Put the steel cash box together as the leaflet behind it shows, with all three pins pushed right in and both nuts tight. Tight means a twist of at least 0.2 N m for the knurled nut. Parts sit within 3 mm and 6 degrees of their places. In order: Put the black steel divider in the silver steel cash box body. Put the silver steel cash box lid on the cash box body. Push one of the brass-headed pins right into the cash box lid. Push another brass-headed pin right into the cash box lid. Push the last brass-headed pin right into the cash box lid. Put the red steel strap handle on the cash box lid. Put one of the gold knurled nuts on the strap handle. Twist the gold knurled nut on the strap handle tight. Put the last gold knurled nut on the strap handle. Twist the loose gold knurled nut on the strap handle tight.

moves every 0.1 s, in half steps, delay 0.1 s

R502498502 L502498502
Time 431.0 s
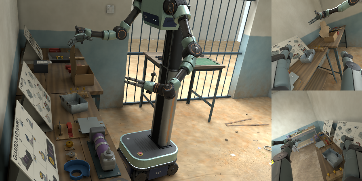C523 R423607692519507402407532484126t500425646i512574647m488574647e483604785 L516642623418507557555539574126t500575645i512426647m488426647e599595647

hold
L495496503500498502500
L487494502498496502500
L480492500497494504500
L474490497497490506500
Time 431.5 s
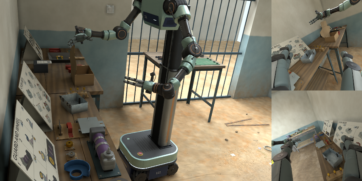C523 R423607692519507402407532484126t500425646i512574647m488574647e483603785 L514642622417507555553540575126t500575645i512426647m488426647e599595647

R501498504 L464488495495486507500
L458486494494484509500
L452482493494482509500
L447478490494478511500
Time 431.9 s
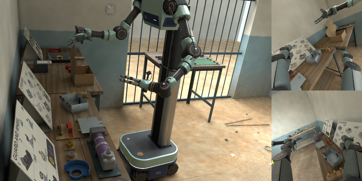C523 R423607692519507402407532484126t500425646i512574647m488574647e483604785 L506640621412503547543545578126t500575645i512426647m488426647e599597648

L443476487494476511500
L440472484496474511500
L438466482498470510500
L440466482498468510500
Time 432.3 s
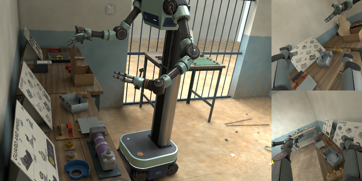C523 R423607692519507402407532484126t500425646i512574647m488574647e483604785 L494635617405497530525551582126t500575645i512426647m488426647e598599651

L443462481500468510500
L443458479502466509500
L449460480505464507500
L453460481507464505500
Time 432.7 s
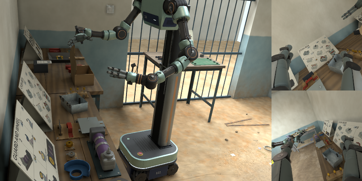C523 R423607692519507402407532484126t500425646i512574647m488574647e483604785 L481627611401491507501551586126t500575645i512426647m488426647e596602654

L458462484509464504500
L462462485512466500500
L468466488515466499500
L473470491517468497500
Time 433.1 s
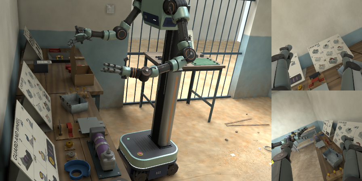C523 R423607692519507402407532484126t500425646i512574647m488574647e483604785 L472619606402490481479544587126t500575645i512426647m488426647e595605658

L480478498518470493500
L483480505520474490500
L488484512523478488500
L492488519525480488500
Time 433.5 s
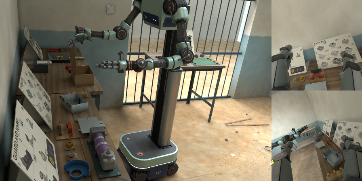C523 R423607692519507402407532484126t500425646i512574647m488574647e483604785 L467616605408500461463533587126t500575645i512426647m488426647e593608663

L497494528525484486500
L500496533525488484500
L500498541526492483500
L501498547524494482500
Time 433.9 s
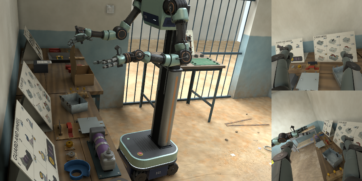C523 R423607692519507402407532484126t500425646i512574647m488574647e483604785 L466615611414517453456521587126t500575645i512426647m488426647e591610668

L504498552524498482500
L506498554522502482500
L509498557522504482500
L509496557519506483500
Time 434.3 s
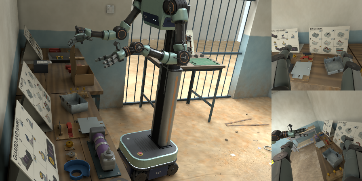C523 R423607692519507402407532484126t500425646i512574647m488574647e483604785 L467616622417536456458512590126t500575645i512426647m488426647e589613673

L511496557518508483500
L512496553515508485500
L513494551515508487500
L513494547512510488500
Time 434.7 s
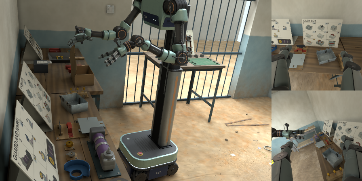C523 R423607692519507402407532484126t500425646i512574647m488574647e483604785 L469616633420550465463506593126t500575645i512426647m488426647e587614676

L514492543510510490500
L513494537508508491500
L511496529507506493500
L510496524505506495500
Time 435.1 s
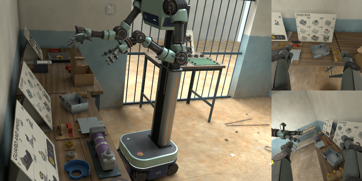C523 R423607692519507402407532484126t500425646i512574647m488574647e483604785 L472615642422558474469502595126t500575645i512426647m488426647e586615679

L507496518503504494500
L504496511503502496500
hold
hold
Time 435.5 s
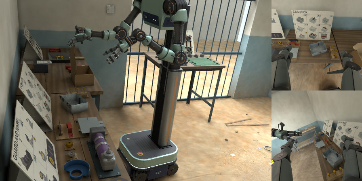C523 R423607692519507402407532484126t500425646i512574647m488574647e483604785 L473614645424560477472500596126t500575645i512426647m488426647e585615680

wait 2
L504498503
L504496503
L504496503
hold
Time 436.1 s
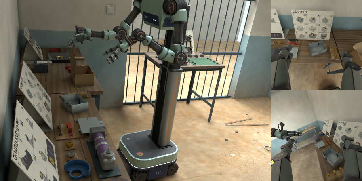C523 R423607692519507402407532484126t500425646i512574647m488574647e483604785 L473614645424560477472500596126t500575645i512426647m488426647e585615679

hold
R495504503507498505500t500504500i500496500m500496500
R487514506518496512500t500512500i500488500m500488500
R476526510535494521500
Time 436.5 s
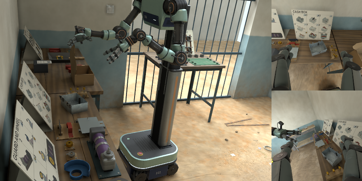C523 R422608693520511403406530484126t500428646i512571647m488571647e483603785 L473614645424560477472500596126t500575645i512426647m488426647e586615679

R467538512550490528500t500510499i500490499m500490499
R459544512559488534500t500507499i500490499m500490499
R457548510563488534500t500506500i500489500m500489500
R459546511563490534500t500506500i500488500m500488500
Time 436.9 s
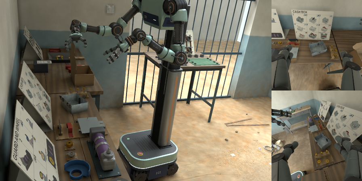C523 R414618695520548415402515485098t500441645i512556646m488556646e475596781 L473614645424560477472500596126t500575645i512426647m488426647e585615679

R466542510557490531500t500506500i500487500m500487500 L504498501
R474532509544492527500t500508500i500488500m500488500
R484520507529494518500t500508500i500488500m500488500
R493508505517498509500t500509500i500488500m500488500
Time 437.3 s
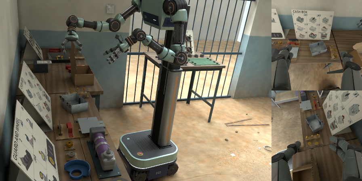C523 R407627697512578439402501482075t500449645i512541647m488541647e470587772 L473614645424560477472500596126t500575645i512426647m488426647e586615679

R500500502t500509500i500488500m500488500
Rt500509500i500488500m500488500
R502498502t500511500i500488500m500488500
Rt500512500i500488500m500488500
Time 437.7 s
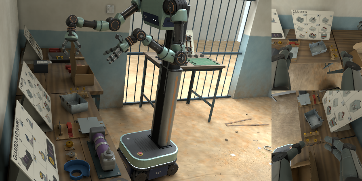C523 R406628697511581443402500481050t500460646i512527647m488527647e469585770 L473614645424560477472500596126t500575645i512426647m488426647e586615679

Rt500512500i500495500m500495500 B501501500
Rt500512500i500495500m500495500 B504507502
Rt500512500i500496500m500496500 B508515504
Rt500502499i500497499m500497499 B512524505
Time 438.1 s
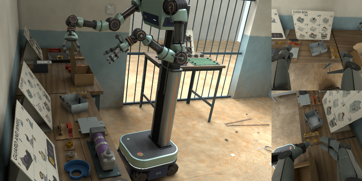C523 R406628696511581442402500481027t500475646i512519647m488519647e469585769 L473614644424560477471500596126t500575645i512426647m488426647e586615678

Rt500508497i500491497m500491497 B516531507
Rt500503500i500499500m500499500 B521539509
Rt500509498i500495499m500495499 B525546511
Rt500514495i500491497m500491497 B527552512
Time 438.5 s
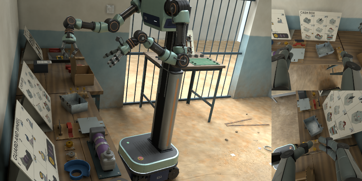C523 R407628676512581442402500479014t500482644i512513645m488513645e469585753 L476614625424560475469500595126t500575645i512426647m488426647e587615665

Rt500499501i500502501m500502501 B529555513
Rt500496503i500506502m500506502 B531559513
B532562514
B533564515
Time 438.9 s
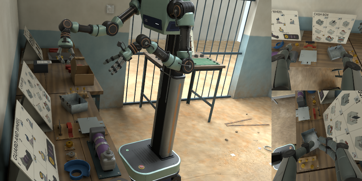C523 R410628643514581443403500475012t500484645i512514646m488514646e468585724 L480614595425560473466500594126t500575645i512426647m488426647e590615640

B534565515
B532562514
B531561514
B530558514
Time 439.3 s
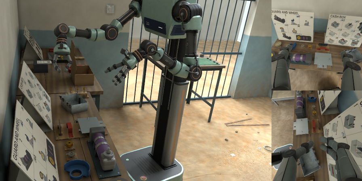C523 R415628605517581444404500471015t500483646i512516646m488516646e470585689 L487615560426561470462500592126t500575645i512426647m488426647e595615610

B528554513
B525548511
B522542509
B518534508
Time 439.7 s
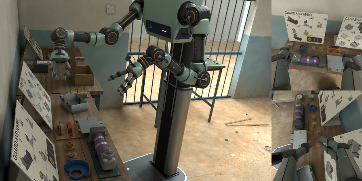C523 R420628575519581445405500468015t500483646i512516646m488516646e472585660 L494614533427560467458500591126t500575645i512426647m488426647e600615586

B514526506
B510518504
B505509502
hold
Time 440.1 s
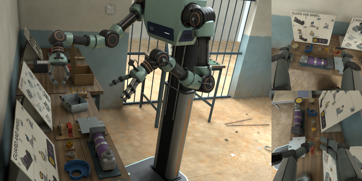C523 R423628562520581445406500466015t500483646i512516646m488516646e474586645 L497614521428561466457500590126t500575645i512426647m488426647e603615574

hold
B500500500
R502504500 L502504500
R503514496e496510497 L501516496e496516497
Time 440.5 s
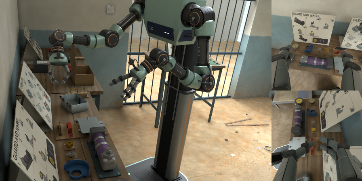C523 R423628563520581445406500466015t500483646i512516646m488516646e474585644 L497614522428560466457500590126t500575645i512426647m488426647e603615573

R502526498e498528498 L500530498e494532499
R502536502e498540500 L502538502e494544499
R501544504e498540500 L501542504e498544502
R501552504e498540500 L501550504e499544504
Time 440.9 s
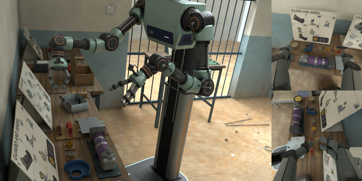C523 R423635562520581445406500466015t500483646i512516646m488516646e474591644 L497621521428561466457500590126t500575645i512426647m488426647e603620573

R501552504e498540500 L502550502e499544504
R502542502e496538499 L502542500e498542500
R502540502e498538498 L502540500e498542500
R502536500e498538498 L502538502e496542499
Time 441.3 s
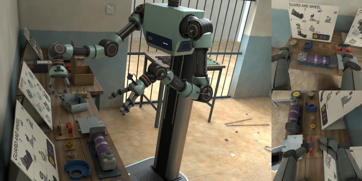C523 R423646562520581445406500466015t500483646i512516646m488516646e474600644 L497632521428560466457500590126t500575645i512426647m488426647e603629573

R502538502e498540498 L502540502e496544499
R502540502e498540498 L502540502e496544499
R502538502e498538500 L502538502e496542497
R502538502e498538498 L502538502e496542499
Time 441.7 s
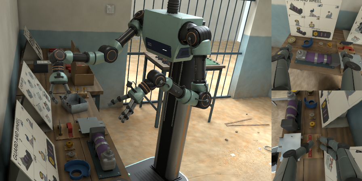C523 R423655562520581445406500466015t500483646i512516646m488516646e474609644 L497640521428560466457500590126t500575645i512426647m488426647e604638573

R502540502e498540500 L502540502e496542499
R502540502e498540500 L502540502e496544499
R502540502e498540498 L502540502e496544499
R502542502e498542498 L500544502e496544499
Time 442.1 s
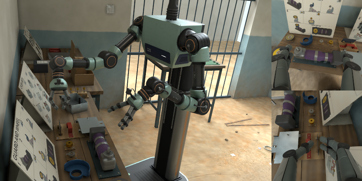C523 R423663562520581445406500466015t500483646i512516646m488516646e474618644 L497649521428560466457500590126t500575645i512426647m488426647e603647573

R502542502e498540498 L500542500e496544499
R502538502e498538498 L502538500e496542497
R502536502e498540498 L502536502e497544495
R502526502e498538498 L502526502e493542493
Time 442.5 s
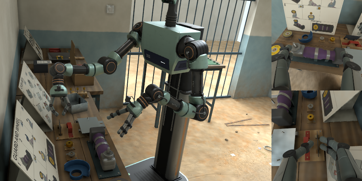C523 R423672562520581445406500466015t500483646i512516646m488516646e474627644 L497658521428561466457500590126t500575645i512426647m488426647e603656573

R502516502e498524498 L502516502e493528495
hold
hold
hold
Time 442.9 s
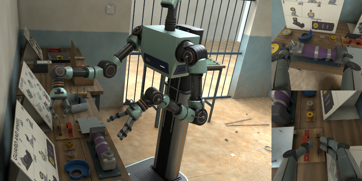C523 R423675562520581445406500466015t500483646i512516646m488516646e474633644 L497661521428560466457500590126t500575645i512426647m488426647e603662572

hold
hold
R502504498
R503512496
R503522493
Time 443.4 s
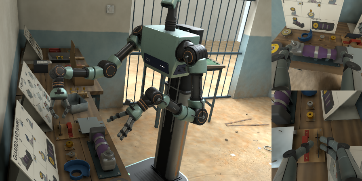C523 R423676562520581445406500466015t500483646i512516646m488516646e474632644 L497661521428560466457500590126t500575645i512426647m488426647e603662572

R504530491
R504534489
R503532493
R503526496
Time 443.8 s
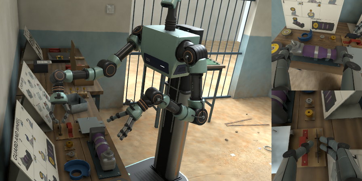C523 R423682559520581445406500466015t500483646i512516646m488516646e473631642 L497661521428560466457500590126t500575645i512426647m488426647e603662572

R502520500
R502512502
R502508502
R502502502500498500500
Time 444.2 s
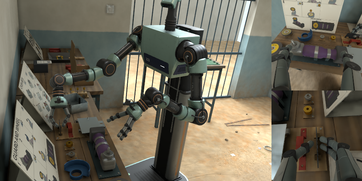C523 R424687559520581445406500466015t500483646i512516646m488516646e473630642 L497662521428560466457500590126t500575645i512426647m488426647e603662572

hold
hold
hold
Rt500505500i500495500m500495500
hold
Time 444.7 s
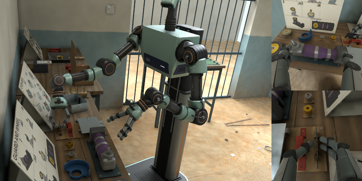C523 R423688559521581445406500465015t500483646i512516646m488516646e472629642 L497662521428560466457500590126t500575645i512426647m488426647e603662572

Rt500505500i500495500m500495500
Rt500505500i500495500m500495500
Rt500505500i500495500m500495500
Rt500505500i500495500m500495500
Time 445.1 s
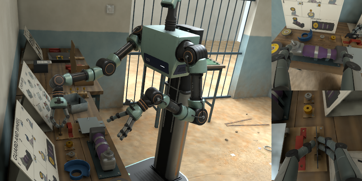C523 R423688559521581445406500465004t500489646i512510647m488510647e472629642 L497662521428560466457500590126t500575645i512426647m488426647e603662572

Rt500501500i500499500m500499500
Rt500504497i500498498m500497498
Rt500505497i500496498m500496498
Rt500506497i500495498m500495498
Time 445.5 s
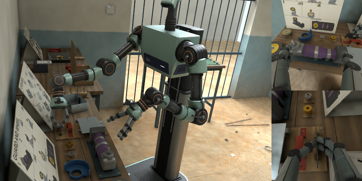C523 R423688559520581445406500465000t500491646i512508647m488508647e472629642 L497662521428560466457500590126t500575645i512426647m488426647e603662572

hold
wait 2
R504494503
hold
hold
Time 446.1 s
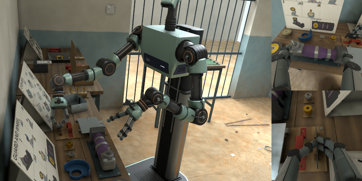C523 R424687559520581445406500465000t500492645i512507646m488507646e472629642 L497662521428560466457500590126t500575645i512426647m488426647e603662572

hold
R504494503
R504486503
R504474503
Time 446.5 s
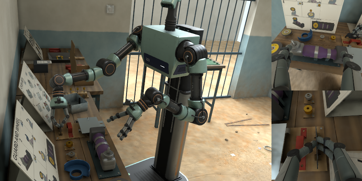C523 R424687559520581445406500465000t500492645i512507646m488507647e473629642 L497662521428560466457500590126t500575645i512426647m488426647e603662572

R501460506500502500500
R493446517500510500500
R481436533500520500500
R466432559500534500500
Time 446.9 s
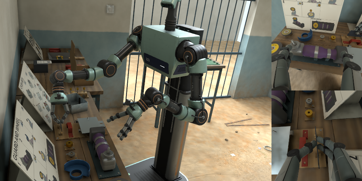C523 R423680560519581445405500468000t500492645i512507646m488507647e474632643 L497662521428560466457500590126t500575645i512426647m488426647e603662572

R455432577502546498500
R452436582502552498500
R453440576502550498500
R464456560502538498500
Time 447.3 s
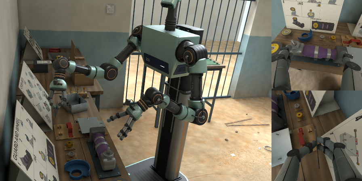C523 R414666574502582442400501498000t500492645i512507646m488507647e475640652 L497661521428560466457500590126t500575645i512426647m488426647e603662572

R476468542502526500500
R488484522
R497492507500504500500
hold
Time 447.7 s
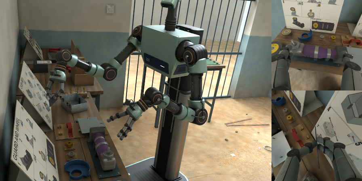C523 R408659583490582444402501518000t500492645i512507646m488507647e474642658 L497662521428560466457500590126t500575645i512426647m488426647e603662572

hold
hold
hold
B497502497
B487508488
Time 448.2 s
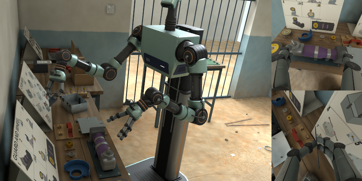C523 R408659583490582444402501519000t500492645i512507646m488507647e474642657 L497662521428560466457500590126t500575645i512426647m488426647e603662572

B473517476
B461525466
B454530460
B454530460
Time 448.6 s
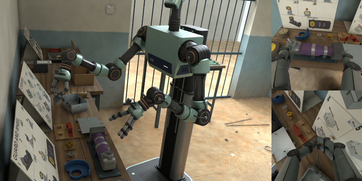C523 R414660594487582445403502525000t500492645i512507646m488507647e486642664 L500662526426561470463500593126t500575645i512426647m488426647e610662571

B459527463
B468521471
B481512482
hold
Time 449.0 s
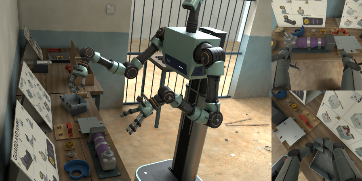C523 R433659611481582447406501535000t500495644i512505646m488505646e509642673 L510661535423560478473500596126t500575645i512426647m488426647e622662568

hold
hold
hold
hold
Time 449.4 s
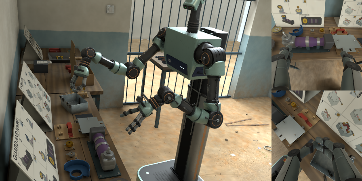C523 R432660613481583447407501536000t500495644i512505646m488505646e511642674 L509662536423561479474500596126t500575645i512426647m488426647e623662567

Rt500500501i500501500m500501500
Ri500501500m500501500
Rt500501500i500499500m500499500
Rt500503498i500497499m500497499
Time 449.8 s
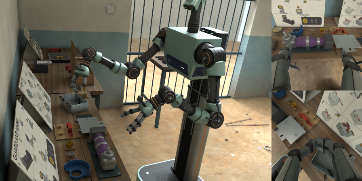C523 R433659613480582447407501536000t500495645i512506646m488506646e511642674 L510661536423560479474500596126t500575645i512426647m488426647e623662567

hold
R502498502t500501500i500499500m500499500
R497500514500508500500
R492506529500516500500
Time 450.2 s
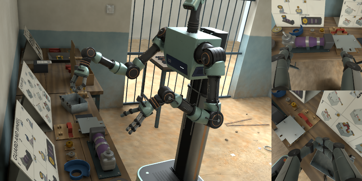C523 R433659613480582447407501536000t500495644i512505646m488505646e511642674 L510662536423560479474500596126t500575645i512426647m488426647e623662567

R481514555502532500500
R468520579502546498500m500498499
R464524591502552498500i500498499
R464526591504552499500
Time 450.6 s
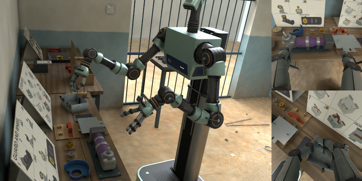C523 R429662623470583453416501555000t500495645i512505646m488505646e513645680 L510662536423560479474500596126t500575645i512426647m488426647e623662567

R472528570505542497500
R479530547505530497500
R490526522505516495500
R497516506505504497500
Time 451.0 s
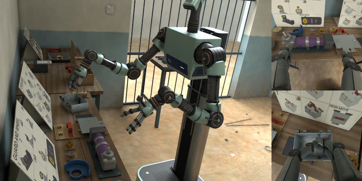C523 R422669639460585466437501578000t500495645i512505646m488505646e514647687 L510661536423560479474500596126t500575645i512426647m488426647e623662567

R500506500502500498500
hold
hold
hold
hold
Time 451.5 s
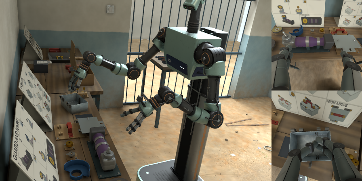C523 R421671640461586469439500579000t500495645i512505646m488505646e514647687 L510662536423560479474500596126t500575645i512426647m488426647e623662567

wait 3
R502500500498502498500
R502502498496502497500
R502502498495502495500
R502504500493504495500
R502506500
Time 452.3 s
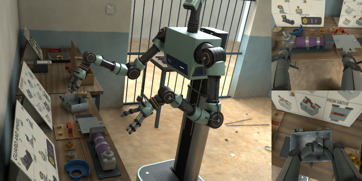C523 R421672639462587468440504580000t500495645i512505646m488505646e513646687 L510662536423560479474500596126t500575645i512426647m488426647e623662567

R502508500
R500506500498500500500
R500506500
R498506500
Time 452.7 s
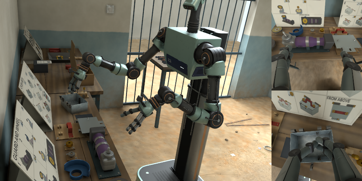C523 R421674639463586466441507580000t500495645i512505646m488505646e513646687 L510662536423560479474500596126t500575645i512426647m488426647e623662567

R500506498
R500506498
R502508500
R504510503497500504500
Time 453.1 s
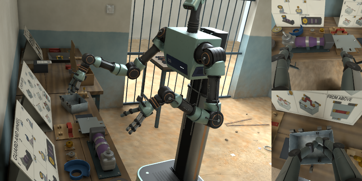C523 R421675638463586466441507580000t500495645i512505646m488505646e513646687 L510662536423560479474500596126t500575645i512426647m488426647e623662567

R505512505495500507500
R507514505492500511500
R509516506491500513500
R507520503
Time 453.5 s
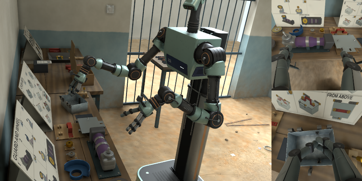C523 R421678639459584463441507580000t500495645i512505646m488505646e516649690 L510662536423560479474500596126t500575645i512426647m488426647e623662567

R504524503497500504500
R502528500
R500528500
R502522500
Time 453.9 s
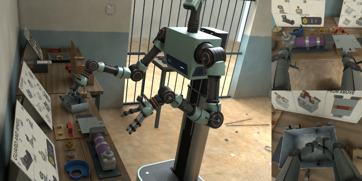C523 R422684640456581461441507580000t500495645i512505646m488505646e520651692 L510662536423560479474500596126t500575645i512426647m488426647e623662567

R502518500
R502510500
R502508500
hold
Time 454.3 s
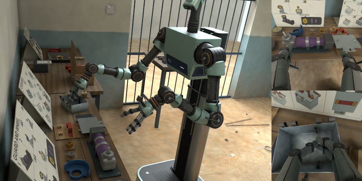C523 R422688639456581461440507580000t500495645i512505646m488505646e520652691 L510661536423560479474500596126t500575645i512426647m488426647e623662567

hold
hold
R502488500
R502476500
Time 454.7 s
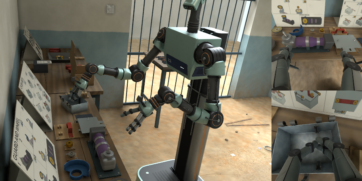C523 R422689639456581461441507580000t500495645i512505646m488505646e521652691 L510662536423560479474500596126t500575645i512426647m488426647e623662567

R502458502
R502446502502496500500i500499500m500499500
R503442505506486499500t500494501i500506501m500506501
R505448507513474496500t500483501i500518501m500518501
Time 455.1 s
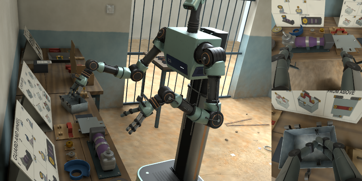C523 R422681640457581461440506580000t500495645i512505646m488505646e519651692 L510662536423560479474500596126t500575645i512426647m488426647e623662567

R506458513523460496500t500478501i500524501m500523501
R507466516530448493500t500477500i500521500m500521500
R509472516532442492500i500514500m500514500
R507474516530444493500
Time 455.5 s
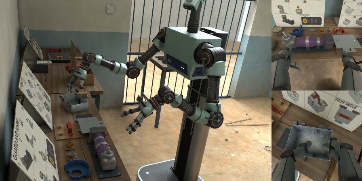C523 R423673642469588463421498561035t500474646i512526647m488526647e512645691 L510662536423560479474500596126t500575645i512426647m488426647e623662567

R508480512521458496500
R507486507515474497500
R505492505509488498500
hold
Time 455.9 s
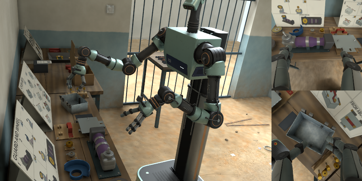C523 R424669644483594471406493533049t500466646i512533647m488533647e506639687 L510662536423560479474500596126t500575645i512426647m488426647e623662567

R502498500500500500500
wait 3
R500498500
hold
hold
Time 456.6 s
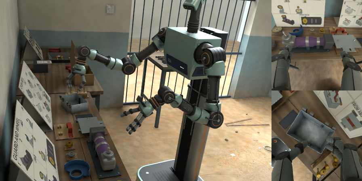C523 R424669645484595472405493531050t500466646i512533647m488533647e505638687 L510662536423560479474500596126t500575645i512426647m488426647e623662567

hold
B500504502
B498516507
B497532513
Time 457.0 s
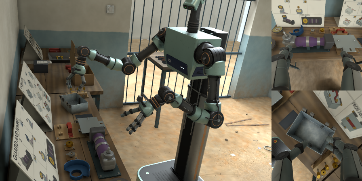C523 R425669643484595471405493531050t500466646i512533647m488533647e505638686 L511661535423561479473500596126t500575645i512426647m488426647e623662567

B495546519
B495553522
B494553522
B495545518
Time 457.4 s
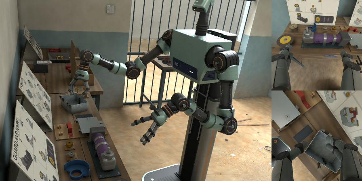C523 R436669616486595471404493525050t500466646i512533647m488533647e512638666 L528662512425560475468500595126t500575645i512426647m488426647e637662553

B497531513
hold
hold
hold
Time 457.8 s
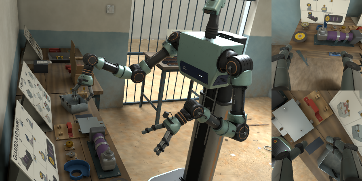C523 R443668601486595471403493523050t500466646i512533647m488533647e519638651 L538662500425560473465499594126t500575645i512426647m488426647e647662543

hold
hold
hold
hold
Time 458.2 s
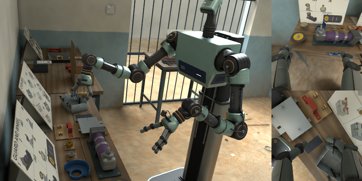C523 R442669603486595470403493523050t500466646i512533647m488533647e518638652 L537662502425560472465500594126t500575645i512426647m488426647e646662543

hold
hold
hold
hold
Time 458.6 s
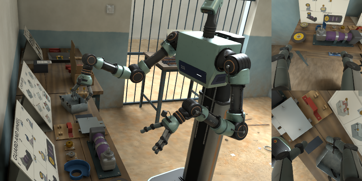C523 R442669602487595470403493523050t500466646i512533647m488533647e518638651 L537662502425560472465500594126t500575645i512426647m488426647e647662543

R504500503506490499500
R505504507513478498500
R506516511521462498500
R510532514529448497500
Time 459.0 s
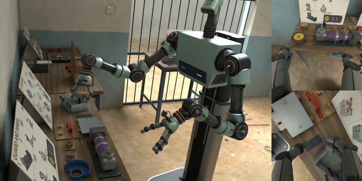C523 R442670603490596475401493511050t500466646i512533647m488533647e517637650 L537661502425560472465500594126t500575645i512426647m488426647e647662543

R511552514531442496500
R511566516531444496500
R510562514525456497500
R506544509516470499500
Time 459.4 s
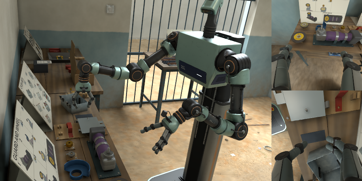C523 R444682607499600494404498471050t500466646i512533647m488533647e516634644 L537662502425560472465500594126t500575645i512426647m488426647e647662543

R505524505508484500500
R504506503504494501500
hold
hold
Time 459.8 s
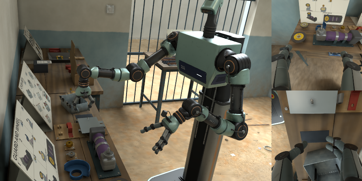C523 R445687608500600500408500461050t500466646i512533647m488533647e517633641 L537661502425560472465500594126t500575645i512426647m488426647e647662543

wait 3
R502510500500502502500
R502522500497502504500
R502532498497500504500
R500534498497500504500
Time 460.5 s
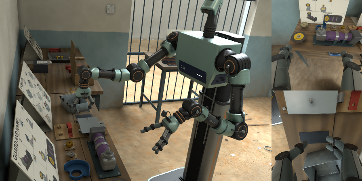C523 R445689608499600500408499462050t500466646i512533647m488533647e517634642 L537662502425560472465500594126t500575645i512426647m488426647e647662543

R502528498
R502516500500500502500
hold
hold
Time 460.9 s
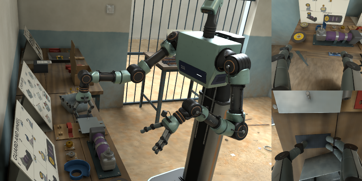C523 R444695607497600499408497462050t500466646i512533647m488533647e518635642 L537662502425560472465500594126t500575645i512426647m488426647e647662543

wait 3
R504502501
R502504500
R502508502
R506508503500504500500
R511508504500512500500
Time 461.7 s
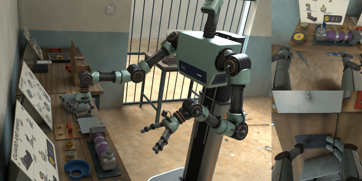C523 R444695607497600499408497462049t500466645i512533647m488533647e518635641 L537661502425560472465500594126t500575645i512426647m488426647e647662543

R517506507500518500500t500498501
R523506508500522502500
R525506509500526502500t500495501
R529506510500528500500
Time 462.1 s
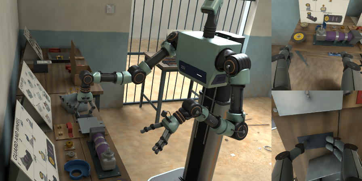C523 R447695608497600500404497472046t500469645i512533647m488533647e520638643 L537662502425560472465500594126t500575645i512426647m488426647e647662543

R530506512500532500500t500494502
R530506512500534500500t500494502
R532506512500534500500t500493502
R532506512500534500500t500498500
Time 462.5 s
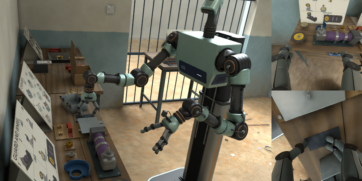C523 R452695610497600500400497494050t500466646i512533647m488533647e525643645 L537662502425560472465500594126t500575645i512426647m488426647e647662543

R532506512500536500500
R534506513500536500500
R532506512500534500500t500498500m500500499
R530506512500532500500t500498500i500499499
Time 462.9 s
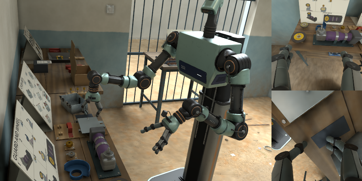C523 R458695612497600501402497519050t500466646i512533647m488533647e530648648 L537662502425560472465500594126t500575645i512426647m488426647e647662543

R528506512500530500500
R528504512500528500500
R527504509500526498500
R521504508500522500500t500496501i500501501
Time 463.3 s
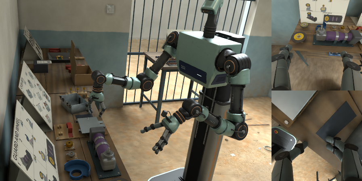C523 R463695614497600501408497540048t500467645i512532646m488533646e534651651 L537662502425560472465500594126t500575645i512426647m488426647e647662543

R515504505500514500500
R509504504t500496501
R506504503t500499500
Rt500501500
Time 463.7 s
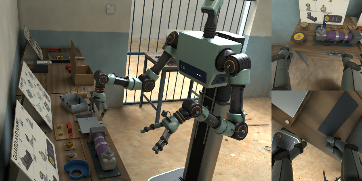C523 R466695615497600501413497549052t500464646i512533646m488533646e536653652 L537661502425560472465500594126t500575645i512426647m488426647e647662543

Rt500502500
hold
hold
R502494502
R502490502500498498500t500496500i500504501m500504501
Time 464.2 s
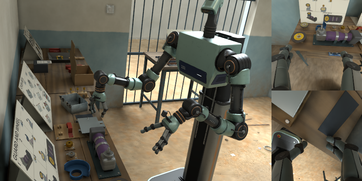C523 R466695615496600501413496549051t500466646i512533647m488533646e537653652 L537662502425560472465500594126t500575645i512426647m488426647e647662543

R490484498500488498500t500487500i500513500m500513501
R479480494500474498500t500483500i500516500m500517501
R461482489501456496500i500513499
R448488486499440494500m500507499
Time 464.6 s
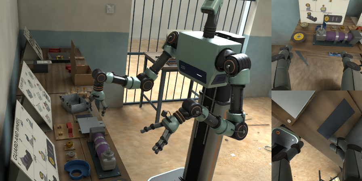C523 R463693614498600501407498537077t500452646i512546647m488547647e534651651 L537661502425560472465500594126t500575645i512426647m488426647e647662543

R440492482499430494500m500502499
R438494482499426496500
R444496483499432496500
R452498487499440496500
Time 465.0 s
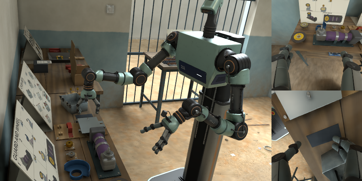C523 R451692610502600501401502488085t500448646i512551646m488550647e522641645 L537662502425561472465500594126t500575645i512426647m488426647e647662543

R467504492500458498500
R482512497500476500500
R494512499
R500508500500496502500
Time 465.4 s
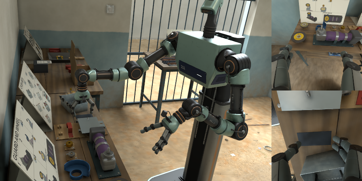C523 R444694609504600502407505462085t500448646i512551646m488550647e515630640 L537662502425560472465500594126t500575645i512426647m488426647e647662543

hold
R504500501500500500500
hold
hold
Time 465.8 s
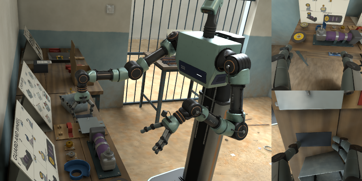C523 R444694609504600502408504462085t500448646i512551646m488550647e515630640 L537662502425560472465500594126t500575645i512426647m488426647e647662543

R502498502
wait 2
R502500500500500502500
R502504500
R504506501498500502500
R504502503
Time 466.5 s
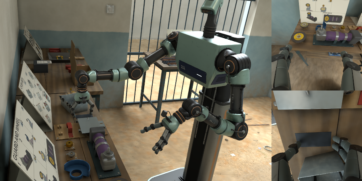C523 R444695609503600502408504462085t500448646i512551646m488550647e515630640 L537662502425560472465500594126t500575645i512426647m488426647e647662543

R511504506500504500500
R520504510500508500500
R526506511500512498500
R528506512500514498500
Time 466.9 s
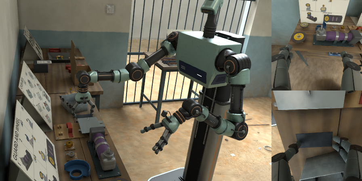C523 R445695609502600501407502464086t500448646i512552646m488552646e517633642 L537662502425560472465500594126t500575645i512426647m488426647e647662543

R528504512500516498500i500498501
R530504512500518498500i500497501m500497501
R530504512501518496500
R532504512501518496500i500496501m500497501
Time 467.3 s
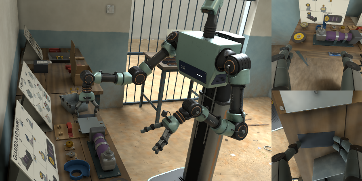C523 R450696611501600500403501474087t500448646i512553646m488552646e522640645 L537662502425560472465500594126t500575645i512426647m488426647e647662543

R535504511501520496500t500502500
R537504509501520496500t500506500i500495500m500494500
R535504507501520496500
R532502504501518496500
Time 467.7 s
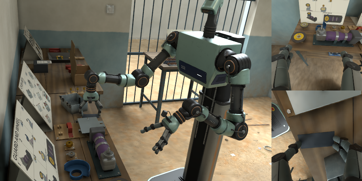C523 R456695612501600500401501488084t500450646i512551647m488551647e526645648 L537662502425560472465500594126t500575645i512426647m488426647e647662543

R522502504501512496500
Rt500500499i500499501m500497501
R506504503500502498500t500498500m500499501
Rt500495500i500502500m500502500
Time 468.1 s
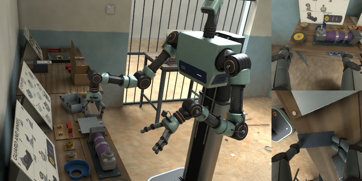C523 R460695613502600500400502496078t500454646i512549647m488549646e529648649 L537662502425560472465500594126t500575645i512426647m488426647e647662543

Rt500495500
Ri500502500
hold
R508502502500504498500
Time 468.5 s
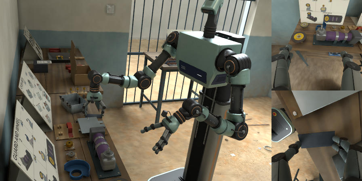C523 R461695613502600499400502497084t500449646i512550647m488551646e530648649 L537661502425560472465500594126t500575645i512426647m488426647e647662543

R512502502500506498500
R518502503500510498500
R522502504500512498500m500499501
R524504503500512498500i500499500m500498501
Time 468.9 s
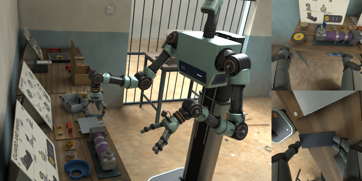C523 R462695613502600499400502500087t500448645i512552647m488552646e531649650 L537662502425560472465500594126t500575645i512426647m488426647e647662543

R524504501501512496500i500498500
R524502501501512496500m500496500
R522502500500512498500i500497500
R520504500500512498500m500495500
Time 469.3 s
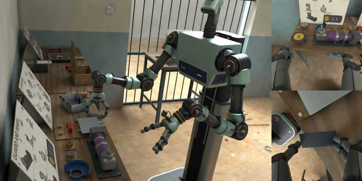C523 R466695613502600500400502509087t500448645i512552646m488553647e534651650 L537661502425560472465500594126t500575645i512426647m488426647e647662543

R516504499500508498500i500497500
R512502500m500496501
hold
Ri500498501
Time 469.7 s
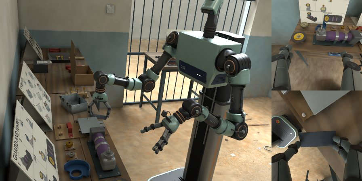C523 R469695613502600500401502515085t500448645i512551646m488551646e536653650 L537661502425560472465500594126t500575645i512426647m488426647e647662543

R504502501498502498500
hold
hold
R502494502
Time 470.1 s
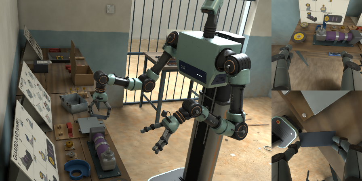C523 R469695613502600499401502515085t500448645i512550647m488551647e537653651 L537662502425560472465500594126t500575645i512426647m488426647e647662543

R504488503t500504500i500495500m500499500
R507478505495494503500t500512500i500488500m500501500
R513472509490488510500i500489500
R523476521480478521500t500508500i500488500
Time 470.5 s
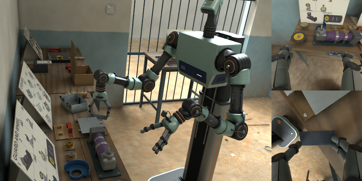C523 R470693613501600498401502514077t500453646i512545647m488549647e537653652 L537662502425561472465500594126t500575645i512426647m488426647e647662543

R531484528472468531500t500505500i500488500
R536492533466460540500t500509500i500488500
R536494533462458542500t500511500i500487500
R533498531462458540500t500512500i500488500
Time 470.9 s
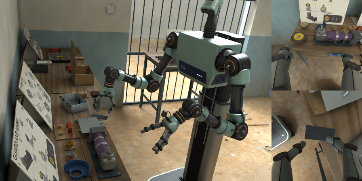C523 R475690618483596479402481494061t500463646i512531647m488550647e548659671 L537662502425560472465500594126t500575645i512426647m488426647e647662543

R530500526462458540500t500512500i500494500
R524504521462458540500t500501500m500499500
R521506520462458540500t500501500i500498500m500500499
R513508519465462536500t500504500m500492500
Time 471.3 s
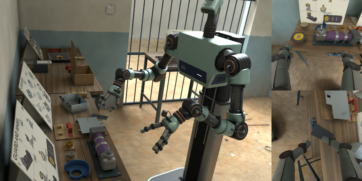C523 R481689622469579447417450475043t500476646i512521647m488550647e558651705 L537661502425560472465500594126t500575645i512426647m488426647e646662543

R503508515470470529500m500489500
R500510510475476526500m500488500
R500510508479476524500m500488500
R498510508479478524500m500488500
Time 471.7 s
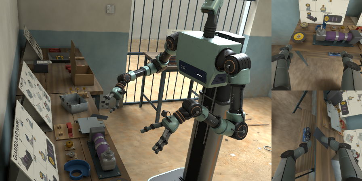C523 R482691625469558425437428471034t500479646i512519647m488541647e561642718 L537661502425560472465500594126t500575645i512426647m488426647e646662543

R497510507479476524500m500488500
R497512506479476523500m500488500
R495514503477474526500t500501500m500499500
R492516500472470531500t500505498i500497498m500500499
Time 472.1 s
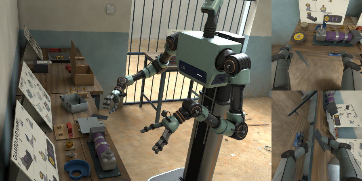C523 R481693626474541412455415474026t500479646i512519647m488527647e561644716 L537661502425560472465500594126t500575645i512426647m488426647e646662543

R488518500469466535500t500501500i500500499m500495500
R486516499472470531500t500499500i500501500m500495500
R488516498476474528500m500495500
R490516498479474524500m500497500
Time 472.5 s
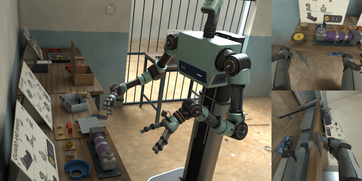C523 R479697626488517402480403486022t500481645i512518646m488523647e555651702 L537662502425561472465500594126t500575645i512426647m488426647e646662543

R490514498482478521500m500497500
R492510498486482518500
R498506500492488511500
hold
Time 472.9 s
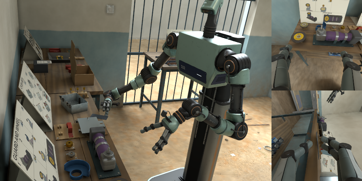C523 R477699625502502400497400498022t500480645i512519646m488520647e541652687 L537662502425561472465500594126t500575645i512426647m488426647e646662543

hold
hold
R502498500500500500500
R500500500
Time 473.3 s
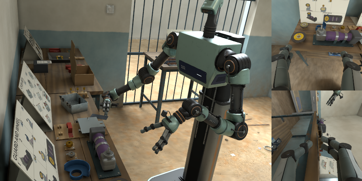C523 R477700625504500400499400500022t500480645i512519646m488519647e538652685 L537661502425560472465500594126t500575645i512426647m488426647e647662543

hold
hold
hold
R503496496500502502500
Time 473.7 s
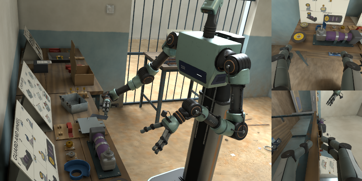C523 R477700625504500400499400500022t500480645i512519646m488519647e538652684 L537662502425561472465500594126t500575645i512426647m488426647e646662543

R502496488500504502500
R500496480500508502500
R497494473500512502500
R499496473500510502500
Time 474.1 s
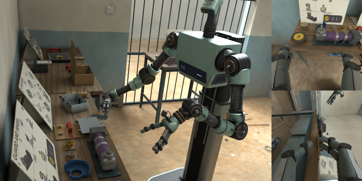C523 R477700623501500400500400500022t500480645i512519646m488519647e540653685 L537661502425560472465500594126t500575645i512426647m488426647e646662543

R499496475
R496498479500504500500
R496498481500502500500
R499498485
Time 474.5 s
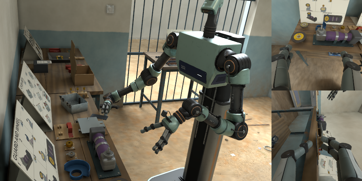C523 R475699618496500400500400500022t500480645i512519646m488519647e543654684 L537661502425560472465500594126t500575645i512426647m488426647e646662543

hold
R503498496
R502498498t500504500i500496500m500496500
Ri500495500m500495500
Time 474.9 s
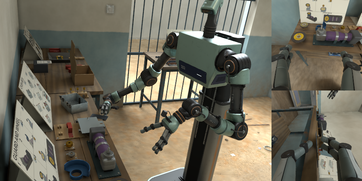C523 R475699616496500400500400500022t500480645i512519647m488519647e543655683 L537661502425560472465500594126t500575645i512426647m488426647e646662543

Rt500504500i500495500m500495500
Rt500504500i500495500m500495500
Rt500504500i500495500m500495500
Rt500504500i500495500m500495500
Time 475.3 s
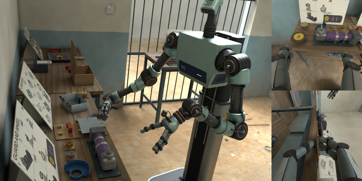C523 R475699616496500400500400500012t500485645i512514647m488514647e543655683 L537662502425560472465500594126t500575645i512426647m488426647e646662543

Rt500504500i500495500m500495500
Rt500504500i500495500m500495500
Rt500504500i500495500m500495500
Rt500504500i500496500
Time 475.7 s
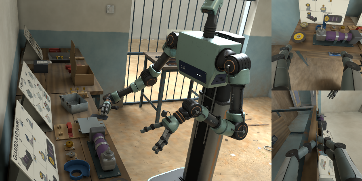C523 R475699616496500400500400500001t500490645i512508647m488508647e543655683 L537662502425560472465500594126t500575645i512426647m488426647e646662543

Rt500501499i500498499m500498499
Rt500505497i500495497m500495497
Rt500509495i500492496m500492496
Rt500510495m500491496
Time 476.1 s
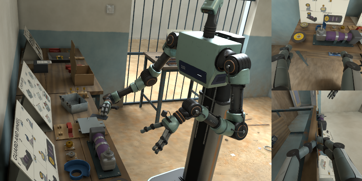C523 R475699616496500400500400500000t500491645i512507647m488507647e543655683 L537662502425560472465500594126t500575645i512426647m488426647e646662543

hold
hold
R502494500t500509496
R502490500
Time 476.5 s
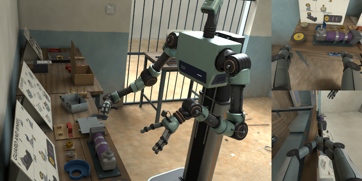C523 R475699615496500400500400500000t500492645i512506646m488506647e543655683 L537662502425560472465500594126t500575645i512426647m488426647e646662543

R502478500
R502468502
R502454502
R504446503
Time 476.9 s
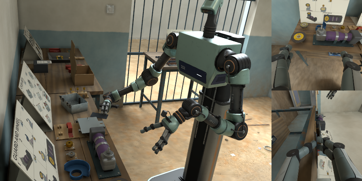C523 R475696615496500400500400500000t500492645i512506647m488506646e545655686 L537662502425560472465500594126t500575645i512426647m488426647e646662543

R511442504503504494500
R525444509507508485500
R546456517512514472500
R563470524515518462500
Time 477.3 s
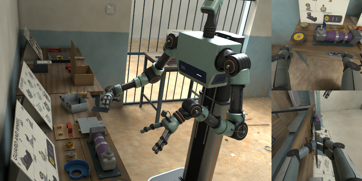C523 R477685617493503400495400497000t500492645i512506647m488505646e552653697 L537662502425561472465500594126t500575645i512426647m488426647e646662543

R572476528517522454500
R576478527517524452500
R563482520514518460500
R544488513509512473500
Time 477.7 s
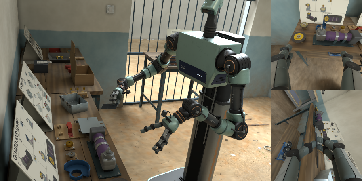C523 R491680622482520404463408488000t500492645i512506647m488505646e563640720 L537661502425560472465500594126t500575645i512426647m488426647e646662543

R521494506505506487500
hold
R502496500500500500500
Ri500492496m500493497
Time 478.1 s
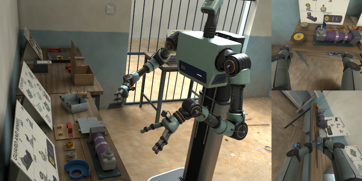C523 R496679624480527406450414486000t500492645i512506647m488505646e564632727 L537662502425560472465500594126t500575645i512426647m488426647e646662543

hold
hold
B502493497
B505479492
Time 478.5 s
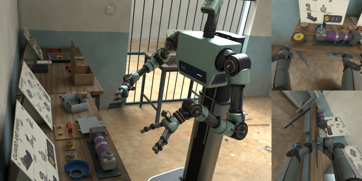C523 R496679624479527406450414486000t500492645i512506646m488506646e564632727 L537661502425560472465500594126t500575645i512426647m488426647e646662543

B508464486
B510452481
B511447478
B511449480
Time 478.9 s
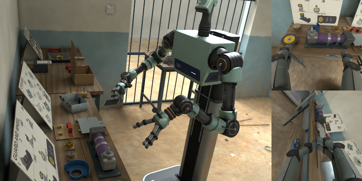C523 R488679638476528407450414487000t500492645i512506646m488506646e559632739 L524662514424560475469500595126t500575645i512426647m488426647e635662552

B509461484
B505477490
hold
hold
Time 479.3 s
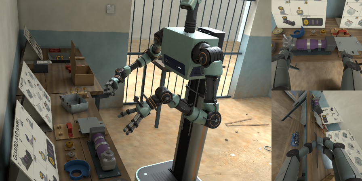C523 R476679659472527408449414490000t500492645i512506646m488506646e553632755 L506661534424561478473501596126t500575645i512426647m488426647e620662564

hold
hold
hold
hold
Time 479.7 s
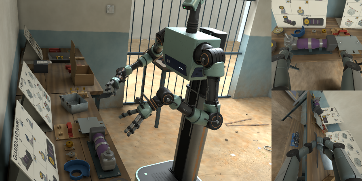C523 R478679657472528408450414490000t500492645i512506646m488506646e553632755 L508662531423560479473500596126t500575645i512426647m488426647e620662564

hold
hold
R493488495503504494500
R477480494504510489500
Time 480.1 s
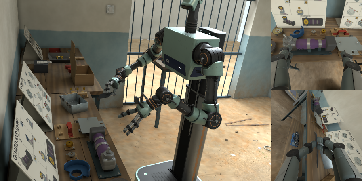C523 R477679658472527408450414490000t500492645i512506646m488506646e553632755 L507661532423560479473500596126t500575645i512426647m488426647e620662564

R467474492505514483500
R463470489506516479500
R460466486508518477500
R460466486508518477500
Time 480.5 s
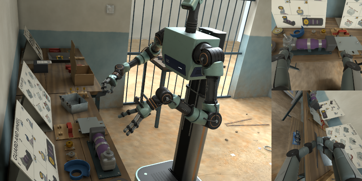C523 R471675656468535412439421492000t500492645i512506646m488506646e548629756 L507662532423561479473500596126t500575645i512426647m488426647e620662564

R462468487508518477500
R462472487508520477500
R460472486509520475500
R450470484510526469500
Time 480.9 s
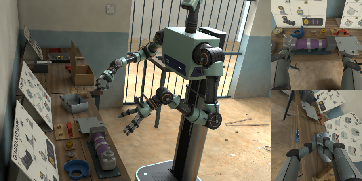C523 R462669653463546419426433495000t500492645i512506646m488506646e541630754 L507661532423560479473500596126t500575645i512426647m488426647e620662564

R439466480513532462500
R433468477516538458500
R435474477518538457500
R441482477518538459500
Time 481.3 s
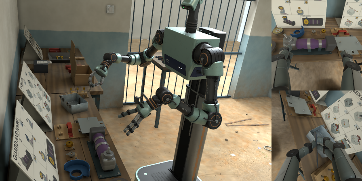C523 R449663650461562432412454508000t500492645i512506646m488506647e532642739 L507661532423561479473500596126t500575645i512426647m488426647e620662564

R445486477518538459500
R448490476518538459500
R450494476518540461500
R452500475520540461500
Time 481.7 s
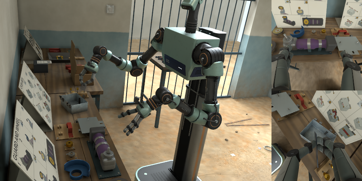C523 R437661645467581451406480529000t500492645i512506646m488506647e517650709 L507662532423561479473500596126t500575645i512426647m488426647e620662564

R454504477519540463500 L502498500
R455508477521542465500
R455512477523544466500
R461514480522540470500
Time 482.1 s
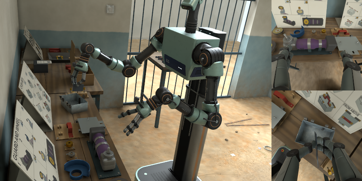C523 R426662640481594471416499554000t500492645i512506646m488506647e504642685 L507662532423561479473500596126t500575645i512426647m488426647e620662564

R465516483519538473500
R472520487519532477500
R480526490516524483500
R487526493512514488500
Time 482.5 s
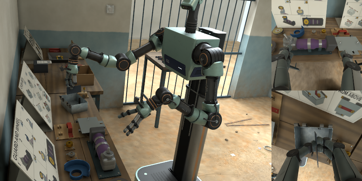C523 R419667637496599488434506575000t500492645i512506646m488506647e495626671 L507662532423560479473500596126t500575645i512426647m488426647e620662564

R496520497507506493500
R502510500
hold
hold
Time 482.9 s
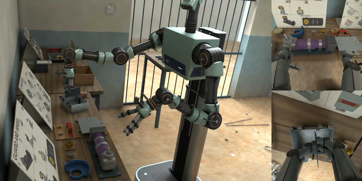C523 R417671636502600495440505580000t500492645i512506646m488506647e491617667 L507662532423560479473500596126t500575645i512426647m488426647e620662564

hold
hold
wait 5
R504498503
hold
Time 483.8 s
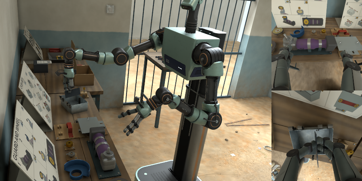C523 R417671636501600495440505580000t500492645i512506646m488506647e491618667 L507662532423560479473500596126t500575645i512426647m488426647e620662564

hold
hold
R502496502504500501500
R502498502509498504500
R502498498515498507500
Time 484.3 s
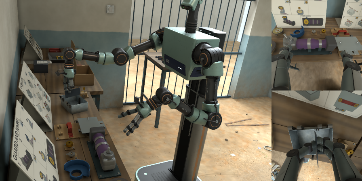C523 R417671636501600496440504580000t500492645i512506646m488506647e491617666 L507662532423560479473500596126t500575645i512426647m488426647e620662564

R504500499520498510500
R504498499519498510500
R504498501513500507500
hold
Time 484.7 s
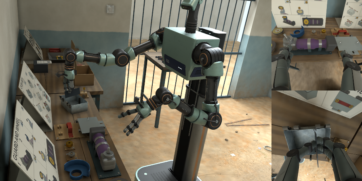C523 R417672636495600508439491578000t500492645i512506646m488506647e493619663 L507662532423560479473500596126t500575645i512426647m488426647e620662564

R502498502502500500500
Ri500493497m500492496
hold
hold
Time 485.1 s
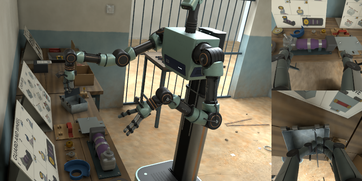C523 R417672636494599511439488578000t500492645i512506646m488506647e493618662 L507662532423560479473500596126t500575645i512426647m488426647e620662564

R504500501
R504504503
R504508503
R502508502
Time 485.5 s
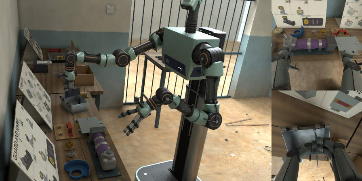C523 R417673636494599511439488578000t500492645i512506646m488506647e493618662 L507662532423560479473500596126t500575645i512426647m488426647e620662564

R500506500
R500504498
R500506498
R500506500
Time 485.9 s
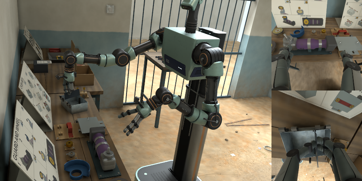C523 R417675636494599511439488578000t500492645i512506646m488506647e493618662 L507662532423560479473500596126t500575645i512426647m488426647e620662564

R502506500498500502500
R504508503497500504500
R505510505497502506500
R507508505494500509500
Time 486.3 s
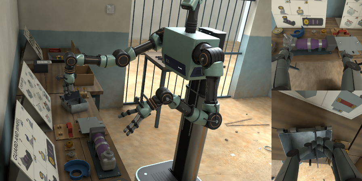C523 R416677636493599510439488578000t500492645i512506646m488506646e493619662 L507662532423560479473500596126t500575645i512426647m488426647e620662564

R509508506492500511500
R509512506492500509500
R505516505495500505500
R504522503
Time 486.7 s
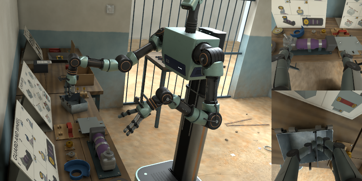C523 R417680636486599505440488579000t500492645i512506646m488506646e498628665 L507662532423560479473500596126t500575645i512426647m488426647e620662564

R504526501
R504526501
R502522500
R502518502
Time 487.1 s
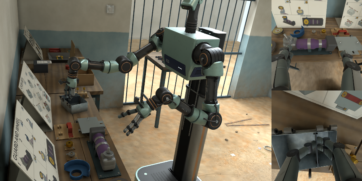C523 R417685636486599504440488579000t500492645i512506646m488506646e499630666 L507662532423560479473500596126t500575645i512426647m488426647e620662564

R502510502500500502500
R504508503
hold
R502500500
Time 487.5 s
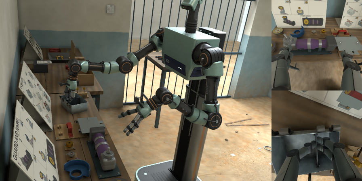C523 R417688637485599504440488579000t500492645i512506646m488506646e499630666 L507661532423560479473500596126t500575645i512426647m488426647e620662564

hold
hold
Rt500507497i500495498m500493497 L493496503502500498500t500496500i500504500m500504500
Rt500502499i500498499m500498499 L485492503503500494500t500488500i500512500m500512500
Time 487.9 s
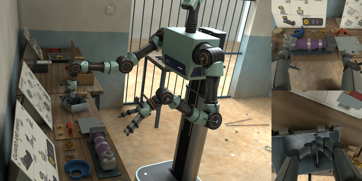C523 R417688637485599504440488579000t500492645i512506646m488506646e499630666 L507662532423561479473500596126t500575645i512426647m488426647e620662564

Rt500499500i500501500m500501500 L473486505506500491500t500488500i500512500m500512500
R502500502t500498500i500502500m500502500 L462482509509502487500t500490500i500511500m500511500
R502496502t500497500i500503500m500503500 L453480511511502484500t500493500i500511500m500511500
R502488502t500496500i500504500m500504500 L451478513512502482500t500495500i500510500m500510500
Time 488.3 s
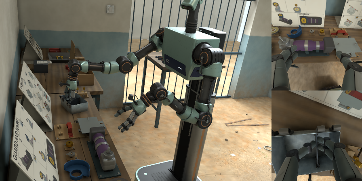C523 R418688636486599504440488579001t500490645i512508646m488508647e499630666 L500659533428567483474497596104t500561646i512441647m488441647e608663566

R502472500t500495500i500505500m500506500 L451480513514502482500t500495500i500504500m500504500
R504456501t500497500 L451480513514502482500t500494500i500503500m500503500
R509444496498502500500t500499501i500503500 L452484515514502482500t500498500i500505500m500505500
R515440487496502497500t500496501i500505500m500505500 L452486517514500482500t500501500i500502500m500502500
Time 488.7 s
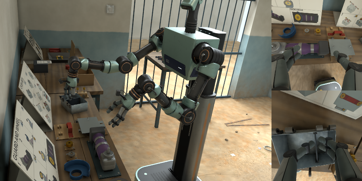C523 R418682636485599504440488579011t500485645i512513646m488513647e499630666 L490656536437577491474491596090t500554646i512448647m488448647e586659568

R531450465493506493500t500488500i500513500m500512500 L451490521514502480500t500500499
R547462446490510490500 L453494522514502478500t500489500i500507500m500507500
R561478428486514487500t500492500m500508500 L457500524517502477500t500497500i500499500m500499500
R567486417483514484500 L458504527517502477500
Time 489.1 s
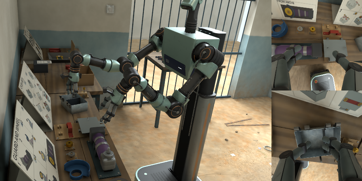C523 R425673628491600499444496583032t500475645i512524646m488524647e500630663 L479655541450586500474485595080t500550646i512453647m488453647e569651569

R570494412483514484500 L463512532517502477500
R571502416483514484500 L467518532517502477500
R571512416483516484500 L473524536516502479500
R566518419483516484500 L477526534516502479500
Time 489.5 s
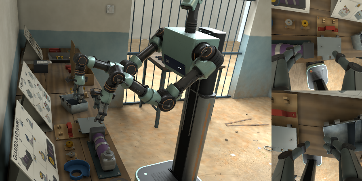C523 R439673609501599487454512588035t500473646i512526646m488526647e506632656 L472658547466593512472478593086t500552646i512449647m488449647e557642569

R566524421482514486500 L481532537516502479500
R561526428484512487500 L483532535514502480500
R547520446488510490500 L487534536514502480500
R531512465491506494500 L490530533514502482500
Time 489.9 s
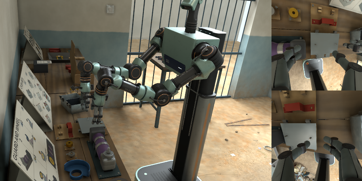C523 R452678593509596475465526590035t500473646i512526646m488526647e513635650 L468666555481595523469472591086t500552646i512449647m488449647e551635569

R515504485 L494522523510500488500
L497514516505500493500
L500506508
R502498502
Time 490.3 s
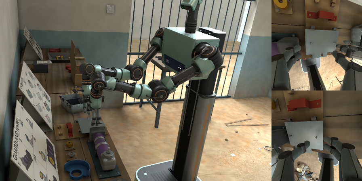C523 R455679589510596472467529590035t500473646i512526646m488526647e515636648 L466670560489595529467469589086t500552646i512449647m488449647e547630568

hold
hold
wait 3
R502506500
R502514500
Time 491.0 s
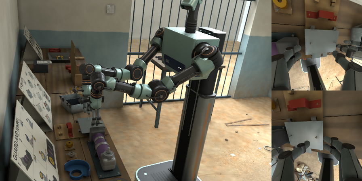C523 R455679590510596472466529590035t500473646i512526646m488526647e515636648 L466671560489595529467469589086t500552646i512449647m488449647e547630568

R502526500
R502532500
R502532500
R502526500
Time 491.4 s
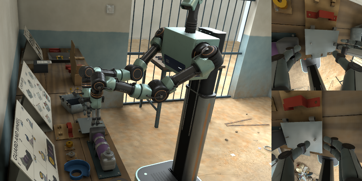C523 R455684589510596473467529590035t500473646i512526646m488526647e515637649 L466671560489595529467469589086t500552646i512449647m488449647e547630568

R502518500
R502510500
R502504502
hold
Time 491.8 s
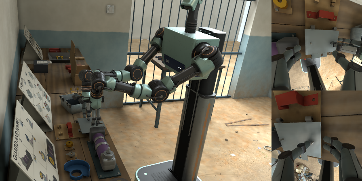C523 R454689589510596472466529590035t500473646i512526646m488526647e515637649 L466671560489595529467469589086t500552646i512449647m488449647e547630568

hold
Rt500504500i500496500m500495500
Rt500505500i500495500
Rt500505500m500495500
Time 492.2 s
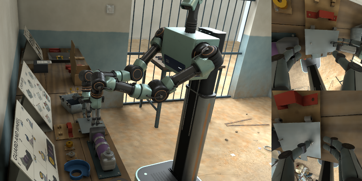C523 R454689589510596472466529590032t500475646i512524646m488524647e515637649 L466671560489595529467469589086t500552646i512449647m488449647e547630568

Rt500500499i500495500m500495500
Rt500499500i500495500m500495500
Rm500495500
Ri500495500m500494500
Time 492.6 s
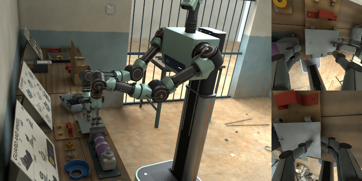C523 R454689589510596472466529590026t500476645i512519646m488518647e515637649 L466671560489595529467469589086t500552646i512449647m488449647e547630568

Ri500495500m500500499
Rt500502499i500499500m500498499
Rt500507498i500497499m500495498
Rt500512496i500494497m500491497
Rt500514495i500491496m500489496
Rt500513496
Ri500491497
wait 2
R502496502 L499502506
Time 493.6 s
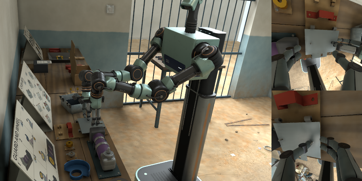C523 R454689589510596473466529590022t500477645i512516646m488516646e515637649 L466671560489595529467469589086t500552646i512449647m488449647e547630568

R501496506 L496506509
R500496512502500500500 L495508513
R499494518 L495512517
R496494520502500500500t500509497i500494498m500493498 L494520523500500500500
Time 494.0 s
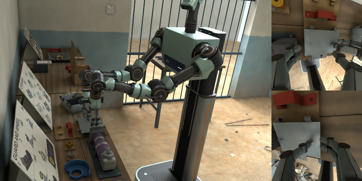C523 R454689591510596473466528590022t500477645i512516646m488516646e515637650 L465672561489595529467469589086t500552646i512449647m488449647e547630569

R496494520 L493526525
R497496518502500502500 L494530523
R497496518 L494532521
R498496512 L497530516
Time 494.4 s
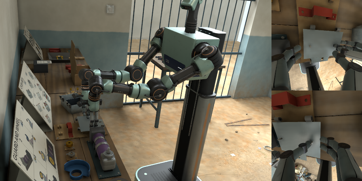C523 R453689594509596475466527590022t500477645i512516646m488516646e515638651 L463679566490595529467469589086t500552646i512449647m488449647e546630571

R498494508 L500528510
L503528507
L504526503
L502520500502500500500
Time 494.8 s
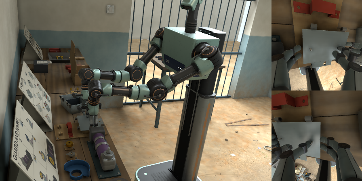C523 R452689596509596475466527590022t500477645i512516646m488516646e515639652 L463685568489595529467469589086t500552646i512449647m488449647e546630572

Rt500510497i500492498m500492498 L502514500506500503500
R504496499t500511496i500491497m500491497 L504506501511500504500
Rt500513496m500490497 L504502501515500505500
R505496497 L504496501517500507500
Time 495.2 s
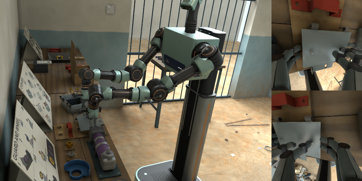C523 R452689595509596475466527590022t500477645i512516646m488516647e515639652 L462688568488593535468463587086t500552646i512449647m488449647e546630571

L504492501517498507500
R502496498t500512496i500490496 L504490501515498507500
R504494499 L502488502513500505500
R504492499 L502488502
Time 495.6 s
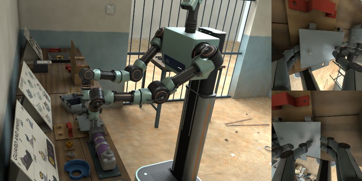C523 R453689595509596475466527590021t500477645i512516646m488516647e515639652 L462687568483588545469452582086t500552646i512449647m488449647e548631568

R502490500498500500500 L502486500
R502488502496500499500 L504484503
R501482504 L504482503500500502500
R501478504496500497500 L503478505
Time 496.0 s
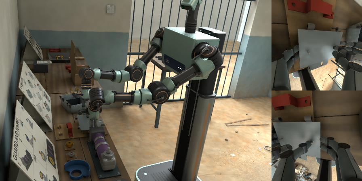C523 R453687595509596474466528590021t500477645i512516646m488516647e515639652 L462685568483587547470450581087t500552646i512449647m488448647e548631566

R501474504 L503472505
R501466506 L500466508i500500499m500501499
R500460508 L500462512
R500462508 L498462512
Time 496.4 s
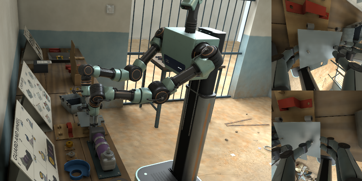C523 R452682596510596473466529590021t500477645i512516646m488516647e514638652 L462679570483587547470450581087t500552646i512448646m488448646e548632567

R500470508 L500470510i500501500m500502500
R501482504498500500500 L501482506
hold
Li500502501m500503501
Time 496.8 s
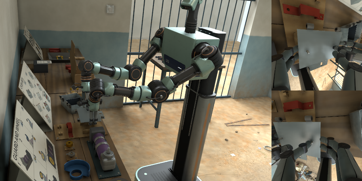C523 R452677597510596473466529589021t500477645i512516646m488516647e514638652 L461675571483587547470450581087t500552646i512448646m488448646e547631569

hold
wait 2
R502492500 L504494501i500502500m500504500
R502488500 L504490501
R504482501 L502484502i500503500
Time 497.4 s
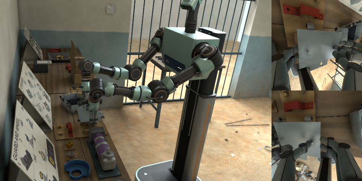C523 R452677597510596473466529589021t500477645i512516646m488516647e514638652 L461674571483587547470450581087t500552646i512449647m488449646e547631568

R504476501 L502478502i500502500
R502472500 L504472503
R502472500 L504472503m500503501
R504478501 L504480503
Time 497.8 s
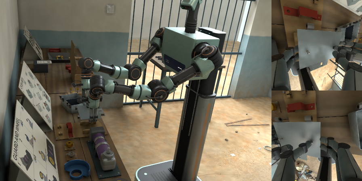C523 R452672597510596473466529589021t500477645i512516646m488516647e513637652 L461670571483587547470450581086t500552646i512450647m488449646e547630569

R504486501 L502486500
hold
Lm500502500
L504498503i500501500
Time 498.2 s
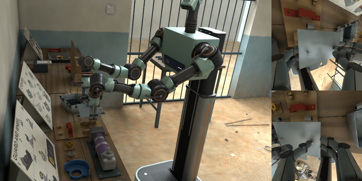C523 R452671597510596473466529589021t500477645i512516646m488516647e513636652 L461668571483587547470450581086t500552646i512450647m488450647e546630568

hold
hold
B501494500
B502483500
Li500500501 B503470500
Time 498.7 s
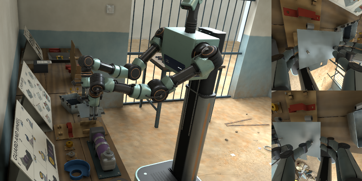C523 R452670597510596473466529590021t500477645i512516646m488516647e512636652 L461668571483586547470450581086t500552646i512449647m488449647e546630569

Lm500502500 B505459499
B506449499
Li500501500 B507441500
B507436500
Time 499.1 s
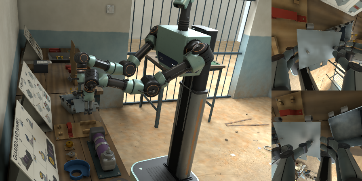C523 R441671614510596473466529590021t500477645i512516646m488516647e504636666 L451668588483587547470450581087t500552646i512449647m488449647e537630583

Li500501499 B508435499
B508435499
B508435499
B507441500
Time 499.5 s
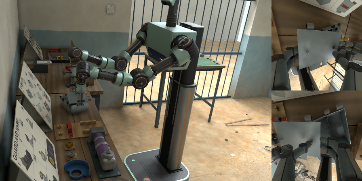C523 R427671637510596473467529590021t500477645i512516646m488516647e489636689 L436668612483587547470450581086t500552646i512449647m488449647e523630606

B506449500
B505457500
B503469499
B502480499
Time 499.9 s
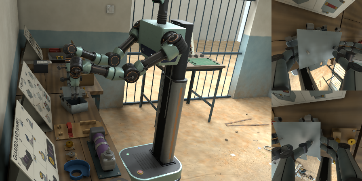C523 R415671656510595472467530589021t500477645i512516646m488516647e477636708 L424668630483587547470451582086t500552646i512449646m488449647e511630625

Lm500502499
hold
hold
Lm500501500
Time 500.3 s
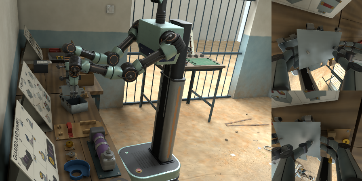C523 R414671658510596472467529590021t500477645i512516646m488516647e475636713 L423668632483587547470450581086t500552646i512449646m488450646e508630630

hold
hold
hold
Li500500501m500501501
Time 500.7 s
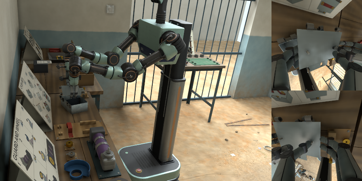C523 R414671658510596472467529590021t500477645i512516646m488516647e475636713 L423668633483587547470450581086t500552646i512449646m488449646e508630629

hold
hold
hold
R502496500500498500500 L506498501500498500500i500500499
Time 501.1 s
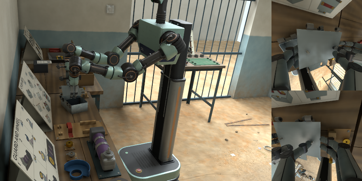C523 R414671658510596473467529590021t500477645i512516646m488516647e475636713 L423668632483587547470450581087t500552646i512448647m488449647e508630630

R503496496500494500500 L508498500500494500500
R504496491498490500500 L513498496500490500500
R505496487498486500500 L518496493500486500500
R503496484500482498500 L522496492500480498500i500501500
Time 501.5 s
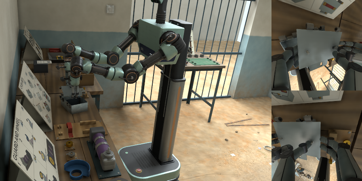C523 R414671657512596473462529588021t500477645i512516646m488516647e474635712 L425668632481587546466450580087t500552646i512448646m488449647e510632630

R503496482500480498500 L522498492500478498500m500502500
R504494480500478498500 L522498492500478498500
R504496480500478500500 L522498492500480498500
R503498482500480500500 L522500494502480498500
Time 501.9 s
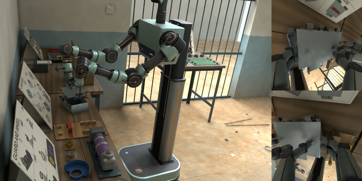C523 R414671653517596476450529581021t500477645i512516646m488516647e471630709 L429668630475587543454450573087t500552646i512448646m488448647e515638632

R505502485498482498500 L519502496502482500500
R504506491498488498500 L515508497500488500500i500502501
R503510494500492500500 L509512498500492500500
R502514498 L504516501
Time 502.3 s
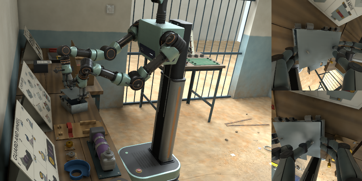C523 R415672650520595478441530575021t500477645i512516646m488516647e469625707 L432670628470587540446450567087t500552646i512449647m488449647e519643633

R504514501 L504516501m500502500
R504510503 L502510502
R504504503 L502504502
L502500502i500501500m500502500
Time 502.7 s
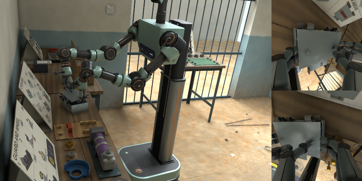C523 R415676649520596479440529574021t500477645i512516646m488516647e469624707 L432673628470586540445450566086t500552646i512449647m488449647e521644633

hold
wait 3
Li500501499
hold
Lm500502500
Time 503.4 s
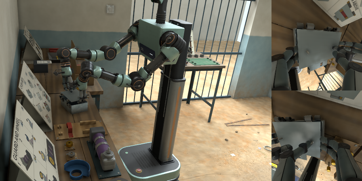C523 R415676650520596479440529575021t500477645i512516646m488516647e469625707 L432673628470586540445450566086t500552646i512449647m488449647e521644633

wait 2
L504498501
R504498501
R504498501498500500500 L504500501498500498500i500500501
R504500501
R504500501 L504500503
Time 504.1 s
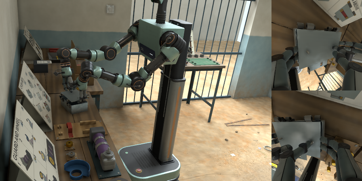C523 R415676649521596479440530574021t500477645i512516646m488516647e469625707 L432673628470587540445450567086t500552646i512449646m488449646e521644633

R504502501 L504502501
R504504501 L504502499
R504506503 L507502495
R502508502 L507500495
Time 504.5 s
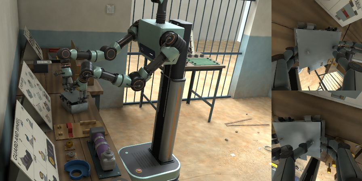C523 R415677649521595478440530574021t500477645i512516646m488516647e469625707 L432674628471587540444451567086t500552646i512449647m488449646e521644633

R502506502 L507500495
R502504502 Li500499499
R504502503500500500500 L504500499m500501501
R504500503i500491497
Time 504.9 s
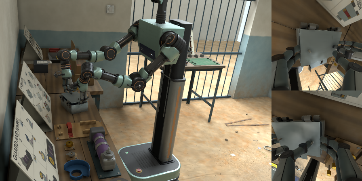C523 R415679649521595478440530574021t500477645i512516646m488516647e469625707 L433675627471587540444451567086t500552646i512450647m488449647e522645632

hold
Lm500502500
hold
hold
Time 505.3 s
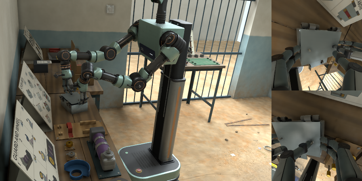C523 R415680649521595479440530574021t500477645i512516646m488516647e469625707 L433675626471587540444451567087t500552646i512449646m488448647e522645632

Lm500503500
hold
R502498500 Lm500503499
L502498500500498502500
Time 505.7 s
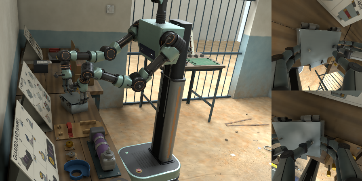C523 R415680649521596479440530574021t500477645i512516646m488516647e469625707 L433675626471587540444451567087t500552646i512449646m488448647e522645632

R504498503
R504500503 L504500501502500502500m500503500
R504502503 L504502501
R504502503 L504502499
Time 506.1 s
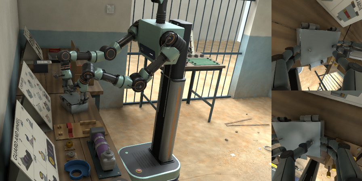C523 R415681649521595479440530574021t500477645i512516646m488516647e469625707 L433675626470586540445450566087t500552646i512449646m488449646e522646632

L502502498
R504500501 L502502498
R504502501 L504500499m500501501
L504500499
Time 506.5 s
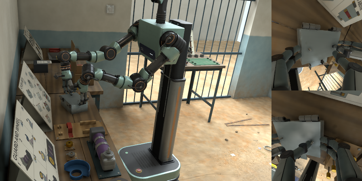C523 R415682649521596479440529574021t500477645i512516646m488515647e469625707 L434676626470586540445450566086t500552646i512449646m488450646e523646632

L504500499m500499501
L505498497m500499500
Lm500499500
hold
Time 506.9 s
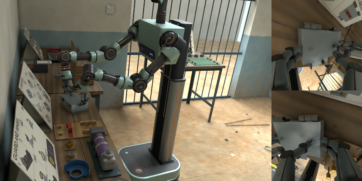C523 R415682649521596479440530574021t500477645i512516646m488515647e469625707 L434676625469586540445450566086t500552646i512449646m488450647e523646632

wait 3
R504500501t500507498i500496499m500495498 L502494500
Rt500499500i500499500m500499500 L504486501
Rt500498500i500501500m500502500 L504476499
Rt500497500i500503500m500503500 L505468497
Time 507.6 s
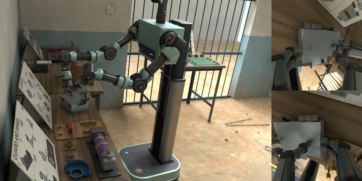C523 R415682649521595479440530574023t500476646i512517646m488516647e469625707 L434675625469586540445450566086t500552646i512449646m488450647e523646631

R504496501t500497500i500504500m500504500 L505464495
R504490501t500497500i500506500m500508500 L507466495
R504474503t500499500i500505500 L512466492495500503500
R505460505500498502500t500505500i500500501m500501500 L519470485491502506500
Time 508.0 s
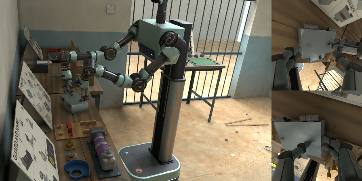C523 R415681649521595478440530574032t500473646i512522646m488522647e469625707 L435668624469586540445450566086t500552646i512449646m488450647e522645630

R512454512493496503500t500504499i500497500m500495499 L528480479482502511500
R523456519485494505500t500503500i500498500m500497500 L536488472477504516500
R531464530476492508500t500504499i500497499m500497499 L538492473474504517500
R538472538471492511500t500508498i500494498m500495499 L535492474477504516500
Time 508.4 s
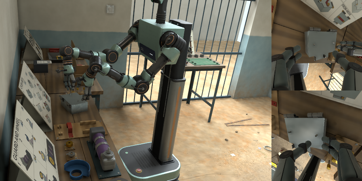C523 R418672651518594472437533570027t500477645i512521647m488521646e472631709 L441664619462588529451454574086t500552646i512449646m488450647e526649631

R541480542469492512500t500501500i500501500m500501500 L531494475477504514500
R543484543467490514500t500498501i500502501m500502501 L532496473477504514500
R546486549464490520500i500503501 L534496472477504516500
R552486559459490525500 L536494470474504517500
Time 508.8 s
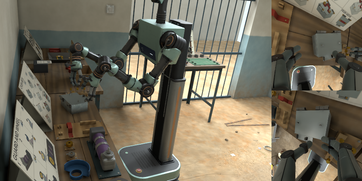C523 R426668660511587452429541557024t500479645i512520647m488520647e483646719 L447664613453587515458462582086t500552646i512449646m488450647e534654633

R555488565454492530500 L541494467470506521500
R554494569452496538500 L546494464467506522500
R548502566451498542500 L548496460465506524500
R542510559453502546500 L549496458465504524500
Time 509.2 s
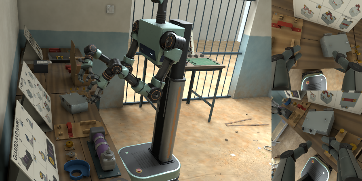C523 R436665673494568426417537541026t500478646i512521647m488521647e500661743 L455663605440580499466476591086t500552646i512449646m488450647e547660634

R531520551454506546500 L549496458465504524500
R521534541456512551500 L549496456465506524500
R506542532462518548500 L542496463472506521500
R498548522472520541500 L529498475481504515500
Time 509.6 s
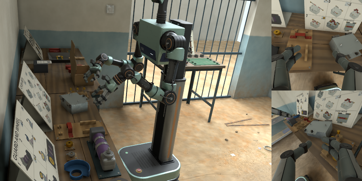C523 R442670682472535411409519536026t500478646i512521647m488521647e522662773 L465662596427566483472494596086t500552646i512449646m488450647e569663629

R491546513479518535500 L515498487488502508500
R490546508482518529500 L507498493493500505500
R492540509487516524500 L505498497
R497526506493512517500
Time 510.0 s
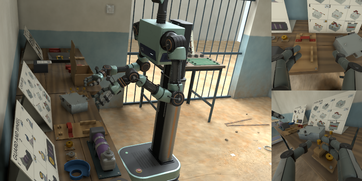C523 R439679685454513412411504546026t500478646i512521647m488521647e535661773 L468661593423561479474500596086t500552646i512449646m488450647e580662624

R500510502
hold
hold
hold
hold
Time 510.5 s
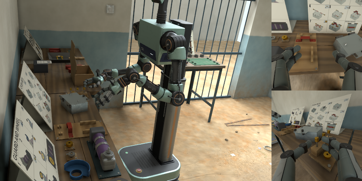C523 R439681685451509413413500549026t500478646i512521647m488521647e537661771 L468661592423561479474500596086t500552646i512449646m488450647e581662624

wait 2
R500500498
R498502491
R493504484
R490506478
R488506475498502502500
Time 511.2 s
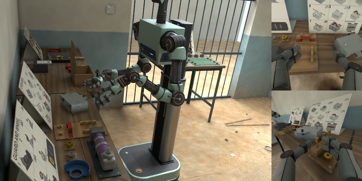C523 R438682683451509413413500549026t500478646i512521647m488521647e537662768 L468661593423561479474500596086t500552646i512449646m488450647e581662624

R488508475
R491506482
R496504489
R499500496
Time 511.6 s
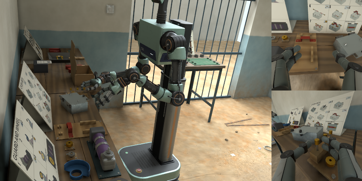C523 R435684678450508414413500550026t500478646i512521647m488521647e535663762 L468661592423561479474500596086t500552646i512449646m488450647e581662624

hold
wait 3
Rt500502500i500499500m500498500
R500498502502498498500t500505499i500496499m500496499
Rt500505500i500495500m500494500
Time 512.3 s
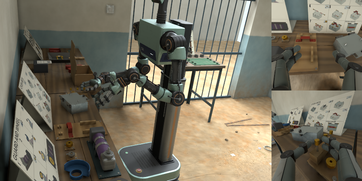C523 R435684677450508414413500550025t500478646i512521647m488521647e535663761 L468661592423561479474500596086t500552646i512449646m488450647e581662624

Rt500505500i500495500m500495500 L502498502
Rt500504500i500496500m500495500
Rt500505500i500495500m500495500
Rt500505500i500495500m500495500
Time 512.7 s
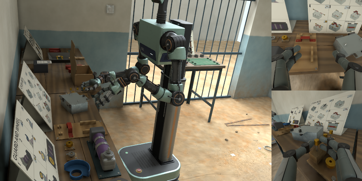C523 R435684677451509413413500549014t500484645i512516646m488515647e534663762 L468661593423561479474500596086t500552646i512449646m488450647e581662624

Rt500499500i500500501m500495500
Rt500499500i500501500m500495500
Rt500502499i500498499m500499499
Rt500507498i500495498m500498499
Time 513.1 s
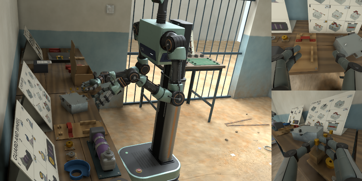C523 R435684677451509413413500549010t500485646i512514647m488510647e534663762 L468661593423561479474500596086t500552646i512449646m488450647e581662624

Rt500510497i500493498m500496498
Rt500510496i500492497m500494497
hold
hold
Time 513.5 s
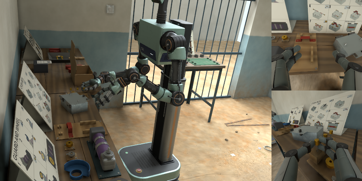C523 R435684677451509413413500549007t500487645i512514647m488510646e534663762 L468661593423561479474500596086t500552646i512449646m488450647e581662624

R502492500
R502486500
R502478502
R502468502
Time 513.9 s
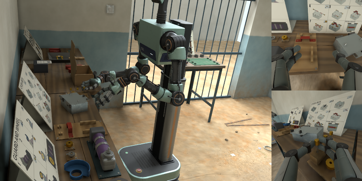C523 R435682677451509413413500549007t500488645i512513647m488510646e534663762 L468661593423561479474500596086t500552646i512449646m488450647e581662624

R502460500
R502454500
R502448500
R500446502
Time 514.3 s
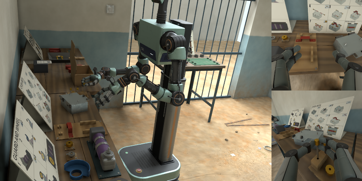C523 R435674677451509413413500549007t500488645i512513647m488510646e535663763 L468661593423561479474500596086t500552646i512449646m488450647e581662624

R500454502
R502466500
R502482500
R502492500
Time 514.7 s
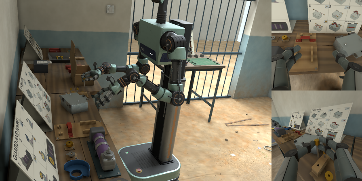C523 R435666677451509413413500549007t500488645i512513647m488510646e535663764 L468661593423561479474500596086t500552646i512449646m488450647e581662624

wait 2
B500503500
B499510500
B497521500
B495533500
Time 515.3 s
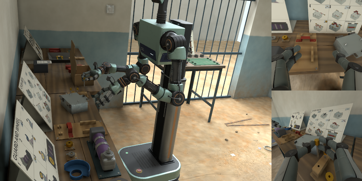C523 R435666677451509413413500549007t500488645i512513647m488510646e535663762 L468661592423561479474500596086t500552646i512449646m488450647e581662623

B494544501
B493552501
B492558501
R500498502500502500500 B492564501
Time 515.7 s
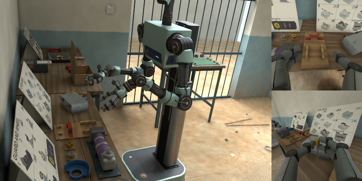C523 R445665662451509413413500549007t500488645i512513647m488510646e545663748 L478661577423560479473500596086t500552646i512449646m488450647e591662609

R502498500 B492567501
B491568501
B491568500
B491566500
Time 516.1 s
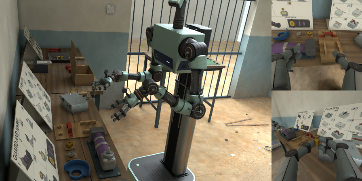C523 R460666638451509414413500550007t500488645i512513647m488510646e560663724 L493661553423561479473500596086t500552646i512449646m488450647e606662585

B492561501
B493552501
B494545501
L497496507498500500500 B495535500
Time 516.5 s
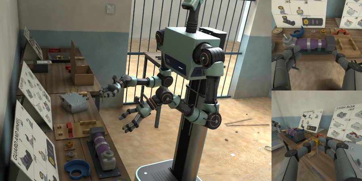C523 R475665615451510414413500550007t500488645i512513647m488510646e574663702 L508661530423560479473500596086t500552646i512449646m488450647e620662563

L499496506 B497525500
B499513500
hold
hold
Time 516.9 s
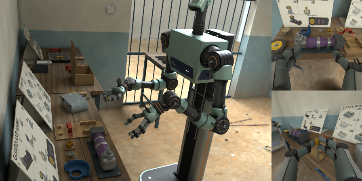C523 R481665605451509414413500550007t500488645i512513647m488510646e580663693 L515661521423560478473500596086t500552646i512449646m488450647e626662554

hold
hold
hold
hold
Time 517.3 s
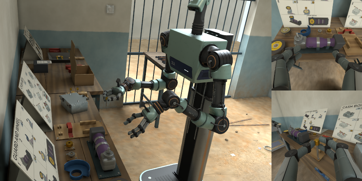C523 R480666606451509413413500549007t500488645i512513647m488510646e580663693 L514661522423560478473501596086t500552646i512449646m488450647e627662554

hold
hold
R488494510497504493500
R470490519493510484500
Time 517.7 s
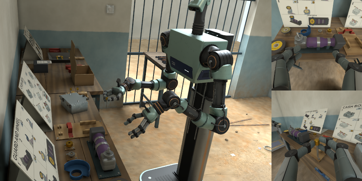C523 R480666606451509413413500549007t500488645i512513647m488510646e580663693 L514661521423560478473500596086t500552646i512449646m488450647e627662554

R443482534489516471500
R422480546485522461500
R411478552482526456500
R411480552482526454500
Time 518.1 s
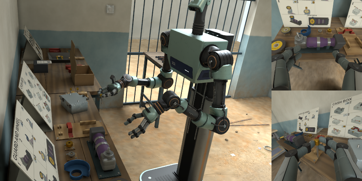C523 R469663612444513418421520557007t500488645i512513647m488510646e571662699 L514661521423560478473500596086t500552646i512449646m488450647e627662554

R408482554482528454500
R402486557481530450500t500508497i500491497m500494498
R400496556479530449500
R397500558479532449500
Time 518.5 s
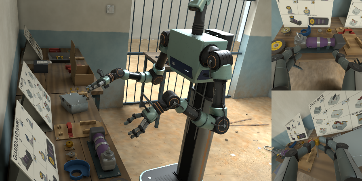C523 R449660624436524427445551566007t500488645i512513647m488510646e554659707 L514661521423560478473500596086t500552646i512449646m488450647e627662554

R397510558480532447500
R397516558480530447500
R399522558479530449500
R402528557481530450500
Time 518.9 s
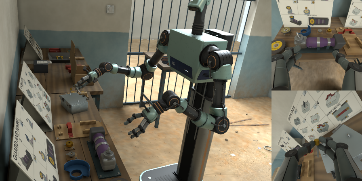C523 R427662636433539437483575564007t500487645i512513647m488510646e536653708 L514661521423560478473501596086t500552646i512449646m488450647e627662554

R406532553483528452500
R409534550484526454500
R420536546485524461500
R434534538488520467500
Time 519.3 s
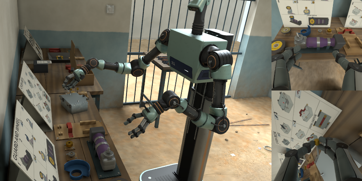C523 R406670648438554443523582552007t500487645i512513647m488510646e519645701 L514661521423560478473501596086t500552646i512449646m488450647e627662554

R445532534492518470500
R459530523492514476500
R476534510495510485500
R492530500498506491500
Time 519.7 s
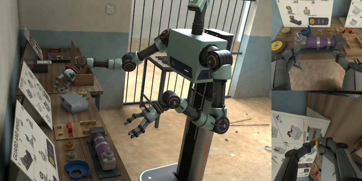C523 R393677654444562446547578541007t500487645i512513647m488510646e506634693 L514661521423560478473501596086t500552646i512449646m488450647e627662554

R500520498
R504510499
R504504499
hold
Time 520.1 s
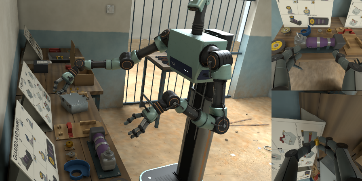C523 R392683654445564446551577539007t500487645i512513647m488510646e503631690 L514661521423560478473501596086t500552646i512449646m488450647e627662554

hold
hold
R504496501
hold
hold
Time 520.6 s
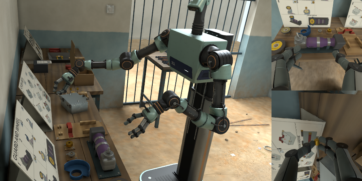C523 R392683654445564446551577539007t500487645i512513647m488510646e503631689 L514661521423560478473501596086t500552646i512449646m488450647e627662554

hold
hold
hold
R502496498
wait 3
R504496499
R507496497
R507496495
R509496494498502500500
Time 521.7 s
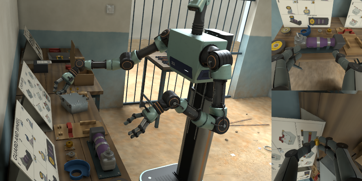C523 R392683654445564446551577539007t500487645i512513647m488510646e503631690 L514661521423560478473501596086t500552646i512449646m488450647e627662554

R509496494
R509496494
R510496492
R512496488
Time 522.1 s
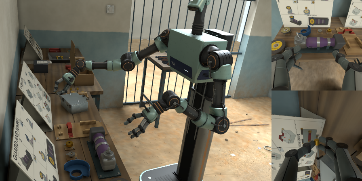C523 R394683653445564446552577538007t500487645i512513647m488510646e505633690 L514661521423560478473501596086t500552646i512449646m488450647e627662554

R513496484
R515498485
R516496483
R516496483
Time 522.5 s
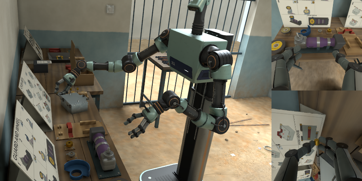C523 R396683650445564446552577538007t500487645i512513647m488510646e507636690 L514661521423560478473501596086t500552646i512449646m488450647e627662554

R513498486
R510498490
hold
hold
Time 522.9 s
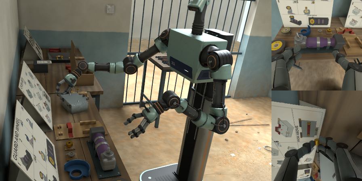C523 R398683647445564446552577538007t500487645i512513647m488510646e509639690 L514661521423560478473501596086t500552646i512449646m488450647e627662554

hold
Rt500504498i500496498m500497499
Rt500501500i500499500m500500501
Rt500499500i500502500m500502500
Rt500497500i500503500m500503500
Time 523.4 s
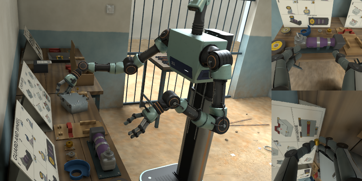C523 R398683647445564446552577538008t500487646i512513647m488511647e509639690 L514661521423560478473501596086t500552646i512449646m488450647e627662554

Rt500496499i500504499m500504499
Rt500492500i500507500m500509500
Rt500494500
Ri500503500
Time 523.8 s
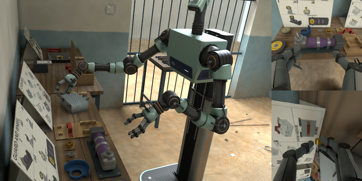C523 R398683647445564446552577538018t500482645i512518646m488515646e509639690 L514661521423560478473501596086t500552646i512449646m488450647e627662554

hold
hold
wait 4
R499496504
R493496513
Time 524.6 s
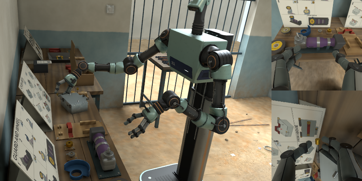C523 R398683647445564446552577538025t500478645i512521646m488521647e509639690 L514661521423560478473501596086t500552646i512449646m488450647e627662554

R485496524
R478496530
R477492526
R479484512
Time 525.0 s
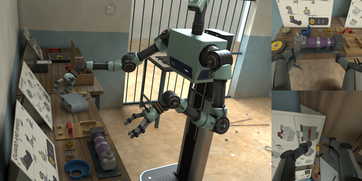C523 R394683652445564446552577538026t500478645i512521646m488521647e506635690 L514661521423560478473501596086t500552646i512449646m488450647e627662554

R486480497
R494480489
R503486484
R509490483
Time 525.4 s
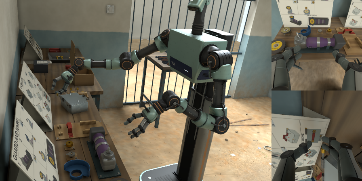C523 R392680651445564446552577538026t500478645i512521646m488521647e503631688 L514661521423560478473501596086t500552646i512449646m488450647e627662554

R516496483
R518498483
R513496484
R511496486
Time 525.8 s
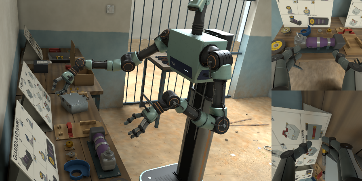C523 R394679648445564446552577538026t500478645i512521646m488521647e505634688 L514661521423560478473501596086t500552646i512449646m488450647e627662554

R508496489
R507498495
hold
R504498499
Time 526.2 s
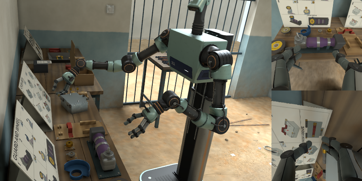C523 R395679646445564446552577538026t500478645i512521646m488521647e506635688 L514661521423560478473500596086t500552646i512449646m488450647e627662554

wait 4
R501496504
R498494508
R496486511
R493478513
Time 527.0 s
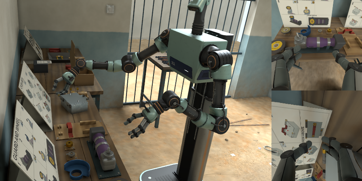C523 R395679646445564446552577538026t500478645i512521646m488521647e506635688 L514661521423560478473500596086t500552646i512449646m488450647e627662554

R501466518501498504500
R509456528506496511500
R527456552512490525500
R544462569518482536500
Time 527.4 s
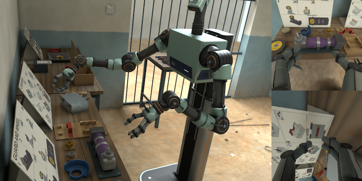C523 R394673650443563447548578540026t500478645i512521646m488521647e507635692 L514661521423561478473500596086t500552646i512449646m488450647e627662554

R555470584522476545500
R559474587525474552500
R562482581526472554500
R558488570526472554500
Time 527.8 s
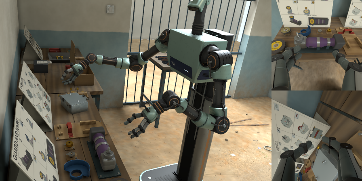C523 R404666667433552447517580557026t500478645i512521646m488521647e521640715 L514661522423560478473500596086t500552646i512449646m488450647e627662554

R549496554523474549500
R538502538519480540500
R533506529518482536500
R530510522516484534500
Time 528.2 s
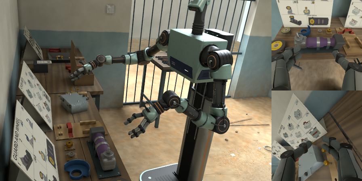C523 R414665678428538442479569570026t500478645i512521646m488521647e533634733 L514661522423560478473501596086t500552646i512449646m488450647e627662554

R530514516516484534500
R528514513516484534500
R527518509518482534500
R528524503519480538500
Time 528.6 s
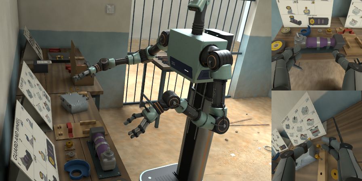C523 R420668682427527437457552573026t500478645i512521646m488521647e538632737 L514661521423560478473501596086t500552646i512449646m488450647e627662554

R529530499519480540500
R530536493520480545500
R531542488524476547500
R529540487522478545500
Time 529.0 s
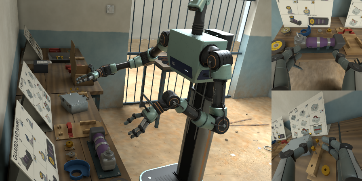C523 R425674682430516430435527571026t500478645i512521646m488521647e540637734 L514661522423560478473501596086t500552646i512449646m488450647e627662554

R520528490516484534500
R514516492511492518500
R507506495507496507500
hold
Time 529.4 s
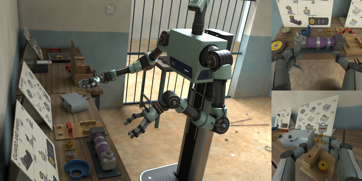C523 R430681680436509424424502565026t500478645i512521646m488521647e540643728 L514661521423561478473501596086t500552646i512449646m488450647e627662554

R502496500
hold
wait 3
R499498496
R496500491
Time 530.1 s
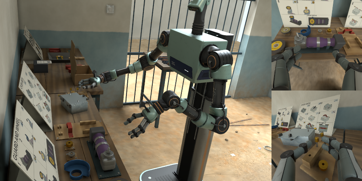C523 R430681680436509424423500564026t500478645i512521646m488521647e540643728 L514661521423560478473501596086t500552646i512449646m488450647e627662554

R490504486
R487506481
R486506477500500502500
R486506479
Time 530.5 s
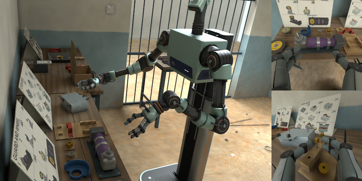C523 R428682677436509424423500564026t500478645i512521646m488521647e538644725 L514661521423560478473501596086t500552646i512449646m488450647e627662554

R489504484
R494502489
hold
hold
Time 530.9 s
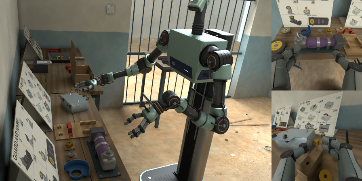C523 R425684674436509424423500564026t500478645i512521646m488521647e535646720 L514661521423560478473501596086t500552646i512449646m488450647e627662554

R502496500
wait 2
R500498498t500501500i500499500m500498500
Rt500505499i500497499m500496499
Rt500505500i500495500m500494500
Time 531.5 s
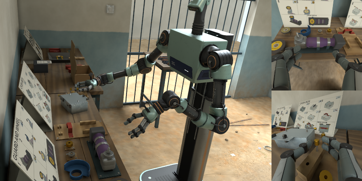C523 R425684673436509424423500564025t500479645i512521646m488520647e535646720 L514661521423560478473501596086t500552646i512449646m488450647e627662554

Rt500505500m500495500
Rt500504500i500496500m500495500
Rt500504500i500496500m500495500
Rt500504500i500496500m500495500
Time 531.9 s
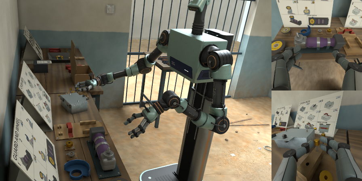C523 R425684673436509424423500564013t500485645i512516646m488514647e535646720 L514661521423560478473501596086t500552646i512449646m488450647e627662554

Rt500504500i500496500m500495500
Rt500499500i500501500m500495500
Rt500502499i500499499m500499499
Rt500505498i500496499m500497499
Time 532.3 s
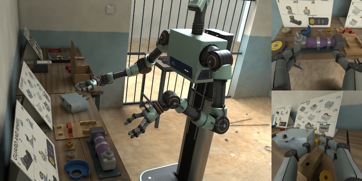C523 R425684673436509424423500564010t500485646i512515647m488510647e535646720 L514661521423560478473501596086t500552646i512449646m488450647e627662554

Rt500509496i500493498m500495497
Rt500509496m500494497
hold
Rt500508497i500493497
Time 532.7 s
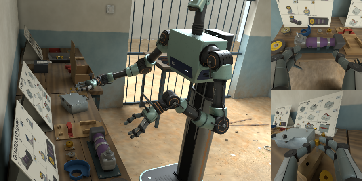C523 R425684673436509424423500564007t500488645i512514647m488510646e535646720 L514661521423560478473501596086t500552646i512449646m488450647e627662554

Rm500494498
hold
hold
R502490498
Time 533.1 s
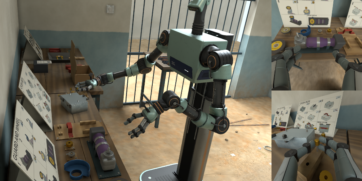C523 R425684673436509424423500564007t500488645i512514646m488510646e535646720 L514661521423560478473501596086t500552646i512449646m488450647e627662554

R502482498
R502470500
R502460500
R503452493504496501500
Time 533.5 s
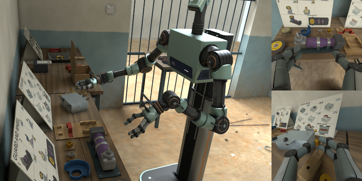C523 R425680673436509424423500564007t500488645i512514646m488510646e536645722 L514661521423560478473501596086t500552646i512449646m488450647e627662554

R506452481510494502500
R508460457526486503500
R510468435540478506500
R511474423546474507500
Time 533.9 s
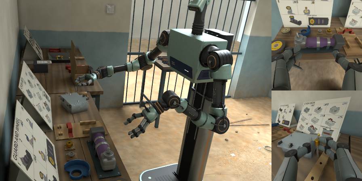C523 R426672667442518421419491558007t500488645i512514646m488510646e536642727 L514661522423560478473501596086t500552646i512449646m488450647e627662554

R513484421548476505500
R514488417550476505500
R514490415554474506500
R515492413556472507500
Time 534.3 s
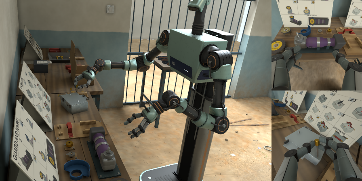C523 R428669650455543422411471535007t500488645i512514646m488510646e531643722 L514661521423560478473501596086t500552646i512449646m488450647e627662554

R514496405560470507500
R514500397564468506500
R514504393566468507500
R516508395566468507500
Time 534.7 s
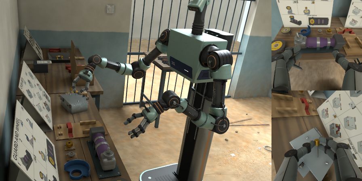C523 R431670629468572439409459499007t500488645i512514646m488510646e522648698 L514661522423560478473501596086t500552646i512449646m488450647e627662554

R518514394566468508500
R518516394564468508500
R519522402562470506500
R516524416556472507500
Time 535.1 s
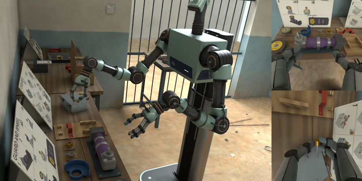C523 R434674607474592470416463460007t500488645i512514646m488510646e518645662 L514661521423560478473501596086t500552646i512449646m488450647e627662554

R509528445540480506500
R503530472524488505500
R498526498510496502500
R497520504
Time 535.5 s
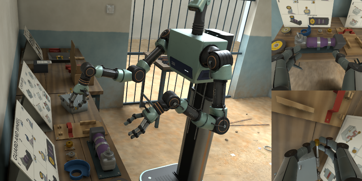C523 R436680597474596491423474441007t500488645i512514646m488510646e519636643 L514661521423560478473500596086t500552646i512449646m488450647e627662554

R497510506
hold
R502500502
hold
hold
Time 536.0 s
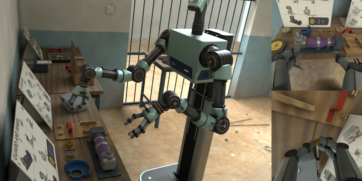C523 R435682597474596491423474441007t500488645i512514646m488510646e518636643 L514661521423560478473500596086t500552646i512449646m488450647e627662554

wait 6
R501498504t500507498i500492497
hold
hold
hold
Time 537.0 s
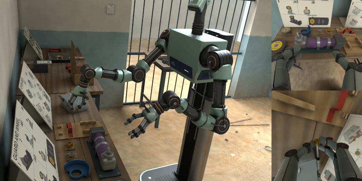C523 R435682598474596491423474441007t500487645i512514646m488510646e518636644 L514661521423560478473500596086t500552646i512449646m488450647e627662554

R502498502
R499498504
R499500506502498500500
R497498506
R497498507
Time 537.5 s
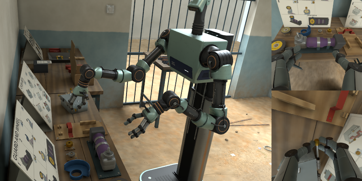C523 R435683598474596491424474441007t500487645i512513646m488510646e518636644 L514661521423560478473500596086t500552646i512449646m488450647e627662554

R494498511500500502500
R493498513
R493498515
R491496517
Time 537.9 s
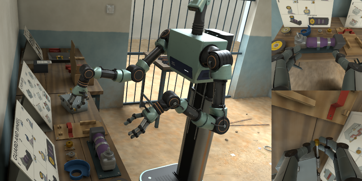C523 R433683600474596492424474440007t500487645i512513646m488510646e517636645 L514661521423560478473500596086t500552646i512449646m488450647e627662554

R488498520
R486498522
R486498522
R488498518
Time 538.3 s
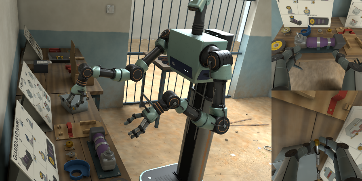C523 R431683604474596492424474440007t500487645i512513646m488510646e516636647 L514661521423560478473500596086t500552646i512449646m488450647e627662554

R493498515
R497498507
hold
hold
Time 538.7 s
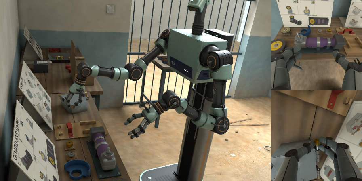C523 R428683606474596492424474440007t500487645i512513646m488510646e514635649 L514661521423560478473500596086t500552646i512449646m488450647e627662554

hold
Rt500504499i500496499m500497499
Rt500501500i500499500m500500501
Rt500499500i500502500m500502500
Rt500497500i500503500m500503500
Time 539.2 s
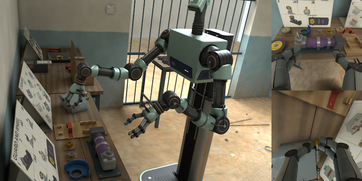C523 R428683606474596492424474440008t500487646i512514647m488510647e514635649 L514661521423560478473500596086t500552646i512449646m488450647e627662554

Rt500496499i500504499m500504499
R502498502t500493500i500507500m500509500
Rt500494500i500504500
hold
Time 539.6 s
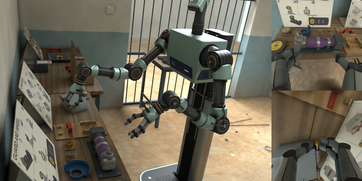C523 R428683606474596492424474440017t500482646i512518646m488515646e514635649 L514661521423560478473500596086t500552646i512449646m488450647e627662554

Ri500501500
hold
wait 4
R507498497
R512498488
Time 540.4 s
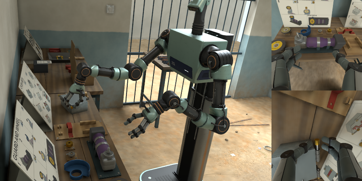C523 R428683606474596492424474440025t500478646i512521646m488521647e514635649 L514661521423560478473500596086t500552646i512449646m488450647e627662554

R514496480
R507494475
R497494475
R484492479
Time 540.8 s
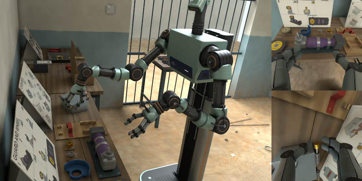C523 R430682603474596492424474440025t500478646i512521646m488521647e515634646 L514661521423560478473500596086t500552646i512449646m488450647e627662554

R480492490
R481492503
R486496511
R489496516
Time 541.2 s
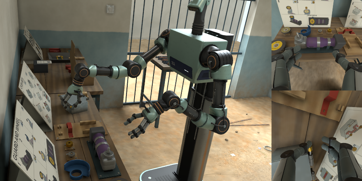C523 R426681600474596492424474440025t500478646i512521646m488521647e511629644 L514661521423560478473500596086t500552646i512449646m488450647e627662554

R491498517
R491498515
R494498511
R498496508
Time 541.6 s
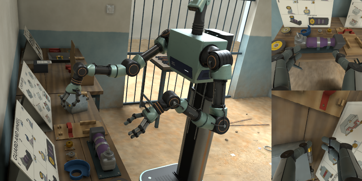C523 R424681603474596492424474440025t500478646i512521646m488521647e509627646 L514661521423560478473500596086t500552646i512449646m488450647e627662554

hold
R499498506
hold
hold
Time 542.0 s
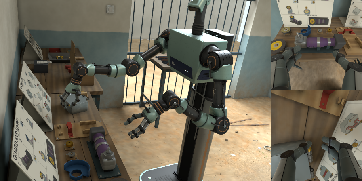C523 R424681603474596491424474440025t500478646i512521646m488521647e509627646 L514661521423560478473500596086t500552646i512449646m488450647e627662554

R501498504
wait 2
R504496501t500499499
R506494499
R509482496
R513470494
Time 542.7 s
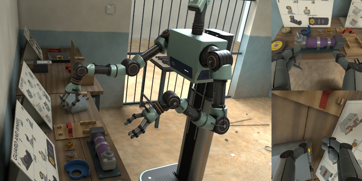C523 R424681603473596492424474440026t500478645i512521646m488521647e509627646 L514661521423560478473500596086t500552646i512449646m488450647e627662554

R519462510492504498500
R526464534484508497500t500501501
R533474563474514497500
R540484581466518496500
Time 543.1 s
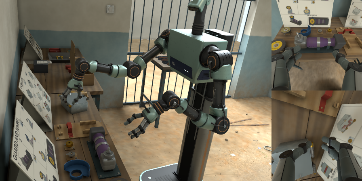C523 R427674605474596487422471444026t500477645i512521646m488521647e512633649 L514661521423560478473500596086t500552646i512449646m488450647e627662554

R545492596458520494500
R547496607452524495500
R544498612448526494500
R539500615444528493500
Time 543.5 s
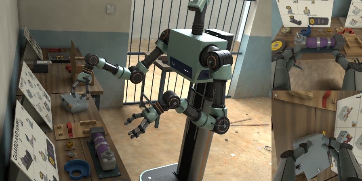C523 R436672623472589465415460466025t500478646i512521646m488521647e520648673 L514661521423560478473500596086t500552646i512449646m488450647e627662554

R530502612441528491500
R517504605439528490500
R502506596440528493500
R487510587442528493500
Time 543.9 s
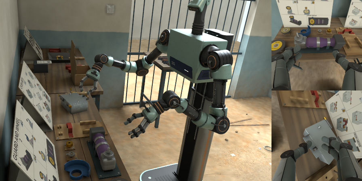C523 R442672645467571438409458500025t500478646i512521646m488521647e531646716 L514661522423560478473500596086t500552646i512449646m488450647e627662554

R475514579446528494500
R459518574446530494500
R448522569444530493500
R441526566442530493500
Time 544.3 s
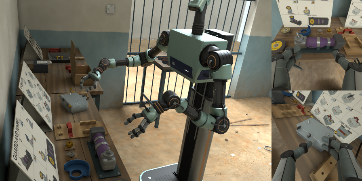C523 R437675661456545422411470533025t500478646i512521646m488521647e537637732 L514661521423560478473500596086t500552646i512449646m488450647e627662554

R436524559446530494500
R438522549452528495500
R451516533462520497500
R472508519476512499500
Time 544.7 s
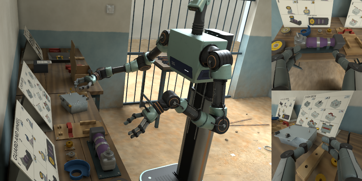C523 R423680674441517421419493559025t500478646i512521646m488521647e532643723 L514661522423560478473501596086t500552646i512449646m488450647e627662554

R488502508
hold
hold
hold
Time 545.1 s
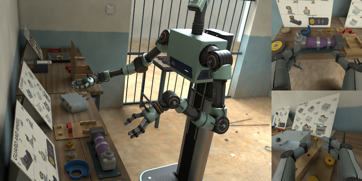C523 R419681677437508423423499563025t500478646i512521646m488521647e528644717 L514661522423560478473501596086t500552646i512449646m488450647e627662554

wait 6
R502496498
hold
hold
R501498496
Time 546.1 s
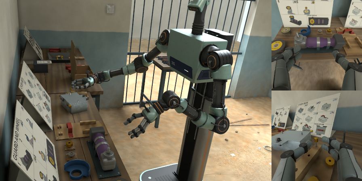C523 R419681676437509423423499563025t500478646i512521646m488521647e529644717 L514661521423560478473501596086t500552646i512449646m488450647e627662554

R498500491500502500500
R491504482
R486506477
R485506473500500498500
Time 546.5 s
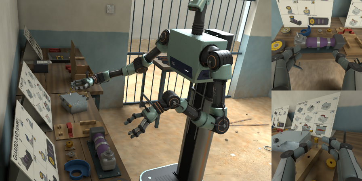C523 R417682674436509423423499564025t500478646i512521646m488521647e528644716 L514661522423560478473501596086t500552646i512449646m488450647e627662554

R486508475
R491506482500502500500
R496502487
R499498494
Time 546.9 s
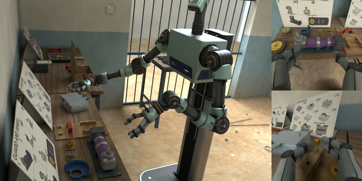C523 R414684670436509424424500565025t500478646i512521646m488521647e524645710 L514661521423560478473501596086t500552646i512449646m488450647e627662554

hold
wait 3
R502498502t500502500m500498500
R503498505498498500500t500505499i500497500m500496499
Rt500504500m500496500
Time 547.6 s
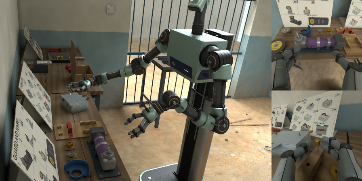C523 R414684669436509424424500565025t500479646i512521646m488520647e524645709 L514661521423560478473501596086t500552646i512449646m488450647e627662554

Rt500505500i500495500m500495500
Rt500505500i500495500m500495500
Rt500505500i500495500m500495500
Rt500505500i500495500m500495500
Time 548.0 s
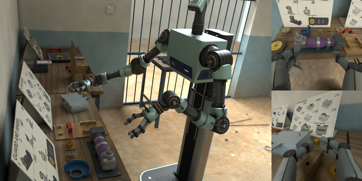C523 R414684670436508423423501564014t500485645i512517646m488515647e523645709 L514661521423560478473501596086t500552646i512449646m488450647e627662554

Rt500501500i500498500m500495500
Rt500499500i500500499m500495500
Rt500503499i500498499m500499499
Rt500508497i500495498m500497498
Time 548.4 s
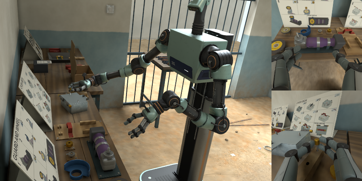C523 R414684670436508423423501564010t500486646i512515647m488510647e523645709 L514661521423560478473501596086t500552646i512449646m488450647e627662554

Rt500511496i500493498m500496497
Rt500510496i500492498m500494498
Rm500494498
hold
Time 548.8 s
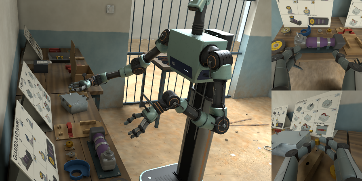C523 R414684670436508423423501564007t500488645i512514647m488511646e523645709 L514661521423560478473501596086t500552646i512449646m488450647e627662554

Ri500492497
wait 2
R502490500
R502482498
R502472498
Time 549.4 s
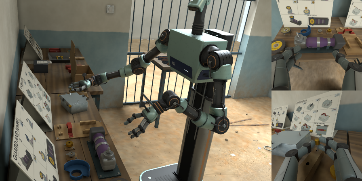C523 R414683670436509423423501564007t500488645i512514647m488510647e523645710 L514661521423560478473501596086t500552646i512449646m488450647e627662554

R502464500
R502456500500500498500
R502450498500500492500
R507442493500500480500
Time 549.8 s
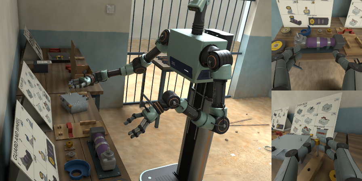C523 R414677670436509423423501564007t500488645i512514647m488510647e526644714 L514661521423560478473501596086t500552646i512449646m488450647e627662554

R510438488499502465500
R513440484498502457500
R511446484499500453500
R509460487500500459500
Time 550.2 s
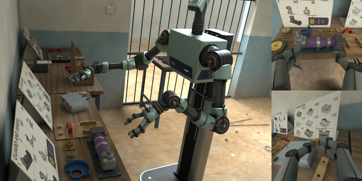C523 R416666667439522424426518564007t500488645i512514647m488510647e529640723 L514661522423560478473501596086t500552646i512449646m488450647e627662554

R508470491500502469500
R505482495499502482500
R504490499500500492500
hold
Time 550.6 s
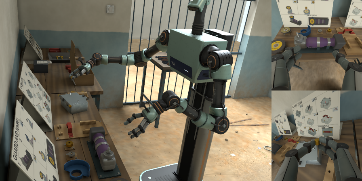C523 R417660665445536424432534565007t500488645i512514647m488510647e527636726 L514661521423561478473501596086t500552646i512449646m488450647e627662554

hold
R502498498
B501506503
B502519509
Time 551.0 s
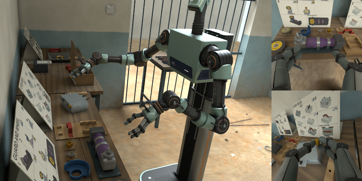C523 R417660665446536424433535565007t500488645i512514647m488510647e526636726 L514661522423560478473501596086t500552646i512449646m488450647e627662554

B504535516
B505547521
B505550522
B504545520
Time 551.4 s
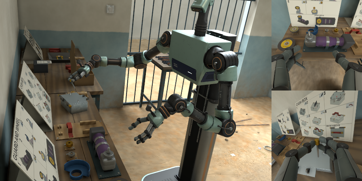C523 R420660646449536422430535562007t500488645i512514647m488510647e527636711 L522661507424561475469501595086t500552646i512449646m488450647e634662542

B503530514
B501513506
hold
hold
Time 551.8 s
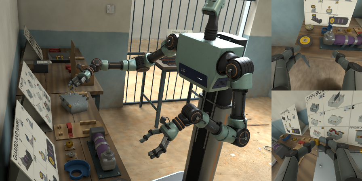C523 R425659623452537420427535559007t500488645i512514647m488510647e529636694 L534662488425560472465500594086t500552646i512449646m488450647e643662531

hold
hold
hold
hold
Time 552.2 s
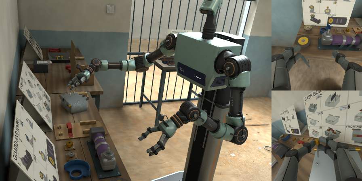C523 R424660626453536420427535559007t500488645i512514647m488510647e528636695 L533661490425561472465501594086t500552646i512449646m488450647e642662532

hold
Rt500508497i500491497
hold
hold
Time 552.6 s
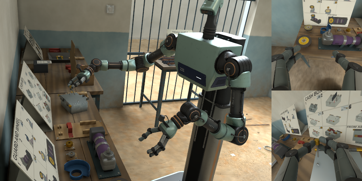C523 R424660625452536420427535559007t500488646i512514647m488510647e529636695 L533661490425560472465501594086t500552646i512449646m488450647e643662531

R503498505501508494500
R504500511505516487500
R506504522509526475500
R509506528511536465500
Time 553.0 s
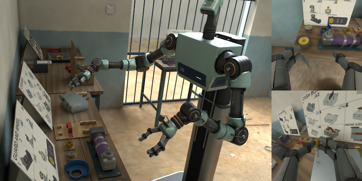C523 R424660627450540423433538563007t500488646i512513647m488510647e529635697 L533661490425560472465500594086t500552646i512449646m488450647e643662531

R508508534511542461500
R505508536512546460500
R505510536512548458500
R503510537513552454500
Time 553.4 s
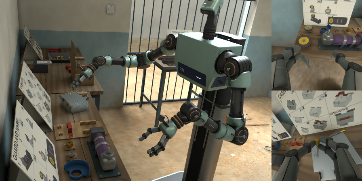C523 R425663634444560442464546581007t500488646i512513647m488510647e530632701 L533661490425560472465501594086t500552646i512449646m488450647e643662531

R504512542513554452500
R504512542514554450500
R502512541515554452500
R502514541515554452500
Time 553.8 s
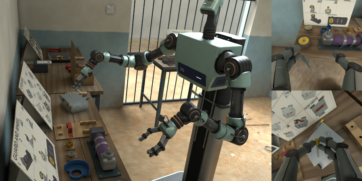C523 R426667643452582469512541590007t500488646i512513647m488510647e525633694 L533661490425560472465501594086t500552646i512449646m488450647e642662532

R502514541515552452500
R502514541514552450500
R503514537514552450500
R504516533513546456500
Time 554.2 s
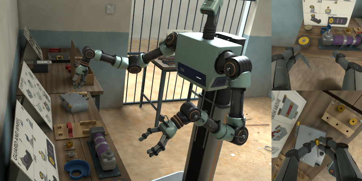C523 R426670653477597493557520580007t500488646i512513647m488510647e514632678 L533661490425560472465501594086t500552646i512449646m488450647e643662532

R507518526511538463500
R510522514509526475500
R510524502507514487500
R509522498503506494500
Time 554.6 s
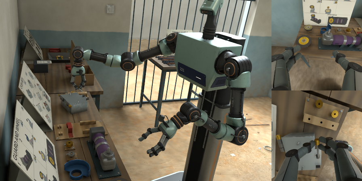C523 R427675659503600503579496561007t500488646i512513647m488510647e505624665 L533661490425560472465501594086t500552646i512449646m488450647e643662532

R507516497
R502506498
R502502498
hold
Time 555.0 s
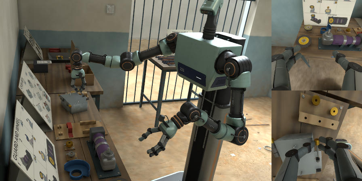C523 R428679658506600504581493559007t500488646i512513647m488510647e504624663 L533661490425560472465501594086t500552646i512449646m488450647e643662531

hold
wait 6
R504496499
R505496495500502500500i500491496m500495498
R507498493
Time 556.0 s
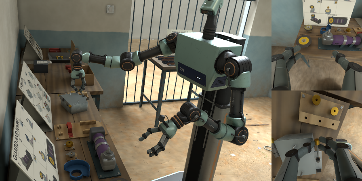C523 R428679658506600504581493559007t500488646i512513647m488510647e504624663 L533661490425560472465501594086t500552646i512449646m488450647e643662531

R508498491
R510498492
R510498490
R513500486
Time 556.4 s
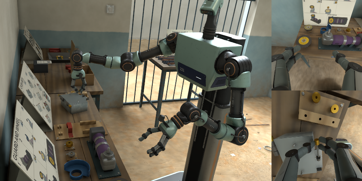C523 R429679656506600504581493558007t500488646i512513646m488510647e505625663 L533661490425560472465501594086t500552646i512449646m488450647e643662531

R516498483
R518498479
R521498477
R519498477
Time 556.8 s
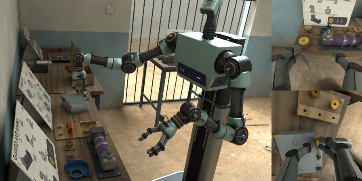C523 R431679654506600504581493558007t500488646i512513646m488511647e507628663 L533661490425560472465501594086t500552646i512449646m488450647e643662531

R516498483
R510498488
R507498493
hold
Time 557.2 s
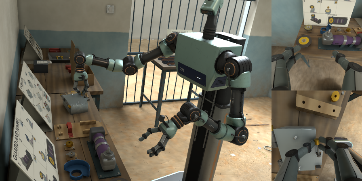C523 R434679650506600504581493558007t500488646i512513646m488511646e509630663 L533661490425560472465500594086t500552646i512449646m488450647e643662531

hold
R504498501500504502500
R506498501500506502500
R507498503500508502500
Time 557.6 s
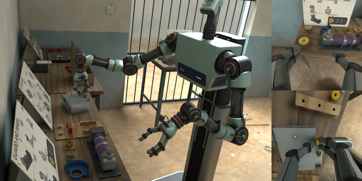C523 R435679649505600504582493557007t500488646i512513646m488511646e509631663 L533661490425560472465501594086t500552646i512449646m488450647e643662531

R507498503502510502500
R507498503502512500500
R508498502500510500500
R509498498
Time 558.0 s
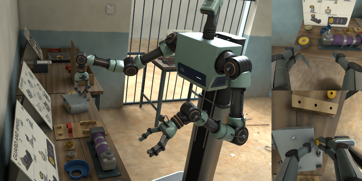C523 R436679650505600504585494552007t500488646i512513646m488510646e510632664 L533661490425560472465501594086t500552646i512449646m488450647e643662531

R512498492500502502500
R510498488
R510498488
R508498489
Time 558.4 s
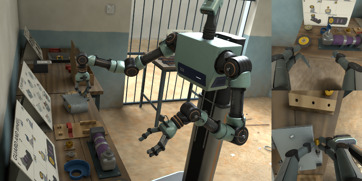C523 R437679649504600504587495549007t500487646i512513646m488510646e511633665 L533661490425560472465501594086t500552646i512449646m488450647e643662531

R507498493
hold
hold
hold
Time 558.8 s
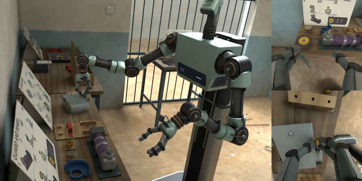C523 R438679647504600504587494549007t500487646i512513646m488510646e512634665 L533661490425560472465501594086t500552646i512449646m488450647e643662531

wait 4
Rt500504498i500496498m500498499
Rt500501500i500499500m500499500
Rt500499500i500501500m500502500
Rt500497500i500503500m500503500
Rt500496500i500504500m500504500
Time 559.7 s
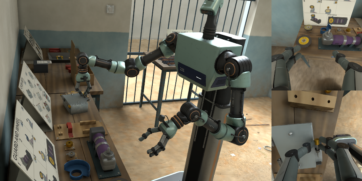C523 R438679647504600504587494549009t500486646i512514646m488511647e512634665 L533661490425560472465501594086t500552646i512449646m488450647e643662531

Rt500491500i500508500m500509500
Rt500491499i500506500
Rt500491499i500503500
hold
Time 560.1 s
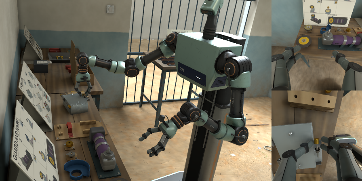C523 R438679647504600504587494549023t500479646i512521646m488518646e512634665 L533661490425560472465501594086t500552646i512449646m488450647e643662531

Rt500500501
Rt500503500
Rt500503500
hold
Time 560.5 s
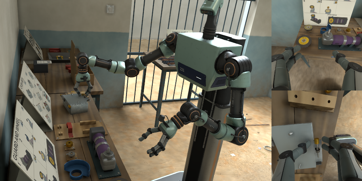C523 R438679647504600504587494549028t500476645i512521646m488521646e512634665 L533661490425560472465501594086t500552646i512449646m488450647e643662531

Rt500501500
R499498506
R493496517
R487494528
R481494535498500502500
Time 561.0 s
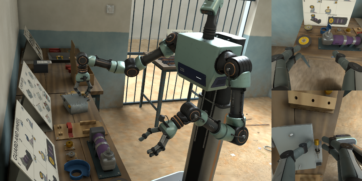C523 R437679649504600504587494549026t500478645i512521646m488521646e511633665 L533661490425560472465500594086t500552646i512449646m488450647e643662531

R480496529488498508500
R482496519472496519500
R487496506458494529500
R490496498451494531500
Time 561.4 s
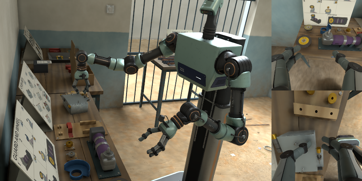C523 R432679654498600495586504550026t500478645i512521646m488521646e511631672 L533661490425561472465500594086t500552646i512449646m488450647e643662531

R496496491459494525500
R503496484475496516500
R510496480
R512496478
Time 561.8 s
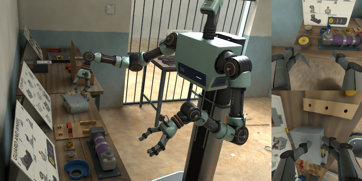C523 R431679652482593468581532549026t500478645i512521646m488521646e519632687 L533661490425560472465501594086t500552646i512449646m488450647e643662531

R512496482
R512498488
R510498492
R507498493
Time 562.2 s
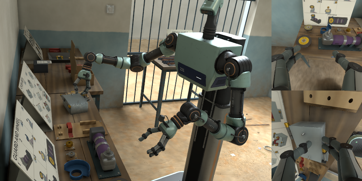C523 R433678648482593467581533548026t500478645i512521646m488521646e520633687 L533661490425560472465501594086t500552646i512449646m488450647e643662531

hold
hold
hold
hold
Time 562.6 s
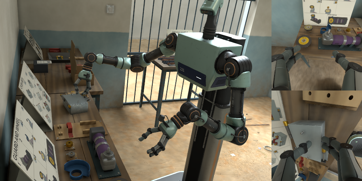C523 R433679647482593467581533548026t500478645i512521646m488521646e520633687 L533661490425560472465501594086t500552646i512449646m488450647e643662531

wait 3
R502498498
R503498496
hold
hold
R500496500
R497492504
R496484509
R496472511500500502500t500495500i500505500m500505500
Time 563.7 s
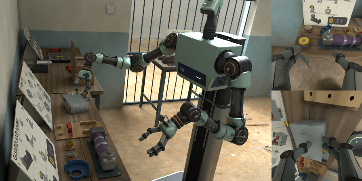C523 R433678648482593467581533548026t500478645i512521646m488521646e520633687 L533661490425560472465501594086t500552646i512449646m488450647e643662531

R502460500501494504500t500487500i500513500m500513500
R512450482506488509500t500479500i500521500m500521500
R526452450515476517500t500480500i500520500m500520500
R535458421522466525500
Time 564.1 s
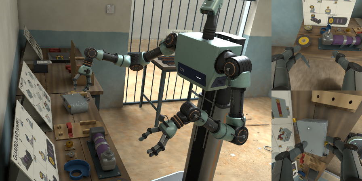C523 R433670646479593468576536554057t500462646i512536647m488536647e519631689 L533661490425560472465501594086t500552646i512449646m488450647e643662531

R542464400525458531500
R539470391524454533500
R533480390525454531500
R525488389525456531500
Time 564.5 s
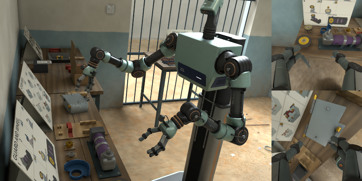C523 R441663625467591476546537580075t500453645i512545646m488545647e522640679 L533661490425561472465501594086t500552646i512449646m488450647e643662532

R518500387525458531500
R510510384525458531500
R502518384525460531500
R497524387523462529500
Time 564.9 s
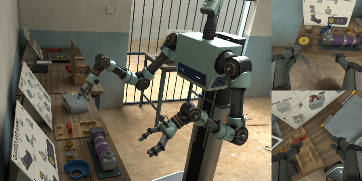C523 R443664601454586480511528595075t500453645i512546646m488545647e528651653 L533661490425561472465501594086t500552646i512449646m488450647e642662532

R492530391521462528500
R488536394519464528500
R483538395519466526500
R484536405518470524500
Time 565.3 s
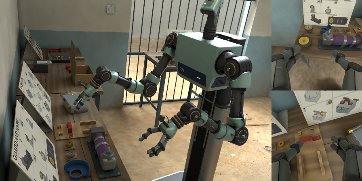C523 R440671578443579479481512597075t500453645i512546646m488545647e537652630 L533661490425560472465501594086t500552646i512449646m488450647e643662532

R487528428513476519500
R492520456508484512500
R496510481503492507500
hold
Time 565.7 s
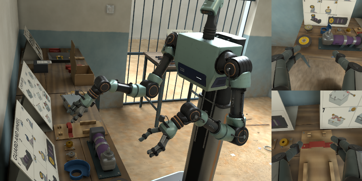C523 R438676564438575477465500594075t500453645i512546646m488545647e540649620 L533661490425560472465500594086t500552646i512449646m488450647e643662532

hold
hold
hold
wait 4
R501498504
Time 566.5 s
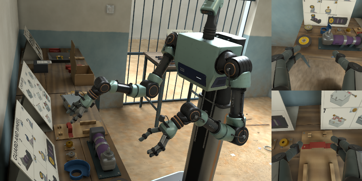C523 R437676564437574476465500594075t500453645i512546646m488545647e540649620 L533661490425560472465500594086t500552646i512449646m488450647e643662531

R499498506
hold
hold
R502498500
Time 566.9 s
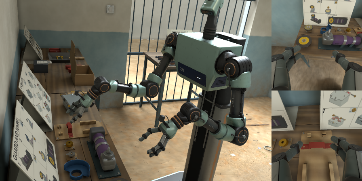C523 R437676564437574476465500594075t500453645i512546646m488545647e539650620 L533661490425560472465500594086t500552646i512449646m488450647e643662531

R502500500
R502506500
R500512502
R496524499500502500500
R494536499
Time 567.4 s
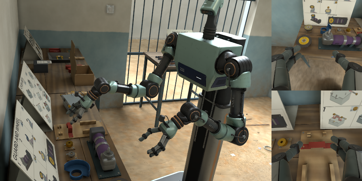C523 R437679564437574476465500594075t500453645i512546646m488545647e540650620 L533661490425560472465500594086t500552646i512449646m488450647e643662531

R496538499
R498536502502500500500
R500530500
R502526500
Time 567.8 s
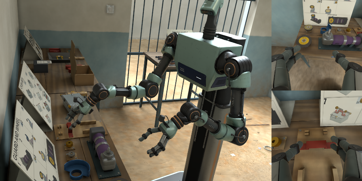C523 R436687564437575478466499594075t500453645i512546646m488545647e539650621 L533661490425560472465500594086t500552646i512449646m488450647e643662531

R502518500
R502512502
R500504502
hold
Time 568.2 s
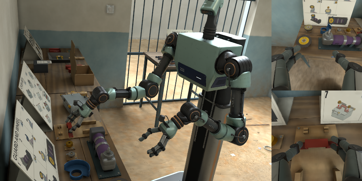C523 R436691564437574478466499594075t500453645i512546646m488545647e539650621 L533661490425560472465500594086t500552646i512449646m488450647e643662531

hold
Rt500504500i500496500m500497500
Rt500505500i500495500m500495500
Rt500505500i500495500m500495500
Rt500505500i500495500m500495500
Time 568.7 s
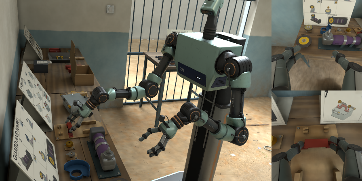C523 R436691564437574478466499594068t500457645i512542646m488542647e539650621 L533661490425560472465500594086t500552646i512449646m488450647e643662531

Rt500505500i500495500m500495500
Rt500505500i500495500m500495500
Rt500505500i500495500m500495500
Rt500499500i500495500m500495500
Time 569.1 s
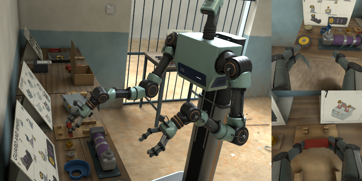C523 R436691564437574478466499594058t500462646i512537646m488537647e539650621 L533661490425560472465500594086t500552646i512449646m488450647e643662531

Rt500501500i500499500m500499500
Rt500507499i500497499m500497499
Rt500512498i500494499m500494499
Rt500513498i500492499m500492499
R502498502t500512498i500491499m500491499
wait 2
R502490502
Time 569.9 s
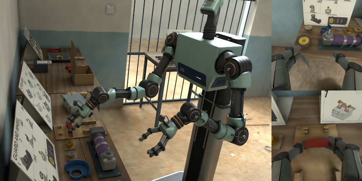C523 R436691564437574478466499594055t500463645i512536646m488536646e539650621 L533661490425560472465500594086t500552646i512449646m488450647e643662531

R502478502
R499460504
R496444511
R481440533500496500500
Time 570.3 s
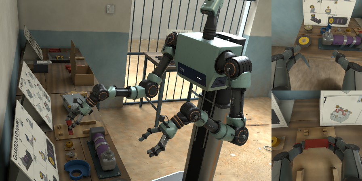C523 R435686564437574478466499594055t500463645i512536646m488536646e539650621 L533661490425560472465500594086t500552646i512449646m488450647e643662531

R468442559500494500500
R457446585500492500500
R459454598498492500500
R465460607500492500500
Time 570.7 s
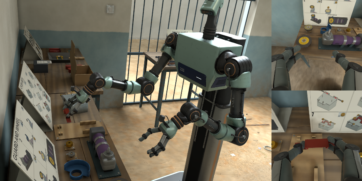C523 R428674577438574475462499592055t500463645i512536646m488536646e533649628 L533661490425560472465500594086t500552646i512449646m488450647e643662531

R475466611500492500500
R486472617500490500500
R497480620500490500500
R508486626500492500500
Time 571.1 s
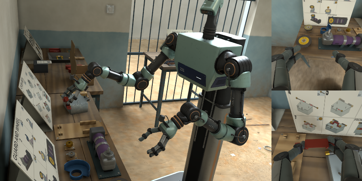C523 R424668600440574471456500590055t500463645i512536646m488536646e526649649 L533661490425560472465500594086t500552646i512449646m488450647e643662531

R515490625500492500500
R520496618500492500500
R521502602500494500500
R518512575500496500500
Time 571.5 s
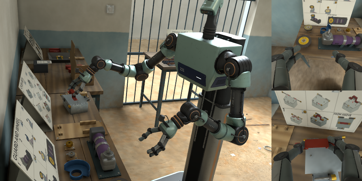C523 R427667626442574467451499587055t500463645i512536646m488536646e527645679 L533661490425560472465500594086t500552646i512449646m488450647e643662531

R512518545
R506518520500498500500
R503512505
R502504500
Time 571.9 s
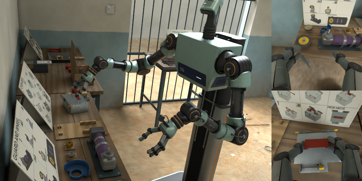C523 R429671634442574466449500586055t500463645i512536646m488536646e531639692 L533661490425560472465501594086t500552646i512449646m488450647e643662531

hold
hold
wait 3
R502498498
hold
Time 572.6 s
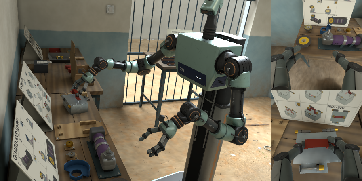C523 R429672634442574466449499586055t500463645i512536646m488536646e531640692 L533661490425560472465501594086t500552646i512449646m488450647e643662531

hold
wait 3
R504496499
hold
R502496498
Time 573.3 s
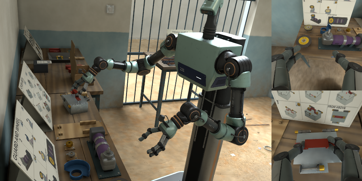C523 R429672634442574466449499586055t500463645i512536646m488536646e531640692 L533661490425560472465501594086t500552646i512449646m488450647e643662531

hold
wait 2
R502498500
R502500500
R500504500502500498500
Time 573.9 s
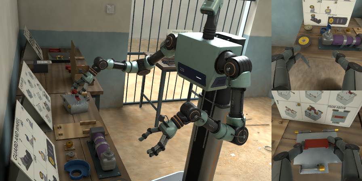C523 R428672634442574466449499586055t500463645i512536646m488536646e531640692 L533661490425560472465501594086t500552646i512449646m488450647e643662531

R500506500
R500506500
R502508500
R504508501
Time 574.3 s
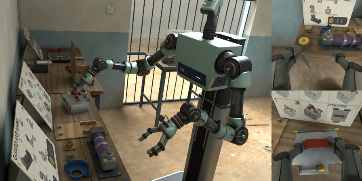C523 R428673634443575467449499586055t500463645i512536646m488536646e531641690 L533661490425561472465501594086t500552646i512449646m488450647e643662531

R504508501
R502508500
R502508500
R502506498
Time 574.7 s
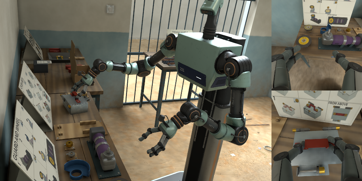C523 R428676634443575467449499586055t500463645i512536646m488536646e531642690 L533661490425560472465501594086t500552646i512449646m488450647e643662531

R502504498
R502500500
hold
hold
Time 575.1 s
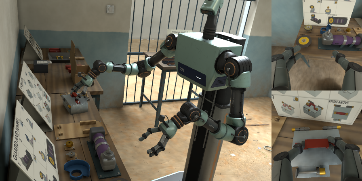C523 R428677634443575467449499586055t500463645i512536646m488536646e532642689 L533661490425560472465501594086t500552646i512449646m488450647e643662531

hold
Rt500506499i500495499m500496499
Rt500501500i500499500m500499500
Rt500498500i500502500m500502500
Rt500497500i500503500m500503500
Rt500497500i500504500m500504500
Rt500496500i500504500m500504500
hold
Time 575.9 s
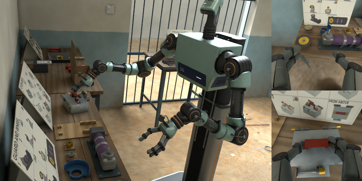C523 R428677634443575467449499586062t500460645i512539646m488539646e532642689 L533661490425560472465501594086t500552646i512449646m488450647e643662531

Ri500502500m500502500
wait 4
R502490500
R502478500
R505464505502498500500
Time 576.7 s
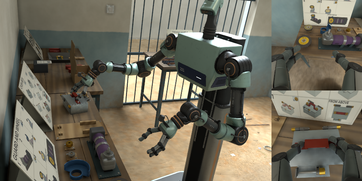C523 R428677634443575467449499586067t500457645i512541646m488541646e532642690 L533661490425560472465501594086t500552646i512449646m488450647e643662531

R508454512504494499500
R516454534509486494500t500509500i500492500m500492500
R525466562516474489500t500512500i500488500m500488500
R530482587523462486500t500512500i500488500m500488500
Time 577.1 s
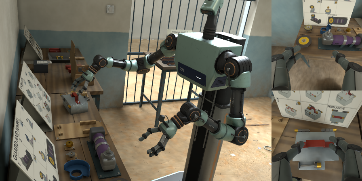C523 R429669637446577467445497584064t500459645i512540646m488540647e530637695 L533661490425560472465500594086t500552646i512449646m488450647e643662531

R534496600528456483500t500511500i500488500m500488500
R528502607532450480500t500506499i500496499m500496499
R519508605537448479500t500502500i500498500m500498500
R504516596536448480500t500505499i500497499m500496499
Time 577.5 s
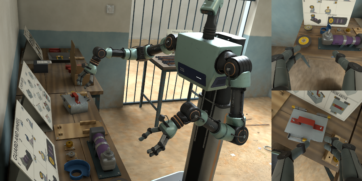C523 R436668657465589470422490561036t500473645i512527646m488526646e528620708 L533661490425560472465501594086t500552646i512449646m488450647e643662531

R491526590537446479500t500513497i500490498m500490498
R480534582537446479500t500501500i500499500m500499500
R470540570537448479500t500507498i500494499m500494499
R472536552532458484500t500494502i500503502m500503502
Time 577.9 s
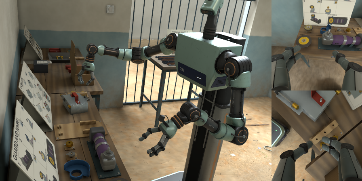C523 R435673677488598485403492525023t500481644i512521645m488521645e520623698 L533661490425560472465501594086t500552646i512449646m488450647e642662531

R482526531523470488500
R490514519516482493500
Rm500502500
hold
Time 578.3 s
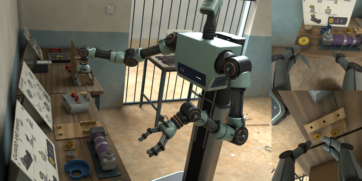C523 R430680686500600499400500501030t500476645i512523647m488523647e510622683 L533661490425560472465501594086t500552646i512449646m488450647e643662532

hold
R502498498
hold
hold
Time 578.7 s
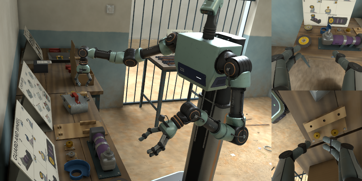C523 R430680686500600500400500500032t500475645i512524647m488524647e509622683 L533661490425560472465501594086t500552646i512449646m488450647e643662531

hold
R502504498
R503514496
R503524494498498500500
R505532497
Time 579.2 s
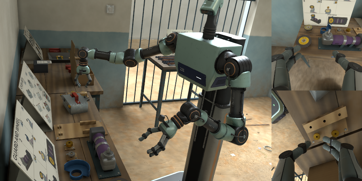C523 R430682686500600500400500500032t500475645i512524647m488524647e509623682 L533661490425560472465501594086t500552646i512449646m488450647e643662531

R504536499500500502500
R504536499
R502530498
R502522498
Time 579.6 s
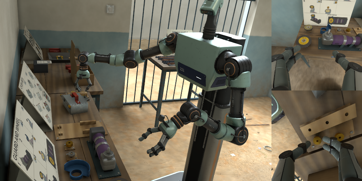C523 R430690685500600500400500500032t500475645i512524647m488524647e510624680 L533661490425560472465501594086t500552646i512449646m488450647e643662531

R502512498
R502508498
hold
hold
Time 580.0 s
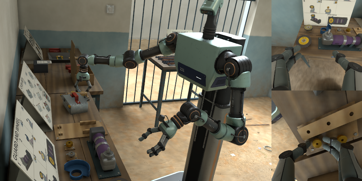C523 R430693685500600500400500499032t500475645i512524647m488524647e509625679 L533661490425560472465501594086t500552646i512449646m488450647e643662531

hold
Rt500505500i500494500m500495500
hold
Rt500505500i500494500m500495500
Rt500505500i500494500m500495500
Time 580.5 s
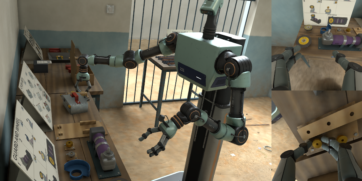C523 R430693685500600500400500499023t500479645i512519647m488520647e509625678 L533661490425560472465501594086t500552646i512449646m488450647e643662531

Rt500505500i500494500m500495500
Rt500501500i500494500m500498500
Rt500501499i500498499
Rt500505498i500497498m500496498
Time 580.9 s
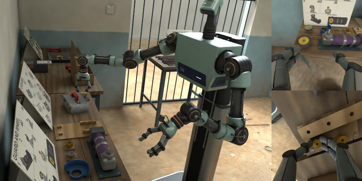C523 R430693685500600500400500499018t500481646i512515648m488518647e509625678 L533661490425560472465501594086t500552646i512449646m488450647e643662531

Rt500509497i500495498m500494498
Ri500496498m500495498
Rt500507498
hold
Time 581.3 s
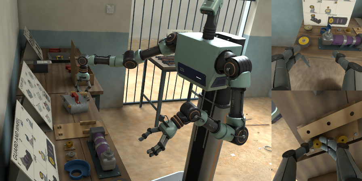C523 R430693685500600500400500500016t500482645i512515647m488518647e509625678 L533661490425560472465501594086t500552646i512449646m488450647e643662531

Ri500495499
hold
Ri500495498m500494498
R502492500t500507497
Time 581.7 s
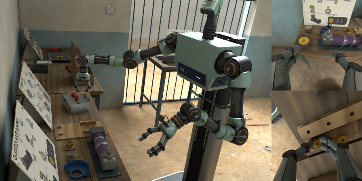C523 R430693685500600500400500499016t500482645i512515647m488518647e509625678 L533661490425560472465501594086t500552646i512449646m488450647e643662531

R502486500i500494498
R504472501i500495498
R506458499
R508444502500494500500m500493498
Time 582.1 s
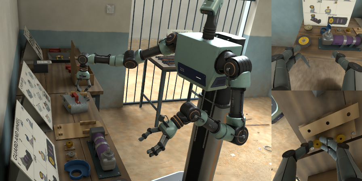C523 R430690685500600500400500500016t500483645i512514646m488518647e509625680 L533661490425560472465501594086t500552646i512449646m488450647e643662531

R518436503500482500500i500494498
R534432504500468500500
R549428507500454500500t500508497
R561426510500444500500t500509497m500493498
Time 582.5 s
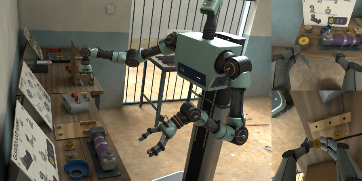C523 R434677686499600500401499483016t500483645i512514646m488517646e513624687 L533661490425561472465501594086t500552646i512449646m488450647e643662531

R562428508498444500500
R554440506498450500500
R538458503498464498500
R522476500498480498500
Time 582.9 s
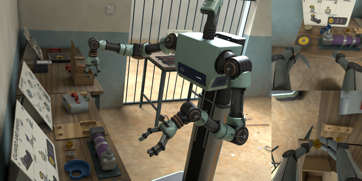C523 R446664688499600500415499448016t500483645i512514646m488517647e522617705 L533661490425560472465501594086t500552646i512449646m488450647e643662531

R510488500
R504494501
hold
hold
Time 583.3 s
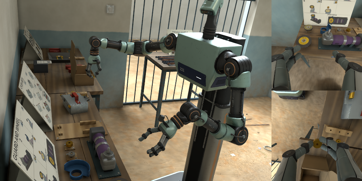C523 R447662687500600499417499444016t500483645i512514646m488517647e524613709 L533661490425561472465501594086t500552646i512449646m488450647e643662531

B504500505
B516500519
B531501538
B540501549
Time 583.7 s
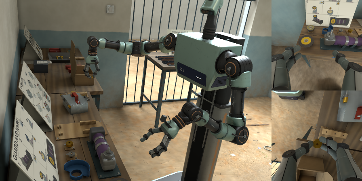C523 R442661680499600498420498441016t500483645i512514646m488517647e519613705 L535660486426560469462501592086t500552646i512449646m488450647e642662531

B541501550
B533501540
B519501523
hold
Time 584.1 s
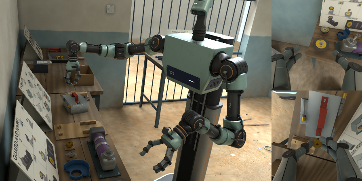C523 R419663646501600499428500431016t500483645i512514646m488518647e494613682 L536662465431561460450500587086t500552646i512449646m488450647e639662526

hold
hold
hold
hold
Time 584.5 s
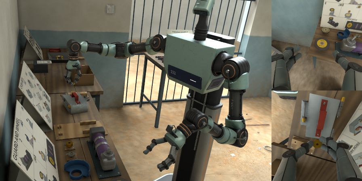C523 R421662647500600499428499430016t500483645i512514646m488518647e492613680 L539660467431560460450501587086t500552646i512449646m488450647e640662525

hold
hold
hold
hold
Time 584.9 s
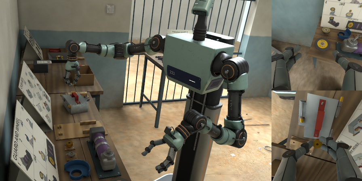C523 R420662646500600499428499430016t500483645i512514646m488518647e492613680 L538661466431561460450501587086t500552646i512449646m488450647e639662525

hold
R502508498
R502520498
R504534501
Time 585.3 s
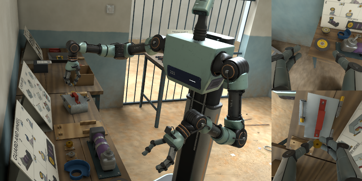C523 R420664646500600499428499430016t500483645i512514646m488518647e492613680 L538661466431561460450501587086t500552646i512449646m488450647e639662525

R504540501502500500500
R504538501
R502530498
R502518500
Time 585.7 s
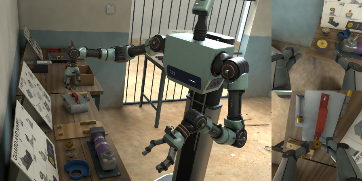C523 R420672646500600500428500430016t500483645i512514646m488518647e493618678 L538661466431560460450501587086t500552646i512449646m488450647e639662525

R504512501
R504504501
hold
hold
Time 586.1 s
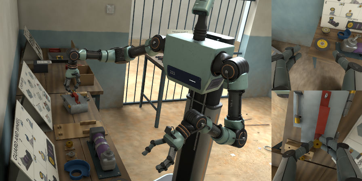C523 R420675646500600500428500430016t500483645i512514646m488518647e494620677 L538661466431560460450501587086t500552646i512449646m488450647e639662525

Rm500492497
hold
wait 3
R502498498
R502500498
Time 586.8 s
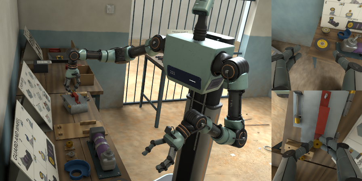C523 R420675646500600500428500430016t500483645i512514646m488517646e494620677 L538661466431560460450501587086t500552646i512449646m488450647e639662525

R504504499
R504506499
R504506499
R504506501
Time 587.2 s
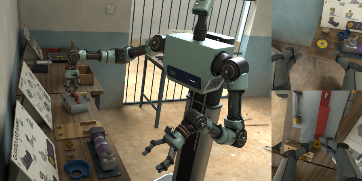C523 R420676646500600500428500430016t500483645i512514646m488517646e494620677 L538661466431560460450501587086t500552646i512449646m488450647e639662525

R504508501
R502506498
R502504498
R502500500500500502500
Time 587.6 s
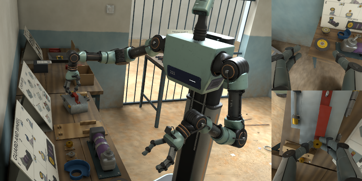C523 R421678646500600500428500430016t500483645i512514646m488517646e494621676 L538661466431560460450501587086t500552646i512449646m488450647e639662525

hold
hold
R502498500500542500500
R502496498500584500500t500507498i500495499m500494498
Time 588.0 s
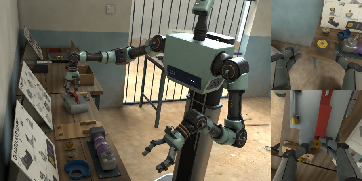C523 R420678646499600500428499430016t500483645i512514646m488517646e494621677 L538661466431560460450501587086t500552646i512449646m488450647e639662525

R502496498500604500500i500496499
R504496499498602500500t500506498
R504496499498602500500m500495499
R504496499500598500500t500504499i500498499m500496499
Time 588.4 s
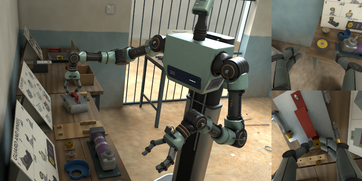C523 R420678645500600500401500489016t500483645i512514647m488517646e494621676 L538661466431561460450501587086t500552646i512449646m488450647e639662525

R502496498500564500500t500501500i500499500m500498500
R504496499500518500500t500499500i500501500m500500499
R504498501500458500500t500498500i500502500m500502500
R502498502500410500500t500496500i500503500m500503500
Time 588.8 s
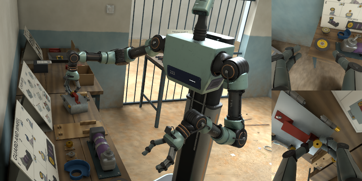C523 R420678645500600500406500534018t500482646i512515647m488518647e494621676 L538661466431560460450501587086t500552646i512449646m488450647e639662525

R502498502500388500500t500496500i500503500m500504500
R502496502502384502500t500496500m500502500
R502496502502382502500t500498500i500504500
R502496502500390500500t500505500i500497500m500495500
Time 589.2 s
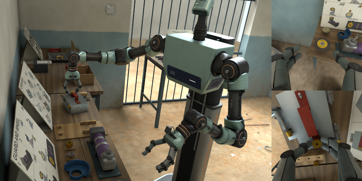C523 R420678646500600500407500463026t500477646i512519647m488522647e494621676 L538661466431560460450501587086t500552646i512449646m488450647e639662525

R502498500500428500500
R502498498500478500500t500506500m500495500
R504498499500540500500t500505498i500496498m500497499
R504498499500590500500t500509496i500492497m500494498
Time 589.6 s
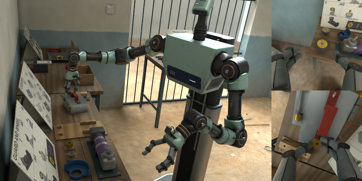C523 R420678646500600500438500422020t500481646i512517647m488517647e494621676 L538661466431560460450501587086t500552646i512449646m488450647e639662525

R502498498500614500500t500510496i500492497
R503496496500616500500t500508497i500493498
R503496496500616500500t500509496i500492497m500495498
R502496498500612502500t500507498i500494498m500496499
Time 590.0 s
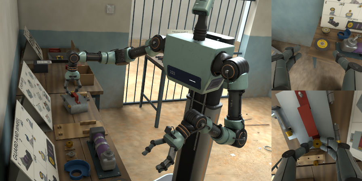C523 R420678646500600500402500482017t500482645i512516647m488516646e494622676 L538661466431560460450501587086t500552646i512449646m488450647e639662525

R502496498500574502500t500502499i500498499m500499499
R504496499500524500500t500499500i500501500m500501500
R504496501500460500500t500498500i500502500m500502500
R504496501500410500500t500497500i500503500m500503500
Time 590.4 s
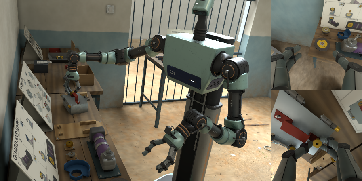C523 R420678645500600500406500534019t500481645i512517647m488517646e494622676 L538661466431560460450501587086t500552646i512449646m488450647e639662525

R502496502500386500500t500497500i500503500m500503500
R502496502500382500500
R502498502500384500500i500502500m500502500
R502498502502388500500t500504500i500495500m500497500
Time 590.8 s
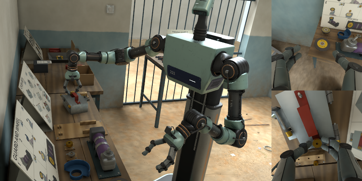C523 R420678646500600499407500463025t500478645i512521647m488520646e494621676 L538661466431560460450501587086t500552646i512449646m488450647e639662525

R502498500500428500500t500505500m500496500
R504496499500478500500t500505500
R504496499500542500500t500502499i500498499m500499500
R504498499500590500500t500507497i500495498m500495498
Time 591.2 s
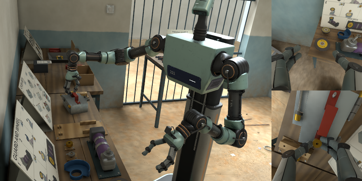C523 R420678646500600500438500421019t500481646i512517647m488518646e494621676 L538661466431560460450501587086t500552646i512449646m488450647e639662525

R502498498500614500500t500512495i500491497m500491497
R502496498500618502500t500509497i500494498m500494498
R502496498500616502500t500510496i500493497m500494498
R502496498500612500500t500507497i500495498m500496498
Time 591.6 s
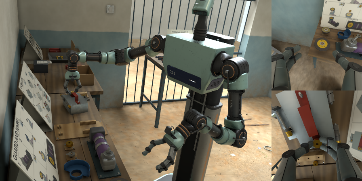C523 R420678646500600500402500482016t500483645i512515646m488516646e494622676 L538661466431560460450501587086t500552646i512449646m488450647e639662525

R502496498500572500500t500502499i500498499m500498499
R502496500500522500500t500499500i500501500m500501500
R504496501500460500500t500498500i500502500m500502500
R504496501500410500500t500497500i500503500m500503500
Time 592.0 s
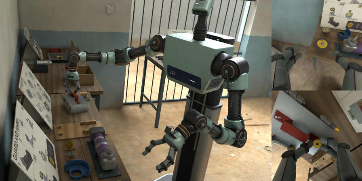C523 R420678645500600500406500534017t500482645i512516646m488517646e494622676 L538661466431560460450501587086t500552646i512449646m488450647e639662525

R504498503500386500500i500503500m500503500
R502498502500380500500
R502498502500382500500i500503500
R502496500500388500500t500503501i500497501m500498501
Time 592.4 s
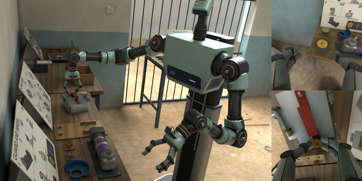C523 R420678646500600500407500463023t500479645i512519646m488520646e494622676 L538661466431560460450501587086t500552646i512449646m488450647e639662525

R502496500500428502500m500497501
R502496500500478502500t500504500i500496500m500496500
R504498501500540500500t500502499i500499499m500499500
R502498498500590500500t500506497i500496497m500497498
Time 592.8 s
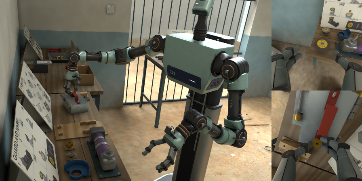C523 R420678646500600499438499422020t500481646i512517647m488518647e494621677 L538661466431560460450501587086t500552646i512449646m488450647e639662525

R502498498500614500500t500510496i500493497m500493497
R503496496500616500500t500511496i500492497m500492497
R503496496500616500500t500513495i500491497m500492497
R502496498500612500500t500510496i500493498m500494498
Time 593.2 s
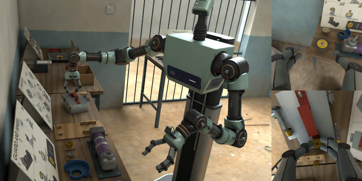C523 R420678646500600500402500482016t500483645i512515645m488516645e494622676 L538661466431560460450501587086t500552646i512449646m488450647e639662525

R502496498500574502500t500503499i500498500m500498500
R502496498500524502500t500499500i500501500m500501500
R502496500500460500500t500498500i500503500m500503500
R502496500500410500500t500497500i500503500m500503500
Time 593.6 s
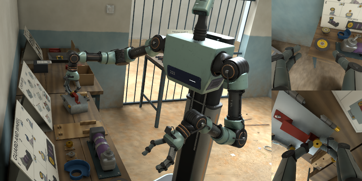C523 R420678645499600500406499534017t500482645i512516646m488516646e494622676 L538661466431560460450501587086t500552646i512449646m488450647e639662525

R502498500500388500500
R504498503500382500500
R504496503500384500500
R502496502502388500500t500503501i500497501m500498501
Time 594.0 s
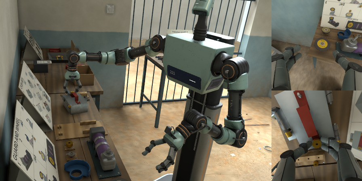C523 R420678645500600499407500463023t500479645i512519646m488519646e494622676 L538661466431560460450501587086t500552646i512449646m488450647e639662525

R502498500502430500500t500504501m500497501
R502498500500478500500t500502500i500500501m500500501
R504498499500540500500t500504498i500498499m500498499
R504498499500590500500t500509496i500493497m500494498
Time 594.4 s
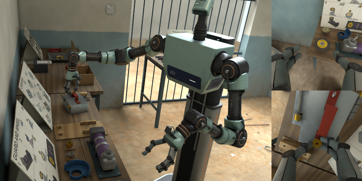C523 R420678646500600500438500422020t500480646i512518647m488517647e494622676 L538661466431560460450501587086t500552646i512449646m488450647e639662525

R502498498500612500500t500511495i500492496m500493497
R502496498500616502500t500511496i500493497m500492497
R502496498500620502500t500511496
R502496498498612502500t500509497i500495498m500494498
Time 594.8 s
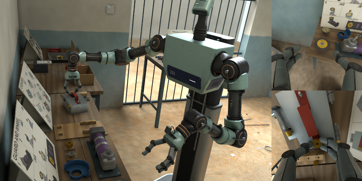C523 R420678646500600500402500482016t500483644i512515645m488516646e494622676 L538661466431561460450501587086t500552646i512449646m488450647e639662525

R502496498498570500500t500503499i500498499m500498499
R502496498500522500500t500499500i500501500m500501500
R502496500500460500500t500497500i500502500m500502500
R502496500500414500500t500497500i500503500m500503500
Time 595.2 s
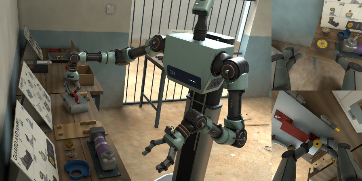C523 R420678645500600500406500534017t500482645i512516646m488517646e494622676 L538661466431560460450501587086t500552646i512449646m488450647e639662525

R502496502500390500500m500502500
R504498503502386500500
R504498503502384502500i500501500m500501500
R502498500500392500500t500503501i500498501m500497501
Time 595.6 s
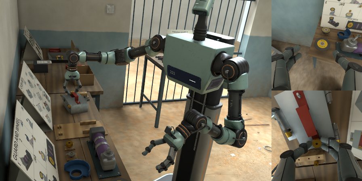C523 R420678646500600500406500465023t500479645i512519646m488519646e494622676 L538661466431560460450501587086t500552646i512449646m488450647e639662525

R502496500500428500500i500497501
R502496500500470500500t500504501
R502498500500494500500t500504498i500498499m500498499
Rt500510495i500493497m500494497
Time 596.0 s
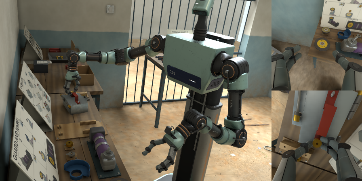C523 R420678646500600500437500423019t500481646i512518647m488517647e494622676 L538661466431560460450501587086t500552646i512449646m488450647e639662525

Rt500511494i500491496m500493496
Rt500510496i500493497m500494498
R502496498500508502500i500492498
R504494499500546500500t500511496i500491497m500494498
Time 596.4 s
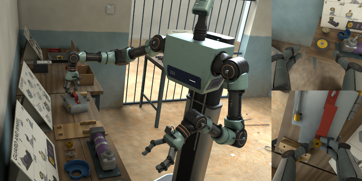C523 R420678646500600499437500422016t500482644i512516646m488515645e494622676 L538661466431560460450501587086t500552646i512449646m488450647e639662525

R504494499500588500500t500513496i500490497m500492498
R502496498500610500500t500511496i500491497m500493498
R502496498500612500500t500512496
R503496496500614500500t500511496m500494498
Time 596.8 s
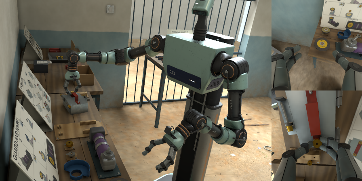C523 R420678646500600500407500464016t500482645i512516646m488515646e494622676 L538661466431560460450501587086t500552646i512449646m488450647e639662525

R503496496500606500500t500509497i500493498m500495498
R502496498500570502500t500503499i500498499m500498499
R502496498500522502500t500499500i500501500m500501500
R502496498500460500500t500498500i500502500m500502500
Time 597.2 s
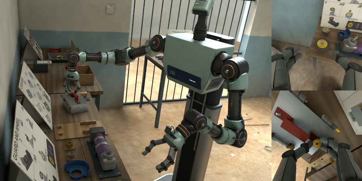C523 R420678646500600500405500532017t500482645i512516646m488515646e494622676 L538661466431560460450501587086t500552646i512449646m488450647e639662525

R502496500500410500500t500497500i500503500m500503500
R504498501500386500500
R504498503500384500500m500502500
R502498502502382500500i500501500m500502500
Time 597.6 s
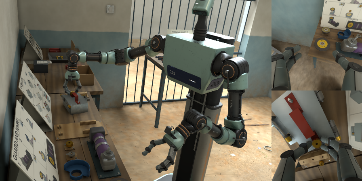C523 R420678645500600500402500482023t500478645i512519646m488518646e494622676 L538661466431561460450501587086t500552646i512449646m488450647e639662525

R502496502502388500500t500504500i500497500m500497500
R502498500500426500500i500496500
R504496501500478500500t500502500i500499500m500500501
R504496501500542500500t500505498i500497499m500498499
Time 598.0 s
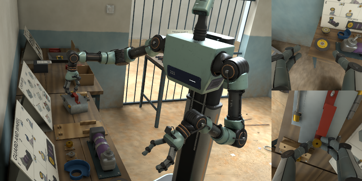C523 R420678646500600500438500421020t500480645i512518646m488517646e494622676 L538661466431560460450501587086t500552646i512449646m488450647e639662525

R502498498500590500500t500513495i500492497m500492497
R502498498500612500500t500517493i500488496m500487495
R503496496500618502500t500512495i500491497m500491497
R503496496500618502500t500513495
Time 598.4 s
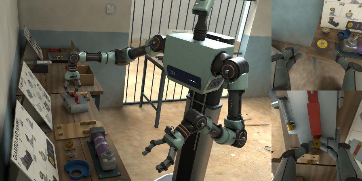C523 R420678646500600500408500462015t500483645i512515645m488515645e494622676 L538661466431560460450501587086t500552646i512449646m488450647e639662525

R502496498498612500500t500510496i500494498m500494498
R502496498498572500500t500503499i500498499m500498499
R502496498500524500500t500499500i500501500m500501500
R502496498500460502500t500498500i500502500m500502500
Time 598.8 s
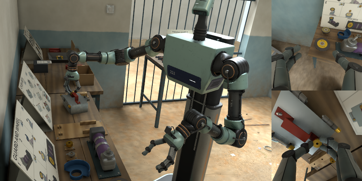C523 R420678646500600499405500532016t500483645i512516645m488515645e494622676 L538661466431560460450501587086t500552646i512449646m488450647e639662525

R502498500500410500500t500497500i500503500m500503500
R502498500502386500500
R502498500502382500500
R502498502500380500500
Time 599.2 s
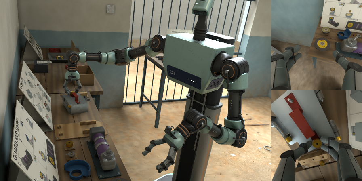C523 R420678645500600500402500483022t500479645i512518646m488518646e494622676 L538661466431560460450501587086t500552646i512449646m488450647e639662525

R502498502500392500500t500503500i500498501m500498501
R502496502500430500500t500504501i500497501
R504496501500476500500t500499501i500500501m500500501
R504496499500540500500t500504498i500498499m500498499
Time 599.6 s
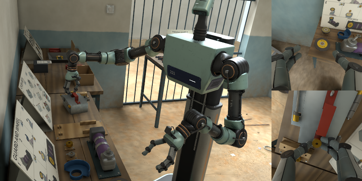C523 R420678646500600500438500421021t500480645i512518646m488518646e494622676 L538661466431560460450501587086t500552646i512449646m488450647e639662525

R504498499500590500500t500510495i500494497m500494497
R502498498500612500500t500514494i500491496m500491496
R502496498500618502500t500514494i500490496m500490496
R503496496500618502500t500516493i500489496m500489496
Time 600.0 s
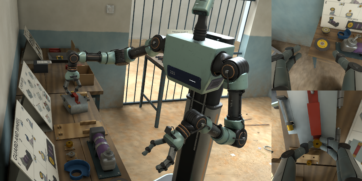C523 R420678646500600500408500461016t500482644i512515645m488515645e494622676 L538661466431560460450501587086t500552646i512449646m488450647e639662525

R502496498500612500500t500513495i500492497m500491497
R500494498500574500500t500504499i500497499m500497499
R500496498500522500500t500499500i500501500m500501500
R502496498500460502500t500498500i500503500m500503500
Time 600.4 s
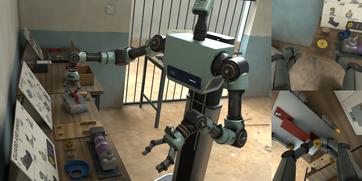C523 R420678646500600500405500532015t500482644i512515645m488515645e494622676 L538661466431560460450501587086t500552646i512449646m488450647e639662525

R502496500500410502500
R504496501500386500500
R502498502500382500500
R502498502502382500500
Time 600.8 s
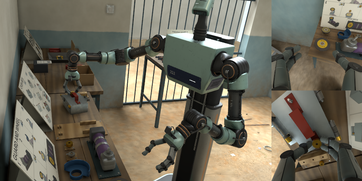C523 R420678645500600500402500482021t500479644i512517645m488518645e494622676 L538661466431560460450501587086t500552646i512449646m488450647e639662525

R502498502502388500500t500498501i500499502m500499502
R502496500500428500500
R502496500500478500500i500501501m500501501
R504498501500540500500t500510498i500494498m500494498
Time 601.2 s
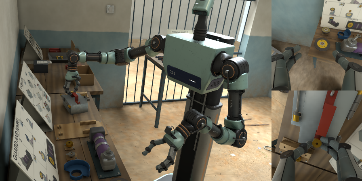C523 R420678646500600500438500421022t500478645i512518647m488518647e494622676 L538661466431560460450501587086t500552646i512449646m488450647e639662525

R504498499500590500500t500519493i500487495m500487495
R504498499500612500500t500523490i500483493m500483493
R503496496500616500500t500519491i500486494m500486494
R503496496498616500500t500518493i500486495m500488496
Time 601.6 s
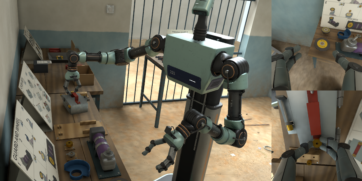C523 R420678646500600500408500462016t500482645i512516646m488515646e494622676 L538661466431560460450501587086t500552646i512449646m488450647e639662525

R501496496498612502500t500512496i500491497m500492498
R503496496500572502500t500504499i500497499m500497499
R502496498500522500500t500499500i500501500m500501500
R502496498500460500500t500498500i500502500m500502500
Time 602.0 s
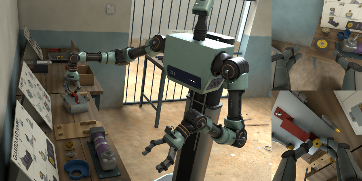C523 R420678646500600500405500532017t500481645i512516646m488515646e494622676 L538661466431560460450501587086t500552646i512449646m488450647e639662525

R502498498500410500500t500498500i500503500m500502500
R502498500502386500500
R502498502502384500500
R502496502500382500500
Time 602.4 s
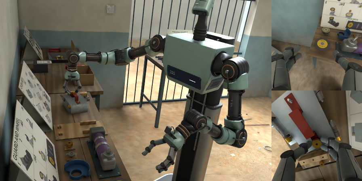C523 R420678645500600500402500483022t500479645i512519646m488518646e494622675 L538661466431560460450501586086t500552646i512449646m488450647e639662525

R502496502500392500500i500497500m500498500
R502496502500428500500t500503499i500498500
R504498501500476500500t500511497i500493498m500493498
R504498499500540500500t500502500i500498500m500499500
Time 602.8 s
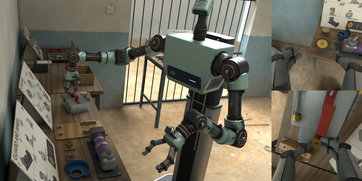C523 R420678646500600500438500422021t500479645i512518646m488517646e494622675 L538661466431560460450501587086t500552646i512449646m488450647e639662525

R504498499500590500500t500502499i500497499m500498499
R503496496500612500500t500510496i500492497m500492497
R502496498500616502500t500518492i500487495m500486495
R502496498500620502500t500515494i500489496m500489496
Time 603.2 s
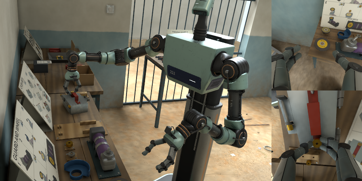C523 R420678646500600500408500461016t500481644i512516646m488515646e494622675 L538661466431560460450501587086t500552646i512449646m488450647e639662525

R502496498500610500500t500511496i500493498m500492498
R502496498498572500500t500504499i500498499m500498499
R502496498500522500500t500499500i500501500m500501500
R502496498500460500500t500498500i500503500m500503500
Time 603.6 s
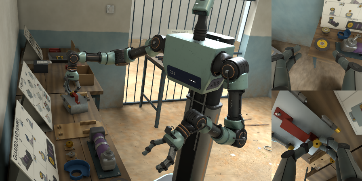C523 R420678646500600500405500532016t500482644i512515645m488514646e494622676 L538661466431560460450501587086t500552646i512449646m488450647e639662525

R502498500500414500500t500497500
R502498500500390502500i500502500
R504498501500386502500
R504496503502386500500
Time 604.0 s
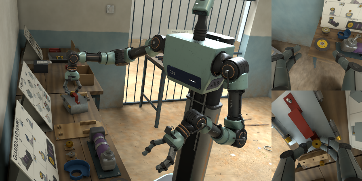C523 R420678645500600499401500484022t500478645i512518645m488517646e494622676 L538661466431560460450501587086t500552646i512449646m488450647e639662525

R502496502502394500500t500503501i500498501m500499501
R502496500500428500500
R502498500500472500500t500504501
Rt500504498i500498499m500497499
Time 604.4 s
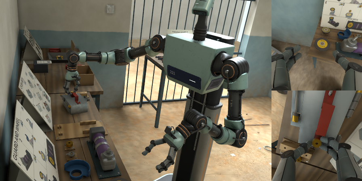C523 R420678646500600500436500424020t500479646i512517646m488517647e494622676 L538661466431560460450501587086t500552646i512449646m488450647e639662525

Rt500512495i500492497m500491497
R502498498500500500500t500515493i500489495m500488495
Rt500513494i500491496m500490496
R502496498500508500500t500509497i500493498m500494498
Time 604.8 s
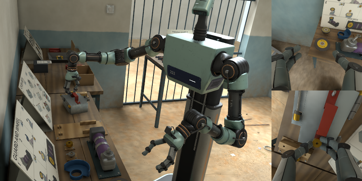C523 R420679646500600500438500422016t500481645i512516646m488514646e494622676 L538661466431560460450501587086t500552646i512449646m488450647e639662525

R504496499500546500500
R504496499500588500500t500510497m500493498
R504496499500612500500m500493498
R503496496500616502500
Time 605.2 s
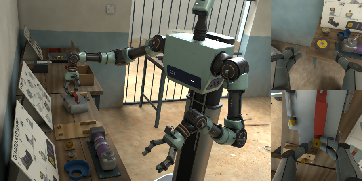C523 R420678646500600500417500445017t500481645i512516646m488514646e494622675 L538661466431560460450501587086t500552646i512449646m488450647e639662525

R503496496500614502500t500512496i500492498m500492497
R503496496498606500500t500509497i500494498m500494498
R503496496498572500500t500503499i500498499m500498499
R501496496500522500500t500499500i500501500m500501500
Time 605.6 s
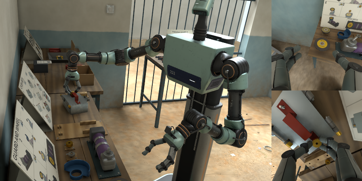C523 R420678646500600500403500523017t500481645i512515646m488515646e494622676 L538661466431560460450501587086t500552646i512449646m488450647e639662525

R502496498500460502500t500498500i500502500m500502500
R502498500500410502500t500497500i500504500m500503500
R502498502502386500500
R502498502502382500500t500499500i500503500m500504500
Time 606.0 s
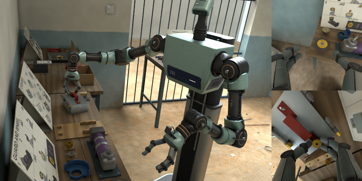C523 R420678645499600499400499504022t500478645i512517646m488517646e494622676 L538661466431561460450501586086t500552646i512449646m488450647e639662525

R502498502500380500500i500502500m500504500
R504496503500390500500t500504500i500497500m500497500
R502496500500430500500t500505500
R502496500500478500500t500505500
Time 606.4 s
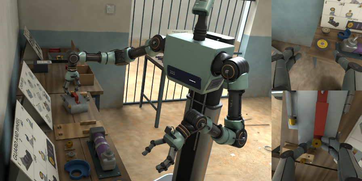C523 R420678646500600499430499428025t500478645i512520646m488520647e494622676 L538661466431560460450501587086t500552646i512449646m488450647e639662525

R502498498500540500500t500503499i500499500
R504498499500590500500t500508497i500495499m500495498
R505498497500612500500t500512495i500492497m500493497
R503496496500618500500t500509497i500494498m500495498
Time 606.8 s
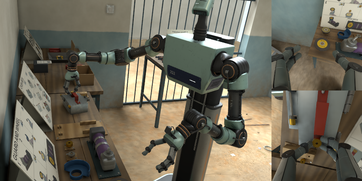C523 R420679646500600500418500443018t500481645i512517646m488515646e494622676 L538661466431560460450501587086t500552646i512449646m488450647e639662525

R503496496500618500500t500509496i500493497
R501496496500610502500t500507497i500495498m500497499
R501496496500574502500t500503499i500498499m500499499
R500496498500524502500t500499500i500501500m500501500
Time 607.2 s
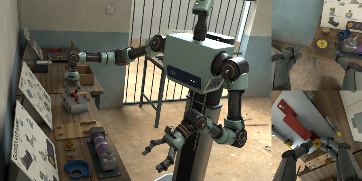C523 R420679646500600500402500522016t500482645i512516646m488514645e494622675 L538661466431560460450501587086t500552646i512449646m488450647e639662525

R502496498500460500500t500498500i500502500m500502500
R502496500500410500500t500497500i500503500m500503500
R502498500500386500500m500503500
R504498503500382500500
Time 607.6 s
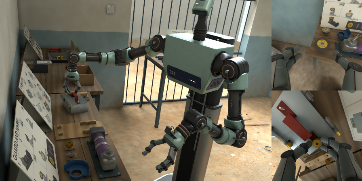C523 R420678645500600500400500504021t500479645i512519646m488517646e494622675 L538661466431560460450501587086t500552646i512449646m488450647e639662525

R504496503500382500500
R502496502502388500500t500504500i500497501m500498501
R502496500502426500500
R502498498500478500500t500504501i500496501
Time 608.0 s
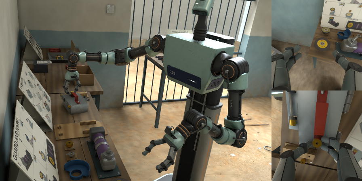C523 R420678646500600500430500429023t500479645i512520646m488518646e494622675 L538661466431560460450501586086t500552646i512449646m488450647e639662525

R502498498500540500500t500503499i500498499m500499499
R504498499500588500500t500509496i500494497m500494497
R504498499500614500500t500510495m500493497
R502496498500616502500i500495498
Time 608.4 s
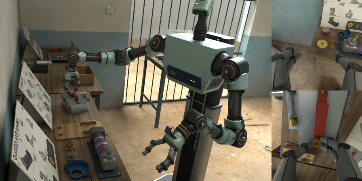C523 R420679646500600500418500443017t500482645i512516646m488516646e494622675 L538661466431560460450501587086t500552646i512449646m488450647e639662525

R500496498500618502500t500510496i500494498m500493498
R500496498498610502500t500509497m500494498
R500494498498572500500t500503499i500498499m500498499
R502494498500522500500t500499500i500501500m500501500
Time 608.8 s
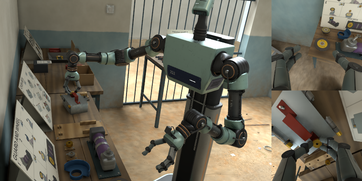C523 R420679645500600500403500523015t500482644i512515645m488515645e494622675 L538661466431560460450501587086t500552646i512449646m488450647e639662525

R502496500500460500500t500498500i500503500m500503500
R502496500500410502500t500498500i500503500m500503500
R502496500500388500500
R504498503502382500500
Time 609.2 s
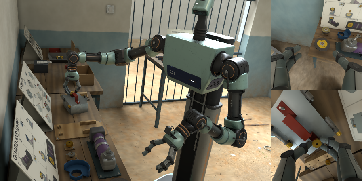C523 R420679645500600499400500504021t500479645i512518646m488517645e494622675 L538661466431560460450501587086t500552646i512449646m488450647e639662525

R502498502502384500500i500501500
R502498502500390500500t500503500i500498501m500499501
R502498500500426500500i500497501m500498501
R502496500500478502500t500499501i500500501m500500501
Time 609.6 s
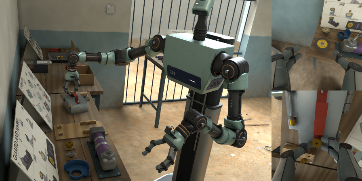C523 R420679646500600500430500429022t500479645i512519646m488518646e494622675 L538661466431560460450501587086t500552646i512449646m488450647e639662525

R504496499500540500500t500505498i500497499m500498499
R504496499500590500500t500513494i500491496m500492496
R502498498500612500500t500519491i500487494m500487494
R502496498500618500500t500517493m500489496
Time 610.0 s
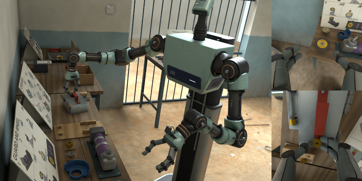C523 R420679646500600500418500443017t500482644i512516646m488516645e494622675 L538661466431560460450501587086t500552646i512449646m488450647e639662525

R502496498500618502500t500517493i500489496m500490497
R500496498500610502500t500513495i500491497m500492498
R500496498500572500500t500504498i500497499m500497499
R500496498500524500500t500499500i500501500m500501500
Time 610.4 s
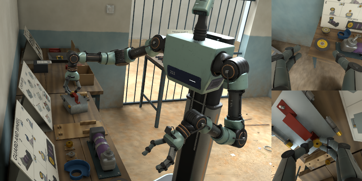C523 R420679645500600500403500522015t500483644i512515645m488514645e494622675 L538661466431560460450501587086t500552646i512449646m488450647e639662525

R500496500500458502500t500498500i500502500m500502500
R502496500500410502500
R502496500500386500500
R502498502500382500500m500500499
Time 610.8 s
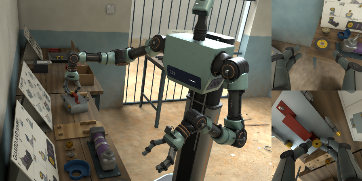C523 R420679645499600500400499504020t500479644i512517645m488517645e494622675 L538661466431560460450501587086t500552646i512449646m488450647e639662525

R502498502500382500500
R502498502502390500500t500498501i500499501m500499502
R502498500502426500500t500506498i500496499m500498500
R504498499500476500500t500515494i500489496m500491497
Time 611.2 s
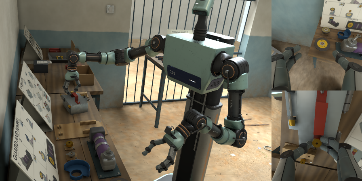C523 R419679646500600500429499429021t500479645i512517646m488517645e494622675 L538661466431560460450501587086t500552646i512449646m488450647e639662525

R504496499500540500500t500519492i500486495m500488495
R504496499500590500500t500516493
R505496497500614500500t500516494i500485495m500489497
R503496496500616500500t500514495i500487496m500491497
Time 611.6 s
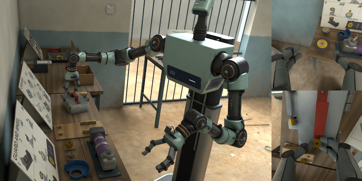C523 R420679646500600500417500444015t500482644i512516645m488514644e494622675 L538661466431560460450501587086t500552646i512449646m488450647e639662525

R503496496498618500500t500517494i500486495m500490497
R503496496498612502500t500514495i500489496m500492497
R502496498500570502500t500505498i500496499m500497499
R500496498500522500500t500499500i500501500m500501500
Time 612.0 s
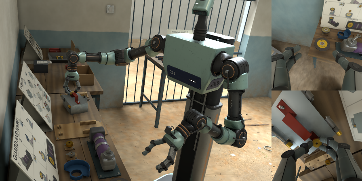C523 R420679646500600499403500523015t500482644i512516646m488513645e494622675 L538661466431560460450501587086t500552646i512449646m488450647e639662525

R500496498500460500500t500498500i500502500m500502500
R502498498500414500500i500502500m500502500
R502498500502390500500
R502498502502386500500t500500499
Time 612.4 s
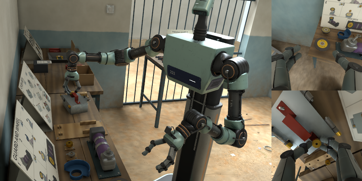C523 R420679645500600500400500505020t500479645i512518646m488516645e494622675 L538661466431561460450501587086t500552646i512449646m488450647e639662525

R502496502500386500500
R502496502500394500500t500498500i500497500m500500501
R502496502500432500500t500506499i500495499m500497500
R502498500500472500500t500515495i500488496m500490496
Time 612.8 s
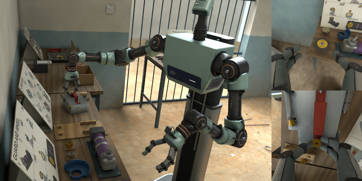C523 R419679646500600500428500431021t500479644i512518646m488516646e494622675 L538661466431560460450501586086t500552646i512449646m488450647e639662525

R504498501500494500500t500522491i500484493m500484493
Rt500517493i500486494m500489495
Rt500513496i500488496m500492498
Rt500512496i500489496
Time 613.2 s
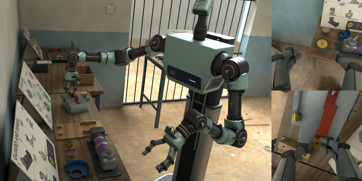C523 R420679646500600500437500422015t500482644i512515645m488513644e494622675 L538661466431560460450501587086t500552646i512449646m488450647e639662525

R502496498500506502500m500493498
R502496498500544502500t500511496
R502496498500588500500t500510496i500490497m500494498
R502498498500610500500i500491497
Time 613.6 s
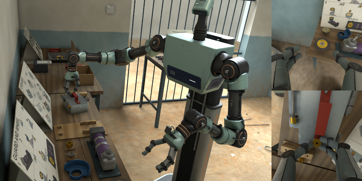C523 R420679646500600500422500438015t500482644i512515646m488513645e494622675 L538661466431560460450501587086t500552646i512449646m488450647e639662525

R503498496500612500500
R503496496498614502500t500512496i500491497
R503496496498606502500t500509496i500493497m500495498
R500496498500570500500t500503499i500498499m500498499
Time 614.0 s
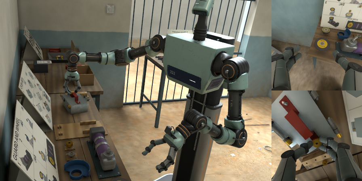C523 R420679646500600500401500513015t500482644i512515646m488513645e494622675 L538661466431560460450501587086t500552646i512449646m488450647e639662525

R500498498500522500500t500499500i500501500m500501500
R501498496500460500500t500498500i500502500m500502500
R501496496500410502500t500498500i500503500m500503500
R500498498500386500500
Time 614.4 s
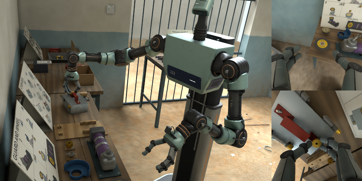C523 R420679645500600500401500515019t500479645i512517646m488515645e494623675 L538661466431560460450501587086t500552646i512449646m488450647e639662525

R502498500500378500500t500499500
R502496500500382500500
R502496502502390500500t500498501i500497501m500499501
R502498502500428500500t500504499i500497499m500499500
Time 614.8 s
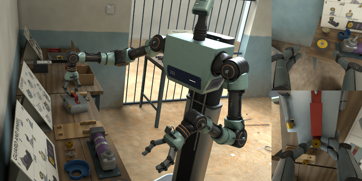C523 R419679645500600500424500435023t500477645i512518646m488516645e493623674 L538661466431560460450501586086t500552646i512449646m488450647e639662525

R502498500500478500500t500513496i500491497m500492498
R502496498500542502500t500522491i500485494m500485494
R504496499500590502500t500522491i500484494m500485494
R505496497500612500500t500522490
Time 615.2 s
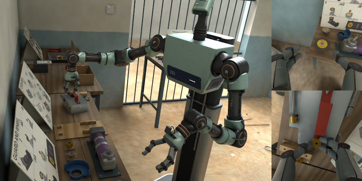C523 R419679646500600500425500434015t500481644i512515645m488512645e494623675 L538661466431560460450501587086t500552646i512449646m488450647e639662525

R503496494498620500500t500518493i500486495m500489496
R501496494498618500500
R503496496500612500500t500514495i500489496m500491497
R503496496500574500500t500505499i500496499m500497499
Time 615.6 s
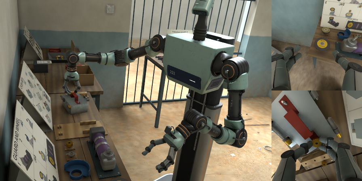C523 R419679645500600500401500512015t500481644i512515645m488512645e494623674 L538661466431560460450501587086t500552646i512449646m488450647e639662525

R503496496500524502500t500499500i500501500m500501500
R502496498500460502500t500498500i500502500m500502500
R502496500500410500500t500498499i500502499m500502499
R502498500500386500500
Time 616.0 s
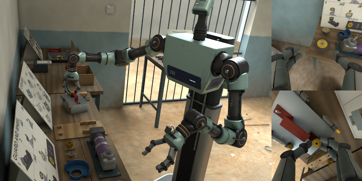C523 R419679645499600500401499514020t500479645i512517646m488515646e494623675 L538661466431560460450501587086t500552646i512449646m488450647e639662525

R502498500500380500500i500501500
R504498503502382500500t500501500
R504496503502392500500t500501501i500499502m500504502
R502496502500426500500t500502501i500498501
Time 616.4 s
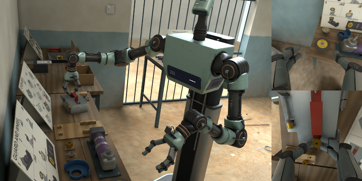C523 R419679645500600500424500435022t500478644i512518646m488516645e493623674 L538661466431560460450501586086t500552646i512449646m488450647e639662525

R502496500500478500500t500503501i500502501
R502498498500540500500t500504501i500502500
R504498499500590500500t500502499i500496499m500497499
R504498499500614500500t500508496i500490497m500492497
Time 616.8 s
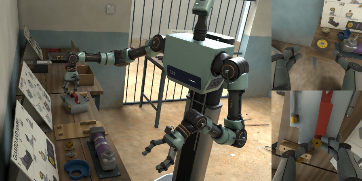C523 R419679645500600500425500434021t500481646i512519647m488519647e493623674 L538661466431560460450501587086t500552646i512449646m488450647e639662525

R504496499500618500500t500514493i500486495m500488496
R503496496500620502500t500516493i500486495m500488496
R501496496500612502500t500512495i500489496m500493497
R501496496500572502500t500504499i500497499m500499500
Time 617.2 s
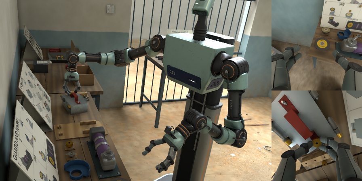C523 R420679645500600500401500513015t500482644i512516646m488513645e494623674 L538661466431560460450501587086t500552646i512449646m488450647e639662525

R500496498500522500500t500499500i500501500m500503500
R500496498500460500500t500498500i500503500m500504500
R502496500500410500500t500498500i500503500
R502496500500388500500
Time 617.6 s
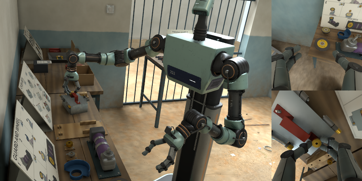C523 R419679645500600500401500513021t500479645i512518646m488516645e493623674 L538661466431561460450501587086t500552646i512449646m488450647e639662525

R504496503500384500500
R502498502500382500500m500501500
R502498502500390500500t500498501i500497501m500500502
R502498500500426500500i500496501m500499502
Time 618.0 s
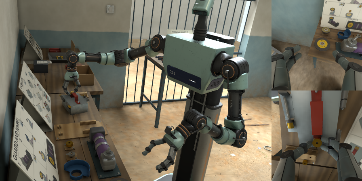C523 R419679645500600500424500434023t500479645i512520646m488518645e493623674 L538661466431560460450501586086t500552646i512449646m488450647e639662525

R504496501500480500500i500496500m500498501
R504496501500542500500t500504499i500497499m500499500
R504498501500590500500t500511497i500493497m500495498
R504498499500612500500t500518494i500488495m500490496
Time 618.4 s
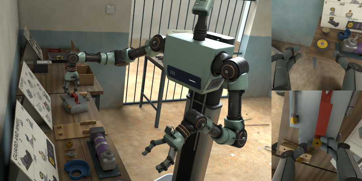C523 R419679645500600499425500434020t500479645i512517647m488517646e493623674 L538661466431560460450501587086t500552646i512449646m488450647e639662525

R502496498500618500500m500490496
R502496498500618500500t500514495i500487496m500490497
R500496498500610502500t500510496i500491497m500493498
R502496498500574502500t500503499i500497499m500498499
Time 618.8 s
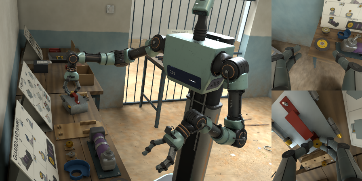C523 R419679645500600500401500512015t500483645i512515646m488515646e493623674 L538661466431560460450501587086t500552646i512449646m488450647e639662525

R502496500500524500500t500499500i500501500m500501500
R502496500500460500500t500498500i500503500m500503500
R502496500500410500500t500497500i500504500m500504500
R504498503500388500500
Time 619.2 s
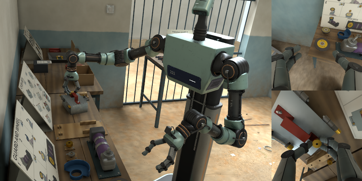C523 R419679645500600500401500514020t500480645i512517646m488517646e493623674 L538661466431560460450501587086t500552646i512449646m488450647e639662525

R504498503500382500500
R502498502502382500500
R502496500502388500500t500503500i500496500m500497501
R502498500500426500500t500504501
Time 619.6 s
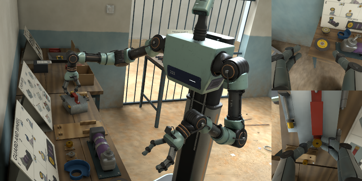C523 R419679645500600500424500435024t500479645i512520646m488519646e493623674 L538661466431560460450501587086t500552646i512449646m488450647e639662525

R502498500500478500500
R502498500500540502500t500503499i500498499m500498499
R504498499500590500500t500509495i500493497m500494497
R504498499498614500500t500513494i500491496m500491496
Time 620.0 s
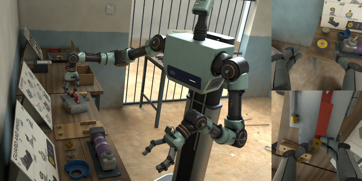C523 R419679645500600500425500434018t500481646i512517646m488516646e493623674 L538661466431560460450501587086t500552646i512449646m488450647e639662525

R502496498500618500500t500510496m500494498
R502494498500618502500t500511495i500492497m500493497
R500494498500610502500t500509496i500493498m500494498
R500494498500574500500t500503499i500498499m500498499
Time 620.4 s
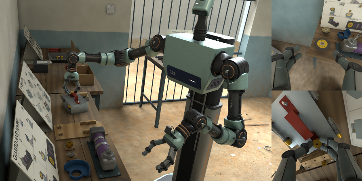C523 R419679645500600500401500513015t500483644i512515645m488515645e494623674 L538661466431561460450501587086t500552646i512449646m488450647e639662525

R502496498500522500500t500499500i500501500m500501500
R502496498500460500500t500498500i500503500m500503500
R502496500500412500500t500498500i500503500m500503500
R502496500500390500500
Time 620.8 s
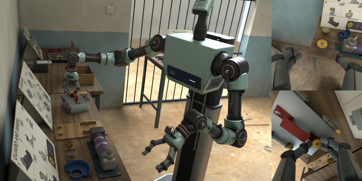C523 R419679645500600500401500514020t500480645i512517646m488517645e493623674 L538661466431560460450501587086t500552646i512449646m488450647e639662525

R504498503500384500500
R504498503500386500500
R502498502500392500500t500503501i500498501m500498501
R502496500500430500500
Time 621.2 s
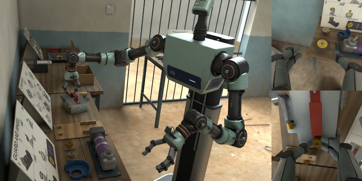C523 R419679645500600500422500437022t500479645i512519646m488518645e493623674 L538661466431560460450501587086t500552646i512449646m488450647e639662525

R502496500500472500500t500499500i500500501m500501501
Rt500504498i500498499m500498499
R502498500t500511495i500493497m500493497
R504498499500500502500t500516493i500488495m500489495
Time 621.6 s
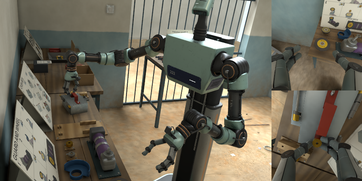C523 R419679645500600500438500422019t500481645i512518646m488517646e493623674 L538661466431560460450501587086t500552646i512449646m488450647e639662525

Rt500516493i500487495m500490496
Rt500516493m500490496
Rt500518493i500485495m500488496
R502496498
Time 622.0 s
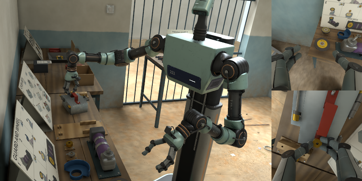C523 R419679645500600499438499422015t500483644i512517646m488514645e494623675 L538661466431560460450501587086t500552646i512449646m488450647e639662525

Rt500509497i500492498m500494498
Rt500500499i500500499m500501500
Rt500499500i500502500m500502500
Rt500498500i500502500m500502500
hold
Rm500501500
R502496500500498500500t500500499
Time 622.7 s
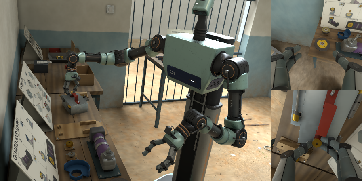C523 R419679645499600499438499422021t500480645i512519646m488516645e494623674 L538661466431560460450501587086t500552646i512449646m488450647e639662525

R498496498500496500500
Rt500499500m500502501
R500498498t500505499i500496499m500498500
Rt500514496i500490497m500491498
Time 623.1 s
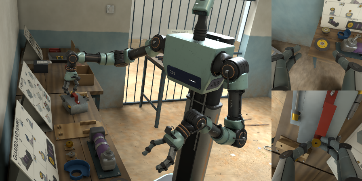C523 R418679645500600499439499421023t500478644i512519646m488518646e493623673 L538661466431560460450501587086t500552646i512449646m488450647e639662525

Rt500522491i500484494m500485494
Rt500522490i500485494m500486494
Rt500521491i500484494
R501496496500524500500m500489496
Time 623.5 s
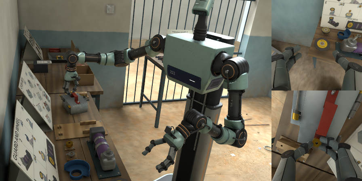C523 R419679645500600499439499421014t500482644i512516645m488512644e493623673 L538661466431560460450501587086t500552646i512449646m488450647e639662525

R501496496500568500500m500490496
R501496494500600500500t500519492
R503496494500614502500i500485494
R503496494500618502500i500486495m500491497
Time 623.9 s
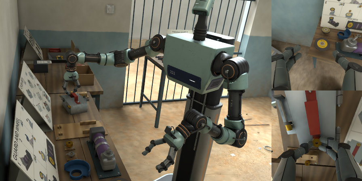C523 R418679645500600500408500460014t500482644i512516645m488512644e493624673 L538661466431560460450501587086t500552646i512449646m488450647e639662525

R503496496500618500500t500518493
R501496496498590500500t500509497i500493498m500495499
R501496496500548502500t500499500i500499500m500499500
R501498496500492502500t500499500i500501500m500501500
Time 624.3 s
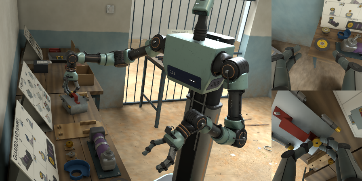C523 R419679645500600500405500530016t500482644i512516646m488513645e493624673 L538661466431560460450501587086t500552646i512449646m488450647e639662525

R500498498500432500500t500498499i500502499m500502499
R502498498500396500500
R502498500500384500500i500501500
R502496502500382500500
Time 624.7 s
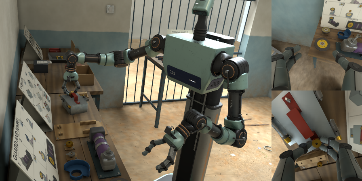C523 R418679644500600500402500481020t500479644i512518645m488515644e493624673 L538661466431561460450501586086t500552646i512449646m488450647e639662525

R502496502500382500500
R502496502500408502500t500496502i500498501m500505502
R502498500500452500500i500500501
R504498501500508500500t500506499i500495499m500497500
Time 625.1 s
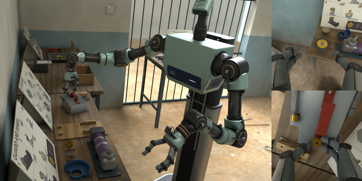C523 R418679645500600499440499420024t500477645i512518646m488517645e493623673 L538661466431560460450501587086t500552646i512449646m488450647e639662525

R504498499500568500500t500517494i500488496m500488496
R504496499500606500500t500524490i500483493m500482493
R502496498500618500500i500484493
R502496498500618500500t500517493i500485494m500489496
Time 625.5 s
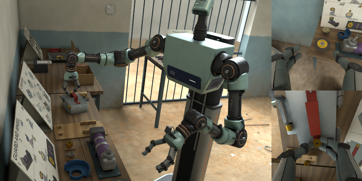C523 R418679645500600499408500460014t500483644i512515645m488512644e493624673 L538661466431560460450501587086t500552646i512449646m488450647e639662525

R502494498500616500500t500519492i500484494m500488496
R500496498500592502500t500510496i500492497m500494498
R500496498500550502500t500500499i500501500m500500499
R502496500500490500500t500499500i500502500m500502500
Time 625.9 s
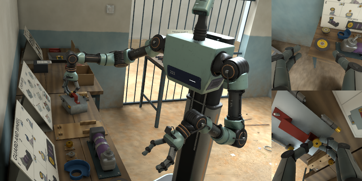C523 R419679644500600500405500530015t500482644i512515645m488512645e493624673 L538661466431560460450501587086t500552646i512449646m488450647e639662525

R502496500500432500500t500498500i500502500m500502500
R502496500500396500500
R502496500500382500500i500501500
R502498500500384500500
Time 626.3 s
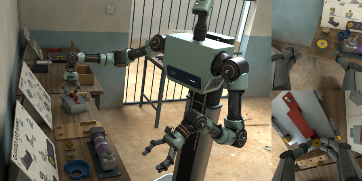C523 R418679645500600500402500480020t500479644i512518646m488515645e493624673 L538661466431560460450501587086t500552646i512449646m488450647e639662525

R502498500502384502500
R504498503502406502500t500502502i500498501m500501502
R504496503500448500500
R504496501500508500500t500503501i500501501m500503502
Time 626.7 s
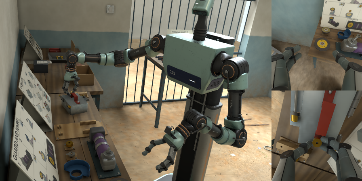C523 R418679645499600500440499420020t500480645i512518647m488516646e493623673 L538661466431560460450501587086t500552646i512449646m488450647e639662525

R504498499500568500500t500503499i500497499m500498500
R504498499500606500500t500511495i500491496m500492496
R503498496498618500500t500515493i500487495m500487495
R500496498500618500500t500512495i500490497m500491497
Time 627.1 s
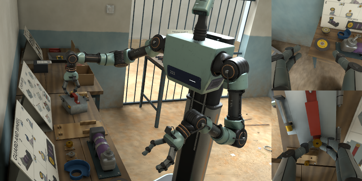C523 R418679645500600500408500460016t500483645i512517646m488514645e493624673 L538661466431560460450501587086t500552646i512449646m488450647e639662525

R500494498500618500500i500490497
R500496498500594502500t500506498i500495499m500497499
R500496498500548502500t500501500i500501500m500501500
R500496500500492502500t500499500i500502500m500502500
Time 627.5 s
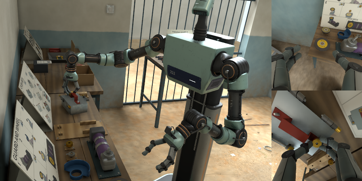C523 R419679644500600500405500530016t500482645i512516646m488513646e493624672 L538661466431560460450501587086t500552646i512449646m488450647e639662525

R500496500500432500500t500498500i500504500m500503500
R502496500500394500500m500503500
R502498502500384500500t500499499
R502498502500382500500t500500499
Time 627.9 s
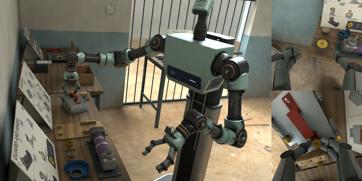C523 R418679644500600500402500481022t500479645i512519646m488517646e493624672 L538661466431561460450501587086t500552646i512449646m488450647e639662525

R502498502500382500500m500502500
R504496501500406500500t500503501i500496501m500499501
R504496501502452500500i500496500
R502498500500508500500t500503501
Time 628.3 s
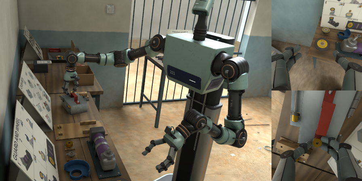C523 R418679645500600499440500420021t500480645i512519647m488517646e493624673 L538661466431560460450501587086t500552646i512449646m488450647e639662525

R502498498500568500500t500501499m500499499
R504498499500606500500t500506497i500495498m500496498
R505498497500616502500t500509496i500493497m500494497
R502496498500618502500t500511496i500492497m500494498
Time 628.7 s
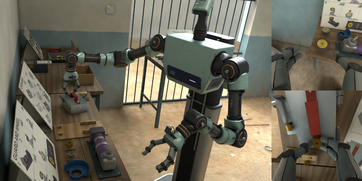C523 R418679645500600500408500460017t500481645i512517646m488515645e493624672 L538661466431560460450501587086t500552646i512449646m488450647e639662525

R502496498500616500500t500513495i500491497m500492497
R500496498498594500500t500506498i500496499m500497499
R500496498500552502500t500499500i500501500m500501500
R500496500500492502500t500498500i500502500m500502500
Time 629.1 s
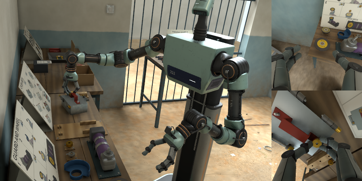C523 R418679644500600500405500530016t500482645i512516646m488514645e493624672 L538661466431560460450501587086t500552646i512449646m488450647e639662525

R502496500500434500500t500497500i500503500m500504500
R502496500500398500500i500503500
R502498502500386500500
R502498502502384500500
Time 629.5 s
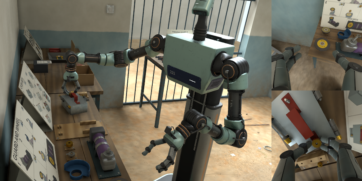C523 R418679644500600499402500481023t500478645i512519646m488517645e493624673 L538661466431560460450501587086t500552646i512449646m488450647e639662525

R502496502502386500500i500502500m500502501
R504496501500410500500t500503501i500496501m500498502
R504498501500450500500i500496501
Rt500504500
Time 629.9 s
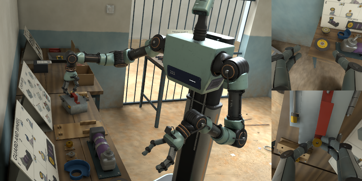C523 R418679645500600500437500422022t500479645i512519647m488518647e493624673 L538661466431560460450501587086t500552646i512449646m488450647e639662525

Rt500501499i500499499m500499499
R502498500500500500500t500505498i500496498m500497498
Rt500508497i500493497m500494497
Rt500510496i500491497m500493497
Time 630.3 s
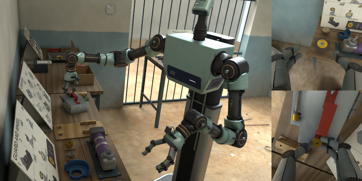C523 R418679645500600500439500420018t500482645i512518646m488515646e493624672 L538661466431560460450501587086t500552646i512449646m488450647e639662525

Rt500505498i500496499m500497499
Rt500499500i500501500m500501500
Rt500497501i500502501m500503501
Rt500496500i500503500m500504500
Rt500497500i500503500m500504500
hold
Rm500503501
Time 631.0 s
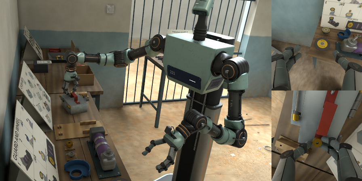C523 R418679645500600500439500420025t500478645i512521646m488519646e493624672 L538661466431560460450501587086t500552646i512449646m488450647e639662525

hold
R502498498500498500500t500499500
R499498494500496500500m500501500
R499498494500494500500t500504500i500495500m500495500
hold
Rt500499500i500495500
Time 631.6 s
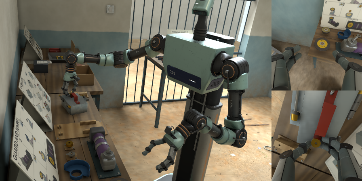C523 R417679644500600500441500419026t500477645i512521647m488520647e492624671 L538661466431560460450501587086t500552646i512449646m488450647e639662525

R500496498t500502499i500499499m500499499
R500496498t500509497i500495498m500495498
Rt500517494i500490496m500490496
Rt500523490i500486494m500486494
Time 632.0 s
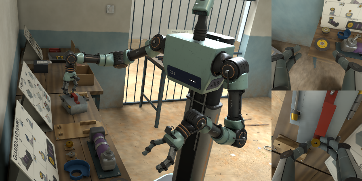C523 R417679644500600500442500419020t500478645i512516646m488515646e492625671 L538661466431560460450501587086t500552646i512449646m488450647e639662525

R502496498t500520491m500490495
R502496498500526502500i500485494m500490496
R503496496500570502500t500519492i500486495m500491497
R503496496500602500500t500518493m500492498
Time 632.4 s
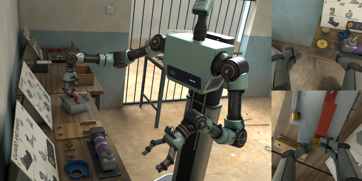C523 R417679644500600500437500422014t500481644i512515645m488511644e492624671 L538661466431560460450501587086t500552646i512449646m488450647e639662525

R503496494498612500500
R503496494498616500500t500517493i500487495m500493497
R503496494500618500500
R501496496500592500500t500508497i500493498m500497499
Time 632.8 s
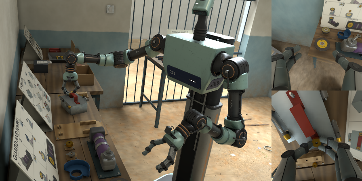C523 R417679644500600500401500488014t500482644i512515645m488511645e492624671 L538661466431560460450501587086t500552646i512449646m488450647e639662525

R501496496500548502500t500499500i500499500m500499500
R503496496500492502500t500498500i500501500m500501500
R502496498500434500500t500498500i500503500m500502500
R502496498500412500500m500502500
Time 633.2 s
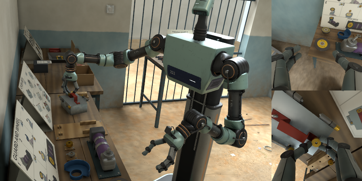C523 R417679644500600500403500524018t500479645i512516646m488512645e492625671 L538661466431560460450501587086t500552646i512449646m488450647e639662525

R502498498500432500500t500499500m500502500
R504498501500452500500i500501500
R504496503500460500500t500501500
R504496503500462500500
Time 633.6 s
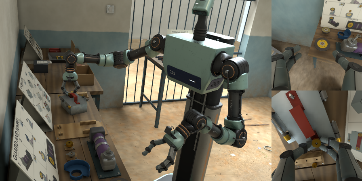C523 R417679643500600500403500474021t500478645i512518646m488514645e492625671 L538661466431560460450501586086t500552646i512449646m488450647e639662525

R502498500500462500500
R502498500500444500500
R502496500500414500500
R502496500502416500500t500504501i500497501m500503502
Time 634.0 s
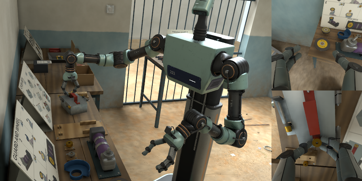C523 R417679644500600499417500445021t500479645i512519646m488515645e492624671 L538661466431560460450501587086t500552646i512449646m488450647e639662525

R502496500502454502500i500501501
R504498501500508500500t500499500m500502501
R504498501498568500500t500503498i500497499m500497499
R504498499500606500500t500505497i500495498m500495498
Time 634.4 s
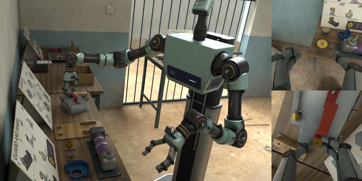C523 R417679644500600500440500420020t500481646i512520647m488517647e492624671 L538661466431560460450501587086t500552646i512449646m488450647e639662525

R502496498500618500500t500507498i500493498m500494498
R503496496500618500500t500510496i500492497m500493497
R503496494498618502500t500511496i500492497m500493498
R501496494500596502500t500506498i500496499m500498500
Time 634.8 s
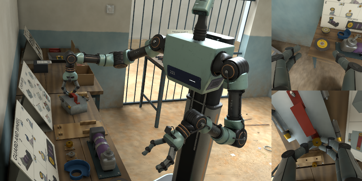C523 R417679644500600500401500487015t500482645i512518646m488512645e492625671 L538661466431560460450501587086t500552646i512449646m488450647e639662525

R501496496500550500500t500499500i500501500m500503501
R500496498500508500500t500498500i500502500m500503500
R502498500500480502500t500497500i500504500m500504500
R502498500500466502500
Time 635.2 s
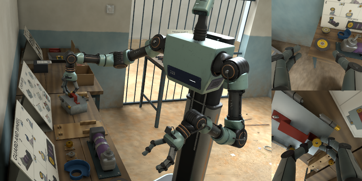C523 R417679643500600500404500528019t500480645i512518646m488513645e492625670 L538661466431561460450501587086t500552646i512449646m488450647e639662525

R502498500500460500500i500502500
R502496500500460500500m500504500
R504496501500460500500
R504496503500444500500
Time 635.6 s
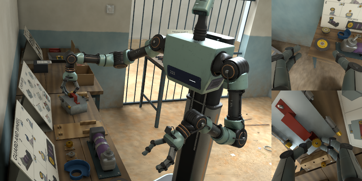C523 R417679643500600500400500502023t500478645i512521646m488517645e492625671 L538661466431560460450501586086t500552646i512449646m488450647e639662525

R502498502500414500500m500502501
R502498502502392500500m500502501
R502498500502384500500t500499500m500502501
R502496500500408500500t500504501i500496501m500497501
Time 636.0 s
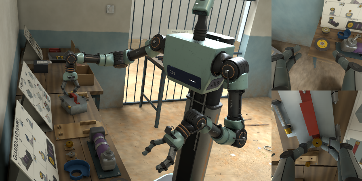C523 R417679644500600500415500447025t500478645i512521646m488520646e492624671 L538661466431560460450501587086t500552646i512449646m488450647e639662525

R502496500500450500500t500504501
R502496500500510500500i500496500m500495500
R504498499500568500500t500501499i500498499m500499499
R504498499500606500500t500504498i500496498m500497499
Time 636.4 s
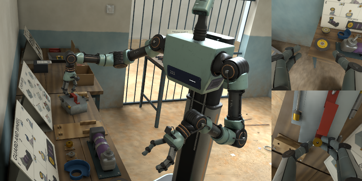C523 R417679644500600500440500420020t500481646i512519647m488517647e492624671 L538661466431560460450501587086t500552646i512449646m488450647e639662525

R504498499500618500500t500506497i500496498m500497498
R502496498500618500500t500508498i500494499m500495499
R502496498500616502500t500508498i500493499m500495499
R503498496498594502500t500504499i500497499m500499500
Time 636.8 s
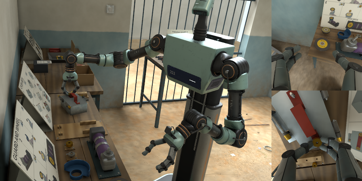C523 R417679644500600500401500487016t500482645i512518646m488514645e492625671 L538661466431560460450501587086t500552646i512449646m488450647e639662525

R501498496498550502500t500500499i500500499m500503501
R500498498500508500500t500498500i500502500m500505501
R500498500500480500500t500497500i500503500m500505501
R502496500500466500500i500503500m500504500
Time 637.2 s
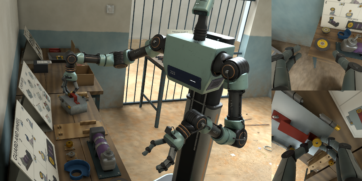C523 R417679643500600500404500528019t500480645i512519646m488515646e492625671 L538661466431561460450501586086t500552646i512449646m488450647e639662525

R502496502500460500500
R504496501500460500500
R504498501500460500500
R504498501502444500500m500502500
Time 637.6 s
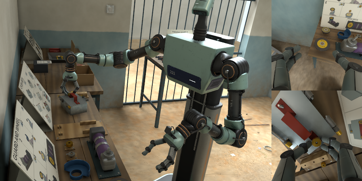C523 R417679643500600499400500502024t500478645i512521646m488518646e492625671 L538661466431560460450501587086t500552646i512449646m488450647e639662525

R502498502502414502500t500499500
R502496500500392500500m500502501
R502496500500384500500m500502501
R502498500500408500500t500505500i500496500m500497501
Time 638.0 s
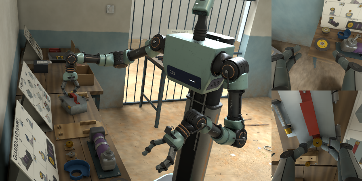C523 R417679644500600500415500448026t500478645i512521646m488520646e492624671 L538661466431560460450501587086t500552646i512449646m488450647e639662525

R502498500500452500500t500505500m500495500
R502496500500510500500t500505500i500496500
R504498499500568500500t500503499i500496499m500497499
R504498499500604500500t500504498i500496499m500497499
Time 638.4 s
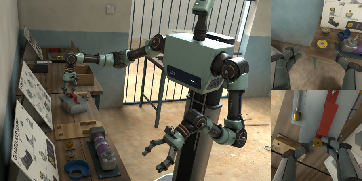C523 R417679644500600499439500421019t500482645i512520647m488517647e492624670 L538661466431560460450501587086t500552646i512449646m488450647e639662525

R504498499500618500500t500508497i500493498m500494498
R502496498500618500500t500509497i500493498m500494498
R502496498500620500500i500493498m500494498
R503496496500594502500t500504498i500497499m500498499
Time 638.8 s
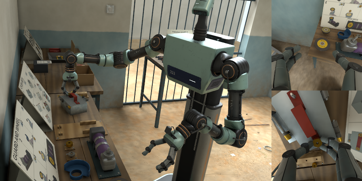C523 R417679644500600500401500487016t500483645i512518646m488514646e492625670 L538661466431560460450501587086t500552646i512449646m488450647e639662525

R501496496500550502500t500499500i500499500m500503501
R502498498500494500500t500499500i500501500m500506502
Rt500498500i500503500m500506501
Rt500498500i500504500m500505501
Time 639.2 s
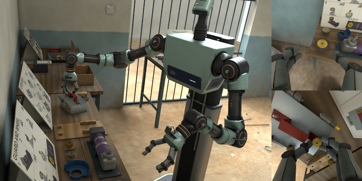C523 R417679643500600500403500525019t500481645i512519647m488514646e492625670 L538661466431560460450501587086t500552646i512449646m488450647e639662525

Rm500503500
Ri500501500m500502500
R504496501t500501500i500498500m500501500
Rt500501500
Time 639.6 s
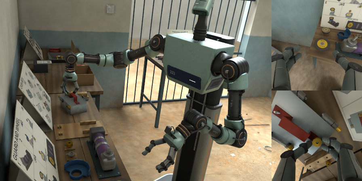C523 R417679644500600500402500521025t500479645i512522647m488519646e492625671 L538661466431560460450501587086t500552646i512449646m488450647e639662525

R502496500500498500500t500498500i500500499m500502500
R500496498500472500500i500501500m500503500
R501496494500436500500
R503496494500416500500
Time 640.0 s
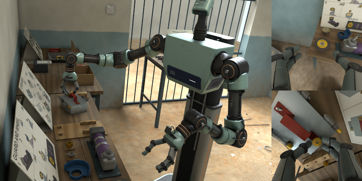C523 R417679643500600500400500507026t500478645i512521646m488521646e492625670 L538661466431560460450501587086t500552646i512449646m488450647e639662525

R502496498500410500500
R502496500500410500500
R502496500500410500500
R502498500500440500500
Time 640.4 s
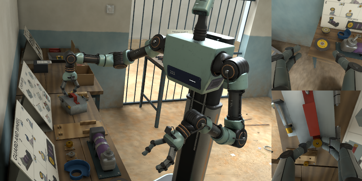C523 R417679643500600500416500445028t500477645i512522647m488522646e492625670 L538661466431560460450501587086t500552646i512449646m488450647e639662525

R502498500500474500500
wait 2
Rt500502500i500498500m500498500
Rt500505500i500495500m500496500
hold
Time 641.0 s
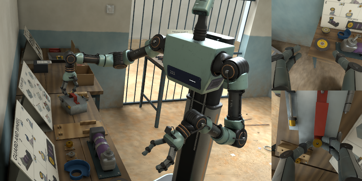C523 R417679643501600500428500430027t500477645i512522647m488522646e492625670 L538661466431560460450501587086t500552646i512449646m488450647e639662525

Rt500505500i500495500m500496500
Rt500499500i500495500m500496500
Rt500499500i500499500m500496501
Rt500503499i500497499m500499500
Rt500514495i500491496m500493497
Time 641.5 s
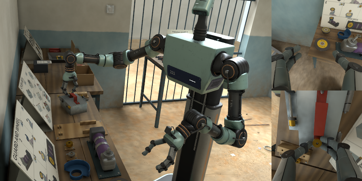C523 R417679643500600500428500430020t500480646i512517647m488517647e492625670 L538661466431560460450501587086t500552646i512449646m488450647e639662525

Rt500523491i500484494m500487494
Rt500525488i500481492m500483493
Rt500523489m500484493
R502496498500508502500t500517493i500486495m500489496
R502496498500516502500
R502496498500522500500t500518492i500485494m500488495
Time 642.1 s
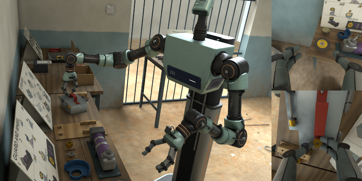C523 R417679643500600500427500432016t500483645i512516646m488516646e492625670 L538661466431560460450501587086t500552646i512449646m488450647e639662525

R502498500500524500500t500520490i500483493m500486494
R502498500500524500500t500523489i500482493m500483493
R502498500502524500500i500482493
R502498500502524500500t500523489
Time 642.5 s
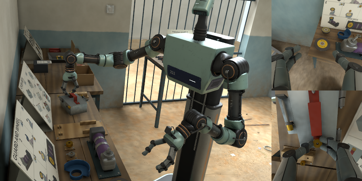C523 R417679643500600500417500445015t500484645i512515646m488516646e492625670 L538661466431560460450501587086t500552646i512449646m488450647e639662525

R502498500500526500500m500483493
R502498500500524502500
R502498502500524502500
R502498502500524500500
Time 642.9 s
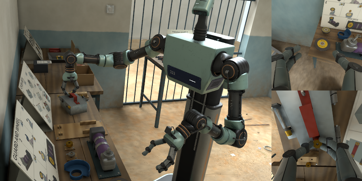C523 R417679643500600500408500460013t500484645i512513646m488516646e492625670 L538661466431560460450501587086t500552646i512449646m488450647e639662525

R502498502500526500500
R502498500500520500500i500486494
R502496500500512500500
R502498500500510500500
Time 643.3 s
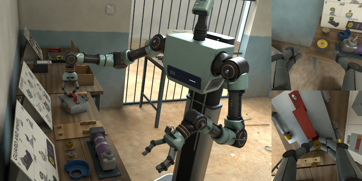C523 R417679643500600500403500475013t500484645i512512646m488516646e492625670 L538661466431560460450501587086t500552646i512449646m488450647e639662525

R502498500500510500500
R502498500500510500500
R502498502500510500500m500481492
R502498502500508500500
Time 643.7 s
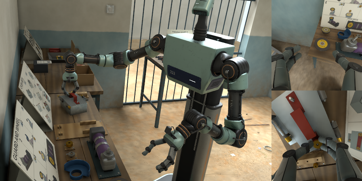C523 R417679643500600500402500481013t500484645i512512646m488516646e492625670 L538661466431560460450501587086t500552646i512449646m488450647e639662525

R502498502500508500500
R502498500500510500500
R502498500500510500500
R502496500500510500500
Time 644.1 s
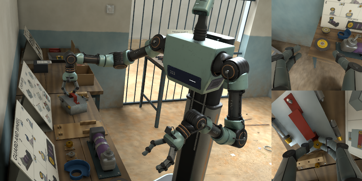C523 R417679643500600500401500487013t500484645i512512646m488516646e492625670 L538661466431560460450500587086t500552646i512449646m488450647e639662525

R502496502500510500500
R502498502500510500500
R502498500500510502500
R502498500500510502500
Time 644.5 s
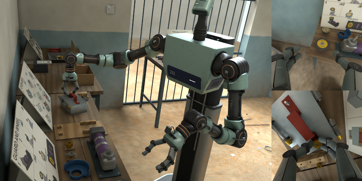C523 R417679643500600500400500492013t500484645i512512646m488516646e492625670 L538661466431560460450501587086t500552646i512449646m488450647e639662525

R502498502500510500500i500488495
R502498502500510500500
R502498500500510500500
hold
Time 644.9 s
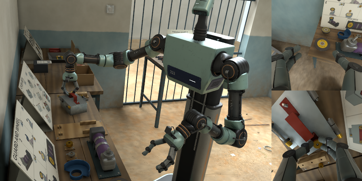C523 R417679642500600500400500498013t500484645i512512646m488516646e492625670 L538661466431560460450501587086t500552646i512449646m488450647e639662525

hold
Rt500520491i500490496m500483493
Rt500509497i500496499m500493498
Rt500499500i500501500m500501500
Rt500498500i500502500m500502500
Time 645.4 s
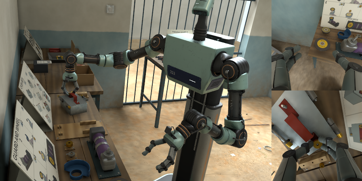C523 R417679642500600500400500500015t500483645i512513646m488517646e492625670 L538661466431560460450501587086t500552646i512449646m488450647e639662525

R502498502t500497500i500503500m500502500
Rt500497500i500504500m500503500
hold
Ri500503500m500501500
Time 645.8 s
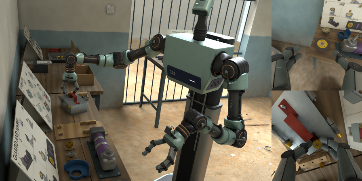C523 R417679643500600500400500501022t500479645i512516646m488520646e492625670 L538661466431560460450501587086t500552646i512449646m488450647e639662525

Rm500499500
hold
R504496501i500499500
R504492501i500502500
R504486499m500501500
R504474501
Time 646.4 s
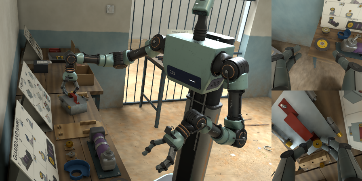C523 R417679643500600500400500501024t500478645i512518646m488520646e492625670 L538661466431560460450501587086t500552646i512449646m488450647e639662525

R501460504500502500500t500498500i500503500m500502500
R500456522t500497500i500504500m500503500
R498462544500506500500t500497500
R496476575500508500500
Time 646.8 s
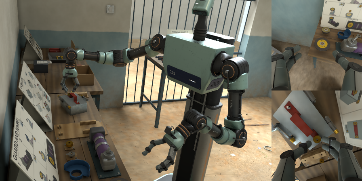C523 R417672644500600500400500502028t500477645i512522646m488522646e491621672 L538661466431560460450501587086t500552646i512449646m488450647e639662525

R494490597500512500500
R494506605500512500500
R493518602500512500500
R493530599500510500500
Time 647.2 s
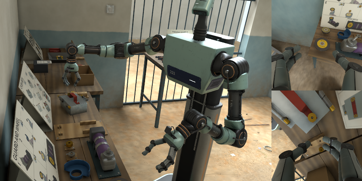C523 R415671663500600500400500509031t500475645i512524646m488523646e493612681 L538661466431560460450501587086t500552646i512449646m488450647e639662525

R495538591502510500500
R497532569502508502500
R500522545
R502508523502502500500
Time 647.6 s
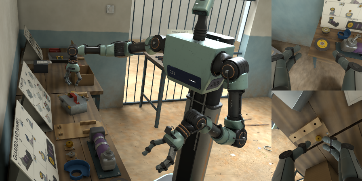C523 R414678681500600500401500516031t500475645i512524646m488524646e493611682 L538661466431561460450501587086t500552646i512449646m488450647e639662525

hold
hold
R502498498
hold
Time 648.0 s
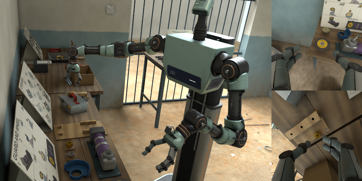C523 R413679684500600501402500517031t500475645i512524646m488524646e493612681 L538661466431560460450501587086t500552646i512449646m488450647e639662525

hold
hold
R502504498
R502514498498500502500
R503526496
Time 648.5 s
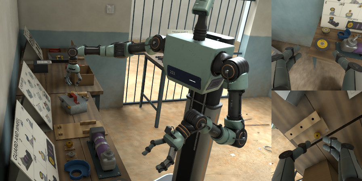C523 R413680684500600501402500517031t500475645i512524646m488524646e492612681 L538661466431560460450501587086t500552646i512449646m488450647e639662525

R503534496
R501538496
R500536498
R502530500
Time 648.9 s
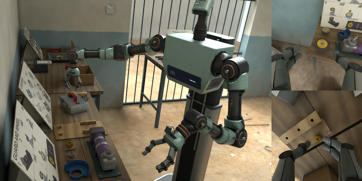C523 R413687683500600499402500517031t500475645i512524646m488524646e492616678 L538661466431560460450501587086t500552646i512449646m488450647e639662525

R504522501
R504514501
R502508500
R502502498
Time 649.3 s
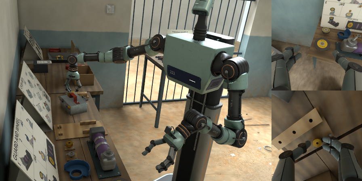C523 R413693683500600500402500517031t500475645i512524646m488524646e491618675 L538661466431560460450501587086t500552646i512449646m488450647e639662525

hold
hold
Rt500504500i500497500m500496500
Rt500505500i500496500
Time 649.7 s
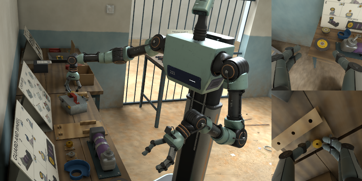C523 R413693683500600500402500517031t500475645i512524646m488523646e491619674 L538661466431560460450501587086t500552646i512449646m488450647e639662525

Rt500505500m500495500
Rt500505500i500496500m500495500
Rt500505500i500496500m500495500
Rt500505500i500496500m500495500
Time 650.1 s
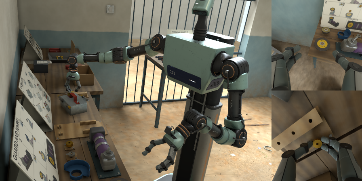C523 R413693683500600500402500517020t500481646i512519646m488518647e491619674 L538661466431560460450501587086t500552646i512449646m488450647e639662525

Rt500499500i500496501m500501500
Ri500496501m500501500
Rt500504499i500499500m500497499
Rt500509497i500498498m500494498
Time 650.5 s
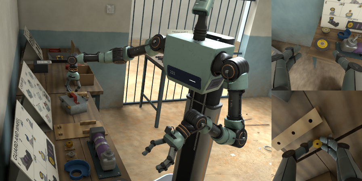C523 R413693683500600500402500517019t500481646i512516647m488518647e491619674 L538661466431560460450501587086t500552646i512449646m488450647e639662525

Rt500508498
Ri500497498
Rt500507498i500496499m500494499
Ri500496499
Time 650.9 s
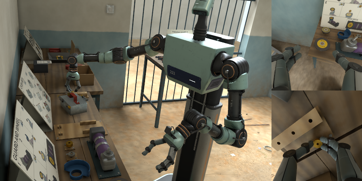C523 R413693683500600500402500517016t500483646i512517646m488517647e491619674 L538661466431560460450501587086t500552646i512449646m488450647e639662525

Rm500493498
R502496500
R502488500i500495498
R502478498
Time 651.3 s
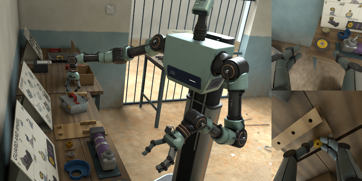C523 R413693683500600500402500517016t500484646i512517646m488517647e491619674 L538661466431560460450501587086t500552646i512449646m488450647e639662525

R504460499t500507497
R505446495500496500500
R508440477500490500500
R513444454500482500500
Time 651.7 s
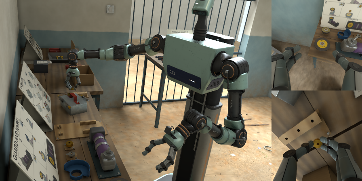C523 R413685682500600500401500515016t500484645i512516646m488517647e492616678 L538661466431560460450501587086t500552646i512449646m488450647e639662525

R518448428500472500500
R522450408498464500500t500508497m500492497
R524454397498458500500i500495498m500491497
R525454393500454500500
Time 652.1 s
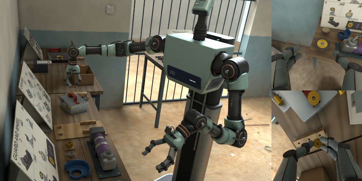C523 R416675666500600500400500494016t500484645i512516646m488517647e494611684 L538661466431560460450501586086t500552646i512449646m488450647e639662525

R527456393500452500500
R528458395498450500500
R529466402498446500500
R531470402500440500500
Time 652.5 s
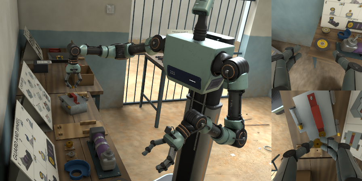C523 R422666644499600500409499459015t500484645i512516646m488517647e493614681 L538661466431561460450501586086t500552646i512449646m488450647e639662525

R533480413500436500500
R535492423500434500500
R536504440500432500500
R535512454500434498500
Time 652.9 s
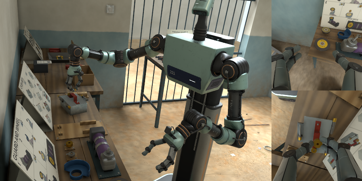C523 R428664626499600500438499422015t500484645i512516646m488517647e492623672 L538661466431561460450501586086t500552646i512449646m488450647e639662525

R530522469500440498500
R525528478500450500500
R516532489500468500500
R511532496498484500500
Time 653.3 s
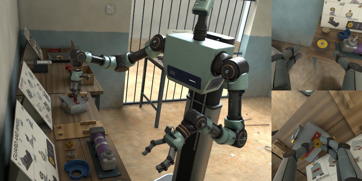C523 R433669620500600500474500404015t500484645i512516646m488517647e494629668 L538661466431560460450501587086t500552646i512449646m488450647e639662525

R506526499498494500500
R502514500500498500500
R502506500
hold
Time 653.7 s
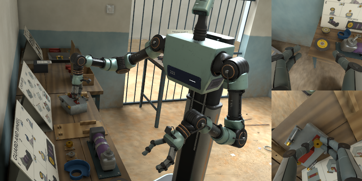C523 R434674620500600499478499402015t500484645i512516646m488517647e496632667 L538661466431560460450501587086t500552646i512449646m488450647e639662525

hold
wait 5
R504500501
R504502501
R504504501
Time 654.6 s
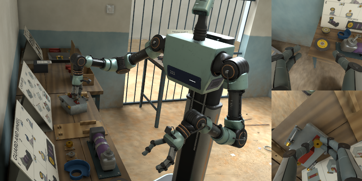C523 R434674620500600499478500402015t500484645i512516646m488517647e496632667 L538661466431560460450501587086t500552646i512449646m488450647e639662525

R504506501
R502508500
R502508500
R502506500
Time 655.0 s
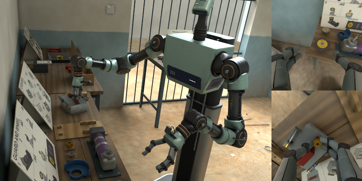C523 R434676620501600499478500402015t500484645i512516646m488517647e497633667 L538661466431560460450501587086t500552646i512449646m488450647e639662525

R502508500
R502498500
hold
R500498502
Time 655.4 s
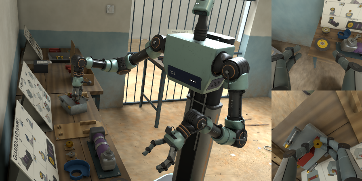C523 R435676620500600499478500402015t500484645i512516646m488517647e497633667 L538661466431560460450500587086t500552646i512449646m488450647e639662525

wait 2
R502498500
hold
R502500500
hold
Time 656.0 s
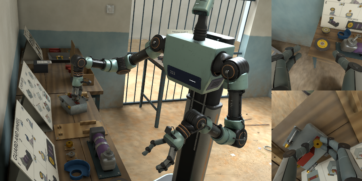C523 R434676620500600499478500402015t500484645i512516646m488517647e497633667 L538661466431560460450501587086t500552646i512449646m488450647e639662525

hold
R502502502
hold
hold
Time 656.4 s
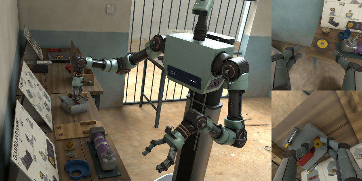C523 R434676620500600499478499402015t500484645i512516646m488517647e497633667 L538661466431560460450500587086t500552646i512449646m488450647e639662525

hold
R502498500
R500498502
hold
R504496503
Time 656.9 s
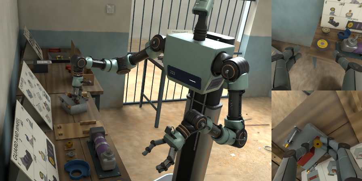C523 R434676620500600499478500402015t500484645i512516646m488517647e497633667 L538661466431560460450501587086t500552646i512449646m488450647e639662525

hold
R504496499
R502500498
R502502498
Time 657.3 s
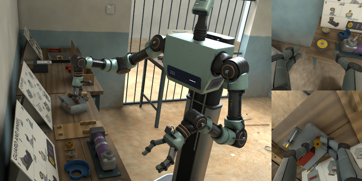C523 R434676620500600499478500402015t500484645i512516646m488517647e497633668 L538661466431560460450501587086t500552646i512449646m488450647e639662525

R502502500
R502502500
hold
R502500500
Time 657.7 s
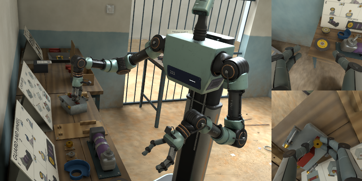C523 R434677620500600499478499402015t500484645i512516646m488517647e497633667 L538661466431560460450501587086t500552646i512449646m488450647e639662525

R502502500
R504502501
R504502501
R504502501
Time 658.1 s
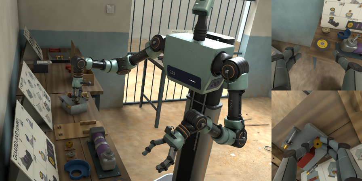C523 R434678620500600499478499402015t500484645i512516646m488517647e497633667 L538661466431560460450501587086t500552646i512449646m488450647e639662525

R504504501
hold
R502504500
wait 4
R502498500
hold
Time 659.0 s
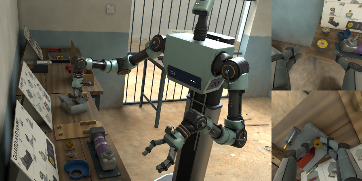C523 R434678620500600499478499402015t500484645i512516645m488516646e497634667 L538661466431560460450500587086t500552646i512449646m488450647e639662525

hold
hold
hold
R502498500500542502500
R502496500500584502500t500506498i500497499m500492497
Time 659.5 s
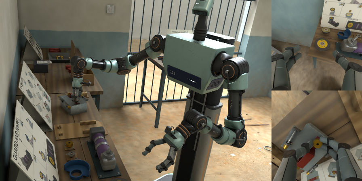C523 R434678620500600499476499403015t500484645i512516645m488516647e497634667 L538661466431560460450500587086t500552646i512449646m488450647e639662525

R502496500500602500500
R502498500500602500500t500504499i500499500m500495498
R502498500500604500500i500498500
R502498500500600500500t500504499i500499500m500496499
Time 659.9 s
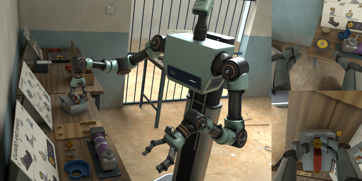C523 R434678620500600500417500444016t500483646i512516646m488516646e497634667 L538661466431560460450500587086t500552646i512449646m488450647e639662525

R502498500500564500500t500501500m500498500
R502498500500518500500t500499500i500501500m500501500
R502498500500458500500t500498500i500502500m500502500
R500498502500410500500t500497500i500504500m500503500
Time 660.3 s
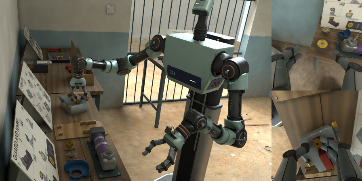C523 R434678620500600500404500473018t500482646i512517646m488518647e497634667 L538661466431560460450500587086t500552646i512449646m488450647e639662525

R500498500500388500500t500496500i500504500m500504500
R502498500500382500500i500502500
R502498500500380500500
R502498502500388500500t500505500i500497501m500495500
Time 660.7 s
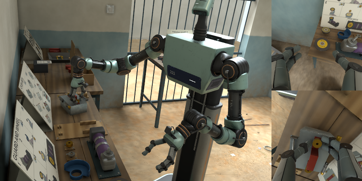C523 R434678620500600500451500413026t500478646i512521646m488521647e497634666 L538661466431560460450501587086t500552646i512449646m488450647e639662525

R500498500500428502500i500496501
R502498500500480502500i500496500
R504496501500540500500t500505498i500497499m500497499
R504496499500590500500t500503499m500498500
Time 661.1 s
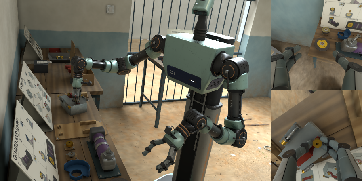C523 R434678620499600499488499401019t500481646i512518647m488518647e497634667 L538661466431560460450501587086t500552646i512449646m488450647e639662525

R502498498500614500500i500498500
R504498499500616500500t500502499i500498500m500497499
R504498499500620500500t500503499i500498500
R502498498498612500500t500498499i500502500m500502499
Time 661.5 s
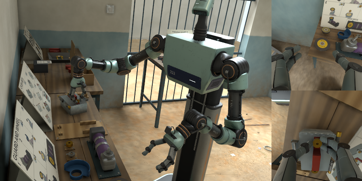C523 R434678620500600500420500439017t500482646i512517647m488517647e497634667 L538661466431560460450501587086t500552646i512449646m488450647e639662525

R502498498498574500500t500495499i500505500m500505499
R502498500500520500500t500495499i500506500m500506500
R502498500502458500500m500504500
R502498502500410502500t500499500
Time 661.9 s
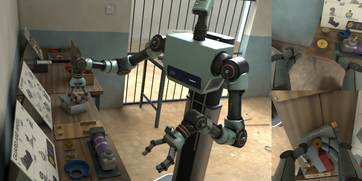C523 R434678620500600500403500474027t500477645i512521647m488521646e497634666 L538661466431560460450501587086t500552646i512449646m488450647e639662525

R502498502500386500500
R502496502500382500500
R502496500502382500500
R500498500502388500500t500503501i500495500m500497501
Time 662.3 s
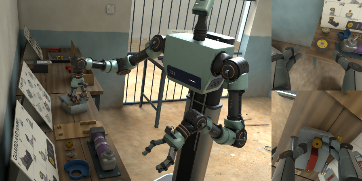C523 R434678620500600500451500413028t500477645i512522647m488522646e497634667 L538661466431560460450501587086t500552646i512449646m488450647e639662525

R502498500500426500500t500504501i500494500m500496501
R502498500500476500500t500504500m500495500
R504498501500540500500i500498499m500497499
R504498499500590500500t500509497i500493498m500493498
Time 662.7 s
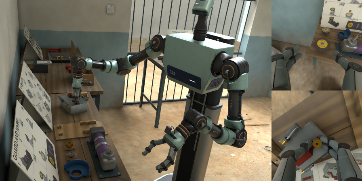C523 R434678620500600500488500401020t500480646i512517647m488518647e497634666 L538661466431560460450501587086t500552646i512449646m488450647e639662525

R504496499500614502500t500512496i500491497m500491497
R502496498500616502500t500513495i500490497m500490497
R502496498498618500500t500511495i500492497m500492497
R502496498498610500500t500508497i500494498m500494498
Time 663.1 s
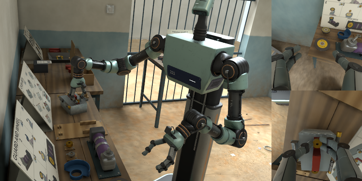C523 R434678620500600500420500440015t500483645i512515646m488515646e497634666 L538661466431560460450501587086t500552646i512449646m488450647e639662525

R502496498500572502500t500503499i500498499m500498499
R502496500500524502500t500499500i500501500m500501500
R502496500500460500500t500498500i500503500m500503500
R502498502500410500500t500497500i500504500m500504500
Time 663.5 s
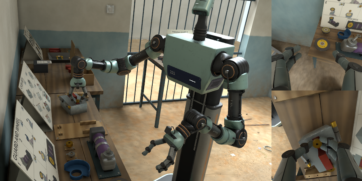C523 R434678620499600500403499474018t500481645i512516646m488517646e497634666 L538661466431560460450501587086t500552646i512449646m488450647e639662525

R502498502500388500500t500497500m500504500
R502498502502384500500
R502498500502380500500i500502500
R502498500500388500500t500504500i500497500m500496500
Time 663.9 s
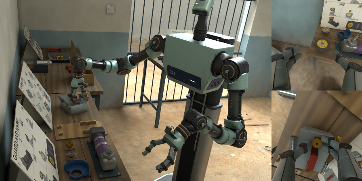C523 R434678620499600500451500413025t500478645i512519646m488521646e497634667 L538661466431560460450501587086t500552646i512449646m488450647e639662525

R502498500500426500500
R502498500500478500500t500504500
R502498500500540500500t500502499i500499500m500500499
R502498500500590500500t500508497i500495498m500495498
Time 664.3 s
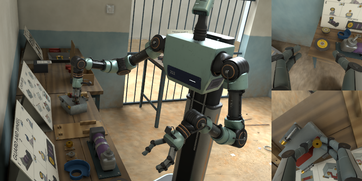C523 R434678620500600500488500401020t500480646i512517646m488517646e497634667 L538661466431560460450501587086t500552646i512449646m488450647e639662525

R504498499500614500500t500514494i500490496m500490496
R504496499500616500500t500515494i500489496m500489497
R503496496500616500500m500491497
R503496496500612502500t500511496i500492498m500493498
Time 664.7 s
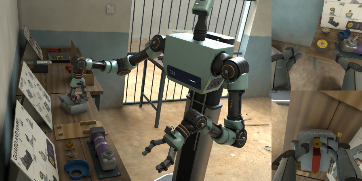C523 R434678620500600500420500440015t500483644i512515645m488515645e497634666 L538661466431560460450501587086t500552646i512449646m488450647e639662525

R502496498500574502500t500504499i500497499m500498499
R502496498498522502500t500499500i500501500m500501500
R502496500500460500500t500498500i500503500m500502500
R502496500500410500500t500498500i500503500m500503500
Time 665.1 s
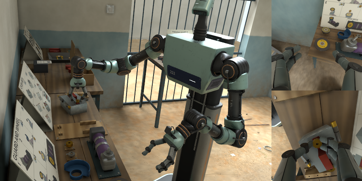C523 R434678620499600500404499473018t500481645i512516646m488516645e497634666 L538661466431560460450501587086t500552646i512449646m488450647e639662525

R502498500500388500500
R502498502500380500500
R500498502502380500500t500500499
R500498502502390500500t500503500i500497501m500498501
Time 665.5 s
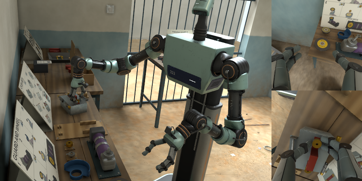C523 R434678620500600500452499412022t500479645i512519646m488519645e497634667 L538661466431560460450501587086t500552646i512449646m488450647e639662525

R502498500500428500500
R502496500500478500500t500499501i500500501m500500501
R502496498500540500500t500507497i500495497m500496498
R504498499500588500500t500515494i500488495m500490496
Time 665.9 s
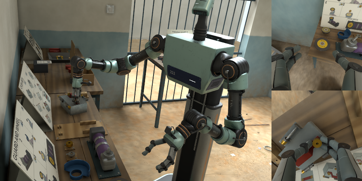C523 R434678620500600500488500401021t500480646i512518647m488517646e497634666 L538661466431560460450501587086t500552646i512449646m488450647e639662525

R504498499500614500500t500518492i500487495m500488495
R504496499500618502500i500489496
R505496497500618502500t500517493i500488496m500488496
R503496496498612502500t500513495i500491497m500491497
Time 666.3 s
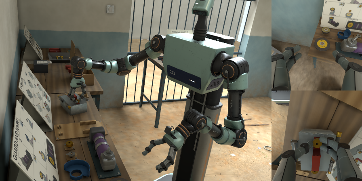C523 R434678620500600500421500439015t500483644i512515645m488515645e497634666 L538661466431560460450501587086t500552646i512449646m488450647e639662525

R502496498498574500500t500504499i500497499m500497499
R502496498500522500500t500499500i500501500m500501500
R502496500500462500500t500498500i500503500m500502500
R502498500500412500500t500498500i500503500m500502500
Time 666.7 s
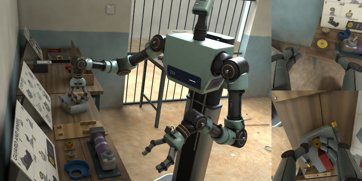C523 R434678619500600500404500474018t500481645i512516646m488517646e497634666 L538661466431560460450501587086t500552646i512449646m488450647e639662525

R502498502502390500500
R502498502502384500500
R500498502500384500500i500501500m500501500
R500498502500394500500t500503501i500498501m500498501
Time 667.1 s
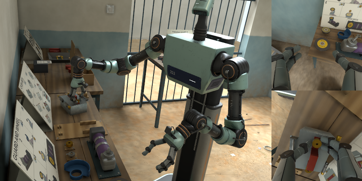C523 R434678620500600500450500413022t500479645i512518646m488518646e497634666 L538661466431560460450501587086t500552646i512449646m488450647e639662525

R502498500500430500500t500500501i500501501m500502501
R502496500500470500500t500506498i500496499m500497499
Rt500514494i500489496m500490496
Rt500519491i500485494m500485494
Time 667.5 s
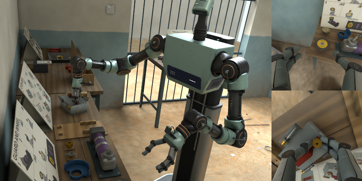C523 R434678620500600500490500400019t500482645i512518646m488517646e497634666 L538661466431560460450501587086t500552646i512449646m488450647e639662525

Rm500489496
R502496498t500517493i500485495m500489497
R502496498500508500500t500511496i500490497m500494499
R504496499500546500500t500510496
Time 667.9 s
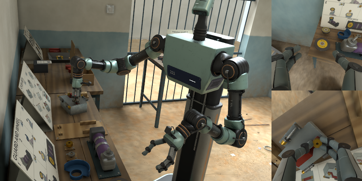C523 R434678620500600500490500401015t500483644i512516646m488514645e497634666 L538661466431560460450501587086t500552646i512449646m488450647e639662525

R504496499500588500500t500510496i500491497m500495498
R504498499500608500500i500492497m500495498
R504498499500614500500
R505496497500616502500
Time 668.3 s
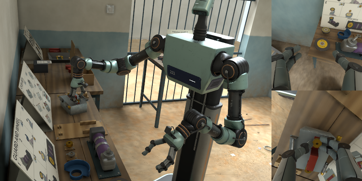C523 R434678620500600500434500425016t500482644i512516646m488514645e497634666 L538661466431560460450501587086t500552646i512449646m488450647e639662525

R503496496500608502500t500508497i500493498m500496499
R502496498500570500500t500503499i500498499m500498499
R502496498500524500500t500499500i500501500m500501500
R502498498500460500500t500498500i500502500m500502500
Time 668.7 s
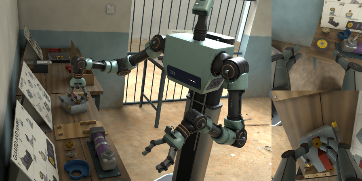C523 R434678620500600500403500477017t500482645i512517646m488515645e497634666 L538661466431560460450501587086t500552646i512449646m488450647e639662525

R502498500500410500500t500498500i500503500m500503500
R502498502500386500500
R502498502500382500500
R500498502500382500500
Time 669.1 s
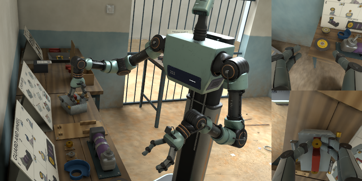C523 R434678619500600500434500425023t500479645i512520646m488518645e497634666 L538661466431560460450501587086t500552646i512449646m488450647e639662525

R500498502502390500500t500503500i500497500m500498501
R502496500502426500500i500496500
R502496498500478500500t500504501
R502496498500542500500t500504498i500497499m500498499
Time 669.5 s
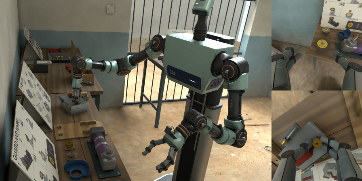C523 R434678620500600500492500400020t500480645i512518646m488517646e497634666 L538661466431560460450501587086t500552646i512449646m488450647e639662525

R504498499500590500500t500513495i500492497m500492497
R504498499500612502500t500517492i500489495m500489495
R502498498498616502500t500514494i500491497m500491497
R502496498498618502500t500515494i500490497m500490497
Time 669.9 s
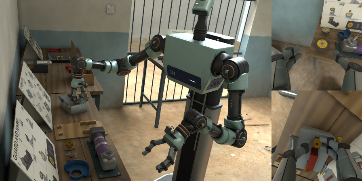C523 R434679620500600500435500424015t500483644i512515645m488514645e497634666 L538661466431560460450501587086t500552646i512449646m488450647e639662525

R502496498500612500500t500511496i500493498m500493498
R502496498500572500500t500504499i500497499m500498499
R502496498500522500500t500499500i500501500m500501500
R502498498500460500500t500498500i500502500m500502500
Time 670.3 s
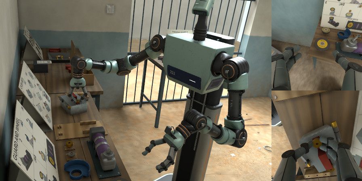C523 R434678620500600500403500477016t500482645i512515646m488515646e497634666 L538661466431561460450501587086t500552646i512449646m488450647e639662525

R502498500500410500500t500498500i500503500m500503500
R500498500500386500500
R500498502500382500500
R500498502500380500500t500500499
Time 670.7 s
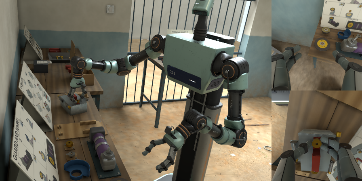C523 R434678619500600500434500425022t500479645i512518646m488518646e497634666 L538661466431560460450501586086t500552646i512449646m488450647e639662525

R502496502500390500500t500499500i500498501m500498501
R502496500500428500500t500502499i500499500m500499500
R502498500500476502500t500510497i500494498m500494498
R504498501500540502500t500519493i500487495m500488495
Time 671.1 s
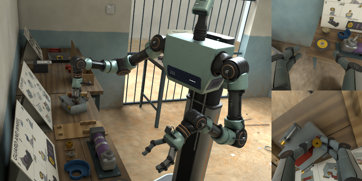C523 R434678620500600500491500400021t500479644i512518646m488517646e497634666 L538661466431560460450501587086t500552646i512449646m488450647e639662525

R504498499500590500500t500519492i500486495m500487495
R505498497500612500500t500514495i500489496m500490497
R505496497500618500500t500514495i500488496
R505496497498618500500t500516493i500487495m500490496
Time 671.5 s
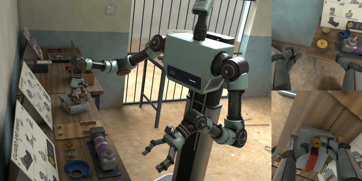C523 R434679620500600500434500425016t500482644i512516645m488514645e497634666 L538661466431560460450501587086t500552646i512449646m488450647e639662525

R503496496498608500500t500513495i500490497m500492497
R503496496500574500500t500505498i500497499m500497499
R501496496500524502500t500499500i500501500m500501500
R500498498500460502500t500498500i500502500m500502500
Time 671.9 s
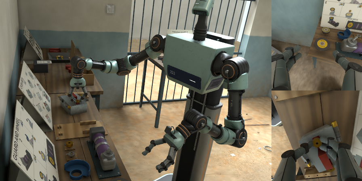C523 R434678620500600500402500478017t500482644i512517646m488515645e497634666 L538661466431560460450501587086t500552646i512449646m488450647e639662525

R500498500500410500500t500499500i500502500m500502500
R502498500500386500500
R502498502500382500500
R500498502502382500500
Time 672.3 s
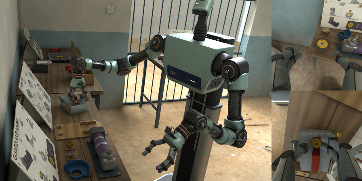C523 R434679619500600500434500424021t500479645i512519646m488517645e497634666 L538661466431560460450500586086t500552646i512449646m488450647e639662525

R500498502502390500500t500498501i500498501m500499501
R502496500500430500500t500503499i500498500m500499500
R502496500500476500500t500513495i500490497m500492497
R504498501500540500500t500522491i500484494m500485494
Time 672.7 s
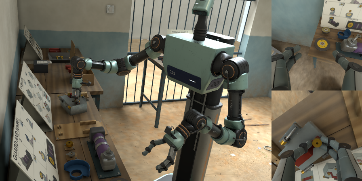C523 R434678620500600500491500400020t500480645i512518646m488516646e497634666 L538661466431560460450501587086t500552646i512449646m488450647e639662525

R504498501500590502500t500518492m500487495
R504496499500614502500t500513495i500489496m500491497
R502496498498618500500
R503496496498618500500t500514495i500488496m500491497
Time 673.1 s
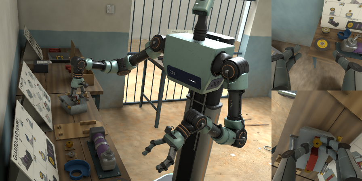C523 R434679620500600500434500425014t500483644i512516646m488513645e497634666 L538661466431560460450501587086t500552646i512449646m488450647e639662525

R503496496500608500500t500512496i500491497m500493498
R501496496500572500500t500504498i500497499m500498499
R500498498500522502500t500499500i500501500m500501500
R500498498500460502500t500498500i500503500m500502500
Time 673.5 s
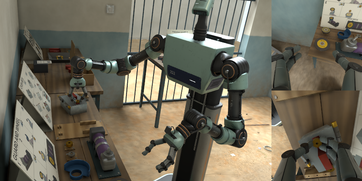C523 R434678619500600500403500477016t500482644i512516646m488514645e497635666 L538661466431560460450501587086t500552646i512449646m488450647e639662525

R502498500500410500500i500503500m500503500
R500498500500386500500
R500498502500382500500t500500499
R500498502500382500500
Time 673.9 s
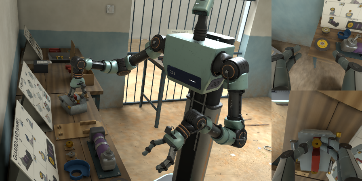C523 R434679619500600500434500425021t500479645i512519646m488516645e497634666 L538661466431560460450501587086t500552646i512449646m488450647e639662525

R502498502502388500500t500498501i500497501m500499502
R502496500502428500500t500502500i500498500m500500501
R504496501500478500500t500512497i500491497m500492498
R504498501500542500500t500521491i500484493m500486493
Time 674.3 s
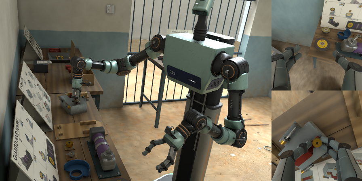C523 R434678619500600500492500400020t500480645i512518647m488516646e497634666 L538661466431560460450501586086t500552646i512449646m488450647e639662525

R504498501500590500500m500487494
R504496499498614500500t500513495i500488496m500491497
R505496497498616502500t500514495i500487496m500491498
R503496496500618502500t500516494i500485495m500490497
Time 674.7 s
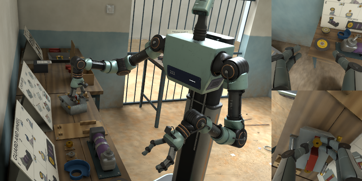C523 R434679620500600500434500425015t500483644i512517646m488513645e497634666 L538661466431560460450501587086t500552646i512449646m488450647e639662525

R503496496500610500500t500514495i500489496m500492497
R503498496500574500500t500505498i500497499m500498499
R501498496500524500500t500500499i500501500m500501500
R500498498500460502500t500498500i500503500m500502500
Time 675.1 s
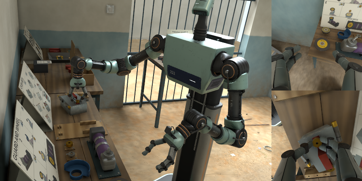C523 R434679620500600500403500478016t500481644i512516646m488513645e497634666 L538661466431560460450501587086t500552646i512449646m488450647e639662525

R500498498500412500500i500503500m500502500
R502498500500388500500
R500498500500386500500
R500496502500386500500t500500499
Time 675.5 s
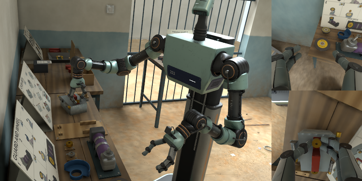C523 R434679619500600500433500426021t500479645i512519646m488516646e497635666 L538661466431561460450500586086t500552646i512449646m488450647e639662525

R500496502500390500500t500498501i500497501m500500501
R502498502500430500500t500503500i500497500m500499500
R504498501500470500500t500513496i500491497m500492497
R504498501t500521491i500484493m500485494
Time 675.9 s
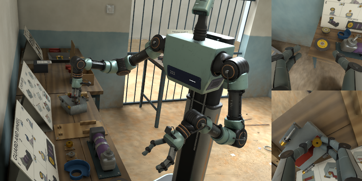C523 R433679619500600499489499401020t500480645i512519647m488515646e497634666 L538661466431560460450501587086t500552646i512449646m488450647e639662525

Rm500487495
Rt500512496i500489497m500491497
Rt500511496i500490497
R502496500502508500500t500510496
R502496500500546500500i500491497
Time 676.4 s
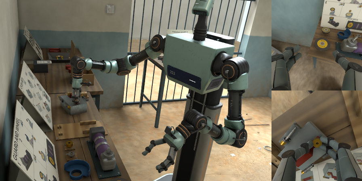C523 R434679619500600500489500401015t500483644i512517646m488513645e497634666 L538661466431560460450501587086t500552646i512449646m488450647e639662525

R502496500500588500500t500509497m500492498
R504496499500610502500i500492497m500493498
R504496499500616502500
R502498498498618500500
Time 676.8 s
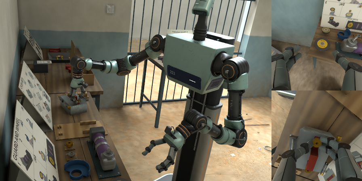C523 R434679619499600500433500425015t500482644i512516646m488513646e497634666 L538661466431560460450501587086t500552646i512449646m488450647e639662525

R502498498498610500500t500508497i500494498m500495498
R502496498500570500500t500503499i500498499m500498499
R502496498500520500500t500499500i500501500m500501500
R501498496500460500500t500498500i500502500m500502500
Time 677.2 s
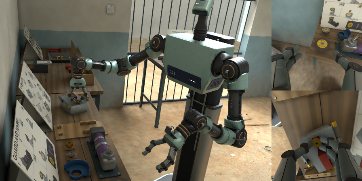C523 R434679619500600500402500478017t500481645i512517646m488513646e497634666 L538661466431560460450501587086t500552646i512449646m488450647e639662525

R503498496500410502500t500497500i500503500m500503500
R502498498500388500500m500503500
R502498500502382500500
R500498502502382500500
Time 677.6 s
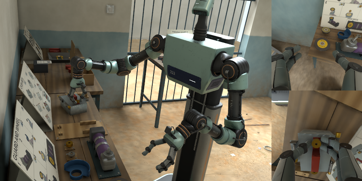C523 R434679619500600500434500425023t500478645i512520646m488516646e497635665 L538661466431560460450501586086t500552646i512449646m488450647e639662525

R502498502500388500500t500503501i500497501m500499501
R502498502500430500500t500504501
R502498500500480500500t500499500i500496500
R502498498500540500500t500504498i500498499m500497499
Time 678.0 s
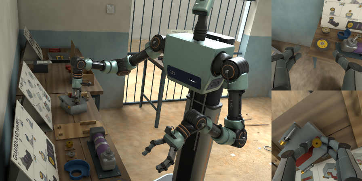C523 R434679619500600500491500400020t500479646i512518647m488516647e497635665 L538661466431560460450501587086t500552646i512449646m488450647e639662525

R504498499500590500500t500508497i500496498m500495498
R504496499500614500500t500510497i500495498m500494498
R504496499500618502500t500512495i500493497m500492497
R503496496498620502500t500512495i500492497m500491497
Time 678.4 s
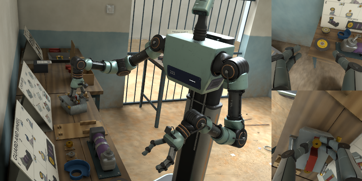C523 R434679619500600500434500425016t500481645i512515646m488514646e497635665 L538661466431560460450501587086t500552646i512449646m488450647e639662525

R503496496498610502500t500510496i500494497m500494497
R503496496498574500500t500503499i500498499m500498499
R502496498500522500500t500499500i500501500m500501500
R502496498500460500500t500497500i500503500m500502500
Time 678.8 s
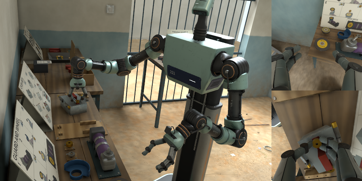C523 R434679619500600500402500478016t500481645i512515645m488514646e497635665 L538661466431560460450501587086t500552646i512449646m488450647e639662525

R502496500500410500500t500497500i500504500m500503500
R502496500500386500500
R502498500502384500500m500502500
R502498502502382500500m500501500
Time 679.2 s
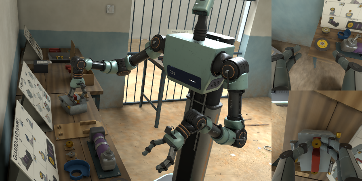C523 R434679619500600500434500425023t500478645i512519645m488517646e497635665 L538661466431560460450501586086t500552646i512449646m488450647e639662525

R500498502500388500500t500502501i500499501m500499501
R500498502500428500500t500503501i500498501m500498501
R502496500500478500500t500504501
R504496499500540500500t500501500i500501500m500499500
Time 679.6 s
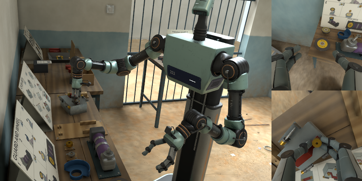C523 R434679619500600500491500400021t500479646i512518646m488517647e497635665 L538661466431560460450501587086t500552646i512449646m488450647e639662525

R504498499500590502500t500506498i500497499m500496498
R504498499500614502500t500509496i500494498m500493497
R504498499500618500500t500510496
R502496498498616500500t500510496i500494498m500493498
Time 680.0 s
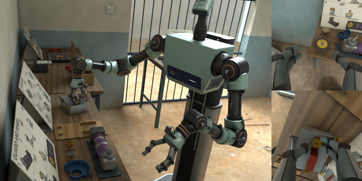C523 R434679619499600500434500425016t500482645i512516646m488514646e497635665 L538661466431560460450501587086t500552646i512449646m488450647e639662525

R503496496498612500500t500508498i500495499m500495499
R503496496500574500500t500502500i500499500m500499500
R502496498500522500500t500499500i500501500m500501500
R502496498500458502500t500498500i500503500m500503500
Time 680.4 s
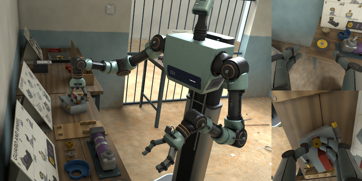C523 R434679619500600500402500478017t500481645i512516646m488514646e497635665 L538661466431560460450501587086t500552646i512449646m488450647e639662525

R502498498500410502500t500497500i500504500m500504500
R502498500500386500500i500503500
R502498502502382500500i500501500
R500498502502382500500t500500499
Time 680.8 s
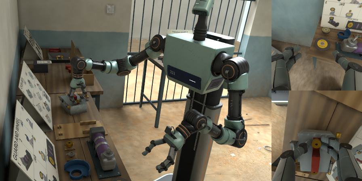C523 R434679619500600500434499424024t500478646i512520646m488518646e497635665 L538661466431560460450500586086t500552646i512449646m488450647e639662525

R500498502502392500500t500505500i500498501m500498501
R502496500500428500500i500497501
R502496500500478500500t500499500i500496500
R502498500500540500500t500504498i500498499m500497499
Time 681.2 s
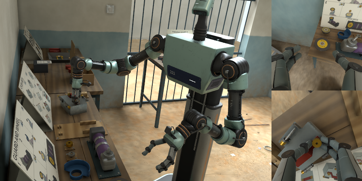C523 R434679619500600500491500400020t500480646i512518647m488517647e497635665 L538661466431560460450501587086t500552646i512449646m488450647e639662525

R502498498500588500500t500507497i500496498m500495498
R504498499500612500500t500508497
R504496499498616500500t500511496i500493497m500493497
R505496497498616502500t500513495i500492497m500493497
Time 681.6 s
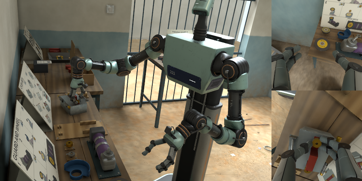C523 R434679619500600500434500424017t500481645i512516646m488514646e497635665 L538661466431560460450501587086t500552646i512449646m488450647e639662525

R503496496500612502500t500510496i500493497m500494497
R503496496500572500500t500503499i500498500m500498500
R502496498500522500500t500498500i500501500m500501500
R502496498500460500500t500497500i500503500m500503500
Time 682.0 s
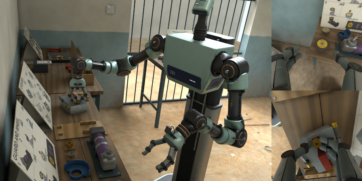C523 R434679619500600500402500478016t500481645i512516646m488514646e497635665 L538661466431560460450501587086t500552646i512449646m488450647e639662525

R502498500500410500500t500497500i500503500m500503500
R502498500500386500500
R502498502500384500500
R500496502500384500500i500502500m500504500
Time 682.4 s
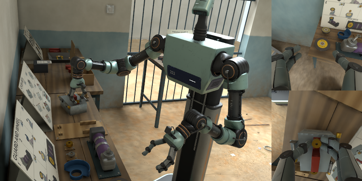C523 R434679619500600500434500425023t500478645i512518645m488517646e497635665 L538661466431560460450501586086t500552646i512449646m488450647e639662525

R500498502500390500500t500502501i500498501m500499501
R502498500500430500500t500503501m500498501
R502498500502476500500t500504501i500497501
R504496501500540500500t500501500i500499500m500499500
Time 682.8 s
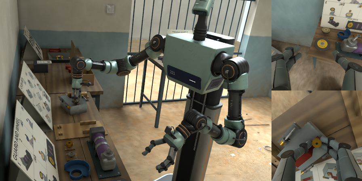C523 R434679619500600500491500400021t500479646i512518647m488517647e497635665 L538661466431560460450501587086t500552646i512449646m488450647e639662525

R504496499500590502500t500506498i500496499m500496499
R504498499500614502500t500507497i500495498m500495498
R502498498500616500500t500507497
R502498498498616500500t500507497i500496498m500496498
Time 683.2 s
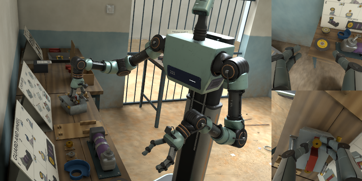C523 R434679619499600500434500425017t500481645i512516646m488515646e497635665 L538661466431560460450501587086t500552646i512449646m488450647e639662525

R503498496498612500500t500505498i500497499m500497499
R502496498500572500500t500502500i500499500m500499500
R502496498500520500500t500499500i500501500m500501500
R502498498500460502500t500498500i500503500m500503500
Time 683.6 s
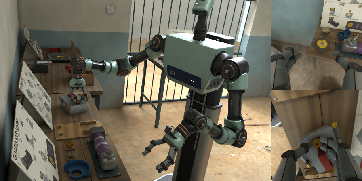C523 R434679619500600500402500478017t500481645i512516646m488515646e497635665 L538661466431560460450501587086t500552646i512449646m488450647e639662525

R502498500500414502500t500497500i500504500m500504500
R502498502500390500500
R500496502502386500500
R500496502502384500500i500502500m500503500
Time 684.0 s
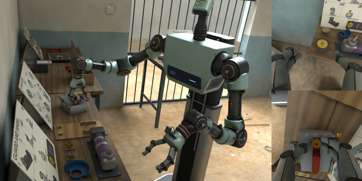C523 R434679619500600500433500426024t500478645i512519646m488518646e497635665 L538661466431560460450500587086t500552646i512449646m488450647e639662525

R502498500500392500500t500504500i500497500m500497500
R502498500500428500500t500505500
R502498500500470500500t500502500
Rt500502499i500501500m500500499
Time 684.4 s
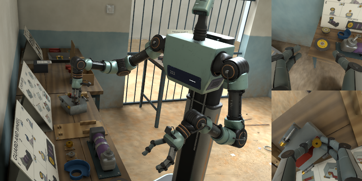C523 R433679619500600500488500401020t500480646i512518646m488517646e497635665 L538661466431560460450501587086t500552646i512449646m488450647e639662525

R502498500t500509496i500495498m500496498
Rt500515494i500490497m500491497
Rt500518492i500488495m500489496
R502496498500508500500t500512495i500492497m500493498
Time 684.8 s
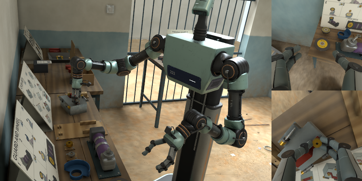C523 R433679619500600499489499401016t500482644i512517646m488514645e497635665 L538661466431560460450501587086t500552646i512449646m488450647e639662525

R502496498500546500500t500512496i500491497m500493498
R504496499500588500500
R504496499500612500500t500514495i500490497m500492498
R505496497500614500500t500516494i500489497m500491497
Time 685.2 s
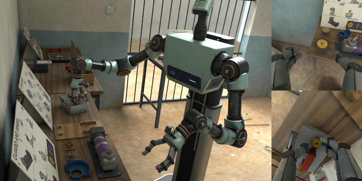C523 R434679619500600500449500414016t500482645i512516645m488514645e497635665 L538661466431560460450501587086t500552646i512449646m488450647e639662525

R503496496500614500500t500517493i500488496m500490496
R503496496500608502500t500512495i500491497m500493497
R503496496500570502500t500504499i500497499m500498499
R503496496500522500500t500499500i500501500m500501500
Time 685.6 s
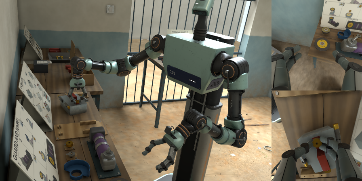C523 R434679619500600500403500475016t500482645i512516646m488514645e497635665 L538661466431560460450501587086t500552646i512449646m488450647e639662525

R502498498498460500500t500498500i500502500m500502500
R502498498500410500500t500497500i500503500m500503500
R502498500500386500500
R500498500500380500500
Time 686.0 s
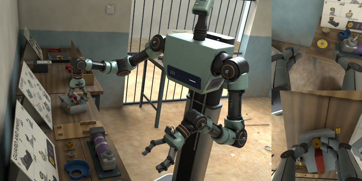C523 R434679618500600500419500441022t500479645i512519646m488517645e497635665 L538661466431560460450501586086t500552646i512449646m488450647e639662525

R500498500500384500500t500500499
R500496500502390500500t500504500i500497500m500498501
R502498500502426500500i500496500
R502498500500476500500t500504501
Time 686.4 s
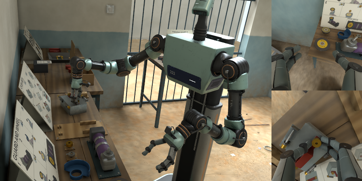C523 R433679618500600500486500401021t500479645i512518646m488517646e497635664 L538661466431560460450501587086t500552646i512449646m488450647e639662525

R502498500500542500500t500502499i500499500m500500499
R502498500500590500500t500508497i500496498m500495498
R504498499500614502500t500508496i500495498m500495498
R504498499498618502500t500504498i500498499m500498499
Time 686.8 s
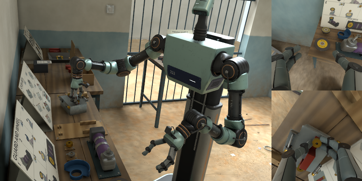C523 R433679619500600500450500413017t500481645i512516646m488514645e497635664 L538661466431560460450501587086t500552646i512449646m488450647e639662525

R502496498498616502500t500505498i500497499m500498499
R503496496498610500500
R503496496500574500500t500502500i500499500m500499500
R503496496500522500500t500499500i500501500m500501500
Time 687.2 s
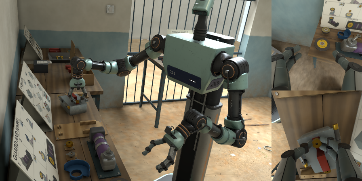C523 R434679619500600500403500475017t500481645i512516646m488514645e497635665 L538661466431560460450501587086t500552646i512449646m488450647e639662525

R502496498500460500500t500498500i500502500m500502500
R502498500500410500500t500498500i500503500m500503500
R502498502500386500500
R502498502502382500500i500502500
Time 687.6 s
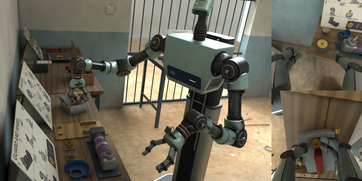C523 R434679618500600500419500441022t500478645i512518646m488517645e497635664 L538661466431560460450501587086t500552646i512449646m488450647e639662525

R500498502502384500500
R500498500500390500500t500504500i500497501m500499501
R502498500500426500500
R502496500500478500500t500500501i500500501m500501501
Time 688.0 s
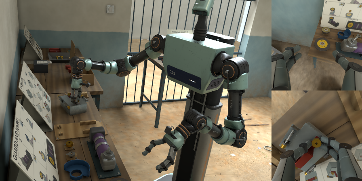C523 R433679618500600500485500401021t500479645i512518646m488517646e497635664 L538661466431560460450501587086t500552646i512449646m488450647e639662525

R502496500500540500500t500505498i500498499m500498499
R502498498500590500500t500511496i500494497m500494498
R504498499500614500500t500514494i500491496m500491497
R505498497500618502500t500514494i500491496m500492497
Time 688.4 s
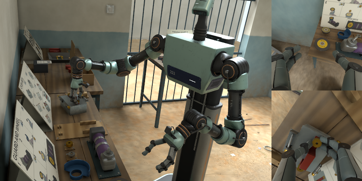C523 R433679619500600500450500413016t500481645i512516646m488514645e497635664 L538661466431560460450501587086t500552646i512449646m488450647e639662525

R503496496498616502500i500492497
R503496496498610502500t500511496i500493498m500494498
R503496496500574500500t500504499i500498500m500498500
R502496498500524500500t500499500i500501500m500501500
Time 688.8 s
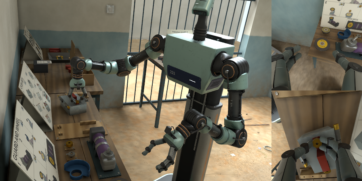C523 R434679619500600500403500474015t500482644i512516645m488513645e497635665 L538661466431560460450501587086t500552646i512449646m488450647e639662525

R502496498500460500500t500498500i500502500m500502500
R502498500500410500500t500497500i500503500m500503500
R502498500500386500500
R502498500500382500500
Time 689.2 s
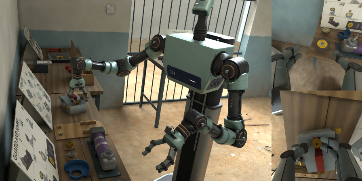C523 R433679618500600500419500441021t500479645i512518646m488517646e497635664 L538661466431560460450501587086t500552646i512449646m488450647e639662525

R502496500502384500500m500502500
R500498502502388500500t500503501i500497501m500499501
R500498502500426500500t500504501
R502498500500476500500
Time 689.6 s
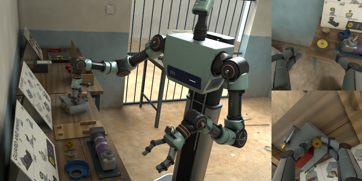C523 R433679618500600500486500401021t500479645i512518646m488517646e497635664 L538661466431560460450501587086t500552646i512449646m488450647e639662525

R504496501500542500500t500503498i500498499m500499499
R504498499500590500500t500506497i500496498m500496498
R502498498500612502500t500508497i500494498m500493498
R502498498500618502500t500508498
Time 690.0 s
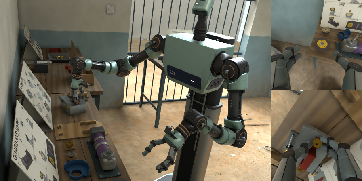C523 R433679618500600500451500413017t500482645i512516646m488516646e497635664 L538661466431560460450501587086t500552646i512449646m488450647e639662525

R502496498498618502500t500509498i500494499
R502496498498610500500t500507498i500496499m500496499
R502498498498572500500t500502499i500499499m500499499
R502498498500524500500t500499500i500501500m500501500
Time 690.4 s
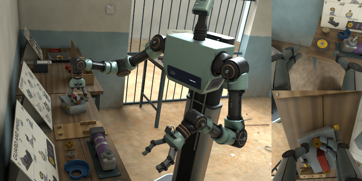C523 R434679618500600500403500474016t500482645i512515646m488515646e497635664 L538661466431560460450501587086t500552646i512449646m488450647e639662525

R502498500500460500500t500498500i500503500m500502500
R502498500500410500500t500497500i500504500m500504500
R502498502500388500500m500503500
R502498502502382500500
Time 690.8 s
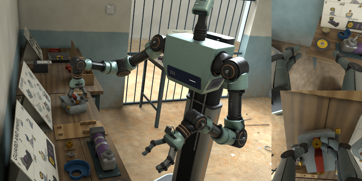C523 R434679618500600500419500442022t500478646i512519646m488518646e497635664 L538661466431560460450501587086t500552646i512449646m488450647e639662525

R500498502502382500500i500502500m500502500
R500498500500388500500t500504500i500497500m500497500
R502496500500426500500t500504499i500498500m500498500
R502496500500476500500t500511496i500492498m500493498
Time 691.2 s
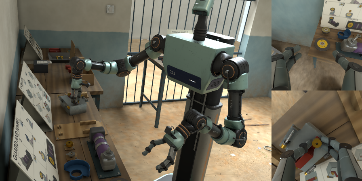C523 R433679618500600500485500401022t500480646i512519646m488518646e497635664 L538661466431560460450501587086t500552646i512449646m488450647e639662525

R502498500500540502500t500518492i500487495m500488495
R502498498500590502500t500512495i500491496m500492497
R504496499500614500500i500491497m500493498
R504496499498618500500t500513495i500490497m500492498
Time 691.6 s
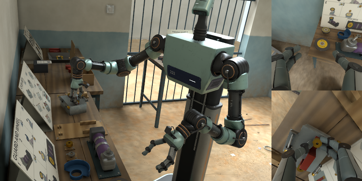C523 R433679619499600500451500413016t500482644i512517645m488515645e497635664 L538661466431560460450501587086t500552646i512449646m488450647e639662525

R503496496498620500500t500515494i500488496m500490497
R503496496500610500500t500512495i500490497m500492497
R503496496500572500500t500504499i500497499m500498499
R502496498500522502500t500499500i500501500m500501500
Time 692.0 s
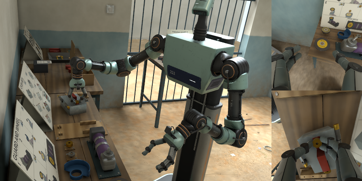C523 R434679618500600500403500475016t500482644i512516646m488514645e497635664 L538661466431560460450501587086t500552646i512449646m488450647e639662525

R502496498500460502500t500498500i500503500m500503500
R502498500500412500500
R502498500500392500500
R502498502500386500500
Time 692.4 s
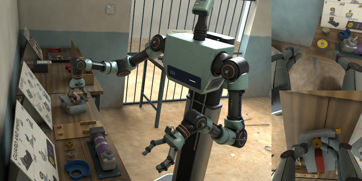C523 R433679618500600500418500443021t500480645i512519646m488517645e497635664 L538661466431560460450501586086t500552646i512449646m488450647e639662525

R502498502502384500500
R500498502502394500500t500498501i500498501m500498501
R500498500500430500500i500497501
R502498500500472500500t500499501i500500501m500501501
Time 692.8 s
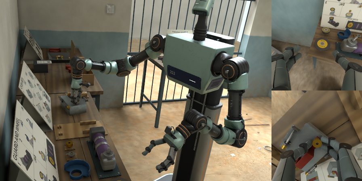C523 R433679618500600500482500402022t500478645i512519646m488517646e497635664 L538661466431560460450501587086t500552646i512449646m488450647e639662525

Rt500507498i500496499m500497499
Rt500516495i500490496m500491497
Rt500521491i500485494m500486494
R502496500t500512495i500490496m500491496
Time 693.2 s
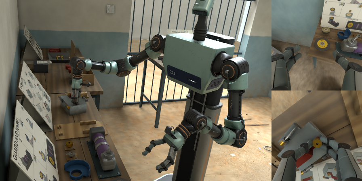C523 R433679618500600500488500401016t500483644i512516646m488515646e497635664 L538661466431560460450501587086t500552646i512449646m488450647e639662525

Rt500508497i500493498m500494498
Rt500502500i500498500m500498500
Rt500499500i500501500m500501500
Rt500498500i500502500m500502500
Rt500497500i500503500m500503500
hold
Rm500502500
hold
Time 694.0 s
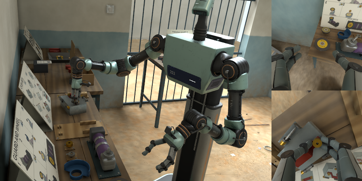C523 R433679618500600500488500401023t500479645i512520647m488518646e497635664 L538661466431560460450501587086t500552646i512449646m488450647e639662525

hold
R500498498500502500500
R501498494500504500500t500503501i500496500m500497501
R501498496t500504501
Rt500500501i500499500m500500501
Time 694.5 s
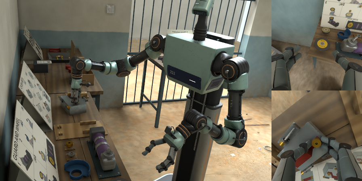C523 R433679618500600500486500401022t500479646i512518647m488518647e497636663 L538661466431560460450501587086t500552646i512449646m488450647e639662525

Rt500505498i500498499m500498499
R500500498500508500500t500507497i500497498m500497498
R502498498500546500500t500508496i500496498m500496497
R503498496498588502500t500511496i500494498m500494498
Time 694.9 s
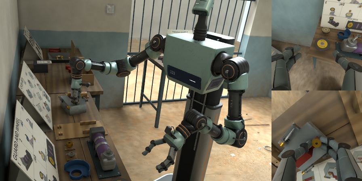C523 R433679618500600500480500402018t500480645i512516646m488515646e497636663 L538661466431560460450501587086t500552646i512449646m488450647e639662525

R503498496498608502500t500513495i500492498m500493498
R503496496500614500500t500516493i500490496m500492497
R503496496500614500500
R503496496498610500500t500513495i500491497m500494498
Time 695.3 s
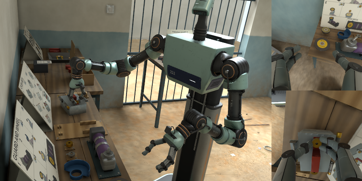C523 R433679618500600500418500443015t500482645i512515645m488513645e497636663 L538661466431560460450501587086t500552646i512449646m488450647e639662525

R505496497498572502500t500504499i500497499m500498499
R502496498500522502500t500499500i500501500m500501500
R502496498500460500500t500497500i500502500m500502500
R502496498500410500500t500497500i500503500m500503500
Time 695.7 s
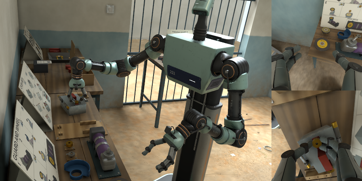C523 R433679618499600500403499477018t500480645i512517646m488514645e497636663 L538661466431560460450501587086t500552646i512449646m488450647e639662525

R502498500502386500500
R502498502502384500500
R502496502500384500500i500501500m500501500
R502496502500388500500t500503501i500498501m500499502
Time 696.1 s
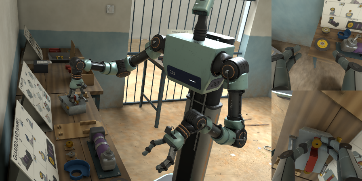C523 R433679617500600500449500414022t500478645i512519646m488516645e497636663 L538661466431560460450501586086t500552646i512449646m488450647e639662525

R502498502502428500500t500504501i500497501
R502498500500480500500t500504500m500503501
R502498498500542500500t500503498i500499499m500499499
R502498500500590500500t500509496i500494497m500493497
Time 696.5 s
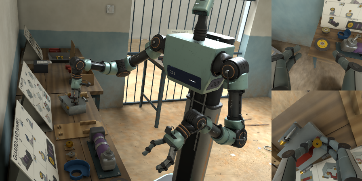C523 R433679618500600500484500401020t500480646i512518647m488518647e497636663 L538661466431560460450501587086t500552646i512449646m488450647e639662525

R504498499500612500500t500511496i500492497m500491497
R504498499500616500500t500513495i500491497m500490497
R502496498500618502500t500511495m500493497
R502496498498612502500t500509497i500494498m500495498
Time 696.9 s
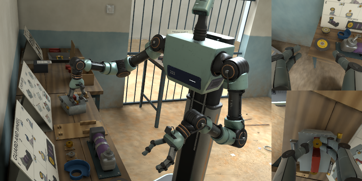C523 R433679618500600500418500443015t500483645i512516645m488514645e497636663 L538661466431560460450501587086t500552646i512449646m488450647e639662525

R502496498498572502500t500503499i500498499m500499499
R502496498500522500500t500499500i500501500m500501500
R500496498500460500500t500498500i500503500m500502500
R500498500500410500500t500497500i500503500m500503500
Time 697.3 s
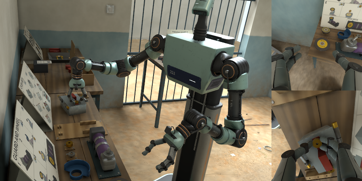C523 R433679617500600500403500477018t500481645i512517646m488515645e497636663 L538661466431560460450501587086t500552646i512449646m488450647e639662525

R502498502500388500500
R502498502502382500500
R502498502502382500500i500501500m500502500
R500498500500388500500t500503501i500498501m500499501
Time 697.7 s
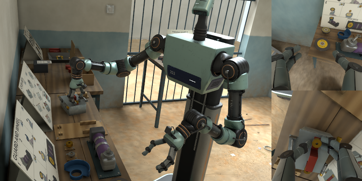C523 R433679617500600500448500414023t500479645i512519646m488518645e497636663 L538661466431560460450501587086t500552646i512449646m488450647e639662525

R502498502500428500500i500497501m500498501
R502496500500478500500t500504501
R502498500500540500500t500504498i500498499
R502498498500588500500t500511495i500493497m500494498
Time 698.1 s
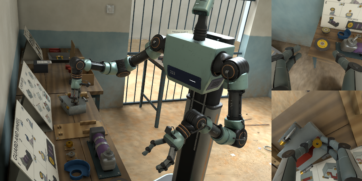C523 R433679618500600500484500401020t500481646i512518647m488517646e497636663 L538661466431560460450501587086t500552646i512449646m488450647e639662525

R504498499500612500500t500511495i500493497m500494497
R504496499500618502500t500507497i500496498m500497498
R502496500500618502500t500507497i500495498m500494498
R502496498500612500500t500506498i500497499m500494498
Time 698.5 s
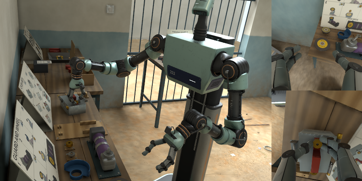C523 R433679617500600500418500442017t500483644i512516645m488518646e497636663 L538661466431561460450501587086t500552646i512449646m488450647e639662525

R502496498500574500500t500502500i500499500m500498500
R502498500500522500500t500499500i500501500m500500499
R502498502500458500500t500498500i500503500m500502500
R502498502500410500500t500497500i500503500m500503500
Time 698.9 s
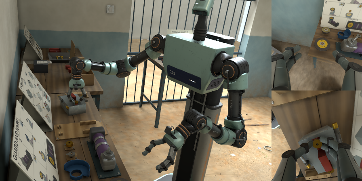C523 R433679617500600500403500477019t500481645i512516646m488518646e497636662 L538661466431560460450501587086t500552646i512449646m488450647e639662525

R502498502500388500500
R502498502500382500500
R502498502500384500500i500502500
R502496500500390500500t500503500i500498501m500497500
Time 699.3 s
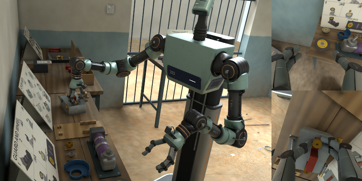C523 R433679618500600500448500414024t500479645i512519646m488521646e497636663 L538661466431560460450501587086t500552646i512449646m488450647e639662525

R502496500502428500500t500504500
R502498500500478502500i500497501m500496501
R502498498500540502500t500503499i500498499m500499499
R502498498500588500500t500511496i500492497m500493498
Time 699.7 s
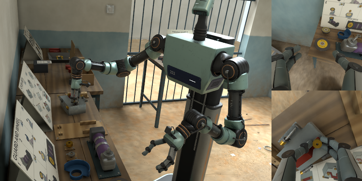C523 R433679618499600500484500401019t500481645i512518647m488518647e497636663 L538661466431560460450501587086t500552646i512449646m488450647e639662525

R502498498500612500500t500518492i500487495m500487495
R504498499498620500500t500517493m500489496
R502496498498618502500m500489496
R502496502500610500500t500511496i500492497m500491497
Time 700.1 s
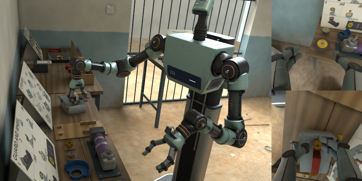C523 R433679617500600499418500443014t500484644i512513645m488518646e497636663 L538661466431561460450500587086t500552646i512449646m488450647e639662525

R502496502500570500500t500503499i500501500m500496499
R502496502500530500500t500498500i500504501m500499500
Rt500497500i500506501m500499499
R503498505502502500500t500496500i500506501m500500499
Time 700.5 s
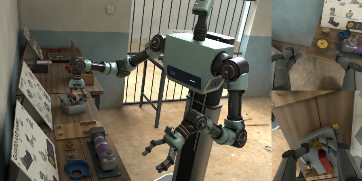C523 R433679617500600499402500482017t500483645i512514645m488520647e497636663 L538661466431560460450500586086t500552646i512449646m488450647e639662525

R504498503m500500499
R502498500500494500500
R502498500500454500500i500501500
R502498500500412500500
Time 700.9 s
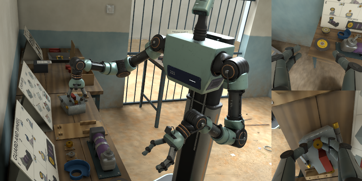C523 R433679617500600500402500478023t500480645i512519646m488521646e497636662 L538661466431560460450501587086t500552646i512449646m488450647e639662525

R502498500500390500500t500499500i500502500
R502498502500386500500t500498501m500501501
R502498502500386500500
R500498502502392500500t500502501i500497501m500497501
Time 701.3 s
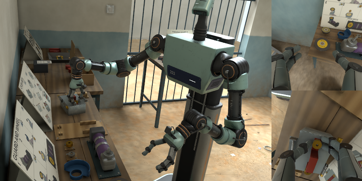C523 R433679617500600500447500415025t500478645i512521646m488521646e497636663 L538661466431560460450501587086t500552646i512449646m488450647e639662525

R500496500502432500500t500504500m500495500
R502496498500470500500t500505500i500496500m500495500
Rt500503499i500498499m500498499
Rt500508497i500495498m500495498
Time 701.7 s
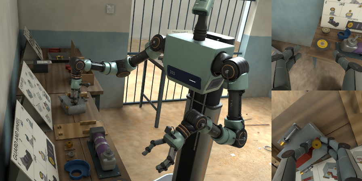C523 R433679618500600500486500401020t500480646i512517647m488517647e497636662 L538661466431560460450501587086t500552646i512449646m488450647e639662525

R502498500t500512495i500493497m500492497
hold
Rt500512496i500494498m500490497
Rt500506498i500497499m500495498
Rt500499500i500501500m500501500
Rt500498500i500502500m500502500
Rt500497500i500503500m500503500
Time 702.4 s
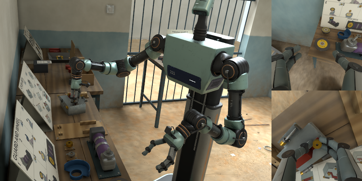C523 R433679618500600500486500401018t500481645i512515645m488518646e497636663 L538661466431560460450501587086t500552646i512449646m488450647e639662525

Rt500497500i500503500m500503500
Rt500498500i500503500
Ri500503501m500502500
Ri500503501
R500498500t500499500i500503501
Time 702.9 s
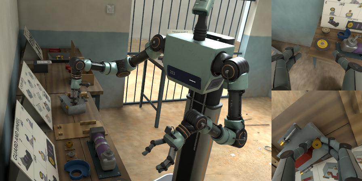C523 R433679617500600500486500401025t500478645i512519646m488521646e497636663 L538661466431560460450501587086t500552646i512449646m488450647e639662525

R494498497500504500500
R494498497500506500500t500504500i500497500m500496500
hold
Rt500499500i500496500m500496500
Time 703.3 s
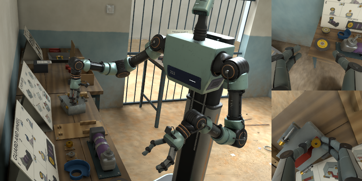C523 R432679617500600500483500401025t500477646i512519646m488520646e496636661 L538661466431560460450501587086t500552646i512449646m488450647e639662525

Rt500503499i500499500m500499500
Rt500510496i500495498m500495498
R500496500t500518493i500490496m500489496
Rt500525489i500485494m500485494
Rt500522490
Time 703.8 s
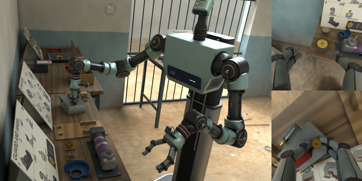C523 R432679617500600500483500402017t500481645i512515645m488515645e496636661 L538661466431560460450501587086t500552646i512449646m488450647e639662525

R500496498500526502500t500520491i500486494m500486494
R502496498500570502500t500516494i500488496m500488496
R502496498500602500500t500517493i500487496
R502496498500612500500i500488496
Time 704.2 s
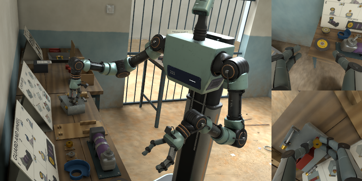C523 R431679617500600500461500408014t500483644i512515645m488514645e496636661 L538661466431560460450501587086t500552646i512449646m488450647e639662525

R502496498500614500500t500514494i500490496m500491496
R502496498498616502500t500515494
R502496498498592502500t500508497i500495498m500495498
R502496498500546500500t500501500i500500501m500499500
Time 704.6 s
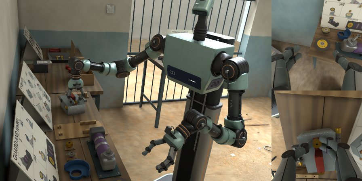C523 R431679617500600500406500466014t500482644i512514645m488514645e496636661 L538661466431560460450501587086t500552646i512449646m488450647e639662525

R502496498500490500500t500499500i500501500m500501500
R502498498500432500500t500498500i500502500m500502500
R502498500500396500500t500498500i500503500m500503500
R502498502502382500500i500502500
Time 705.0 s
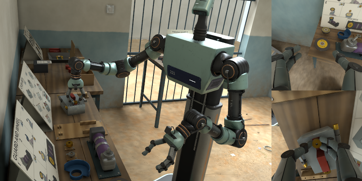C523 R431679617500600500406500465019t500480645i512516646m488516646e496636661 L538661466431560460450501587086t500552646i512449646m488450647e639662525

R502498502502384500500
R502498502500380500500t500500499
R502498500500406500500t500504500i500498501m500498501
R502498502500452500500
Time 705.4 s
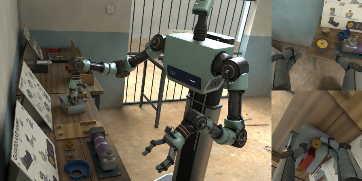C523 R431679617500600500465500406022t500479645i512518646m488518646e496636661 L538661466431560460450501587086t500552646i512449646m488450647e639662525

R502498500500510500500t500499501i500501501m500501501
R502498498500568500500t500504499i500497499m500497499
R502498498500606500500t500510496i500492497m500492497
R504498499500616500500
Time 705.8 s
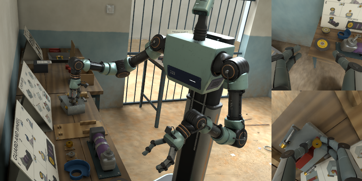C523 R431679617500600500464500407020t500480646i512517647m488517647e496636661 L538661466431560460450501587086t500552646i512449646m488450647e639662525

R504496499500618502500t500510496i500493497
R502496500500618502500t500510496m500492497
R499496504500594500500t500504498i500498499m500494498
R502496502500548500500t500499501i500503502m500498500
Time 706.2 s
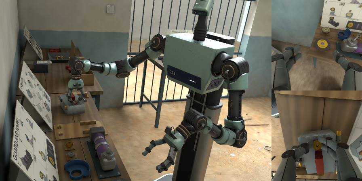C523 R432679616500600500406499465014t500483644i512511645m488518646e496637661 L538661466431561460450500586086t500552646i512449646m488450647e639662525

Rt500497501i500505502m500499500
Rt500496500i500506501m500500499
R503498505500502500500i500505500m500501499
Rt500499500m500500499
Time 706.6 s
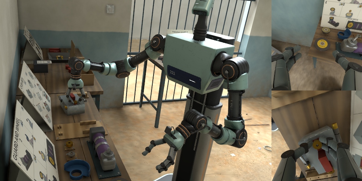C523 R431679616499600500401499485020t500480645i512515646m488520647e496636661 L538661466431560460450501587086t500552646i512449646m488450647e639662525

R502498500500476500500
R502498500500430500500
R502498500500396500500i500503500m500501500
R502498502502382500500t500499500
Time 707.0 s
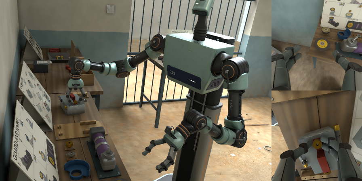C523 R431679617500600500406500465023t500479645i512518646m488520646e496636661 L538661466431560460450501587086t500552646i512449646m488450647e639662525

R502498502502380500500
R500496500500380500500t500498500
R500496500500406500500t500504500i500496500m500496500
R502498500500452500500t500504500
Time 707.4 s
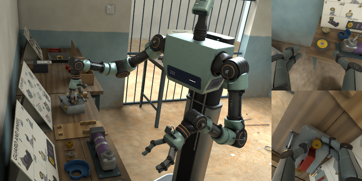C523 R431679617500600500465500406026t500478645i512521646m488521646e496636661 L538661466431560460450501587086t500552646i512449646m488450647e639662525

R504498501500510500500m500496500
R504498499500568500500t500501500i500501500m500499500
R502498498500604500500t500508497i500496498m500495498
R503498496500614500500t500515494i500490496m500490496
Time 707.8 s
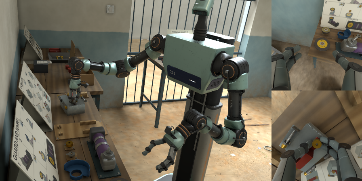C523 R431679617500600500464500407020t500480645i512517646m488518646e496636661 L538661466431560460450501587086t500552646i512449646m488450647e639662525

R505496497500616502500t500519492i500487496m500487495
R504496499500618502500m500486495
R502496498498594500500t500508497i500495499m500493498
R502496500498552500500t500499500i500501500m500499500
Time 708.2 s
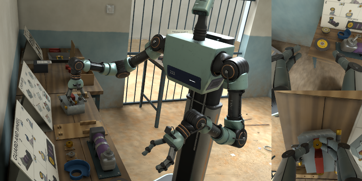C523 R431680617500600500407500464015t500483644i512514645m488517646e496637661 L538661466431561460450501587086t500552646i512449646m488450647e639662525

R504496503500492500500t500497500i500504500m500500499
R502498500500490500500t500497500i500505500m500500499
R502498500500502500500
hold
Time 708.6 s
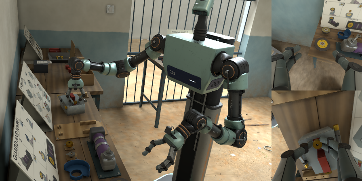C523 R431679616500600500402500478020t500481644i512516645m488520646e496636661 L538661466431560460450501587086t500552646i512449646m488450647e639662525

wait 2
Ri500502501
Rt500503500i500500501m500497500
R502496500500484500500
R502496502502452500500t500501500i500500501m500499500
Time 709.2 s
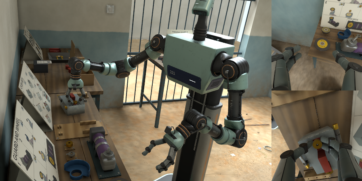C523 R431679616500600500402500481022t500480644i512519646m488520646e496636661 L538661466431560460450501587086t500552646i512449646m488450647e639662525

R501494504502426500500t500497501i500503501m500502500
R501496504500414500500t500496501
R502496502500414500500t500496500i500503500m500503500
R502498502500414500500t500498500
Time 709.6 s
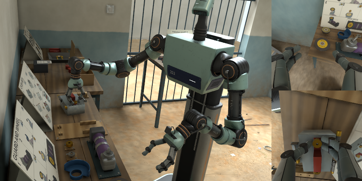C523 R431679617500600500420500439024t500479645i512520647m488520646e496636661 L538661466431560460450501587086t500552646i512449646m488450647e639662525

R502498500500430500500
R502498500500464500500
R502498500500488500500
hold
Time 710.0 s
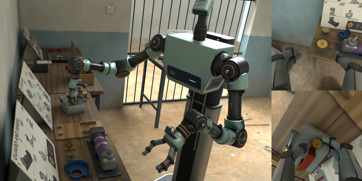C523 R431679617500600500457500410028t500477645i512522646m488522646e496636661 L538661466431560460450501587086t500552646i512449646m488450647e639662525

hold
Rt500505500i500495500m500496500
hold
Rt500505500i500495500m500496500
Rt500505500i500495500m500496500
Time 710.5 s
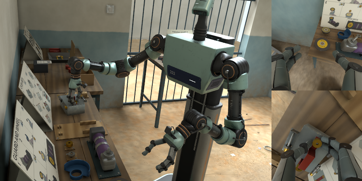C523 R431679617500600500458500409022t500480645i512519647m488520646e496636661 L538661466431560460450501587086t500552646i512449646m488450647e639662525

Rt500499500i500495500m500496500
Rt500501500i500499500m500500501
Rt500509497i500494498m500494498
Rt500519492i500488495m500488495
Rt500526487i500482492m500482492
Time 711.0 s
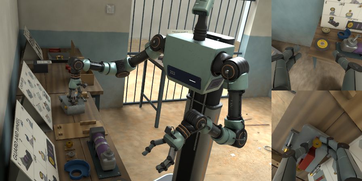C523 R431679617500600500458500409017t500482646i512515647m488517647e496636661 L538661466431560460450501587086t500552646i512449646m488450647e639662525

Rt500524488
R502496498500504500500m500482493
R502496498500514500500i500482492
R502496498500522500500
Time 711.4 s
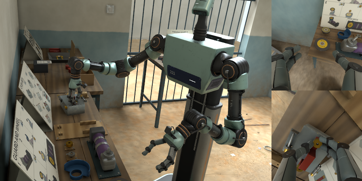C523 R431679617500600500455500410014t500484645i512514646m488516646e496636661 L538661466431560460450501587086t500552646i512449646m488450647e639662525

R502498498500524500500
R502498498500524500500
R502498498500524502500
R502498498500524502500
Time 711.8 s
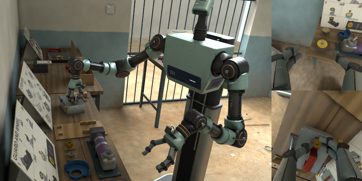C523 R431679617500600500441500419014t500484645i512514646m488515646e496636661 L538661466431560460450501587086t500552646i512449646m488450647e639662525

R502498498500524500500
R502498498500524500500
R502498498500524500500
R502498498500524500500
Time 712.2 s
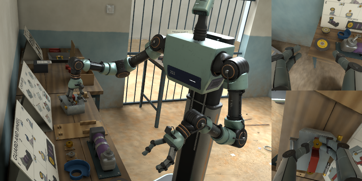C523 R431679617500600500428500431014t500484645i512514646m488515646e496636661 L538661466431560460450501587086t500552646i512449646m488450647e639662525

R502498498500524500500
R502498498500524500500
R502498498500524500500
R502498498500524500500
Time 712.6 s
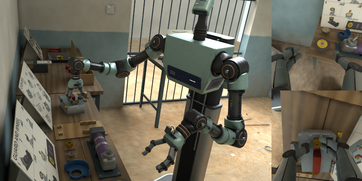C523 R431679617500600500417500444014t500484645i512514646m488515646e496636661 L538661466431560460450501587086t500552646i512449646m488450647e639662525

R502498498500524500500i500484494
R502498498500524500500
R502498500500524500500
R502498500500520500500
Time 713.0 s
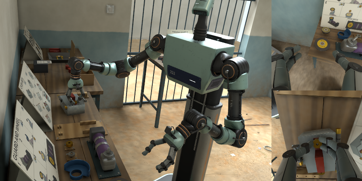C523 R431679617500600500409500459013t500484645i512513646m488515646e496636660 L538661466431560460450501587086t500552646i512449646m488450647e639662525

R502498500500512500500
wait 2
Rt500519492i500488495m500486495
Rt500507497i500495498m500494498
Rt500499500i500501500m500501500
Rt500498500i500502500m500502500
Rt500498500i500503500m500502500
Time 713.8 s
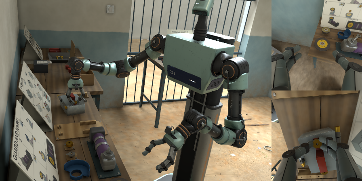C523 R431679617500600500406500466016t500482645i512514646m488517646e496636660 L538661466431560460450501587086t500552646i512449646m488450647e639662525

Ri500502500
R504498501500494500500t500498500i500503500m500503500
R504496501500460500500t500498500
R502494502500420500500
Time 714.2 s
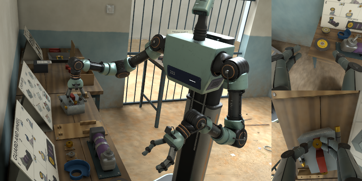C523 R431679617500600500406500465021t500480645i512517646m488519646e496636660 L538661466431560460450501587086t500552646i512449646m488450647e639662525

R500496502500398500500i500503500
R500496502500398500500t500499500
R502498500500432500500i500503500m500501500
R502498500500472502500t500499500
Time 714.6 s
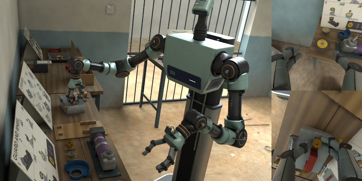C523 R431679617500600500446500416025t500478645i512520646m488521646e496636660 L538661466431560460450501587086t500552646i512449646m488450647e639662525

hold
R504496501500500500500
hold
Rt500503500i500498500m500497500
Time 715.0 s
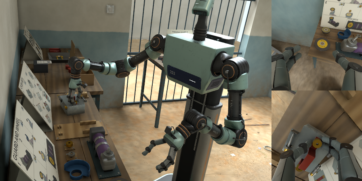C523 R431679617500600500457500410027t500478645i512522646m488522646e496636661 L538661466431560460450501587086t500552646i512449646m488450647e639662525

R502498500t500504500i500496500m500495500
Rt500504500
Rt500504500i500496500m500495500
Rt500502500i500496500m500495500
Rt500499500i500496500m500501500
Ri500496501m500501500
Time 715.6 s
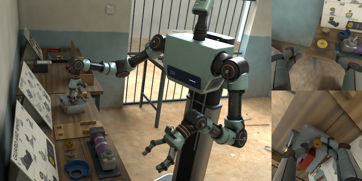C523 R431679617500600500457500410018t500481646i512516646m488517647e496636661 L538661466431560460450501587086t500552646i512449646m488450647e639662525

Rt500504499i500499500m500496499
R502498500t500513496i500492497m500489497
Rt500519492i500488494m500485494
Rt500517493m500486495
R502498500500508500500t500517493i500488495m500486495
R502498500500518500500
R502498500500524500500
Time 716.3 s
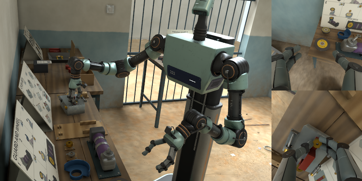C523 R431679617500600500455500411014t500483645i512514646m488515646e496636661 L538661466431560460450501587086t500552646i512449646m488450647e639662525

R502498500500524500500t500519492i500487495m500484494
R502498498500524502500t500521490i500485494m500482493
R502500498500526502500t500523489i500483493m500480492
R502500500500524500500i500484493
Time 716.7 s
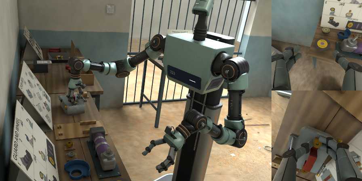C523 R431679617500600500441500420014t500483645i512513646m488515646e496636661 L538661466431560460450501587086t500552646i512449646m488450647e639662525

R502500500500524500500m500481492
R502500500500524500500
R502498500500524500500
R502498500500520500500
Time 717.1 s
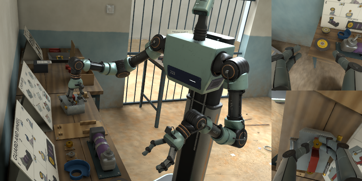C523 R431679617500600500428500431013t500483645i512513646m488515646e496636661 L538661466431560460450501587086t500552646i512449646m488450647e639662525

R502500500500514500500
R502500500500510500500
R502498500500510500500
R502498500500510500500
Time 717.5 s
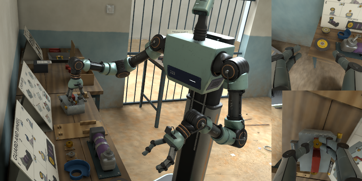C523 R431679617500600500421500439013t500483645i512513646m488515646e496636661 L538661466431560460450500587086t500552646i512449646m488450647e639662525

R502500500500510500500
R502500500500508500500
R502498500500510500500
R502498500500510500500
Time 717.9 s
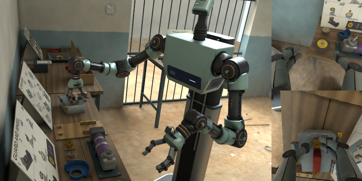C523 R431679617500600500418500443014t500483645i512513646m488515646e496636661 L538661466431560460450501587086t500552646i512449646m488450647e639662525

R502500500500510500500
R502498500500510500500
R502498500500510500500i500485494
R502500500500510500500
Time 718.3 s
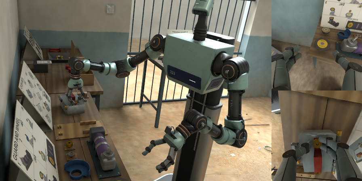C523 R431679617500600500415500448014t500483645i512513646m488515646e496636660 L538661466431560460450501587086t500552646i512449646m488450647e639662525

R502498500500510500500
R502498500500510500500
R502500500500510500500
R502498500500510500500
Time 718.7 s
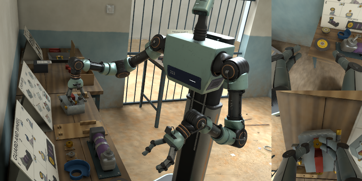C523 R431679617500600500412500453014t500483645i512513646m488515646e496636660 L538661466431560460450501587086t500552646i512449646m488450647e639662525

R502498500500510500500
R502500500500510500500
R502498500500498500500
R502498500500494500500
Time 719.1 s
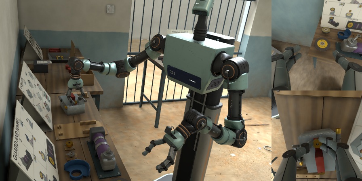C523 R431679617500600500409500458014t500483645i512513646m488515647e496636660 L538661466431560460450501587086t500552646i512449646m488450647e639662525

Rt500524488i500486494m500480491
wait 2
Rt500512495i500493497m500489496
Rt500499500i500499500m500499500
Rt500498500i500501500m500501500
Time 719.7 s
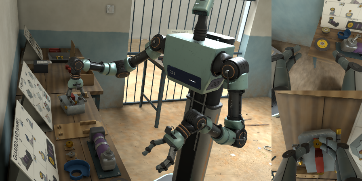C523 R431679617500600500411500455014t500483645i512514646m488516647e496636660 L538661466431560460450501587086t500552646i512449646m488450647e639662525

Rt500498500i500503500m500502500
Rt500498500m500502500
hold
Rm500501500
Rt500501500i500501500
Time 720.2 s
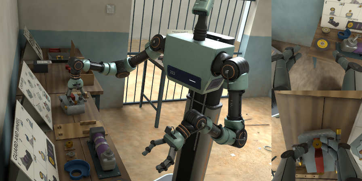C523 R431679617500600500410500456021t500479645i512517646m488519647e496636660 L538661466431560460450501587086t500552646i512449646m488450647e639662525

R502496502500480500500t500499500i500503500m500502500
R502496502500442500500i500504500
R500496502500414502500i500502500
R500496502500404502500i500502500m500502500
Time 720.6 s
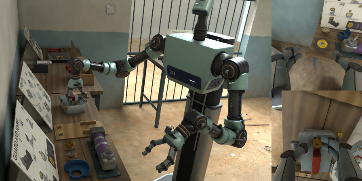C523 R431679617500600500425500434024t500479645i512520646m488520647e496636660 L538661466431560460450501587086t500552646i512449646m488450647e639662525

R502496502500426500500t500499500
R502498500500460500500
Rt500499500i500501501
hold
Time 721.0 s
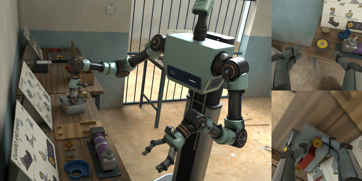C523 R431679617500600500460500408026t500478645i512521646m488522647e496636661 L538661466431560460450501587086t500552646i512449646m488450647e639662525

hold
Rt500505500i500495500m500494500
hold
Rt500505500i500494500m500494500
Rt500499500i500494500m500494500
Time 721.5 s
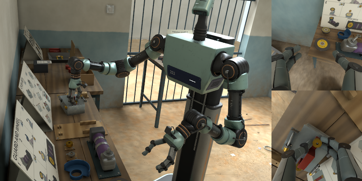C523 R431679617500600500460500409020t500481646i512518647m488517647e496636661 L538661466431560460450501587086t500552646i512449646m488450647e639662525

Rt500499500i500499500m500494500
Rt500510497i500493497m500493497
Rt500520492i500487494m500488494
Rt500523490i500484493m500485493
R504496501500506500500t500519492i500486495m500487495
R504496501500514500500t500520491i500484494m500485494
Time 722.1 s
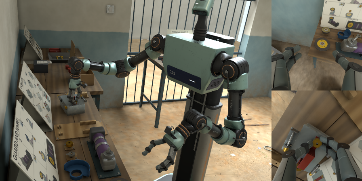C523 R431679617500600500460500409015t500483645i512516646m488514647e496636661 L538661466431560460450501587086t500552646i512449646m488450647e639662525

R504498501500522500500t500522489i500482492m500483492
R504498501500524500500t500524489m500482492
R504498499500524500500
R504498499500524500500t500523489
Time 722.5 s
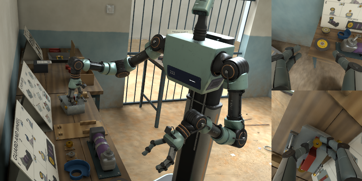C523 R431679617500600500448500415015t500483645i512516646m488515647e496636661 L538661466431560460450501587086t500552646i512449646m488450647e639662525

R504498499500522500500
R502498500500516500500
R502498500500512500500i500484494m500480491
R502498500500508500500t500521490i500487495m500481492
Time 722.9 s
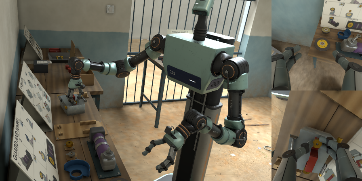C523 R431679617500600500436500423015t500483645i512514646m488516647e496636661 L538661466431560460450501587086t500552646i512449646m488450647e639662525

R502498502500508500500t500523489i500485494m500479491
R502498502500508500500
R502498502500512500500
R502498500500518500500i500486494
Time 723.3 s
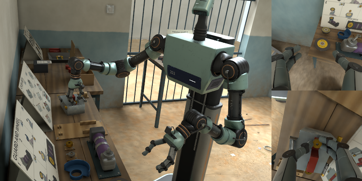C523 R431679617500600500432500427014t500483645i512514646m488516647e496636661 L538661466431560460450501587086t500552646i512449646m488450647e639662525

R502498500500524500500
R502498500500524500500
R502498500500524500500
R502498502500524500500
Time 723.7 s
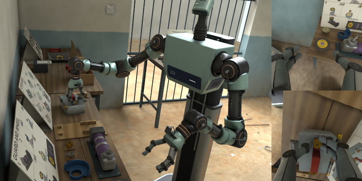C523 R431679617500600500422500438013t500484645i512513645m488516647e496636661 L538661466431560460450501587086t500552646i512449646m488450647e639662525

R502498502500522500500
R502498502500516500500
R502498502500510500500
R502498502500510500500i500488495m500478490
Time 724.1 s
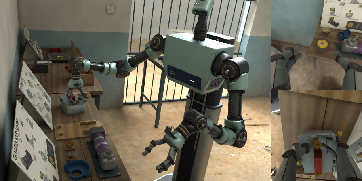C523 R431679617500600500414500449013t500484645i512512645m488516647e496636661 L538661466431560460450500587086t500552646i512449646m488450647e639662525

R500498502500510500500
R500498502500510500500
R502498502500510500500
R502498502500510500500
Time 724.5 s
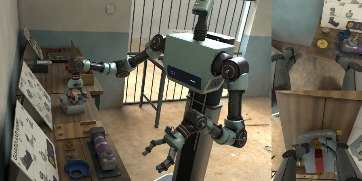C523 R431679617500600500411500454013t500484645i512512645m488516647e496636661 L538661466431560460450500587086t500552646i512449646m488450647e639662525

R502498502500510500500
R502498500500498500500i500489496
hold
hold
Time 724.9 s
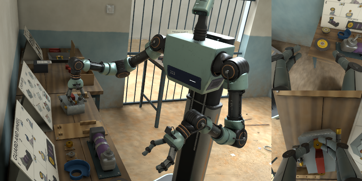C523 R431679617500600500410500457013t500484645i512512645m488517647e496636661 L538661466431560460450500587086t500552646i512449646m488450647e639662525

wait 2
Rt500516493i500493497m500484493
Rt500505498i500498499m500495498
Rt500499500i500501500m500501500
Rt500498500i500502500m500502500
R502498502t500497500i500504500m500503500
Rt500497500i500504500m500503500
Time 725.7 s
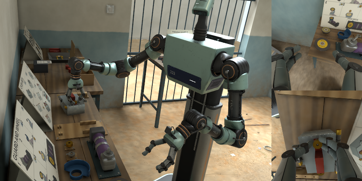C523 R431679617500600500410500456018t500481645i512514646m488519647e496636660 L538661466431560460450500587086t500552646i512449646m488450647e639662525

Rt500497500
Rt500499500i500502500
Ri500502500
Rt500501500
R502496500i500501500
R502490500i500502500
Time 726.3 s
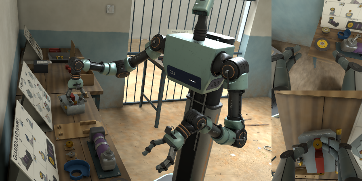C523 R431679617500600500410500456024t500479645i512518646m488522647e496636661 L538661466431560460450501587086t500552646i512449646m488450647e639662525

R502482500t500499500
R502468500502500502500i500502500
R501458504503500507500t500494501i500506501m500504500
R499456514509498516500t500486501i500514501m500513500
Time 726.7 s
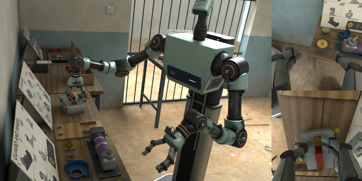C523 R431675617499600500410499456026t500478645i512520646m488522647e495635661 L538661466431560460450501587086t500552646i512449646m488450647e639662525

R501462525517496528500t500479500i500521500m500520499
R507466526525496541500t500475499i500526500m500525499
R519470520529496552500t500480500i500521500m500520500
R534476502527496552500t500488500m500513500
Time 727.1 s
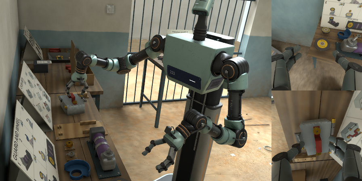C523 R431667622476596514413485453073t500454646i512544647m488544647e497633668 L538661466431560460450501587086t500552646i512449646m488450647e639662525

R549478489525498548500
R555482480520502543500
R558484474518504536500
R560486473516504532500
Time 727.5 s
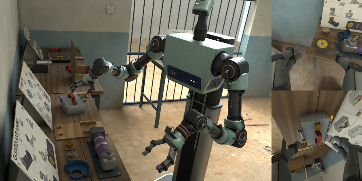C523 R440663619446579528422465448089t500447646i512552647m488553647e509644667 L538661466431561460450501586086t500552646i512449646m488450647e639662525

R556488476513504527500
R544490482512504523500
R529494489
R513496496505502505500
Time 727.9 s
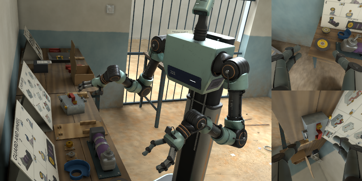C523 R450661615434566535428456446089t500446646i512553647m488553647e530660649 L538661466431560460450500586086t500552646i512449646m488450647e639662525

R502498502
hold
hold
hold
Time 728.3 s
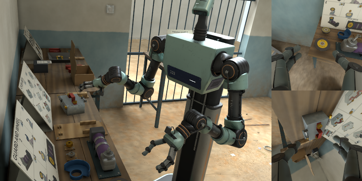C523 R450660615433565537428456446089t500446646i512553647m488553647e535662645 L538661466431560460450500587086t500552646i512449646m488450647e639662525

hold
hold
hold
R500500502
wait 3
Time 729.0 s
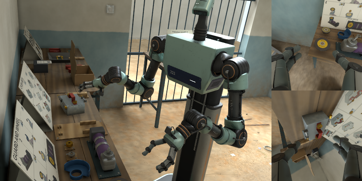C523 R450661615433565537428456446089t500446646i512553647m488553647e534662645 L538661466431560460450500587086t500552646i512449646m488450647e639662525

hold
hold
hold
hold
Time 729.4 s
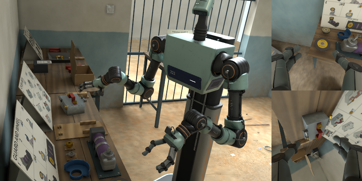C523 R450661615433565537428456446089t500446646i512553647m488553647e534662645 L538661466431560460450500587086t500552646i512449646m488450647e639662525

hold
hold
hold
hold
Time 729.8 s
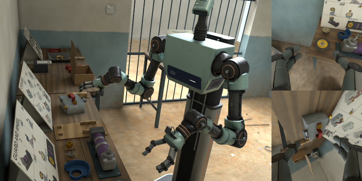C523 R450661615433565537428456446089t500446646i512553647m488553647e534662645 L538661466431560460450500587086t500552646i512449646m488450647e639662525

done
